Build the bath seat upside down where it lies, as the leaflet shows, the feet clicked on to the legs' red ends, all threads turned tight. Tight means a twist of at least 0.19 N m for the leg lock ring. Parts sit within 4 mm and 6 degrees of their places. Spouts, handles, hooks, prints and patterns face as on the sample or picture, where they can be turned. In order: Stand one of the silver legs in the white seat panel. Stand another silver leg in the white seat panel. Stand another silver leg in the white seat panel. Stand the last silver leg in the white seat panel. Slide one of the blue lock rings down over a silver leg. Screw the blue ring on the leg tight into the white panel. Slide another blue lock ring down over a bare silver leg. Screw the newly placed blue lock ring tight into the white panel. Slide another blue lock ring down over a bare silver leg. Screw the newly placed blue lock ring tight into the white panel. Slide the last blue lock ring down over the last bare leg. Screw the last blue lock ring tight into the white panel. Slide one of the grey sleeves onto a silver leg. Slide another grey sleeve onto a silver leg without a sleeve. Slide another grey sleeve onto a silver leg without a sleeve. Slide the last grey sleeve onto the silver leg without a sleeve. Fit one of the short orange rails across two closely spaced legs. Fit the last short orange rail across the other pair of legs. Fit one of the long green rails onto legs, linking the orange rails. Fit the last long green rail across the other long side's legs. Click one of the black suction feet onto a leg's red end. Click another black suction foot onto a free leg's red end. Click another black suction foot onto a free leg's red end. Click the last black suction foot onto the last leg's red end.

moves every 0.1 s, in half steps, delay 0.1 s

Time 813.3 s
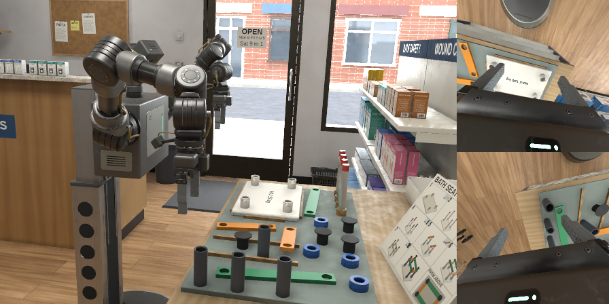C514 R482593495500600500515500599110e428511529 L496581689500600500515500599110e491504752

hold
L491492508
L475478521
L458460539
L444444554
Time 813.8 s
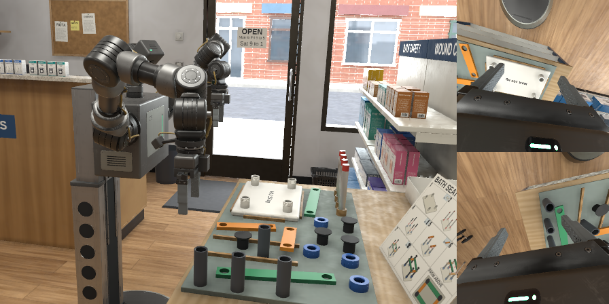C514 R482593495500600500515500599110e428511529 L492577693500600500515500599110e487502757

L434436562
L429434565
L430436562e421486567
R500500500 L435438559e419488559
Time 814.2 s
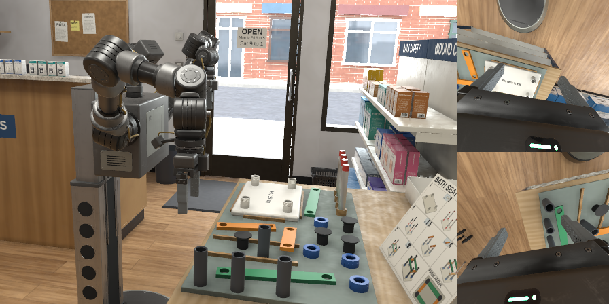C514 R482593495500600500515500599110e428511529 L478564705501600500515500599110e472499771

L445448549
L459462536
L477478520
L491490508
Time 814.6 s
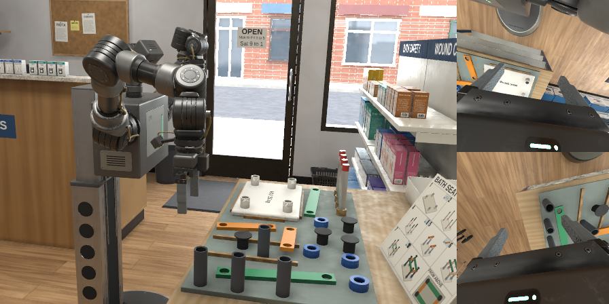C514 R481593495500600500515500599110e428511529 L469556713500600500515500599110e462498778

L498498501
hold
hold
hold
R500492500e500492500 L500494500e500494500
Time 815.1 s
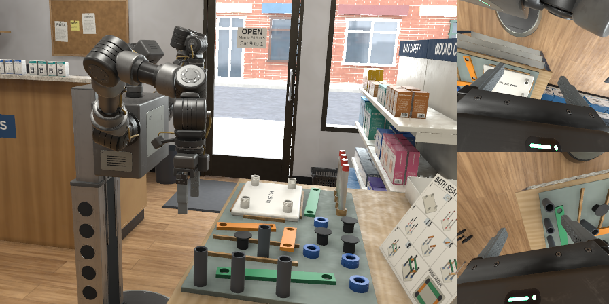C514 R481593495500600500515500599110e428511529 L469555713500600500515500599110e461498778

R500482500e500482500 L500482500e500482500
R500468500e500470500 L500468500e501470502
R498458501e500460500 L500458500e498460501
R500448500e502452503 L500448500e495454499
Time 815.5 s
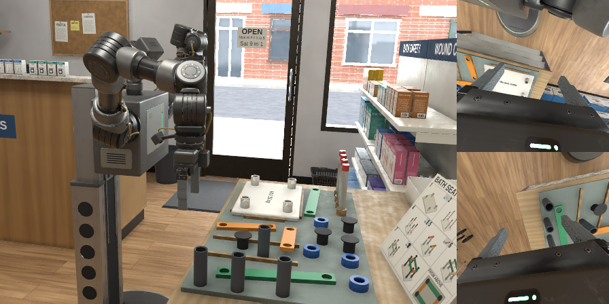C514 R482588495500600500515500599110e428506529 L469551713500600500515500599110e461492778

R500446500e500452504 L501446502e494452497
R500450500e501454502 L501452502e497454499
R500456500e500454500 L500456500e501456502
R500456500e500454500 L500456500e501456502
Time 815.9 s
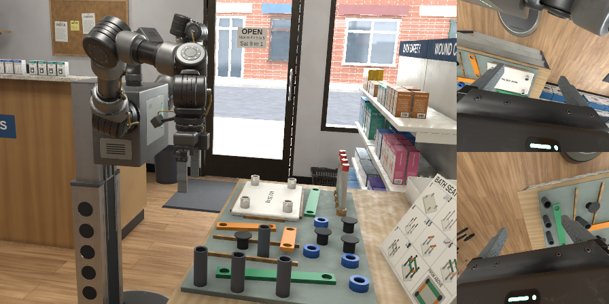C514 R481578495500600500515500599110e428496530 L469541713500600500515500599110e460483778

R500456500e500456500 L500456500e501456502
R500454500e500456500 L500454500e500456500
R500454500e500456500 L500454500e500456500
R500458500e500458500 L500458500e501458502
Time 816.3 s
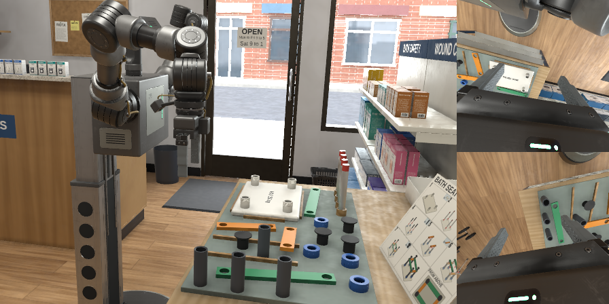C514 R481569495500600500515500599110e428487530 L469531713500600500515500599110e460474778

R500458500e500458500 L500458500e501458502
R500458500e500456500 L500458500e501458502
R501454502e500454500 L500454500e500456500
R501454502e500456500 L498456501e500456500
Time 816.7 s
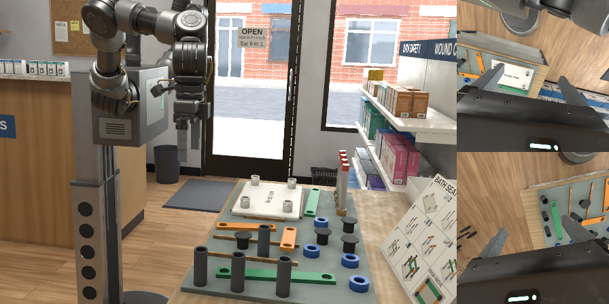C514 R482560495500600500515500599110e428478530 L469523713500600500515500599110e460465778

R500456500e500456500 L498456501e501458502
R500458500e500456500 L500458500e501458502
R500460500e499458498 L500460500e501458502
R500464500e497460495 L500466500e505460504
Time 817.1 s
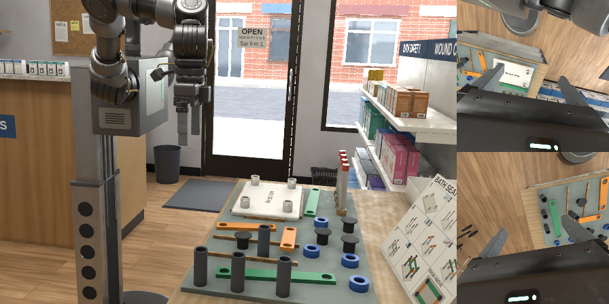C514 R482551495500600500515500599110e428469530 L469514713500600500515500599110e460456778

R498476501e499470494 L500476500e506470506
R498488501 L501488502e505484504
hold
L500498500
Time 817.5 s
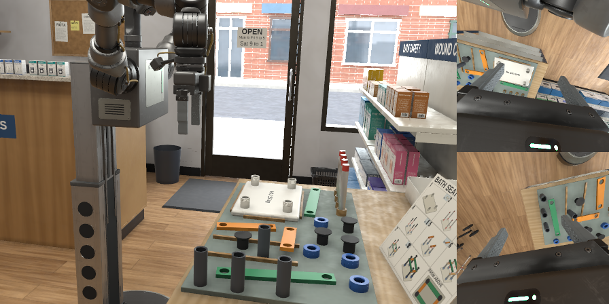C514 R481547495500600500515500599110e427465529 L469510713500600500515500599110e461452779

hold
R500498500
hold
B501500503
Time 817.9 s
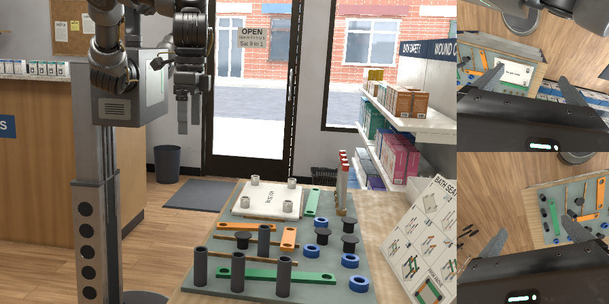C514 R481547495500600500515500599110e427465529 L469510713500600500515500599110e461452778

B505500514
B511500531
R508500502 B517501547
R512500505 L509502504 B521501559
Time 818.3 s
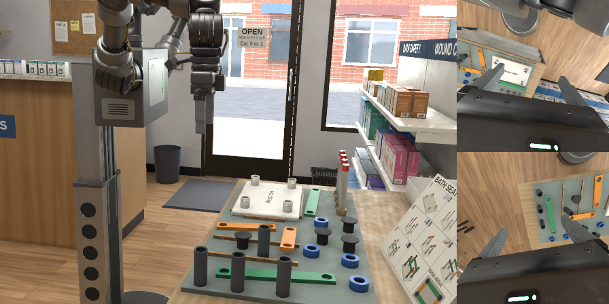C514 R499547501501600500507500600110e443465531 L468509718500600500507500600110e456452782

B524501566
R504498505 B524501566
B523501565
B520501557
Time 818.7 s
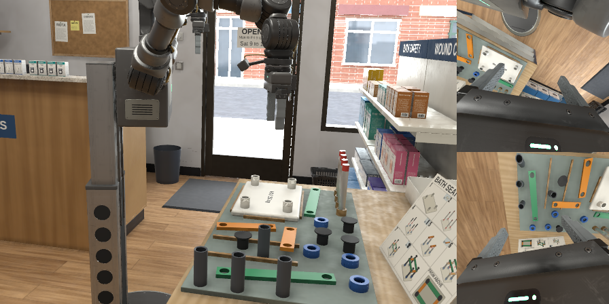C514 R542547524500600500487500599110e480465542 L469510730500600500487500599110e442452790

B517501546
B511501530
R497500496 B505500513
R493500493
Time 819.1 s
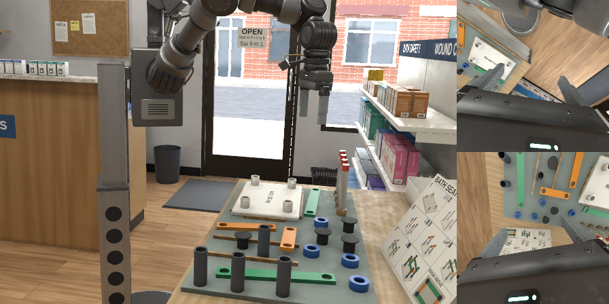C514 R561547539499600500477500597110e497465550 L467510737500600500477500597110e435452793

hold
hold
hold
hold
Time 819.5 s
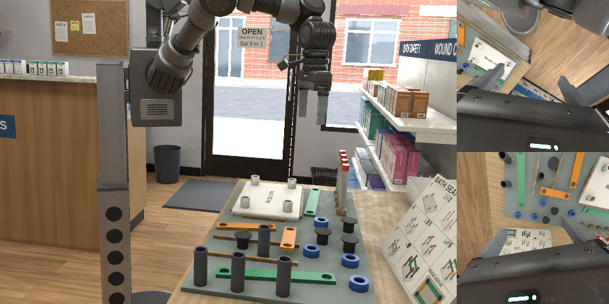C514 R559547537500600500477500597110e496465549 L466509735500600500477500597110e435452793

hold
R500500498
R495502493502498498500
R492506487504494497500
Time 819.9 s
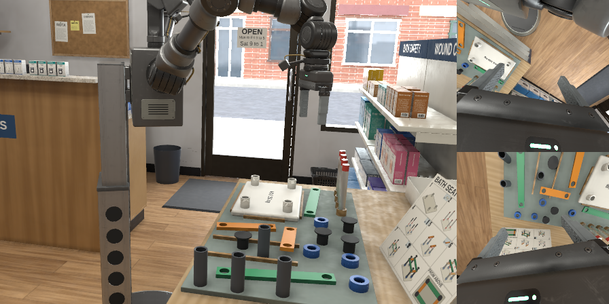C514 R559547537500600500477500597110e496465549 L467510736500600500477500597110e435452793

R493508483507490495500
R493512481509488493500
R490518477511484490500
R488524474512480488500
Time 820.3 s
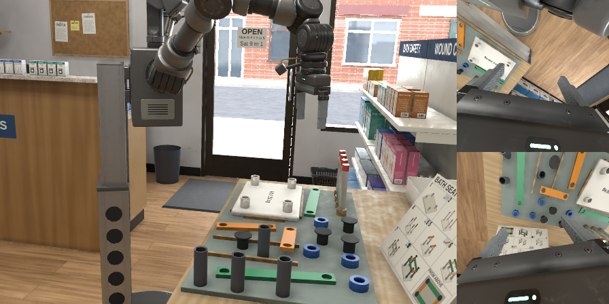C514 R558549533505600507468495595110e492468543 L467510736500600500477500597110e435452793

R488530472514476486500
R488538475517472481500e458538450
R491546479517468477500e456546448
R494554487518466475500
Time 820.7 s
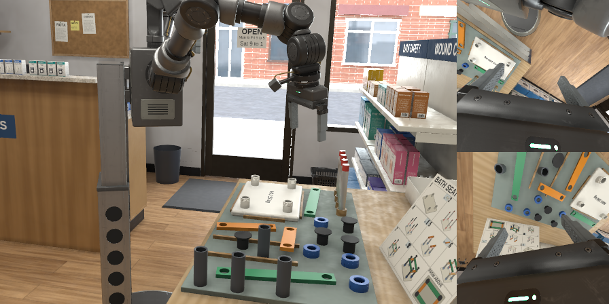C514 R555557528515597520450490586110e483476533 L467509736500600500477500597110e435452793

R500562498520462471500
R506570511519456467500
R512574526519454463500
R521576545518450459500
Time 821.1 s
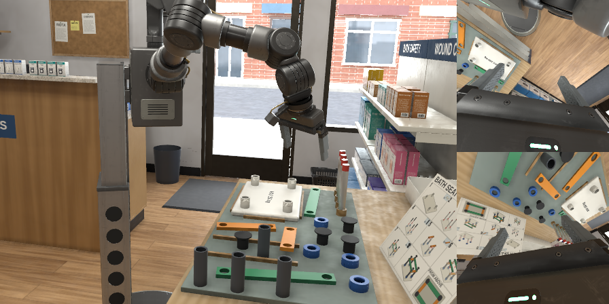C514 R556571530527588539425494566110e476492522 L467509736500600500477500597110e435452793

R533574568519448453500e488608463
R544572588516446447500e502620471
R553562611515444441500e516618483
R561550632514442435500e532612495
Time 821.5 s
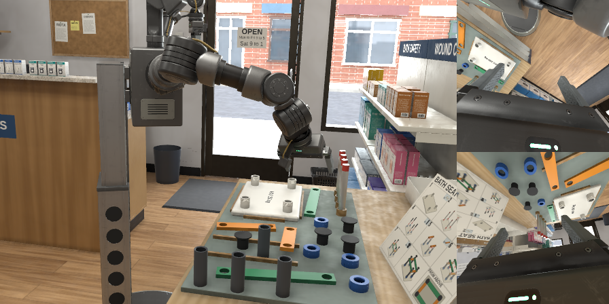C514 R564585547537570561408519534110e476515517 L467509736500600500477500597110e435452793

R566534654513442429500e546608509
R569516672511444426500e562600519
R566498684508446422500e574590533
R564478693506448420500e590576545
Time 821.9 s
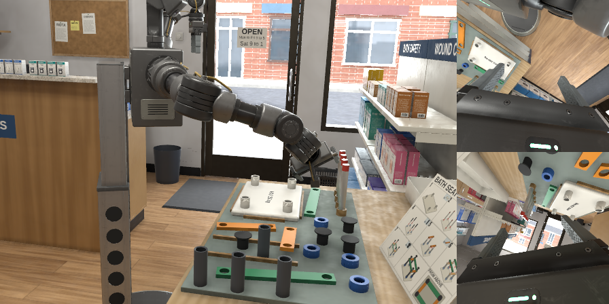C514 R578589580537545581422563501110e488536521 L467509735500600500477500597110e435452793

R554468698504450422500e596560556
R547470691499456429500e603540565
R541488678490466445500e604522573
R537510664480472459500e603506581
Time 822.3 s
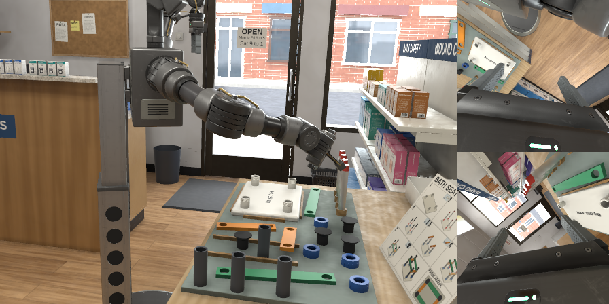C514 R588585620527529592464591481110e509545534 L467509736500600500477500597110e435452793

R533518649471476466500e600486586
R529514639466474465500e599468592
R526506630462474463500e591452595
R525498613457474460500e581440597
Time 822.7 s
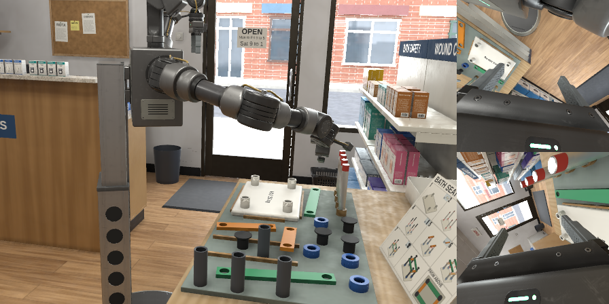C514 R594587649519544588493590457110e529540552 L467510736500600500477500597110e435452793

R525490595457476456500e566426591
R528484581455476454500e557418593
R530478564455478454500e544416588
R536468549454478452500e533412586
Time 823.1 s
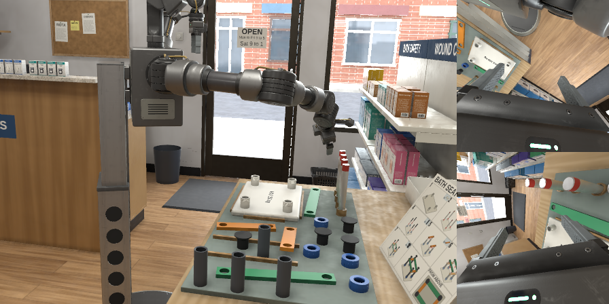C514 R600585666522563575528569434110e541524571 L467510736500600500477500597110e435452793

R540462534455480454500e523410582
R543468520454488461500e515414583
R545484505453504471500e511432583
R545502489459522482500e508452580
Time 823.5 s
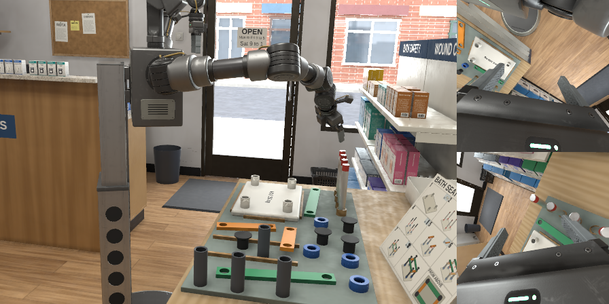C514 R609579671536576554549534420110e544508587 L467510736500600500477500597110e435452793

R541514480464532489500e507472576
R535514475471534492500
R529508475474532492500
R521500479478526491500
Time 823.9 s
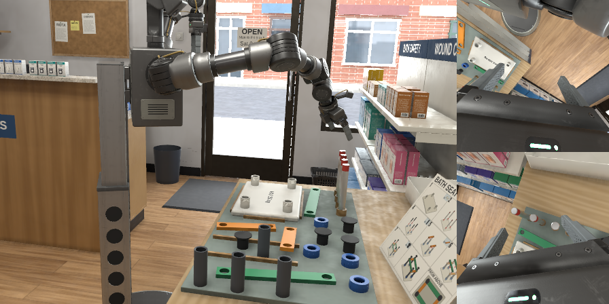C514 R616581666550582527532512406110e545503601 L467510736500600500477500597110e435452793

R516496483482520491500
R512492488487516492500
R509494491491512495500
R503498495495506497500
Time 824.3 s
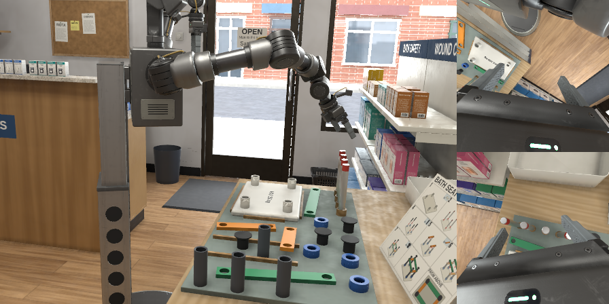C514 R619580664557581513521501402110e545502608 L467510736500600500477500597110e435452793

R501500496
hold
hold
hold
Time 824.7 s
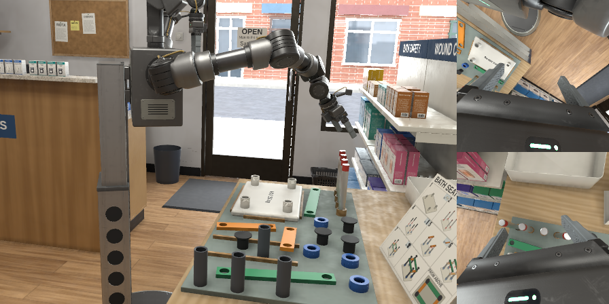C514 R619580663558581512520500402110e545501609 L467510736500600500477500597110e435452793

R504514512
R510528523500500500460
R516546536500500500460
R519556544500500500460
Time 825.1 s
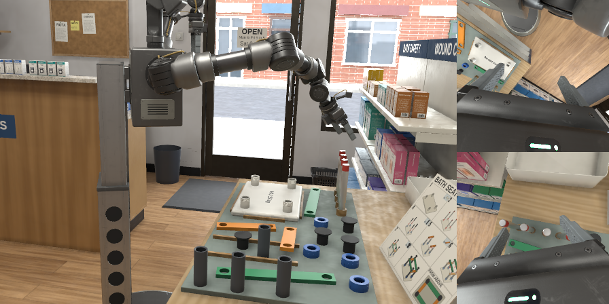C514 R621585667558581512520500402090e546506613 L467509736500600500477500597110e435452793

R519560548500500500460
R517552542500500500470
R513538532
R507526521
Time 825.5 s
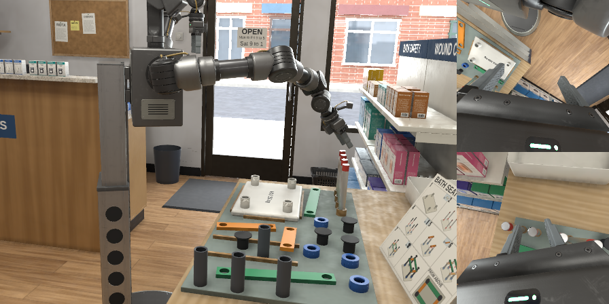C514 R625595676557581512520500402046e546516625 L467510736500600500477500597110e435452793

R503514510
hold
hold
hold
hold
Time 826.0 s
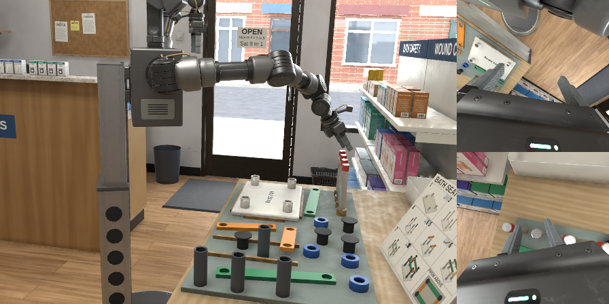C514 R625597677557581512520500402046e546518627 L467510736500600500477500597110e435452793

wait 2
R498516498
R493532497
R491544495
R493544497
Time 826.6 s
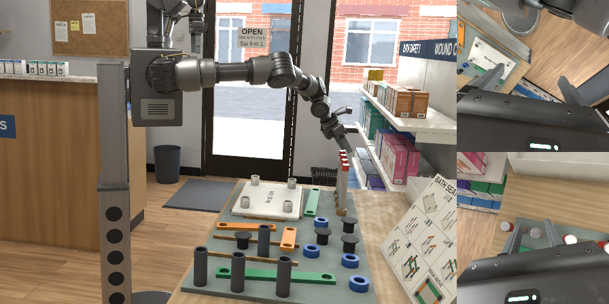C514 R624601677557581512520500402046e546521626 L467510736500600500477500597110e435452793

R495542497
R498536498
R498528500
R498524500e500526500
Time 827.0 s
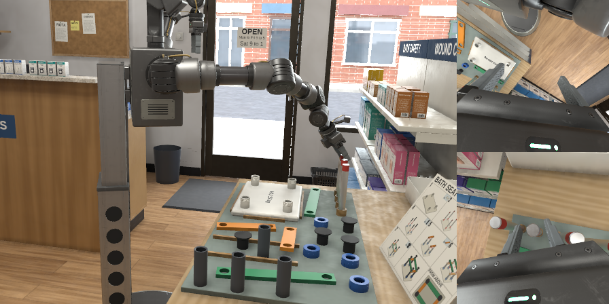C514 R624609676557581512520500402046e546526626 L467510736500600500477500597110e435452793

R500514500
hold
hold
hold
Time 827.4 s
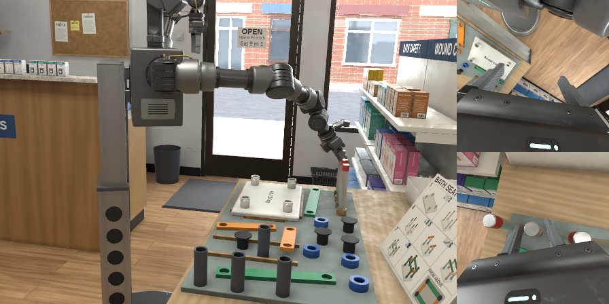C514 R624612676557581512520500402046e546529626 L467510736500600500477500597110e435452793

R500500500500500500460
R500500500500500500460
R500500500500500500460
R500500500500500500467
hold
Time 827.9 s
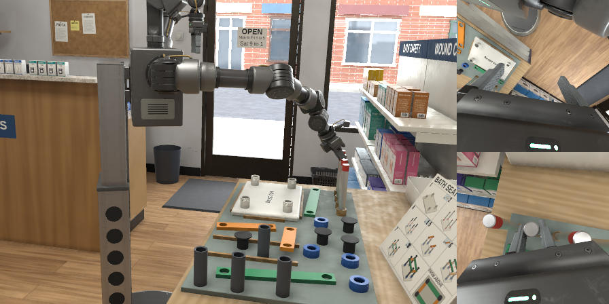C514 R624612676557581512520500402024e546529626 L467510736500600500477500597110e435452793

hold
R498496500
R498476500
R498454500
R489440506
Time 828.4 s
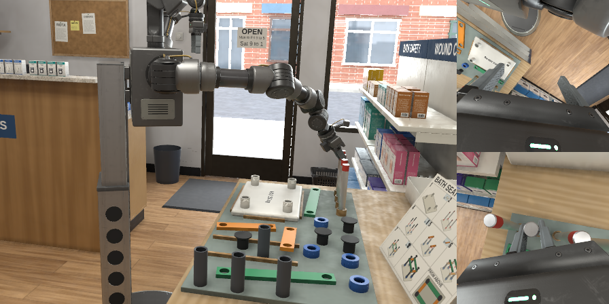C514 R623609676557581512520500402024e547525625 L467510736500600500477500597110e435452793

R472442514
R446450530
R422464544
R405474555
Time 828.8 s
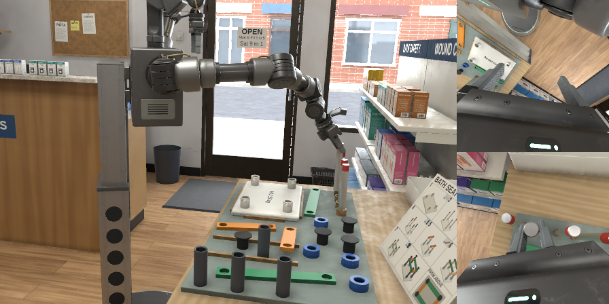C514 R616599680558581512520500402024e546517624 L467510736500600500477500597110e435452793

R403476555
R409476552
R416478547
R435484536e489480536
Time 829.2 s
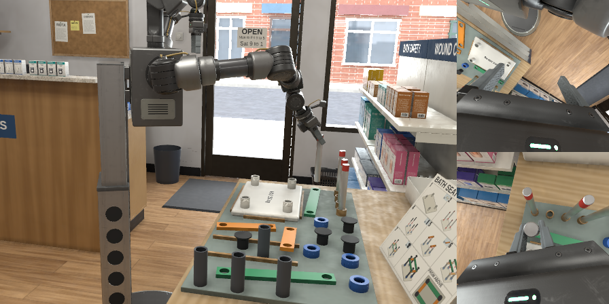C514 R597594691558581512520500402024e545512629 L467510736500600500477500597110e435452793

R455490525
R477496512
R492498503
hold
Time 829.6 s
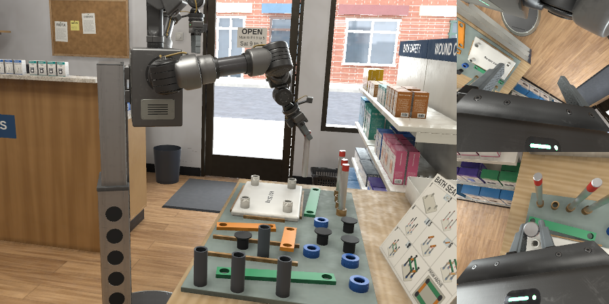C514 R589592695558581512520500402024e544510632 L467510736500600500477500597110e435452793

hold
hold
hold
hold
R481500507
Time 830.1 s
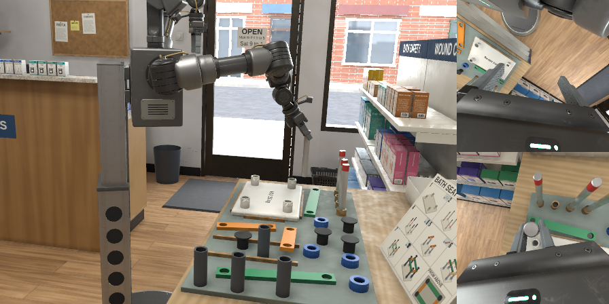C514 R589592695557581512520500402024e544510632 L467510736500600500477500597110e435452793

R463502512
R448504518
R448506520
R460510516
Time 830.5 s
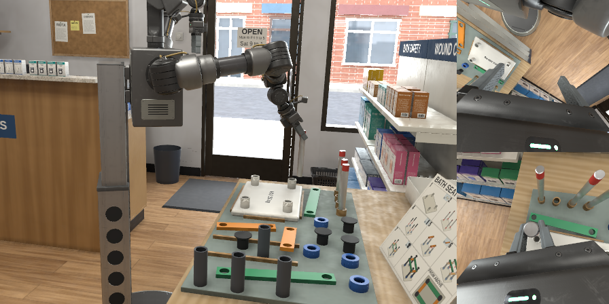C514 R582593698557581512520500402024e543510636 L467510736500600500477500597110e435452793

R477514508
R490520502
R498522498
R500520500
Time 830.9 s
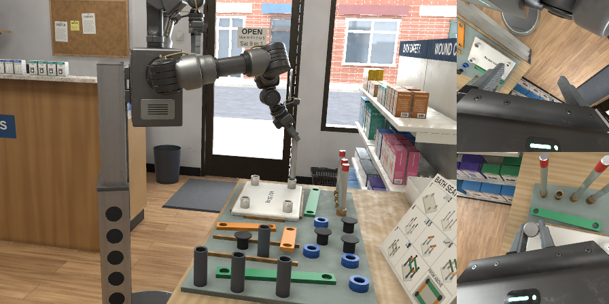C514 R577596699557581512520500402024e542512638 L467510736500600500477500597110e435452793

R500516500
R500510500
R500504500500500498500
hold
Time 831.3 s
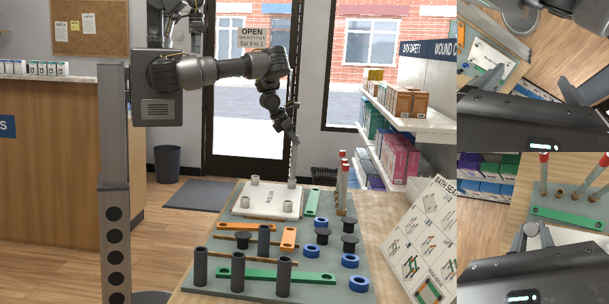C514 R577599699557581512520500402024e543514638 L467510736500600500477500597110e435452793

hold
hold
R500516500
R500532500
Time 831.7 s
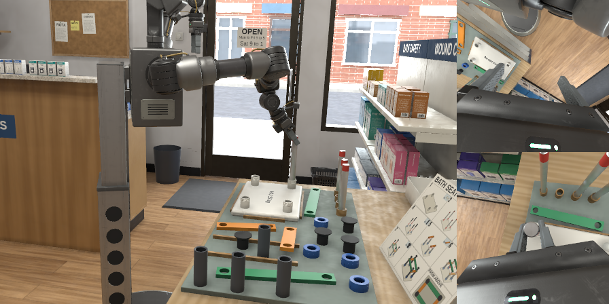C514 R577599699558581512520500402024e543514638 L467510736500600500477500597110e435452793

R500538500
R502530500500500500522
R500518500
hold
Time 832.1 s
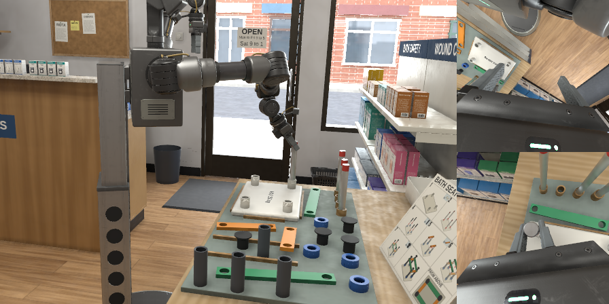C514 R578606699558581511520500402034e543519639 L467510736500600500477500597110e435452793

hold
R498496498
R488480498
R479458497
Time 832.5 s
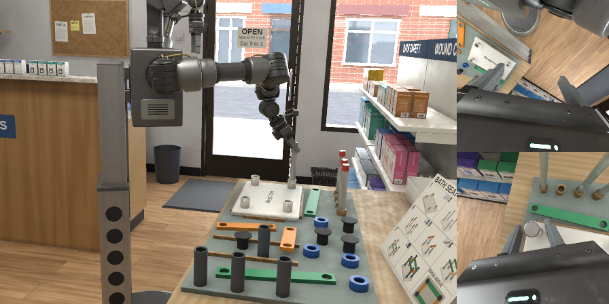C514 R577605699558581511520500402046e543518639 L467510736500600500477500597110e435452793

R500438502500498500500e497452492
R532434511500494500500e497452490
R572454521500490500500
R599486525500486502500
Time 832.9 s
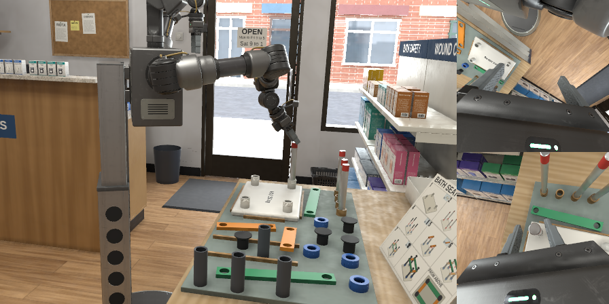C514 R579594701558581513523500403046e542510637 L466510736500600500477500597110e435452793

R614506519500484502500
R618512506500484500500
R616512490500484498500
R610510477502484498500
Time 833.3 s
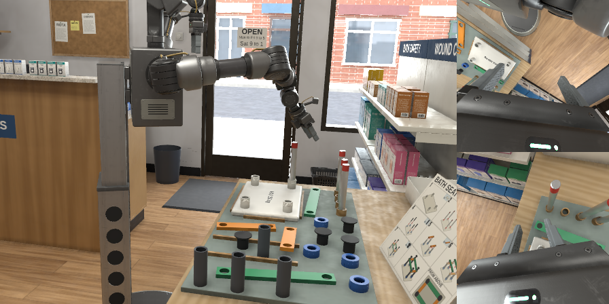C514 R602595704555581519533500405046e543516637 L467510736500600500477500597110e435452793

R604510466502484498500
R595510459502486500500
R574508467500490500500
R551506476500492498500
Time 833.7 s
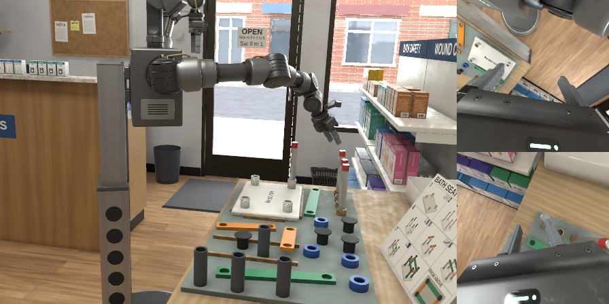C514 R622596697553581525542500409046e543523638 L467509736500600500477500597110e435452793

R525502490
hold
hold
hold
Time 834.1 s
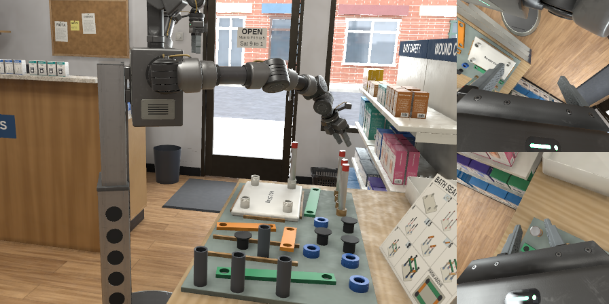C514 R627597695553581526545500410046e543525639 L467510736500600500477500597110e435452793

hold
hold
hold
hold
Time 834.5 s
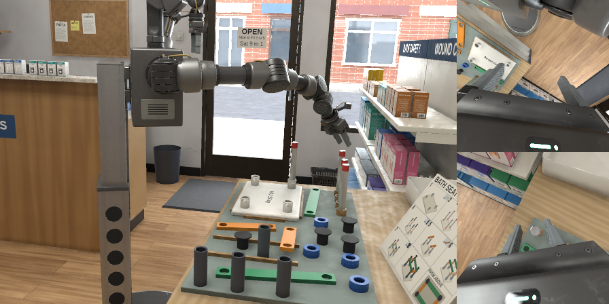C514 R627597695553581526544500410046e543525639 L467510736500600500477500597110e435452793

R500516500
R500534500
R500546500500500502500
R502546500
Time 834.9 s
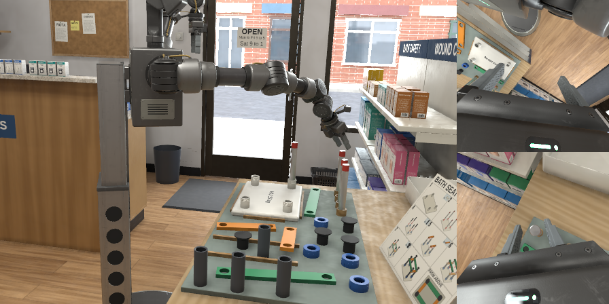C514 R627602695553581526544500410046e542529640 L467509736500600500477500597110e435452793

R502542502
R500538500
R498530500
R500524500
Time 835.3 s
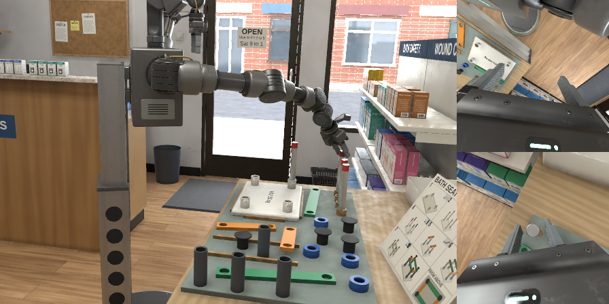C514 R627610695552581526544500410046e541536643 L467510736500600500477500597110e435452793

R500514500
hold
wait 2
R500498498500500500460
R500500498500500500460
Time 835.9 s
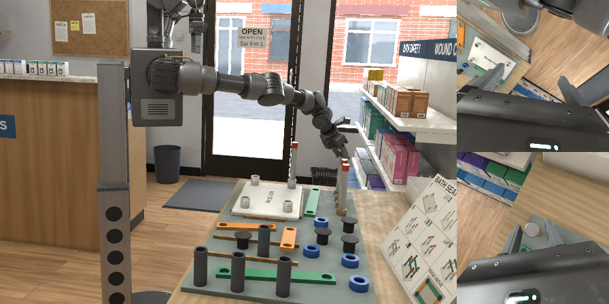C514 R627612695553581526544500410046e540537644 L467510736500600500477500597110e435452793

R500500500500500500460
R500500500500500500461
hold
hold
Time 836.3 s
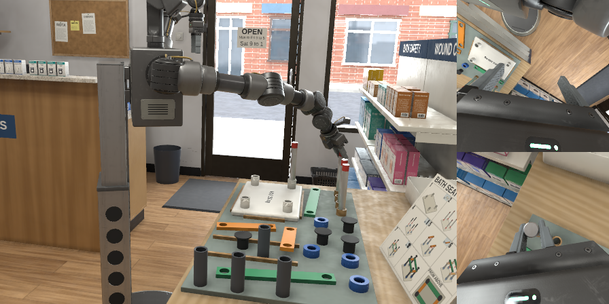C514 R627612695552581526544500410024e540537644 L467510736500600500477500597110e435452793

R500488500
R500466500
R494446503
R485440510500498500500
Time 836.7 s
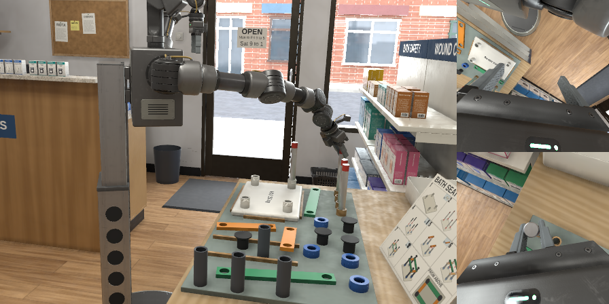C514 R627607695553581526544500410024e542532642 L467510736500600500477500597110e435452793

R464448528500496500500
R439466550500494500500e504448487
R419482565500492500500
R410490572500490500500
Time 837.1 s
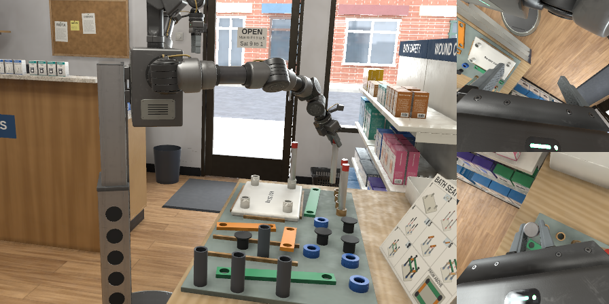C514 R616599704552581528548500412024e543522639 L467510736500600500477500597110e435452793

R407488567500490500500
R403488557500490502500
R397488544500488502500
R394488532500488500500
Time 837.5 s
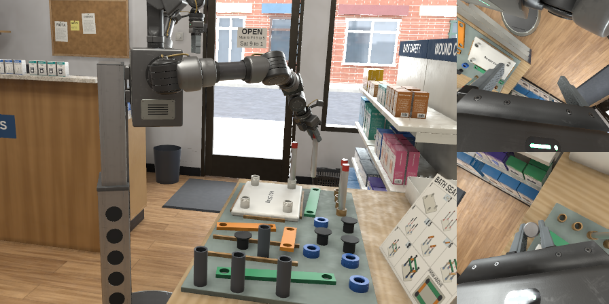C514 R597597716550581532554500416024e542517640 L467510736500600500477500597110e435452793

R391488517500490500500
R387488505500490502500e500468488
R389488491500490502500e500464486
R391488478500490500500
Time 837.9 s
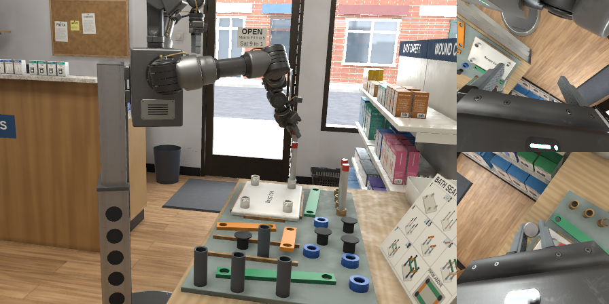C514 R574594718547581535560500420024e542510638 L467510736500600500477500597110e435452793

R396490471498490500500
R400492469498490502500
R417494474500492502500
R440494481
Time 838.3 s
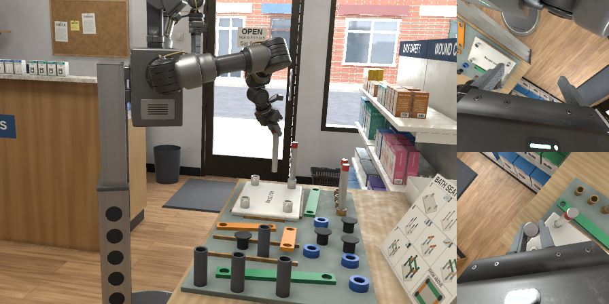C514 R554592712545581539565500424024e542506635 L467510736500600500477500597110e435452793

R466496489498498500500
R485500494
hold
hold
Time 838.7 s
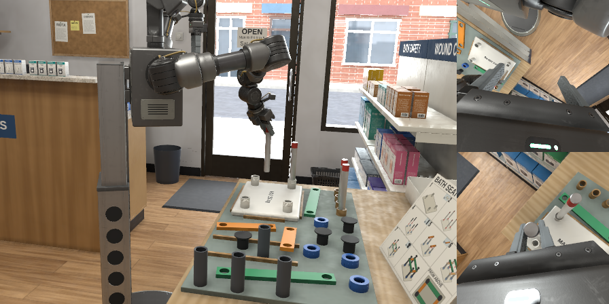C514 R550592711544581538566499425024e542505635 L467510736500600500477500597110e435452793

hold
hold
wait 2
R481500497
R460502492
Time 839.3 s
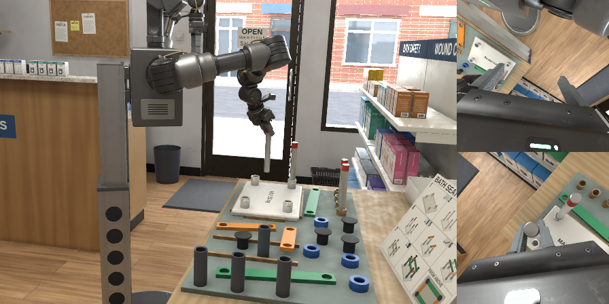C514 R549592710544581538566500425024e542505636 L467510736500600500477500597110e435452793

R446504490502500500500
R446506490e488492528
R460510492
R477514495
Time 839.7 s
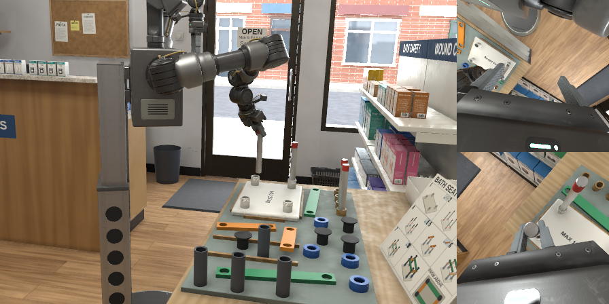C514 R539593709544581539566500425024e540504640 L467509736500600500477500597110e435452793

R491518497
R498520498
R500520500
R498518500
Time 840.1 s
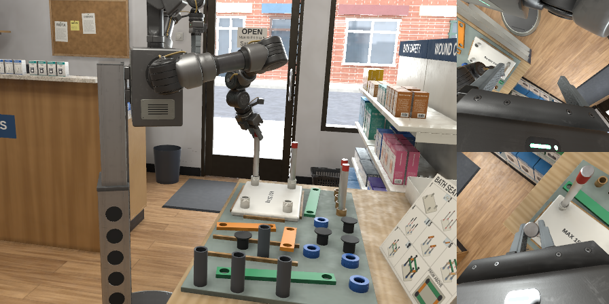C514 R538597708544581539566500425024e540507642 L467510736500600500477500597110e435452793

hold
R500504500
hold
hold
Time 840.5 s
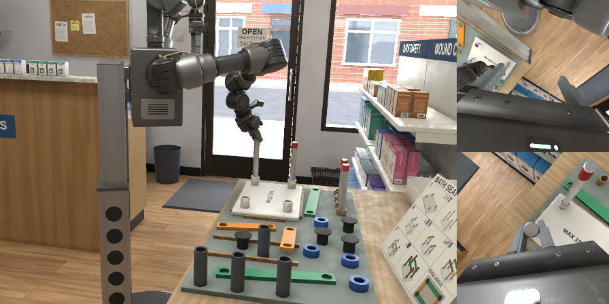C514 R538599708544581539566500425024e540508642 L467510736500600500477500597110e435452793

R500500500
R500508500
R500524500
R500534500
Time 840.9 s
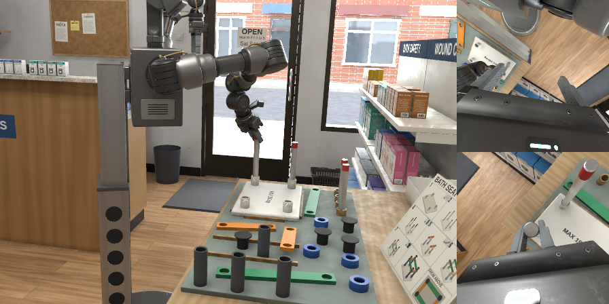C514 R538601708544581539566500425024e541510642 L467509736500600500477500597110e435452793

R500534500
R500524500500500500522
R500512500
hold
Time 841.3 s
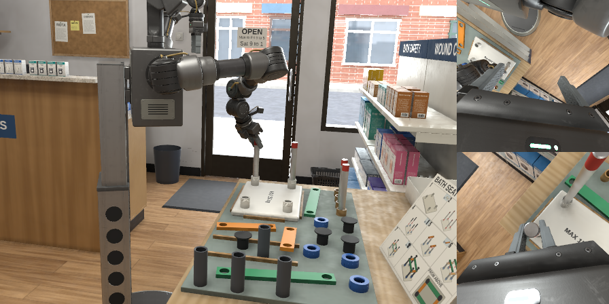C514 R538606708544581539566500425041e541515643 L467510736500600500477500597110e435452793

R498500500
R493488495
R486468486
R493446481498502502500
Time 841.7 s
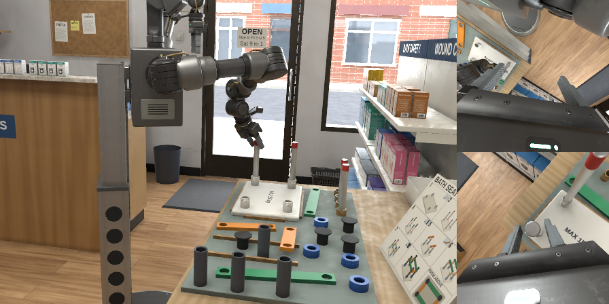C514 R536603707544581539566500425046e541512642 L467510736500600500477500597110e435452793

R513426480496504503500e494426475
R548428483497508505500
R585450485495512507500
R607476488493516509500
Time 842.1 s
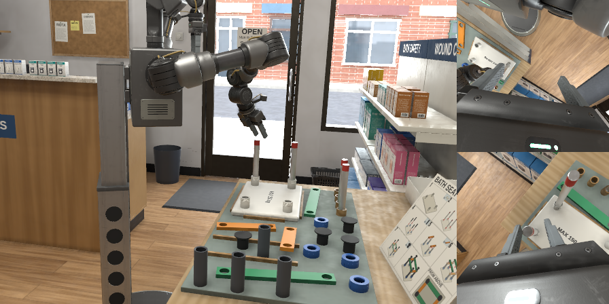C514 R545591704544583535562500422046e541501634 L466509736500600500477500597110e435452793

R617490486493516509500
R615494485495516509500
R614498477495518509500e507506479
R608502465493518509500
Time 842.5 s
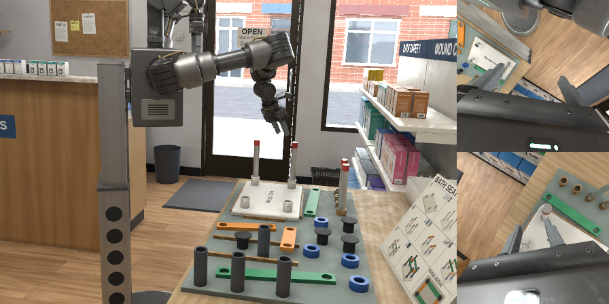C514 R568589700541587526552500415046e543503627 L467510736500600500477500597110e435452793

R605508456493518509500
R603514448495518509500
R602518440496518511500
R595518433496518511500
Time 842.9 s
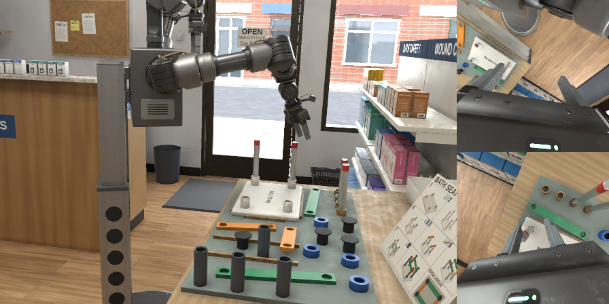C514 R589592690537591517541500409046e545507624 L467510736500600500477500597110e435452793

R586514426495518509500
R576514418495518509500
R572514412497516509500
R569514411497516509500
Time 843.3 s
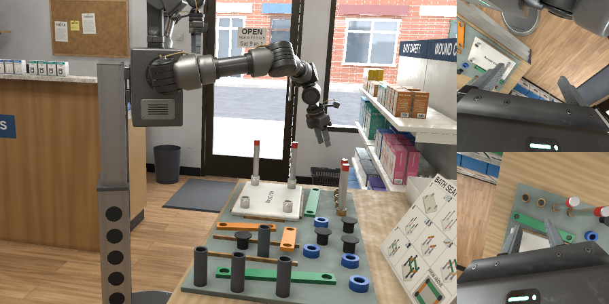C514 R606595674532594510530500405046e546511622 L467510736500600500477500597110e435452793

R566514413497516509500
R556512427497514509500
R541506449499510506500
R524504472
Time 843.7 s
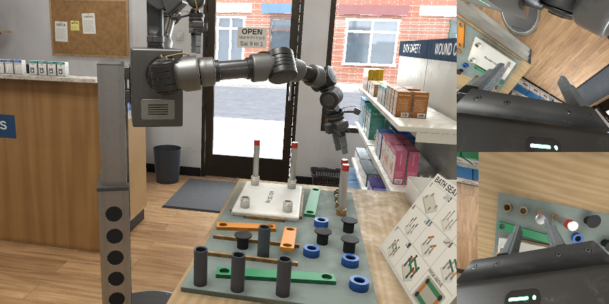C514 R617598659527596506521501402046e546516624 L467509736500600500477500597110e435452793

R510500486
hold
hold
hold
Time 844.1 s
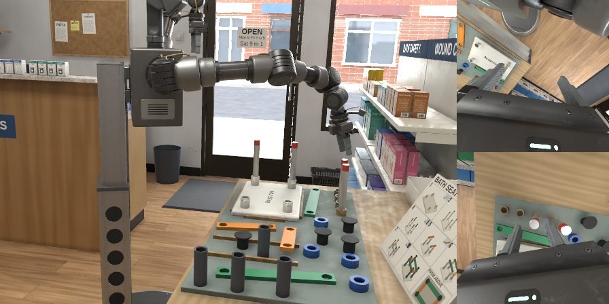C514 R618598658527596506520500402046e546517624 L467509736500600500477500597110e435452793

hold
hold
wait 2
R500516500
R502534500
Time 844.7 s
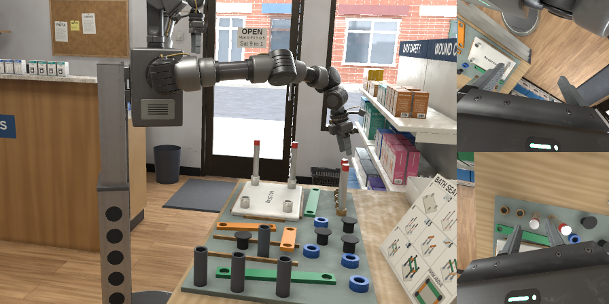C514 R619598658527596506520500402046e546517624 L467510736500600500477500597110e435452793

R502548500498500500500
R502548500
R500542500
R500534500
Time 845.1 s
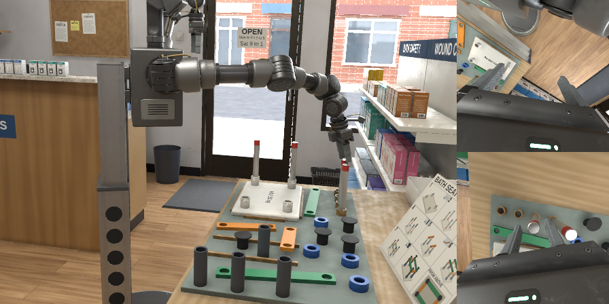C514 R619607658527596505520500402046e546524626 L467510736500600500477500597110e435452793

R500528498
R500524500
R500516500
hold
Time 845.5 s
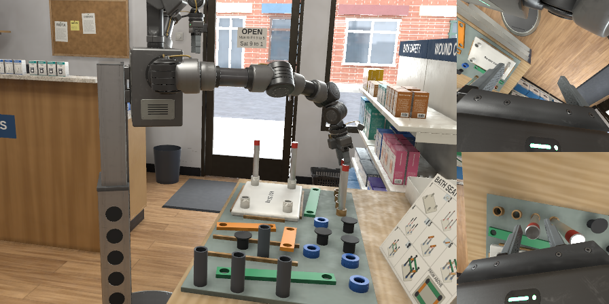C514 R619612658527596505520500402046e546528627 L467509736500600500477500597110e435452793

hold
hold
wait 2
R500500500500500500460
R500500500500500500460
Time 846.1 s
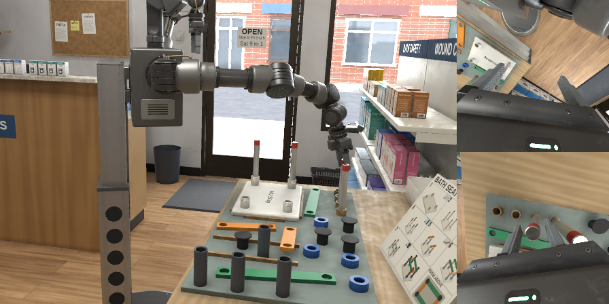C514 R619613658527596505520500402046e546528627 L467510736500600500477500597110e435452793

R500500500500500500460
R500500500500500500468
hold
hold
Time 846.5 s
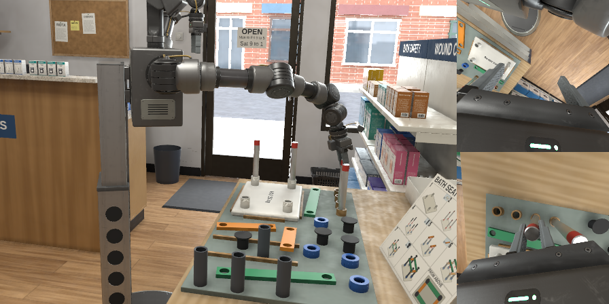C514 R619613658527596505520500402024e546528627 L467510736500600500477500597110e435452793

R500488500
R500466500
R494448503
R483440509
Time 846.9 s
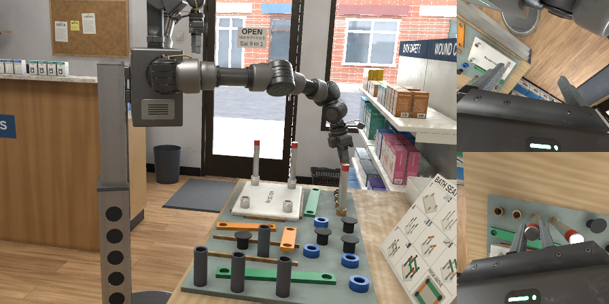C514 R619607658527596505520500402024e546524626 L467510736500600500477500597110e435452793

R461450520
R433466537e501446464
R412482546
R405488551500500502500
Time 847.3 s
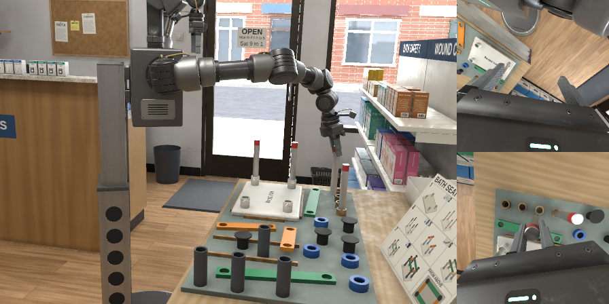C514 R607600664528596505520499402024e547513619 L467510736500600500477500597110e435452793

R400490548
R396488536
R395488514
R397486487
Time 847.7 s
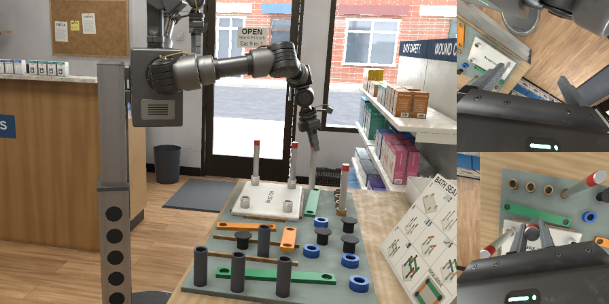C514 R587597671528596505520499402024e546509615 L467510736500600500477500597110e435452793

R403486460
R417488434e495476426
R434488413
R445490401
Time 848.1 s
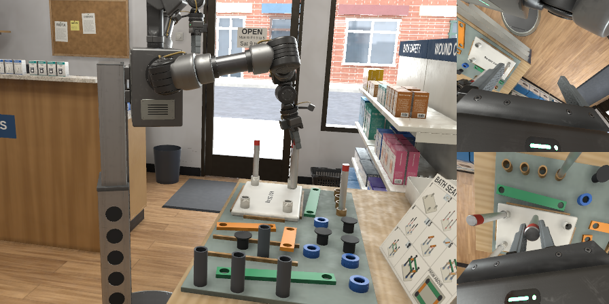C514 R569595660528596506520500402024e545505601 L467510736500600500477500597110e435452793

R455490402
R459492405
R468494420
R475496443
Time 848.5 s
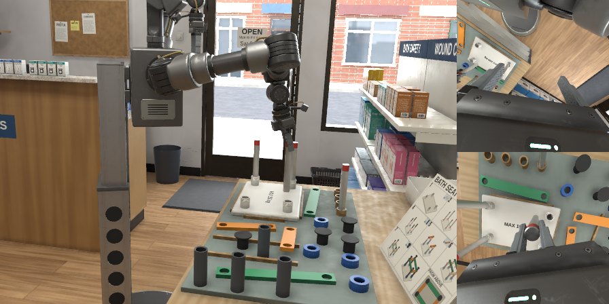C514 R561593641527596506520500402024e542503582 L467509736500600500477500597110e435452793

R485496468
R494498487
hold
hold
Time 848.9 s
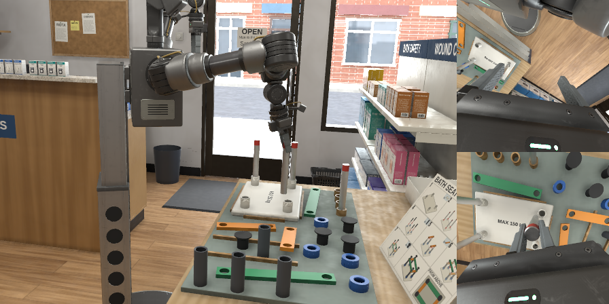C514 R559592637527596505520500402024e540503578 L467510736500600500477500597110e435452793

hold
hold
hold
hold
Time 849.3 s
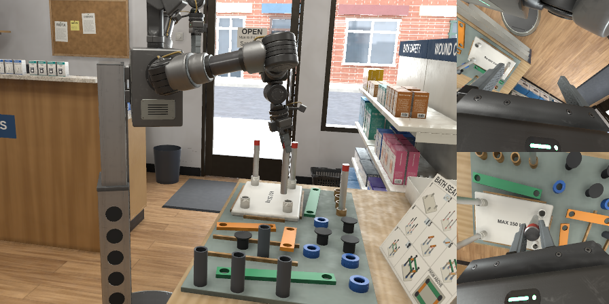C514 R559592637527596505520500402024e540503578 L467509736500600500477500597110e435452793

hold
R509502482
R517506465
R517512463
R512516472e493508479
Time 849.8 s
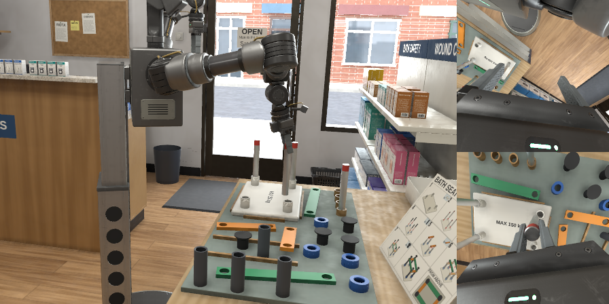C514 R561593633527596505520500402024e539505573 L467510736500600500477500597110e435452793

R506520487
R504520497
R500520502
R500518500
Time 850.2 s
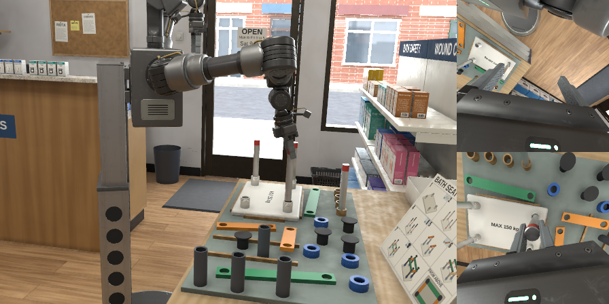C514 R563597630527596505520500402024e539507572 L467510736500600500477500597110e435452793

hold
R500506498
hold
hold
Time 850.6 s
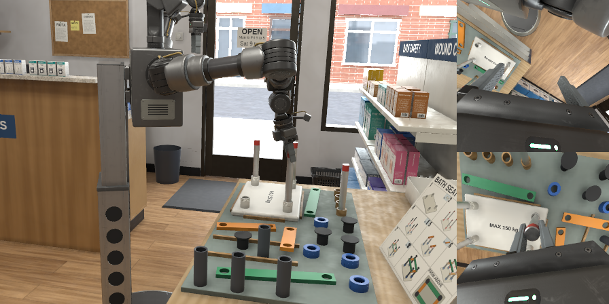C514 R563600630527596505520500402024e539509572 L467509736500600500477500597110e435452793

R498498502
R498506502
R500522500
R500534498
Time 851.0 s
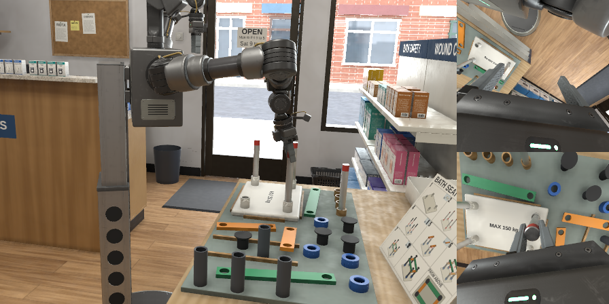C514 R563600631527596505520499402024e540510572 L467510736500600500477500597110e435452793

R500534498
R498524500500500500522
R498512500
hold
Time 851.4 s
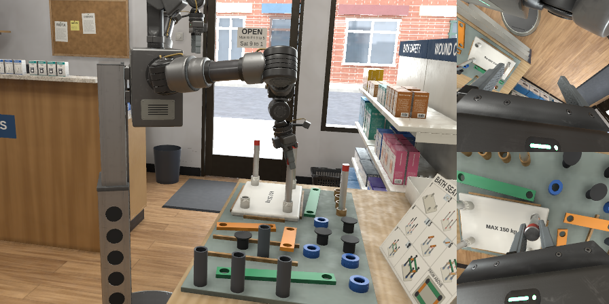C514 R563606630527596505520500402024e540513572 L467509736500600500477500597110e435452793

hold
hold
hold
R498488500
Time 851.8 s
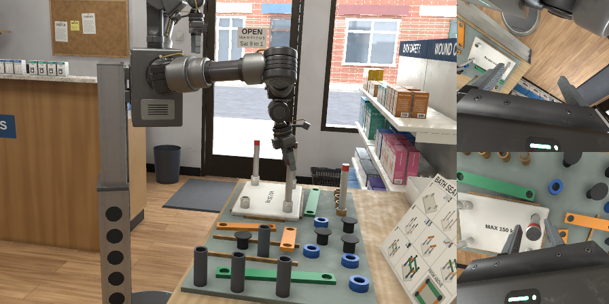C514 R562607630527596505520499402046e540514572 L467510736500600500477500597110e435452793

R492468499
R500448502502496498500
R521436503503490493500
R552444506502482490500e488468486
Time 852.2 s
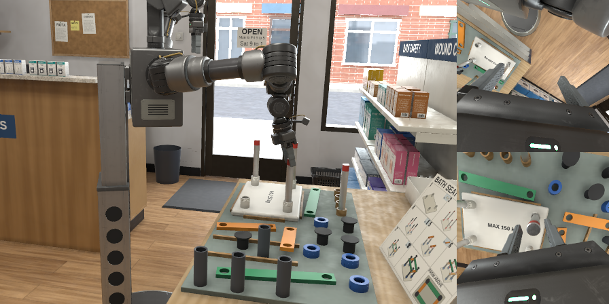C514 R563599631528596506522500402046e538508570 L467510736500600500477500597110e435452793

R577472513504474487500e492488487
R593496516506468485500
R600506517506468485500
R600506517507468483500
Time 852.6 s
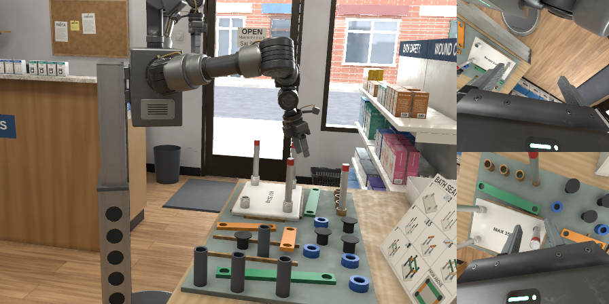C514 R578594633534593515539500408046e538509568 L467510736500600500477500597110e435452793

R596508518509468482500
R593508516510468484500
R596508518510468484500
R592506518512468486500
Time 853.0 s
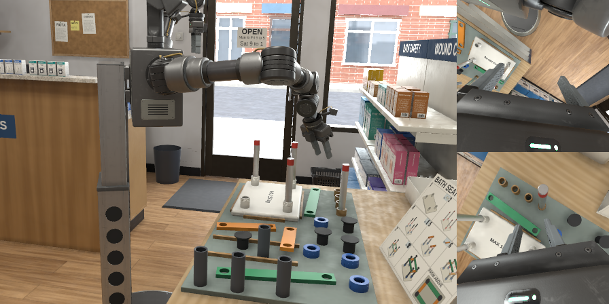C514 R597596637539588528559500419046e539515569 L467509736500600500477500597110e435452793

R586508517512470486500e514524524
R571506515510476488500
R550504511507482493500
R529502506505490495500
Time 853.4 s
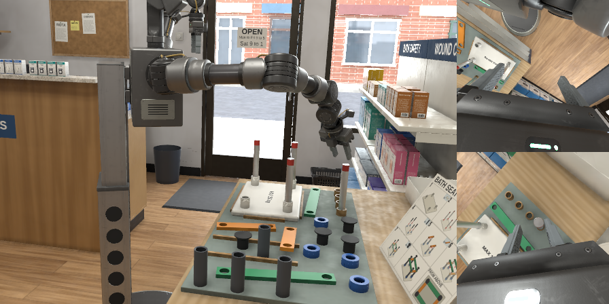C514 R614597640539582542573500432046e541519573 L467510736500600500477500597110e435452793

hold
hold
R500498500500500500500
hold
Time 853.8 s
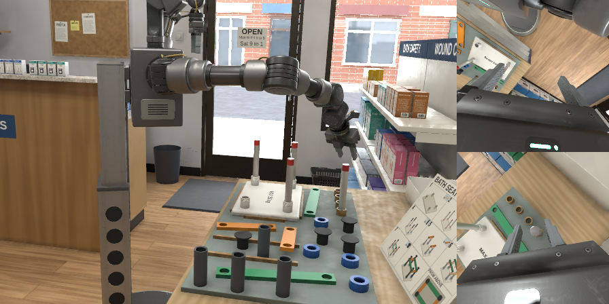C514 R616597640539581544575500434046e542520574 L467509736500600500477500597110e435452793

hold
hold
R500500500
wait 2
R498518500
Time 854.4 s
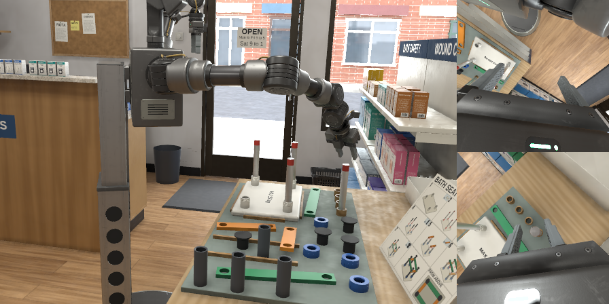C514 R616597640539581544575500434046e542520574 L467510736500600500477500597110e435452793

R498534500
R498544500
R498546500
R498542500
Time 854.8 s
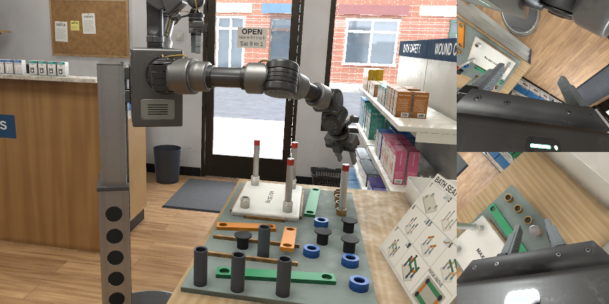C514 R616604640539581544575500434046e542525575 L467510736500600500477500597110e435452793

R498536500
R500528500
R500524500
R500514500
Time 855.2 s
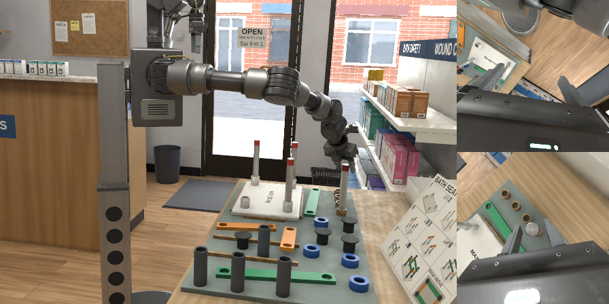C514 R616611640539581544575500434046e542529576 L467509736500600500477500597110e435452793

hold
hold
hold
R500500500500500500460
R500500500500500500460
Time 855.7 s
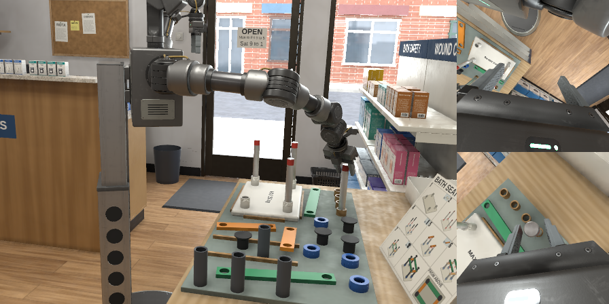C514 R616612640539581544575500434046e542529576 L467510736500600500477500597110e435452793

R500500500500500500460
R500500500500500500460
R500500500500500500471
hold
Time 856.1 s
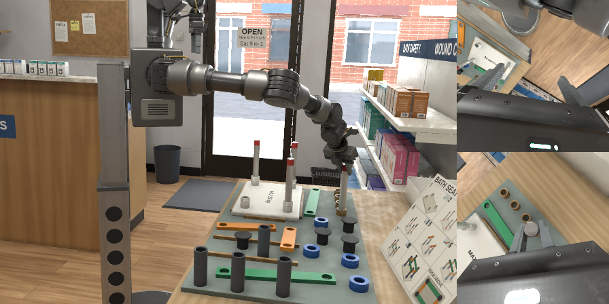C514 R616612640539581544575500434024e542530576 L467510736500600500477500597110e435452793

R498488500
R498466500
R496444499500498498500
R488430500500494500500
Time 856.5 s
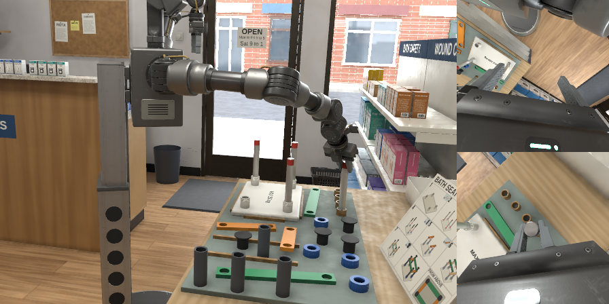C514 R615607640539581544575500434024e542526574 L467510736500600500477500597110e435452793

R474426500500484500500
R453424499500472500500
R437424497500464500500
R431424496500462500500
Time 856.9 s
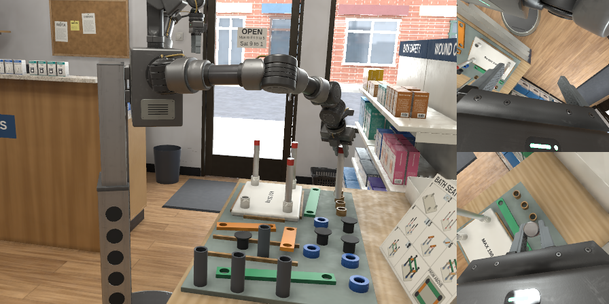C514 R607592640531581550585499448024e538516567 L467510736500600500477500597110e435452793

R429424497500460502500
R429424497500460502500e473448468
R429424497500460502500e474446474
R428424495500460500500
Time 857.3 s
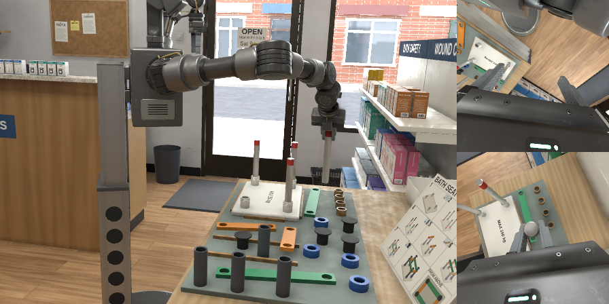C514 R593576639516581556596500472024e533506560 L467509736500600500477500597110e435452793

R428426495500460500500
R428424495500460500500
R428424495500460502500
R426426495500460502500
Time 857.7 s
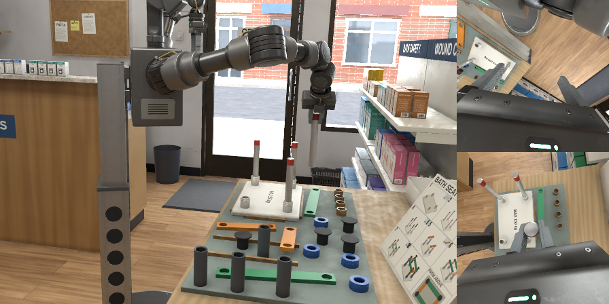C514 R579561638501581559600499499024e528497556 L467510736500600500477500597110e435452793

R426436495500458502500
R426452493500458500500
R430470492500460500500
R430484490500460502500
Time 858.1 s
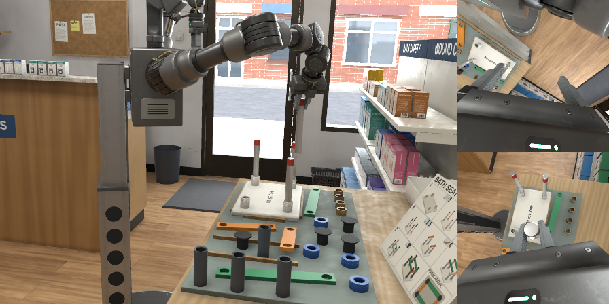C514 R564551637485581557596499527024e524491555 L467510736500600500477500597110e435452793

R430504490500460502500e490484498
R432526492500460500500
R445556494498468500500
R465586495498480502500
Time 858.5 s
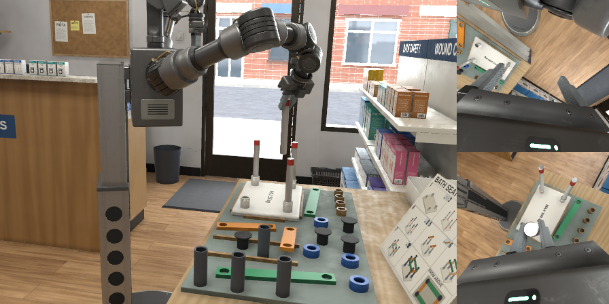C514 R551556635470581550586500551024e523490555 L467509736500600500477500597110e435452793

R483606496500492502500
R494612499502496500500
R498610498
R498604498
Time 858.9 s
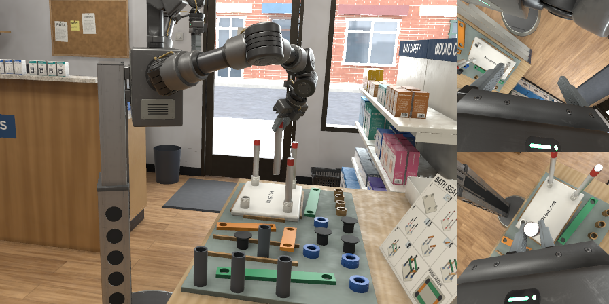C514 R548578635467581549583500555024e528501555 L467509736500600500477500597110e435452793

R496586499e518540511
R498562500
R498536500500498500500
hold
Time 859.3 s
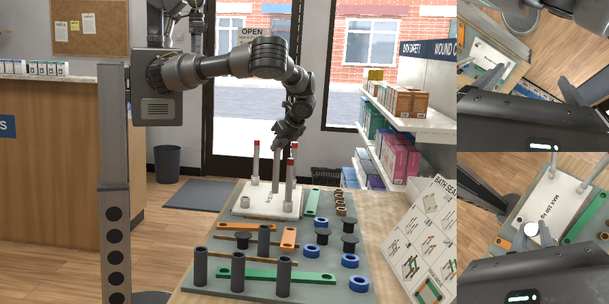C514 R548592635467581549583500556024e531508556 L467510736500600500477500597110e435452793

hold
hold
R500500500
R500500500
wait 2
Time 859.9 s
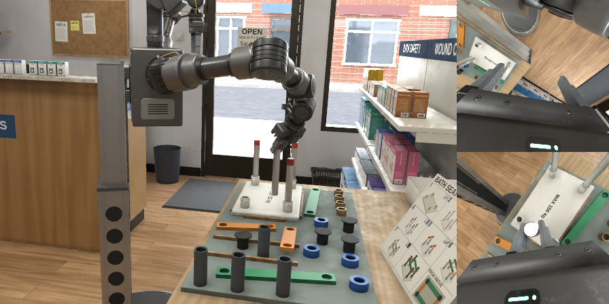C514 R548592635467581549583500556024e531508556 L467510736500600500477500597110e435452793

R476500504
R451500509
R427500513
R420500516
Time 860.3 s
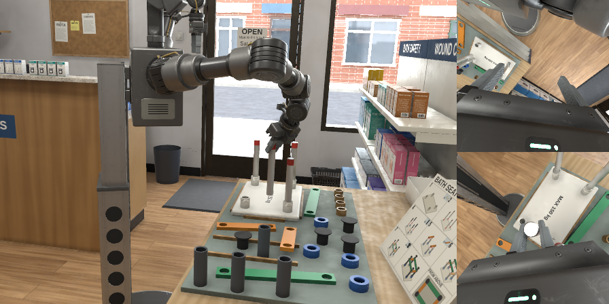C514 R540592636467581549583500556024e529509553 L467510736500600500477500597110e435452793

R416502517
R420502516500500500500
R437506512e495500493
R455510507e498504500
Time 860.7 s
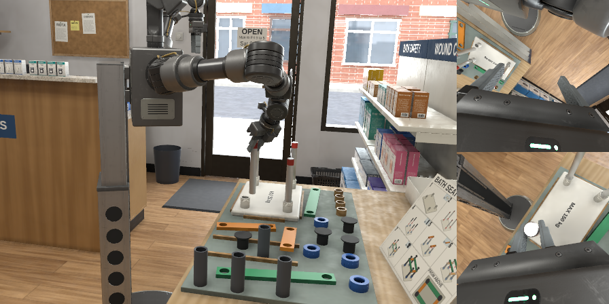C514 R524593639468581549583500556024e527510550 L467510736500600500477500597110e435452793

R476516504
R490520502
R498522500
R500522500
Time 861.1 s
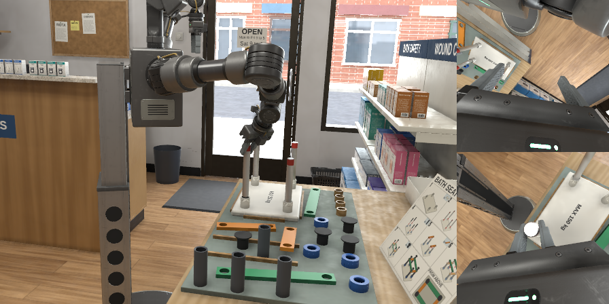C514 R521597640467581549583500556024e528513551 L467509736500600500477500597110e435452793

R500514500
hold
hold
hold
R500514500
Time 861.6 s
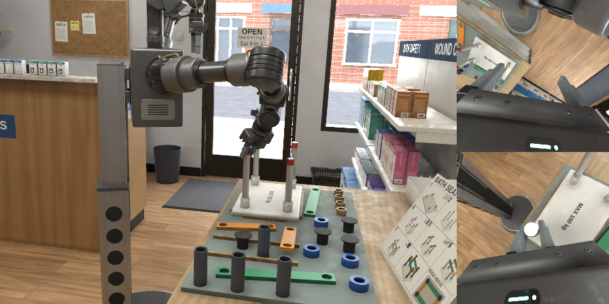C514 R521599640467581549583500556024e528514551 L467510736500600500477500597110e435452793

R500530500e504532501
R500536500e505538503
R500532500500500500522
R500520500
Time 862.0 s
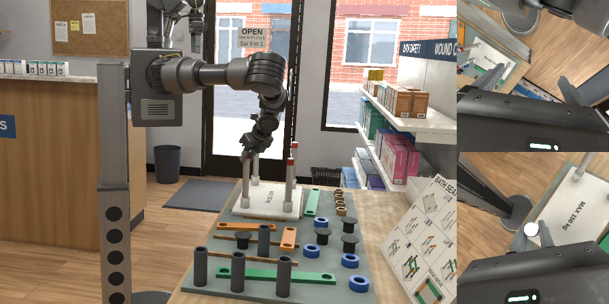C514 R521604640467581549583500556024e529519552 L467509736500600500477500597110e435452793

hold
hold
hold
hold
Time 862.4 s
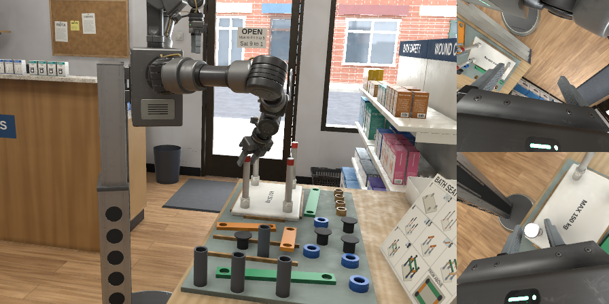C514 R521606640467581549583500556046e529520552 L467510736500600500477500597110e435452793

R502496498
R508480489
R518464475500502500500
R532468457500512500500
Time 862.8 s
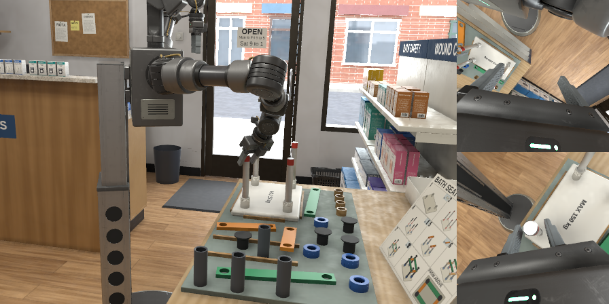C514 R522604638467581549583500556046e527518549 L467510736500600500477500597110e435452793

R544486441502524502500
R552508429504534501500
R555524425504538501519
R558532427504540501500
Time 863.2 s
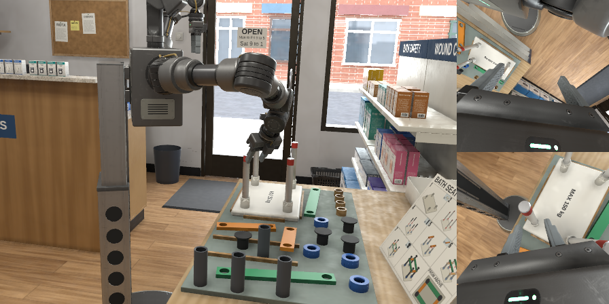C514 R531602626476580555592500540046e516520537 L467510736500600500477500597110e435452793

R558534428504540501500
R558532428504540501500
R559532424504540501500
R559534424504540499500
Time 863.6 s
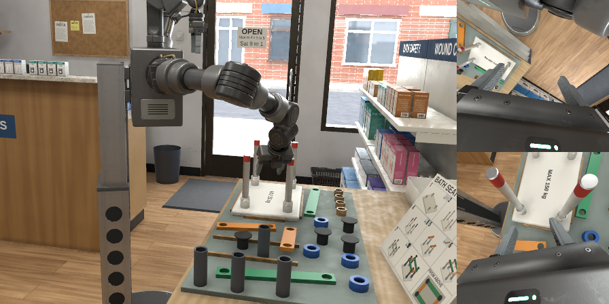C514 R543609611491578563599500513065e506525529 L467510736500600500477500597110e435452793

R559534424504540499500
R559532424506540499500
R559532424506542497500
R559532422504542497500
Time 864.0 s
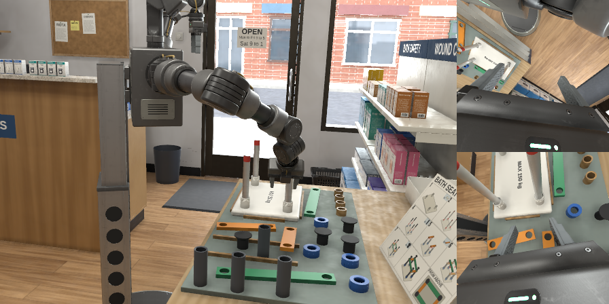C514 R555615596510575565599500485065e499529525 L467509736500600500477500597110e435452793

R559532422504540497500
R561532422504540497500
R559534422504540497500
R559534422504540497500
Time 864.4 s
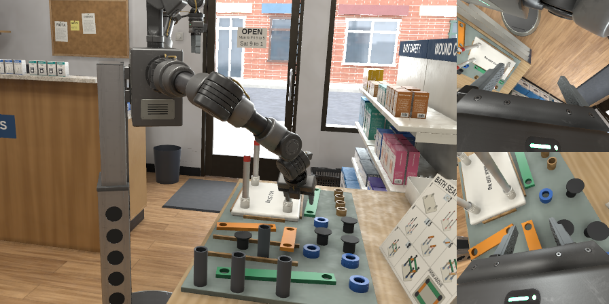C514 R567622580529573562591500458065e497532524 L467509736500600500477500597110e435452793

R559532422504540497500
R561532422503542495500
R559532422503540495500
R559532420503542495500
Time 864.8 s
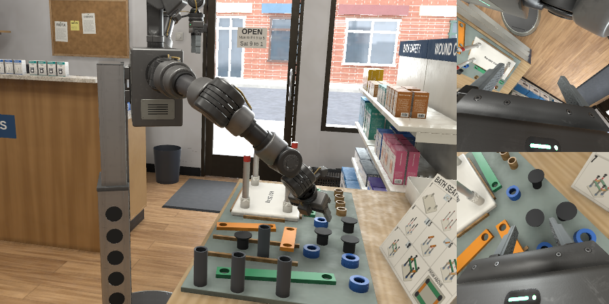C514 R579629564546571553575500434065e499537526 L467509736500600500477500597110e435452793

R559532420503540495500
R555532423503538495500
R548528432501534496500e525532520
R539522448501528496500
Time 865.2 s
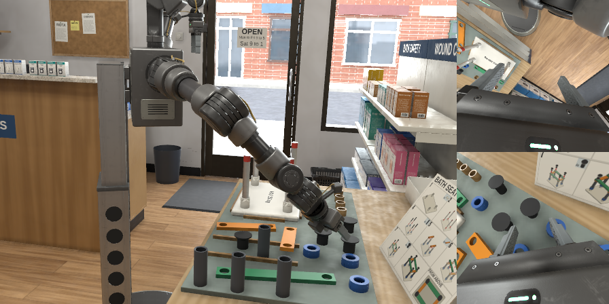C514 R591635547561568541555500417065e503544529 L467509736500600500477500597110e435452793

R529514463499520496500
R513508482500512498500
R505502493
hold
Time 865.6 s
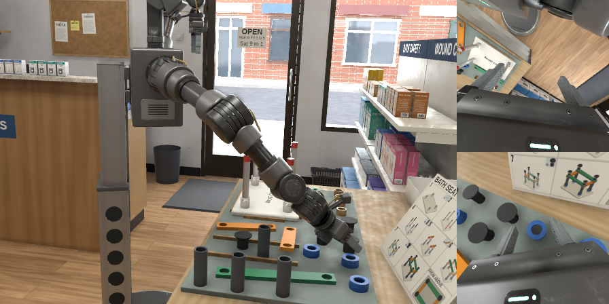C514 R595638541567567533545500410065e504546531 L467509736500600500477500597110e435452793

hold
hold
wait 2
R509518505
R517538507
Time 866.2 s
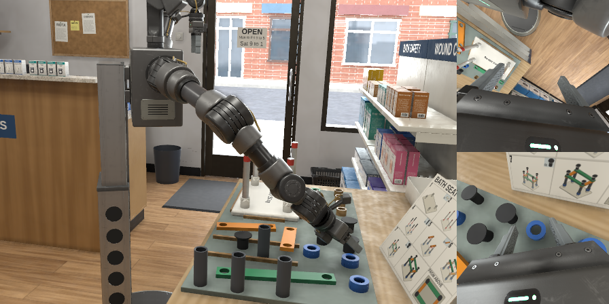C514 R596638540567567533544499410065e505548532 L467509736500600500477500597110e435452793

R518548509
R511546504
R505540503
R500532500
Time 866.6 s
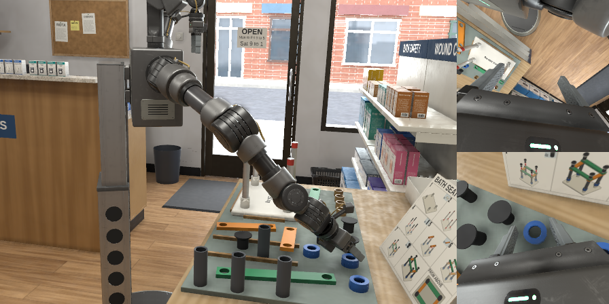C514 R599647542567567533545500410065e509557538 L467510736500600500477500597110e435452793

R500518500
hold
hold
hold
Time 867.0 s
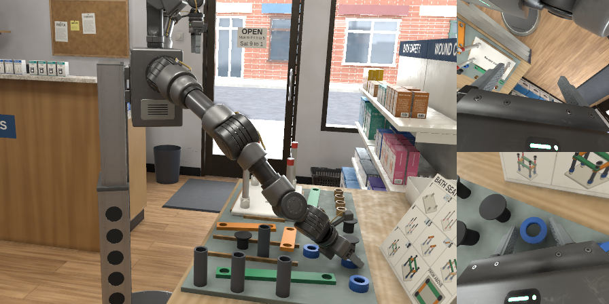C514 R599651542567567533544500410065e509560539 L467510736500600500477500597110e435452793

R500500500500500500460
R498500498500500500460
R498500500500500500460
R500498500500500500460
R500498500500500500490
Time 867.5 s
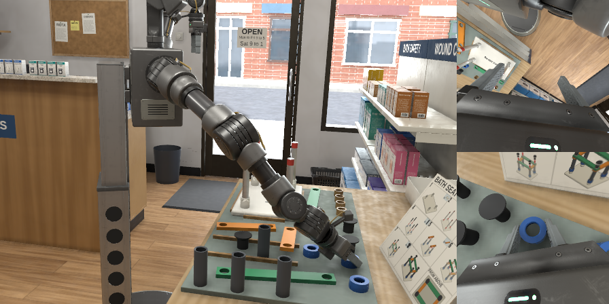C514 R598651542567567533544500410049e509560539 L467509736500600500477500597110e435452793

R500500500500500500490
R500488502500500500490
R501466504
R496438513500496500500
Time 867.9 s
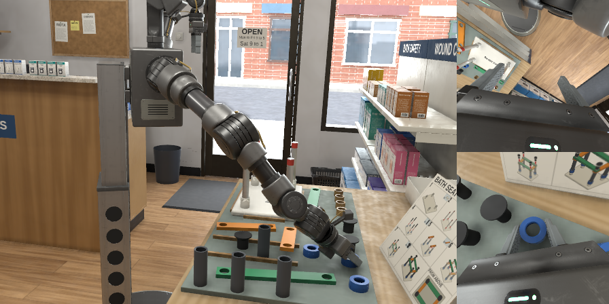C514 R599648542567567533544499410049e509557538 L467510736500600500477500597110e435452793

R488418530500490502500
R481410547500482502500
R473412565500476500500
R470422581500472500500
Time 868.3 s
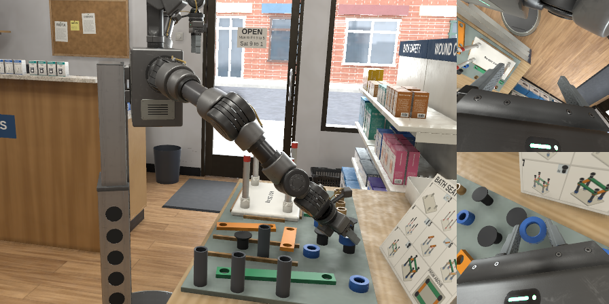C514 R595631551563567539553499415049e504541529 L467510736500600500477500597110e435452793

R465434592502468502500
R464442598502466502500
R463444601500466500500
R463444601500466500500e499468496
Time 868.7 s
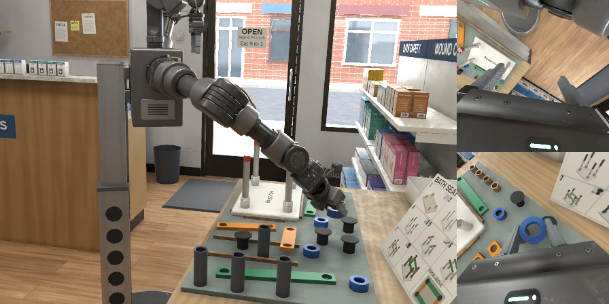C514 R588619570553567552570499429049e500534526 L467510736500600500477500597110e435452793

R461444601500464500500e502474500
R461446601500464502500e507480503
R462446599500466502500e511482506
R462444599502466500500e519480507
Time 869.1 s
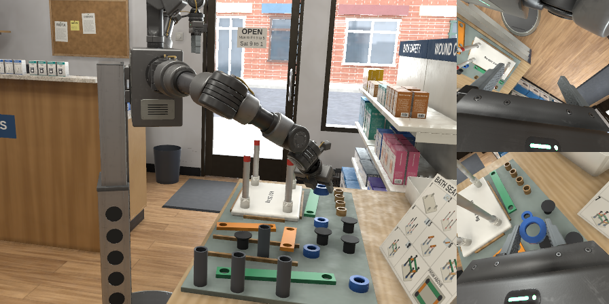C514 R580607590539567563585500448049e501529526 L467509736500600500477500597110e435452793

R462446599502466500500
R460448597500466502500
R460444597500466502500
R460448597500464500500
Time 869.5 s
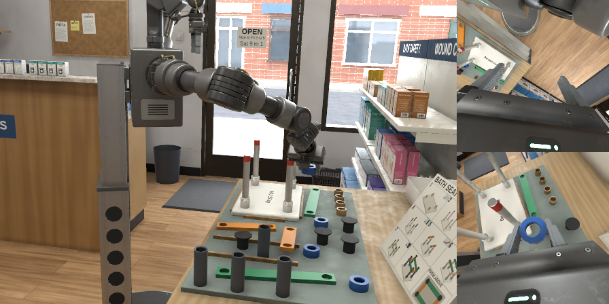C514 R572596610523567571595500469049e506525529 L467509736500600500477500597110e435452793

R458452599500464500500
R457462604500464500500
R457478606500464500500e561476553
R455490606500462500500e566480561
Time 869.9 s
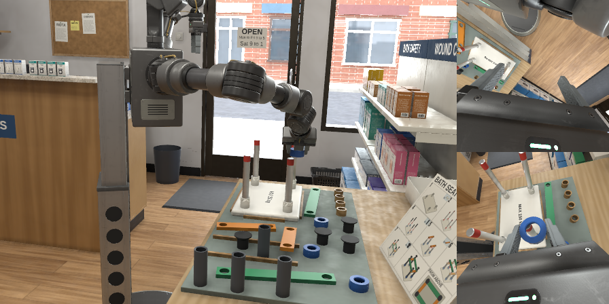C514 R564589630505567574600500494049e516521537 L467509736500600500477500597110e435452793

R455496606500462500500
R455502606500462502500
R455502606502462502500
R455502606502462500500
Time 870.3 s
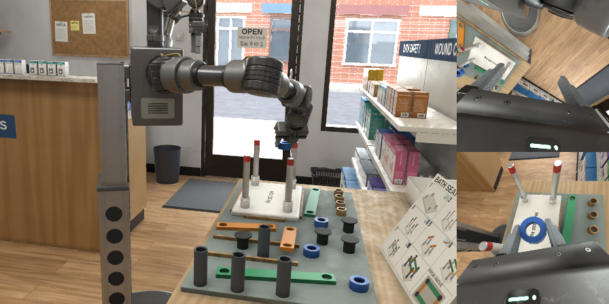C514 R555589652484567572598500521049e530520552 L467510736500600500477500597110e436451794

R455502604500462500500e559492598
R453502606500462500500e557490607
R455500604500462500500
R457500602500462500500
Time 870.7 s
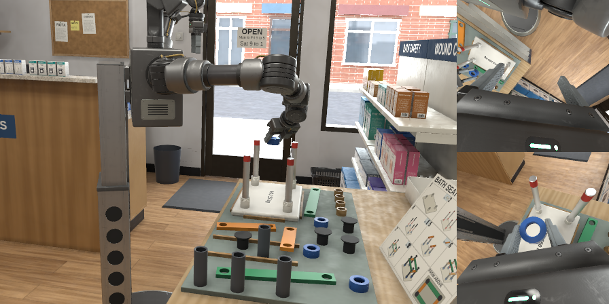C514 R545589673465567566588500547049e541518574 L467509736500600500477500597110e435452793

R460502593500466500500
R465502578500472500500
R475500558500478500500
R485500535502486500500
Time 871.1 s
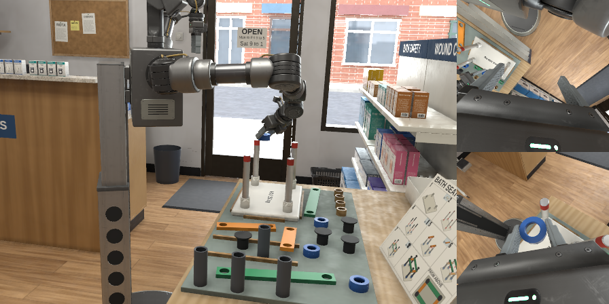C514 R538590690452567556577501564049e547518594 L467510736500600500477500597110e435452793

hold
R498500500
hold
hold
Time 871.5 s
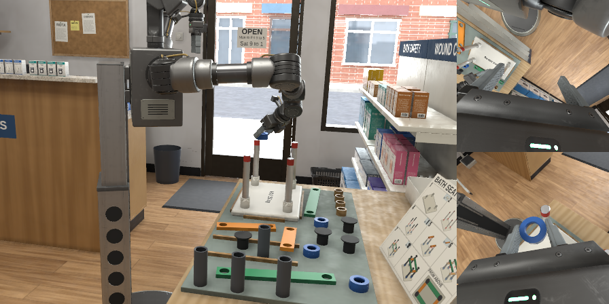C514 R538590691451567556575500566049e547518596 L467509736500600500477500597110e435452793

hold
hold
hold
hold
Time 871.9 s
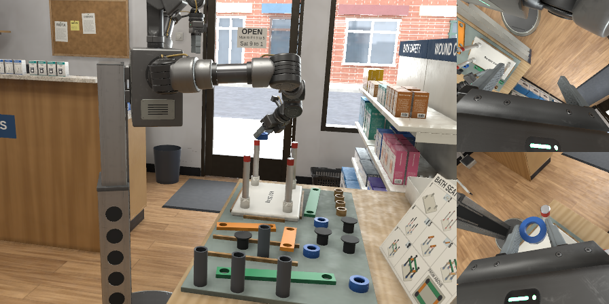C514 R538590691451567556575500566049e547518596 L467510736500600500477500597110e435452793

hold
R495500523
R491500548
R486502569
R487504573
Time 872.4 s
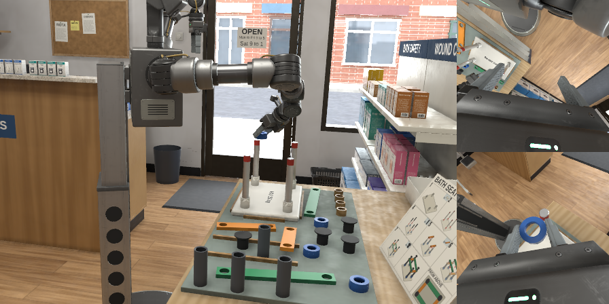C514 R536590697450567556575500566049e548519603 L467509735500600500477500597110e435452793

R487508561
R492512538
R496516517500502498500
R499520506
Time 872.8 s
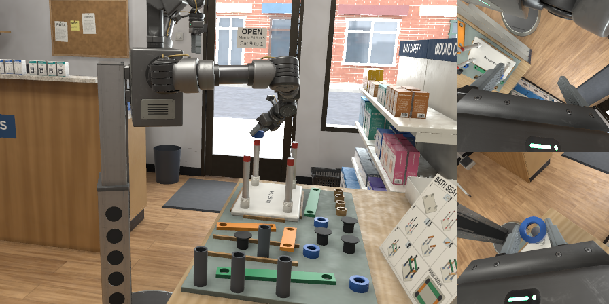C514 R534592708451567556575500566049e548522611 L467510736500600500477500597110e435452793

R498522500
R500522500
R500514500
hold
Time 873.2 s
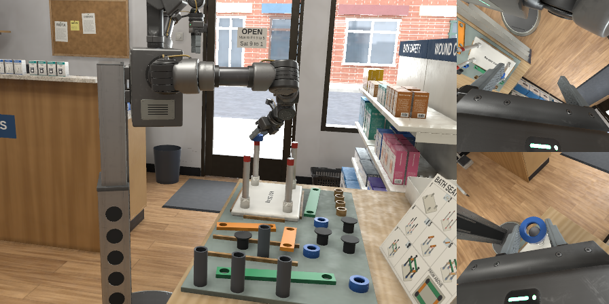C514 R534596708451567556575500566049e548524612 L467510736500600500477500597110e435452793

hold
hold
hold
R500522500
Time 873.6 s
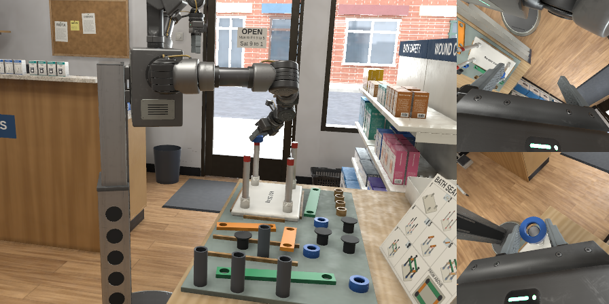C514 R534596708451567556575500566049e548524612 L467509736500600500477500597110e435452793

R500548500
R500572500
R502584500
R500590500
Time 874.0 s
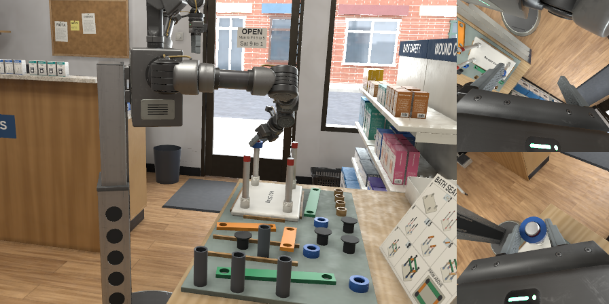C514 R534607708451567556575500566049e548533614 L467510736500600500477500597110e435452793

R500592498500500500500
R500590498
R498588500
R500572500
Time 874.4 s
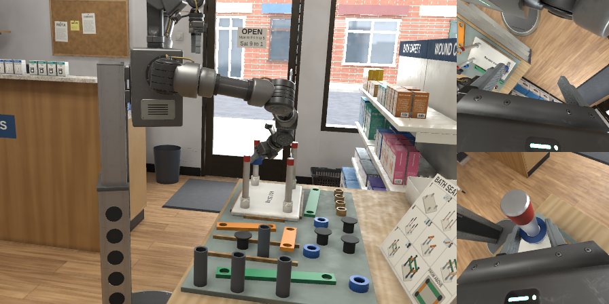C514 R534625708451567556575500566049e546545619 L467509736500600500477500597110e435452793

R500556500
R500540500
R500530500500502500500
R500518500500516500500
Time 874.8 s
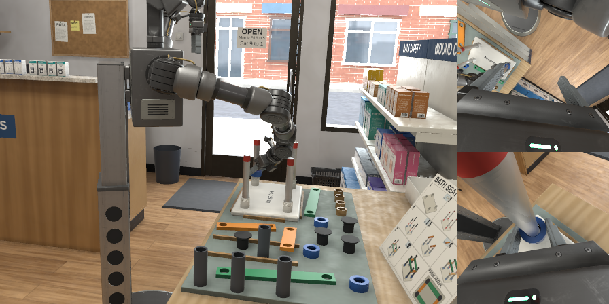C514 R534636708451567556575500566049e544551622 L467510736500600500477500597110e435452793

R502506502500530498500
R504506501500524498500
R502506500
hold
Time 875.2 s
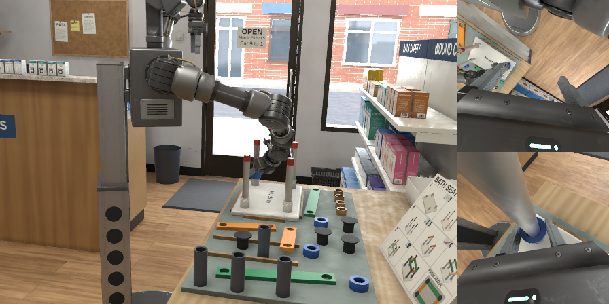C514 R534637709459567562583500555049e544553616 L466509735500600500477500597110e435452793

hold
hold
hold
hold
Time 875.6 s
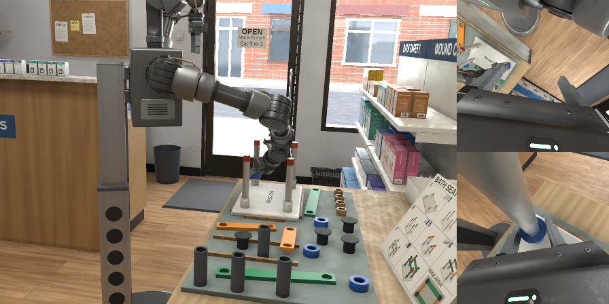C514 R534637709459567562583500555049e544553615 L466509736500600500477500597110e435452793

hold
hold
R502506500500500500510
R502506500500500500509
hold
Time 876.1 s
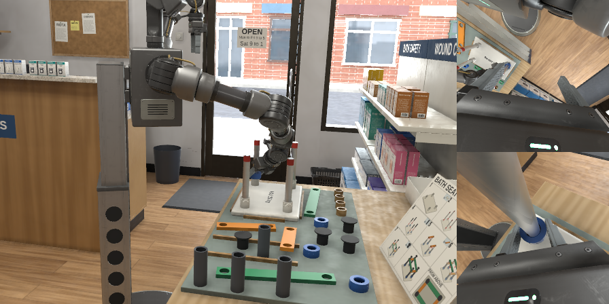C514 R534638708459567562583500555059e544554615 L467510736500600500477500597110e435452793

hold
hold
R492506499504500501500
R482518499511498506500
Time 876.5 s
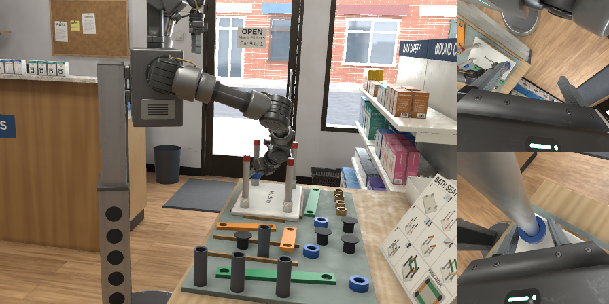C514 R534638709459566563583500555058e544554615 L467509736500600500477500597110e435452793

R488520488514496510500
R508508472516494512500
R521504477516494514500
R526502498516494514500
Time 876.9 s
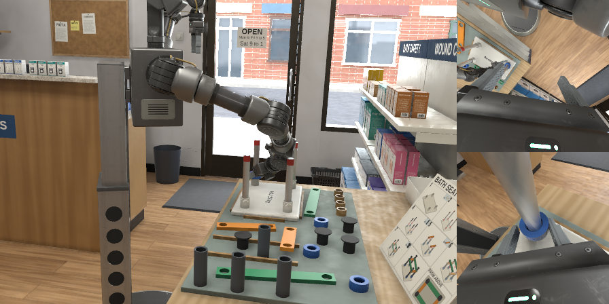C514 R535640706452556568581500558058e542560612 L467510736500600500477500597110e435452793

R512498523511496508500
R489498536505496503500
R476498544502496500500
R470498545500496500500
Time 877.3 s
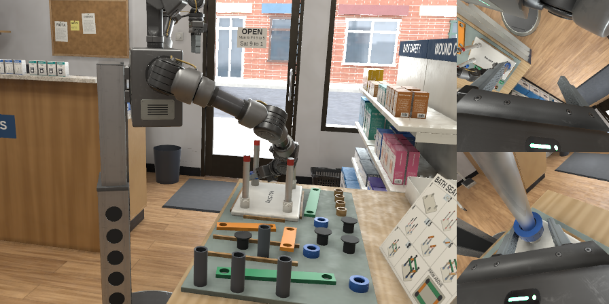C514 R534640711447550568579500561059e540563619 L467509735500600500477500597110e435452793

R470498527500496500500
R470498501500496500500
R486502474500496500500
R510502460500496500500
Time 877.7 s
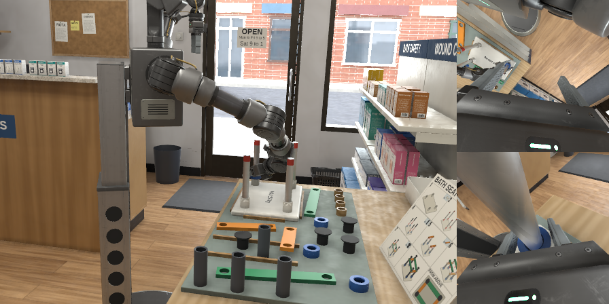C514 R529640713445550567577500563059e540563619 L467510736500600500477500597110e435452793

R526500456500494500500
R530500455
R528500473500496500500
R528500500
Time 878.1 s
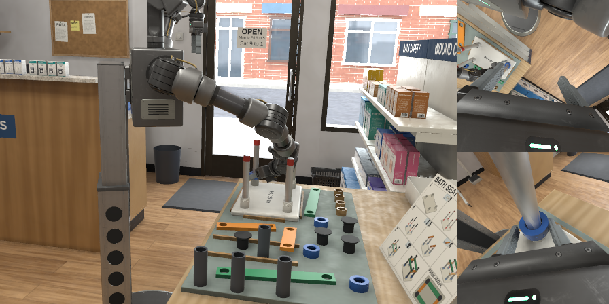C514 R535640706443550565575500566058e541562617 L467510736500600500477500597110e435452793

R514500524
R489502536
R474502542
R470502545
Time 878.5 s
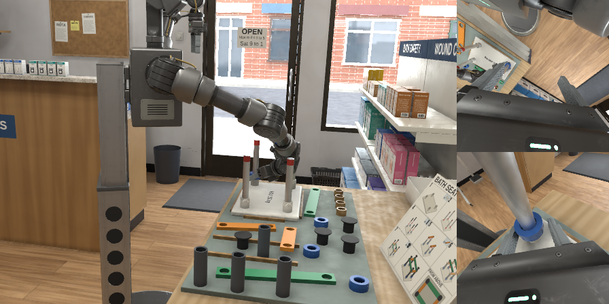C514 R533640710442550564574500567060e539563623 L466509735500600500477500597110e435452793

R472500529
R472500502
R488502477
R511500464
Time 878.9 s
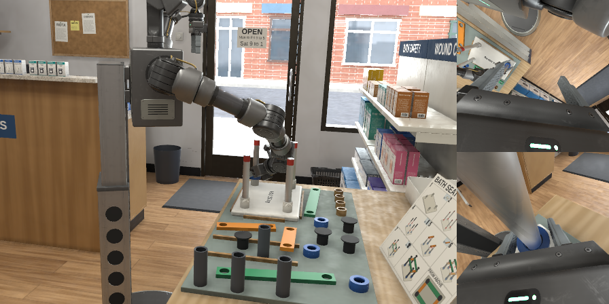C514 R529641712443550565575500566059e540563621 L467510736500600500477500597110e435452793

R528500459
R532500457
R533500475
R531500501
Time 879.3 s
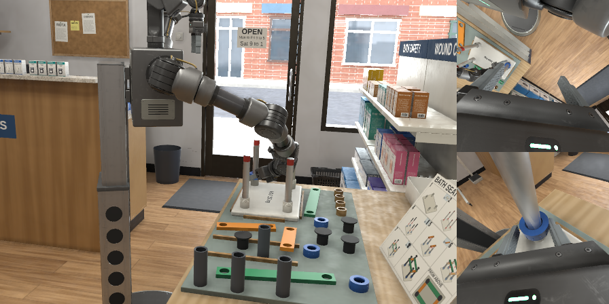C514 R535641706443550565575500566058e541562618 L467510736500600500477500597110e435452793

R514500524
R489500536
R476500542
R470500545
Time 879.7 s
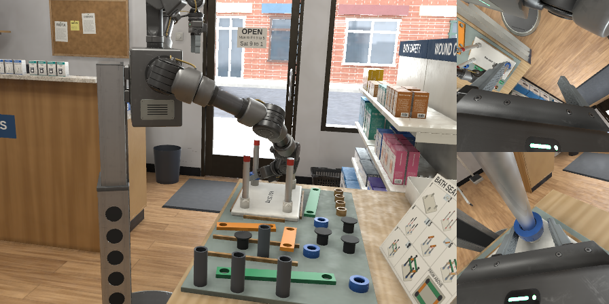C514 R534641710442550565575500567059e539563623 L466509735500600500477500597110e435452793

R470500527
R472500502500502500500
R488500477
R511500466
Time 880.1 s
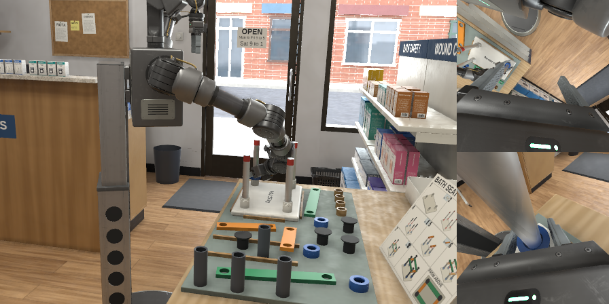C514 R529641712443550565575500566059e540563621 L467510736500600500477500597110e435452793

R526500460
R530500459
R531500475
R530500499
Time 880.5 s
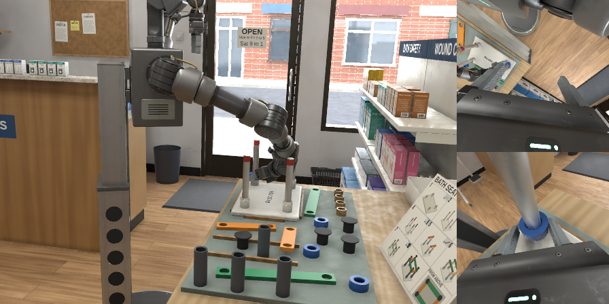C514 R535641706443550565575500566058e540562618 L467510736500600500477500597110e435452793

R514498524
R489500536
R474500542
R470500545
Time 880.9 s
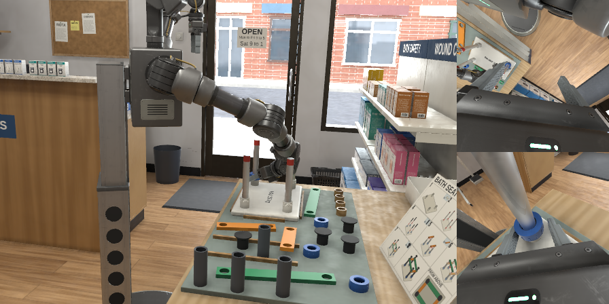C514 R534641710442550564575501567059e539563623 L466509735500600500477500597110e435452793

R470500527
R472500502
R488500477
R511500464
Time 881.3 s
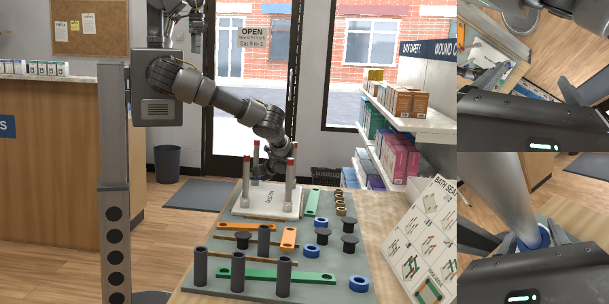C514 R529641712443550565575500566059e540563622 L467510736500600500477500597110e435452793

R526500460
R530500457
R531500475
R530500499
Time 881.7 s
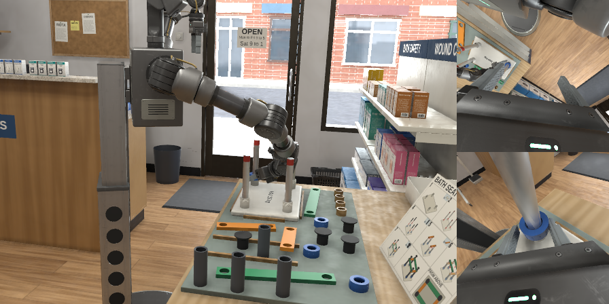C514 R535641706443550565575500566058e540562618 L467510736500600500477500597110e435452793

R513500522
R489500536
R474500544
R471500547
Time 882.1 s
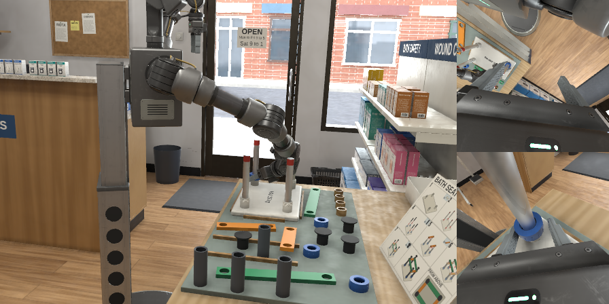C514 R534641710442550565575501566059e539563624 L466509735500600500477500597110e435452793

R479500536
hold
hold
hold
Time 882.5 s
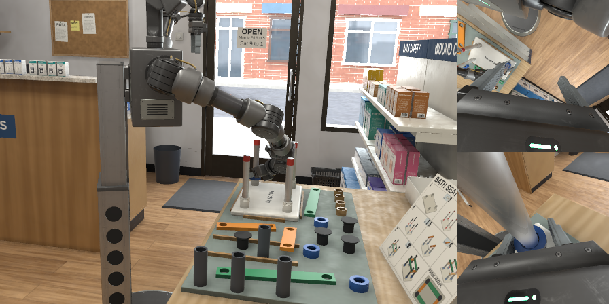C514 R530642714442550565575501566059e539564625 L466509736500600500477500597110e435452793

R505500505
R500500502
R489500494
R485500480
R499500468
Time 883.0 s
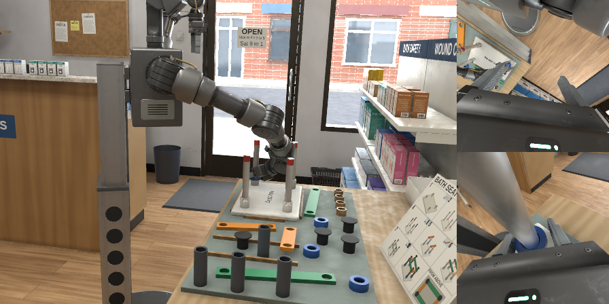C514 R529642714443550565575500566058e539564622 L467510736500600500477500597110e435452793

R521500462
R530500457
R531500463
R530500487
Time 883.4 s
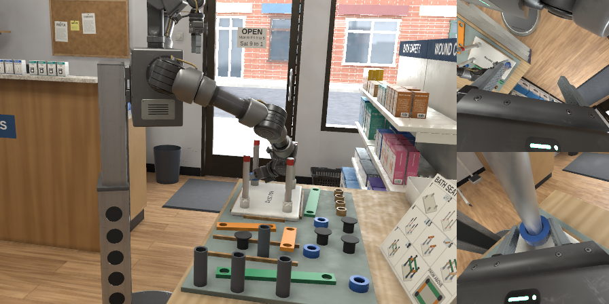C514 R533642707443550565575500566059e540563619 L467510736500600500477500597110e435452793

R524500513
R501500530
R478500540
R472500545
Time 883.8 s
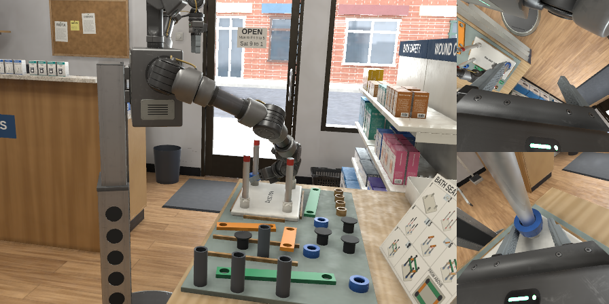C514 R535642708442550565575501566059e539563623 L467509735500600500477500597110e435452793

R472500539
R472500514
R476500489
R497500470
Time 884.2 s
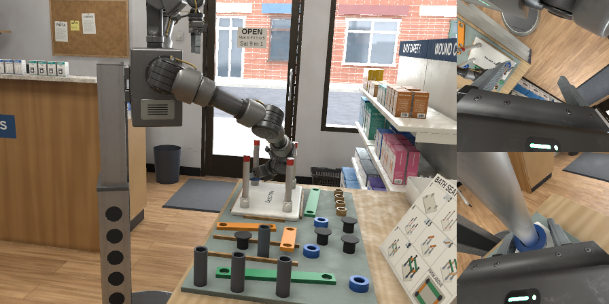C514 R529642714443550565575500566058e539564623 L467510736500600500477500597110e435452793

R520500461
R530500455
R531500463
R530500487
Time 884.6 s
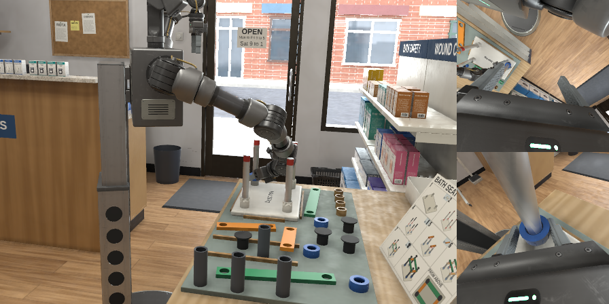C514 R533642707443550565575500566059e540563619 L467510736500600500477500597110e435452793

R524500511
R501500532
R478500540
R470500545
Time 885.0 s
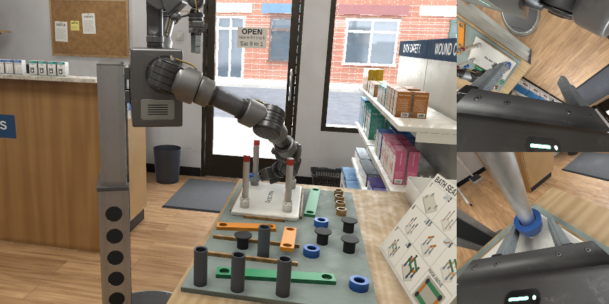C514 R535642708442550564575501566059e539563623 L467509735500600500477500597110e435452793

R468500539
R468500517
R473500494
R497502470
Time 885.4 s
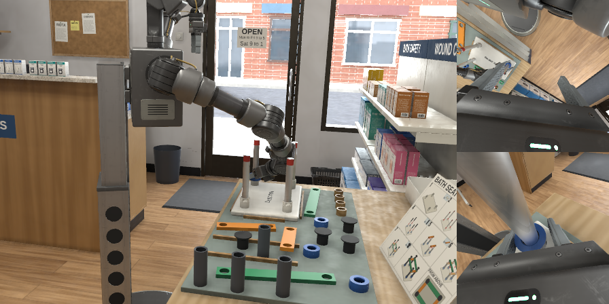C514 R529642714442550565575500566058e539564623 L467510736500600500477500597110e435452793

R520500461
R533500452
R536500458
R536500482
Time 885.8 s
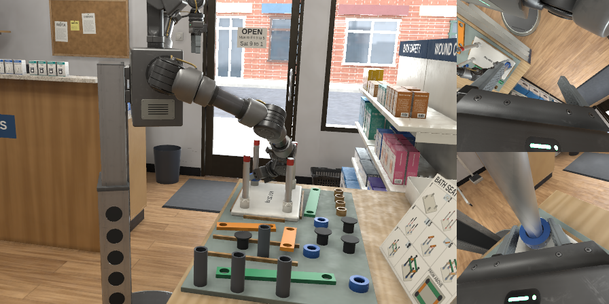C514 R533642707443550565575500566059e540563619 L467510736500600500477500597110e435452793

R526500510
R501500534
R478500544
R469500549
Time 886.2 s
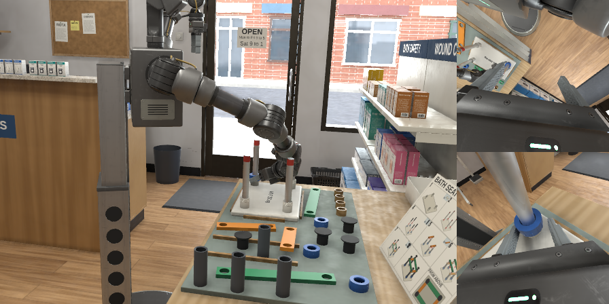C514 R536642708442550564575501567059e539563623 L467509735500600500477500597110e435452793

R470500541500498498500
R483500511500486500500
R496498484500478500460
R503500479500484500460
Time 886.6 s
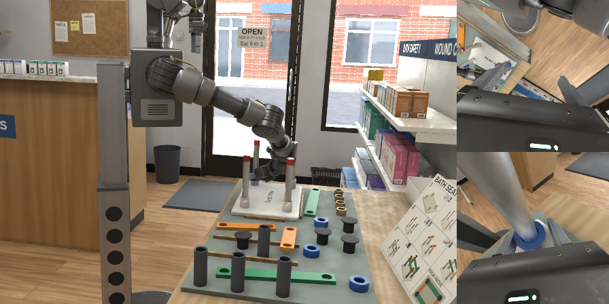C514 R531642712438550560570500571058e538563629 L467509736500600500477500597110e435452793

R502498490500494500460
R501500496500500500460
R502500498500500500490
R502500498500500500490
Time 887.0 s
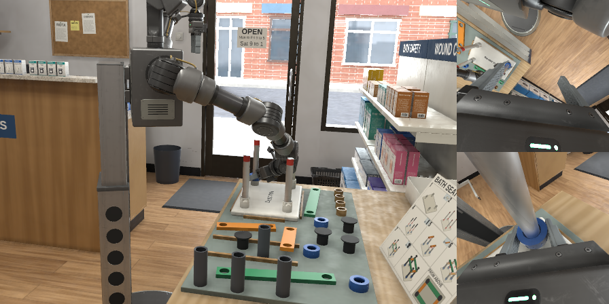C514 R532642710435550557566501575049e538562630 L467510736500600500477500597110e435452793

R502500498500504500490
R504500499500518500500
R507500503500534498500
R511500504500546498500
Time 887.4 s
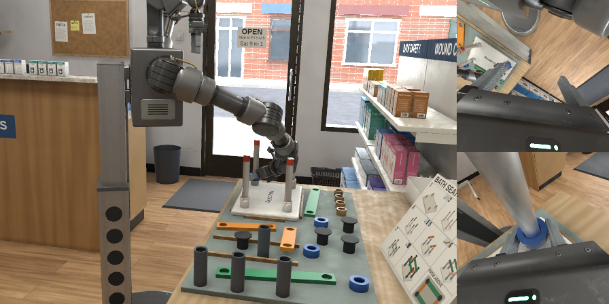C514 R532642711438550560570500572050e539563624 L467510736500600500477500597110e435452793

R510500502500542500500
R508500501500528500500
R506500499
hold
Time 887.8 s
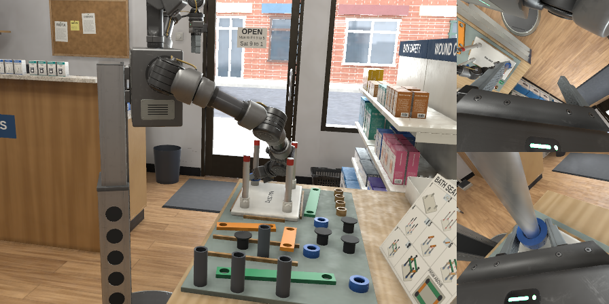C514 R533642711452551572583500556049e540565615 L467509736500600500477500597110e435452793

hold
R504500499500506500517
hold
hold
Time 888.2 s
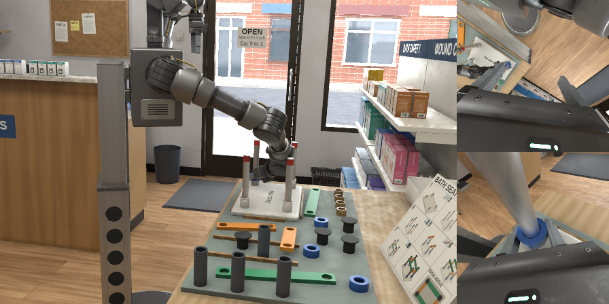C514 R533642711453551572584500555060e540565615 L467510736500600500477500597110e435452793

hold
hold
R503488491498498498500
R511470478491494495500
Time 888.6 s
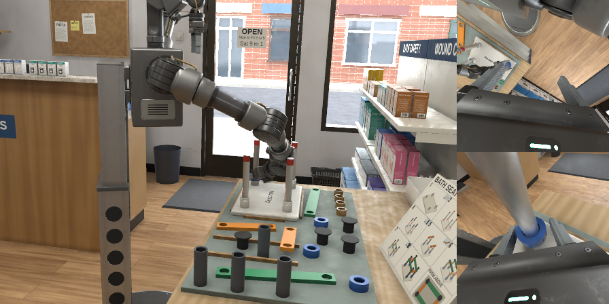C514 R533642711454551573585500553066e540564614 L467510736500600500477500597110e435452793

R527450462486494490500
R541438447482498489500
R553436439487510492500
R565442437491524495500
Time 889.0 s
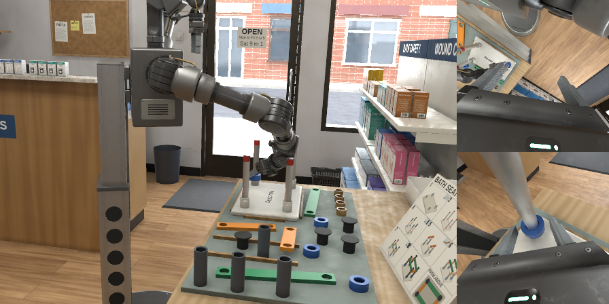C514 R539632703456560567584500555066e545550606 L467510736500600500477500597110e435452793

R572452439496534499500
R574454440498538498500
R574454440500540500500
R574452442500540500500
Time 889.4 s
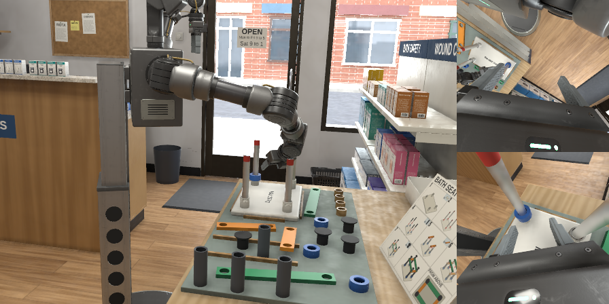C514 R554622690474563573594500534066e544544588 L467509736500600500477500597110e435452793

R572454441498538500500
R569454437498538500500
R561454434498538500500
R556454429498538498500
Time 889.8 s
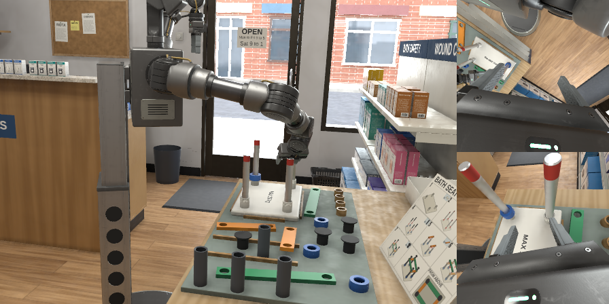C514 R568612678494564577600500507066e541539574 L467510736500600500477500597110e435452793

R548456428498538498500
R545460424498538500500
R541464423500538500500
R541472421500538500500
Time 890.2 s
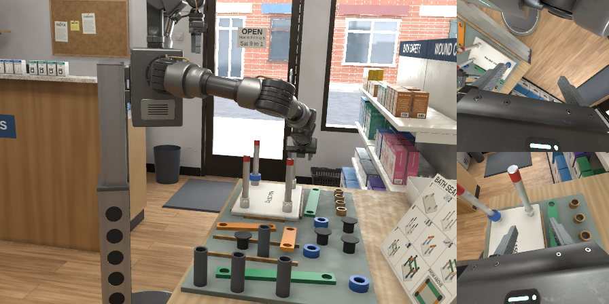C514 R578603663516565575598500480066e534534560 L467510736500600500477500597110e435452793

R532480418498538500500
R528480415498540500500
R519482410498540500500
R514488409498538500500
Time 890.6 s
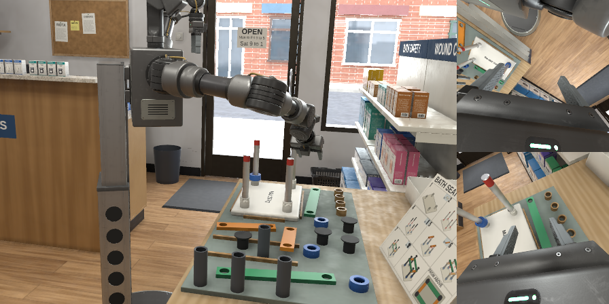C514 R585599646535565567589500454066e526532548 L467510736500600500477500597110e435452793

R510512409498536500500
R507542414500534502500
R507572426500530502500
R507590438498524500500e484534490
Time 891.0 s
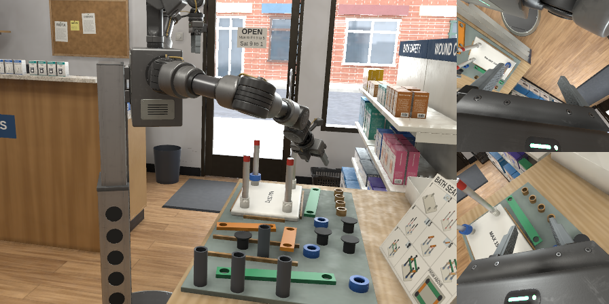C514 R586603628550566556574500433066e518536540 L467509736500600500477500597110e435452793

R506602448498522500500
R505604451500520500500
R503600453500520500500
R501592455500518500500
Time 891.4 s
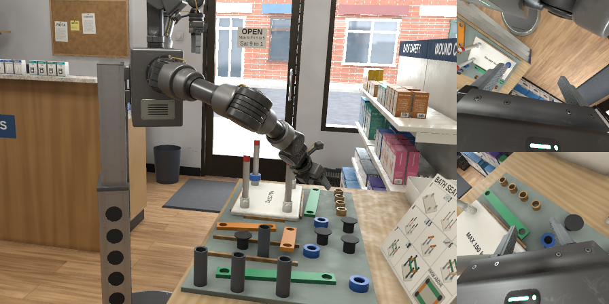C514 R588624617557567547564500423066e517545540 L467510736500600500477500597110e435452793

R501574464498514500500
R502552473498510500500
R502528486500506500500
R499512496
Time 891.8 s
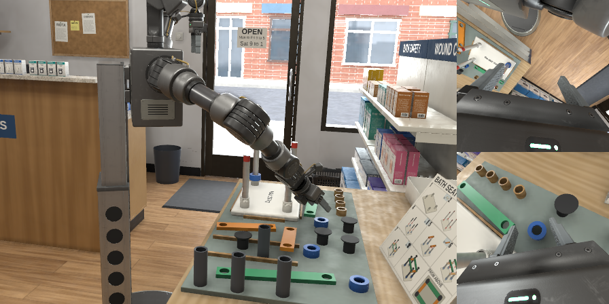C514 R588637610561567542556500417066e516551541 L467509736500600500477500597110e435452793

hold
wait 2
R500500500
hold
hold
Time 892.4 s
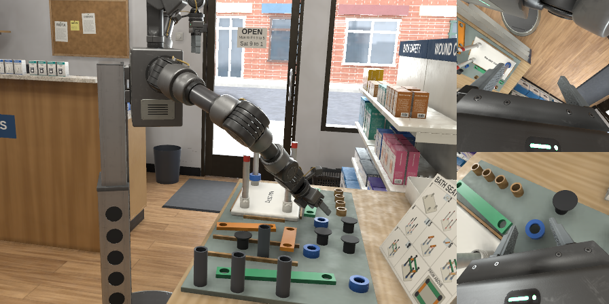C514 R588638610562567541556500417066e516551541 L467510736500600500477500597110e435452793

R509518507
R516536514
R518546513e521528533
R513544508e516522528
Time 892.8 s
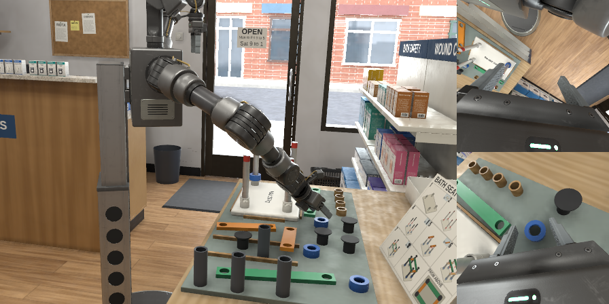C514 R591644612561567542556500417066e519555546 L467509736500600500477500597110e435452793

R507540503
R500532500
R498520500
hold
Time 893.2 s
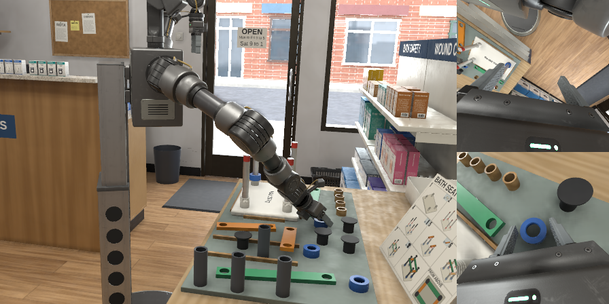C514 R591650612561567541556500417066e520559549 L467509736500600500477500597110e435452793

R500502500
hold
hold
R498498500500500500460
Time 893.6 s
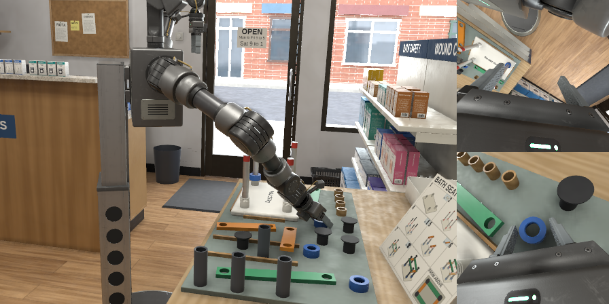C514 R592651612562567541556500417066e520559549 L467510736500600500477500597110e435452793

R498498500500500500460
R500500500500500498460
R500500500500500500460
R500500500500500500490
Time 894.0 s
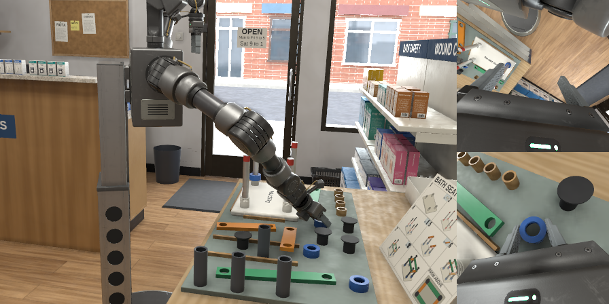C514 R591651612562567541556500417049e520559549 L467509736500600500477500597110e435452793

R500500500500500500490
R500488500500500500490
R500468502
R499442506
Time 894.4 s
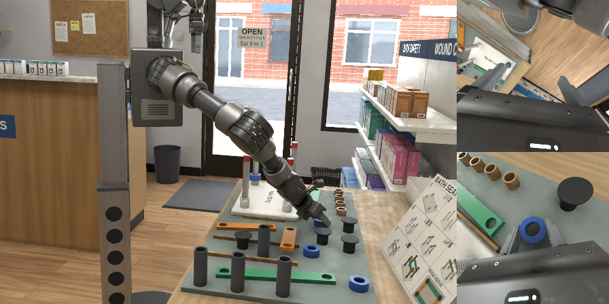C514 R591648612562567541556500417049e520557548 L467510736500600500477500597110e435452793

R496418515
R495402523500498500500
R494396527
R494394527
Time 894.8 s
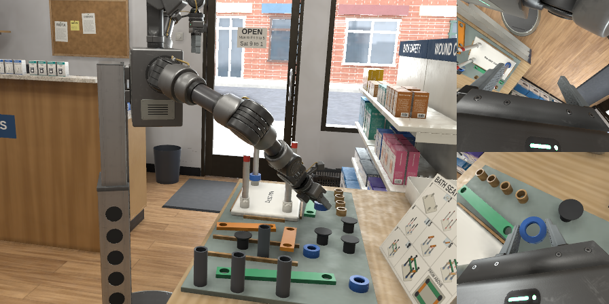C514 R590630616562567542556500417050e519548543 L467510736500600500477500597110e435452793

R494394527500498500500e502440486
R495396531e507444495
R492398540500498500500
R486414557500496500500
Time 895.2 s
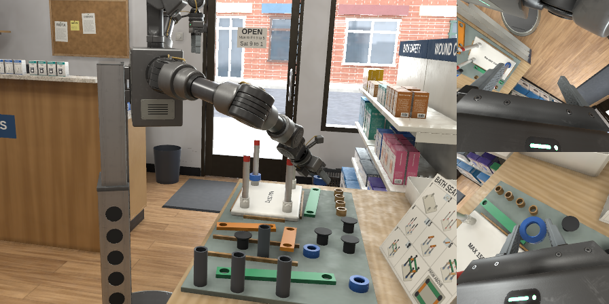C514 R589609623561567542557500418049e519537541 L467510736500600500477500597110e435452793

R484434579500494500500
R480454596
R479468602500496500500
R476474607500494500500e558482572
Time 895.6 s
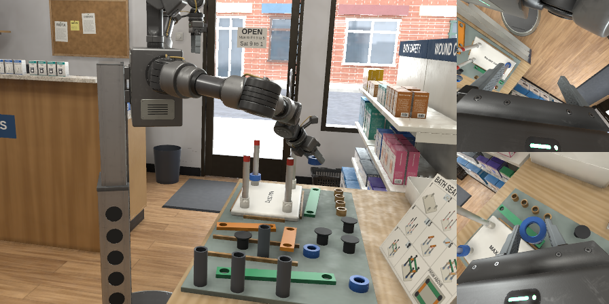C514 R585598640560567544560500420049e528533550 L467509736500600500477500597110e435452793

R476478607500492500500
R474478609500494500500
R476480607500494502500
R477478603500494500500
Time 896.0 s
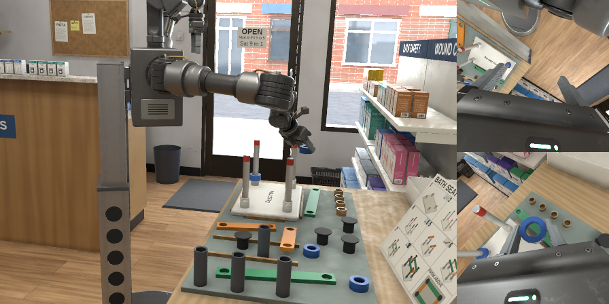C514 R580593662558567547563500423049e539530567 L467510736500600500477500597110e435452793

R478480596500494500500
R480484580e527478583
R485486561500496500500e521480561
R491490536
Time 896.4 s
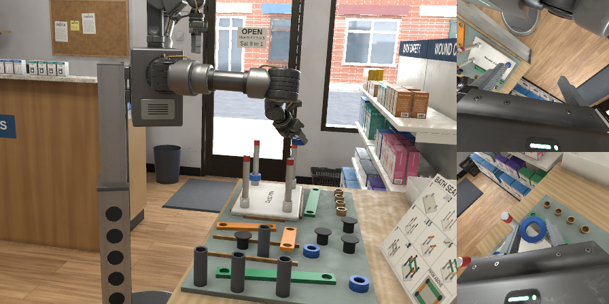C514 R576590679556567549566500425049e545526583 L467510736500600500477500597110e435452793

hold
hold
hold
hold
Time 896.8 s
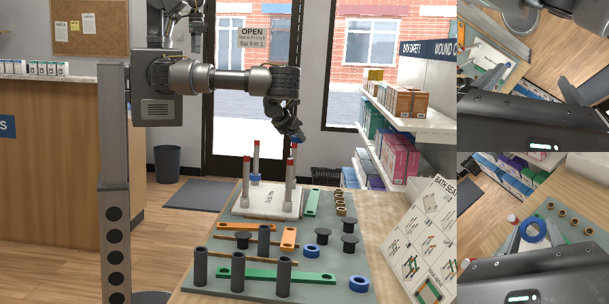C514 R576589681556567549566500425049e545526585 L467509736500600500477500597110e435452793

hold
hold
hold
hold
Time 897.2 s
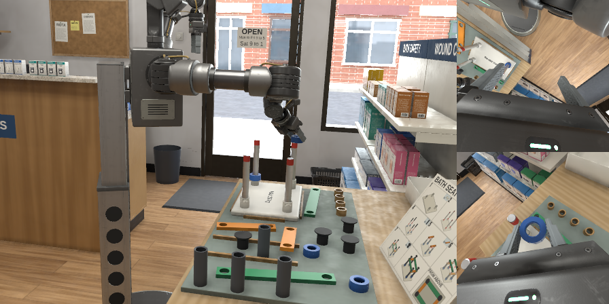C514 R576590681556567549566500425049e545526585 L467510736500600500477500597110e435452793

R501502518
R502502540
R503502560
R503502570
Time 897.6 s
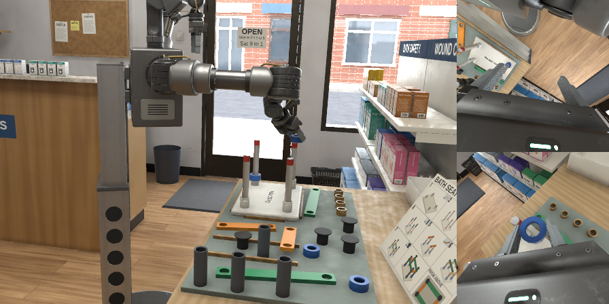C514 R576590687556567549566500425049e547527592 L467509735500600500477500597110e435452793

R502504568
R501504561
R502508540
R501514522
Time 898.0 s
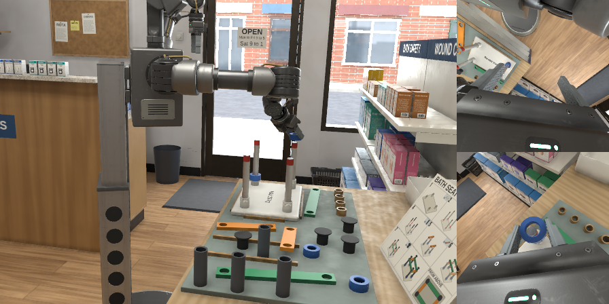C514 R577591700556567549566500425049e548528604 L467510736500600500477500597110e435452793

R501518506
R500518502
R500520500
R498518500
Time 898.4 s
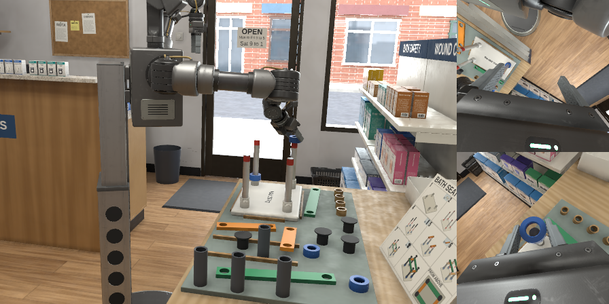C514 R577595700556567549566500425049e548531605 L467509736500600500477500597110e435452793

R498512500
hold
hold
hold
R500522498
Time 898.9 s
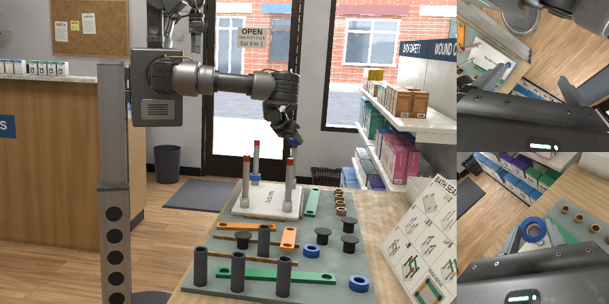C514 R577597701556567549566500425049e548532605 L467510736500600500477500597110e435452793

R500548498e498524500
R500572500e496540503
R502582500e492554503
R500592500
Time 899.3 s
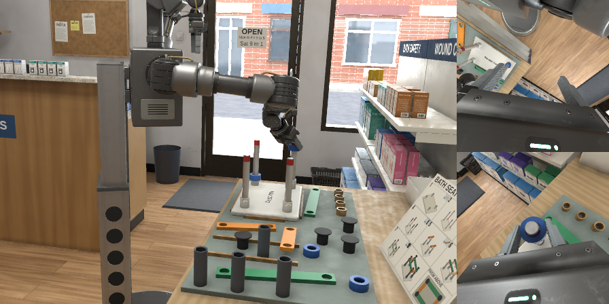C514 R577607701556567549566500425049e547540606 L467510736500600500477500597110e435452793

R500592498500500500500
R498590498
R498588498
R498572500
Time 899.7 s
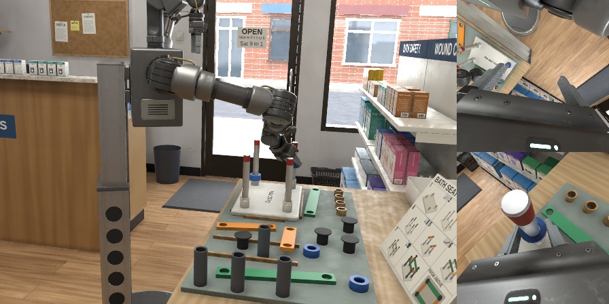C514 R577626700556567549566500425049e545552607 L467509736500600500477500597110e435452793

R500556500
R500538500
R500530498500502500500
R500518498500516500500
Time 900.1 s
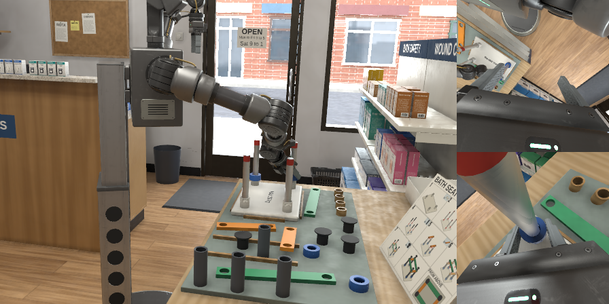C514 R577636700556567549566500425049e543558608 L467509736500600500477500597110e435452793

R501508496498530498500
R501508496498524498500
hold
hold
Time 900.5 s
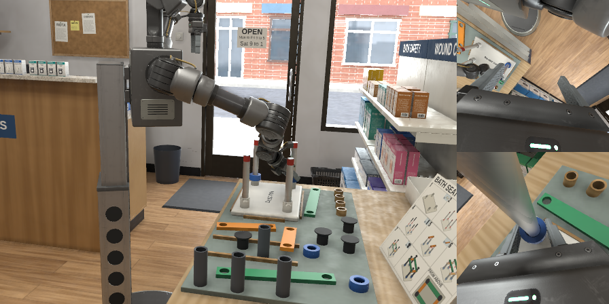C514 R577637700562567541555500417049e541561611 L467510736500600500477500597110e435452793

hold
hold
hold
hold
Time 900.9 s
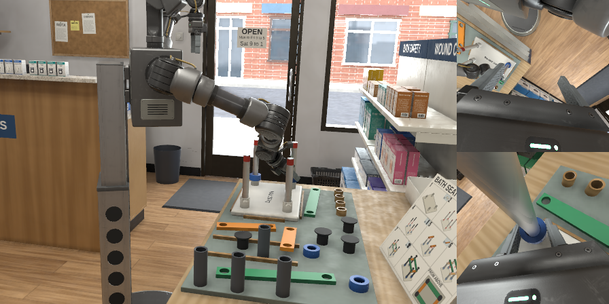C514 R577637700562566541555500416049e541561611 L466510736500600500477500597110e435452793

hold
R502508498498500500510
R502508498498500500509
hold
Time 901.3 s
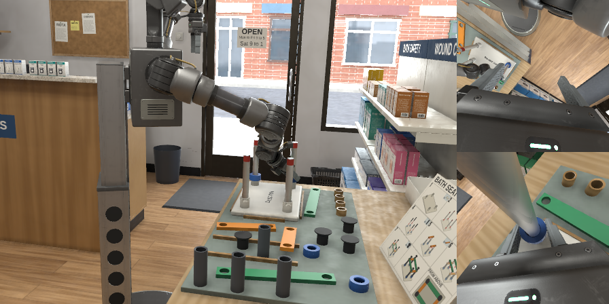C514 R577638700562567541555500416059e541561611 L466510736500600500477500597110e435452793

hold
hold
R498508510503498495500
R497518521506496489500
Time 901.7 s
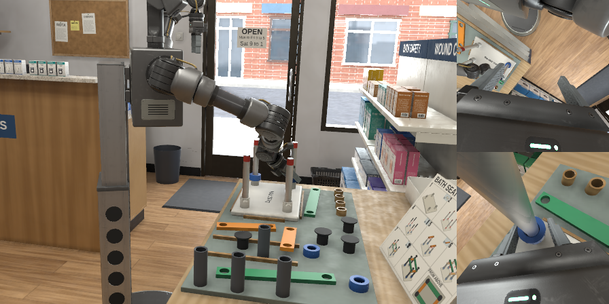C514 R577638701563566542555500417058e541562612 L467509736500600500477500597110e435452793

R486518512510496484500
R472508492512494484500
R477504479512494484500
R498500474512494484500e496508476
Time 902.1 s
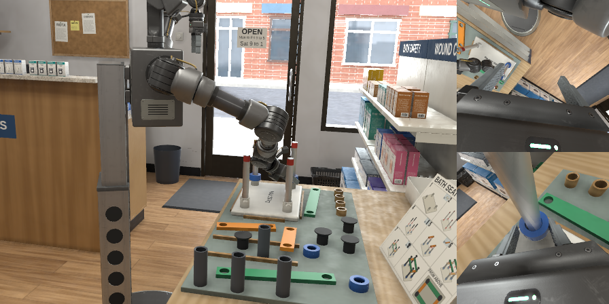C514 R575641700568556548558499418058e540563612 L467510736500600500477500597110e435452793

R523496488508494489500e495510483
R536498509505494495500e498504500
R542498526502496500500e499500518
R545500530500496500500
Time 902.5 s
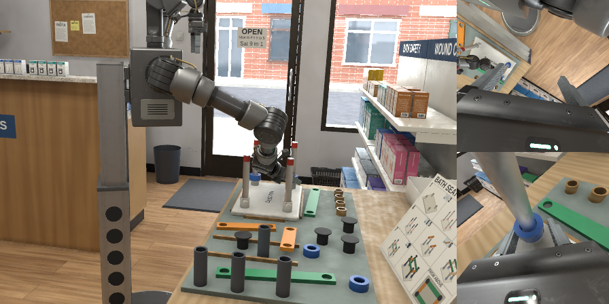C514 R580640701568550553561500421059e540564612 L466509736500600500477500597110e435452793

R525500531500496500500
R498500529
R474500512500496500500
R462498488500496500500
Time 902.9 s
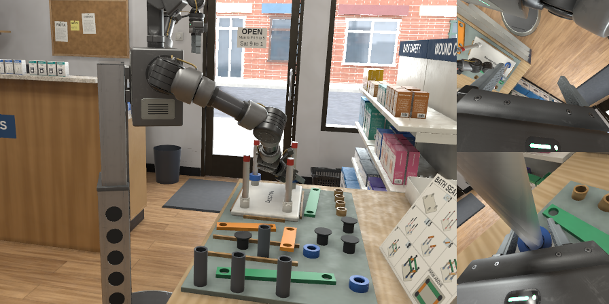C514 R581641706567550554563499422059e539565615 L467510736500600500477500597110e435452793

R456500474500494500500
R457500470500494500500e498512458
R475500469e495512456
R500500472
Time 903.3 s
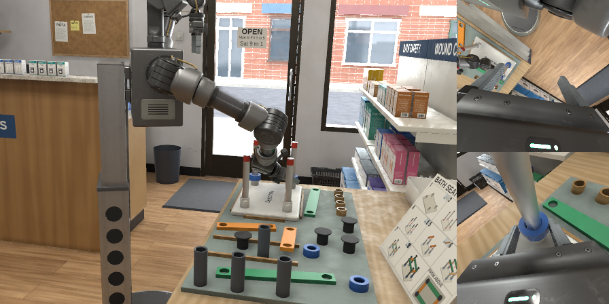C514 R574641700565550557566499425058e539566607 L467510736500600500477500597110e435452793

R525498490
R534502513
R543502528
R545502530
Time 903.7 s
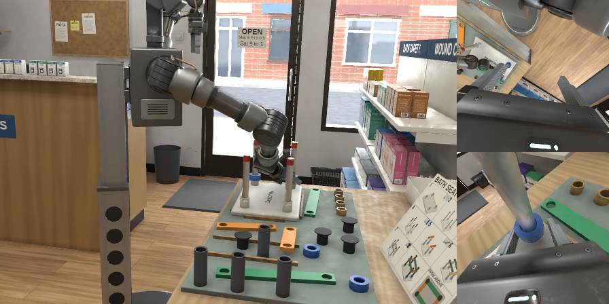C514 R579641702564550557567500425059e539566609 L466509736500600500477500597110e435452793

R525500529
R498500525
R475500510
R464500487
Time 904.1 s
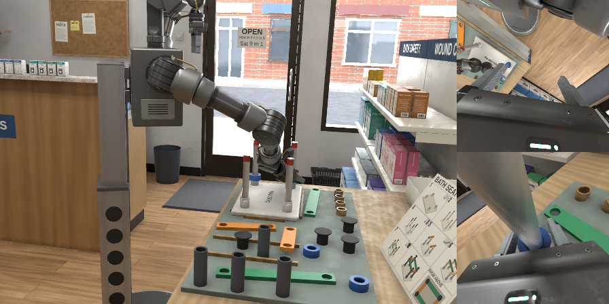C514 R581641706565550557566499425059e539567613 L467510736500600500477500597110e435452793

R457500472
R455500468
R475500469
R502500471
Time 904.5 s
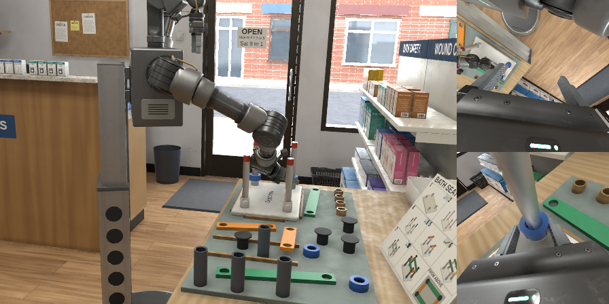C514 R574641700565550557566499425058e539567607 L467509736500600500477500597110e435452793

R527500490
R536502513
R543502528e503496532
R543502530e501498536
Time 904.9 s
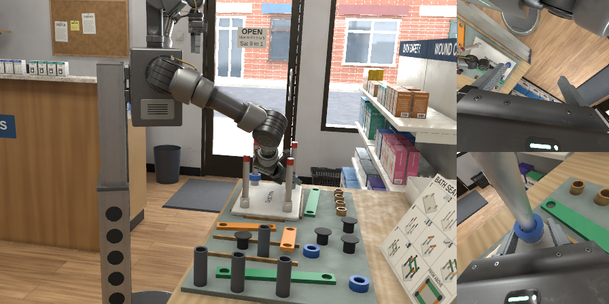C514 R579641702565550557567500425059e539566609 L466509736500600500477500597110e435452793

R525500531e499502533
R498500527e496506525
R475500508e497504507
R463500485e500502486
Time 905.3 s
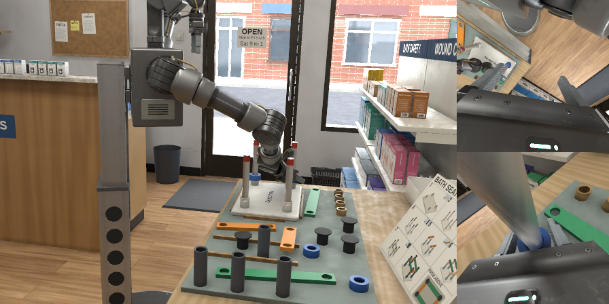C514 R581641706565550557566499425059e539567613 L467510736500600500477500597110e435452793

R457500472e502500473
R457500468
R475500469
R502500473e498502472
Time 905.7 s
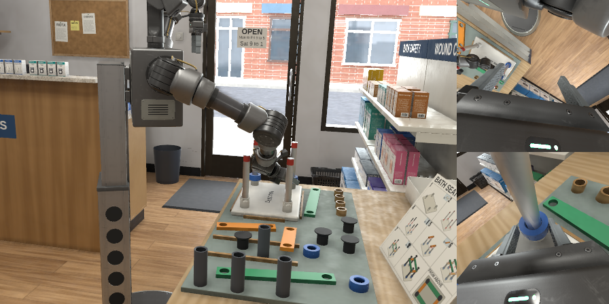C514 R574641700565550557566500425058e539566608 L467509736500600500477500597110e435452793

R527500490e493510481
R536502513e492514503
R542502526e497508523
R543500530
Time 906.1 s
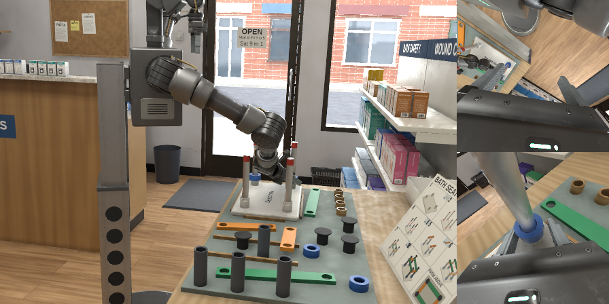C514 R579641702564550558567500425059e538568608 L466509736500600500477500597110e435452793

R525500529
R498500527
R475500510
R464500487
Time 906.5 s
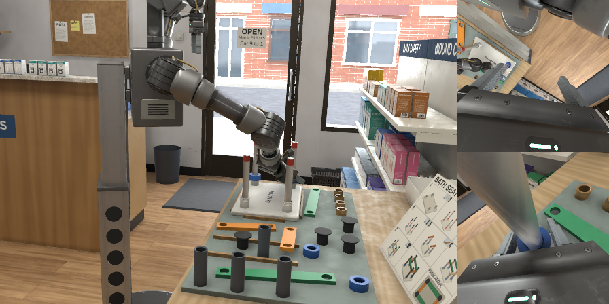C514 R581642706565551557566499425059e538569612 L467510736500600500477500597110e435452793

R457500472
R455500468
R477500469
R502500473
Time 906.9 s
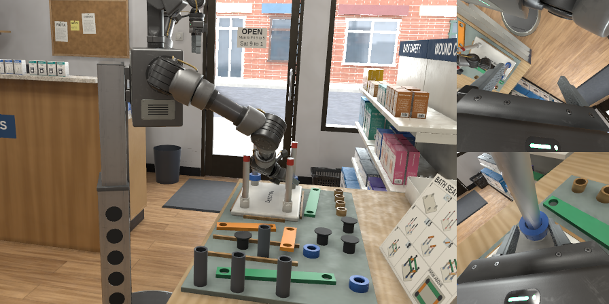C514 R574642700565550557566500425058e538569606 L467509736500600500477500597110e435452793

R525500490
R536500513
R542500526
R543500530
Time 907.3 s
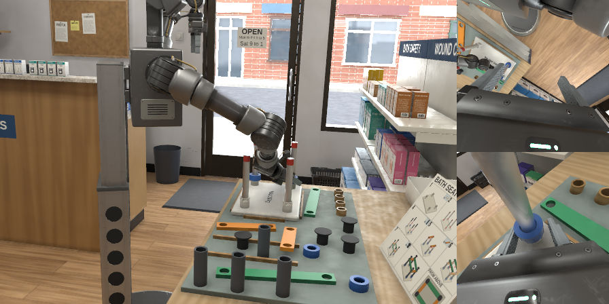C514 R579642702564551557567500425059e538569608 L466509736500600500477500597110e435452793

R533500519
hold
hold
hold
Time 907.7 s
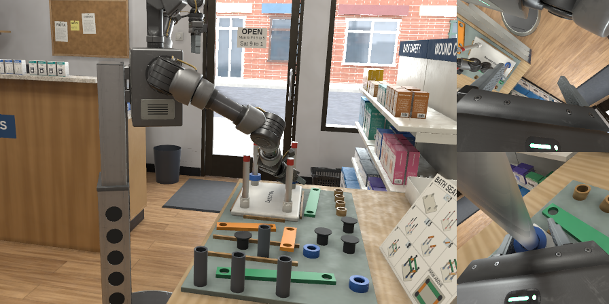C514 R583642705565551557566500425059e538569611 L466510736500600500477500597110e435452793

hold
R495500509
R484500517
R471500506
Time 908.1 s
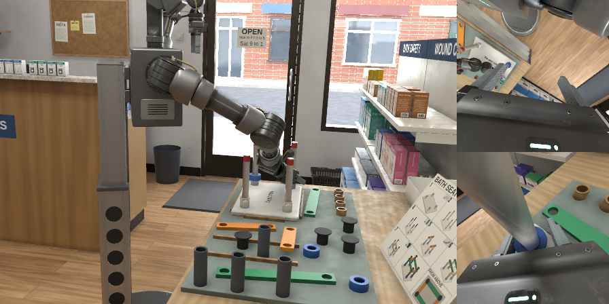C514 R582642706565550557566499425058e537570612 L467509736500600500477500597110e435452793

R465500483e502496484
R457500472
R459500470
R481500469
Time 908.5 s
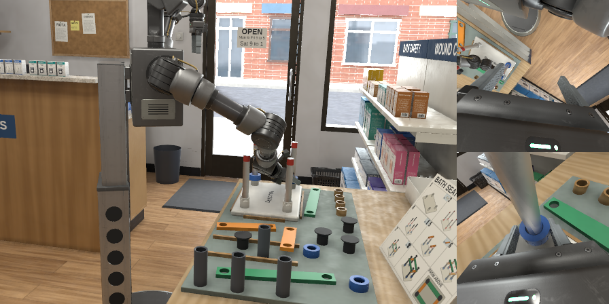C514 R575642701565550557566499425059e538569607 L467510736500600500477500597110e436452793

R506500475
R529500493
R537502517
R543500528
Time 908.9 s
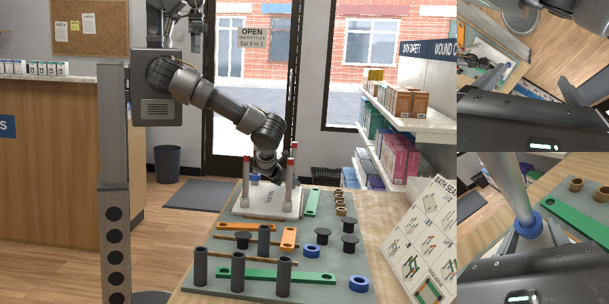C514 R578642700564550557567500425059e538568607 L466509736500600500477500597110e435452793

R541500530
R519500530
R493500523
R470500504
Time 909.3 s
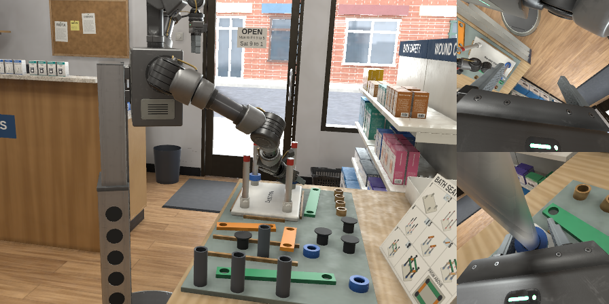C514 R582642706565551557566500425058e538569612 L467510736500600500477500597110e435452793

R465500481
R459500472
R459500470
R481500470e505492477
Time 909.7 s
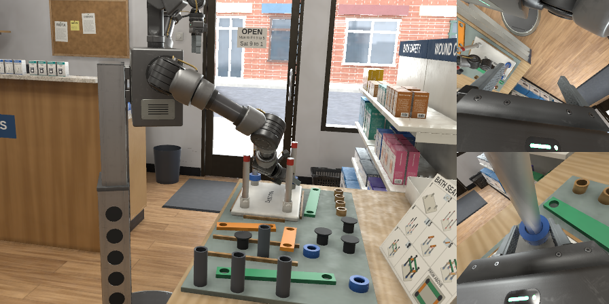C514 R575642701565550557566499425059e537570607 L467510736500600500477500597110e435452793

R508500474
R529500494
R535502517
R543502528
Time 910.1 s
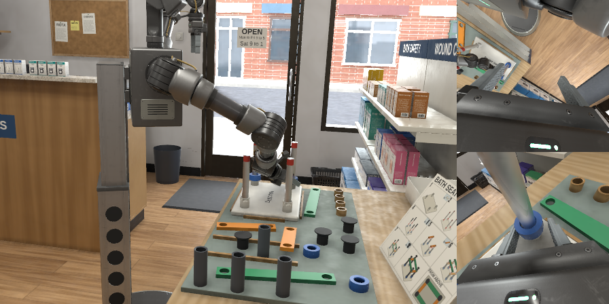C514 R578642700565550557567500425059e538568607 L466509736500600500477500597110e435452793

R541502530
R521500529
R494500525
R471500506
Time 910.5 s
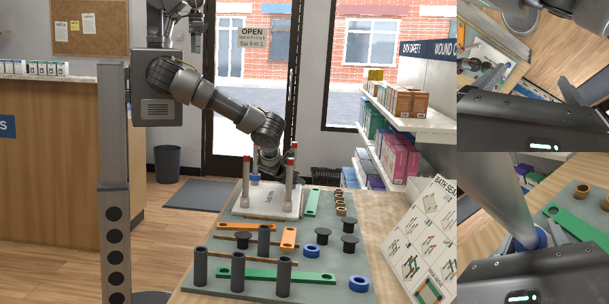C514 R582642706565550557566500425058e538569613 L467510736500600500477500597110e435452793

R463500483
R455500470
R456500466
R477498467
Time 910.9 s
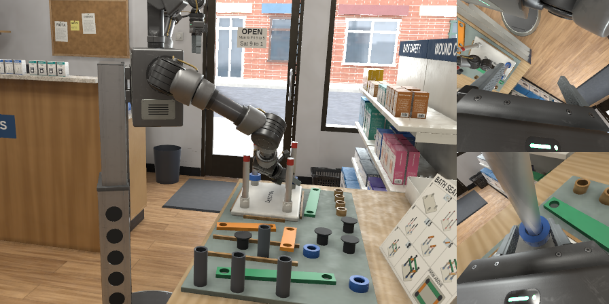C514 R576642701565550557566499425059e538569608 L467510736500600500477500597110e435452793

R504498473
R529498494
R539502516
R545500530
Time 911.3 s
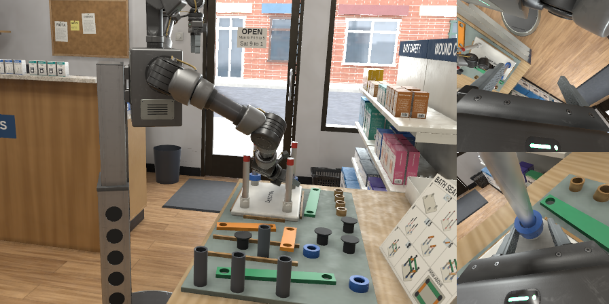C514 R577642700564551558567500426059e538569607 L466509736500600500477500597110e435452793

R543500530500500500500
R513500516500488500500
R482500501500478498500e506486489
R473500494500482498500e506486485
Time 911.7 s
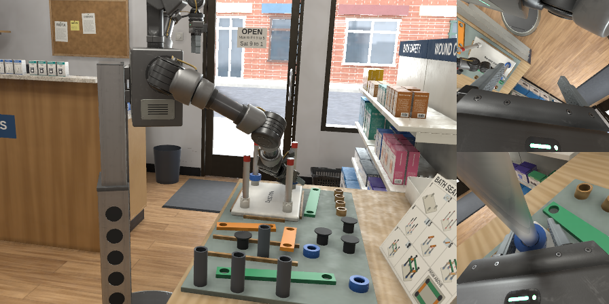C514 R580643704560551562572500431058e539567609 L467510736500600500477500597110e435452793

R487498496502492500500e503492493
R496498501
R500500502500500500460
R500500502500500500460
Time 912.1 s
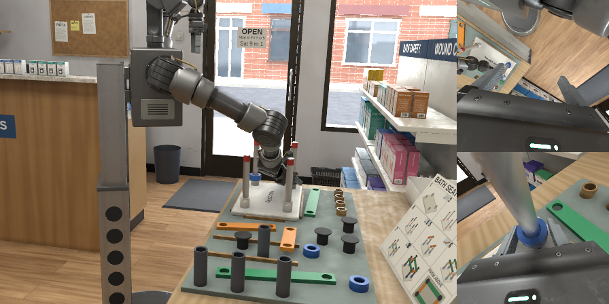C514 R578642703558550565575500433058e539566608 L467509736500600500477500597110e435452793

R500500500500500500460
R498500500500500500460
R498500500500502500490
R500500498500514500490
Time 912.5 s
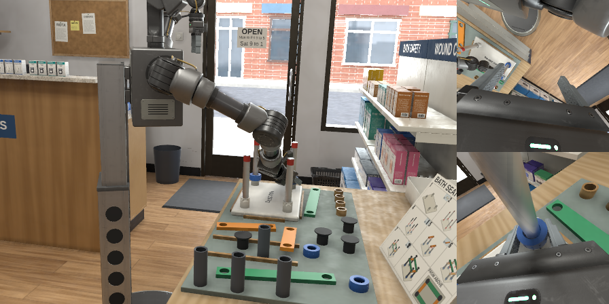C514 R579642703558550564574500433049e539566608 L467509736500600500477500597110e435452793

R503500495500530500490
R505500493500542500500
R503500491500544500500
R501500492500532500500
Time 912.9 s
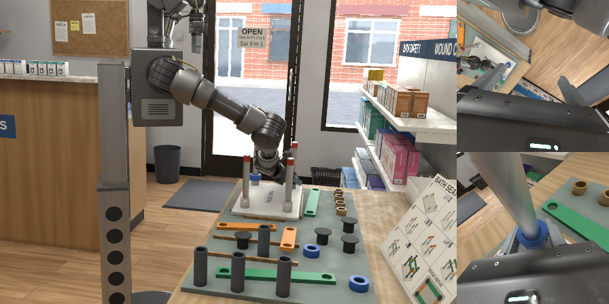C514 R580642702569550552560500420050e537570611 L467510736500600500477500597110e435452793

R499500496500518498500
hold
hold
hold
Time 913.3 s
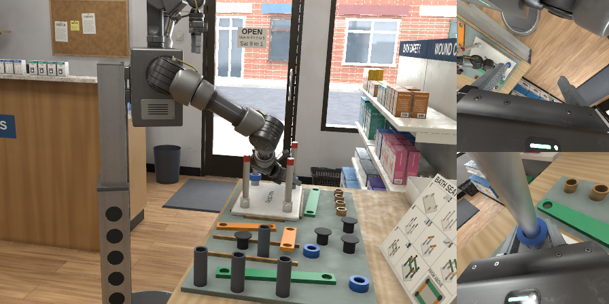C514 R579642702572550548556500417049e537571612 L467510736500600500477500597110e435452793

hold
hold
hold
R502500498500506500516
hold
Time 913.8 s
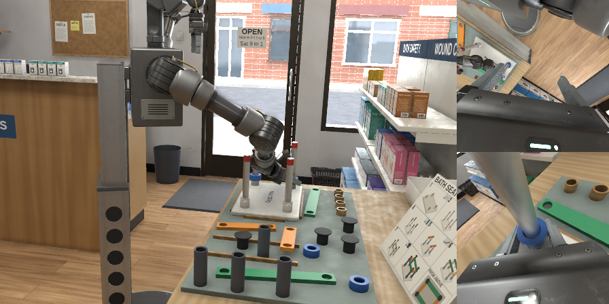C514 R579642702572550548556500417055e537571612 L467510736500600500477500597110e435452793

R502500498
hold
R493490495496500503500
R482474487493496507500
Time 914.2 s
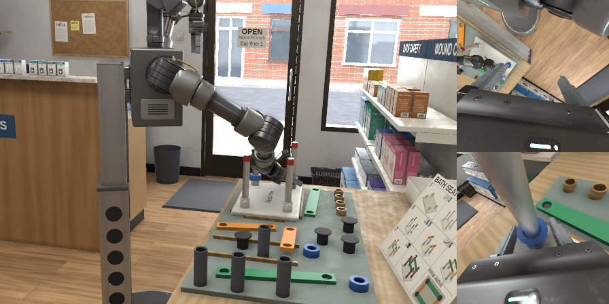C514 R579642702573551546554500416065e536571612 L467510736500600500477500597110e435452793

R469450480492492513500
R458428476491490518500
R466406477490492514500
R483390482
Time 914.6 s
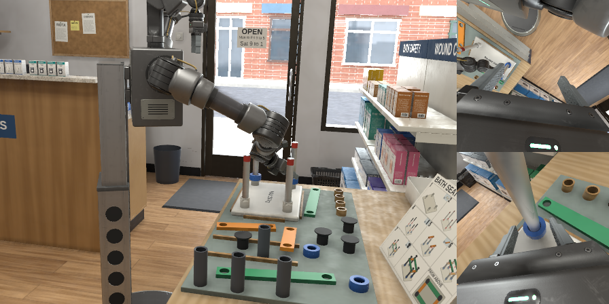C514 R572628697565560546558500419065e540564601 L467510736500600500477500597110e435452793

R498386488498500502500e517452479
R503384491
R504386483500504502500
R505392467498508502500
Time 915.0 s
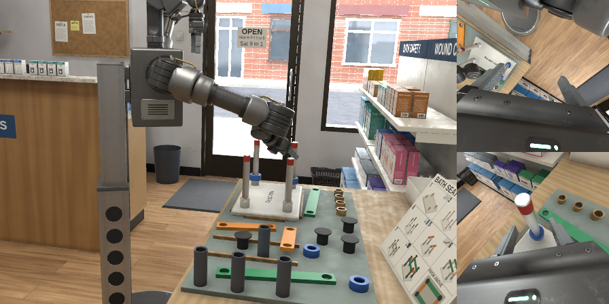C514 R572606695564561546558500419065e543555597 L467510736500600500477500597110e435452793

R509416440498512500500
R515452411498518500500
R519484388498522502500
R520500382498524502500
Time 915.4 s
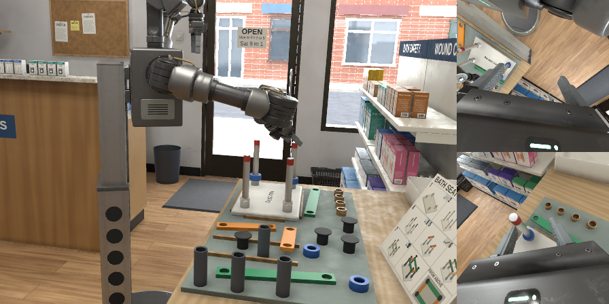C514 R574594678568562538549500413065e544547590 L467510736500600500477500597110e435452793

R518504380498524502500e489468431
R516506380498524502500e487458429
R516506380498524502500e481462426
R512506381498524502500e479462426
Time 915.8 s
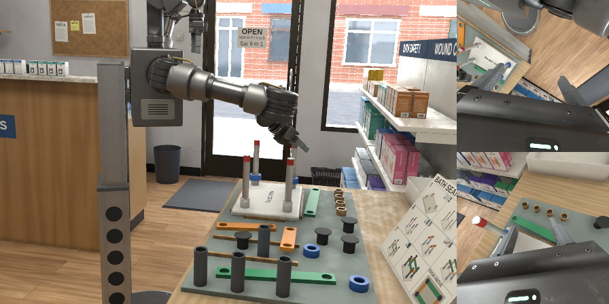C514 R577595654573563526534500406065e541541575 L467510736500600500477500597110e435452793

R508506379500524502500e470466424
R504506380500524502500
R502508378498524502500
R500512381498524502500
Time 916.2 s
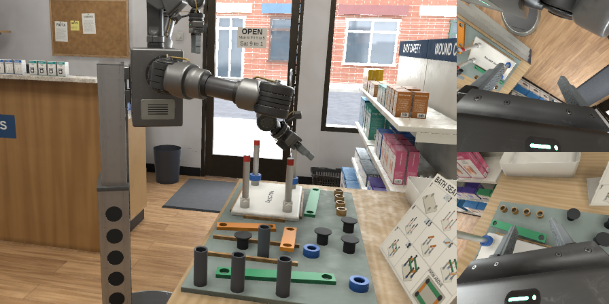C514 R579596630576564514518500402065e534537559 L467510736500600500477500597110e435452793

R497526387500522502500
R496542391500522502500
R494554396500520500500
R491562398498520500500
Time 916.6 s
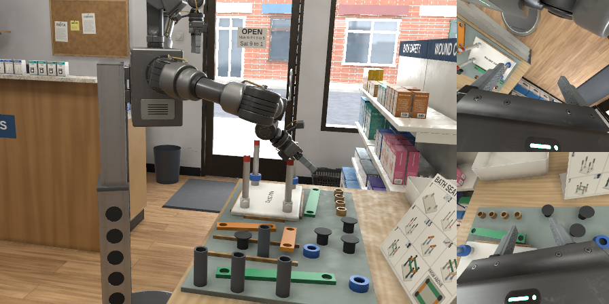C514 R578604608576565502503500400065e520541543 L467510736500600500477500597110e435452793

R487564401500518500500
R483564403500518502500
R483562401500518502500
R483562403500518500500
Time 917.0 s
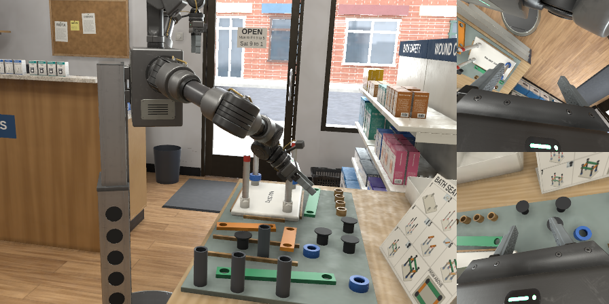C514 R575617587575566492489500401065e506544531 L467509736500600500477500597110e435452793

R483562401500520500500
R483564401500520500500
R484562407500518500500
R483558412500518500500
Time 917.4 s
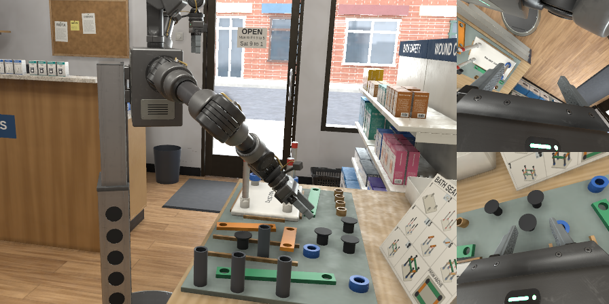C514 R572630568573566482476499403065e497546527 L467509736500600500477500597110e435452793

R484548423500514500500
R490536445502510500500
R495522468500506500500
R498510486500504500500
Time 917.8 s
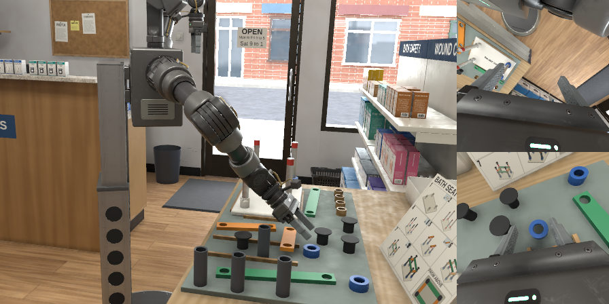C514 R569638555571567476469500405065e495547525 L467509736500600500477500597110e435452793

hold
hold
hold
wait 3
R510518497
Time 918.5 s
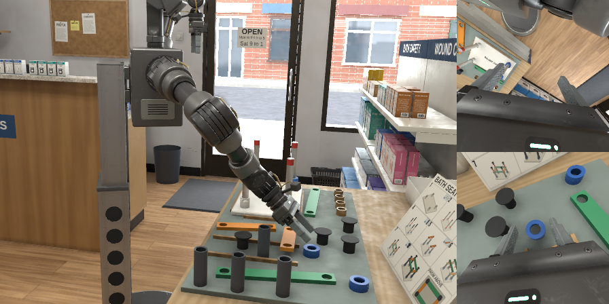C514 R569638555571567476468500405065e495547526 L467509736500600500477500597110e435452793

R519536493e523516517
R517546495e525522520
R514542496e519524517
R504540497500500502500
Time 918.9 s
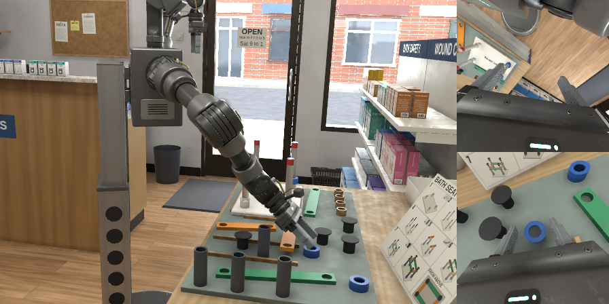C514 R572645554571567476468500405065e499551529 L467510736500600500477500597110e435452793

R502532500
R498518500
R498508500
hold
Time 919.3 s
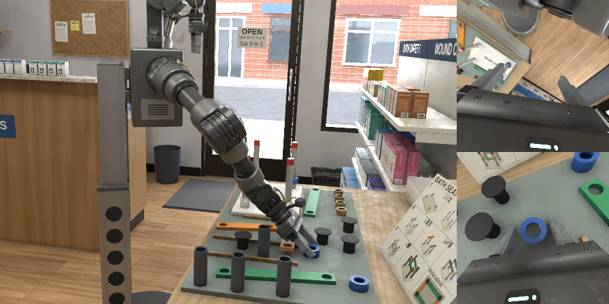C514 R573651554570567476468500405065e500554531 L467509736500600500477500597110e435452793

hold
hold
R500500500500500500460
R500500500500500500460
R500500500500500500460
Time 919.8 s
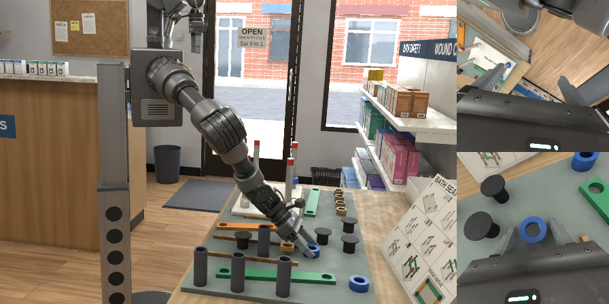C514 R573651554570567476468500405053e500554531 L467509736500600500477500597110e435452793

R500498500500500500460
R500498500500500500490
R500500500500500500490
R500488502500498500490
R499466506
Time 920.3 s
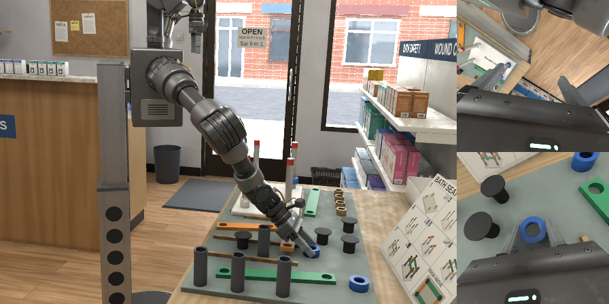C514 R573650554570567477468500405048e500554530 L467510736500600500477500597110e435452793

R497446521500488500500
R492440542500476500500
R489440558500466500500
R488440565500460498500
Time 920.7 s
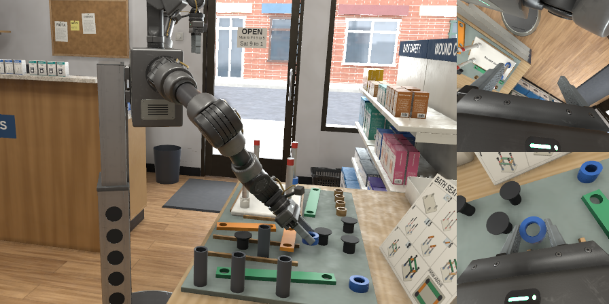C514 R571639561573567486482500402048e496547526 L467510736500600500477500597110e435452793

R488440567500460500500
R488440567500460500500
R486442567502460500500
R486442567502460500500
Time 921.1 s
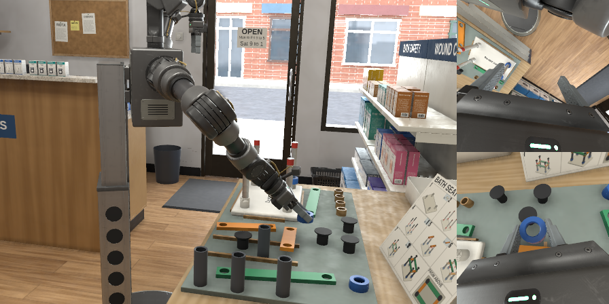C514 R569627575574567507510499401048e492541523 L467510736500600500477500597110e435452793

R484440567500458500500
R484442567500460500500
R484442565500460500500
R484442565500460502500
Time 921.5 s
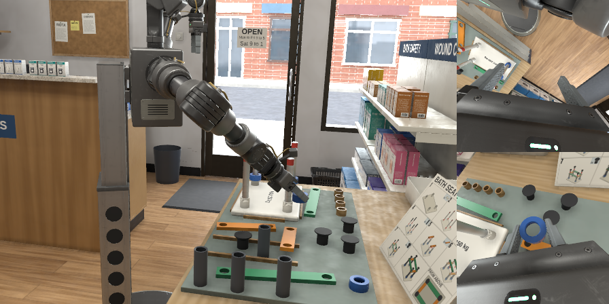C514 R565615588569567527538499407048e488536521 L467510736500600500477500597110e435452793

R484442565500460502500
R484442565500460500500
R482440566502460500500
R482442566502460502500
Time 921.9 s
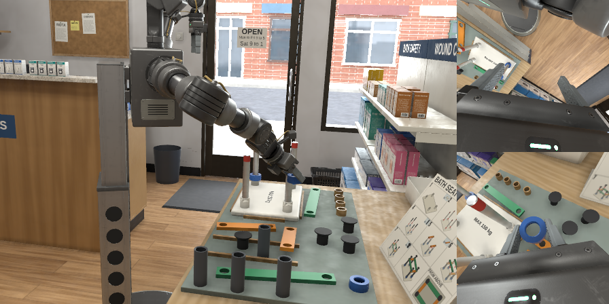C514 R562603601559567546562499422048e488533520 L467510736500600500477500597110e435452793

R481444564500462502500
R483446559500464500500
R485454551500468500500
R489466536500476500500
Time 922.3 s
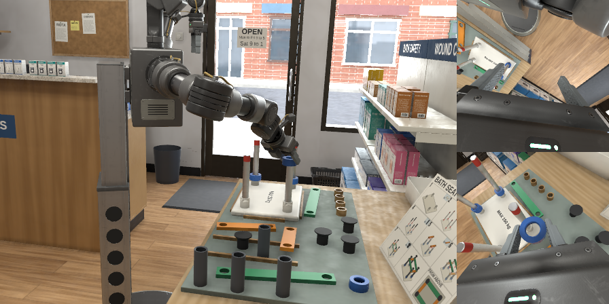C514 R558592613545567559580500440048e492532522 L467510736500600500477500597110e435452793

R493480521500486500500
R497492509
hold
hold
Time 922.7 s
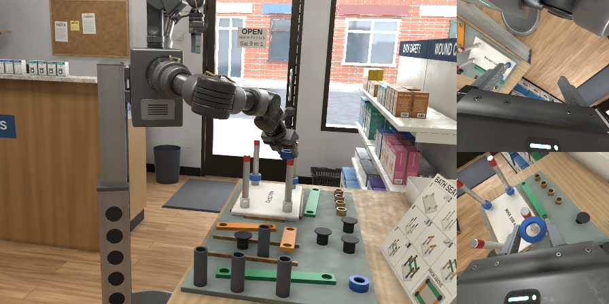C514 R558590616541567562583500445048e494531523 L467509736500600500477500597110e435452793

hold
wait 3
R506500523e524498511
R513500547
R522502565
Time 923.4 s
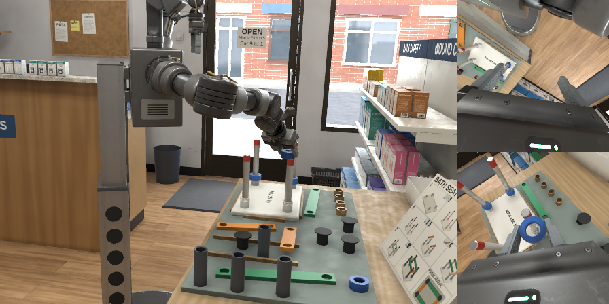C514 R559589620541567562583500445048e498531525 L466509735500600500477500597110e435452793

R525506569
R519508558
R512512539
R505518517
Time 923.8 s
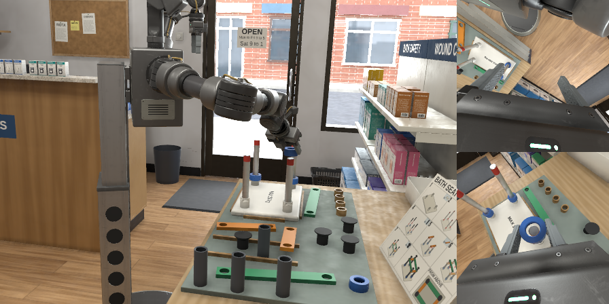C514 R563591632541567562583500445048e509534532 L467510736500600500477500597110e435452793

R501522506
R498522500
R498520500
R500512500
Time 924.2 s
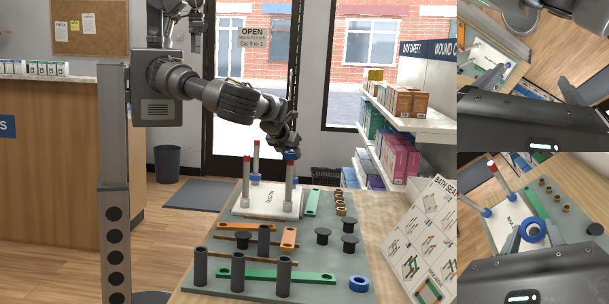C514 R563596632541567562583500444048e510537533 L467509736500600500477500597110e435452793

hold
R500500500
hold
hold
R500522500
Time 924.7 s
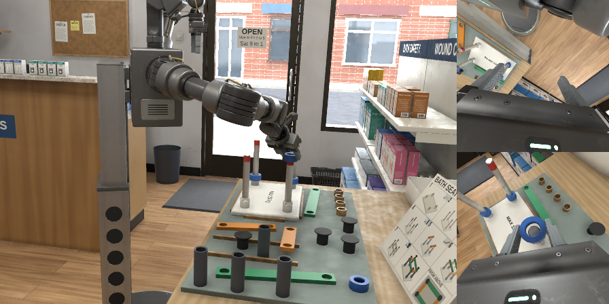C514 R563596632541567562583500445048e510537533 L467509736500600500477500597110e435452793

R500548500
R500572500
R500584498
R500592498e504538512
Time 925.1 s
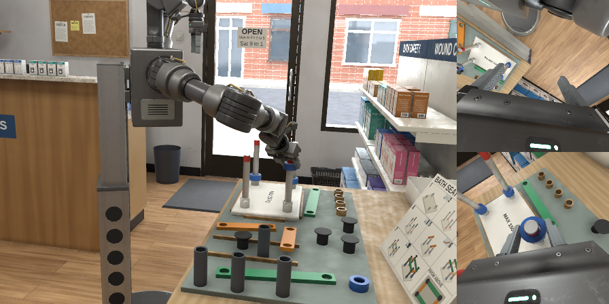C514 R563609632541567562583500445048e510543534 L467510736500600500477500597110e435452793

R498592500
R498590500
R498586500
R500572498
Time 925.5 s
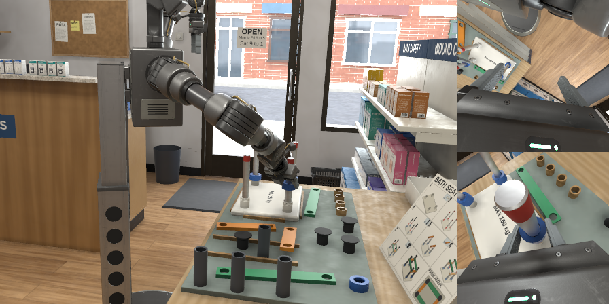C514 R563628632541567562583500445048e511552538 L467510736500600500477500597110e435452793

R500556500
R500540500
R498530500500502500500
R500518498500516500500
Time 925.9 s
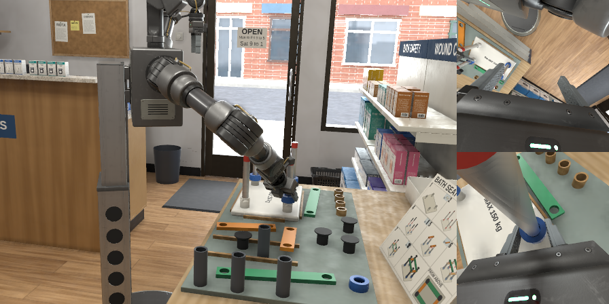C514 R563637632542567562583500444048e512557540 L467509736500600500477500597110e435452793

R502506498500528500500
R500506498500522500500
hold
hold
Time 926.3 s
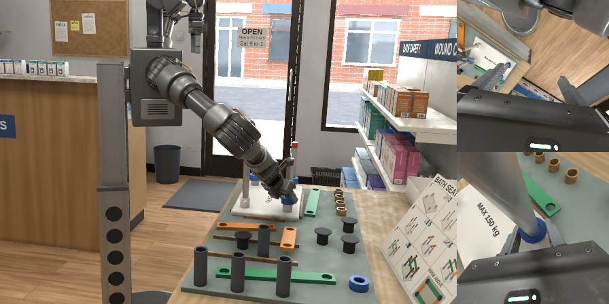C514 R563637632549567556575500434048e511559540 L467510736500600500477500597110e435452793

hold
hold
R498506500498500500510
hold
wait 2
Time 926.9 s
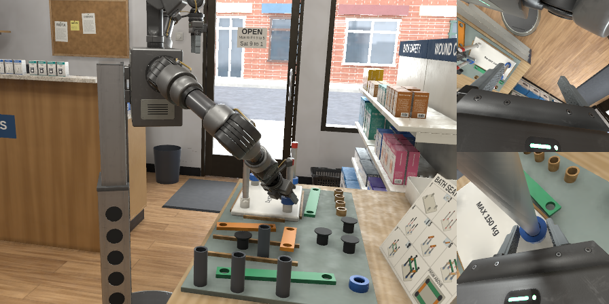C514 R563638632549567555575500434058e511560541 L467510736500600500477500597110e435452793

R499504506504500497500
R496514517509498493500
R488518512514496488500
R478510491516494487500
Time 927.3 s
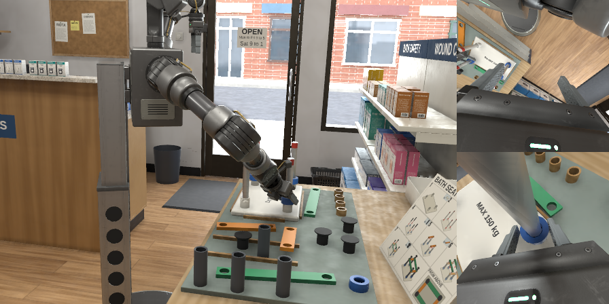C514 R563639634551563558575500434059e509563541 L467509736500600500477500597110e435452793

R478506477516494487500
R496502474514494488500
R519498489513494490500
R532496513507494495500e519502515
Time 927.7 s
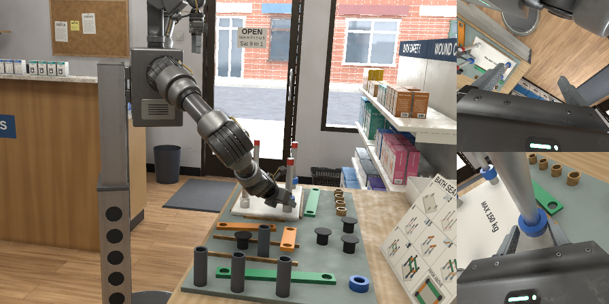C514 R562640630554552566578500437058e505565539 L467509736500600500477500597110e435452793

R533500533502494500500
R537500541500496500500
R522500537500496500500
R497500531
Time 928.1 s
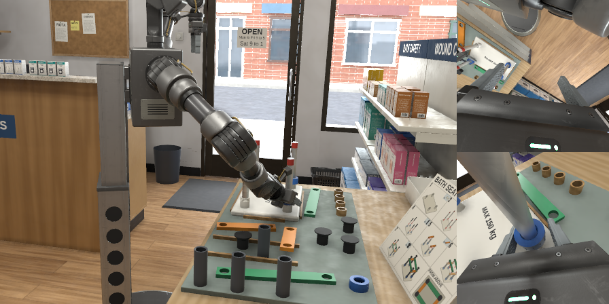C514 R567640636551550570580500441058e510567544 L467510736500600500477500597110e435452793

R476500514500496500500
R467500485500496500500
R463500467500494500500
R462500461500494500500
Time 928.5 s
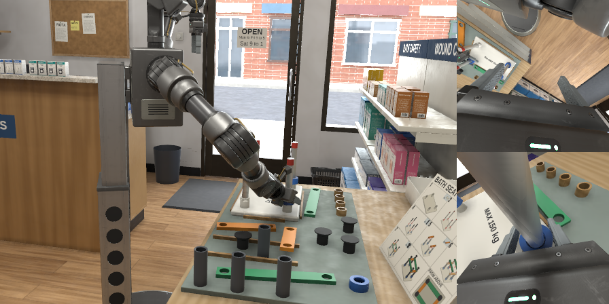C514 R564640636550550571582500442059e508566542 L467510736500600500477500597110e435452793

R475500465
R500498472
R521500489
R530500514
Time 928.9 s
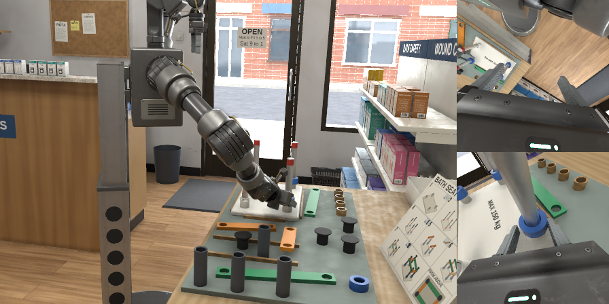C514 R562640630548550572583500444058e506564539 L466509736500600500477500597110e435452793

R531502534
R535500541
R522500537
R498500529
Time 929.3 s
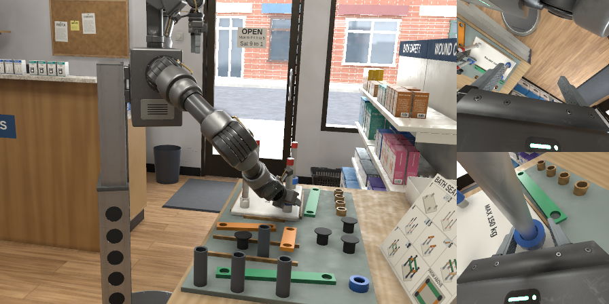C514 R567641637548550572583500445058e510566544 L466509736500600500477500597110e435452793

R477500510
R467500485
R466500465
R462500461
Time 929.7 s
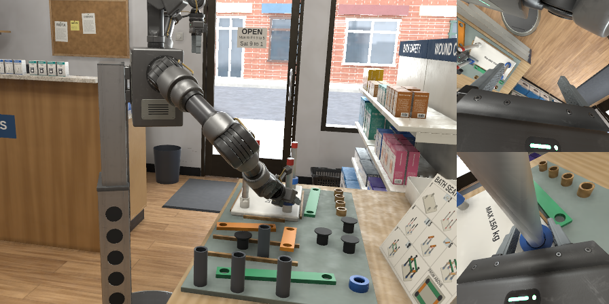C514 R564641637548550572583500444059e508566542 L467510736500600500477500597110e435452793

R476500465
R500500472
R521500489
R530500514
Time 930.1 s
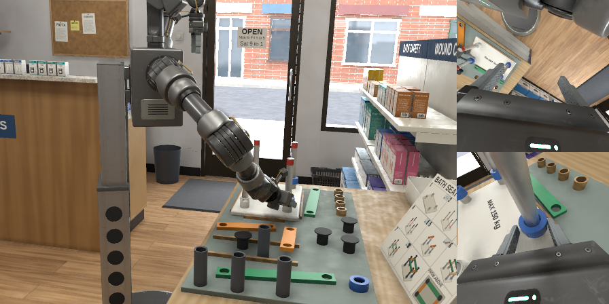C514 R562641630548550572583500444058e505564539 L467509736500600500477500597110e435452793

R531500534e531506528
R535500541e531508532
R522500537
R498500529
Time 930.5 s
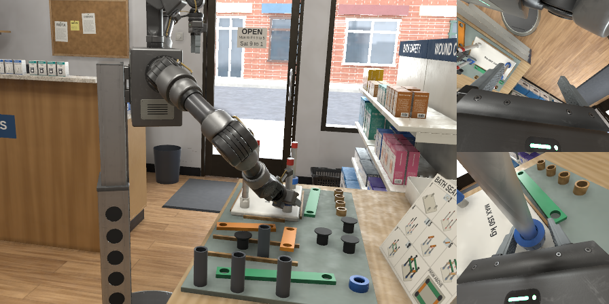C514 R567641637548550572583500445058e510566544 L466509736500600500477500597110e435452793

R477500512
R468500487
R467500467
R464500461
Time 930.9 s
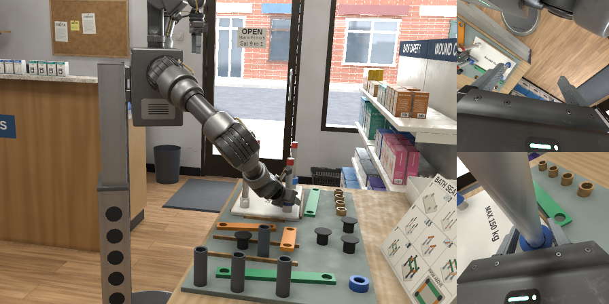C514 R564641637548550572583500444059e508566542 L467510736500600500477500597110e435452793

R474500463
R500498472
R521500489
R530500514
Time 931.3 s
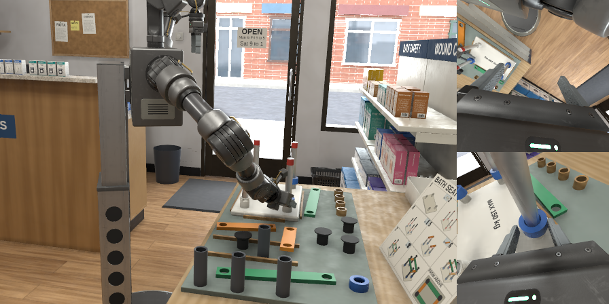C514 R562641630548550572583500444058e506564539 L466509736500600500477500597110e435452793

R531502534
R537500541
R522500537
R497500531
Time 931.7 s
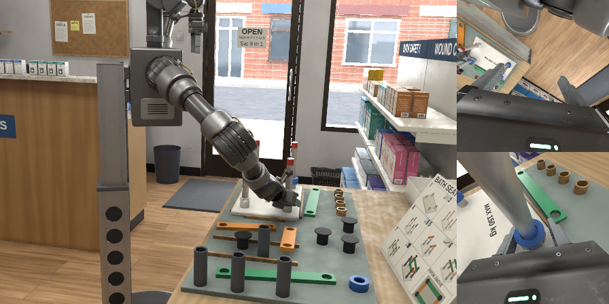C514 R567641637548550572583500445059e510567544 L466509736500600500477500597110e435452793

R477500512
R469500484
R466500465
R462500461
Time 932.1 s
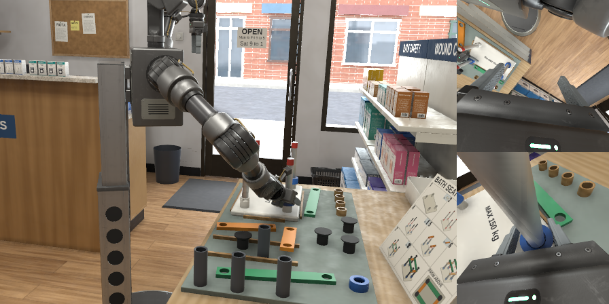C514 R564641637548550572583500444059e508566542 L467510736500600500477500597110e435452793

R476500463
R502500471
R521500489
R531498516
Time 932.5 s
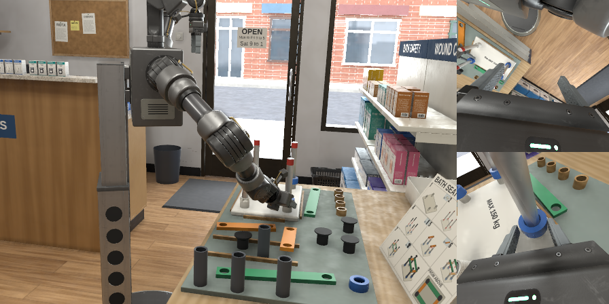C514 R562641630548550572583500444058e506565539 L467509736500600500477500597110e435452793

R532500536
R535500541e531510532
R527500532
R519498515
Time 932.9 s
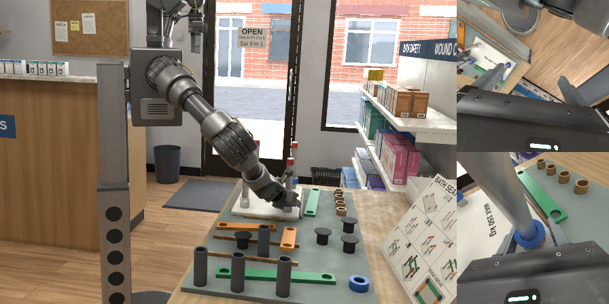C514 R567642637548550572583500445059e511567544 L467510736500600500477500597110e435452793

hold
hold
R506498497
R504498499
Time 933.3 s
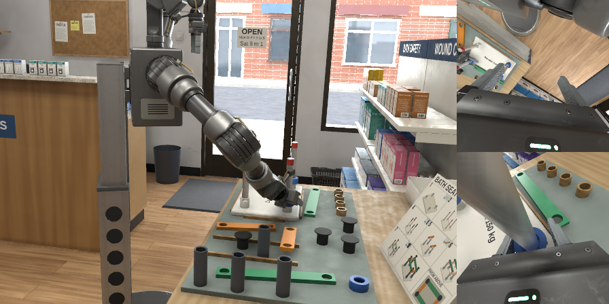C514 R568642638548550572583500445059e511567545 L467509736500600500477500597110e435452793

R493498507
R479498511
R469500497
R468500473
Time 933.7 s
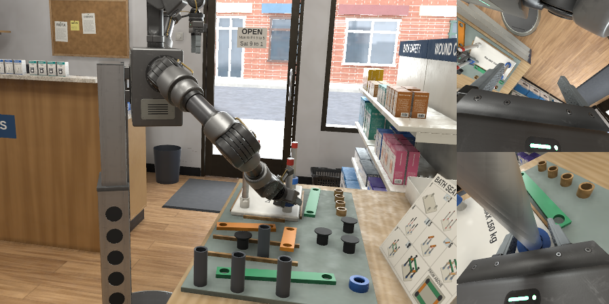C514 R566641639548550572583500444059e510567544 L467510736500600500477500597110e435452793

R464500463
R466500461
R487500468
R511500478
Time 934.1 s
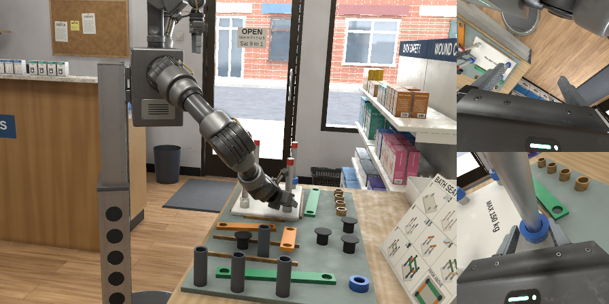C514 R561642632548550572583500444058e506565539 L467509736500600500477500597110e435452793

R529500502
R531502528
R534502539
R530500540
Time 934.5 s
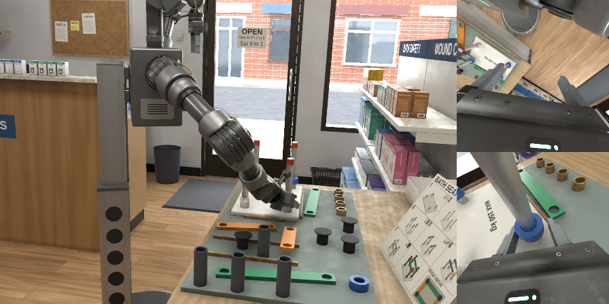C514 R565642633548550572583500445059e509566543 L466509736500600500477500597110e435452793

R511500533
R485500522
R469502497
R468500473
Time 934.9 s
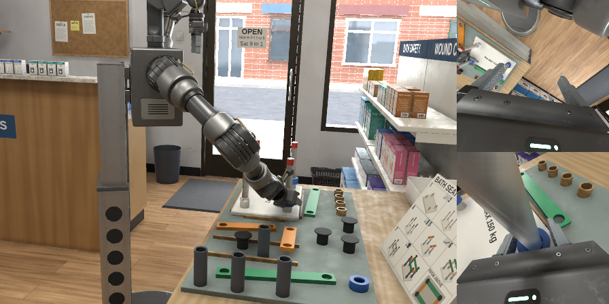C514 R566642639548550572583500444059e509568544 L467510736500600500477500597110e435452793

R464500463
R466500463
R487500468
R513500478
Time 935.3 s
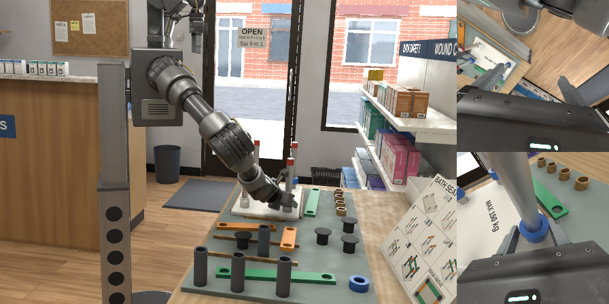C514 R561642631548550572583500444059e505565539 L467509736500600500477500597110e435452793

R529500502
R531500528
R534500539e531510530
R530500540
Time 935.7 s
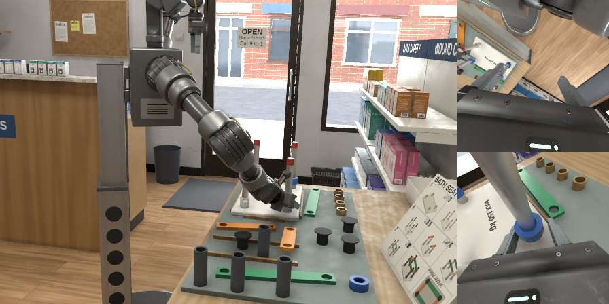C514 R565642633547550572584500445059e508566542 L466509736500600500477500597110e435452793

R512500537
R488500526
R472500500
R468498473
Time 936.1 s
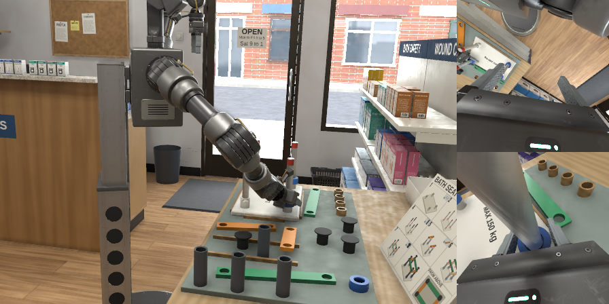C514 R566642639548550572583500444059e510568544 L467510736500600500477500597110e435452793

R461500459
R463500457
R484500462
R508502472
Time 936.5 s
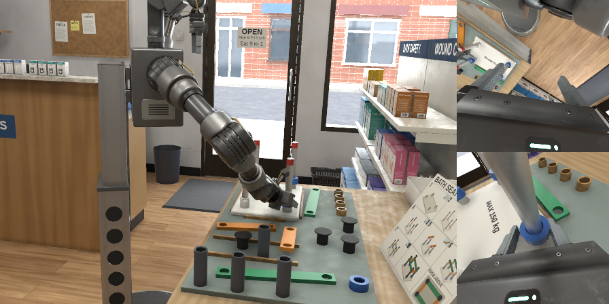C514 R561642632548550572583500445059e506565540 L467510736500600500477500597110e435452793

R526500498
R531500528
R535500541
R530500540500498500500
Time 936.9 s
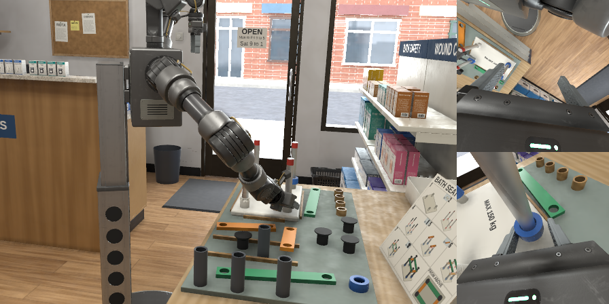C514 R565642633548550572583500445058e508566542 L466509735500600500477500597110e435452793

R505500517500488500500
R479498495500478500500
R474500488498482500500
R487498494500492500500
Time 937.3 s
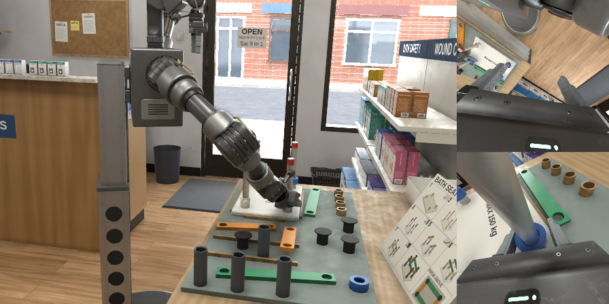C514 R565642636540550577589500453058e510565543 L467510736500600500477500597110e435452793

hold
R500500500500500500460
R500500500500500500460
R500500500500500500460
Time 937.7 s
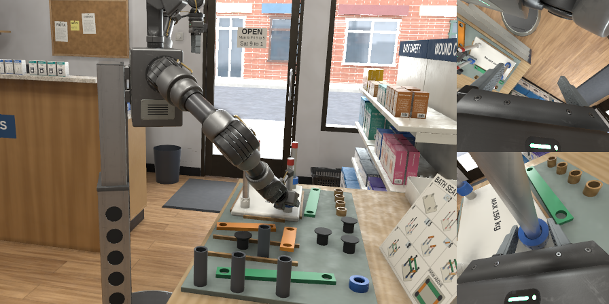C514 R564642635539550577589500455053e510565543 L467510736500600500477500597110e435452793

R496500501500500500460
R496500501500502500490
R500500500500514500490
R504500497500530500490
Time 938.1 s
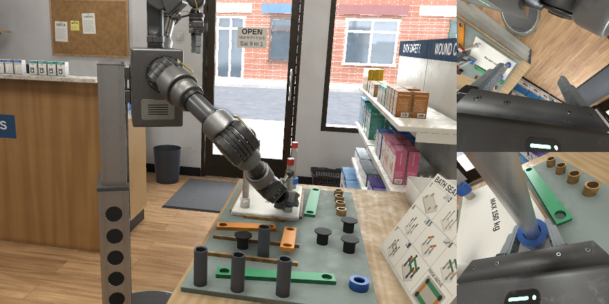C514 R564642635540550577589500454049e510565543 L467510736500600500477500597110e435452793

R505500495500540500500
R503500493500540500500
R503500493500532500500e492514503
hold
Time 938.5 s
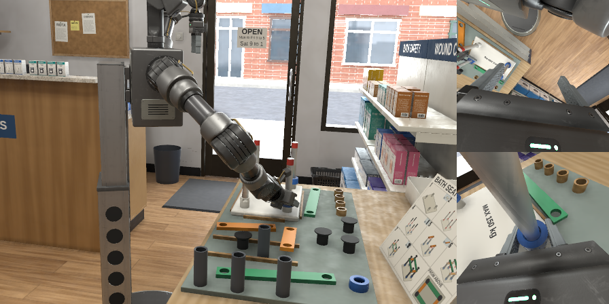C514 R565642635554550567578500437049e507568542 L467509736500600500477500597110e435452793

hold
hold
hold
hold
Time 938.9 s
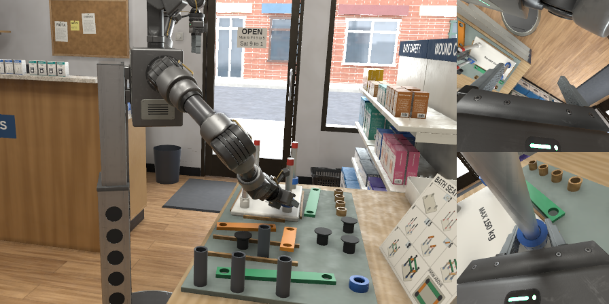C514 R565642635555550566577500436049e507568543 L467510736500600500477500597110e435452793

hold
R502500498500510500516
hold
hold
hold
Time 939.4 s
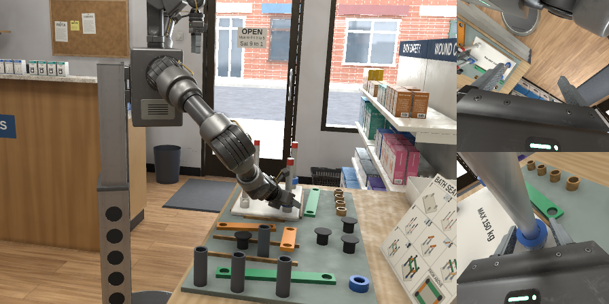C514 R565642634557550565575500434065e507568543 L467510736500600500477500597110e435452793

R495490495498502502500
R483474484493498507500
R474456463487494510500
R465446443484494513500
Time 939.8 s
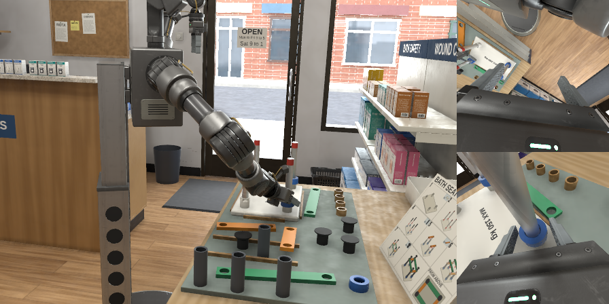C514 R562637631555555563575500434065e506562538 L467510736500600500477500597110e435452793

R470450420486500512500
R481470400493512507500
R491488386496518503500
R494498382498520502500
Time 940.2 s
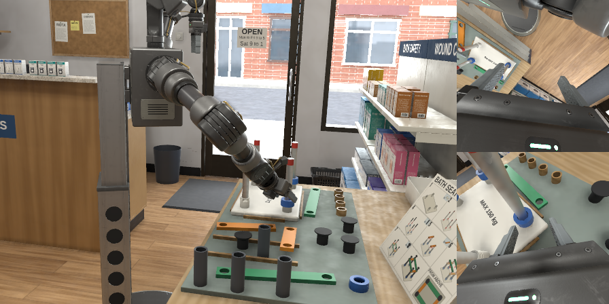C514 R558630612555562556571500430065e497549527 L467510736500600500477500597110e435452793

R498498381500522502500
R496498379500522502500
R500498381498522500500
R506496382498522500500
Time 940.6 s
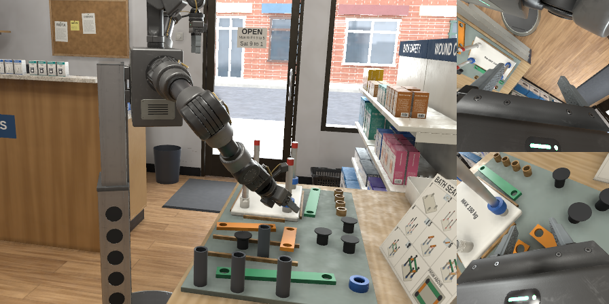C514 R557630588562563547560500420065e487541521 L467509736500600500477500597110e435452793

R516498380498524500500
R524498381498524502500
R531500384498524502500
R533502384498524502500
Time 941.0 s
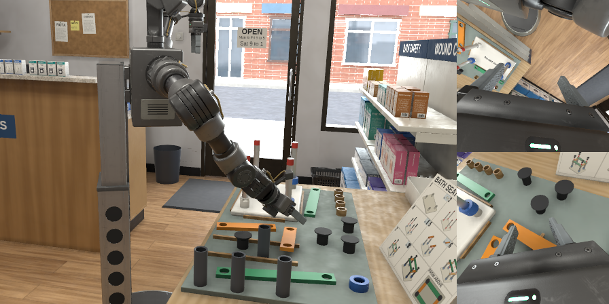C514 R562630564568564535546500411065e482535518 L467509736500600500477500597110e435452793

R537506387498524502500
R546512392498524502500
R555518399500522500500
R562520400500522500500
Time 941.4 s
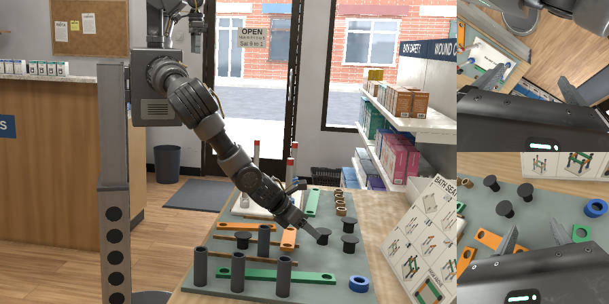C514 R571632541572565524531500405065e483537519 L467509736500600500477500597110e435452793

R564518401498522502500
R566518401498522502500e539532520
R566516405498522502500
R563516409498520500500
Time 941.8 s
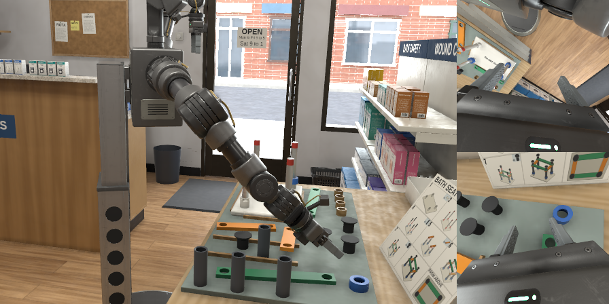C514 R584636521574566513517500401065e490543522 L467509736500600500477500597110e435452793

R551514425498518500500
R538512444498514500500
R523506468498508500500
R508502487
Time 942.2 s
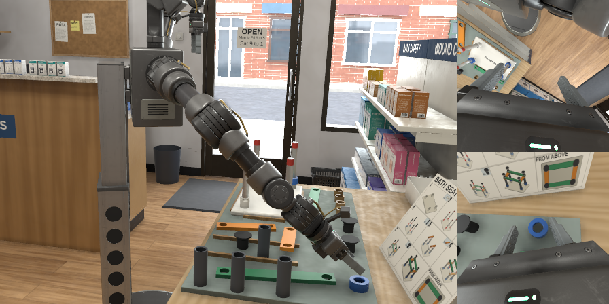C514 R592638509574567506508500400065e496550527 L467509736500600500477500597110e435452793

R500500498500502500500
hold
R500500500
hold
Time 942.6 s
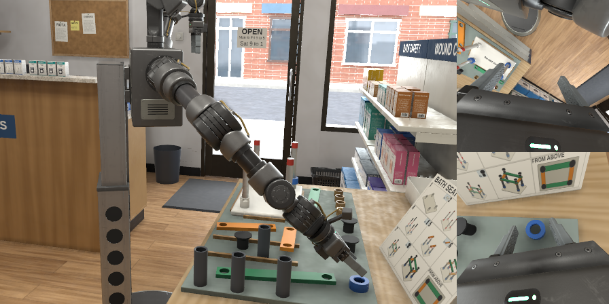C514 R592638509574567505507500400065e497551527 L467509736500600500477500597110e435452793

hold
hold
hold
R509518503
R519538503
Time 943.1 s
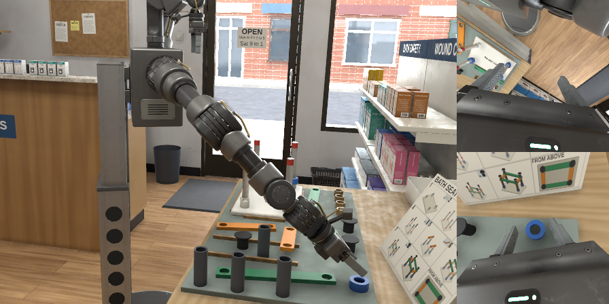C514 R593638509574567505507500400065e498552528 L467509736500600500477500597110e435452793

R521548503
R514544502
R506540501
R500532500
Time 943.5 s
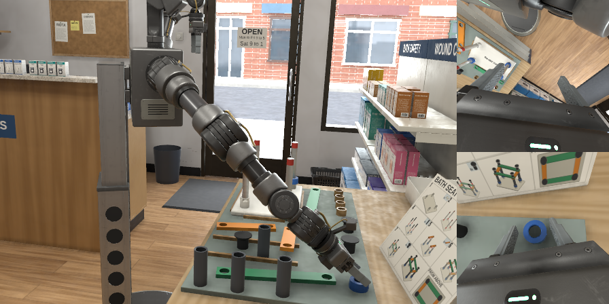C514 R596647509574567505507500400065e503563536 L467510736500600500477500597110e435452793

R498518500
hold
hold
R500500500500500500460
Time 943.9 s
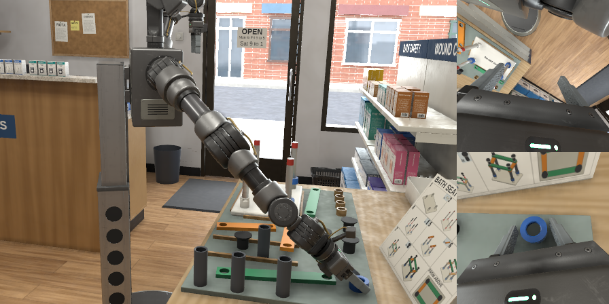C514 R596651509574567505507500400065e503566538 L467509736500600500477500597110e435452793

R500500500500500500460
R500500500500500500460
R500500500500500500460
R500496500500500500490
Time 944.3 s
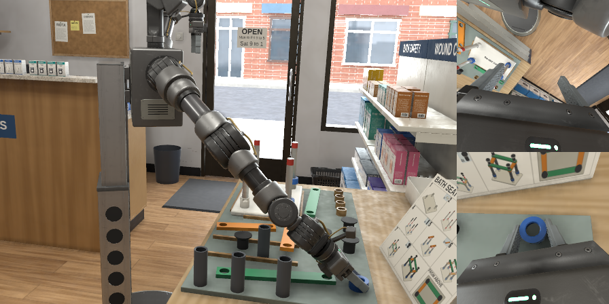C514 R596651509574567505507500400049e503566538 L467509736500600500477500597110e435452793

R499478504500498500490
R492460515500492500490
R480454539500482500500
R467456564500470500500
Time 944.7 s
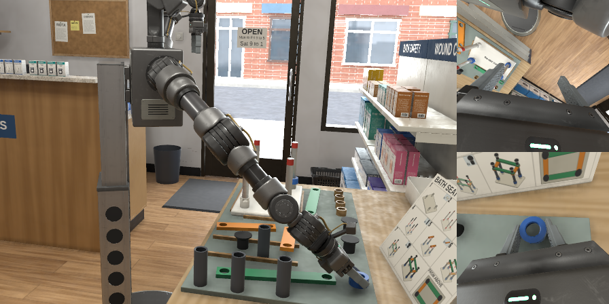C514 R595646511574567508510500401049e500557532 L467510736500600500477500597110e435452793

R459458579500464500500
R456460584500460502500
R456460586502460502500
R456460586502460500500
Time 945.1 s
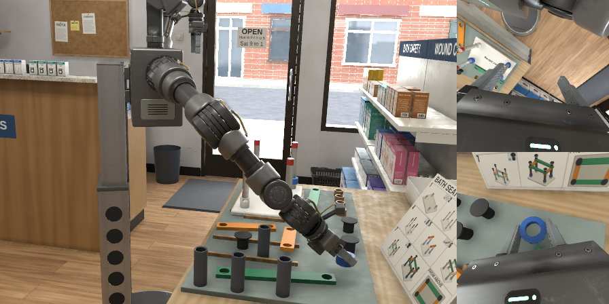C514 R587638527570567525534499406049e493545524 L467510736500600500477500597110e435452793

R456460586502458500500
R456462584500458500500
R454460584500460500500
R454460586500460502500
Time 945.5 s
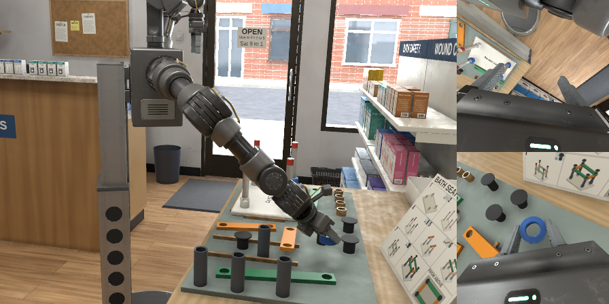C514 R578630543560567543559499419049e488538521 L467509736500600500477500597110e435452793

R454460584502460502500
R454462582502460500500
R454462582502460500500
R456460582500460500500
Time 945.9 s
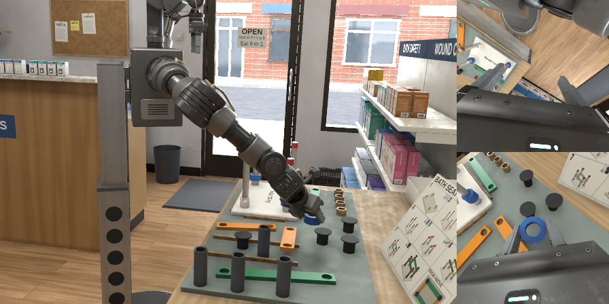C514 R568622560547567558578500437049e485534519 L467510736500600500477500597110e435452793

R454460584500458502500
R452460582500460502500
R452460580500460500500
R452460580500460500500
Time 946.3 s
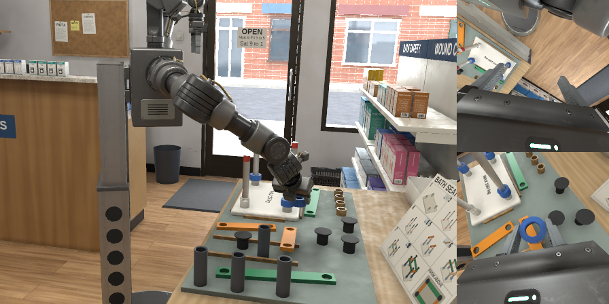C514 R559614577529567568592500461049e485532519 L467510736500600500477500597110e435452793

R453460580502460502500
R453462578502460502500
R453462580500460500500
R451462578500460500500e532496513
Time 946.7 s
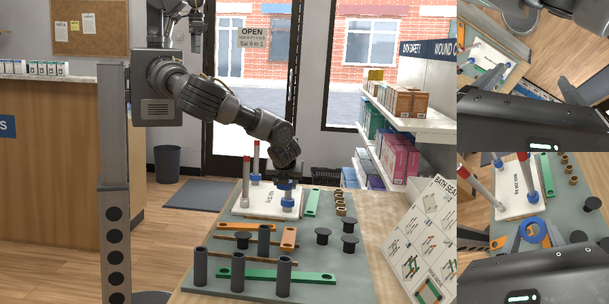C514 R549606593509567574599500488049e489532520 L467509736500600500477500597110e435452793

R453460576500460500500
R453460576500460502500
R451462576500462502500
R453460576500462500500
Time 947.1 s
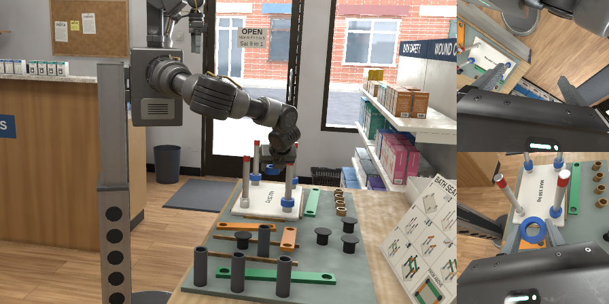C514 R539598608488567573599500516049e497532524 L467510736500600500477500597110e435452793

R458464567500464500500
R462470558500468502500
R468476545500476502500
R475480536500482500500e533492519
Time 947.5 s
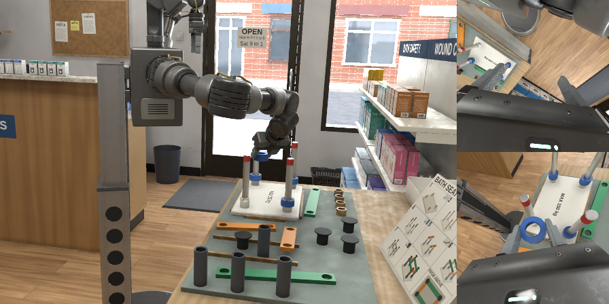C514 R531592621471567568592500539049e507532530 L467510736500600500477500597110e435452793

R487488520502490500500
hold
hold
R502500498500500500500
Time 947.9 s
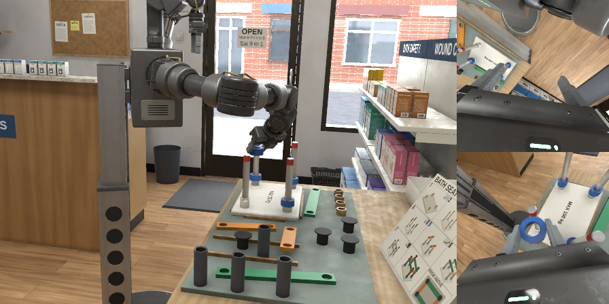C514 R529589625467567567590500544049e509531532 L467509736500600500477500597110e435452793

hold
R500500500
hold
hold
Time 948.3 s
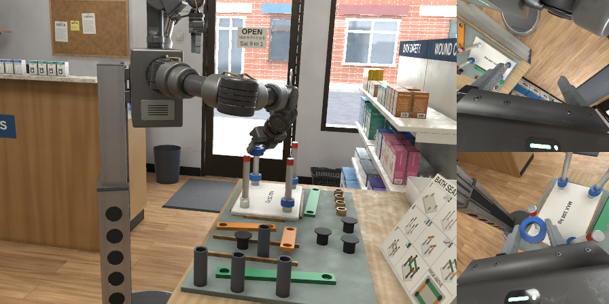C514 R529590625467567566590500545049e509531532 L467510736500600500477500597110e435452793

hold
R491500522
R480502543
R471502563
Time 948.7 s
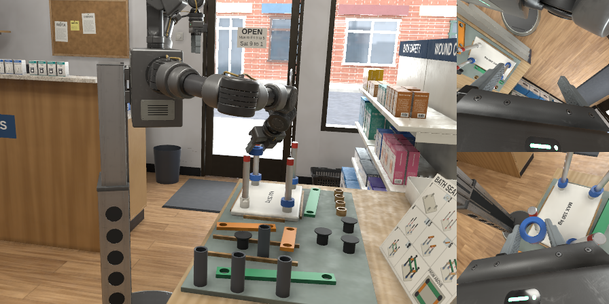C514 R527590629467567566590500545049e511532533 L467509735500600500477500597110e435452793

R470504567
R474508555
R483512535
R490516516
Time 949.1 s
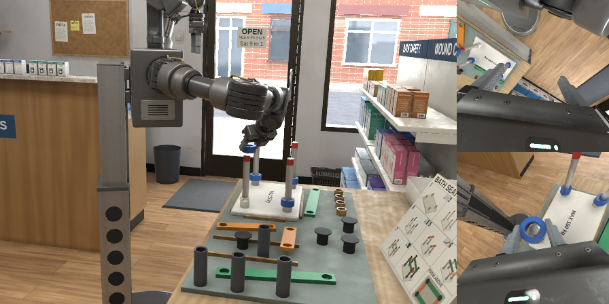C514 R522591640467567566589500545049e516535538 L467510736500600500477500597110e435452793

R497522505
R498522500
R500520500
R500514502
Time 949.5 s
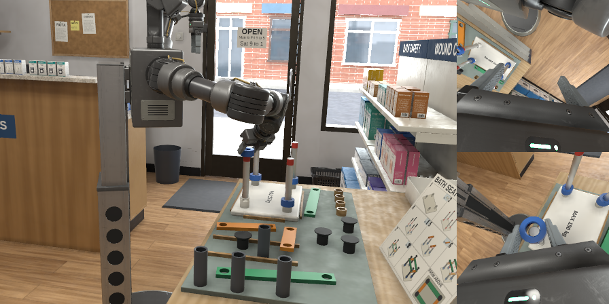C514 R521596640467567567590500544049e517537538 L467509736500600500477500597110e435452793

hold
R500500500
hold
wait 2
R500522500
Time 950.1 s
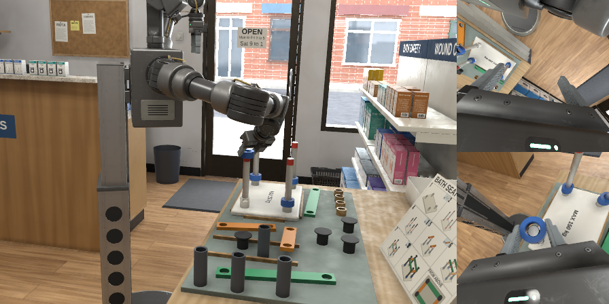C514 R521596640467567567590500544049e517537538 L467509736500600500477500597110e435452793

R500548500
R498572500
R500584500
R500590498e507536517
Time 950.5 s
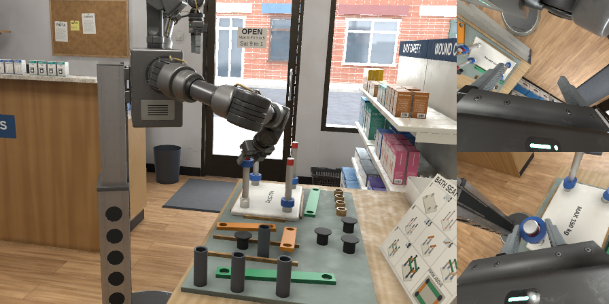C514 R521609640466567567589500545049e517544540 L467509736500600500477500597110e435452793

R500592498
R500592500
R500588500
R500574500
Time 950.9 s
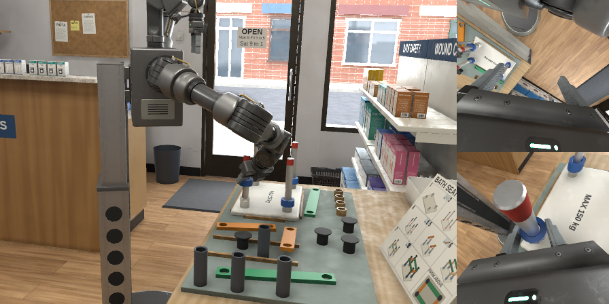C514 R521628640466567567589500545049e518552544 L467510736500600500477500597110e435452793

R500556498
R500540498
R500530500500502498500
R502518502498516498500
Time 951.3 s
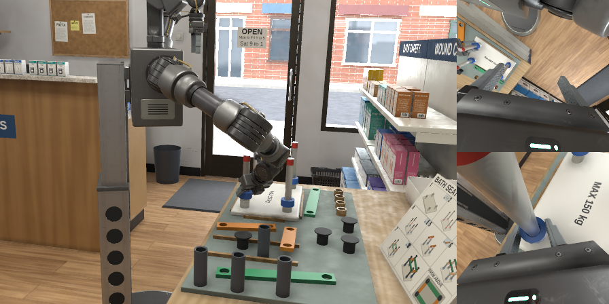C514 R521637640467567567590500544049e518557547 L467509736500600500477500597110e435452793

R504508501500528500500
R504508501500524500500
hold
hold
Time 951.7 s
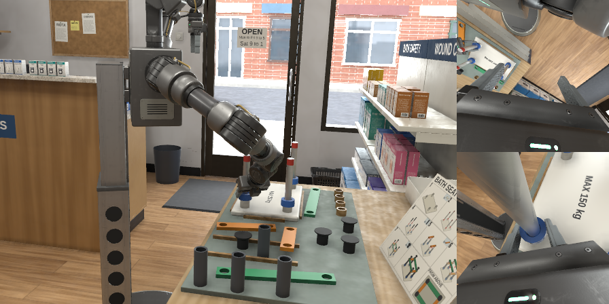C514 R521637640476567571595500532048e514557543 L466509736500600500477500597110e435452793

hold
hold
R502508502498500500510
hold
hold
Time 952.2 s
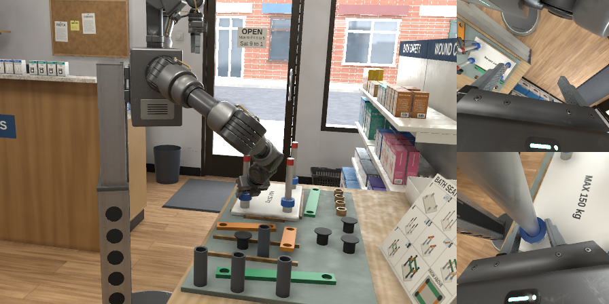C514 R522637640476567570595500532054e515558543 L466510736500600500477500597110e435452793

R500500502
R498498500502500500500
R486508502509500503500
R480518501515498504500
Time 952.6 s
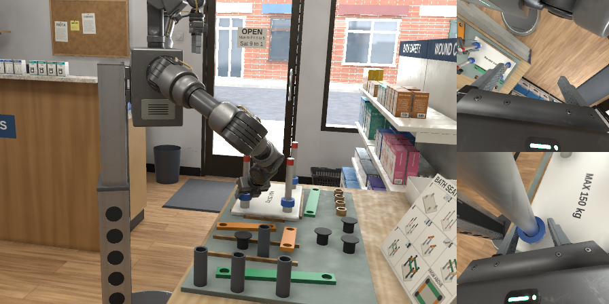C514 R521638641476566571595500532058e514559543 L467509736500600500477500597110e435452793

R490516485517496507500
R505506469517494507500
R516502475517494507500
R524500498517494507500
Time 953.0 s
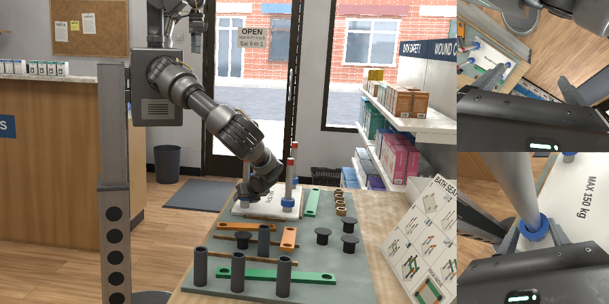C514 R521640638471556577594500535058e512561542 L467510736500600500477500597110e435452793

R514498526513494504500
R496500543
R485500551500496500500
R481500547500496500500
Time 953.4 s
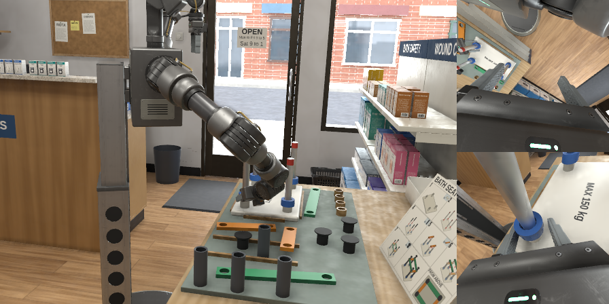C514 R522640642467550580592500538059e515564547 L467509735500600500477500597110e435452793

R476498526500496500500
R474498500500496500500
R486500474500496500500
R504500459500496500500
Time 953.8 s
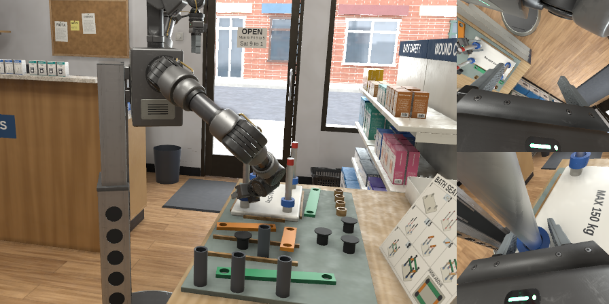C514 R517640646464550579591500541059e515565547 L467510736500600500477500597110e435452793

R515500451500494500500
R517500453
R522500474
R526502498498498500500
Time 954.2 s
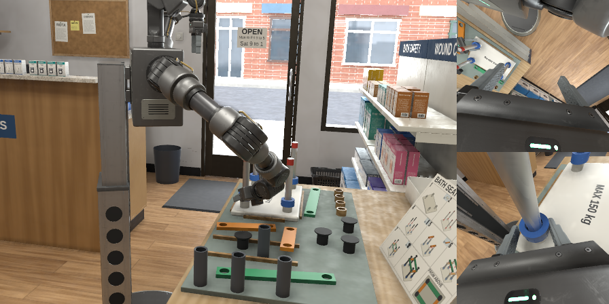C514 R521640638462550578590500544059e515562546 L467510736500600500477500597110e435452793

R514502524
R494500541
R483500549e508510515
R481500547e506510513
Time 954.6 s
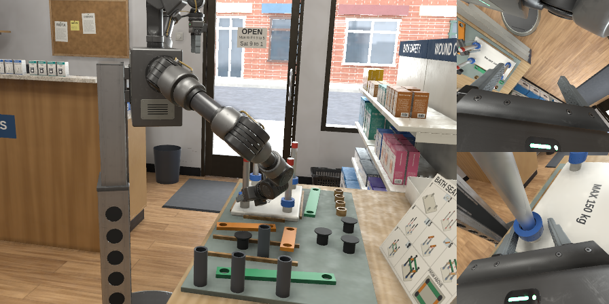C514 R521641642461550577589501545059e518564550 L467509735500600500477500597110e435452793

R476500526e498506502
R473500498
R488500474
R506500459
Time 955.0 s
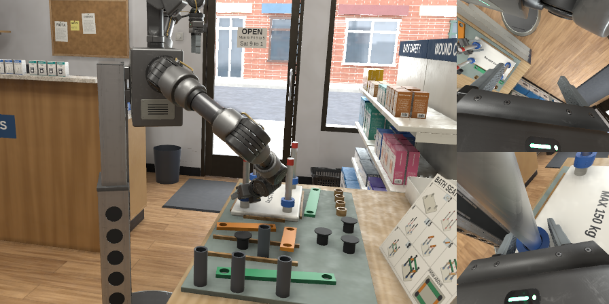C514 R517641646461550577589500545059e517564549 L467510736500600500477500597110e435452793

R515500451
R519500453
R524500474
R526500500
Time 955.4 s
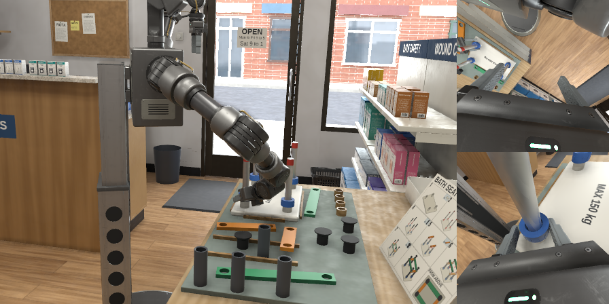C514 R521641638461550577589500545059e516561547 L467510736500600500477500597110e435452793

R512500526
R492500542
R483500549
R481500547
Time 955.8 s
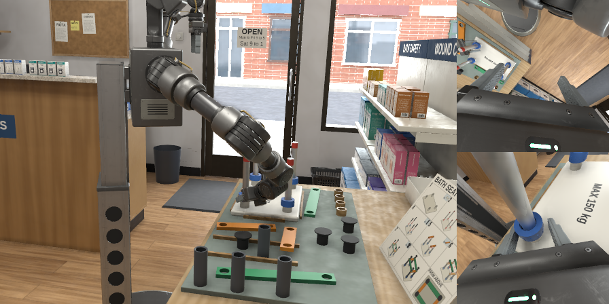C514 R521641642461550577589501545060e518563550 L467509735500600500477500597110e435452793

R478500526
R476500500
R488500474
R506500461
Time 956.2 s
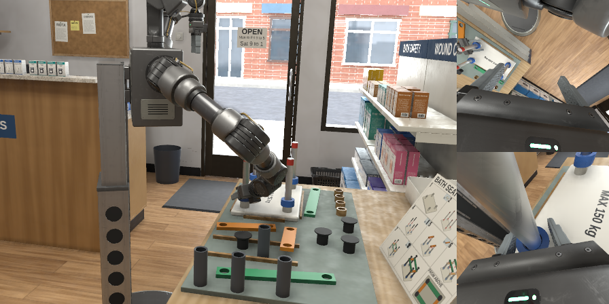C514 R517641646461550577589500545059e517564549 L467510736500600500477500597110e435452793

R517500453
R519500453
R524500474
R527500502
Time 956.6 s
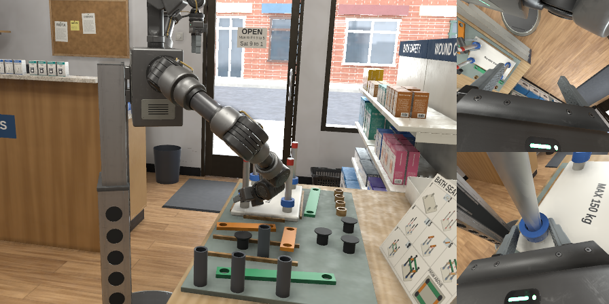C514 R521641638461550577589500545059e516562547 L467510736500600500477500597110e435452793

R512500526
R492500540
R483500549
R481500547
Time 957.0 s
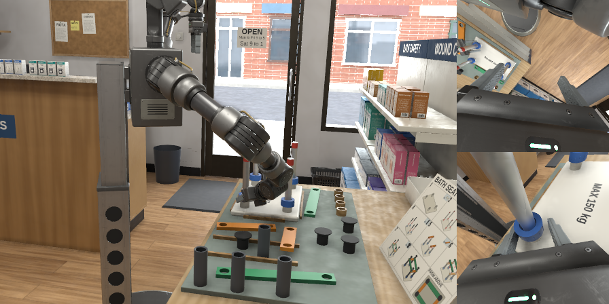C514 R521641642461550577589501545059e518564550 L467509735500600500477500597110e435452793

R476500526
R474500500
R488502474
R506500461
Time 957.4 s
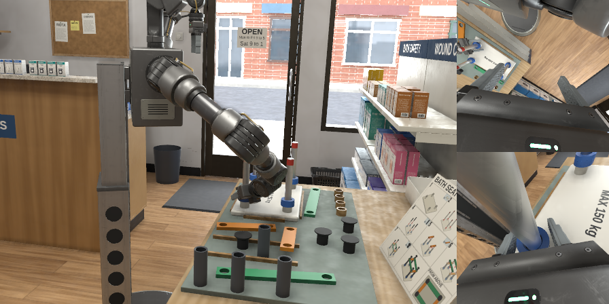C514 R517641646461550577589500545059e516565549 L467510736500600500477500597110e435452793

R517500453
R519500455
R524500474
R526500500
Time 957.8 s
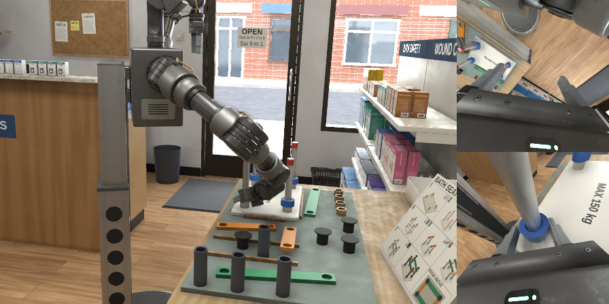C514 R521641638461550577589500545059e516562547 L467510736500600500477500597110e435452793

R514500526
R494500541
R483500549
R483500549
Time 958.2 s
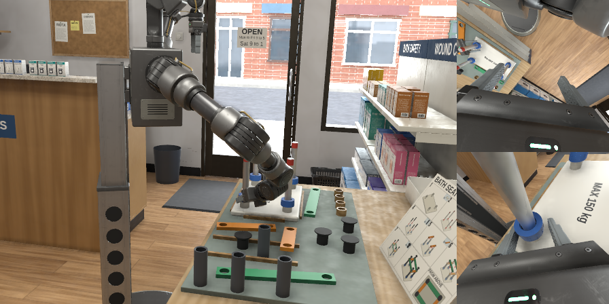C514 R521642642461550577589501545060e518564550 L467509735500600500477500597110e435452793

R491500534
hold
hold
hold
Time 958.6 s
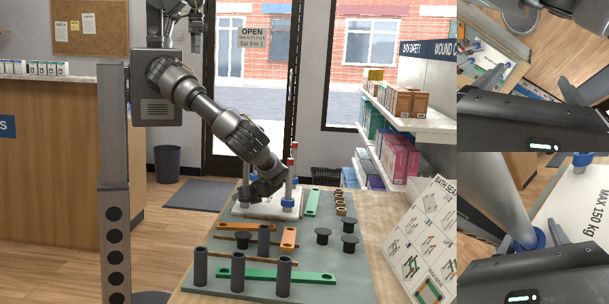C514 R519642647461550577589501545059e518566551 L467509736500600500477500597110e435452793

R490500498
R480500489
R488500474
R506500461
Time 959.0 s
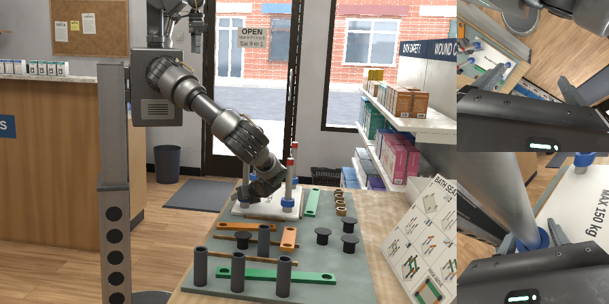C514 R517642646461550577589500545058e516565549 L467510736500600500477500597110e435452793

R517500451
R519500453
R524500474
R527500502
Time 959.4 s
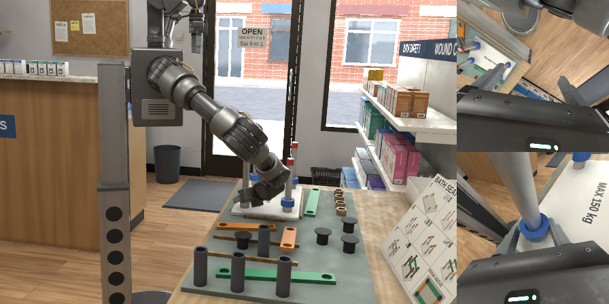C514 R521642638461550577589500545059e516563547 L467510736500600500477500597110e435452793

R512500526
R494500539
R483500547e508510515
R481500547
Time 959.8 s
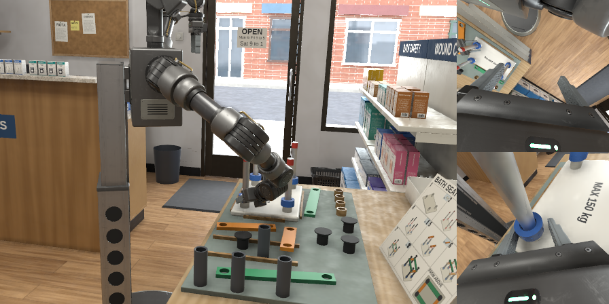C514 R521642642461550577589501545059e518564550 L467509735500600500477500597110e435452793

R476500528
R474500500
R488500474
R506500459
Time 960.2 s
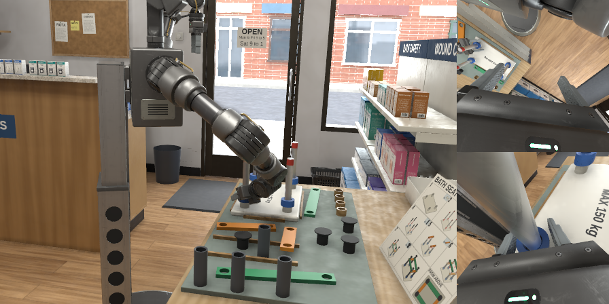C514 R517642646461550577589500545059e517565549 L467510736500600500477500597110e435452793

R517500453
R519500455
R524500474
R526500500
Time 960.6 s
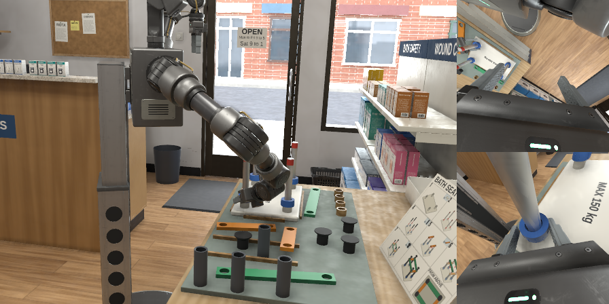C514 R521642638461550577589500545059e516562547 L467510736500600500477500597110e435452793

R512500528
R494502541
R485500549
R483500545
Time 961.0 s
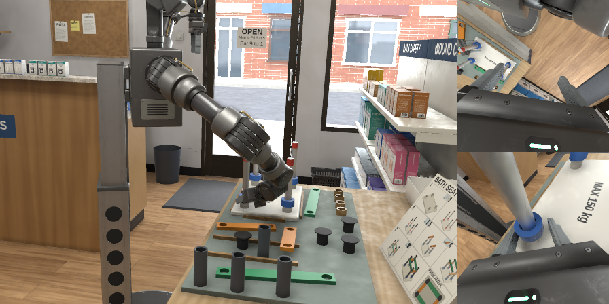C514 R521642642460550577589501545059e518564550 L467509735500600500477500597110e435452793

R476498528
R472500504
R485500478
R506500461
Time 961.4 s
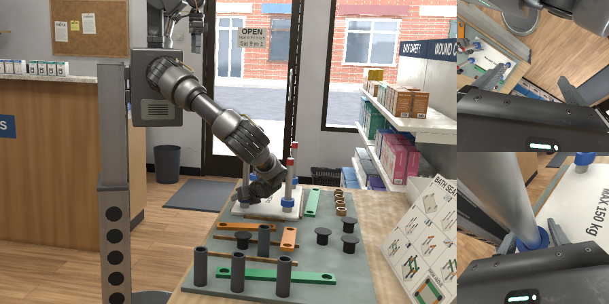C514 R517642646461550577589500545059e517565549 L467510736500600500477500597110e435452793

R519500449
R523500450
R528500471
R530500497
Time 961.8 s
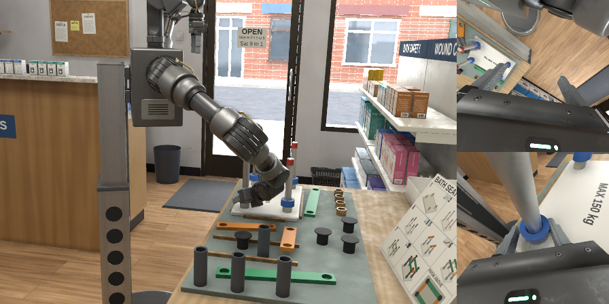C514 R520642638461550577589500545059e516563547 L467510736500600500477500597110e435452793

R514500526
R494500541
R484498553
R482498551
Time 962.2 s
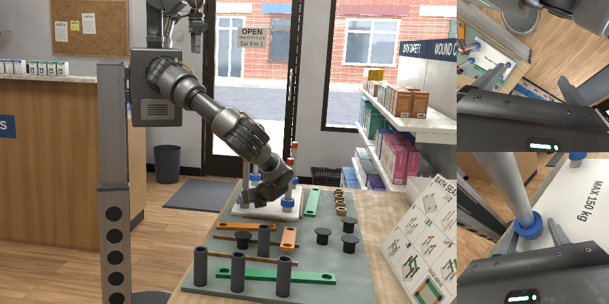C514 R522642641461550577589501545059e518564550 L467509735500600500477500597110e435452793

R487500520502488500500
R494500485502478500500
R498500476500480500500
hold
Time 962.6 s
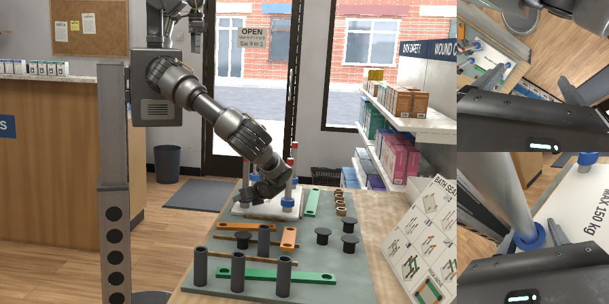C514 R519642643454550573584500554058e521564554 L467510736500600500477500597110e435452793

hold
R498500498500500500460
R498500500500500500460
R500500500500500500460
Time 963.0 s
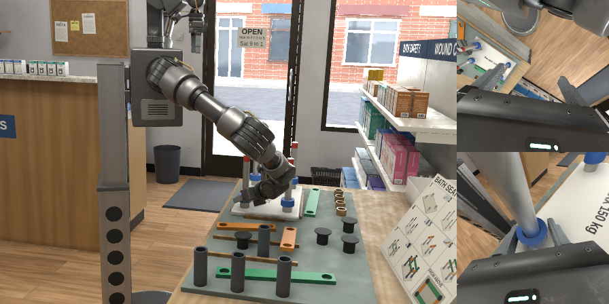C514 R519642642452550572583500555057e521564554 L467509736500600500477500597110e435452793

R500500500500500500460
R500500500500504500490
R502500502500516500490
R505500503500530500490
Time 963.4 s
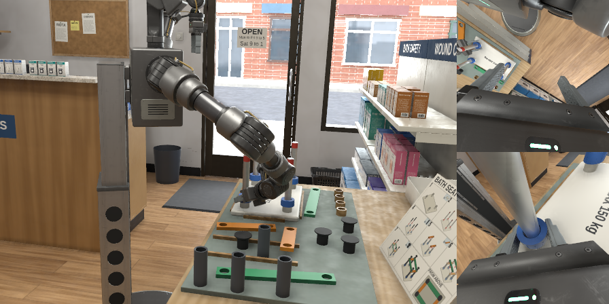C514 R519642642453550573584500555050e520564553 L467510736500600500477500597110e435452793

R509500503500542500500
R510500500500542500500
R510500498500532500500
R507500495498516500500
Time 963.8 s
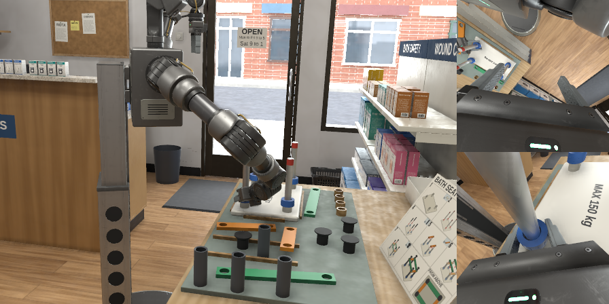C514 R520642644470550581594500535049e513566546 L466510736500600500477500597110e435452793

hold
hold
hold
R505500495500510500517
hold
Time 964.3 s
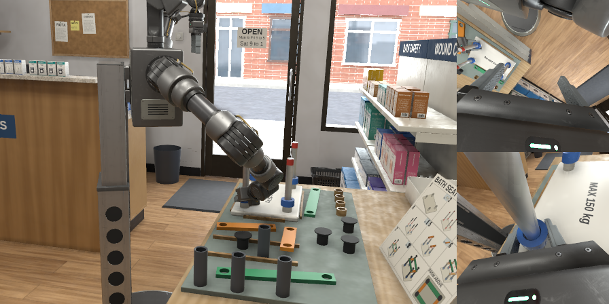C514 R520642644470550581594500534048e512566545 L467510736500600500477500597110e435452793

hold
hold
hold
R500498502
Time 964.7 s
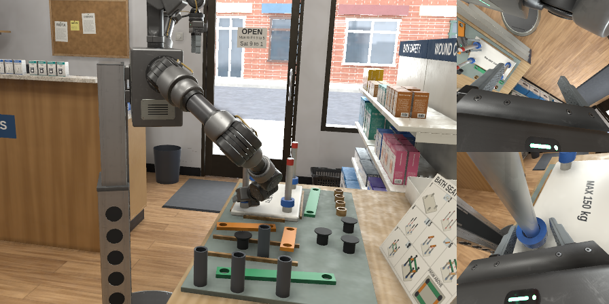C514 R521642643473550582595500531065e511566544 L467509735500600500477500597110e435452793

R503490493496500499500
R507474479490496498500
R512456458485496494500
R516444435481500493500
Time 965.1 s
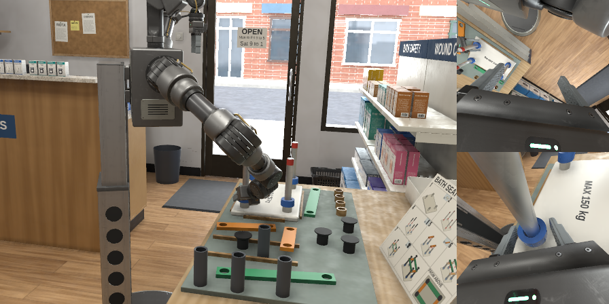C514 R522639640473554580595500532065e511560541 L467510736500600500477500597110e435452793

R516450421483510494500
R515468415490524498500
R513482415494536499500
R514488417498538500500
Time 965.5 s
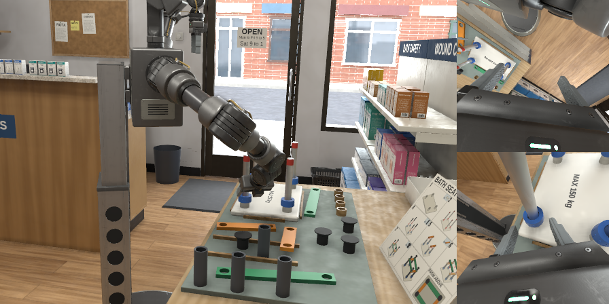C514 R525630624484563576598500521065e501549529 L467510736500600500477500597110e435452793

R514490417498538500500
R514490417498540500500
R514488417498540500500
R512488417498540500500
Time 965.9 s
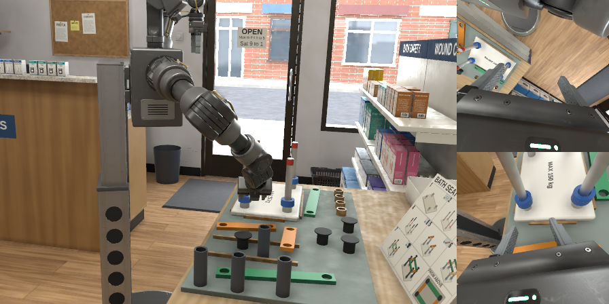C514 R528628607505564577600500493065e487539521 L467509736500600500477500597110e435452793

R513490413498540500500
R513490413498540500500
R513490413498540500500
R513488415496540501500
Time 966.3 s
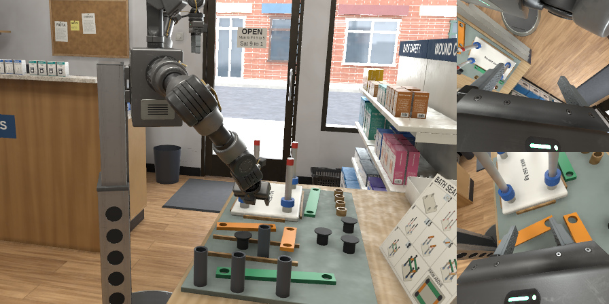C514 R530626590526565571594500466065e478530517 L467509736500600500477500597110e435452793

R513490413496540501500
R513490411498540500500e464466491
R511490411498540500500e465472493
R511488411498540500500
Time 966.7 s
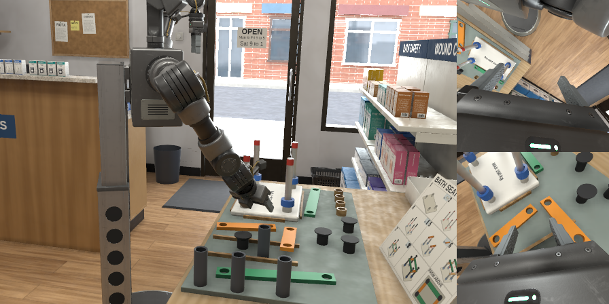C514 R533624572544567560581500441065e470523515 L467510736500600500477500597110e435452793

R511490415498538502489
R510494418498536502500
R510496430498530500500
R507500450498522500500
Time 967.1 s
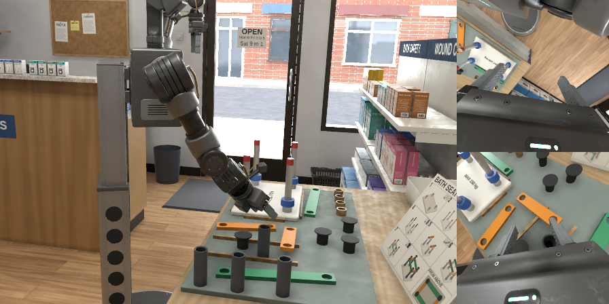C514 R535622555557568546563500422055e466518514 L467509736500600500477500597110e435452793

R503502469498514500500
hold
R499500496500502500500
hold
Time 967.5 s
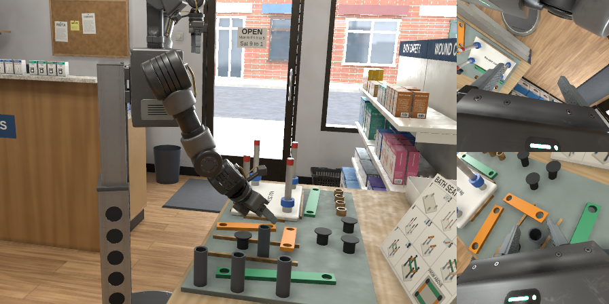C514 R536622549561568541556500417054e466518514 L467509736500600500477500597110e435452793

R500498502
hold
hold
R500500500
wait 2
R500522500
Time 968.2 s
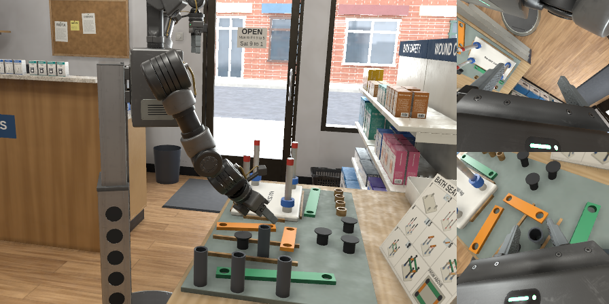C514 R536622549561568541556500417054e466518514 L467509736500600500477500597110e435452793

R500544502
R498554502
R500548500
R500542498
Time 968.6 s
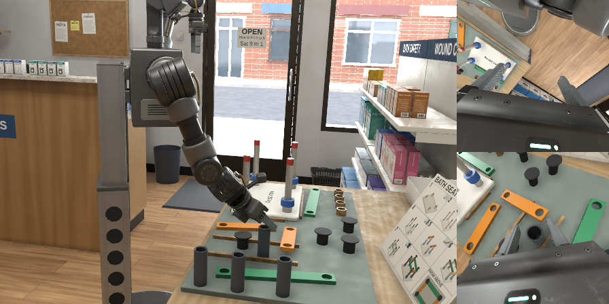C514 R536630550560568541556500417054e471525515 L467509736500600500477500597110e435452793

R500534500
R498520502
hold
hold
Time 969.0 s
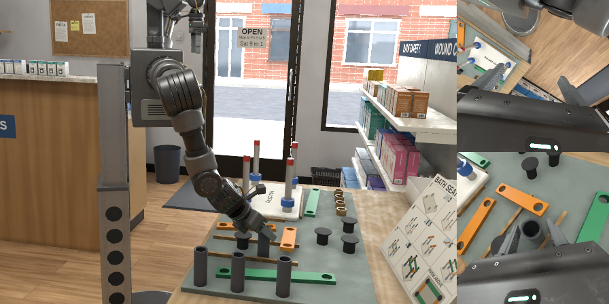C514 R536636549561568541556500417054e473529515 L467509736500600500477500597110e435452793

hold
R500500500500500500460
R500500500500500500460
R500500500500500500460
R500500500500500500460
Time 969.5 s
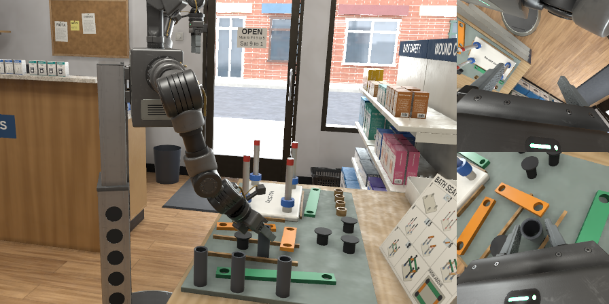C514 R536636549561568541556500417035e473529515 L467509736500600500477500597110e435452793

hold
hold
R500488502
R499466508500498500500
R500444526500492500500
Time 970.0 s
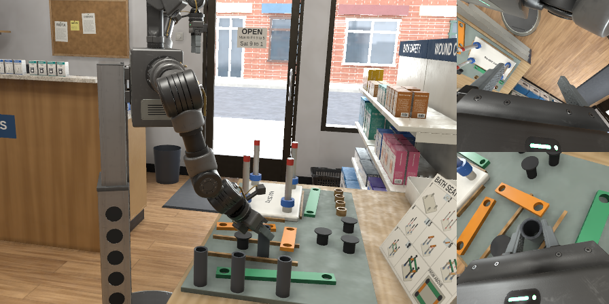C514 R536635550560568541556500417034e472527515 L467510736500600500477500597110e435452793

R498432555500482500500
R498428579500476500500
R497426589500472500500e473470498
R498430593500470500500
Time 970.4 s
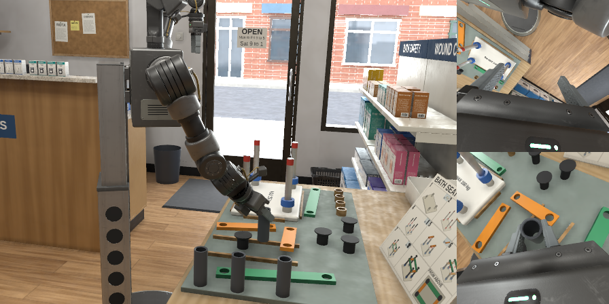C514 R535621562555569548566500425034e467518514 L467509736500600500477500597110e435452793

R499434599502468500500
R497440600502468500500
R498440604500468500500
R496438604500466500500
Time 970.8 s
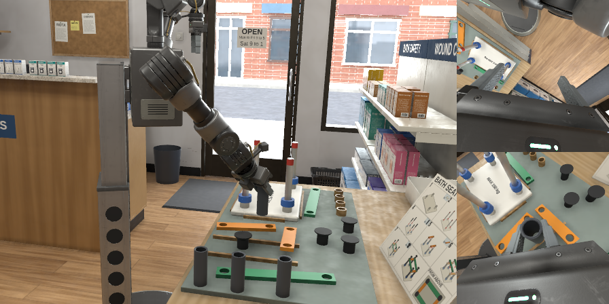C514 R535608581544568559580500441034e467517515 L467510736500600500477500597110e435452793

R495438602500468500500
R497440602500468500500
R497442600500468502500
R497440600502468502500
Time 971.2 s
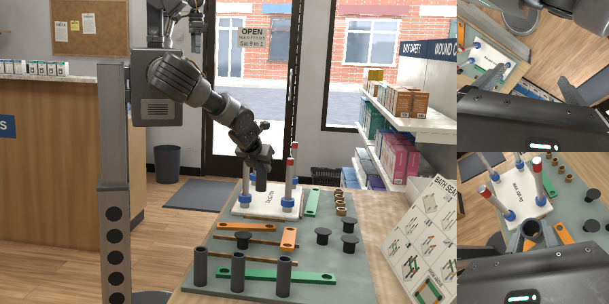C514 R534596602529569567592499460034e475523516 L467510736500600500477500597110e435452793

R495440600502468500500
R495440600500468500500
R495440602500468500500
R496444604500466500500e616532557
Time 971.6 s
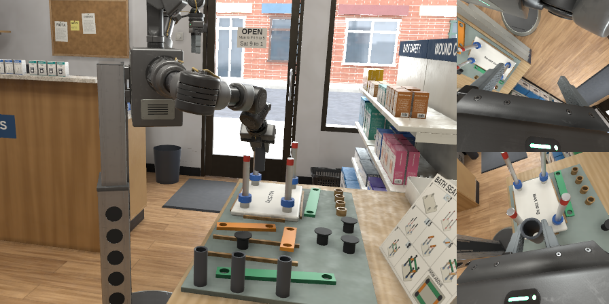C514 R533584622513568572598500482034e492532522 L467509736500600500477500597110e435452793

R496454606500466500500e622526572
R496466608500464500500e620522583
R495482612500464500500
R495492614500462500500
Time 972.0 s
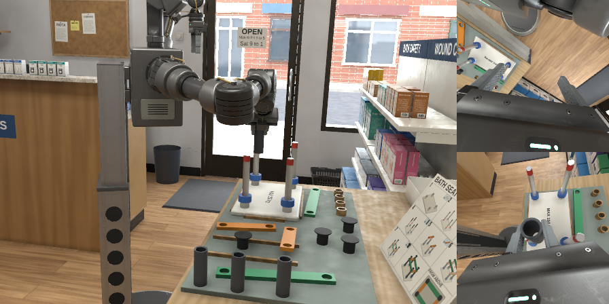C514 R532575644495568573600500506034e517537539 L467510736500600500477500597110e435452793

R495498614500464500500
R495500614500464500500
R495500612500464500500
R494498608500464500500
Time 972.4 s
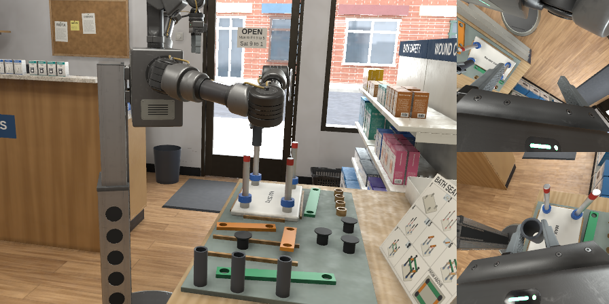C514 R531575667476568569595500532034e536540563 L467509736500600500477500597110e435452793

R494500604500466500500
R495500586500472500500
R497500563502480500500
R499498536502488498500
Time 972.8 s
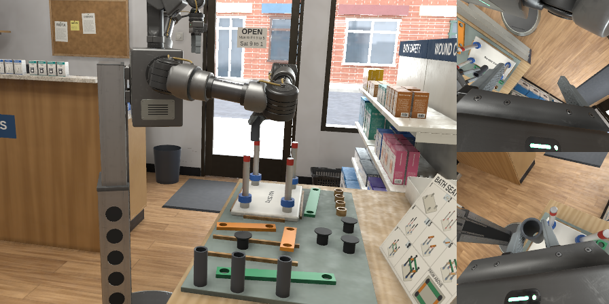C514 R530575687461568562585501553034e544539585 L467510736500600500477500597110e435452793

hold
R498500500
hold
R500500500
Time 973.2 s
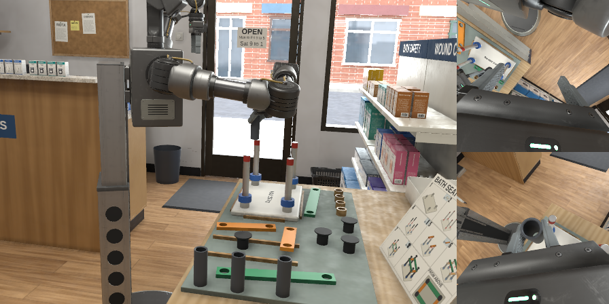C514 R530575690460568561583500556034e545539588 L467509736500600500477500597110e435452793

hold
hold
hold
hold
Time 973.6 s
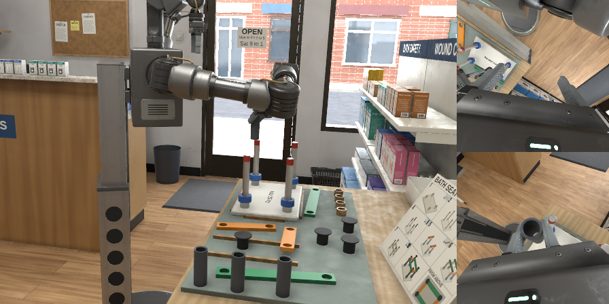C514 R530575690460568561583500556034e545539588 L467510736500600500477500597110e435452793

R503500518
R508502539
R511502559
R514502567
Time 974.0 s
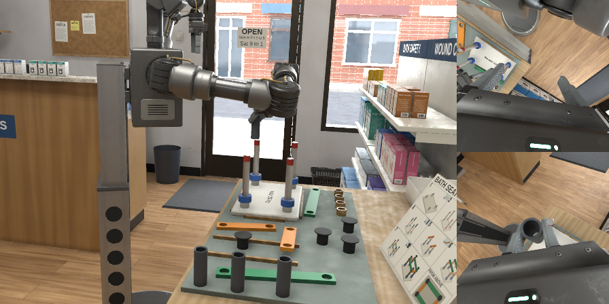C514 R531575696459568561583500556034e546539595 L467509735500600500477500597110e435452793

R514502567500500500500
R511504557
R506510538500500500500
R505514519
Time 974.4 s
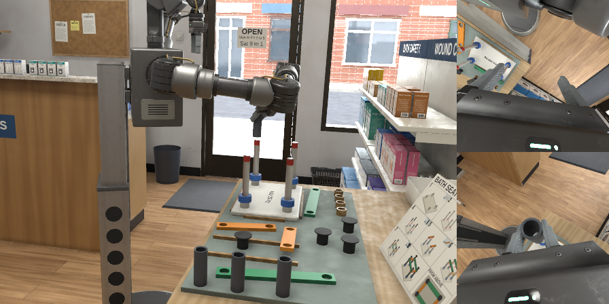C514 R534576708459568560583500556034e547538606 L467510736500600500477500597110e435452793

R503518508
R500520502
R498520500
R500516500
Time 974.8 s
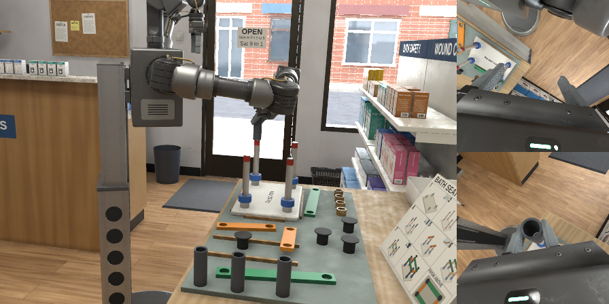C514 R534580709459568561583500556034e547540607 L467510736500600500477500597110e435452793

R500510500
hold
hold
hold
R500520500
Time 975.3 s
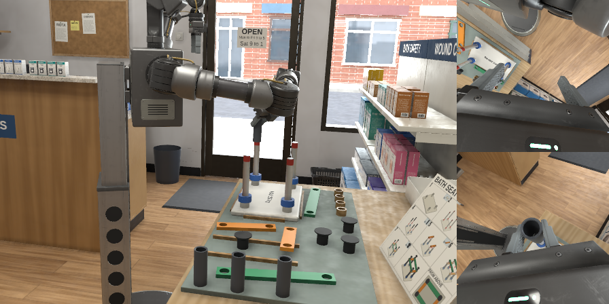C514 R534582709459568561583500556034e547541607 L467510736500600500477500597110e435452793

R500542500
R500564500
R500574500
R500582498
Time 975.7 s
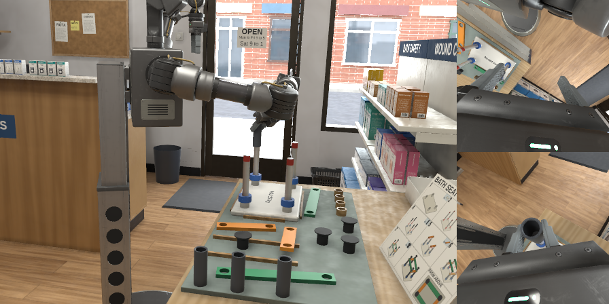C514 R534591709459568561583500556034e546547607 L467510736500600500477500597110e435452793

R500582498
R500580500
R500580500
R500566500
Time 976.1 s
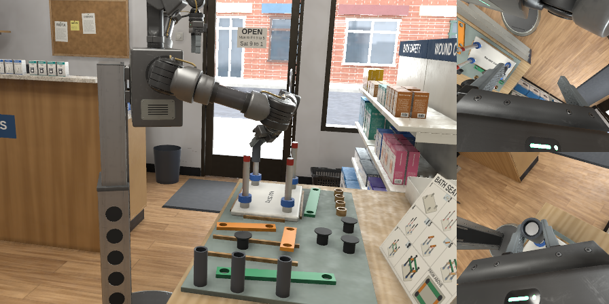C514 R534608709459568561583500556034e543556608 L467509736500600500477500597110e435452793

R500552498
R500536498
R500528498500500500520
R500514500
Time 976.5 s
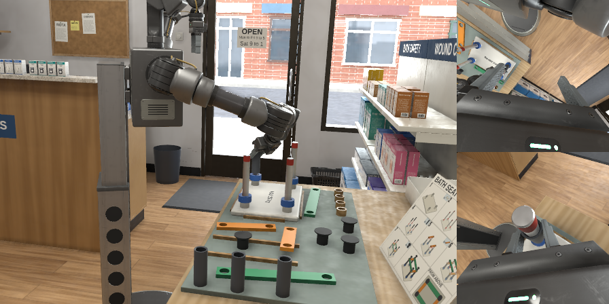C514 R534618709459568561583500556034e542560609 L467510736500600500477500597110e435452793

hold
hold
hold
hold
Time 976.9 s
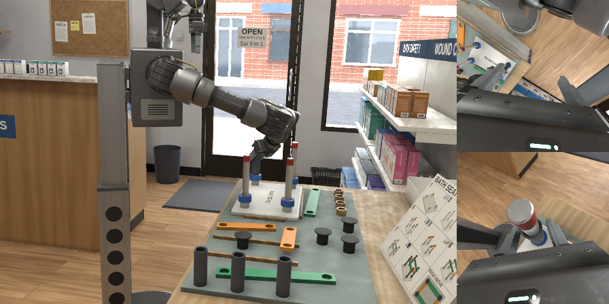C514 R534619709459568561583500556054e542560609 L467510736500600500477500597110e435452793

R501498496
R509488482
R521474466
R522452448500504500500
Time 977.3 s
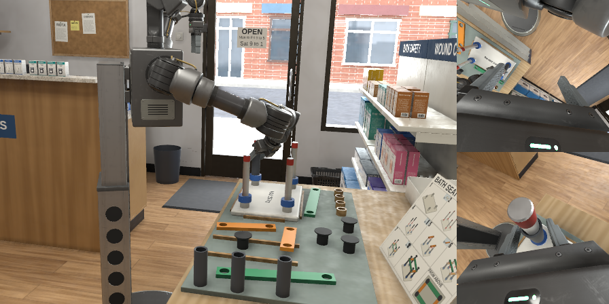C514 R535617707459568561583500556054e542559606 L467510736500600500477500597110e435452793

R516436431498508500500
R503438415498516498500
R493450402498520498500
R486460395498524500500
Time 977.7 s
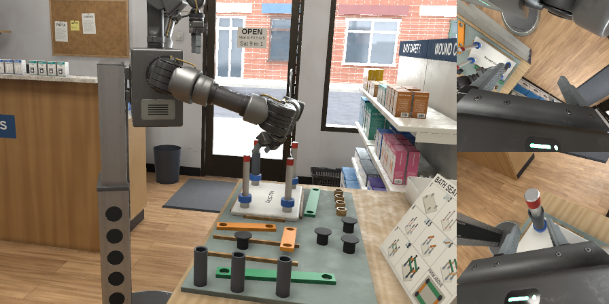C514 R538606692465569563587500549054e541554587 L467510736500600500477500597110e435452793

R488462395498524500500
R488466395498524500500
R488468395498524500500
R486466395498524500500
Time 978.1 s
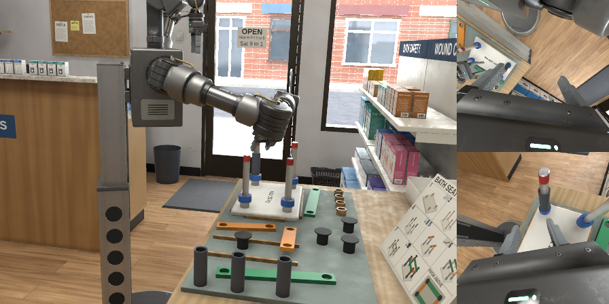C514 R535599671477570567594500533054e532551562 L467510736500600500477500597110e435452793

R486466395498524500500
R486468393496524501500
R487472391496524501500
R487486391496524501500
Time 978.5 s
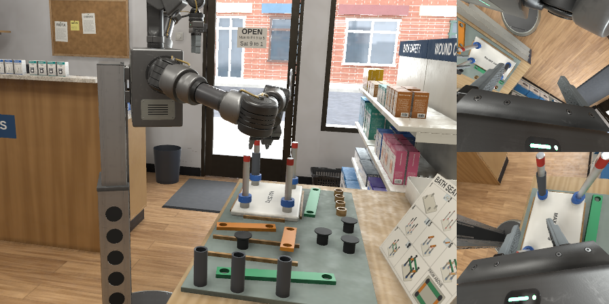C514 R533592649489572569599500516054e518543541 L467509736500600500477500597110e435452793

R487500389498526500500
R487514389498526500500
R487522391498524500500
R487528391496524501500
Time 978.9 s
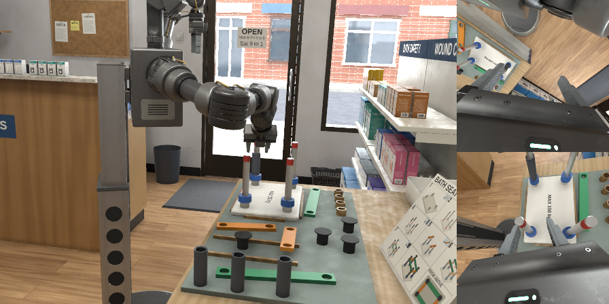C514 R530592626501573568600500498054e495535524 L467509736500600500477500597110e435452793

R487528389496524501500
R487528391496524501500
R487528389498526500500
R487528389498526500500e414444483
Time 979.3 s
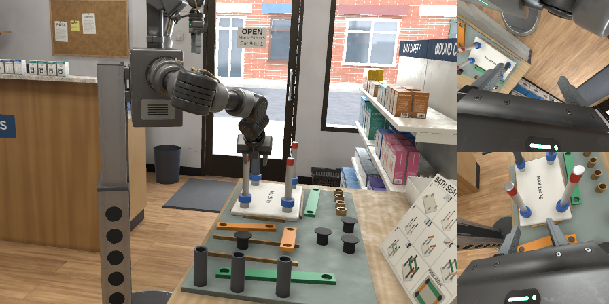C514 R528598604512574566598500481054e475523516 L467510736500600500477500597110e435452793

R487526389496526501500
R487526391496524501500
R487528389496524501500
R487528389498526500500
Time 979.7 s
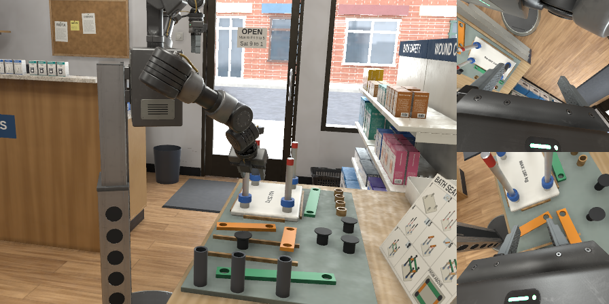C514 R525604581523576561593500464054e461514514 L467510736500600500477500597110e435452793

R485528389498526500500
R485528387496526501500e462482502
R487528387496526503500e468490501
R487528387496526503500
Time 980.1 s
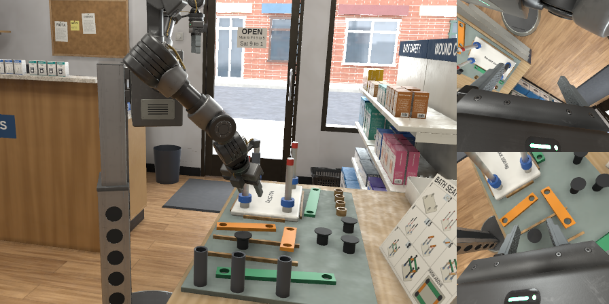C514 R522609558534577554585500448054e453509515 L467509736500600500477500597110e435452793

R485528389498526502500
R485528389498526500500
R487526387496526501500
R485526385496524503500
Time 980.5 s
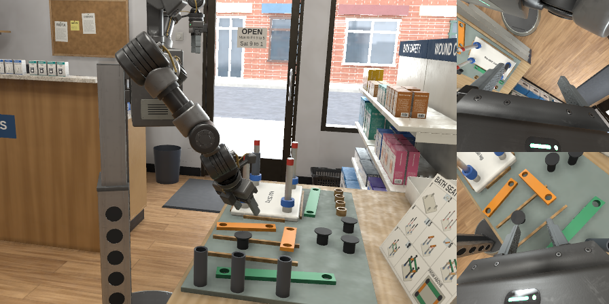C514 R519615535542578547574500433054e451509515 L467510736500600500477500597110e435452793

R485526389498524502500e493522497
R486526397498524502500
R490524406498522502500
R491518427498518502500
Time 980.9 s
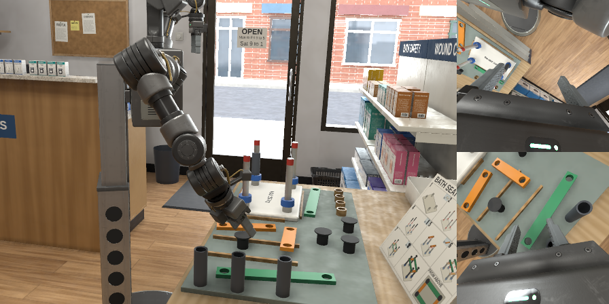C514 R516620513547579538562501422054e451514514 L467509736500600500477500597110e435452793

R492512447498512500500
R496506472
R498502490498502500500
hold
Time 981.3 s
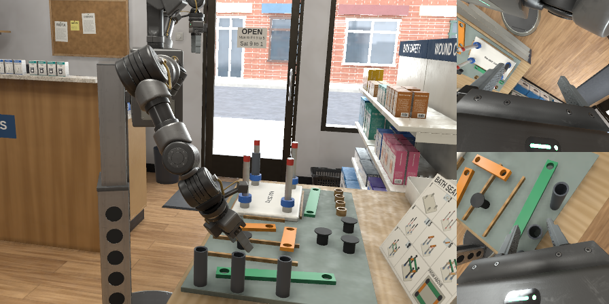C514 R515622504550580534556500417054e451516514 L467509736500600500477500597110e435452793

hold
hold
hold
hold
R500522502
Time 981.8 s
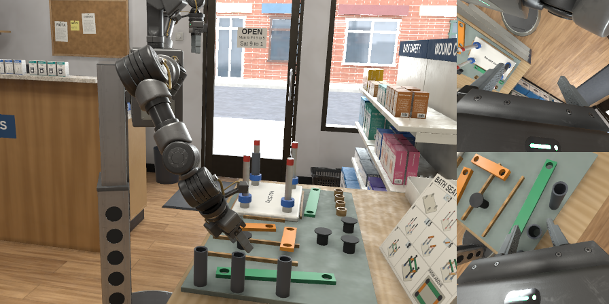C514 R515622504550580534556500417054e451516514 L467509736500600500477500597110e435452793

R499544504
R501552504
R500548502
R500542500
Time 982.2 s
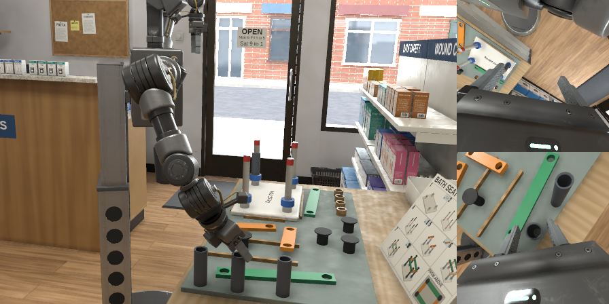C514 R515632504550580534556500417054e456523513 L467509736500600500477500597110e435452793

R498534500e512528498
R498520500e504516497
hold
R500500500
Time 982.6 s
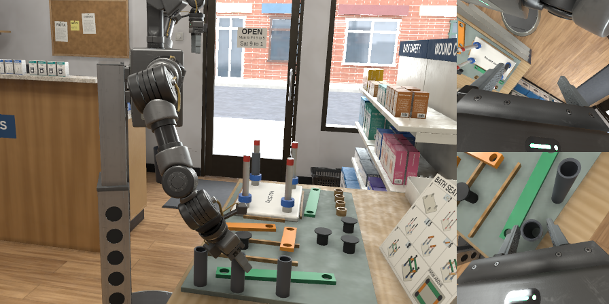C514 R515636504550580534556500417054e457527513 L467509736500600500477500597110e435452793

hold
hold
R500500500500500500460
R498500500500500500460
R498500502500500500460
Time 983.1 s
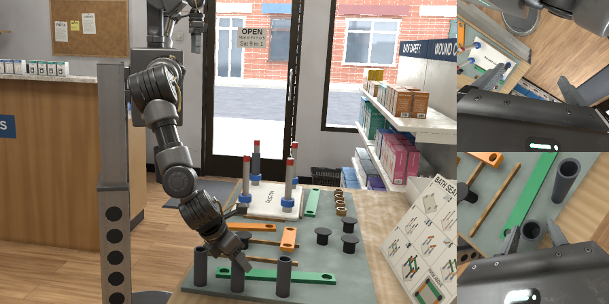C514 R515636504550580534556500417054e458527513 L467510736500600500477500597110e435452793

R500500502500500500460
R500498500500500500463
hold
R501488504
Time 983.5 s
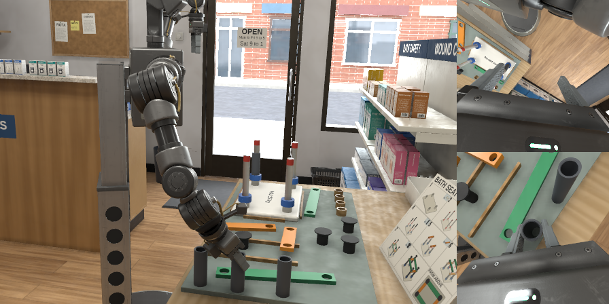C514 R515636504550580534556500417035e457526513 L467509736500600500477500597110e435452793

R503468510
R509452531500496500500
R520446564500492500500
R530448589500488500500
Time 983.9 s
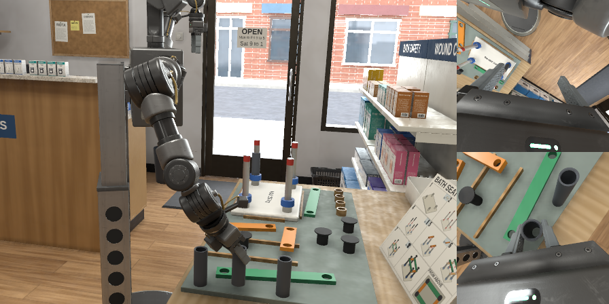C514 R516630508549580534557500418034e454519513 L467509735500600500477500597110e435452793

R533450600500486500500
R534452602502486500500
R534450602502488500500e492478503
R531450600502488500500e490488502
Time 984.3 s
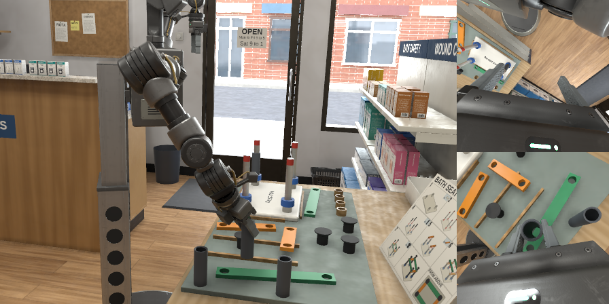C514 R523620529546580539564500424034e452512514 L467510736500600500477500597110e435452793

R531450600500486500500
R532450602500486500500
R534452602500486500500
R534452602502486500500
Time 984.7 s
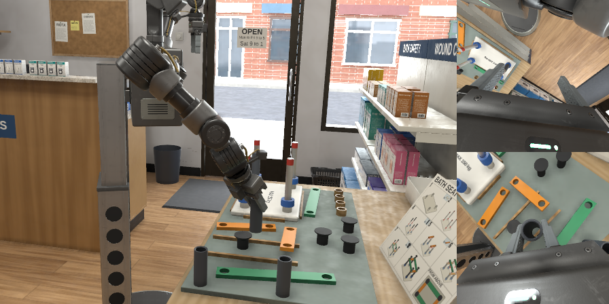C514 R529610549542580542571500430034e453511514 L467509736500600500477500597110e436452793

R534452602502486500500
R534452602500488500500
R533452600500488500500
R533452600500486500500
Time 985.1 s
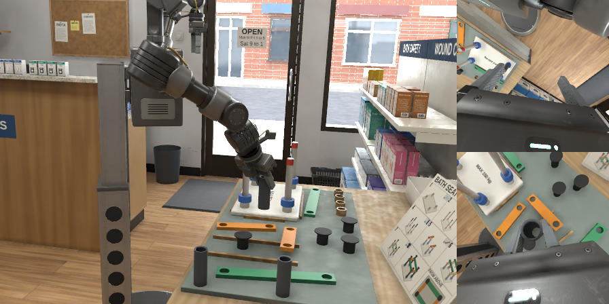C514 R536600570538580546577500436034e461515514 L467509736500600500477500597110e436452793

R533450600502486500500
R534450602502486500500
R532450602500488500500
R532452602500488500500
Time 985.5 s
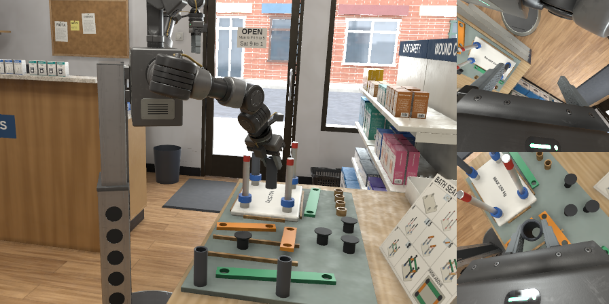C514 R543590590533580550583500444034e476523516 L467509736500600500477500597110e436452793

R534452602500486500500
R531454598500486500500
R530456593500488500500e609524552
R526462579500490500500
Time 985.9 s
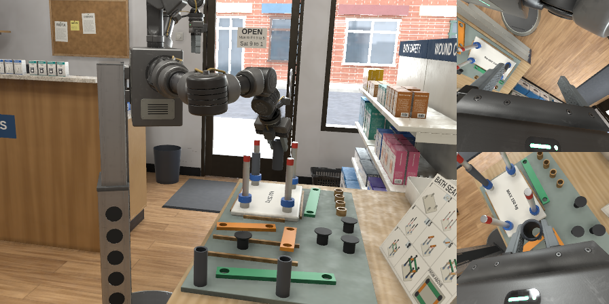C514 R549581610529580553588500452034e498531525 L467510736500600500477500597110e435452793

R519470560500492500500
R510482537
hold
hold
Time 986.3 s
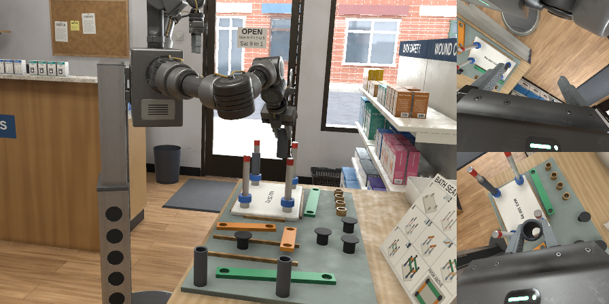C514 R553575621526580554590500456034e508532531 L467510736500600500477500597110e435452793

hold
hold
hold
R500498502
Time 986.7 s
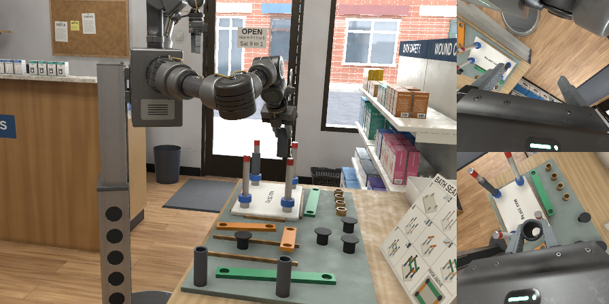C514 R553575621526580554590500456034e508532531 L467509736500600500477500597110e435452793

hold
hold
hold
R513502516
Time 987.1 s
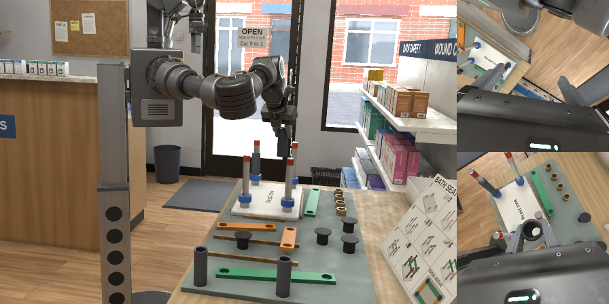C514 R553575621526580554590500456034e508532531 L467510736500600500477500597110e435452793

R527502534
R539504547
R542504550
R532508540500500498500
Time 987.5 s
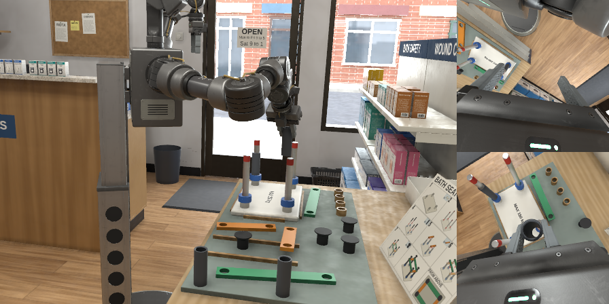C514 R560576629526580554590501456034e517534538 L467510736500600500477500597110e435452793

R518514524
R505518507
R500520502
R500520500
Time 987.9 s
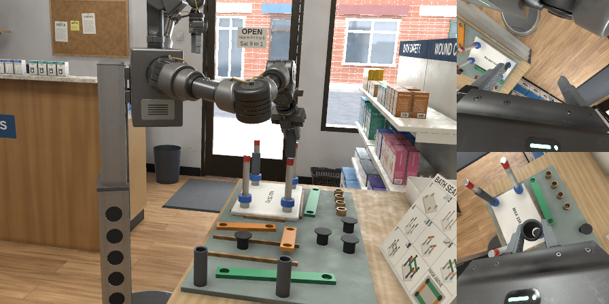C514 R562579633527580554590500456034e520536541 L467509736500600500477500597110e435452793

R500520500
hold
hold
hold
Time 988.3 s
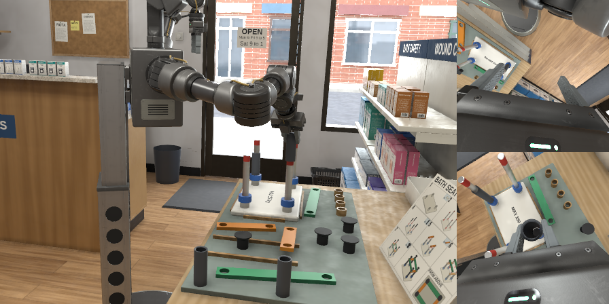C514 R562582633527580554590500456034e519537541 L467510736500600500477500597110e435452793

R500500500
R500500500
R500510500
R500528500
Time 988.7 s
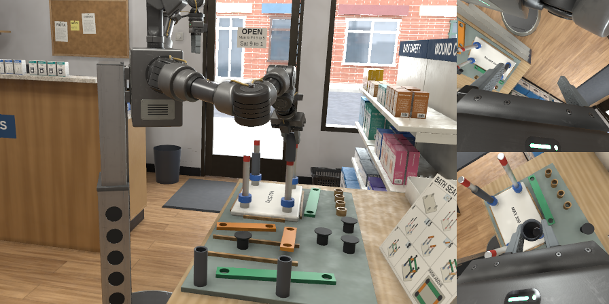C514 R562583633527580554590500456034e519538541 L467509736500600500477500597110e435452793

R500552500
R500570500
R500580498
R500584498
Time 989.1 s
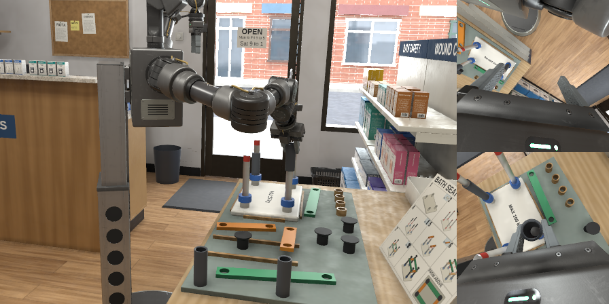C514 R562596633527580554590500456034e517544541 L467509736500600500477500597110e435452793

R498582500
R500580500
R500572500
R500558500
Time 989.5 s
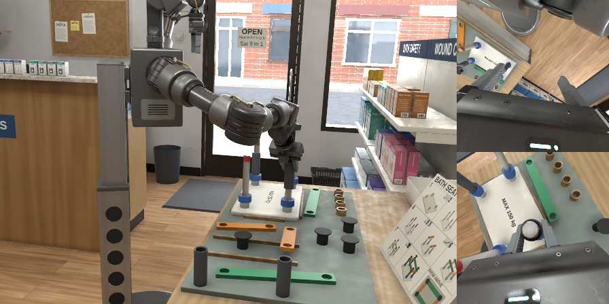C514 R562612633526580554590500456034e515552541 L467509736500600500477500597110e435452793

R500542500
R498530500
R498520500500500500520
hold
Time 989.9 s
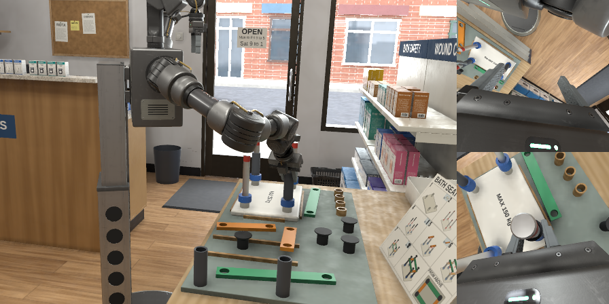C514 R562619633527580554590500456034e514556541 L467509736500600500477500597110e435452793

R500502500
R500502500
hold
hold
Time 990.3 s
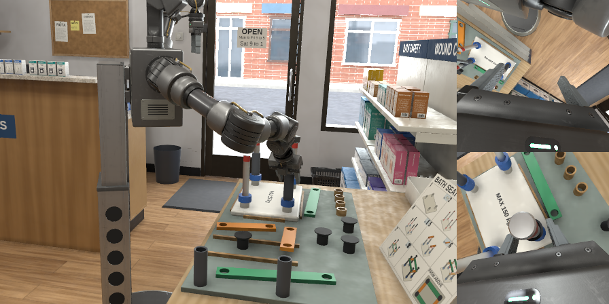C514 R562619633527580554590500456054e514556542 L467510736500600500477500597110e435452793

R495494491
R486482474
R480476446500502500500
R478478420502508500500
R479486400504514499500
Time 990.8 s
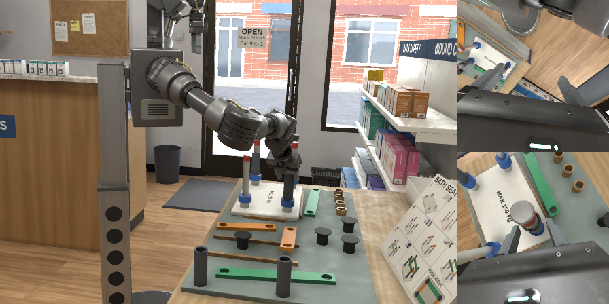C514 R560616625527580554589500455054e507551534 L467510736500600500477500597110e435452793

R481496392504516497500
R485504389504518497500
R489508390504520497500
R489508388504520497500
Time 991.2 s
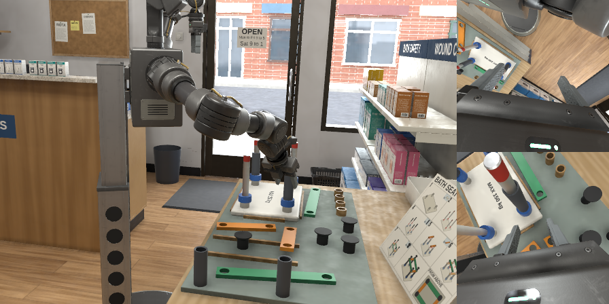C514 R556616603535578552583500445054e491540522 L467509736500600500477500597110e435452793

R489506388504520497500
R487506389504520497500
R487506389504522497500
R487508385503522495500
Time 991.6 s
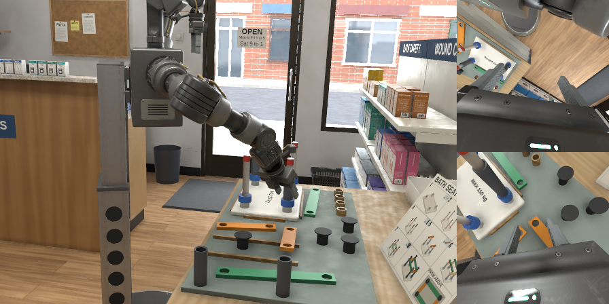C514 R554617581543576548575500433054e479528517 L467509736500600500477500597110e435452793

R489508386503520495500
R489508388503520495500
R489508386504520497500e471472494
R487506387502522498500
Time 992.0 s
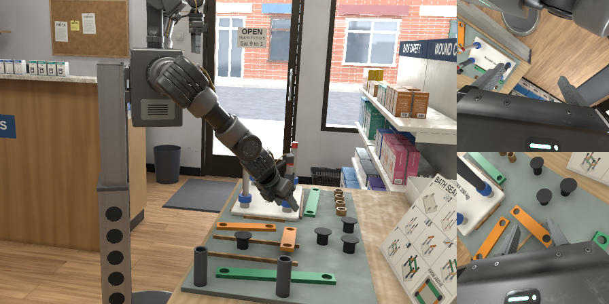C514 R551618558552574543564500423054e473520516 L467510736500600500477500597110e435452793

R487506389501522496500
R487508387501520496500
R487508385503520495500
R489506386503520495500
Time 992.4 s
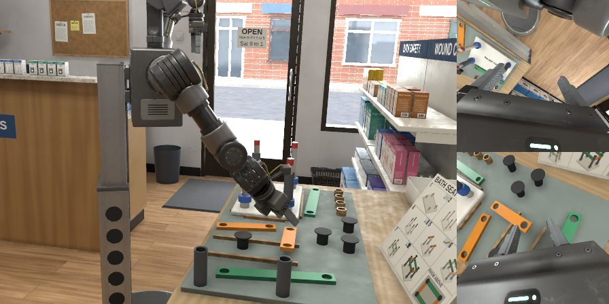C514 R549620534559572536552500415054e470518515 L467509736500600500477500597110e435452793

R487508387501522496500
R487508391501520496500
R488506397501520496500
R491506412499516496500
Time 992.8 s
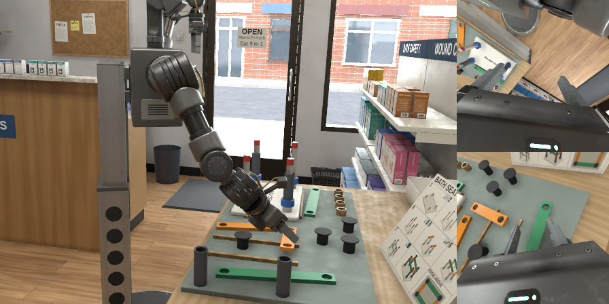C514 R546621511566569529540500408054e471521515 L467509736500600500477500597110e435452793

R493506438500512498500
R494504462500508498500
hold
hold
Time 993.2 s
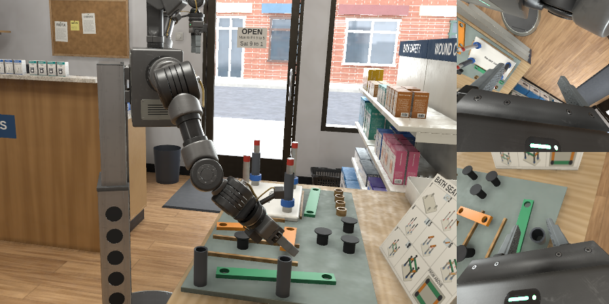C514 R545622500569568524533500405054e472524515 L467509736500600500477500597110e435452793

hold
hold
hold
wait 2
R500522500
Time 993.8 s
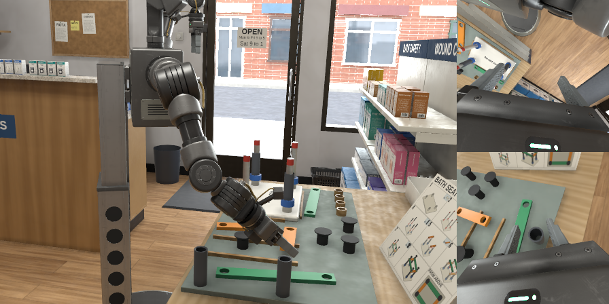C514 R545622500569568524532500405054e472524515 L467509736500600500477500597110e435452793

R500544500
R500554502
R502548500
R500542500
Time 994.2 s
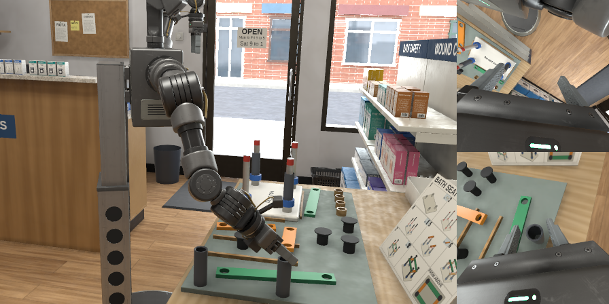C514 R545630500569568524533500405054e476533516 L467509736500600500477500597110e435452793

R500534500500500500500
R498520500
hold
hold
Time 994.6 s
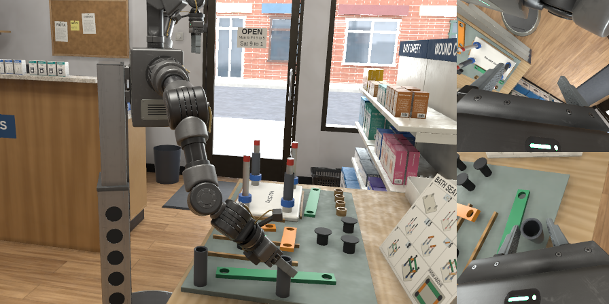C514 R545636500569568524533500405054e477538517 L467509736500600500477500597110e435452793

hold
R500498500500500500460
R500498500500500500460
R500500500500500500460
R500500502500500500460
R500500502500500500463
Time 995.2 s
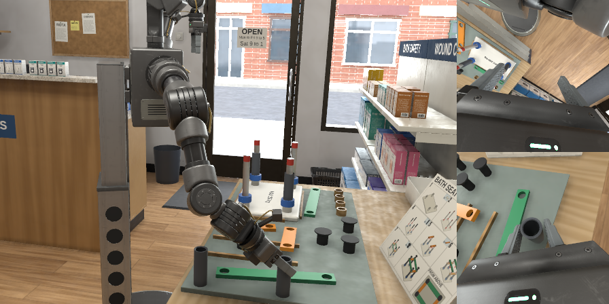C514 R545636500569568524533500405036e477538517 L467509736500600500477500597110e435452793

hold
R503488504500498500500
R503470510500496500500
R510454529500488500500
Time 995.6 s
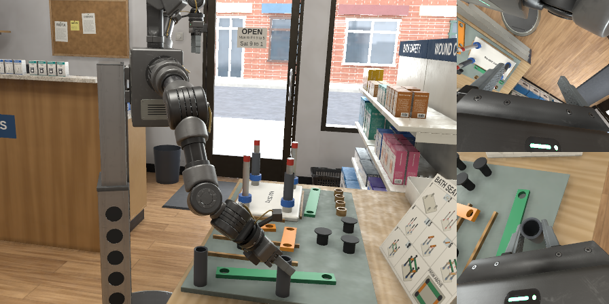C514 R545635500569568524533500406035e477535517 L467509736500600500477500597110e435452793

R519454560500476500500
R527456583500466500500
R530460593500462500500
R533460594500460502500
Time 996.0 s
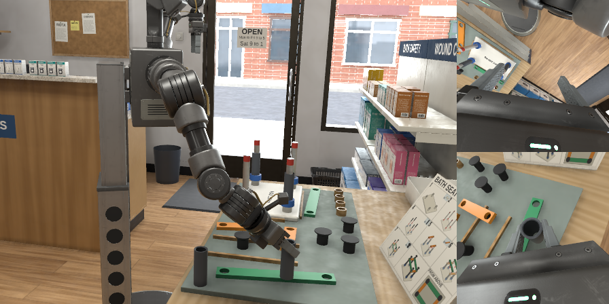C514 R549626513564568535549499413035e474527516 L467510736500600500477500597110e435452793

R531460594502460502500
R531460594502460500500
R531460594500462500500
R527460595500462500500
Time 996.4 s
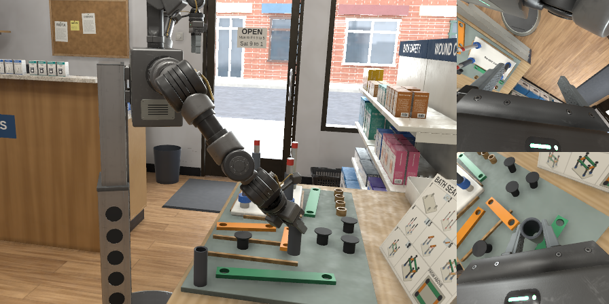C514 R556618532552568552571500430035e475524516 L467509736500600500477500597110e435452793

R522460594500460500500
R514462591500460502500
R505462586500462502500
R493462586500462502500
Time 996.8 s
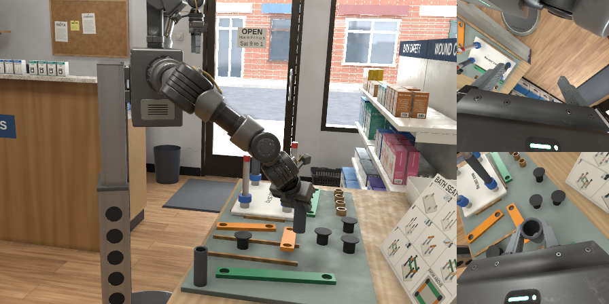C514 R560610551536568564587500451035e479527517 L467510736500600500477500597110e435452793

R484462583500460500500
R480462584500460500500
R480460584500460500500
R478462582500462502500e539518514
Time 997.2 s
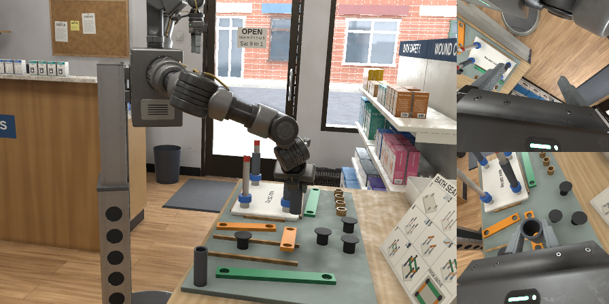C514 R557602568517568571597499477035e484531519 L467509736500600500477500597110e435452793

R474462581500462502500
R466462580500460502500
R455462580500460500500
R447460577500460500500
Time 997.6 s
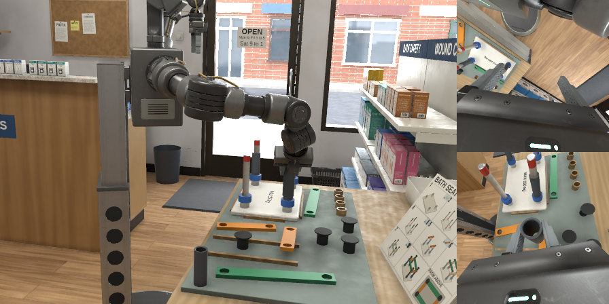C514 R551594584497568573600500504035e492533522 L467510736500600500477500597110e436452793

R438460574500460500500
R434462573500462502500
R432462573502462502500
R432462573502460502500e538494521
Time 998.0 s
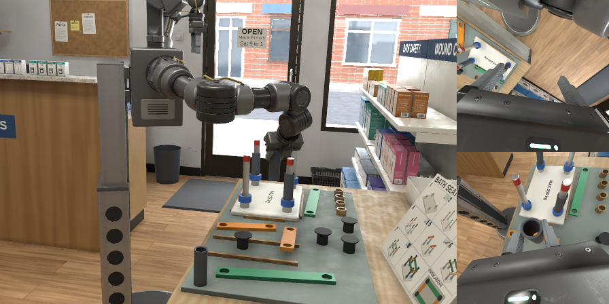C514 R539586599478569569595500531035e498535525 L467510736500600500477500597110e436452793

R434460573500460502500e544484526
R438462570500462502500e547480529
R439464566500466500500e545482528
R450470554500470500500e543482528
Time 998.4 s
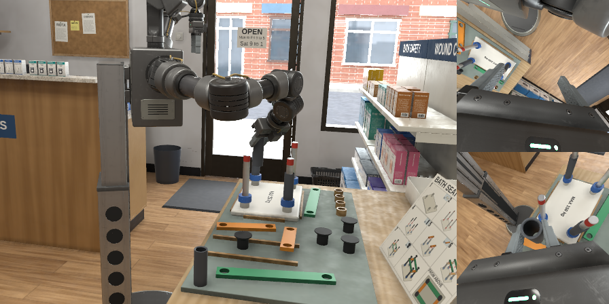C514 R526579613460569561583500555035e507531530 L467509736500600500477500597110e436452793

R463478538500478502500e534484523
R477486524502486502500
hold
hold
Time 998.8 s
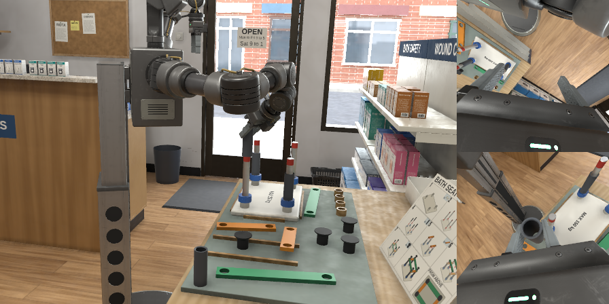C514 R519575621451568555575500567035e512529534 L467510736500600500477500597110e436452793

hold
hold
hold
hold
hold
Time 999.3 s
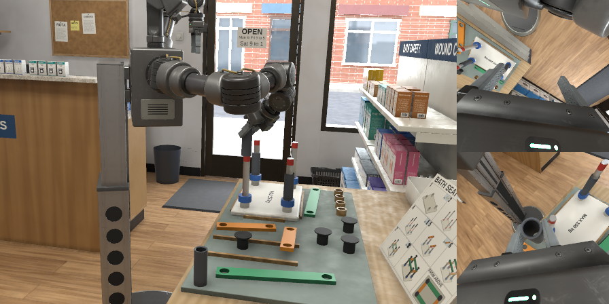C514 R519575621452568555575500566035e512529533 L467510736500600500477500597110e436452793

hold
R501500518
R502500540
R505502560
R507504570
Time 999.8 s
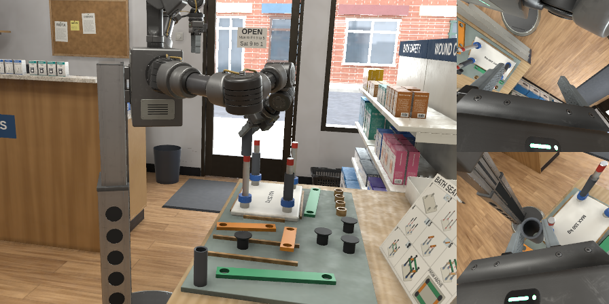C514 R519575625451568555575500566035e516530537 L467509735500600500477500597110e436452793

R504504568
R503504560
R502508540500502500500
R501514522
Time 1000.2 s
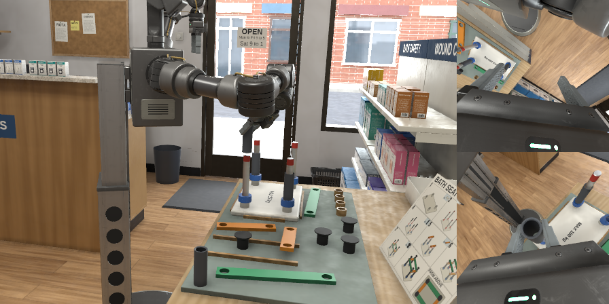C514 R520576638451568555575500567035e524533545 L467510736500600500477500597110e436452793

R501518508
R500520502
R500520500
R500518500
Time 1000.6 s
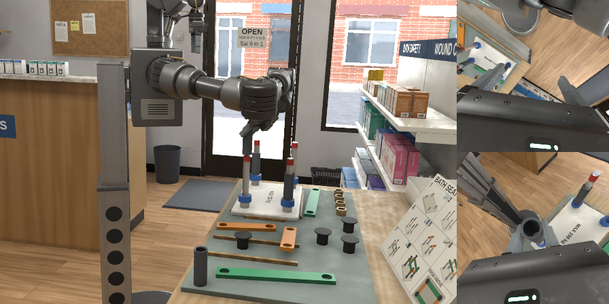C514 R520580640452568555575500566035e524535546 L467509736500600500477500597110e436452793

R500512500
hold
hold
hold
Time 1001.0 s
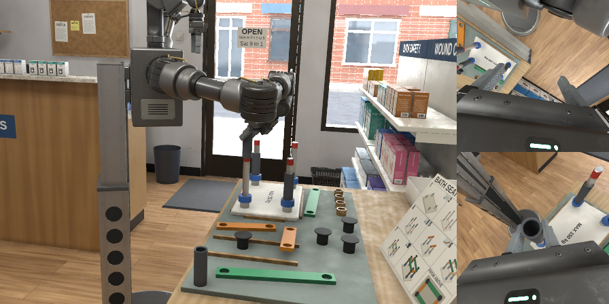C514 R520582640452568555575500566035e524536546 L467510736500600500477500597110e436452793

R500518498
R500540498
R500562500
R500576500
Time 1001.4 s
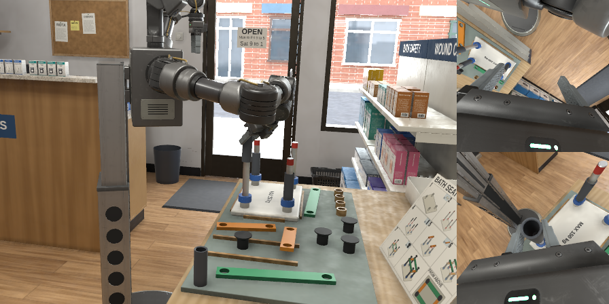C514 R520589640452568555575500566035e524539546 L467510736500600500477500597110e436452793

R500582500
R500584500
R500582500
R500578500
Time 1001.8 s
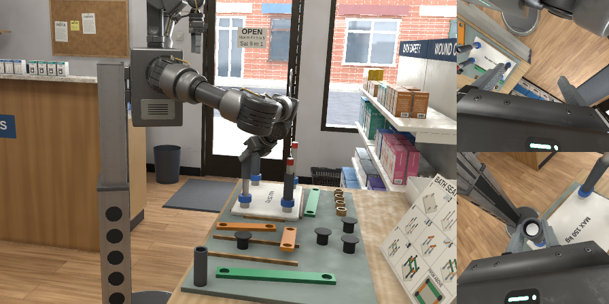C514 R520606640451568555575500566035e524548548 L467509736500600500477500597110e435452793

R500564500e502522510
R500550500
R500536500
R500528498500500500519
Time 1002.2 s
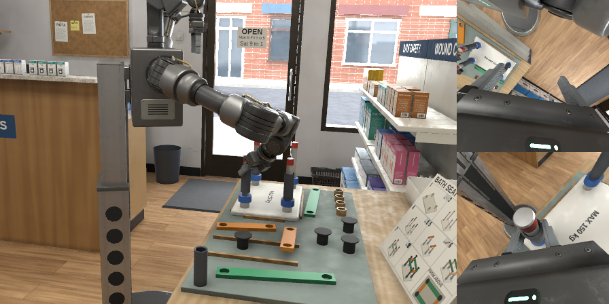C514 R520617640452568555575500566035e524552550 L467510736500600500477500597110e435452793

R500516498
R500506500
hold
R502496498
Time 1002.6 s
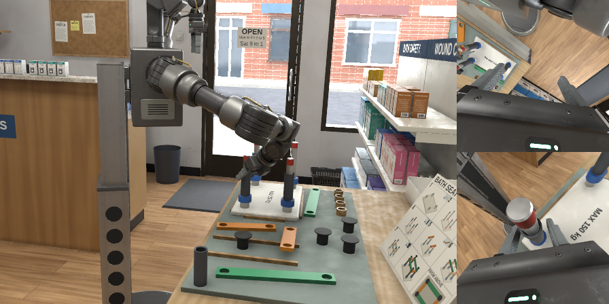C514 R520619640451568555575500566054e524553550 L467509736500600500477500597110e435452793

R512486486
R524472472
R527448464500502498500
R522424460498504500500
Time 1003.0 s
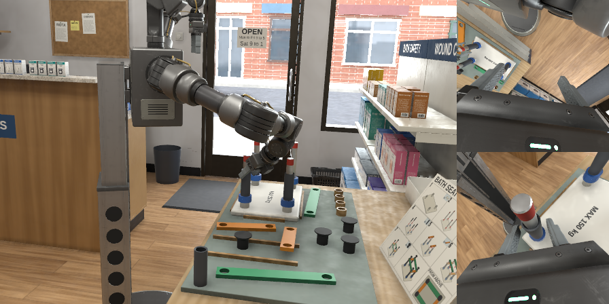C514 R524614635452568555575500566054e523549548 L467510736500600500477500597110e435452793

R509406464498506500500
R494408462500510500500
R481446442498520498500
R473490415498530498500
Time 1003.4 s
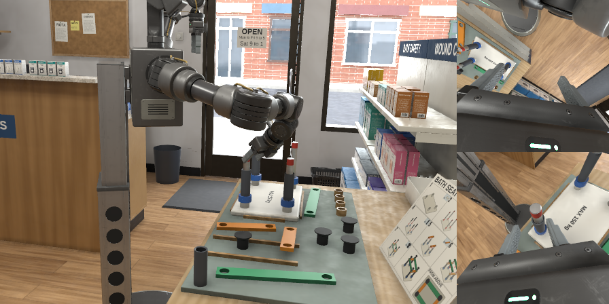C514 R524597627457569558581500559054e515539537 L467510736500600500477500597110e436452793

R469516400498534498500
R468522396498534498500
R470524397496534499500
R471524399496534499500
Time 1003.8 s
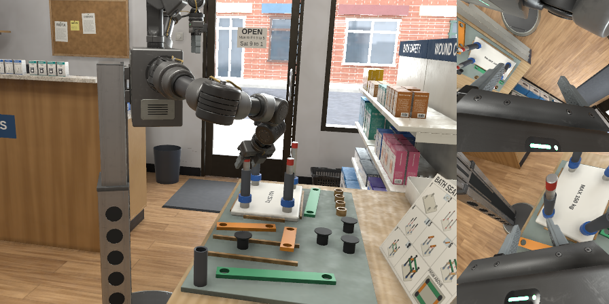C514 R518601606473571565592500538054e491533521 L467509735500600500477500597110e436452793

R470524399496536499500
R470522397496536499500
R470522397496534499500
R470524395496534499500e411450489
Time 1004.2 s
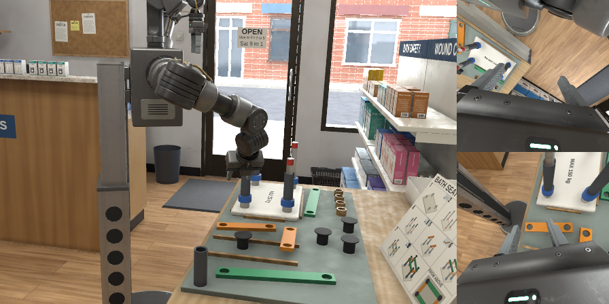C514 R512606586490573568599500515054e469521515 L467509736500600500477500597110e435452793

R470524395496536501500e416460495
R470524397496536501500
R468524398494534501500
R468524396494534501500
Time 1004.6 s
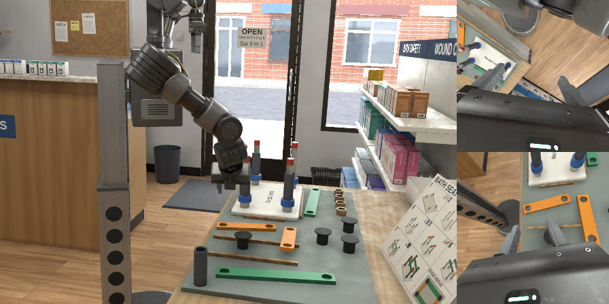C514 R506611564507575566599500490054e454513514 L467509736500600500477500597110e435452793

R470522395496534501500
R470522395496536501500e454490505
R470524395494536501500e456498505
R470524395494534501500e460504504
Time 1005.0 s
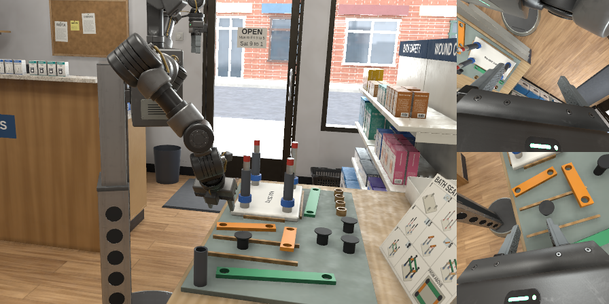C514 R500616543522577560594500466054e444510515 L467510736500600500477500597110e435452793

R470524393496534503500e460510502
R470522395496534503500e464516501
R471522401496534503500e472516502
R472520411496530503500e476520502
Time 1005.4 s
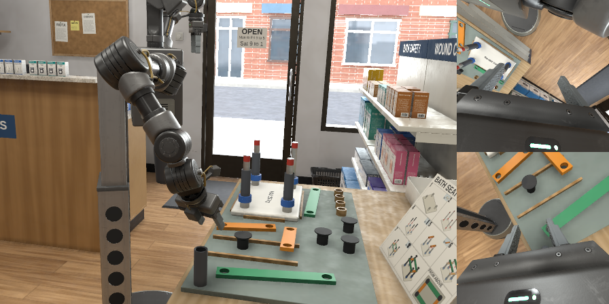C514 R493620522534579551583500444054e438513515 L467510736500600500477500597110e436452793

R479514428496524501500
R486510449496516501500
R492506475498508500500
hold
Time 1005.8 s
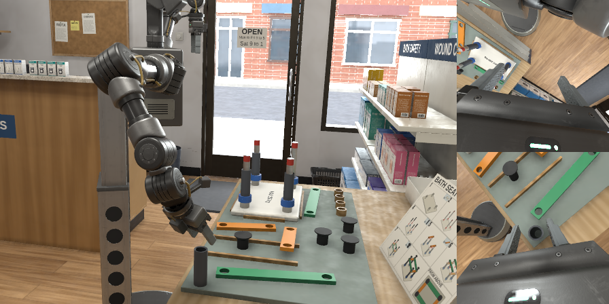C514 R490623510540580545576500434054e435516516 L467509736500600500477500597110e436452793

hold
hold
R500500500
hold
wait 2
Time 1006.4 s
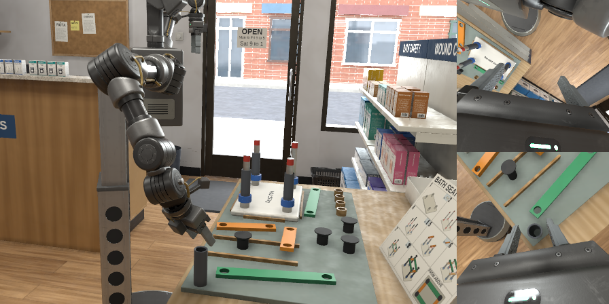C514 R490623510540580545575500434054e435516516 L467509736500600500477500597110e436452793

R500522502
R500544502
R500552502
R500548500
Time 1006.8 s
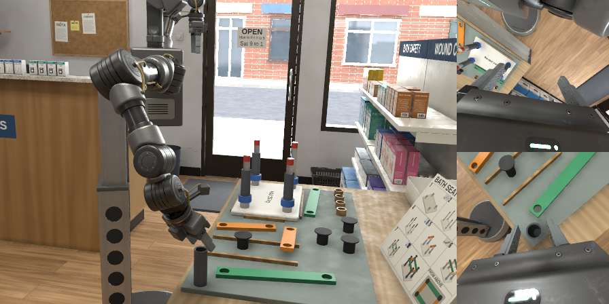C514 R490629511540580546576500434054e437521515 L467510736500600500477500597110e436452793

R500540500
R498532500
R498520502
hold
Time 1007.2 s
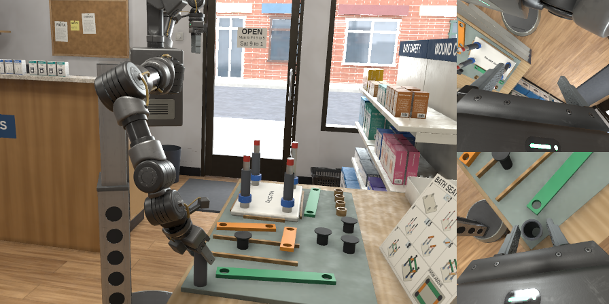C514 R490636511540580546576500435054e439526514 L467509736500600500477500597110e436452793

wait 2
R500500498500500500460
R500500498500500500460
R500500500500500500460
R500498502500500500460
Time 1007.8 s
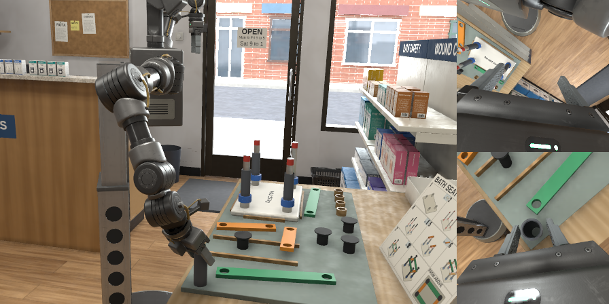C514 R490636511540580545576500434041e439527514 L467509736500600500477500597110e436452793

R500498502500500500464
hold
R500488502
R503468510
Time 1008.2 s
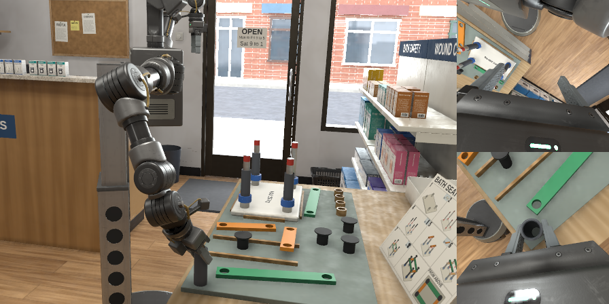C514 R490636511540580545576500434035e439526514 L467510736500600500477500597110e436452793

R513456532500498500500
R528456563500494500500e490458503
R540462587500490500500e496466503
R545466598500488500500e502476502
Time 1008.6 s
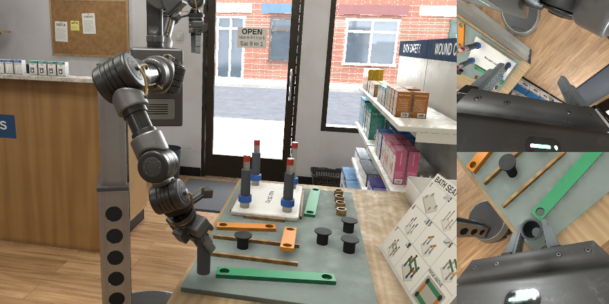C514 R494628519538580546577500436035e437518515 L467510736500600500477500597110e436452793

R548466602502488500500
R548468600502490500500
R546468600500490500500
R546468602500488500500
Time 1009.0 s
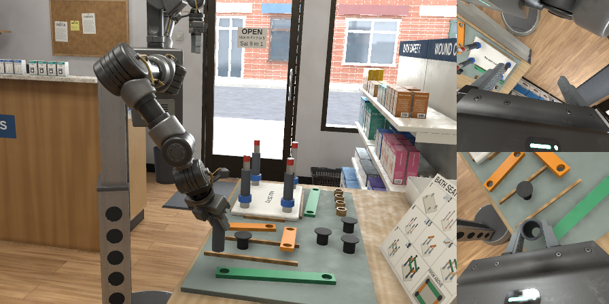C514 R503622539535580549582500442035e440515515 L467509736500600500477500597110e436452793

R546468602502488500500e528508496
R546468600502490500500e530516495
R548468600500490500500
R546468600500488500500
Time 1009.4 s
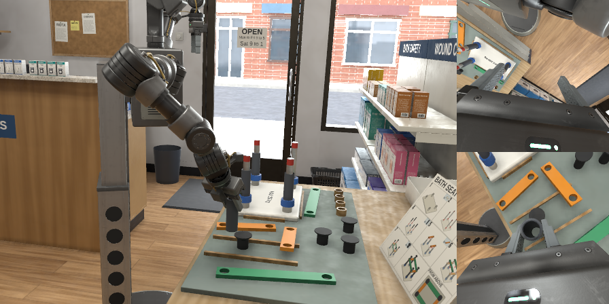C514 R513615560531580551586500449035e447517514 L467510736500600500477500597110e436452793

R546468600500488500500
R546468602502490500500
R546468600502490500500
R546468600500490500500
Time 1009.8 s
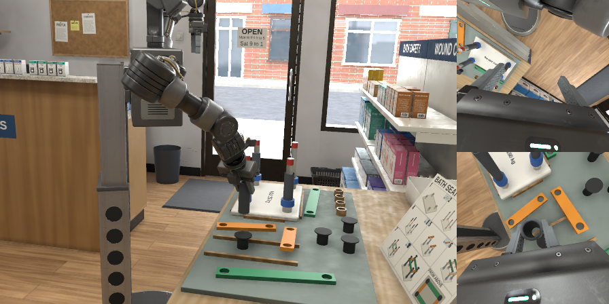C514 R522609581527580554590500456035e461521514 L467510736500600500477500597110e436452793

R546468600500490500500
R546468600500488500500
R546468600500488500500
R548466600500490500500
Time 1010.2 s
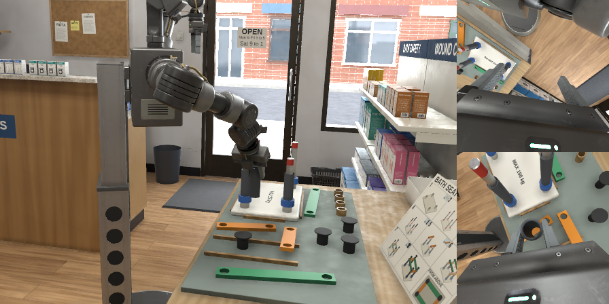C514 R531603601522580556593500463035e481528517 L467509736500600500477500597110e436452793

R546468600500490500500
R546468600500490498500e616514557
R546468602500490498500e613502562
R546468600500490500500e608498571
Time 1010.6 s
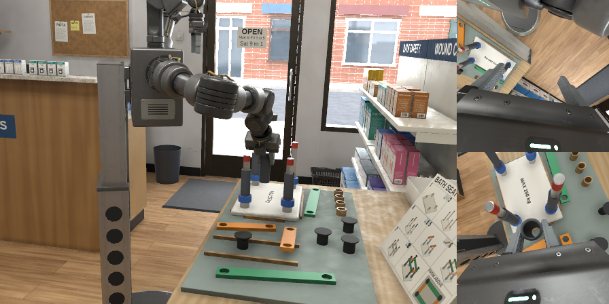C514 R540596621518580557595500470035e504531528 L467509736500600500477500597110e435452793

R546468600500488500500
R546466600500488500500
R545468598500490500500
R546468600502490500500
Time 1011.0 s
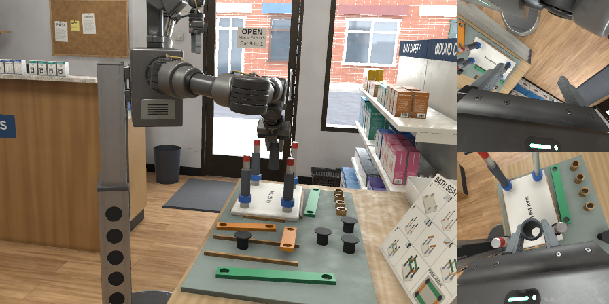C514 R550590642513580558597500477035e524530545 L467510736500600500477500597110e436452793

R546468600502490500500
R544468601500490500500
R543468599500490498500
R545468598500490498500
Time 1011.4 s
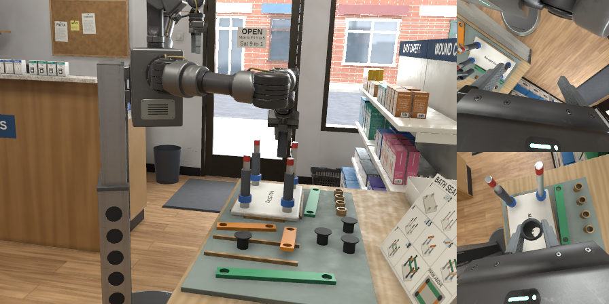C514 R559583662509580559599501485035e538528565 L467509736500600500477500597110e435452793

R542468593500490498500e541474595
R537472585500492500500e532474590
R533476572502492500500e523478573
R527482557
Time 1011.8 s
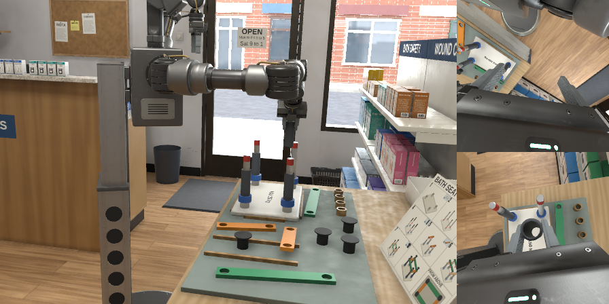C514 R567578681505580560600500491035e545523583 L467510736500600500477500597110e436452793

R518486538500496498500
R507494517
hold
hold
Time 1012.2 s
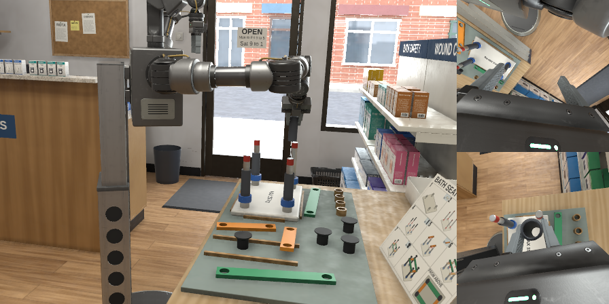C514 R571576687504580560600500494035e546521588 L467510736500600500477500597110e436452793

hold
hold
hold
hold
R507500519
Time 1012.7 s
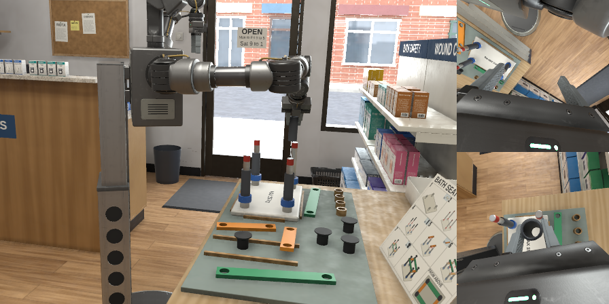C514 R571575687504580560600500494035e546521588 L467510736500600500477500597110e436452793

R514502540
R519502558
R521504561
R517508548
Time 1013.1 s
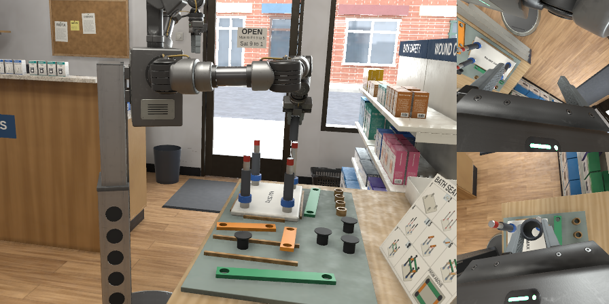C514 R573576695504580560600500494035e548521599 L467509736500600500477500597110e436452793

R510514529
R503518510502500500500
R500520502
R500520498
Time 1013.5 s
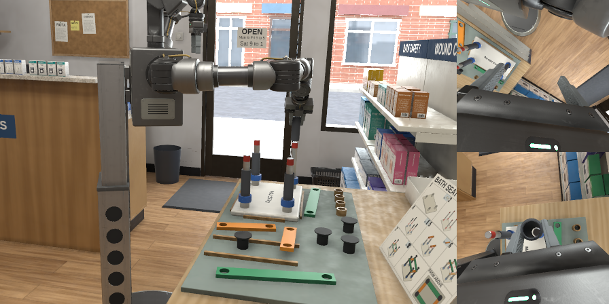C514 R575579701504580560600500494035e548523603 L467510736500600500477500597110e436452793

R500518500
R500512502
hold
hold
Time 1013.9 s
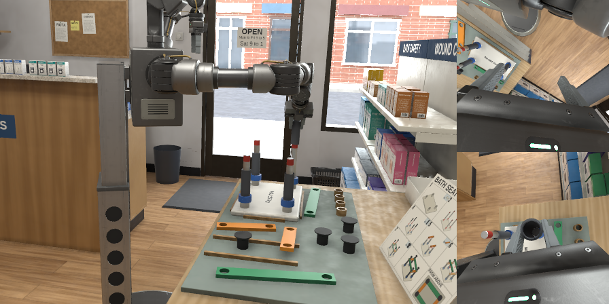C514 R576582701504580560600500494035e548525603 L467510736500600500477500597110e436452793

hold
hold
hold
R500520500
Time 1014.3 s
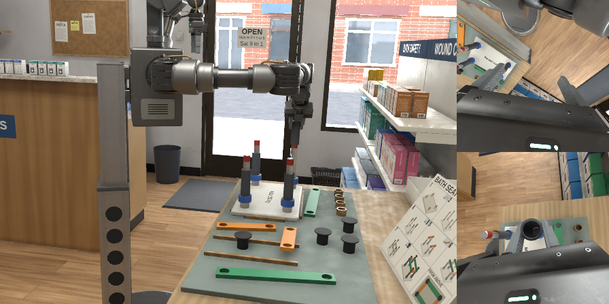C514 R575582701504580560600500494035e548525603 L467509736500600500477500597110e436452793

R500542500
R498564500
R500574498
R500582498
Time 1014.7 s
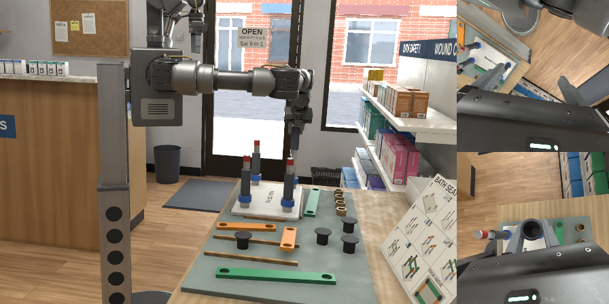C514 R575591701503580560600500494035e548532603 L467510736500600500477500597110e436452793

R500584500
R500582500
R500578500
R500564500
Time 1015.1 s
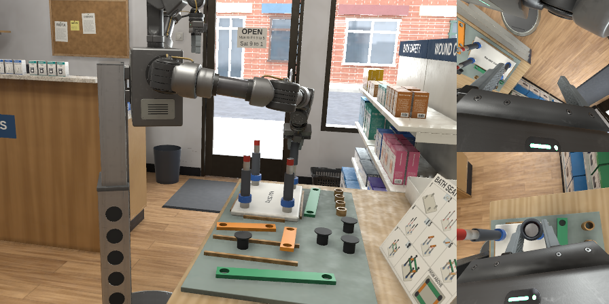C514 R575608701503580560600500494035e547542604 L467510736500600500477500597110e436452793

R500550498
R500536498
R498526500500500500519
R498516500
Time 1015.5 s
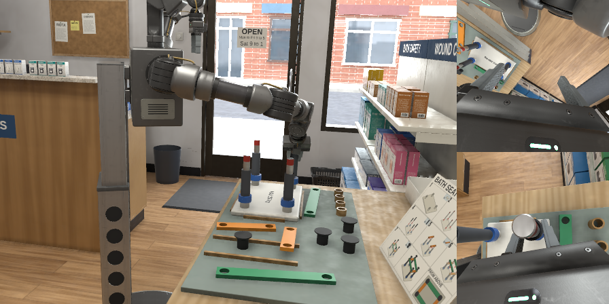C514 R575618701504580560600500494035e546547606 L467510736500600500477500597110e436452793

hold
hold
R499498496
R499488480
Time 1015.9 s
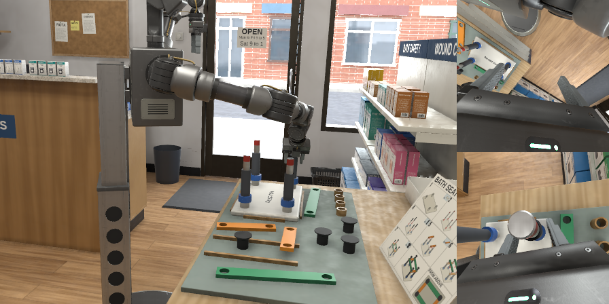C514 R575620701503580560600500494054e546547606 L467510736500600500477500597110e436452793

R498474458
R493462430496502501500
R490458408492502501500
R486456397486502502500
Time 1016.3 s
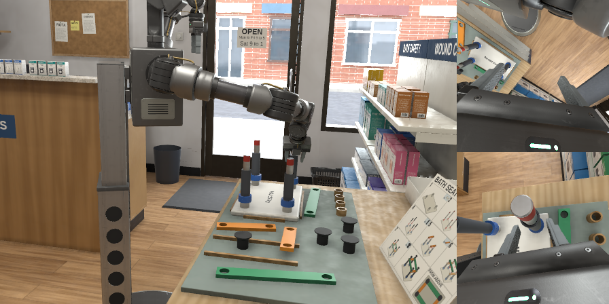C514 R574614691504581559600500493054e545543593 L467510736500600500477500597110e436452793

R484456393484502502500
R482458394482504503500
R481458392480504503500
R482458394480502503500
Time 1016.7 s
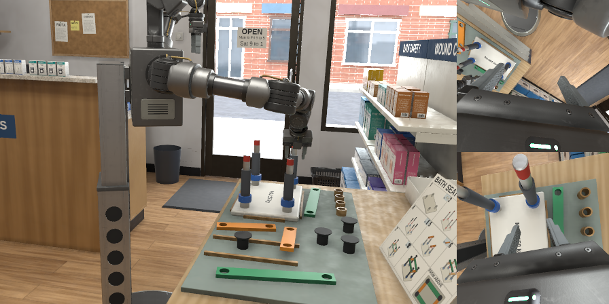C514 R571605669505587549600500491054e543533578 L467510736500600500477500597110e436452793

R481456392480502503500
R481458392482504503500
R481458390482504503500e470450438
R481462390480504503500
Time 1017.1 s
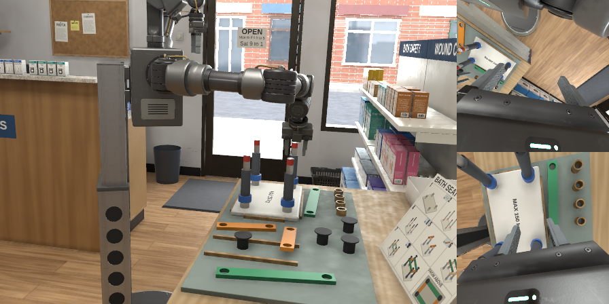C514 R568597647505592538599500488054e538524565 L467510736500600500477500597110e436452793

R483472389480504503506
R483500389480502503500e466466451
R482530394481502505500e469480454
R483556399483504505500
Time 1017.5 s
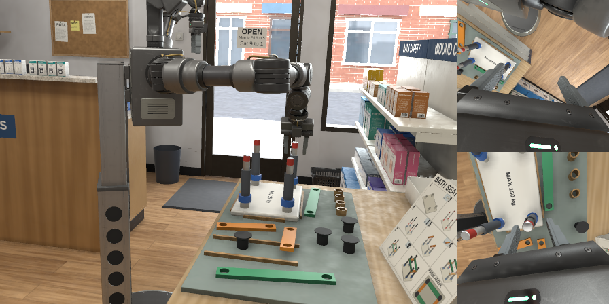C514 R564594625504597525599500486060e531518554 L467510736500600500477500597110e435452793

R484568407484504502500
R486576409484502502500
R486574411484502502500
R484576409484504502500
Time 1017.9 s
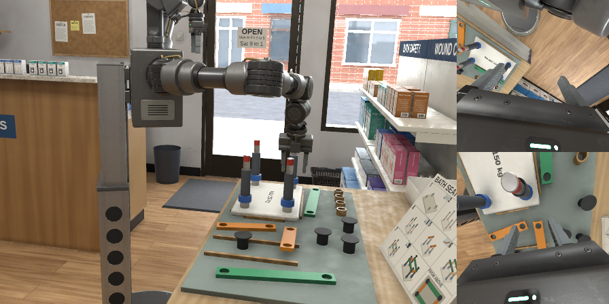C514 R561608606502599515599500484060e526523547 L467509736500600500477500597110e435452793

R484574411484504502500
R485570415486502502500
R486562423486502502500
R489550439490502502500
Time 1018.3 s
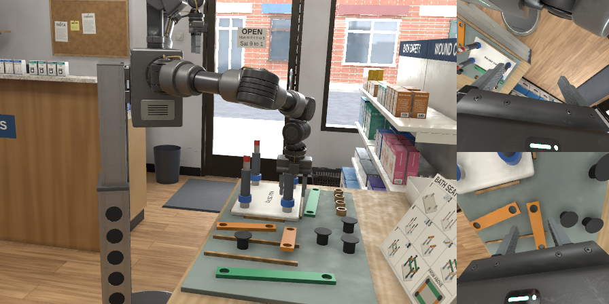C514 R558622588500600505598500482060e522530542 L467509736500600500477500597110e435452793

R494534460492502501500
R497516480
R499504494
hold
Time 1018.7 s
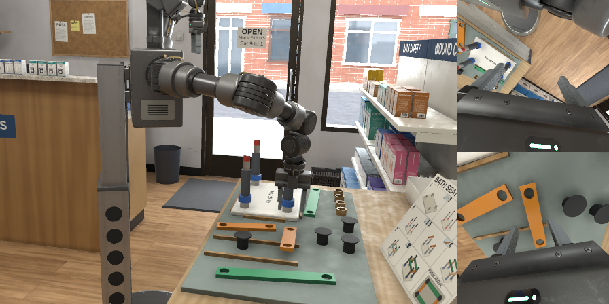C514 R557629581500600500598500481060e521531542 L467509736500600500477500597110e435452793

hold
hold
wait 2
R497522490496500501500
R495546479492500501500e507514509
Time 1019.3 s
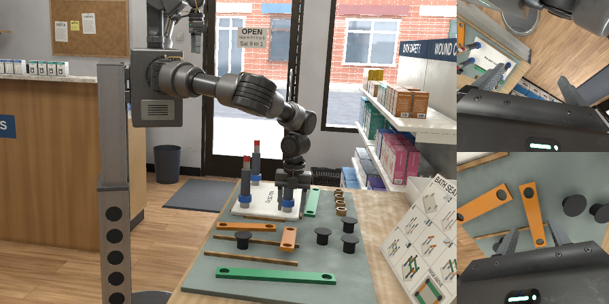C514 R557629581500600500598500481060e521532542 L467509736500600500477500597110e435452793

R494566471490500502500e513524516
R495572468490500502500
R494566477492500501500
R498556484494500501500
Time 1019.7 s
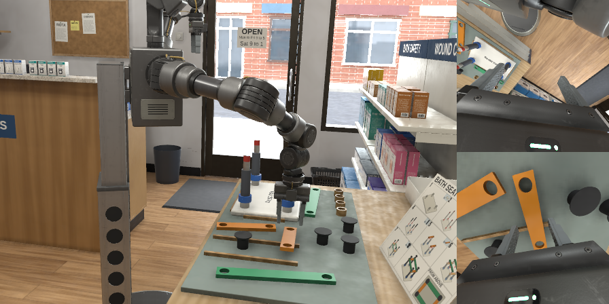C514 R556642575498600493598501480060e523538545 L467510736500600500477500597110e436452793

R499542494
R500534498
R498520500
hold
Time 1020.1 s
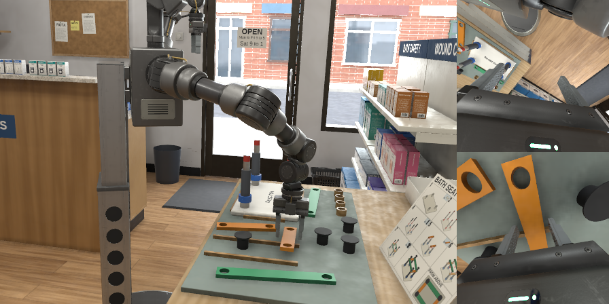C514 R555650574498600491598500481060e524542547 L467510736500600500477500597110e436452793

hold
hold
hold
R500500500500500500460
R500500500500500500460
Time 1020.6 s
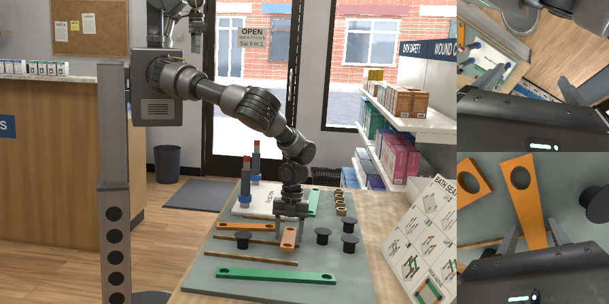C514 R555651574498600491598500481060e524542547 L467509736500600500477500597110e436452793

R500500500500500500460
R500500500500500500460
R500500500500500500490
R500500500500500500490
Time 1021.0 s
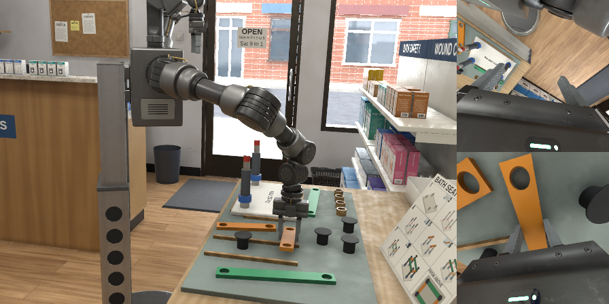C514 R555651574498600491598500481041e524542547 L467510736500600500477500597110e436452793

R500498500500500500490
R500486500
R500472502504500499500
R500466502508500497500
R500464502508502497500
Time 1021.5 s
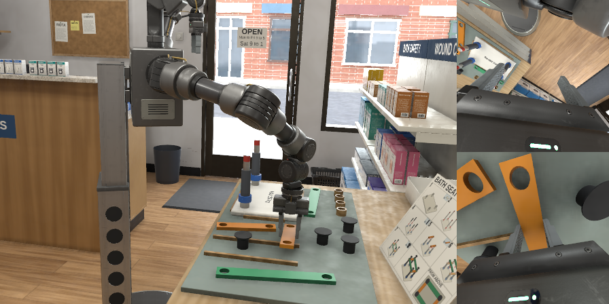C514 R555647574499600494598500481041e522539544 L467510736500600500477500597110e436452793

R500464502508502499500
R499464504508504499500
R498466510506510499500
R497466519504518499500
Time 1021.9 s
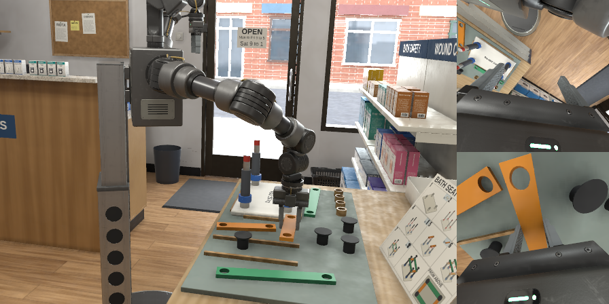C514 R555639575500600499597500477041e519536541 L467509736500600500477500597110e436452793

R494462527502526500500
R493460535502534500500
R492458542500540500500
R492458542500540500500
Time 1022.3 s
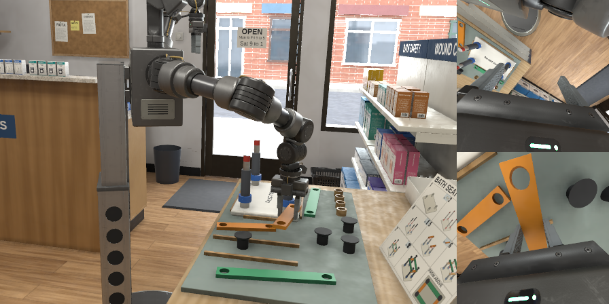C514 R554632582500600500590500456041e520533541 L467509736500600500477500597110e436452793

R492456542500540500500
R492456540500540502500e514478512
R492456542500542502500e517478516
R492456542500542500500e521470519
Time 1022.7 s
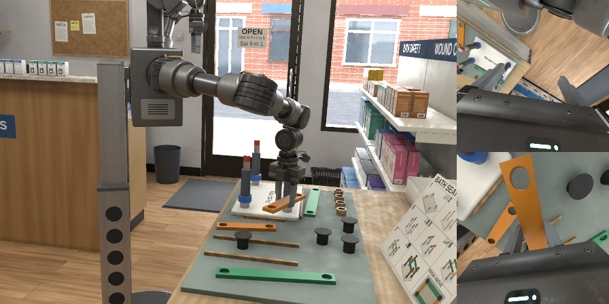C514 R552623590500600500574500432041e522530543 L467510736500600500477500597110e436452793

R492456544500542500500e521466521
R492456542500540500500e520460525
R490456542500540500500e520458525
R490456540500542500500e521454531
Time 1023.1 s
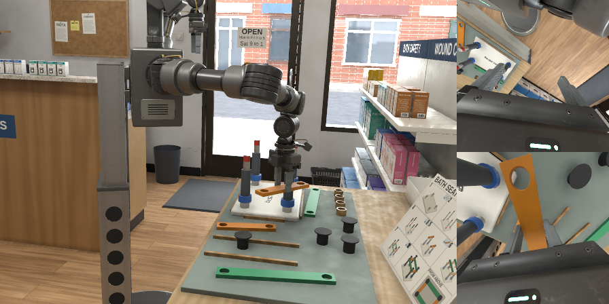C514 R551614598501600500551500414041e526522548 L467510736500600500477500597110e435452793

R492456542500542502500e521454533
R492456542500542502500e519458532
R492458542500542500500e517460534
R492454542500542500500e515456534
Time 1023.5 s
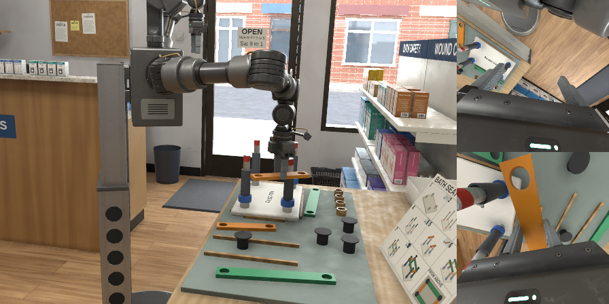C514 R549605607500600500524500403041e530513554 L467510736500600500477500597110e436452793

R490456542500540500500e513458530
R492456540500540500500
R492458540500540500500e511464531
R494462537500536502500e509456533
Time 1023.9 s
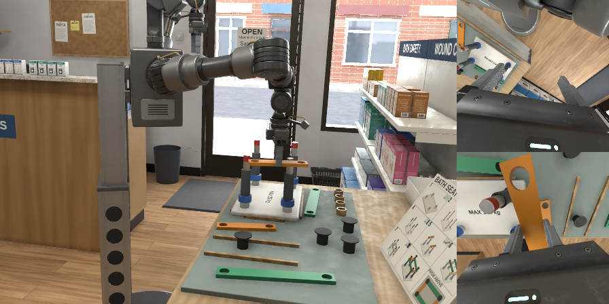C514 R547596615500600500496500400041e533506561 L467509736500600500477500597110e436452793

R494470529500528500500e506466527
R495478519500520500500e502480516
R498488510e501490508
hold
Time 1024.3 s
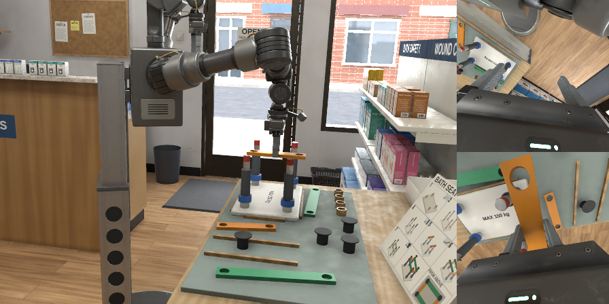C514 R546592620500600500481500402041e534500565 L467510736500600500477500597110e436452793

hold
hold
hold
hold
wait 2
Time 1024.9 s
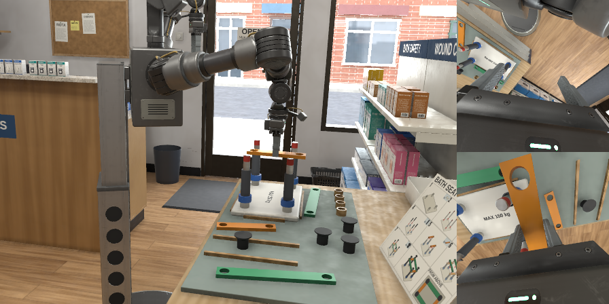C514 R547592620500600500481500402041e534500565 L467510736500600500477500597110e436452793

R491500522
R483502545
R477502564
R478504566
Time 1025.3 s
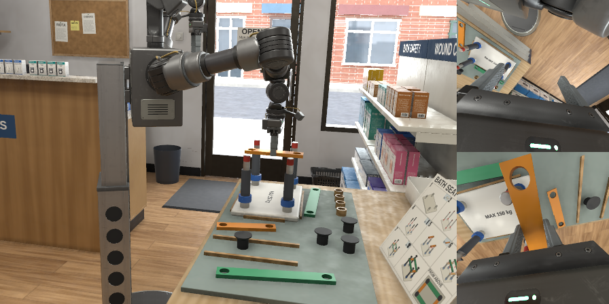C514 R544592627500600500481500402041e537500571 L467509735500600500477500597110e436452793

R483508551
R490516528
R495520509
R498522500
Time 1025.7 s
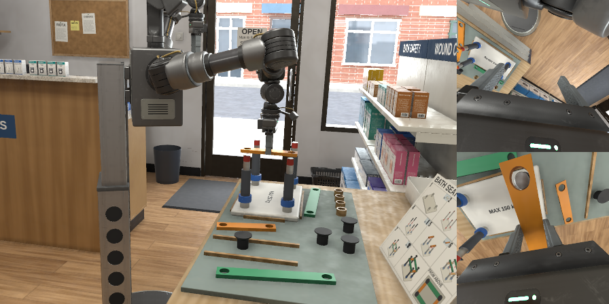C514 R542595634500600500481500402041e540502578 L467510736500600500477500597110e436452793

R500522500
R500520500
R498514500
hold
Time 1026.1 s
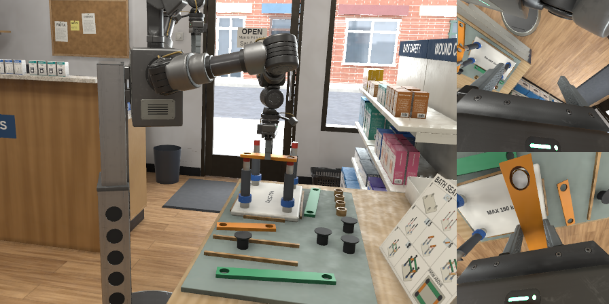C514 R542599634500600500481500402041e541505579 L467510736500600500477500597110e436452793

hold
hold
R500498500
hold
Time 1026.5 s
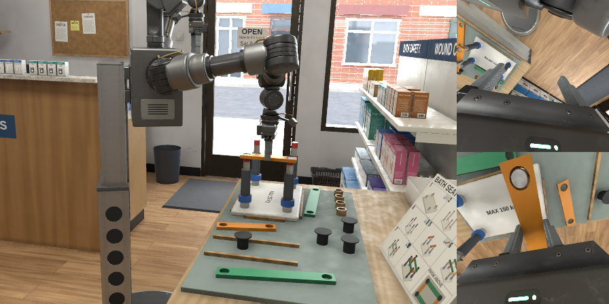C514 R541599634500600500481500402041e541505579 L467509736500600500477500597110e436452793

hold
R500498502
R500498500
Re498492502
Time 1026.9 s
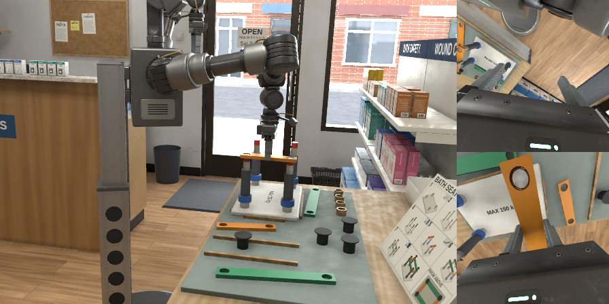C514 R541599634500600500481500402041e541505579 L467510736500600500477500597110e436452793

hold
hold
R500516502
R500532500
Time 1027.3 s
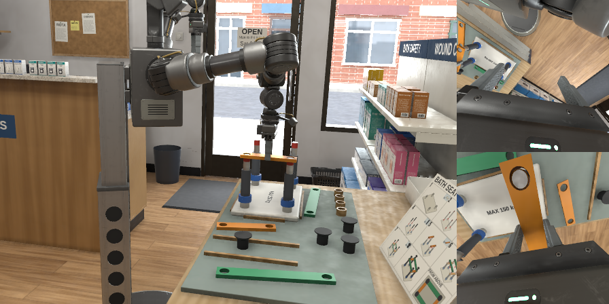C514 R542600634500600500481500402041e541505579 L467509736500600500477500597110e436452793

R500542500
R500540500
R500536500
R498530498500500500519
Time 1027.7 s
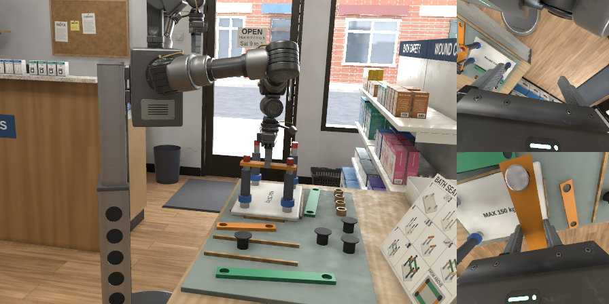C514 R542608634500600500481500402041e543511580 L467510736500600500477500597110e436452793

R500518500
hold
hold
R498494500
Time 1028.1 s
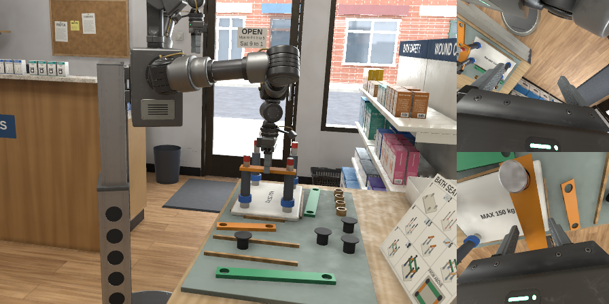C514 R542611634500600500481500402060e543513581 L467510736500600500477500597110e436452793

R497474496
R496454486
R483454456500494500500
R470472424500488500500e464474425
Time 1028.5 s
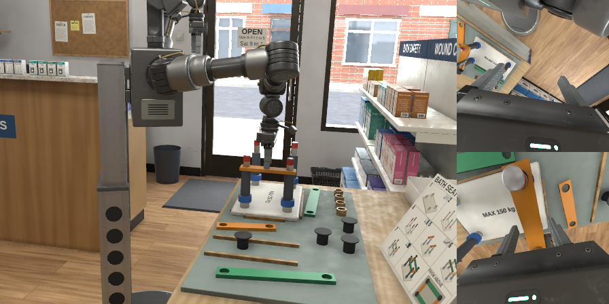C514 R540604631500600500482500402060e541508576 L467510736500600500477500597110e436452793

R464506406500486500500e462502409
R465540406500486500500e462534413
R471574415500486500500e469560426
R476590433500488500500e475566445
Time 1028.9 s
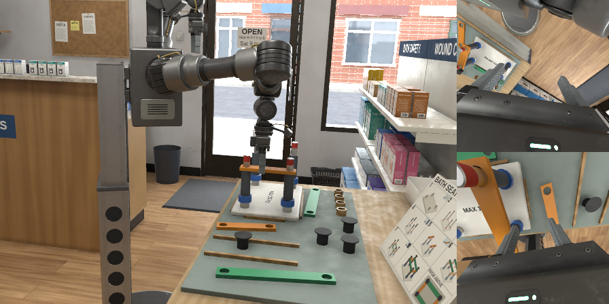C514 R533610612500600500492500400060e533513559 L467510735500600500477500597110e435452793

R479592444500492500500e477572455
R480588448498492500500e470580452
R485568458500494500500
R490546471500496500500
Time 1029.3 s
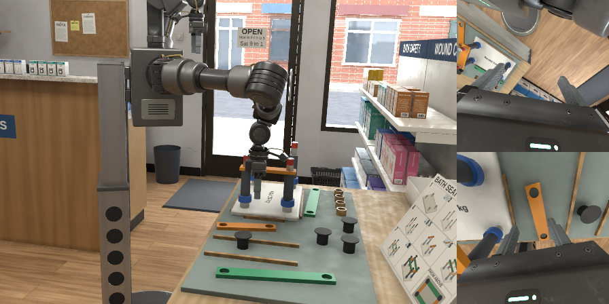C514 R530627602500600500498500400060e528527550 L467510736500600500477500597110e436452793

R494524485
hold
hold
hold
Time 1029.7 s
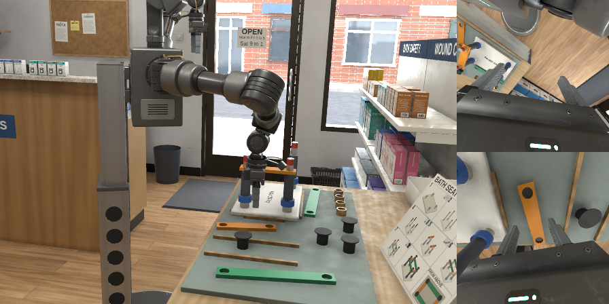C514 R529631600500600500499500400060e527530548 L467510736500600500477500597110e436452793

hold
R500500500
hold
hold
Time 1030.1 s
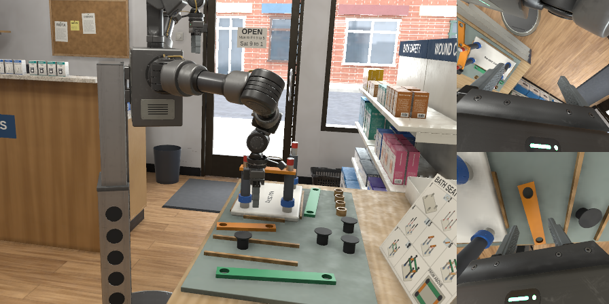C514 R529630600500600500499500400060e527530548 L467509736500600500477500597110e436452793

hold
R492516501
R484534500
R478552499
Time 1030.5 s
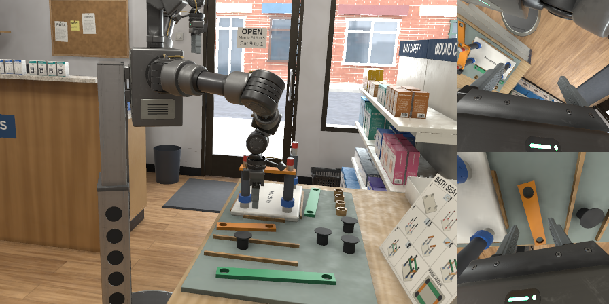C514 R528634600500600500499500400060e527532549 L467510736500600500477500597110e436452793

R476558500
R476558502
R478554501
R486546502
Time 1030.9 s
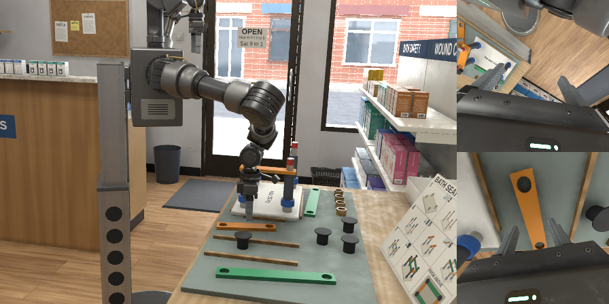C514 R523645601499600500499500400060e527540550 L467509736500600500477500597110e436452793

R494538501
R498532500
R498528500
R500516500
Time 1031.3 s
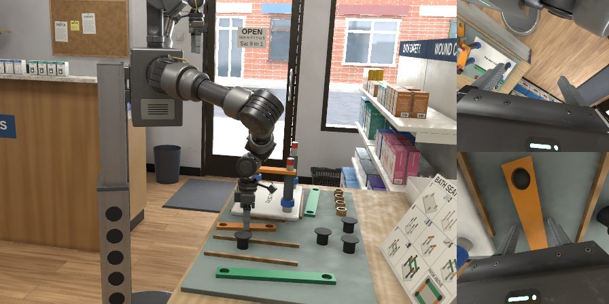C514 R522652601500600500499500400060e527545551 L467509736500600500477500597110e436452793

hold
hold
hold
R500500500500500500460
R500500500500500500460
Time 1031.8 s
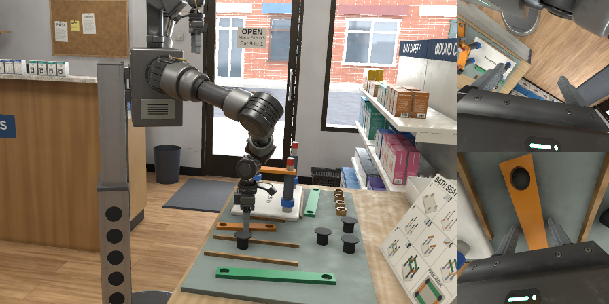C514 R522653601500600500499500400058e527546551 L467510736500600500477500597110e436452793

R500500500500500500460
R500500500500500500460
R500500500500500500490
R500500500500500500490
R500488500500500500490
R500466502e506474497
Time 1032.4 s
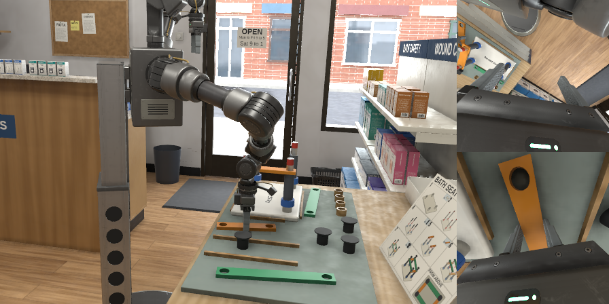C514 R522653601500600500499500400041e527546551 L467510736500600500477500597110e436452793

R504438512e510460500
R508418525e520448511
R511404535500502500500e525438520
R514398540e529430532
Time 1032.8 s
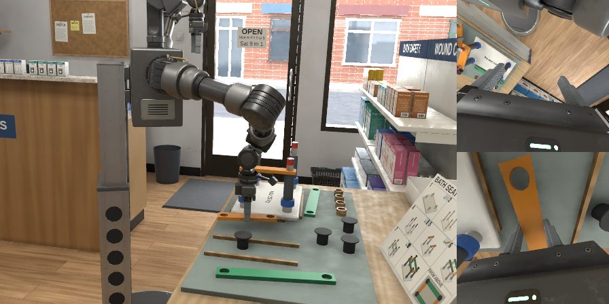C514 R523640604500600500498500400041e530536553 L467509735500600500477500597110e436452793

R514396540498502500500
R515396542498502500500
R512398541500504500500
R512398541
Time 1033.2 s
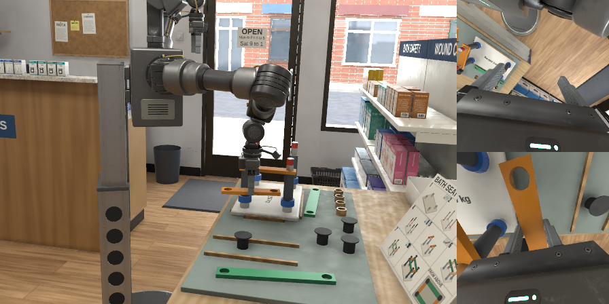C514 R526619612500600500497500400041e534521559 L467510736500600500477500597110e436452793

R515396542500502500500e509414533
R515396544500502502500e503412536
R519410556500504502500e506424550
R525432573500504500500e516444564
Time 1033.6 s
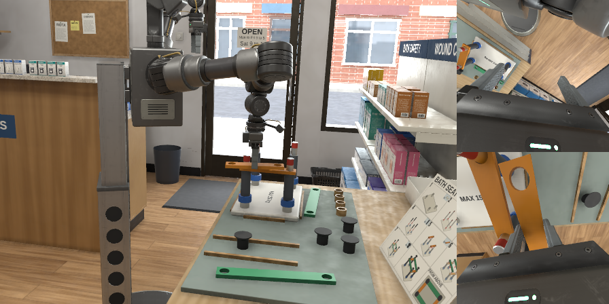C514 R529598621500600500495500400041e536504567 L467510736500600500477500597110e436452793

R532460590500506500500e525460587
R536482602500506500500e531482598
R539496607500506500500e530494605
R537502608500506500500
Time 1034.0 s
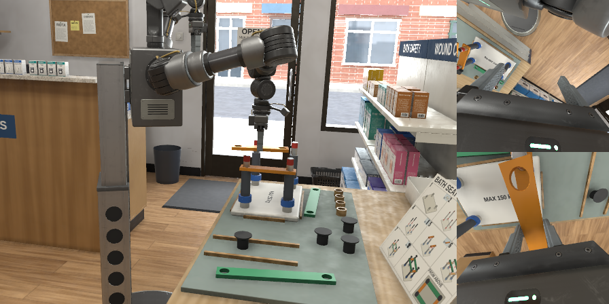C514 R535591639500600500490500400041e542499586 L467510736500600500477500597110e436452793

R536502606502506500500
R536502604502506500500
R536502604502508498500
R536504606500508498500
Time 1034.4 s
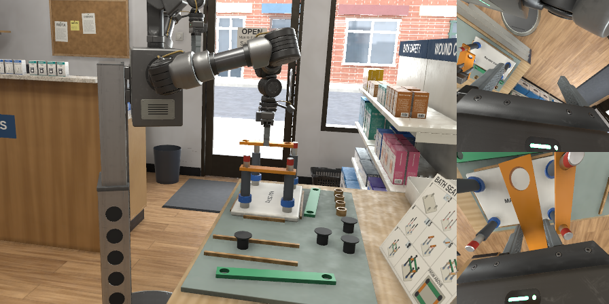C514 R543591661499600500486500401041e545500607 L467509736500600500477500597110e436452793

R536502604500506498500
R535502600500506500500e490504597
R529502583
R521500559502504498500
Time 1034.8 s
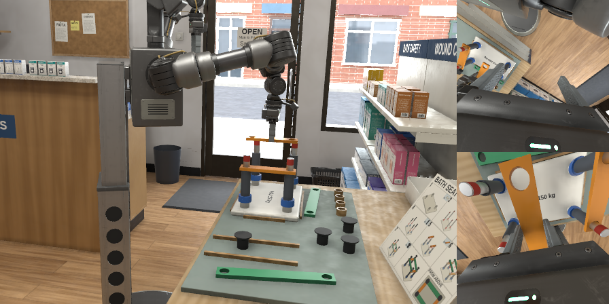C514 R550592682499600499481499402041e543502627 L467510736500600500477500597110e436452793

R513500532
hold
hold
hold
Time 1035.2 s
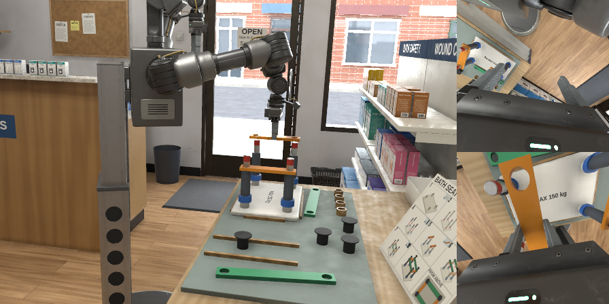C514 R552592688500600500480500402041e542502631 L467510736500600500477500597110e436452793

hold
hold
hold
hold
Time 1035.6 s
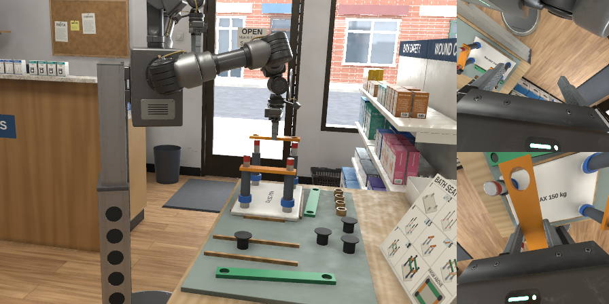C514 R552592688500600500480500402041e542502631 L467510736500600500477500597110e436452793

hold
hold
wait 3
R503500522
R509502545
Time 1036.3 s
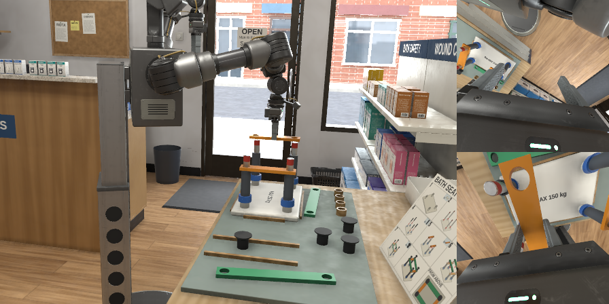C514 R553592689500600500480500402041e542502632 L467509736500600500477500597110e436452793

R512504563
R513506569500500500500
R510510551
R506516527
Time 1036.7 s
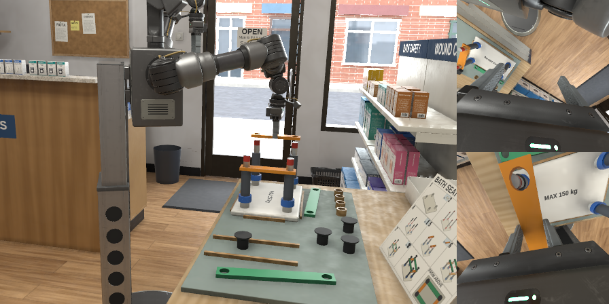C514 R555593701500600500480500402041e538505645 L467510736500600500477500597110e436452793

R503520508
R502522500
R500522500
R498520500
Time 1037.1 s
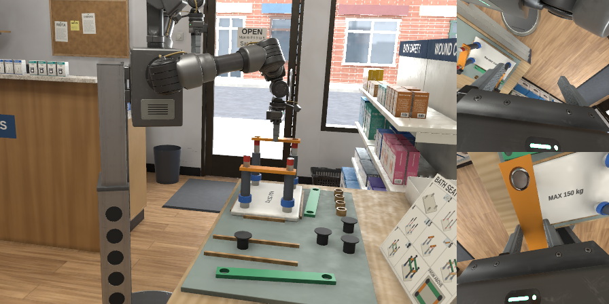C514 R556598702500600500480500402041e538508647 L467509735500600500477500597110e436452793

R498512502
hold
hold
hold
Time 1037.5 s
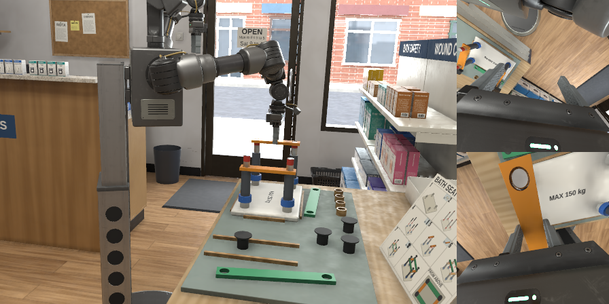C514 R555600703500600500480500402041e538510647 L467510736500600500477500597110e436452793

R500516498
R500532498
R500542500
R500540500
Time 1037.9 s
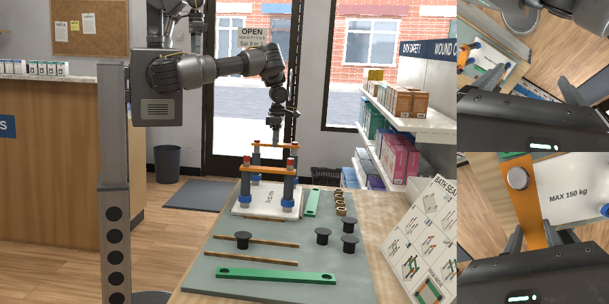C514 R555605702500600500480500402041e539513647 L467510736500600500477500597110e436452793

R500536500
R500530500500500500519
R500516500
hold
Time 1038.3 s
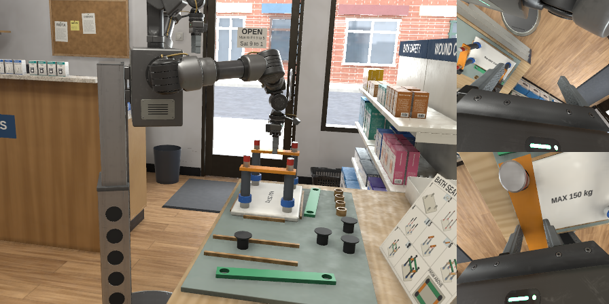C514 R555611703500600500480500402051e539518649 L467510736500600500477500597110e436452793

hold
R500496498
R499476494
R500454484
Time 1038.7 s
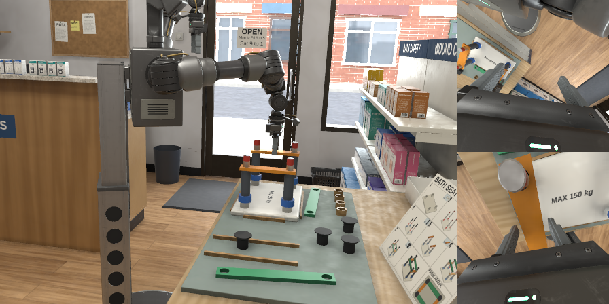C514 R555609702500600500480500402060e539516648 L467510736500600500477500597110e436452793

R499442454500498498500e514448447
R500444423e522446418
R501456399500498498500e525454397
R501472387500498498500e522466389
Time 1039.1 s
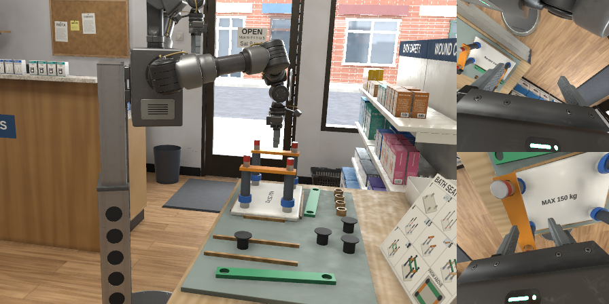C514 R555599689502600500481500402060e543507633 L467510736500600500477500597110e436452793

R502480380500498498500
R503484384500498498500
R501484385498496498500
R499484385498496498500
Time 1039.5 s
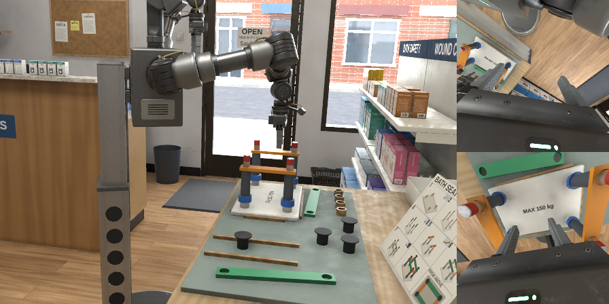C514 R556595665504600500483500401060e545502610 L467510736500600500477500597110e436452793

R498484383498498498500
R502484380499498496500e481482388
R502486382e475484390
R500486383500498498500e469492391
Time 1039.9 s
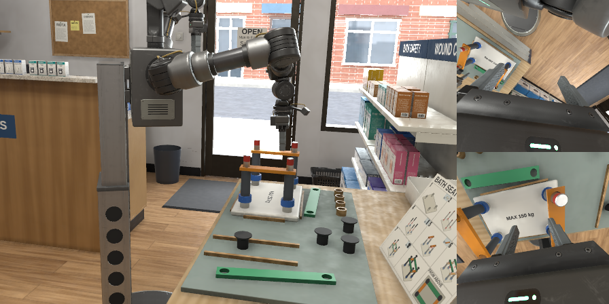C514 R556592641506600500485501401060e542499587 L467510736500600500477500597110e436452793

R498494383498498498500e466500394
R501502387497496496500e460504397
R501516387
R501528387500498498500
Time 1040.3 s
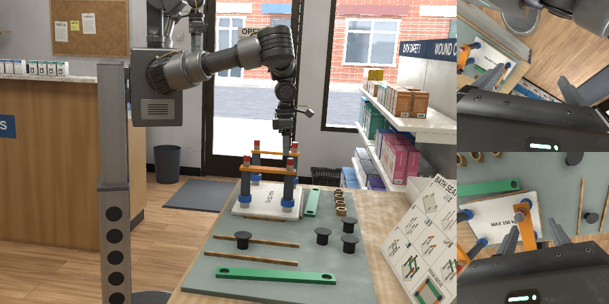C514 R556592618508600499487500401060e534500565 L467510736500600500477500597110e436452793

R501538389500498498500
R502542391499498496500
R502542391e445534419
R500540391499498496500
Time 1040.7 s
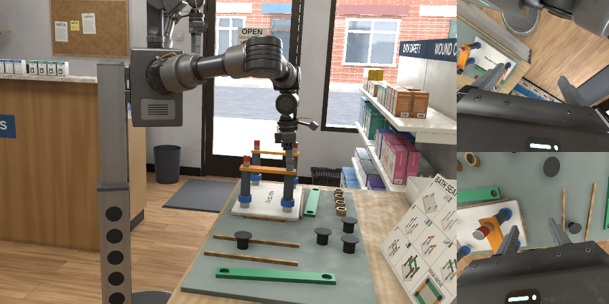C514 R556600595510600499488500401060e523508547 L467509736500600500477500597110e436452793

R500540391
R500542393497498496500
R502542392497498496500e439548443
R502542391499498496500e438544449
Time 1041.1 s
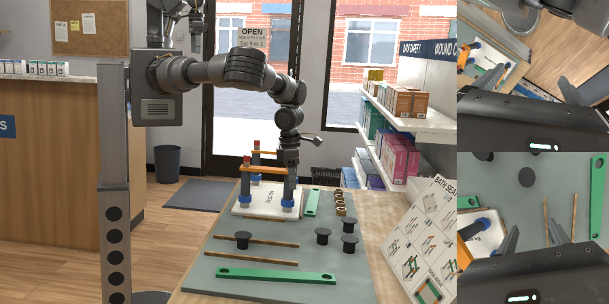C514 R557609574512599499490500401060e511517533 L467510736500600500477500597110e436452793

R501542389499498496500e436542453
R500542391499498496500e441536460
R500542393499498496500
R500540391499498496500
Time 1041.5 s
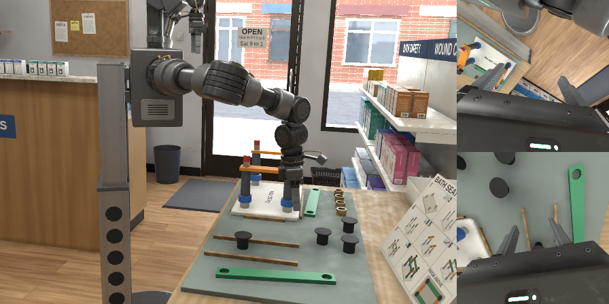C514 R557617551514599499491500400060e499524525 L467509736500600500477500597110e436452793

R502540391499496496500
R502540392
R500540397499498496500
R500536405497498496500
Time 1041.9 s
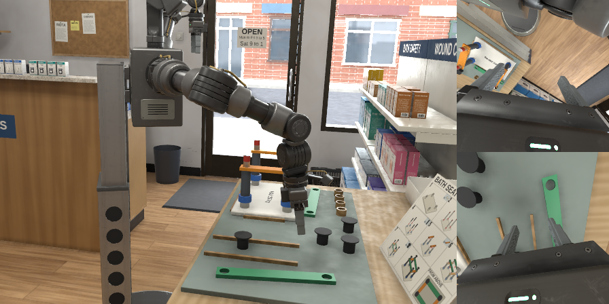C514 R557626529516599500493501400060e493527522 L467509736500600500477500597110e436452793

R501528425
R501518451
R501508478500500498500
R501502494
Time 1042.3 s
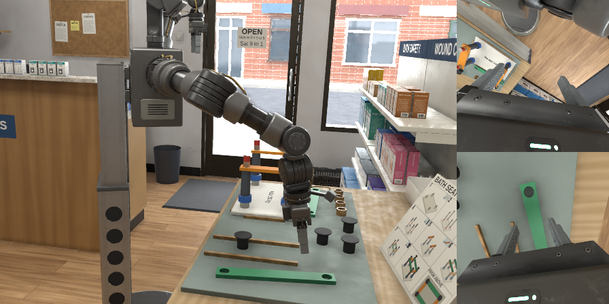C514 R557630518517599499494500400060e493529522 L467509736500600500477500597110e436452793

hold
hold
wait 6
R498500502
hold
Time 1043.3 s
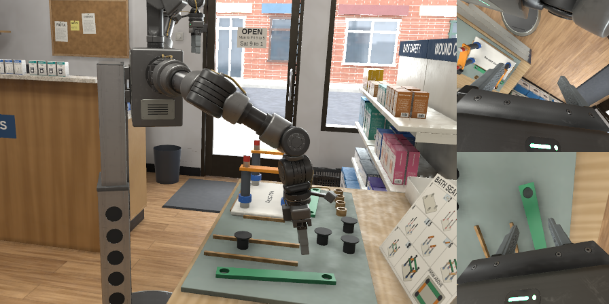C514 R557630518517598499494500400060e492529522 L467509736500600500477500597110e436452793

hold
hold
R484514500
R466530503
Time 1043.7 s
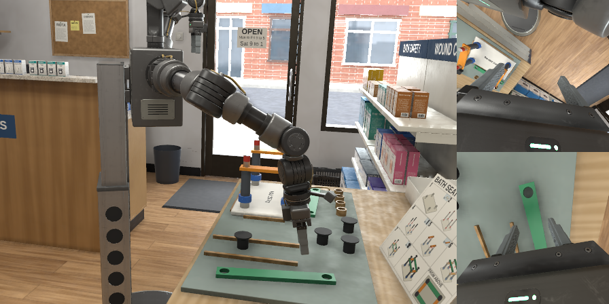C514 R556631518517598499494500400060e492529522 L467510736500600500477500597110e436452793

R448544504
R442550505
R438554505
R442552505
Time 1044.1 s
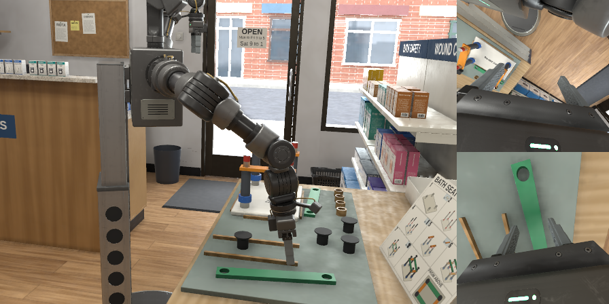C514 R545641519517599499494500400060e487531519 L467509736500600500477500597110e436452793

R458548504
R476542504
R492538501500498500500e511516508
R498532500
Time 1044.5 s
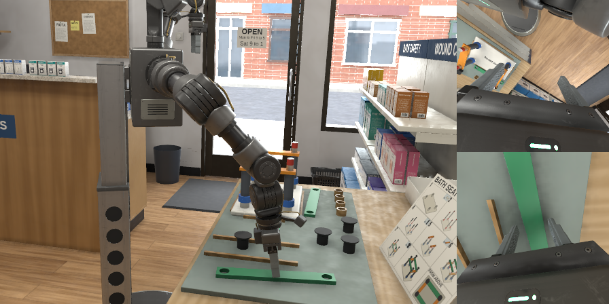C514 R539650519517598499494500400060e487533520 L467509736500600500477500597110e436452793

R498520500
hold
R500500500
hold
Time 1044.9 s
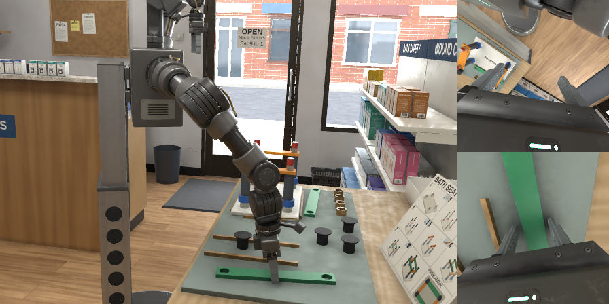C514 R539653519517599499494500400060e488535520 L467509736500600500477500597110e436452793

hold
R500500500500500500460
R500500500500500500460
R500500500500500500460
R500500500500500500460
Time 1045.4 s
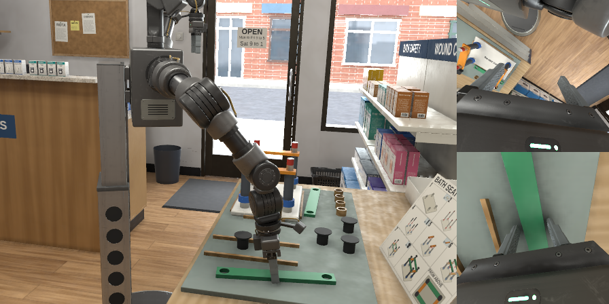C514 R539653519517599499494500400042e488535520 L467509736500600500477500597110e436452793

R500498500500500500460
R500498500500500500490
R501488504500500500490
R500466510500498500490
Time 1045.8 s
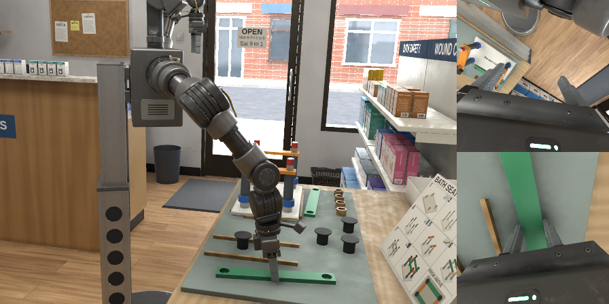C514 R539652519517599499494500400042e488535520 L467510736500600500477500597110e436452793

R501446530500492500500
R501436559500486500500
R505434584500480500500
R504434594500476500500
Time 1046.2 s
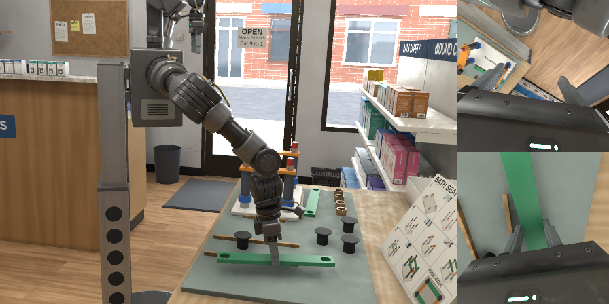C514 R539640530517598500503500400041e482531518 L467509736500600500477500597110e436452793

R505434598500476500500
R505436598502476500500
R505436596502476500500
R505434598500476502500
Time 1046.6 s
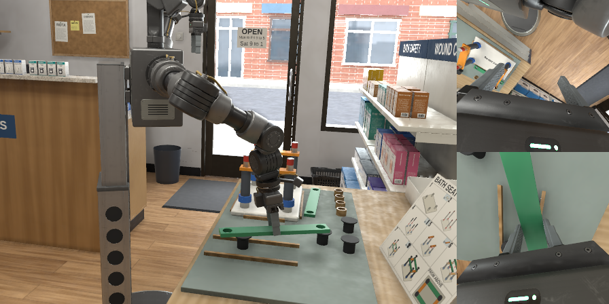C514 R540627549518598503520500402041e483530518 L467510736500600500477500597110e436452793

R505434598500476502500
R505436598500476502500
R505434598500476500500
R505434598500476500500e563480529 Le500500502
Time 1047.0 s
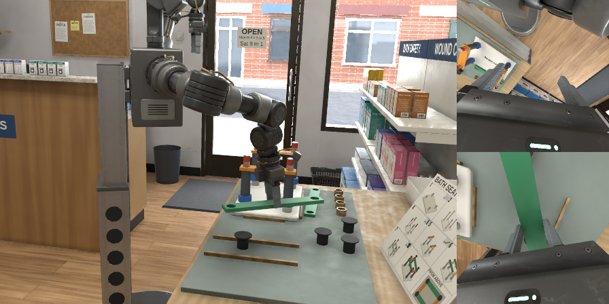C514 R541614569516598506536499407041e492528522 L467510736500600500477500597110e436452793

R505434596502476500500e566476534
R505434598502474502500e571472542
R503436599500476502500e576464547
R505434600500476500500e577442557
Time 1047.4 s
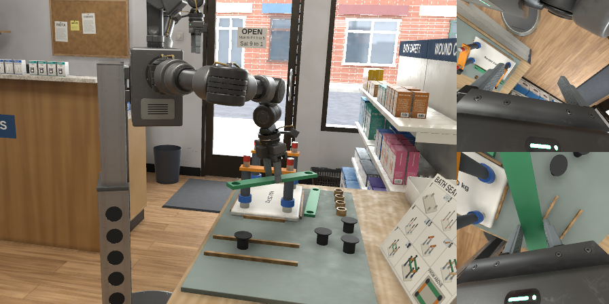C514 R542601589515598509552500414041e506522530 L467510736500600500477500597110e436452793

R503440601500474500500e575424567
R503452603500474500500e572424576
R502468609500474500500e573440584
R505486613500472500500
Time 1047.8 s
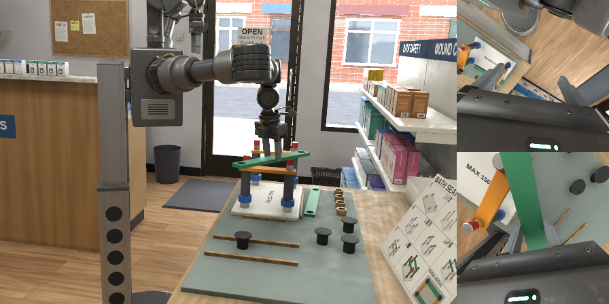C514 R543591610513598511566499425041e522508545 L467510736500600500477500597110e436452793

R506496616500470502500
R506502616502470502500
R504500617502472500500
R501500615502472500500e549488608
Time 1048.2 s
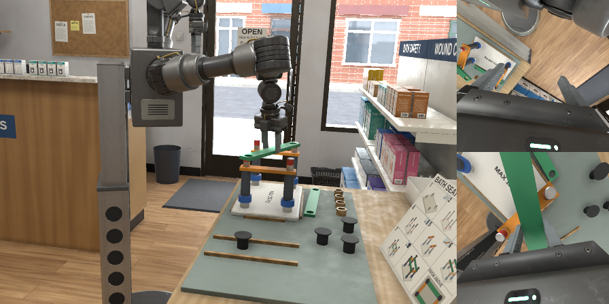C514 R544591633510599513580500440041e536505566 L467510736500600500477500597110e436452793

R502500617502470500500
R503500615500470500500
R506500616500470500500
R506500616502472500500
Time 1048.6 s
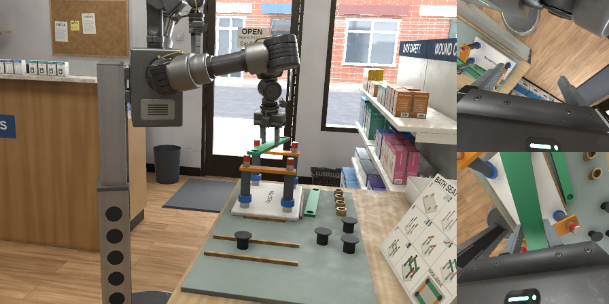C514 R545591657507599515591500459041e544504589 L467509736500600500477500597110e436452793

R503502613502472500500
R504500607502474498500e507498602
R502500591500478498500e503496587
R502498566502484500500e499498561
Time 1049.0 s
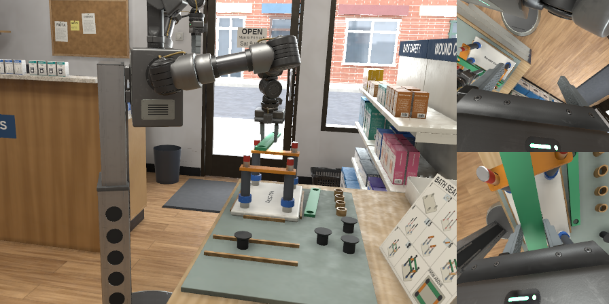C514 R546592679504599516597500476041e546504609 L467510736500600500477500597110e436452793

R500500540502490500500
hold
R500500500500498500500
hold
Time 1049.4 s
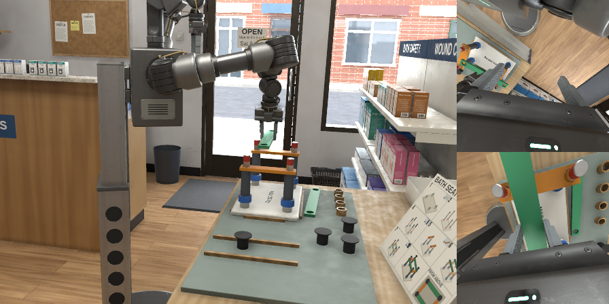C514 R546592684503598517598500480041e546505614 L467510736500600500477500597110e436452793

R500498500
hold
hold
hold
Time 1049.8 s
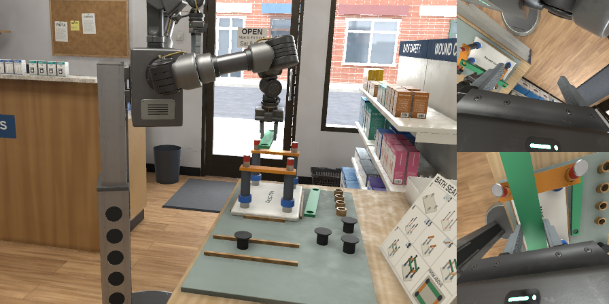C514 R546592684503599517598500481041e546505614 L467510736500600500477500597110e436452793

R500498498
hold
hold
R482500487
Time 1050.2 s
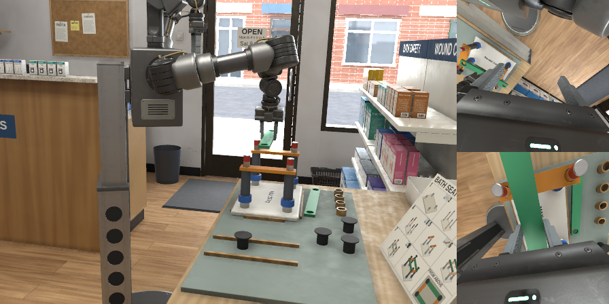C514 R546592684503599517598500481041e546504614 L467509736500600500477500597110e436452793

R464500475
R446500462
R439500457
R443502456500500500500
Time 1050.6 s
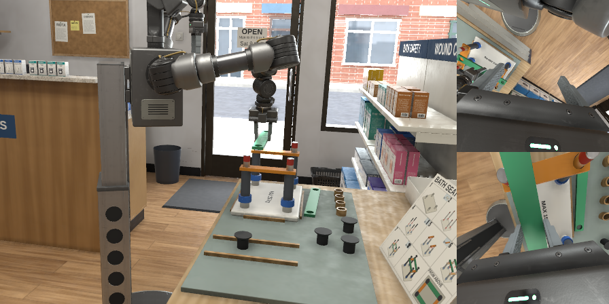C514 R536592677503598517598500481041e546504609 L467510736500600500477500597110e436452793

R452504465
R468510479
R482516491
R493520497
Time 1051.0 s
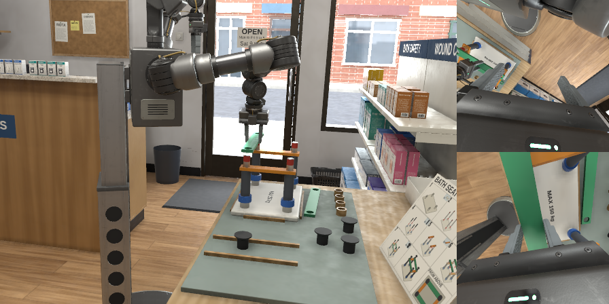C514 R529594672503598517598500481041e546506606 L467510736500600500477500597110e436452793

R498520498
R500520498
R500520498
R500512500
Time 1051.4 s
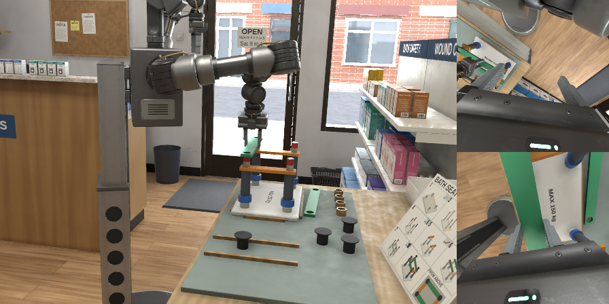C514 R529598672503598517598500481041e547509607 L467510736500600500477500597110e436452793

hold
hold
hold
R500512500
R500524500
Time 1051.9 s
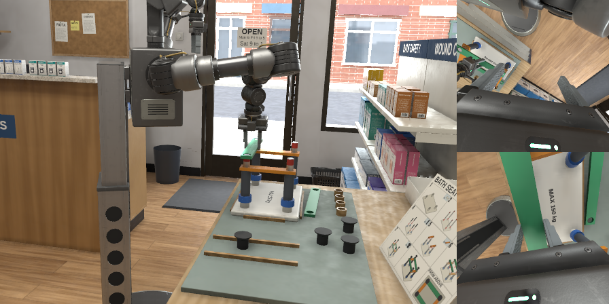C514 R529599672503598517598500481041e547510607 L467510736500600500477500597110e436452793

R500530500
R500528500e503514504
R500526498
R498522500500500500519
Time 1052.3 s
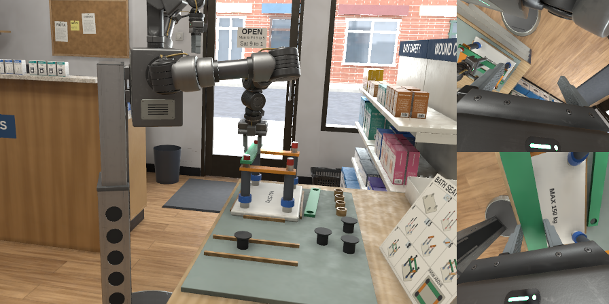C514 R529605672503598517598500481041e547514608 L467510736500600500477500597110e436452793

R498512500
R500504500
hold
R500496498
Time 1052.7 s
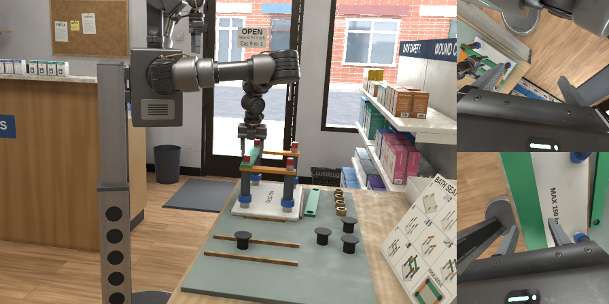C514 R529607672503599517598500481060e548516608 L467509736500600500477500597110e436452793

R502476500
R512456500502500500500
R547456501508502499500
R581474504514502496500
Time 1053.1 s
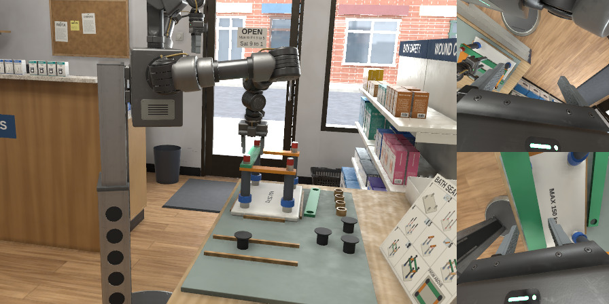C514 R531602672503598518598500481060e547511604 L467510736500600500477500597110e436452793

R604502504517502495500
R609526502518504497492
R608546502518504497500
R602556503517504495500e499554470
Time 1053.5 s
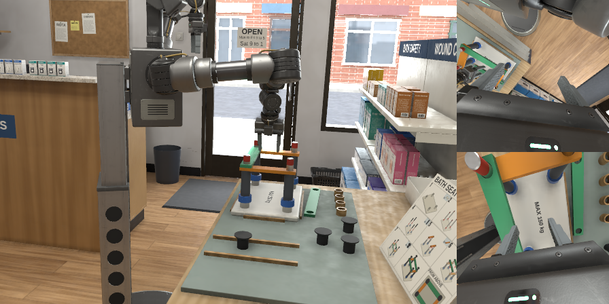C514 R551603673506596529598501478059e547519594 L467509736500600500477500597110e436452793

R598562503517502493500e499556480
R598562505517502493500e498556490
R598564505517504495500
R598562503517504495500
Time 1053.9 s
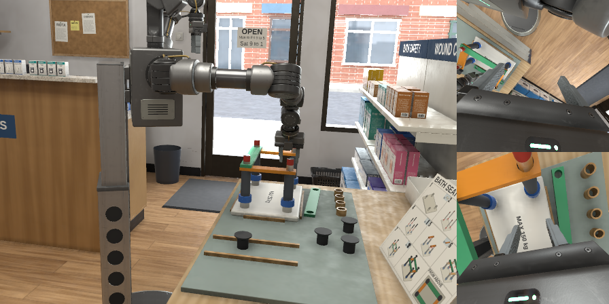C514 R572615674509591540597500477052e547530592 L467509736500600500477500597110e436452793

R593562502516502496500
R585556503513502494500
R565542504512502496500
R545528503510502497500
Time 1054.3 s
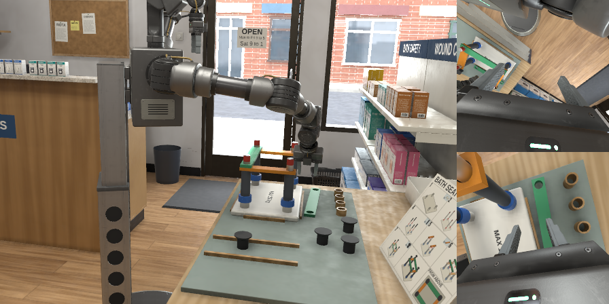C514 R590627674512587548597500475052e546540596 L467510736500600500477500597110e436452793

R523514503
R509506503
hold
hold
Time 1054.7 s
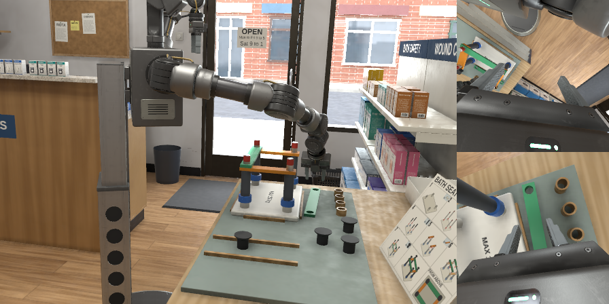C514 R594629675513585551597500475052e546542598 L467509736500600500477500597110e436452793

hold
hold
hold
R501516508
R504534516
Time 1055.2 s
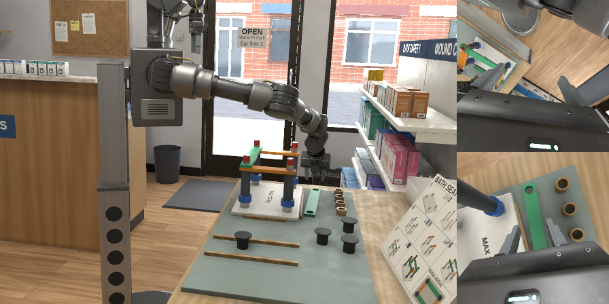C514 R594629675514585551597500474052e546543598 L467510736500600500477500597110e436452793

R506552525
R508558529
R506560527
R505554521
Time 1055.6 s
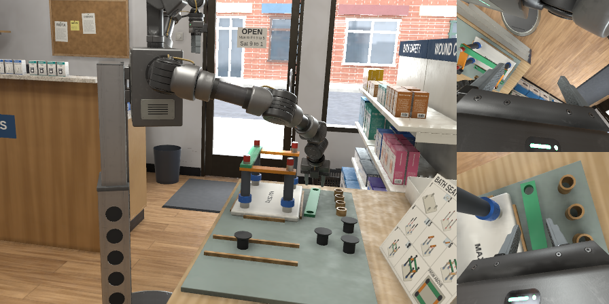C514 R596640680513585551597500475052e545551608 L467510736500600500477500597110e436452793

R504546514
R501538508
R500532502
R500526500
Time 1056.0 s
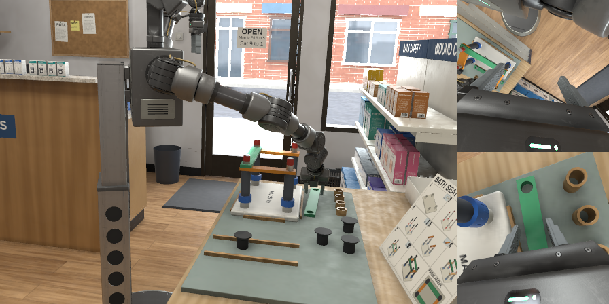C514 R596649682513585551597500475052e542557615 L467510736500600500477500597110e436452793

R500516500
hold
hold
hold
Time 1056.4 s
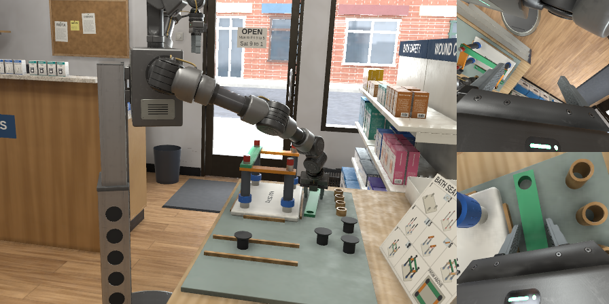C514 R596652682513585551597500475052e542559616 L467510736500600500477500597110e436452793

R500500500500502500460
R500500500500502500460
R500500500500500500460
hold
R500500500500500500490
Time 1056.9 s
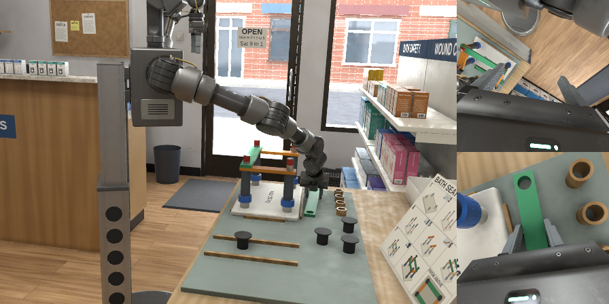C514 R596652683514585551597500474042e542559616 L467510736500600500477500597110e436452793

R500500500500500500490
R500488500500500500490
R498468498
R495440497
R487416496500498500500
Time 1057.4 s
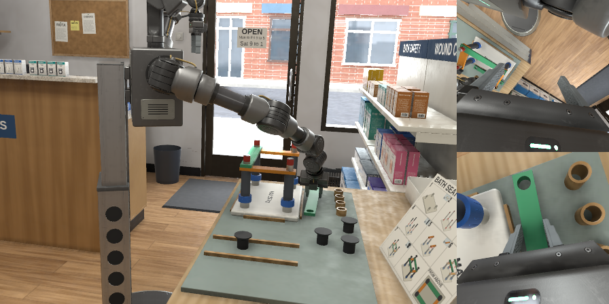C514 R596648682514585551596500474041e544555612 L467510736500600500477500597110e436452793

R483398494
R479392493500496502500
R479390493500496502500
R479390493
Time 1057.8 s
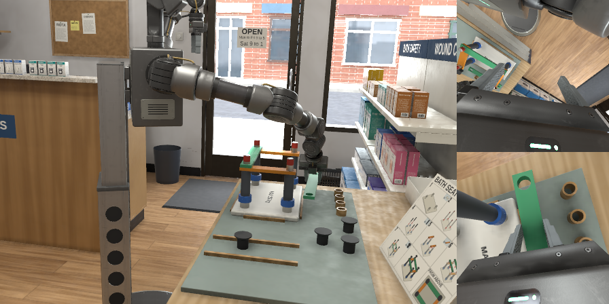C514 R593628681514585552597500475041e547541601 L467510736500600500477500597110e436452793

R477390493500496500500
R477390493
R476396491498496502500
R474402492498496502500e496432476
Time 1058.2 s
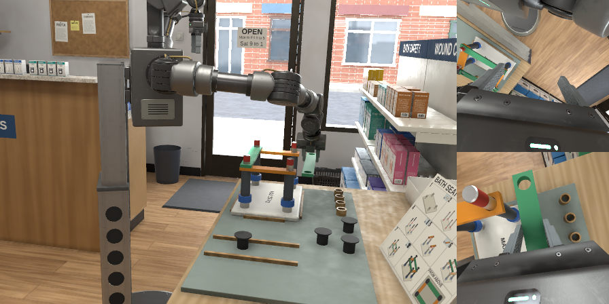C514 R588606680513585552597499477041e547527593 L467510736500600500477500597110e436452793

R475420494500496500500e494444477
R477442493500496500500
R485468494
hold
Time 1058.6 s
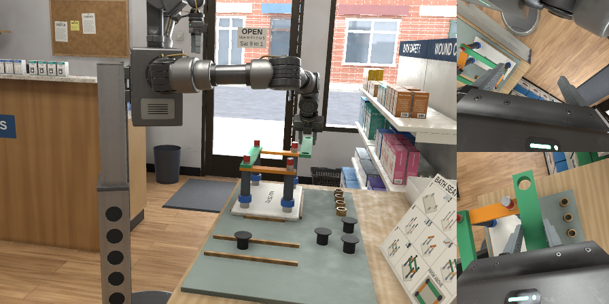C514 R583592678511585552598500479041e546518589 L467510736500600500477500597110e436452793

R498496500
hold
hold
hold
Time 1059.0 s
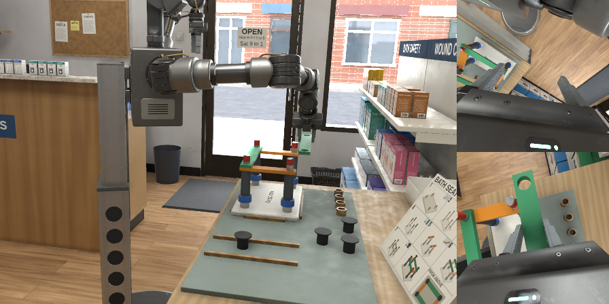C514 R583591678511585552598500480041e546518589 L467510736500600500477500597110e436452793

hold
hold
R480500499
R457500496
R443502497
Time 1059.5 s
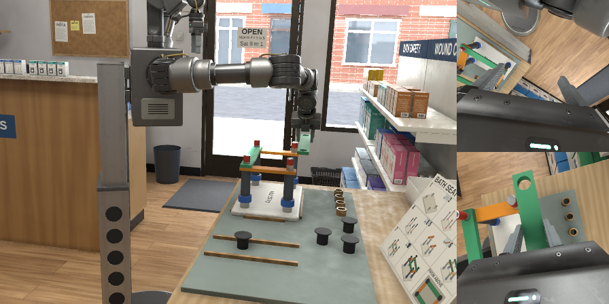C514 R579591678511585552598500480041e545518587 L467510736500600500477500597110e436452793

R445504496
R461512498
R480516499
R492520499
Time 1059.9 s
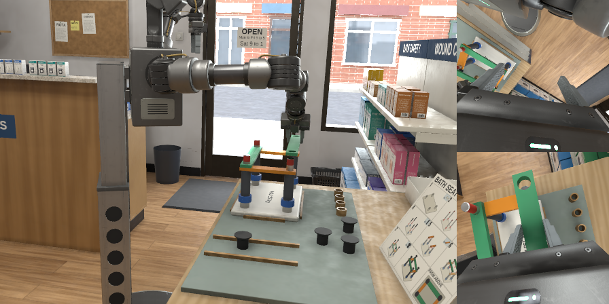C514 R571593677511585552598500480041e545520584 L467509736500600500477500597110e436452793

R498522500
R500522500
R500518500
R498510498
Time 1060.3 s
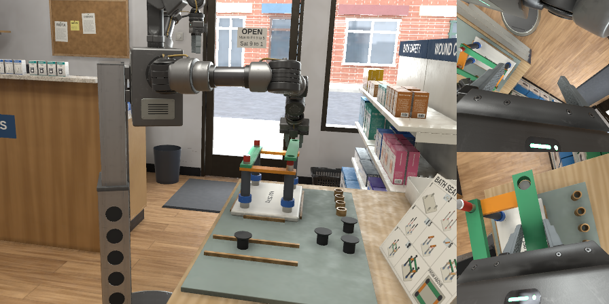C514 R571597677511585552598500480041e545522584 L467510736500600500477500597110e436452793

hold
hold
hold
R500512500
R500524500
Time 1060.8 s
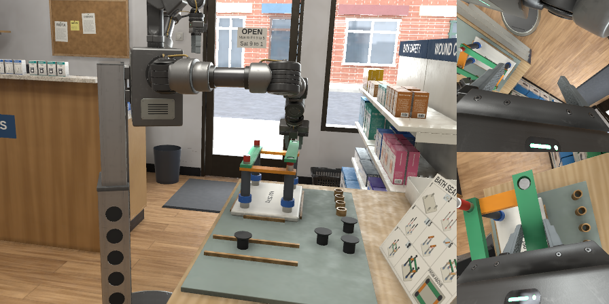C514 R571599677511585552598500480041e545523584 L467510736500600500477500597110e436452793

R500532500
R500528500
R500524500
R500522500500500500519
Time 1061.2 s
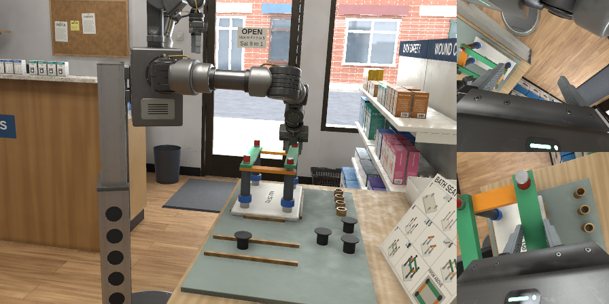C514 R571605677511585552598500480041e545527585 L467510736500600500477500597110e436452793

hold
hold
hold
R500496498
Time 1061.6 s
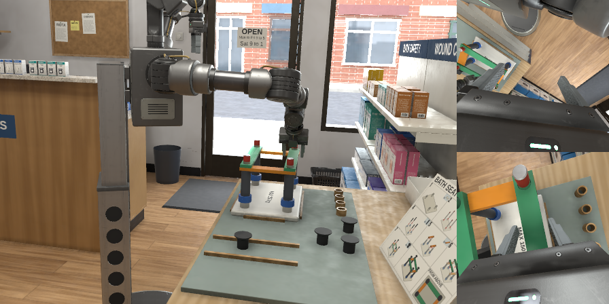C514 R571606677511585552598500480060e545528585 L467510736500600500477500597110e436452793

R503478493500502500500
R508458485500506500500
R522458460498518500500e492466471
R538470433498530500500e485472454
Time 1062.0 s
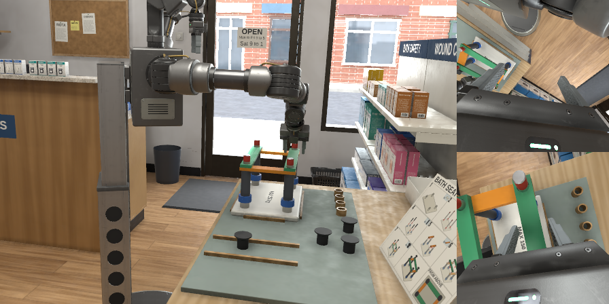C514 R573600674514585551597500474060e544524582 L467510736500600500477500597110e436452793

R548488414498538500500 Le494498499
R551500407498540502513
R553514407498540500500
R553530409498540500500
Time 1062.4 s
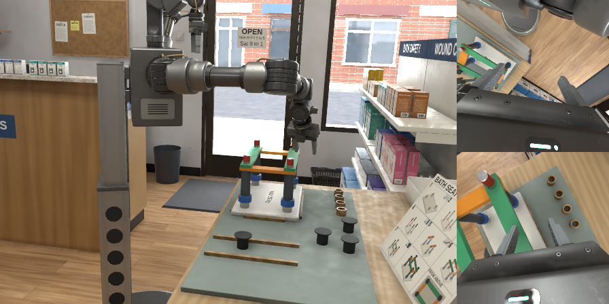C514 R583600656526586544586500449064e541522571 L467509736500600500477500597110e435452793

R551542411498540500500
R551552409498540502500
R549560410496540503500
R549562408498540502500
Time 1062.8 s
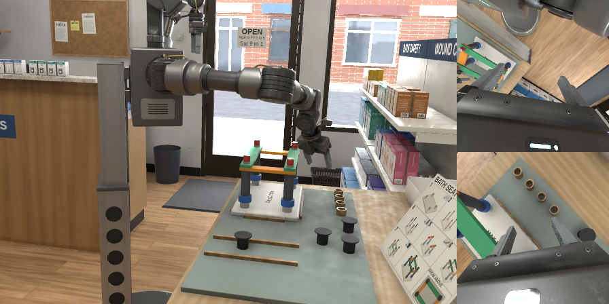C514 R593609638536587534569500427073e537528564 L467510736500600500477500597110e435452793

R547562412498540500500
R549564410498540500500
R549562410498540500500
R547560410498538502500
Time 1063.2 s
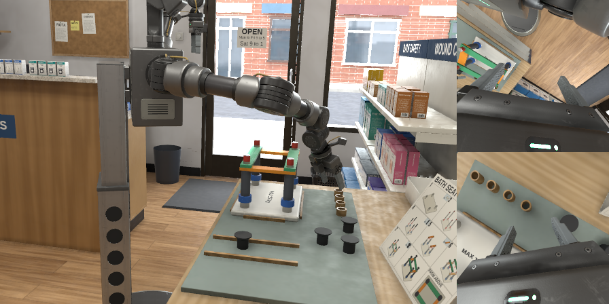C514 R603622619543588523546500411073e535536562 L467509736500600500477500597110e435452793

R543558412498538502500
R541554423498534500500
R531542441498526500500
R522528458500518500500e506512513
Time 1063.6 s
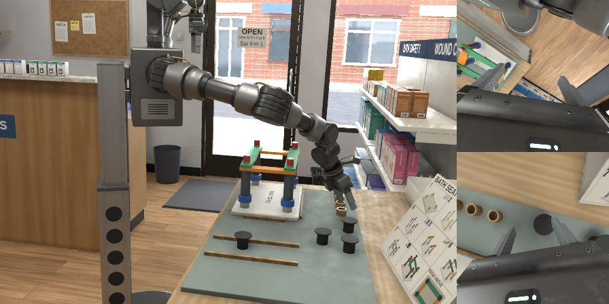C514 R611633603545588511524500403073e535543563 L467509736500600500477500597110e435452793

R509512480500510500500e503502506
hold
R500498500
hold
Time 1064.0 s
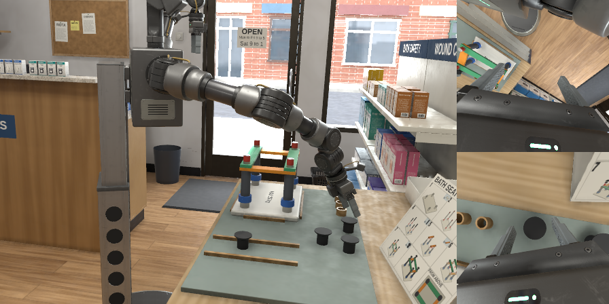C514 R613635601546588509520500402073e536543564 L467509736500600500477500597110e435452793

hold
hold
hold
R500520502
R500540502
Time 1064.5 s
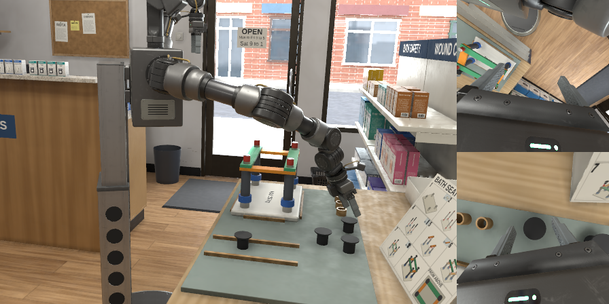C514 R613636601546588509520500402073e536544565 L467509736500600500477500597110e435452793

R500548500
R500544498
R500538500
R500530500
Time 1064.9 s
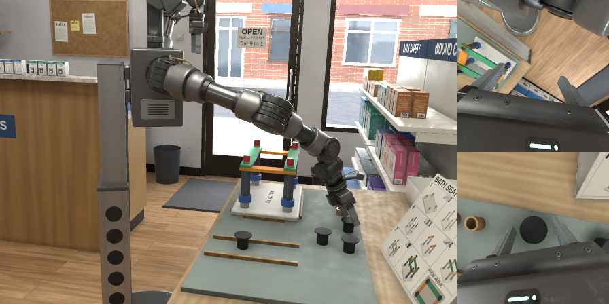C514 R613645601546588509520500402073e536549568 L467510736500600500477500597110e435452793

R500518500
hold
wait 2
R498500500500500500461
hold
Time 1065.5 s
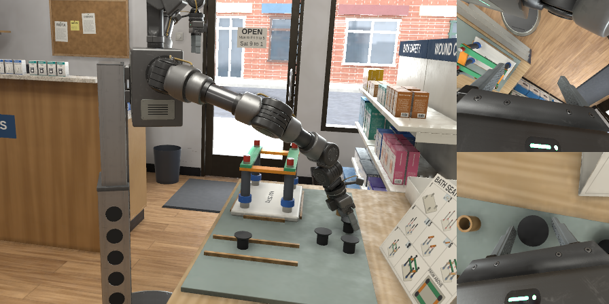C514 R613648601546588509520500402073e536551569 L467510736500600500477500597110e435452793

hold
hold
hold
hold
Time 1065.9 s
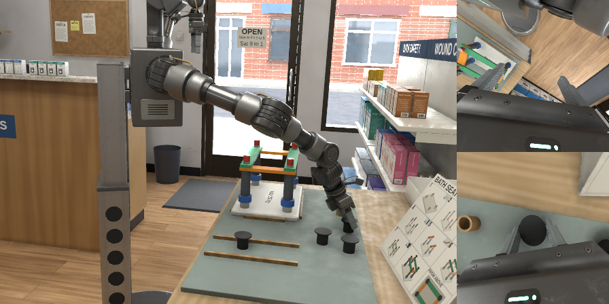C514 R613647601546588509520500402041e536551569 L467509736500600500477500597110e435452793

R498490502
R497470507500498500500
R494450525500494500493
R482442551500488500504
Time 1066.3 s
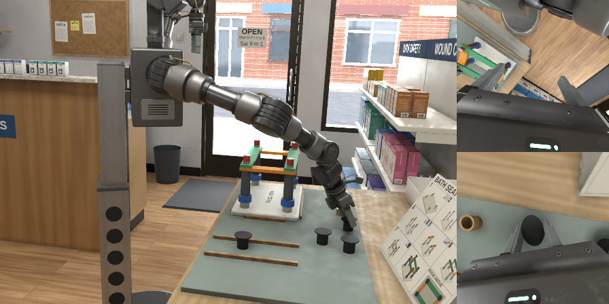C514 R613644602546588509521500402040e536548567 L467510736500600500477500597110e435452793

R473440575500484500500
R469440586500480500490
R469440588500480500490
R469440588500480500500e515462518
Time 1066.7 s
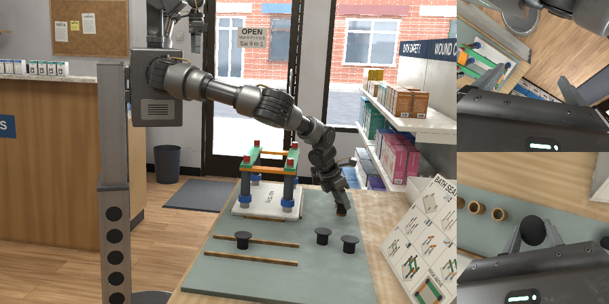C514 R607632617545588515532500405041e538541567 L467510736500600500477500597110e435452793

R467440590500480502500e515462522
R467440588500480502500e516464526
R467440588500480500493e517466534
R467438590500480500504
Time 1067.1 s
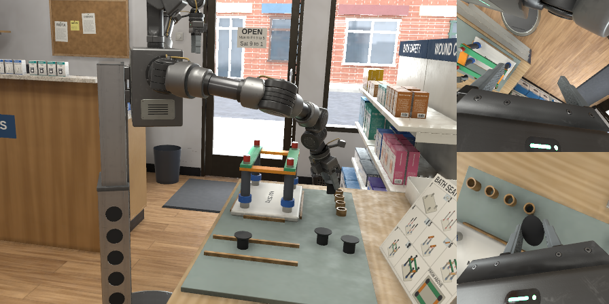C514 R600620634542588521545500411039e541534573 L467510736500600500477500597110e435452793

R467440590500480500500
R467442588500480502500
R467440588500480500500
R467438588500480500500
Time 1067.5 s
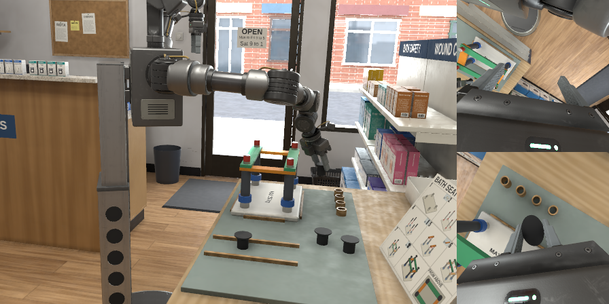C514 R594608653539588527557500418039e544527581 L467510736500600500477500597110e435452793

R465440586500480500500
R467440588500480500500
R468444584500480502500e509460557
R470446581500482502500e507462558
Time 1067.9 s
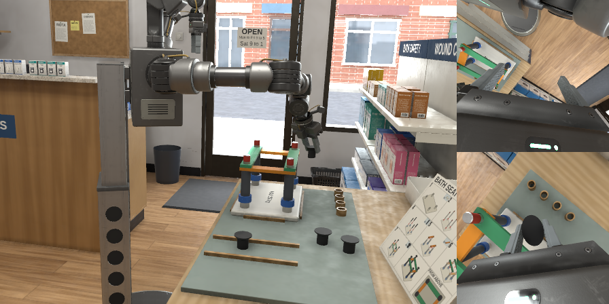C514 R587595670535588532568499427039e547519592 L467510736500600500477500597110e435452793

R474454567500484500500e503466548
R479466550500488500500
R490478528
R496490513
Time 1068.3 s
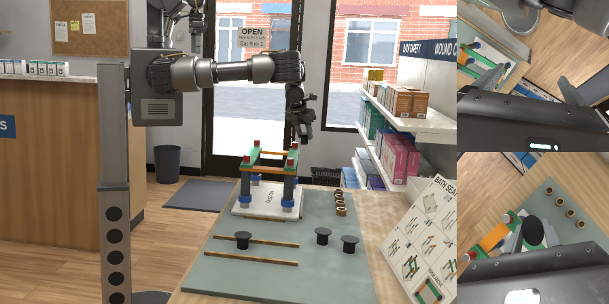C514 R582587683531588535575500434039e547514601 L467510736500600500477500597110e435452793

hold
hold
R500500498
hold
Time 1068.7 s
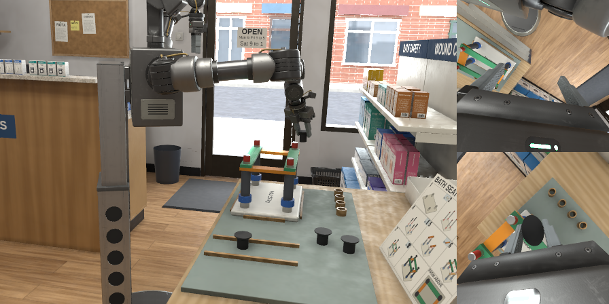C514 R582586684531588535575500434039e547514601 L467510736500600500477500597110e435452793

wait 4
R500500498
hold
hold
hold
R493500521
R485502545500498500500
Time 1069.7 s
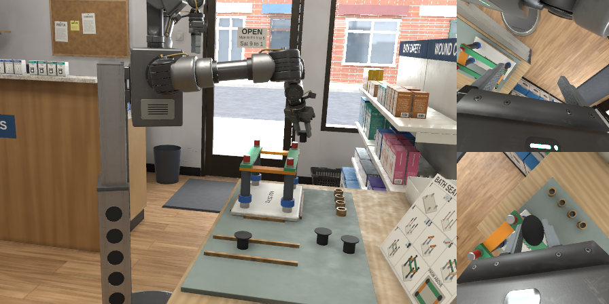C514 R582587683531588535575500434039e547514602 L467510736500600500477500597110e435452793

R478502566
R477504572
R481508560
R486512539
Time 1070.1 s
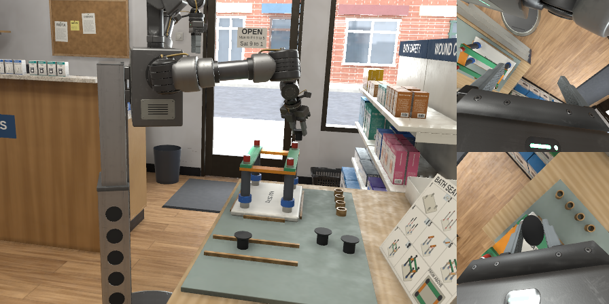C514 R578587696530589535576500435039e547515614 L467510736500600500477500597110e435452793

R494516517
R499520504502500500500
R500522500
R498522500500500500490
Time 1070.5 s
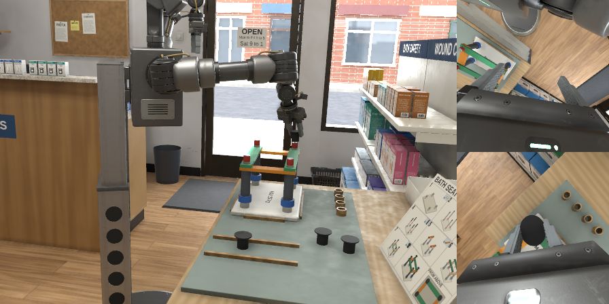C514 R577591700531588536576500435043e547518616 L467509736500600500477500597110e435452793

R498514500500500500490
hold
hold
hold
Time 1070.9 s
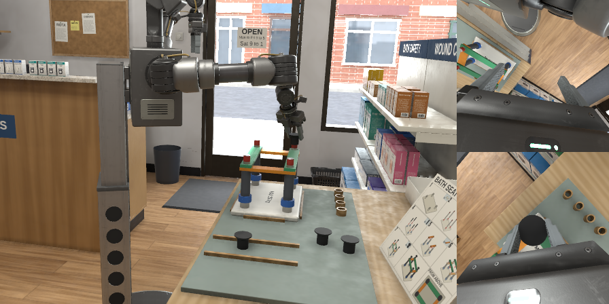C514 R576593700531588536576500435050e548519616 L467510736500600500477500597110e435452793

hold
hold
hold
hold
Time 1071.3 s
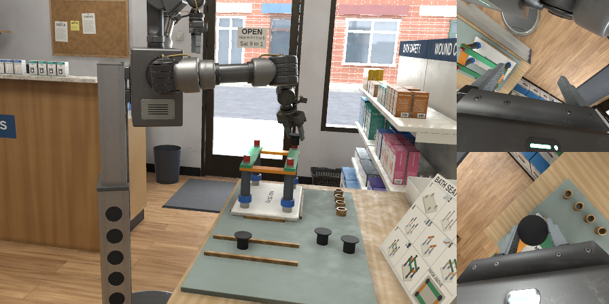C514 R576593700531588536576500435054e548519616 L467509736500600500477500597110e435452793

R502500500
hold
R500502498
R498512500
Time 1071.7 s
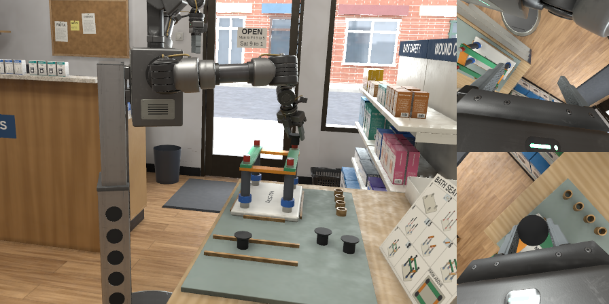C514 R577593700531588536576500435055e548519616 L467510736500600500477500597110e435452793

R498526500
R500530500
R502528500
R500526498
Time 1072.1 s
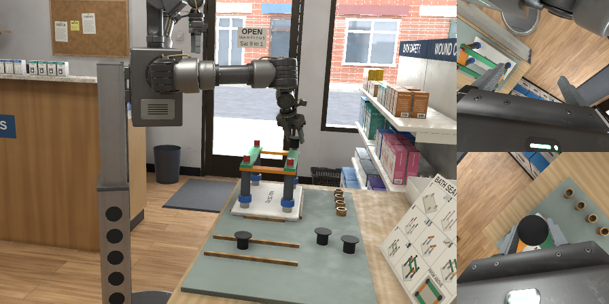C514 R576597700531588536576500435055e548522616 L467509736500600500477500597110e435452793

R500534498
R502536498498500500500
hold
hold
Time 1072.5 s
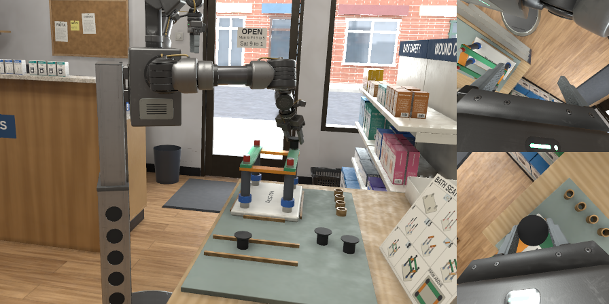C514 R576597700533587537575500434055e548523616 L465509735500600500477500597110e435452793

hold
hold
R501518496
R501506496497500505519
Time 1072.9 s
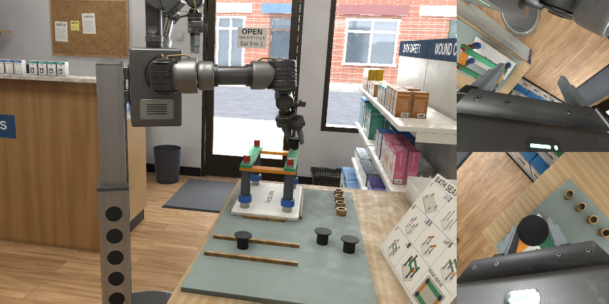C514 R576597700532587537575500434055e548523616 L466509736500600500477500597110e435452793

R504504497
hold
R500498500498500500500
R496492499
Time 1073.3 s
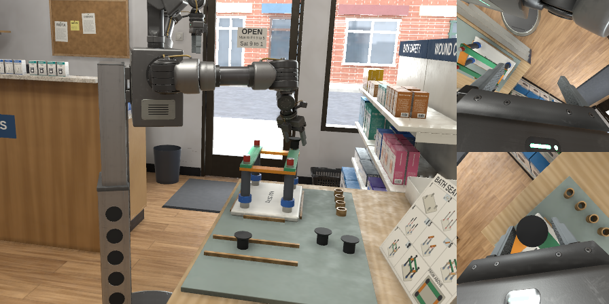C514 R577598700531588536575501434074e548522616 L467510736500600500477500597110e435452793

R490476489
R488458477
R496446448500504500500
R504450420500510500500e497460430
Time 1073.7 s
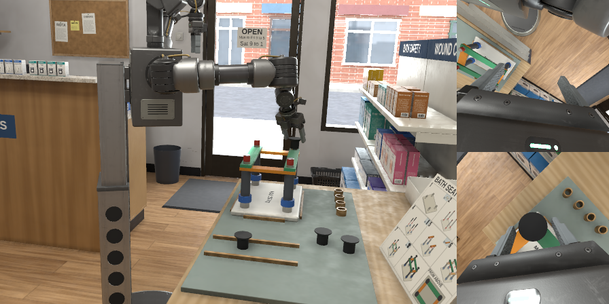C514 R575592697531588535575500434074e548518611 L467510736500600500477500597110e435452793

R515478399500514500500e495476414
R522510389500514500500
R523534387500514502500
R526542389500516500500
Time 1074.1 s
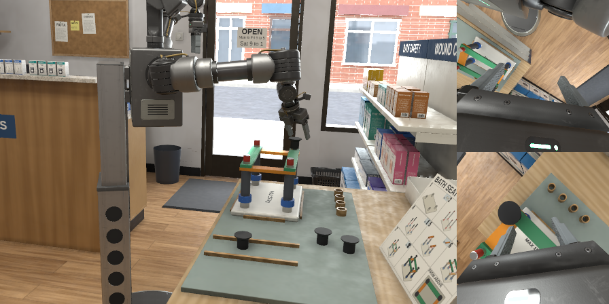C514 R578589677534588533569500428074e546517592 L466509736500600500477500597110e435452793

R524546393500516500500
R526544391498516500500
R522544391498516500500
R524542391500514500500
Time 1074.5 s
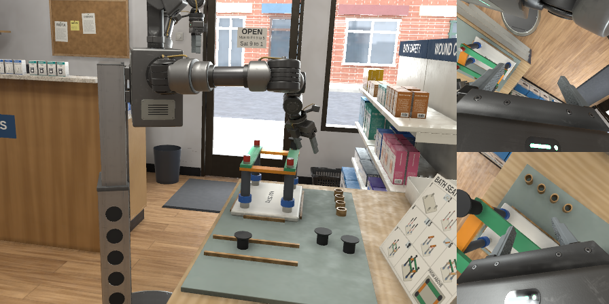C514 R583598655538588528560500420074e542523575 L467509736500600500477500597110e435452793

R524544389500514500500e466522422
R526544391500516500500
R524544391500516500500
R524544391500516500500
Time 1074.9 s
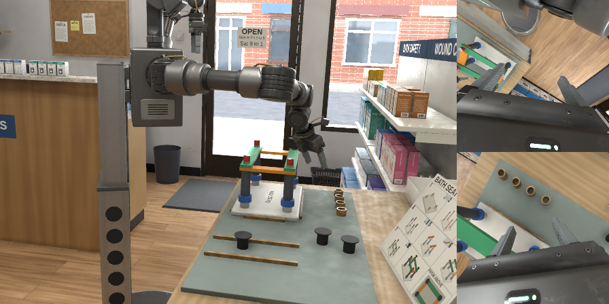C514 R588607632540588524552500414074e535528560 L467509736500600500477500597110e435452793

R522542391500516500500
R522542391500516500500
R524544391500516500500
R524544389500516498500e468512460
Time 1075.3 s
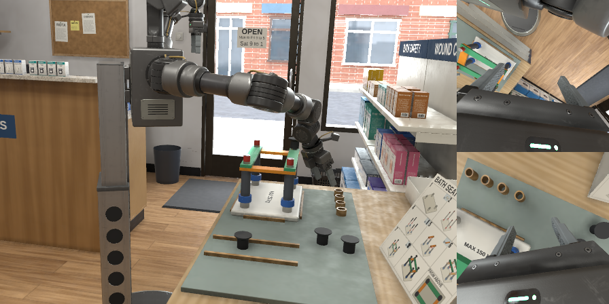C514 R593616610542588520542500409074e528533550 L467509736500600500477500597110e435452793

R524542391500514498500e471510466
R524542391500514500500
R522542391500516500500
R522542391500516500500
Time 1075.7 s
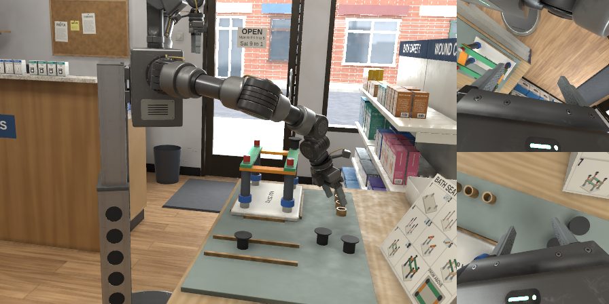C514 R598625588544588515532500405074e522536544 L467509736500600500477500597110e435452793

R521542398500514500500
R520538406500514500500
R517528427500510498500
R512518448500508498500
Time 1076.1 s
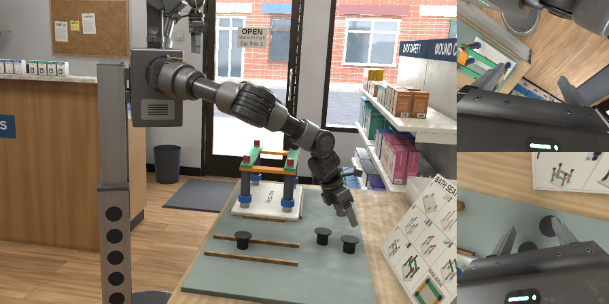C514 R602633567545588511522500403074e520540542 L467509736500600500477500597110e435452793

R506510473
hold
hold
hold
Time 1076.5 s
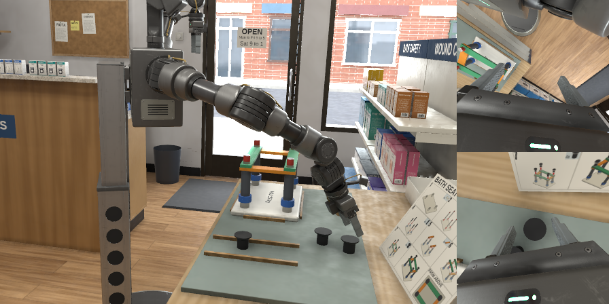C514 R603635562546588510520500402074e520541542 L467509736500600500477500597110e435452793

hold
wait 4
R498500502
hold
hold
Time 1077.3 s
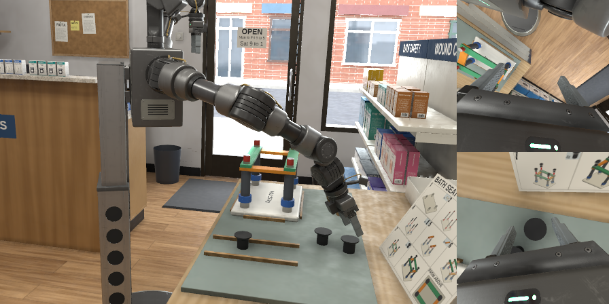C514 R603635563546588510520500402074e520541542 L467510736500600500477500597110e435452793

R500498500
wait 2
R500520500
R500540500
R498548500
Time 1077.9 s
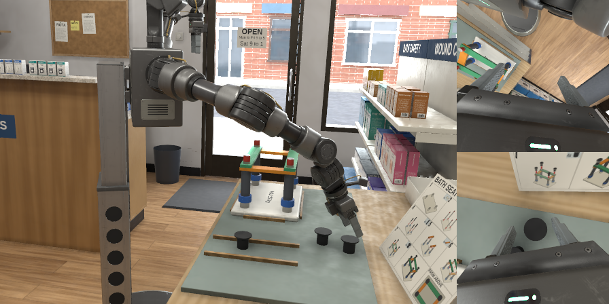C514 R603639563546588510520500402074e521543543 L467509736500600500477500597110e435452793

R500542498
R500538498
R498532500
R500518500
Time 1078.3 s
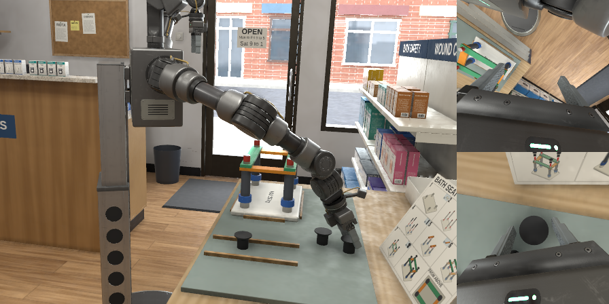C514 R603647563546588510520500402074e522548546 L467509736500600500477500597110e435452793

hold
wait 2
R500498500498500500461
hold
R500500500500500500500
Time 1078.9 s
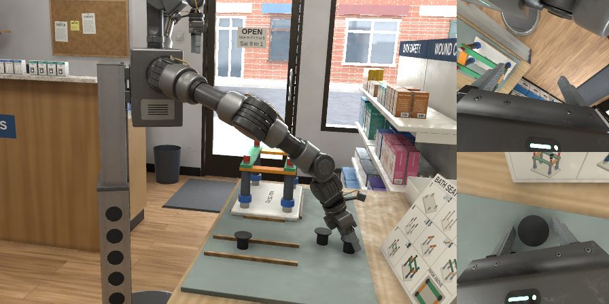C514 R603648563546588509520500402071e522548547 L467509736500600500477500597110e435452793

R498500500
hold
hold
R500490502
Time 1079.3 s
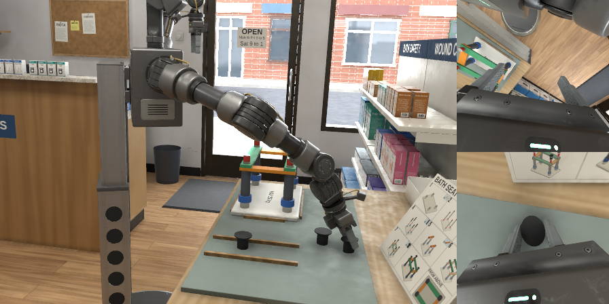C514 R603647563546588509520500402040e522548546 L467509736500600500477500597110e435452793

R498468502
R492440513500496500500
R480420529500490500493e483446468
R469412547500482500504e479442467
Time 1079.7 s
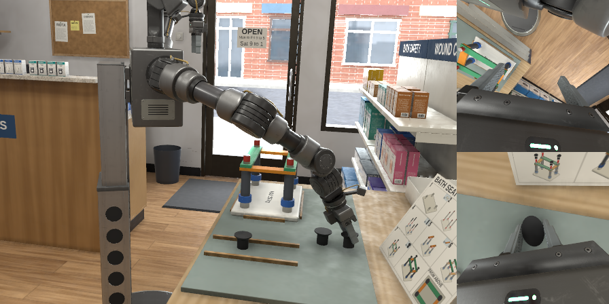C514 R602640564546588510522500402039e520542542 L467510736500600500477500597110e435452793

R459418563500476500500
R453424574500474502500
R451428576500474502500
R449428577500472502500
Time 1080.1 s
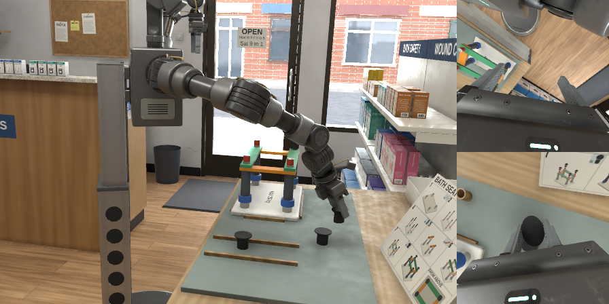C514 R594623577544588517537500407040e515533537 L467510736500600500477500597110e435452793

R449428577500472500500
R449428577500472500500
R449428577500472502500
R449426577500472502500
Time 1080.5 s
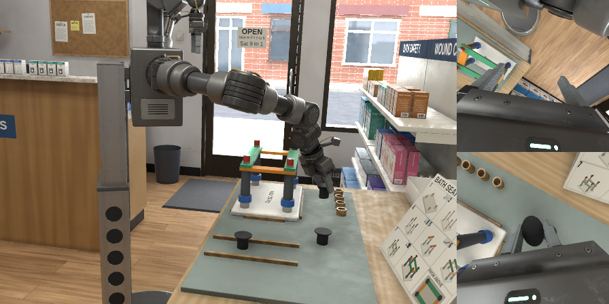C514 R583609592540588525554499416039e513527535 L467509736500600500477500597110e435452793

R451426576500472502500e507464507
R453430574500474502500e512462510
R452434572500474502500
R459444561500478500500
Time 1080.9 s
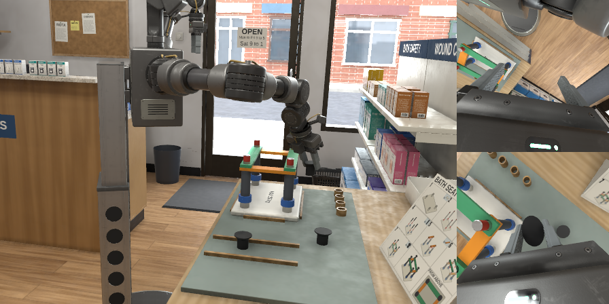C514 R574594607534588532568500427039e515520536 L467510736500600500477500597110e435452793

R470458545500484500500
R484474527500490502500
R494488511
R498498502
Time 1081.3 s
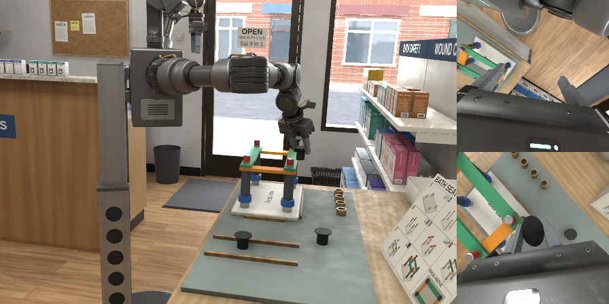C514 R568586615531589535576500434039e517518538 L467510736500600500477500597110e435452793

hold
hold
hold
hold
hold
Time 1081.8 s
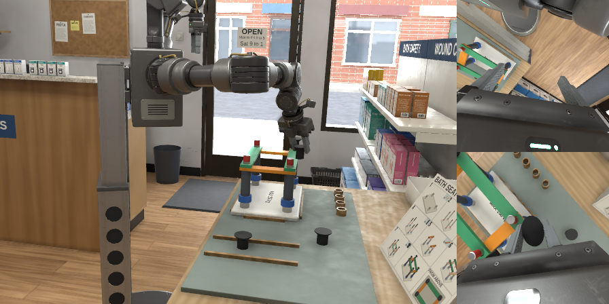C514 R568586615530589535576500435039e517518538 L467510736500600500477500597110e435452793

R493500521
R485502547
R478504566500500498500
R477504572
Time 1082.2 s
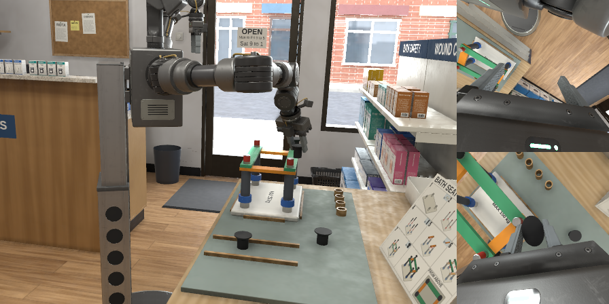C514 R566587623531588535575500434039e521517543 L467509735500600500477500597110e435452793

R481508560
R486512541
R493518517
R497520507502500500500
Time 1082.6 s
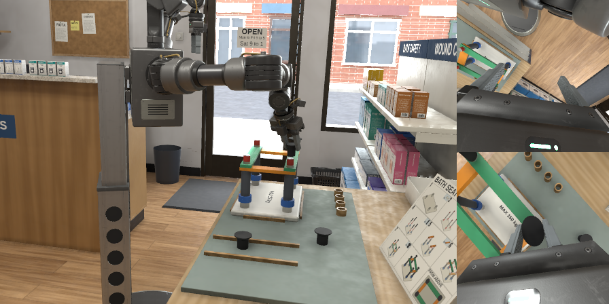C514 R563589632531588535575499434041e527518549 L467510736500600500477500597110e435452793

R500522500502500500490e500508498
R500522500500500500490
R498514500
hold
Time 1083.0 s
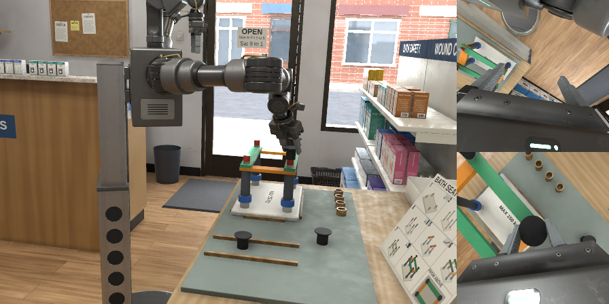C514 R562593632531588535575499434050e527519549 L466510736500600500477500597110e435452793

R502504500
hold
hold
hold
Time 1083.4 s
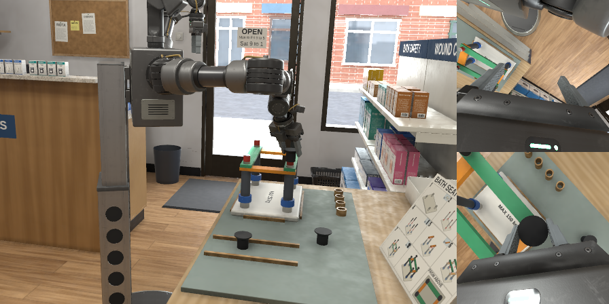C514 R563593632531588535575500434053e527519549 L467510736500600500477500597110e435452793

hold
hold
hold
hold
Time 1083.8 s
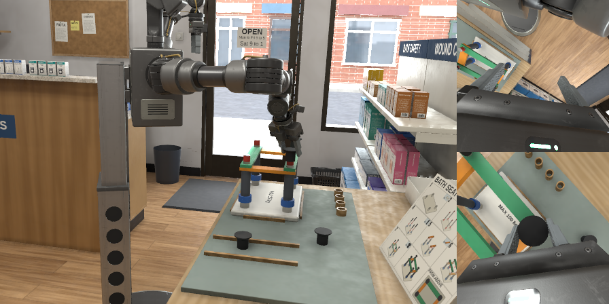C514 R563593632531588535575500434054e527519549 L467510736500600500477500597110e435452793

R500514500
R500526500
R500532500
R500528500
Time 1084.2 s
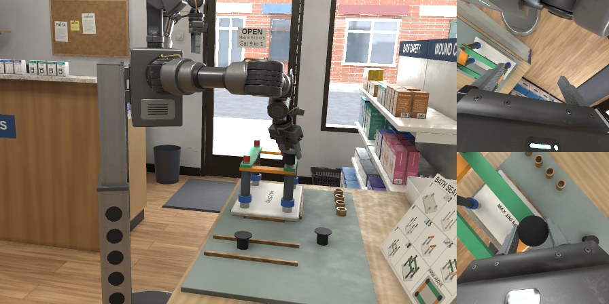C514 R563597632531588535575499434054e528522549 L467509736500600500477500597110e435452793

R498528498
R500534498
R502536498
R502536498
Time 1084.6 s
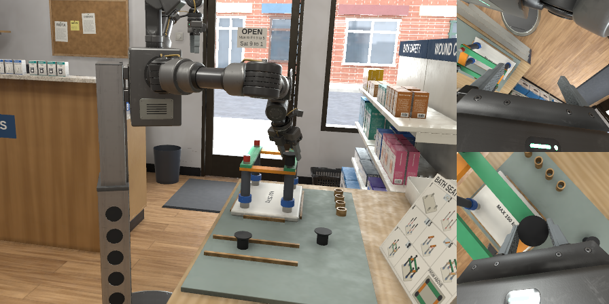C514 R562597632533587536575499434054e527523549 L465509736500600500477500597110e435452793

hold
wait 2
R501520496
R501506496499500506519
R502504498
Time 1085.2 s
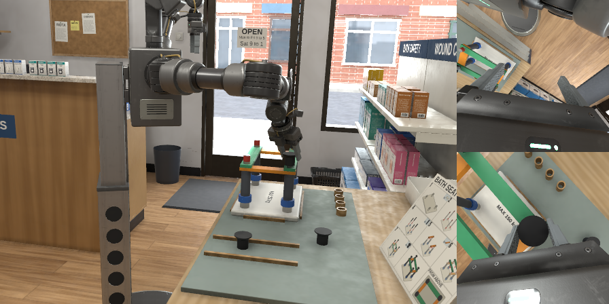C514 R563597632533587536575499434054e527523549 L466510736500600500477500597110e435452793

hold
R498502500
hold
hold
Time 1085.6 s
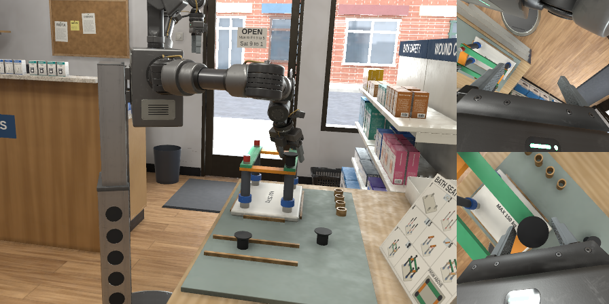C514 R563598632531588536575500434073e528523549 L467509736500600500477500597110e435452793

R500496498
R495480491
R491460479
R498446458500494498500
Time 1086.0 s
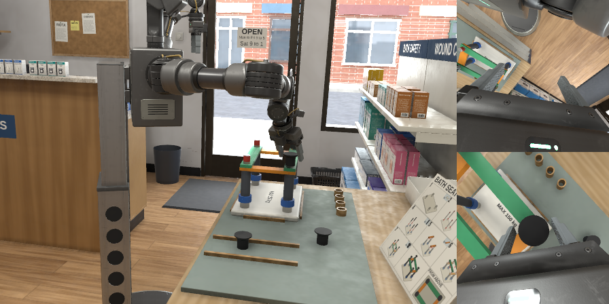C514 R562595631531588536575500434073e526521547 L467509736500600500477500597110e435452793

R510446436500488500500
R526476417500484500500e443492444
R537516411500480500500
R540552417500482500500
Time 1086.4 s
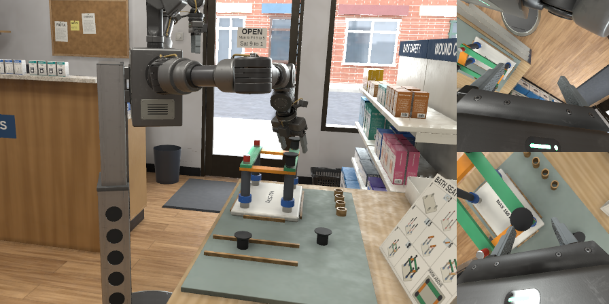C514 R565588618528588538581500441073e516519537 L466509736500600500477500597110e435452793

R537574424500484500500
R532584432498486500500
R531584435498486500500
R529584435500486498500
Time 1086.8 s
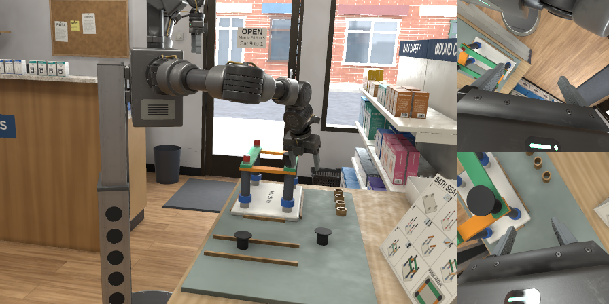C514 R572603603523588541587500451073e512526534 L467509736500600500477500597110e435452793

R529586435500486498500
R531586435500486498500
R531586435500486500500
R529582439500486500500e528526526
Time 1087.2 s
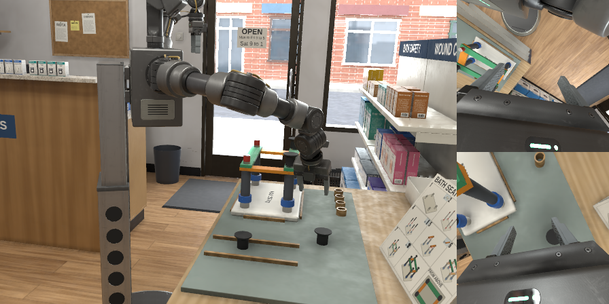C514 R578620589519588543592500460073e514533536 L467509736500600500477500597110e435452793

R526574445500488500500
R520554459500492498500
R512538470498494498500
R506518485
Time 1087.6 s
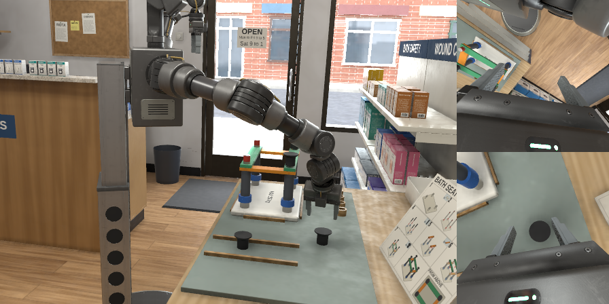C514 R583633579515588545594500467073e519537541 L467510736500600500477500597110e435452793

hold
hold
hold
hold
hold
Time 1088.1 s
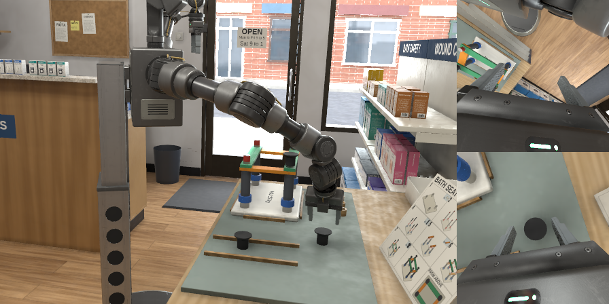C514 R584635578515588544595499468073e519538541 L467509736500600500477500597110e435452793

hold
R500520498
R500540498
R500548500
R502542500
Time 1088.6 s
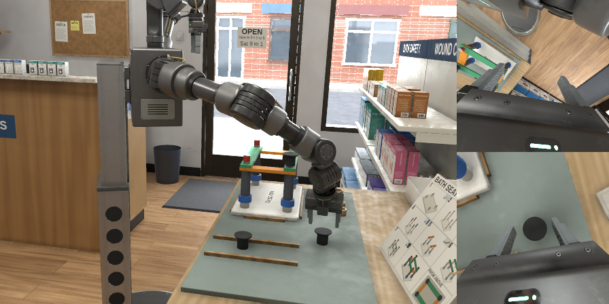C514 R584640578515588544595500468073e521542543 L467509736500600500477500597110e435452793

R502538500
R500532500
R498518500
hold
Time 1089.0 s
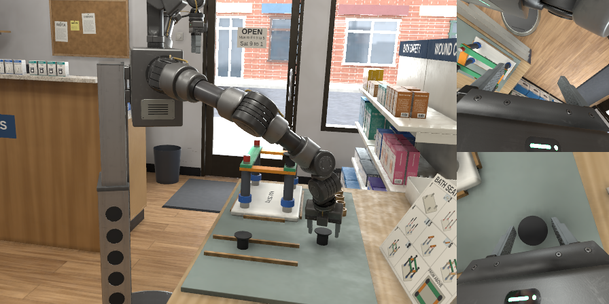C514 R584647577515588544595500468073e522546546 L467509736500600500477500597110e435452793

hold
R500500500
hold
R500500500502500500461
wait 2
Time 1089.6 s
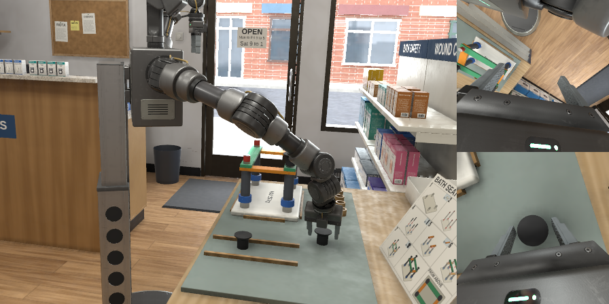C514 R584648578515588545595500468066e522546546 L467510736500600500477500597110e435452793

hold
hold
hold
R496490503498498502500
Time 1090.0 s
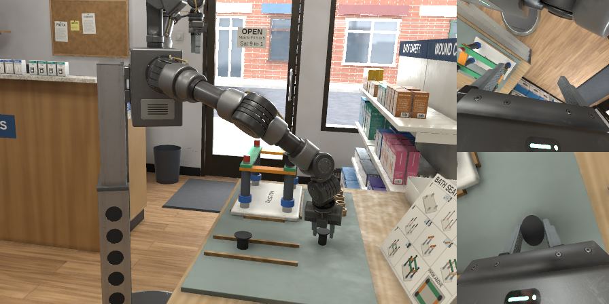C514 R584647577516588545595499468040e522546546 L467509736500600500477500597110e435452793

R493470507498496502500
R483450519500488500500
R465440534500476500493
R451438548500466500504
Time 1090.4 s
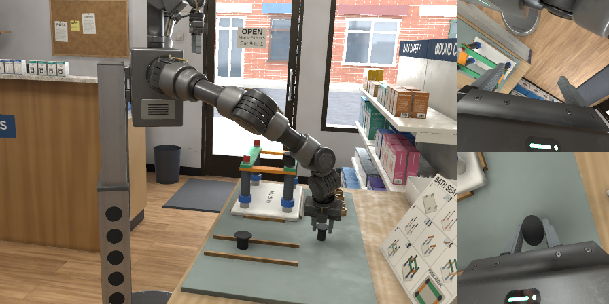C514 R581641580512588545597500474039e520540542 L467510736500600500477500597110e435452793

R446438555500462500500
R444440555502460500500
R444440555502458502500
R442440555500458502500
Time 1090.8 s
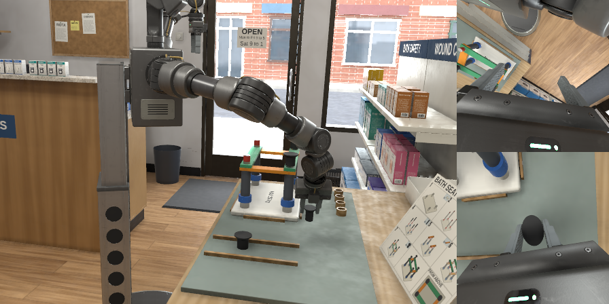C514 R570629590501588547600499500039e519532540 L467510736500600500477500597110e435452793

R442440555500460502500
R442440555500460500500
R442440555500458500500
R444440555500458502500
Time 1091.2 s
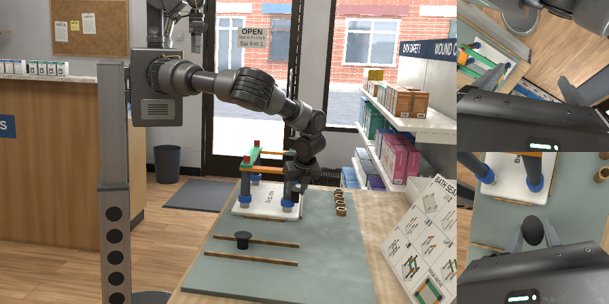C514 R559617601488588545596499527039e520525540 L467510736500600500477500597110e435452793

R444438555500460502500
R443438553500460502500e519458519
R443440553500460502500
R443440553500460502500
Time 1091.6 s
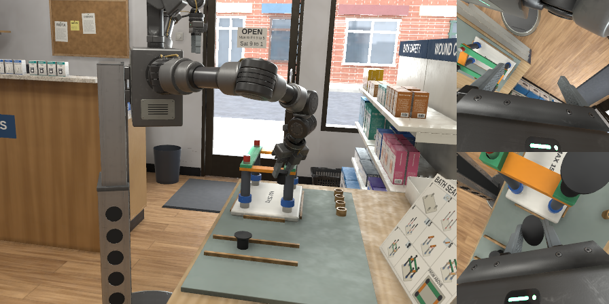C514 R547604612475588540585500553039e523518545 L467509736500600500477500597110e435451793

R443442551500460500500
R447442551500462500500
R449444548500464502500
R457454539500468502500
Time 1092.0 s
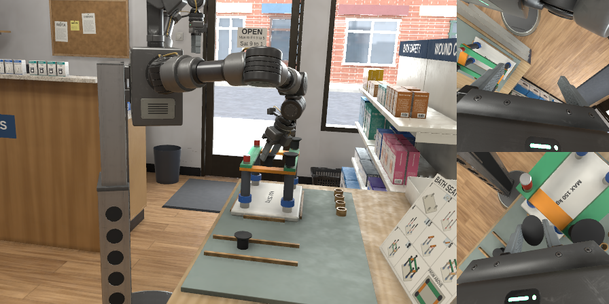C514 R536593622466589531567500574039e528511551 L467510736500600500477500597110e435451793

R468466529500476502500
R482480517500486500500
R493490507
hold
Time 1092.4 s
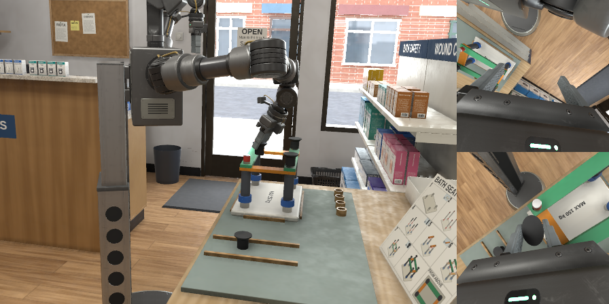C514 R531586628461589526555500583039e530507555 L467510736500600500477500597110e435451793

hold
hold
hold
hold
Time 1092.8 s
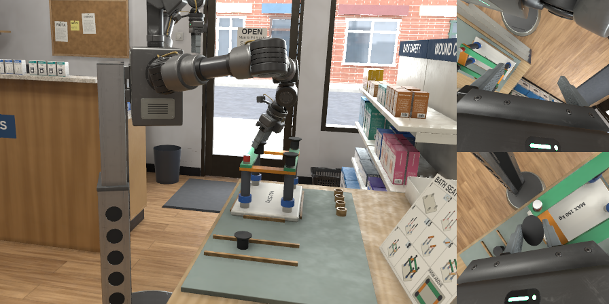C514 R530586628461588526555500583039e530507555 L467509736500600500477500597110e435451793

hold
hold
R486500516
R471502535
R459504549e516500524
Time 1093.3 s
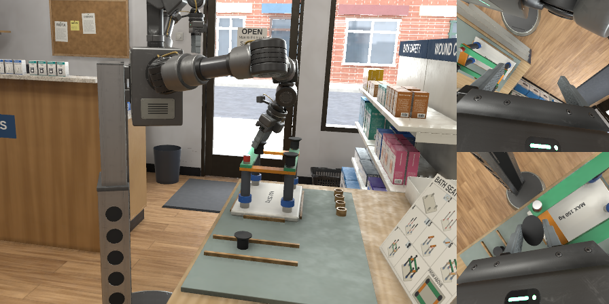C514 R529586629461589526555500583039e531508557 L467509736500600500477500597110e435451793

R457504551e517498530
R466506540
R478512526502500502500
R491518509
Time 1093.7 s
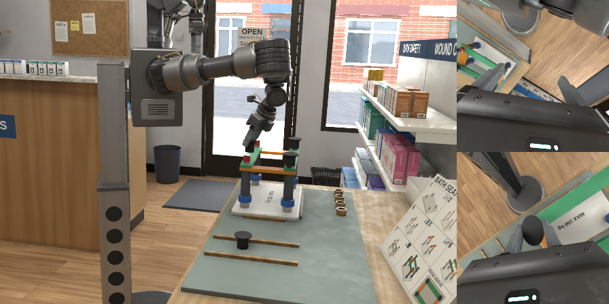C514 R521588638461589525555500583039e534508562 L467510736500600500477500597110e435452793

R498522502
R500522500
R500518500500500500490
R500514500
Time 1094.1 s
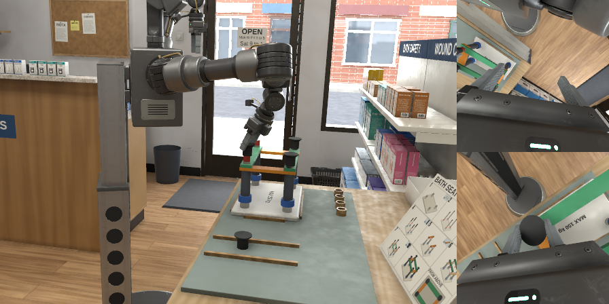C514 R521591639460588527555500583047e535511562 L467509736500600500477500597110e435452793

hold
R500506500
hold
R500498498500500498500
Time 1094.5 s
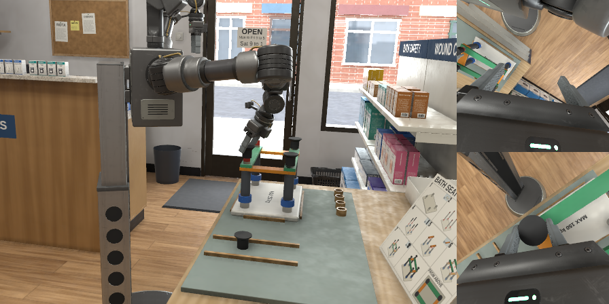C514 R521593639460588526555500583053e535512563 L467510736500600500477500597110e435452793

hold
hold
hold
hold
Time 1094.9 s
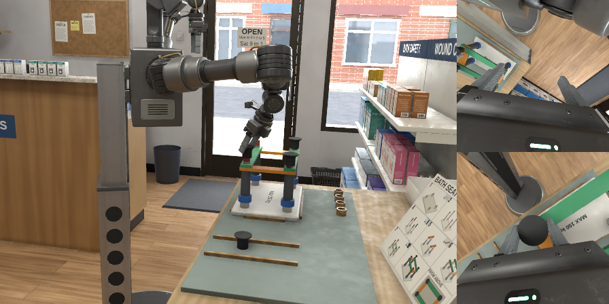C514 R521593639461588526555500583054e535512563 L467509736500600500477500597110e435452793

R500500500
hold
R498506500
R500520500
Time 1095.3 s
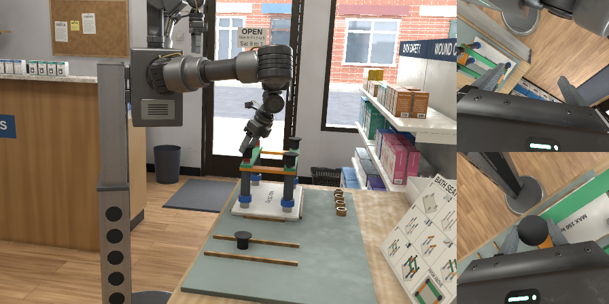C514 R521593639461588526555500583054e535512563 L467509736500600500477500597110e435452793

R500528500
R500530500
R500526500
R500528500
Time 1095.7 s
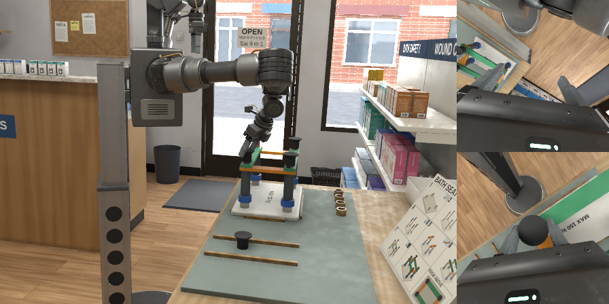C514 R521597639460588526555500583054e536515563 L467509736500600500477500597110e435452793

R500532498
R502532498
hold
hold
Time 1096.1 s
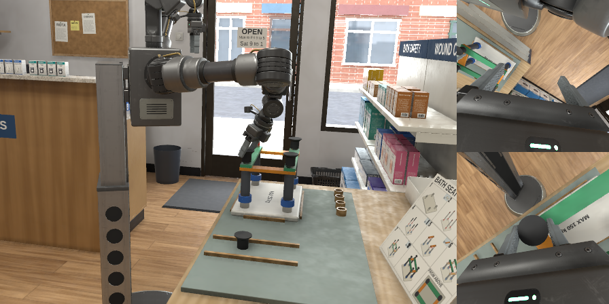C514 R520597640461588526555500583054e536515563 L466510736500600500477500597110e435452793

hold
R500518498
R500506498498500498519
R502504498
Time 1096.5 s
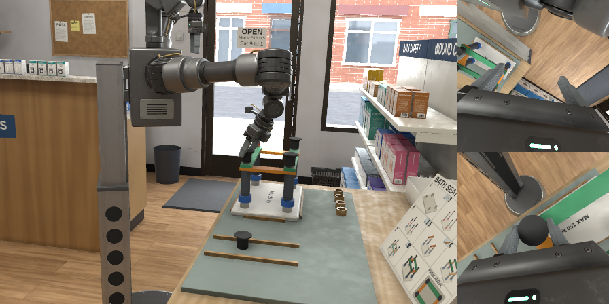C514 R520597639461588526555500583054e536515563 L466510736500600500477500597110e435452793

R500502500500500500500
hold
R498494498
R507478493
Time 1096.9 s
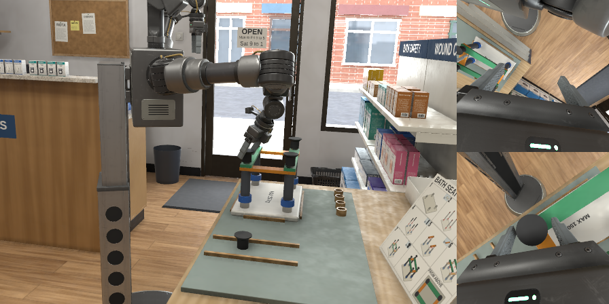C514 R521598639461588526555500583073e536515563 L467509736500600500477500597110e435452793

R516460483500502500500
R518448461500510498500e467464456
R511452438497520496500e449468431
R500480417495530495500
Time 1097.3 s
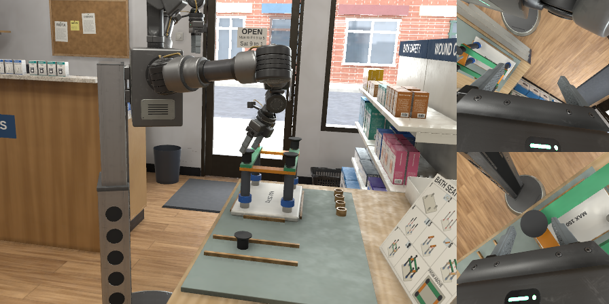C514 R524590634463589528559500581073e530509555 L467510736500600500477500597110e435452793

R492518406495534495500
R490548406495534495500
R492564410493532495500
R495570414493532497500
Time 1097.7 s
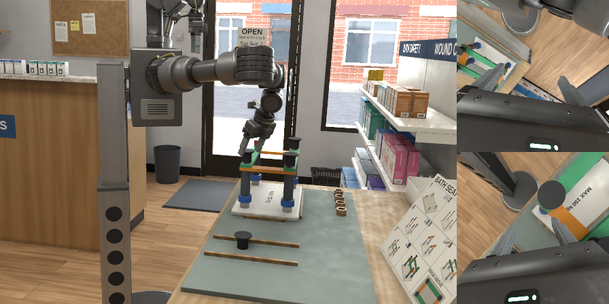C514 R522594616473591532576499565073e515516537 L466509736500600500477500597110e435452793

R495572416493532497500
R493572414493532495500
R491572414491532495500
R491570414491530497500
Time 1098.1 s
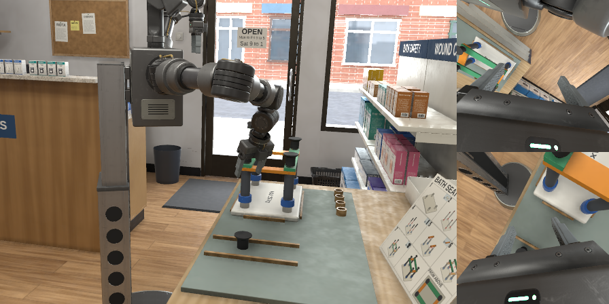C514 R521609598483593533589500546073e500524525 L467509736500600500477500597110e435452793

R491572412491530497500
R493570414493532497500
R493572414493532497500
R494566418491530497500
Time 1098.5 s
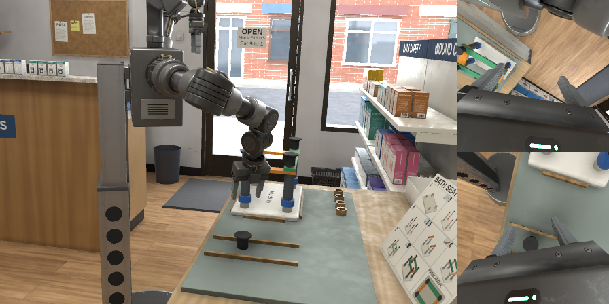C514 R519623581491595531597500526073e486529519 L467509736500600500477500597110e435452793

R493560424492526499500
R495546442494520499500
R496532462496514499500
R499516482498508498500
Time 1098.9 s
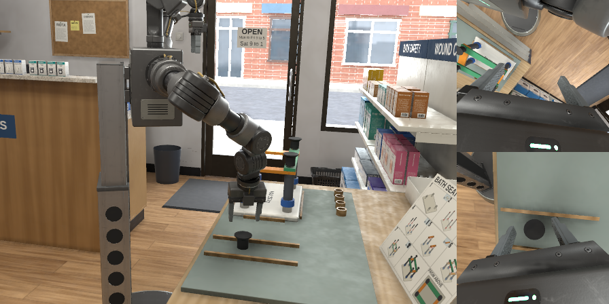C514 R518634567497596528600500509073e481530517 L467509736500600500477500597110e435452793

R501504494
hold
hold
hold
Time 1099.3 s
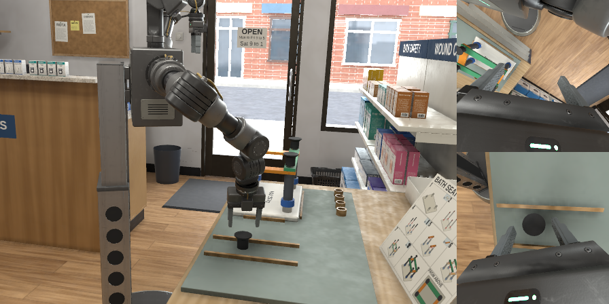C514 R518636565498596527600500507073e480530517 L467509736500600500477500597110e435452793

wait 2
R498520500
R498540500
R498548500
R500542500
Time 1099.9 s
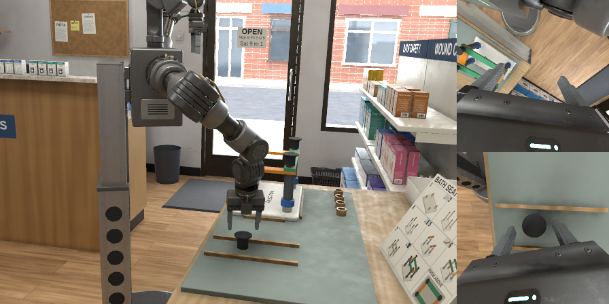C514 R518641565498596527600500507073e484532519 L467509736500600500477500597110e435452793

R500536498
R500530500
R500518500
hold
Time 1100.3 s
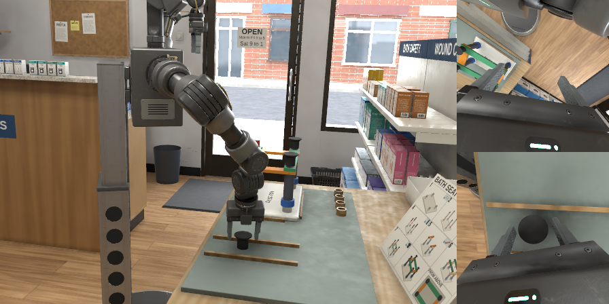C514 R518648565498596527600500507073e488533520 L467509736500600500477500597110e435452793

hold
hold
R500500500500500500461
hold
hold
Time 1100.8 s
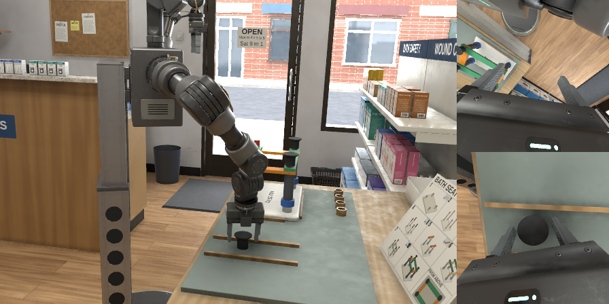C514 R518648565498596527600500507065e488533520 L467509736500600500477500597110e435452793

hold
hold
hold
R500488502
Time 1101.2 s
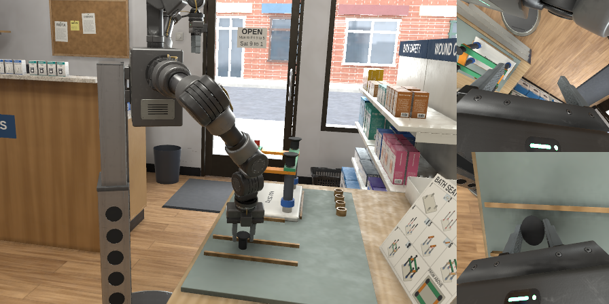C514 R518648565498596527600500507040e488533520 L467510736500600500477500597110e435452793

R503468506
R512446525500502500500
R522432549500504500493
R531428570500504500504
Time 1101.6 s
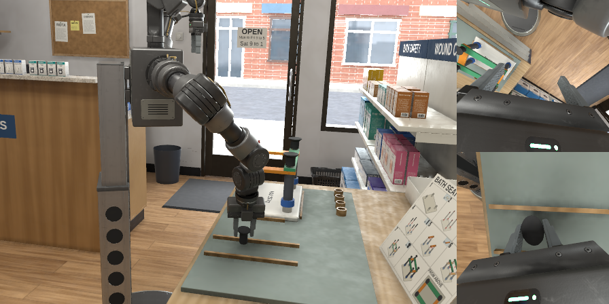C514 R519640568498596527600500506039e486531519 L467509735500600500477500597110e435452793

R536430579500504500500
R539432583500504502500
R539430585500504502500
R537430585500506500500
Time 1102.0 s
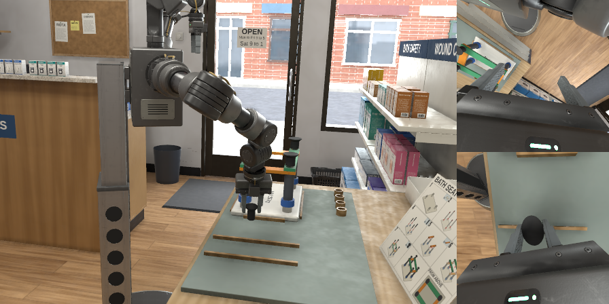C514 R527626584499596527600500503039e496529524 L467510736500600500477500597110e435452793

R538432587
R537432585502504500500
R537430585502506500500
R533430586500506500500
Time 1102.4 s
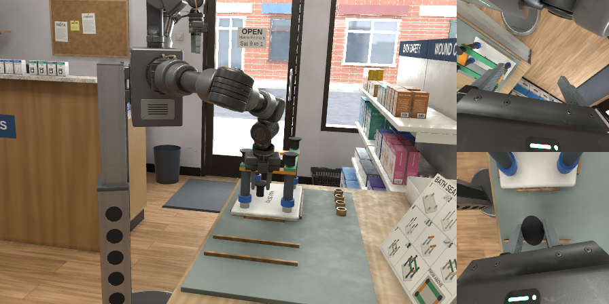C514 R534612602500596528600500500039e510525532 L467509736500600500477500597110e435452793

R528430589500504500500
R522430590500504500500
R516430591500506502500
R512434595500506500500e560448578
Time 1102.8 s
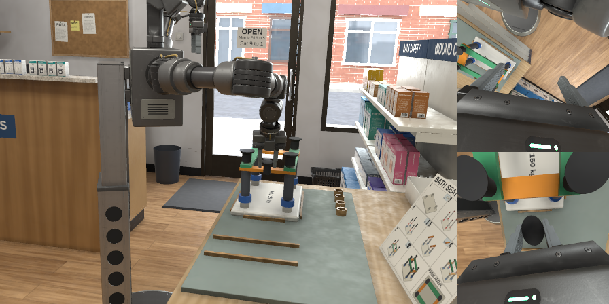C514 R540598619501596528600500496039e524517545 L467510736500600500477500597110e435452793

R511442597500506500500
R510456604500506500500
R509476610500506500500
R503492613502506500500
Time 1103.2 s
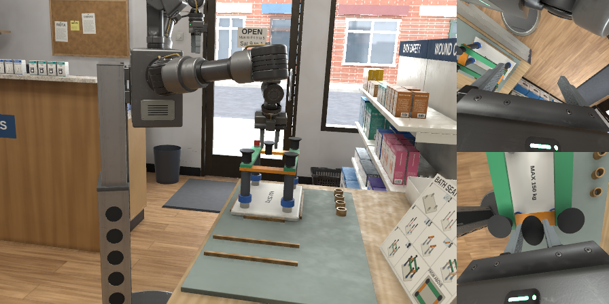C514 R542587640502596527600500491039e536509564 L467509736500600500477500597110e435452793

R495498614502506500500
R487498615502506500500e540490615
R481498614500506500500e532486620
R479498612500506500500e523488622
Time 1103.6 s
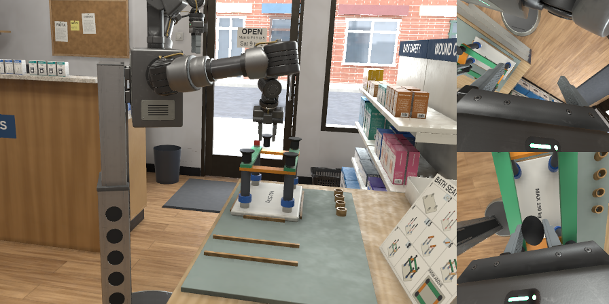C514 R541587663503596527599500487039e544507588 L467509736500600500477500597110e435452793

R479500612500506500500e516494617
R480498610502506500500e507496614
R479498604502506498500
R483498586
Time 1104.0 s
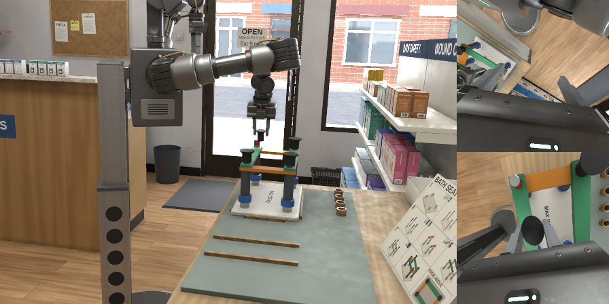C514 R537587686504596527599501483039e546506612 L467510736500600500477500597110e435452793

R487500563500504500500
R494500537
R496500515
R500498502
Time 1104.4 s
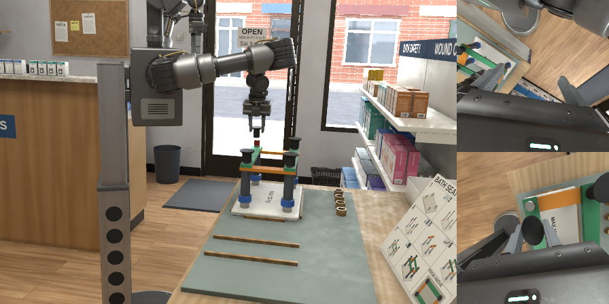C514 R534587698505596527598500481039e545506622 L467510736500600500477500597110e435452793

hold
hold
hold
hold
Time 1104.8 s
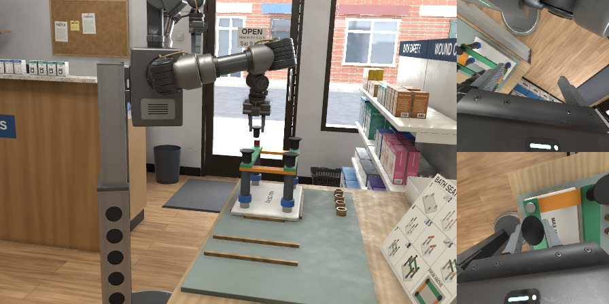C514 R534587698505596527598500481039e545506622 L467509736500600500477500597110e435452793

hold
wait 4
R500500498
hold
hold
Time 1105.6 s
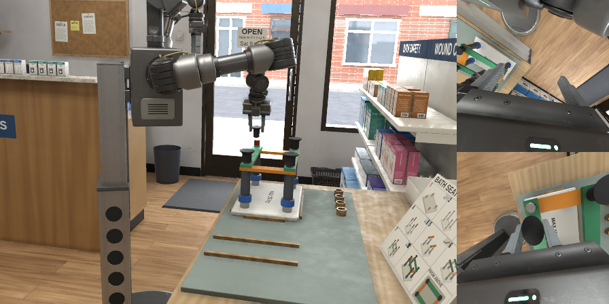C514 R534587697505596527598500481039e545506621 L467510736500600500477500597110e435452793

hold
R504502524
R507504545
R508510551
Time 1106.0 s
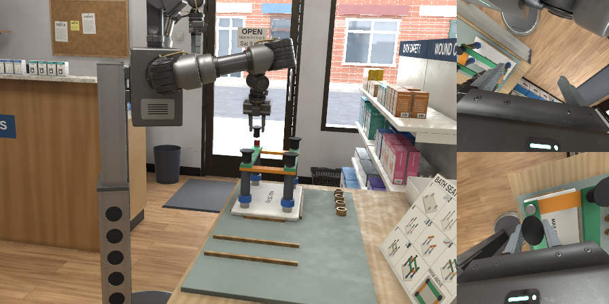C514 R535587701505596527598501481039e545507625 L467509735500600500477500597110e435452793

R508514541
R504518526
R502522510
R500522500
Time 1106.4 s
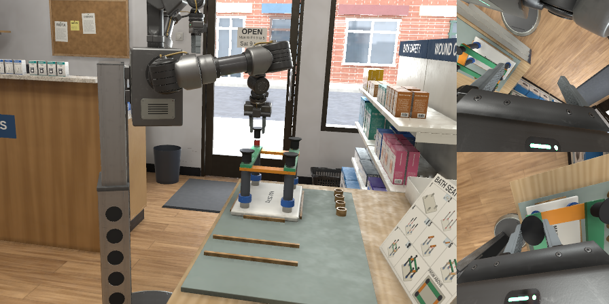C514 R536591708505596527598500481041e544509631 L467510736500600500477500597110e435452793

R500522498502500500490
R500512498500500500490
R500512498
hold
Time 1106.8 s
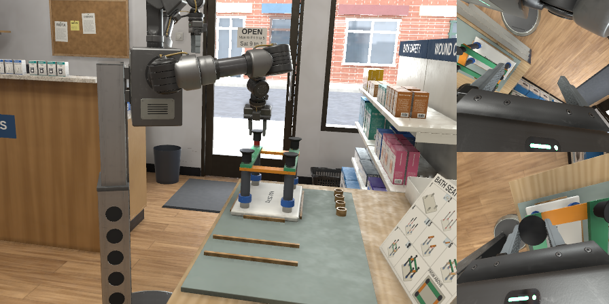C514 R536593707505596527598500481049e544511631 L466510736500600500477500597110e435452793

hold
hold
hold
hold
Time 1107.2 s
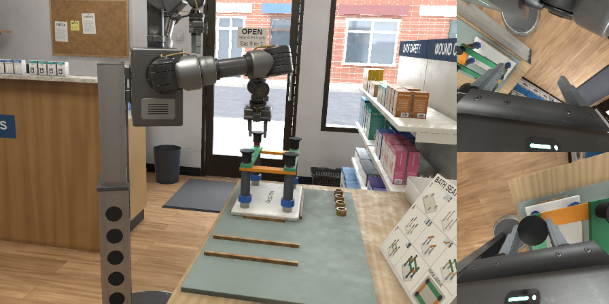C514 R536594707505596527598500481052e544512631 L467510736500600500477500597110e435452793

hold
hold
R500514500
R500526500
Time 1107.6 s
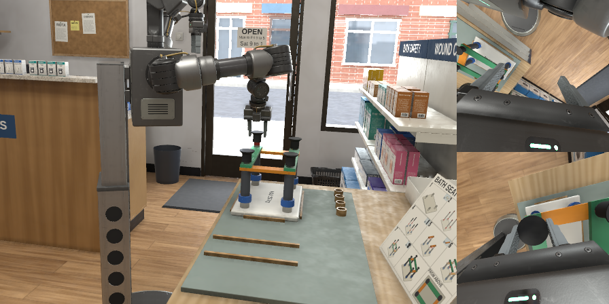C514 R536595707505596527598500481053e544512631 L467510736500600500477500597110e435452793

R500532500
R500528500
R500526498
R500534498
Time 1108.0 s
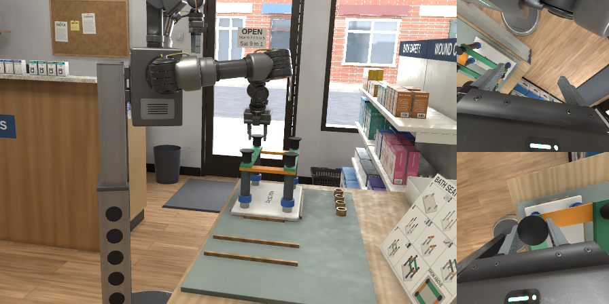C514 R536598708506596528598500481054e545515631 L466509736500600500477500597110e435452793

R500534498
R502534498
hold
hold
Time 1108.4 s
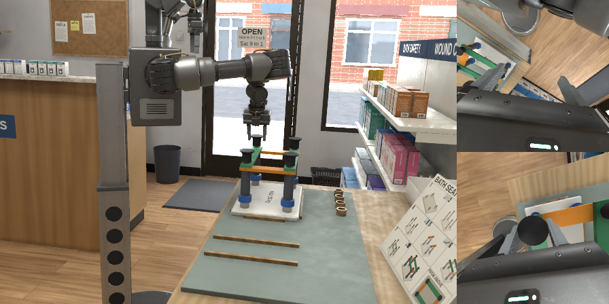C514 R536598708506596528598499481054e545515631 L466509735500600500477500597110e435452793

hold
R501518496
R502506498498500502520
R502504498
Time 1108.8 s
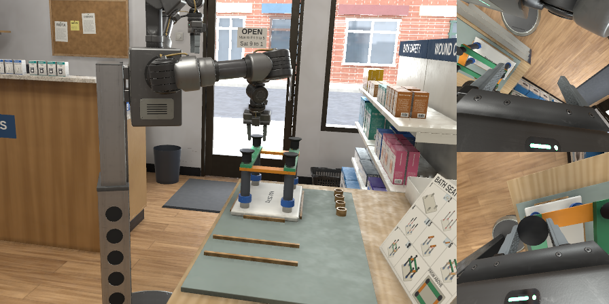C514 R536598708506596528598500481054e545515631 L466510736500600500477500597110e435452793

hold
R498500498
R498494498
R497478494
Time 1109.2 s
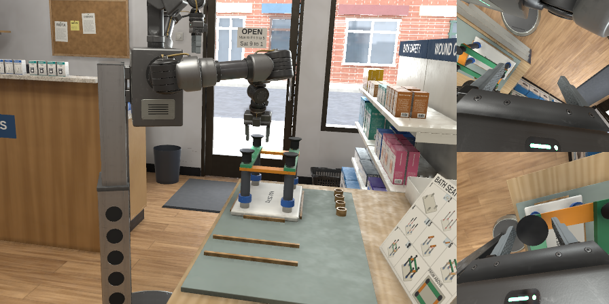C514 R536598707505596528598500481074e545515631 L467509736500600500477500597110e435452793

R498458486
R496436474
R495420464e494432462
R491412455e493430453
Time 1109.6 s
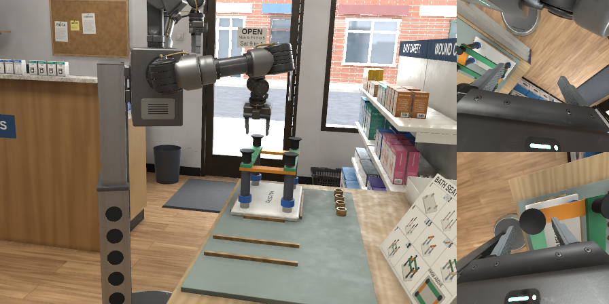C514 R535587703505596528598500481074e544506626 L467510736500600500477500597110e435452793

R489410451
R489416451
R491426455
R495444466
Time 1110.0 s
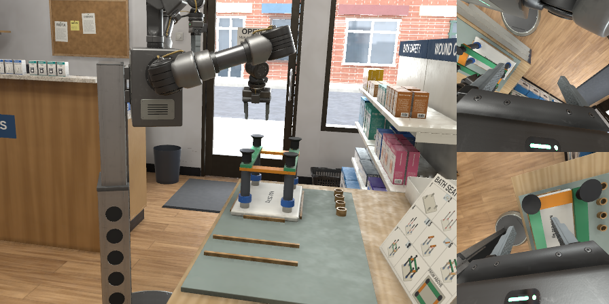C514 R533570693506596528598500480074e542494615 L467509736500600500477500597110e435452793

R497462478
R498480490
hold
hold
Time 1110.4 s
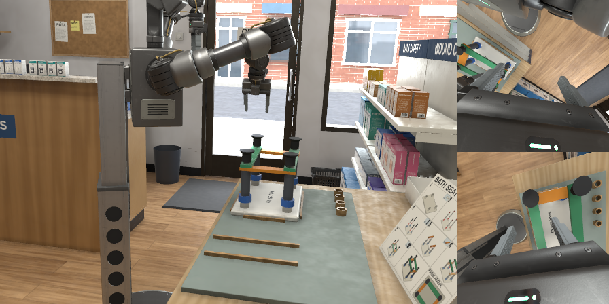C514 R533564690505596528598500480074e541491612 L467509736500600500477500597110e435452793

hold
hold
R500500498
hold
hold
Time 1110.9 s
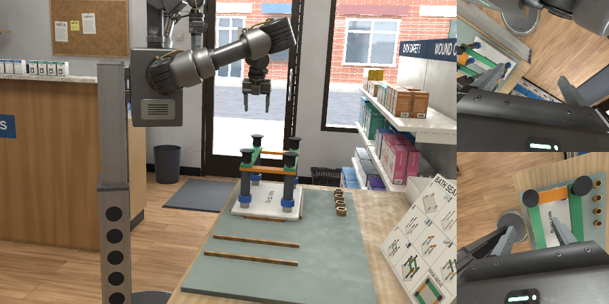C514 R533564690505596528598500481074e541491612 L467509736500600500477500597110e435452793

hold
hold
hold
hold
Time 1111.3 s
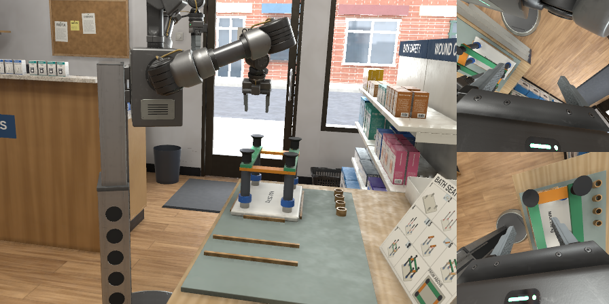C514 R533564690505596528598500481074e541491612 L467510736500600500477500597110e435452793

hold
hold
hold
hold
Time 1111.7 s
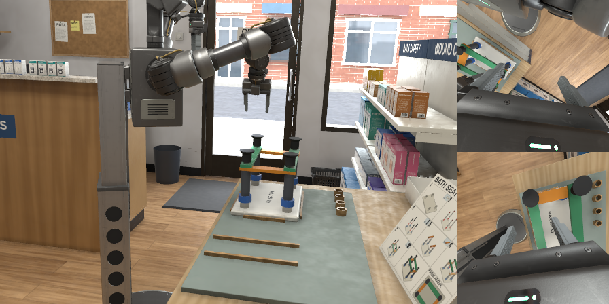C514 R533564690505596528598500481074e541491612 L467509736500600500477500597110e435452793

done
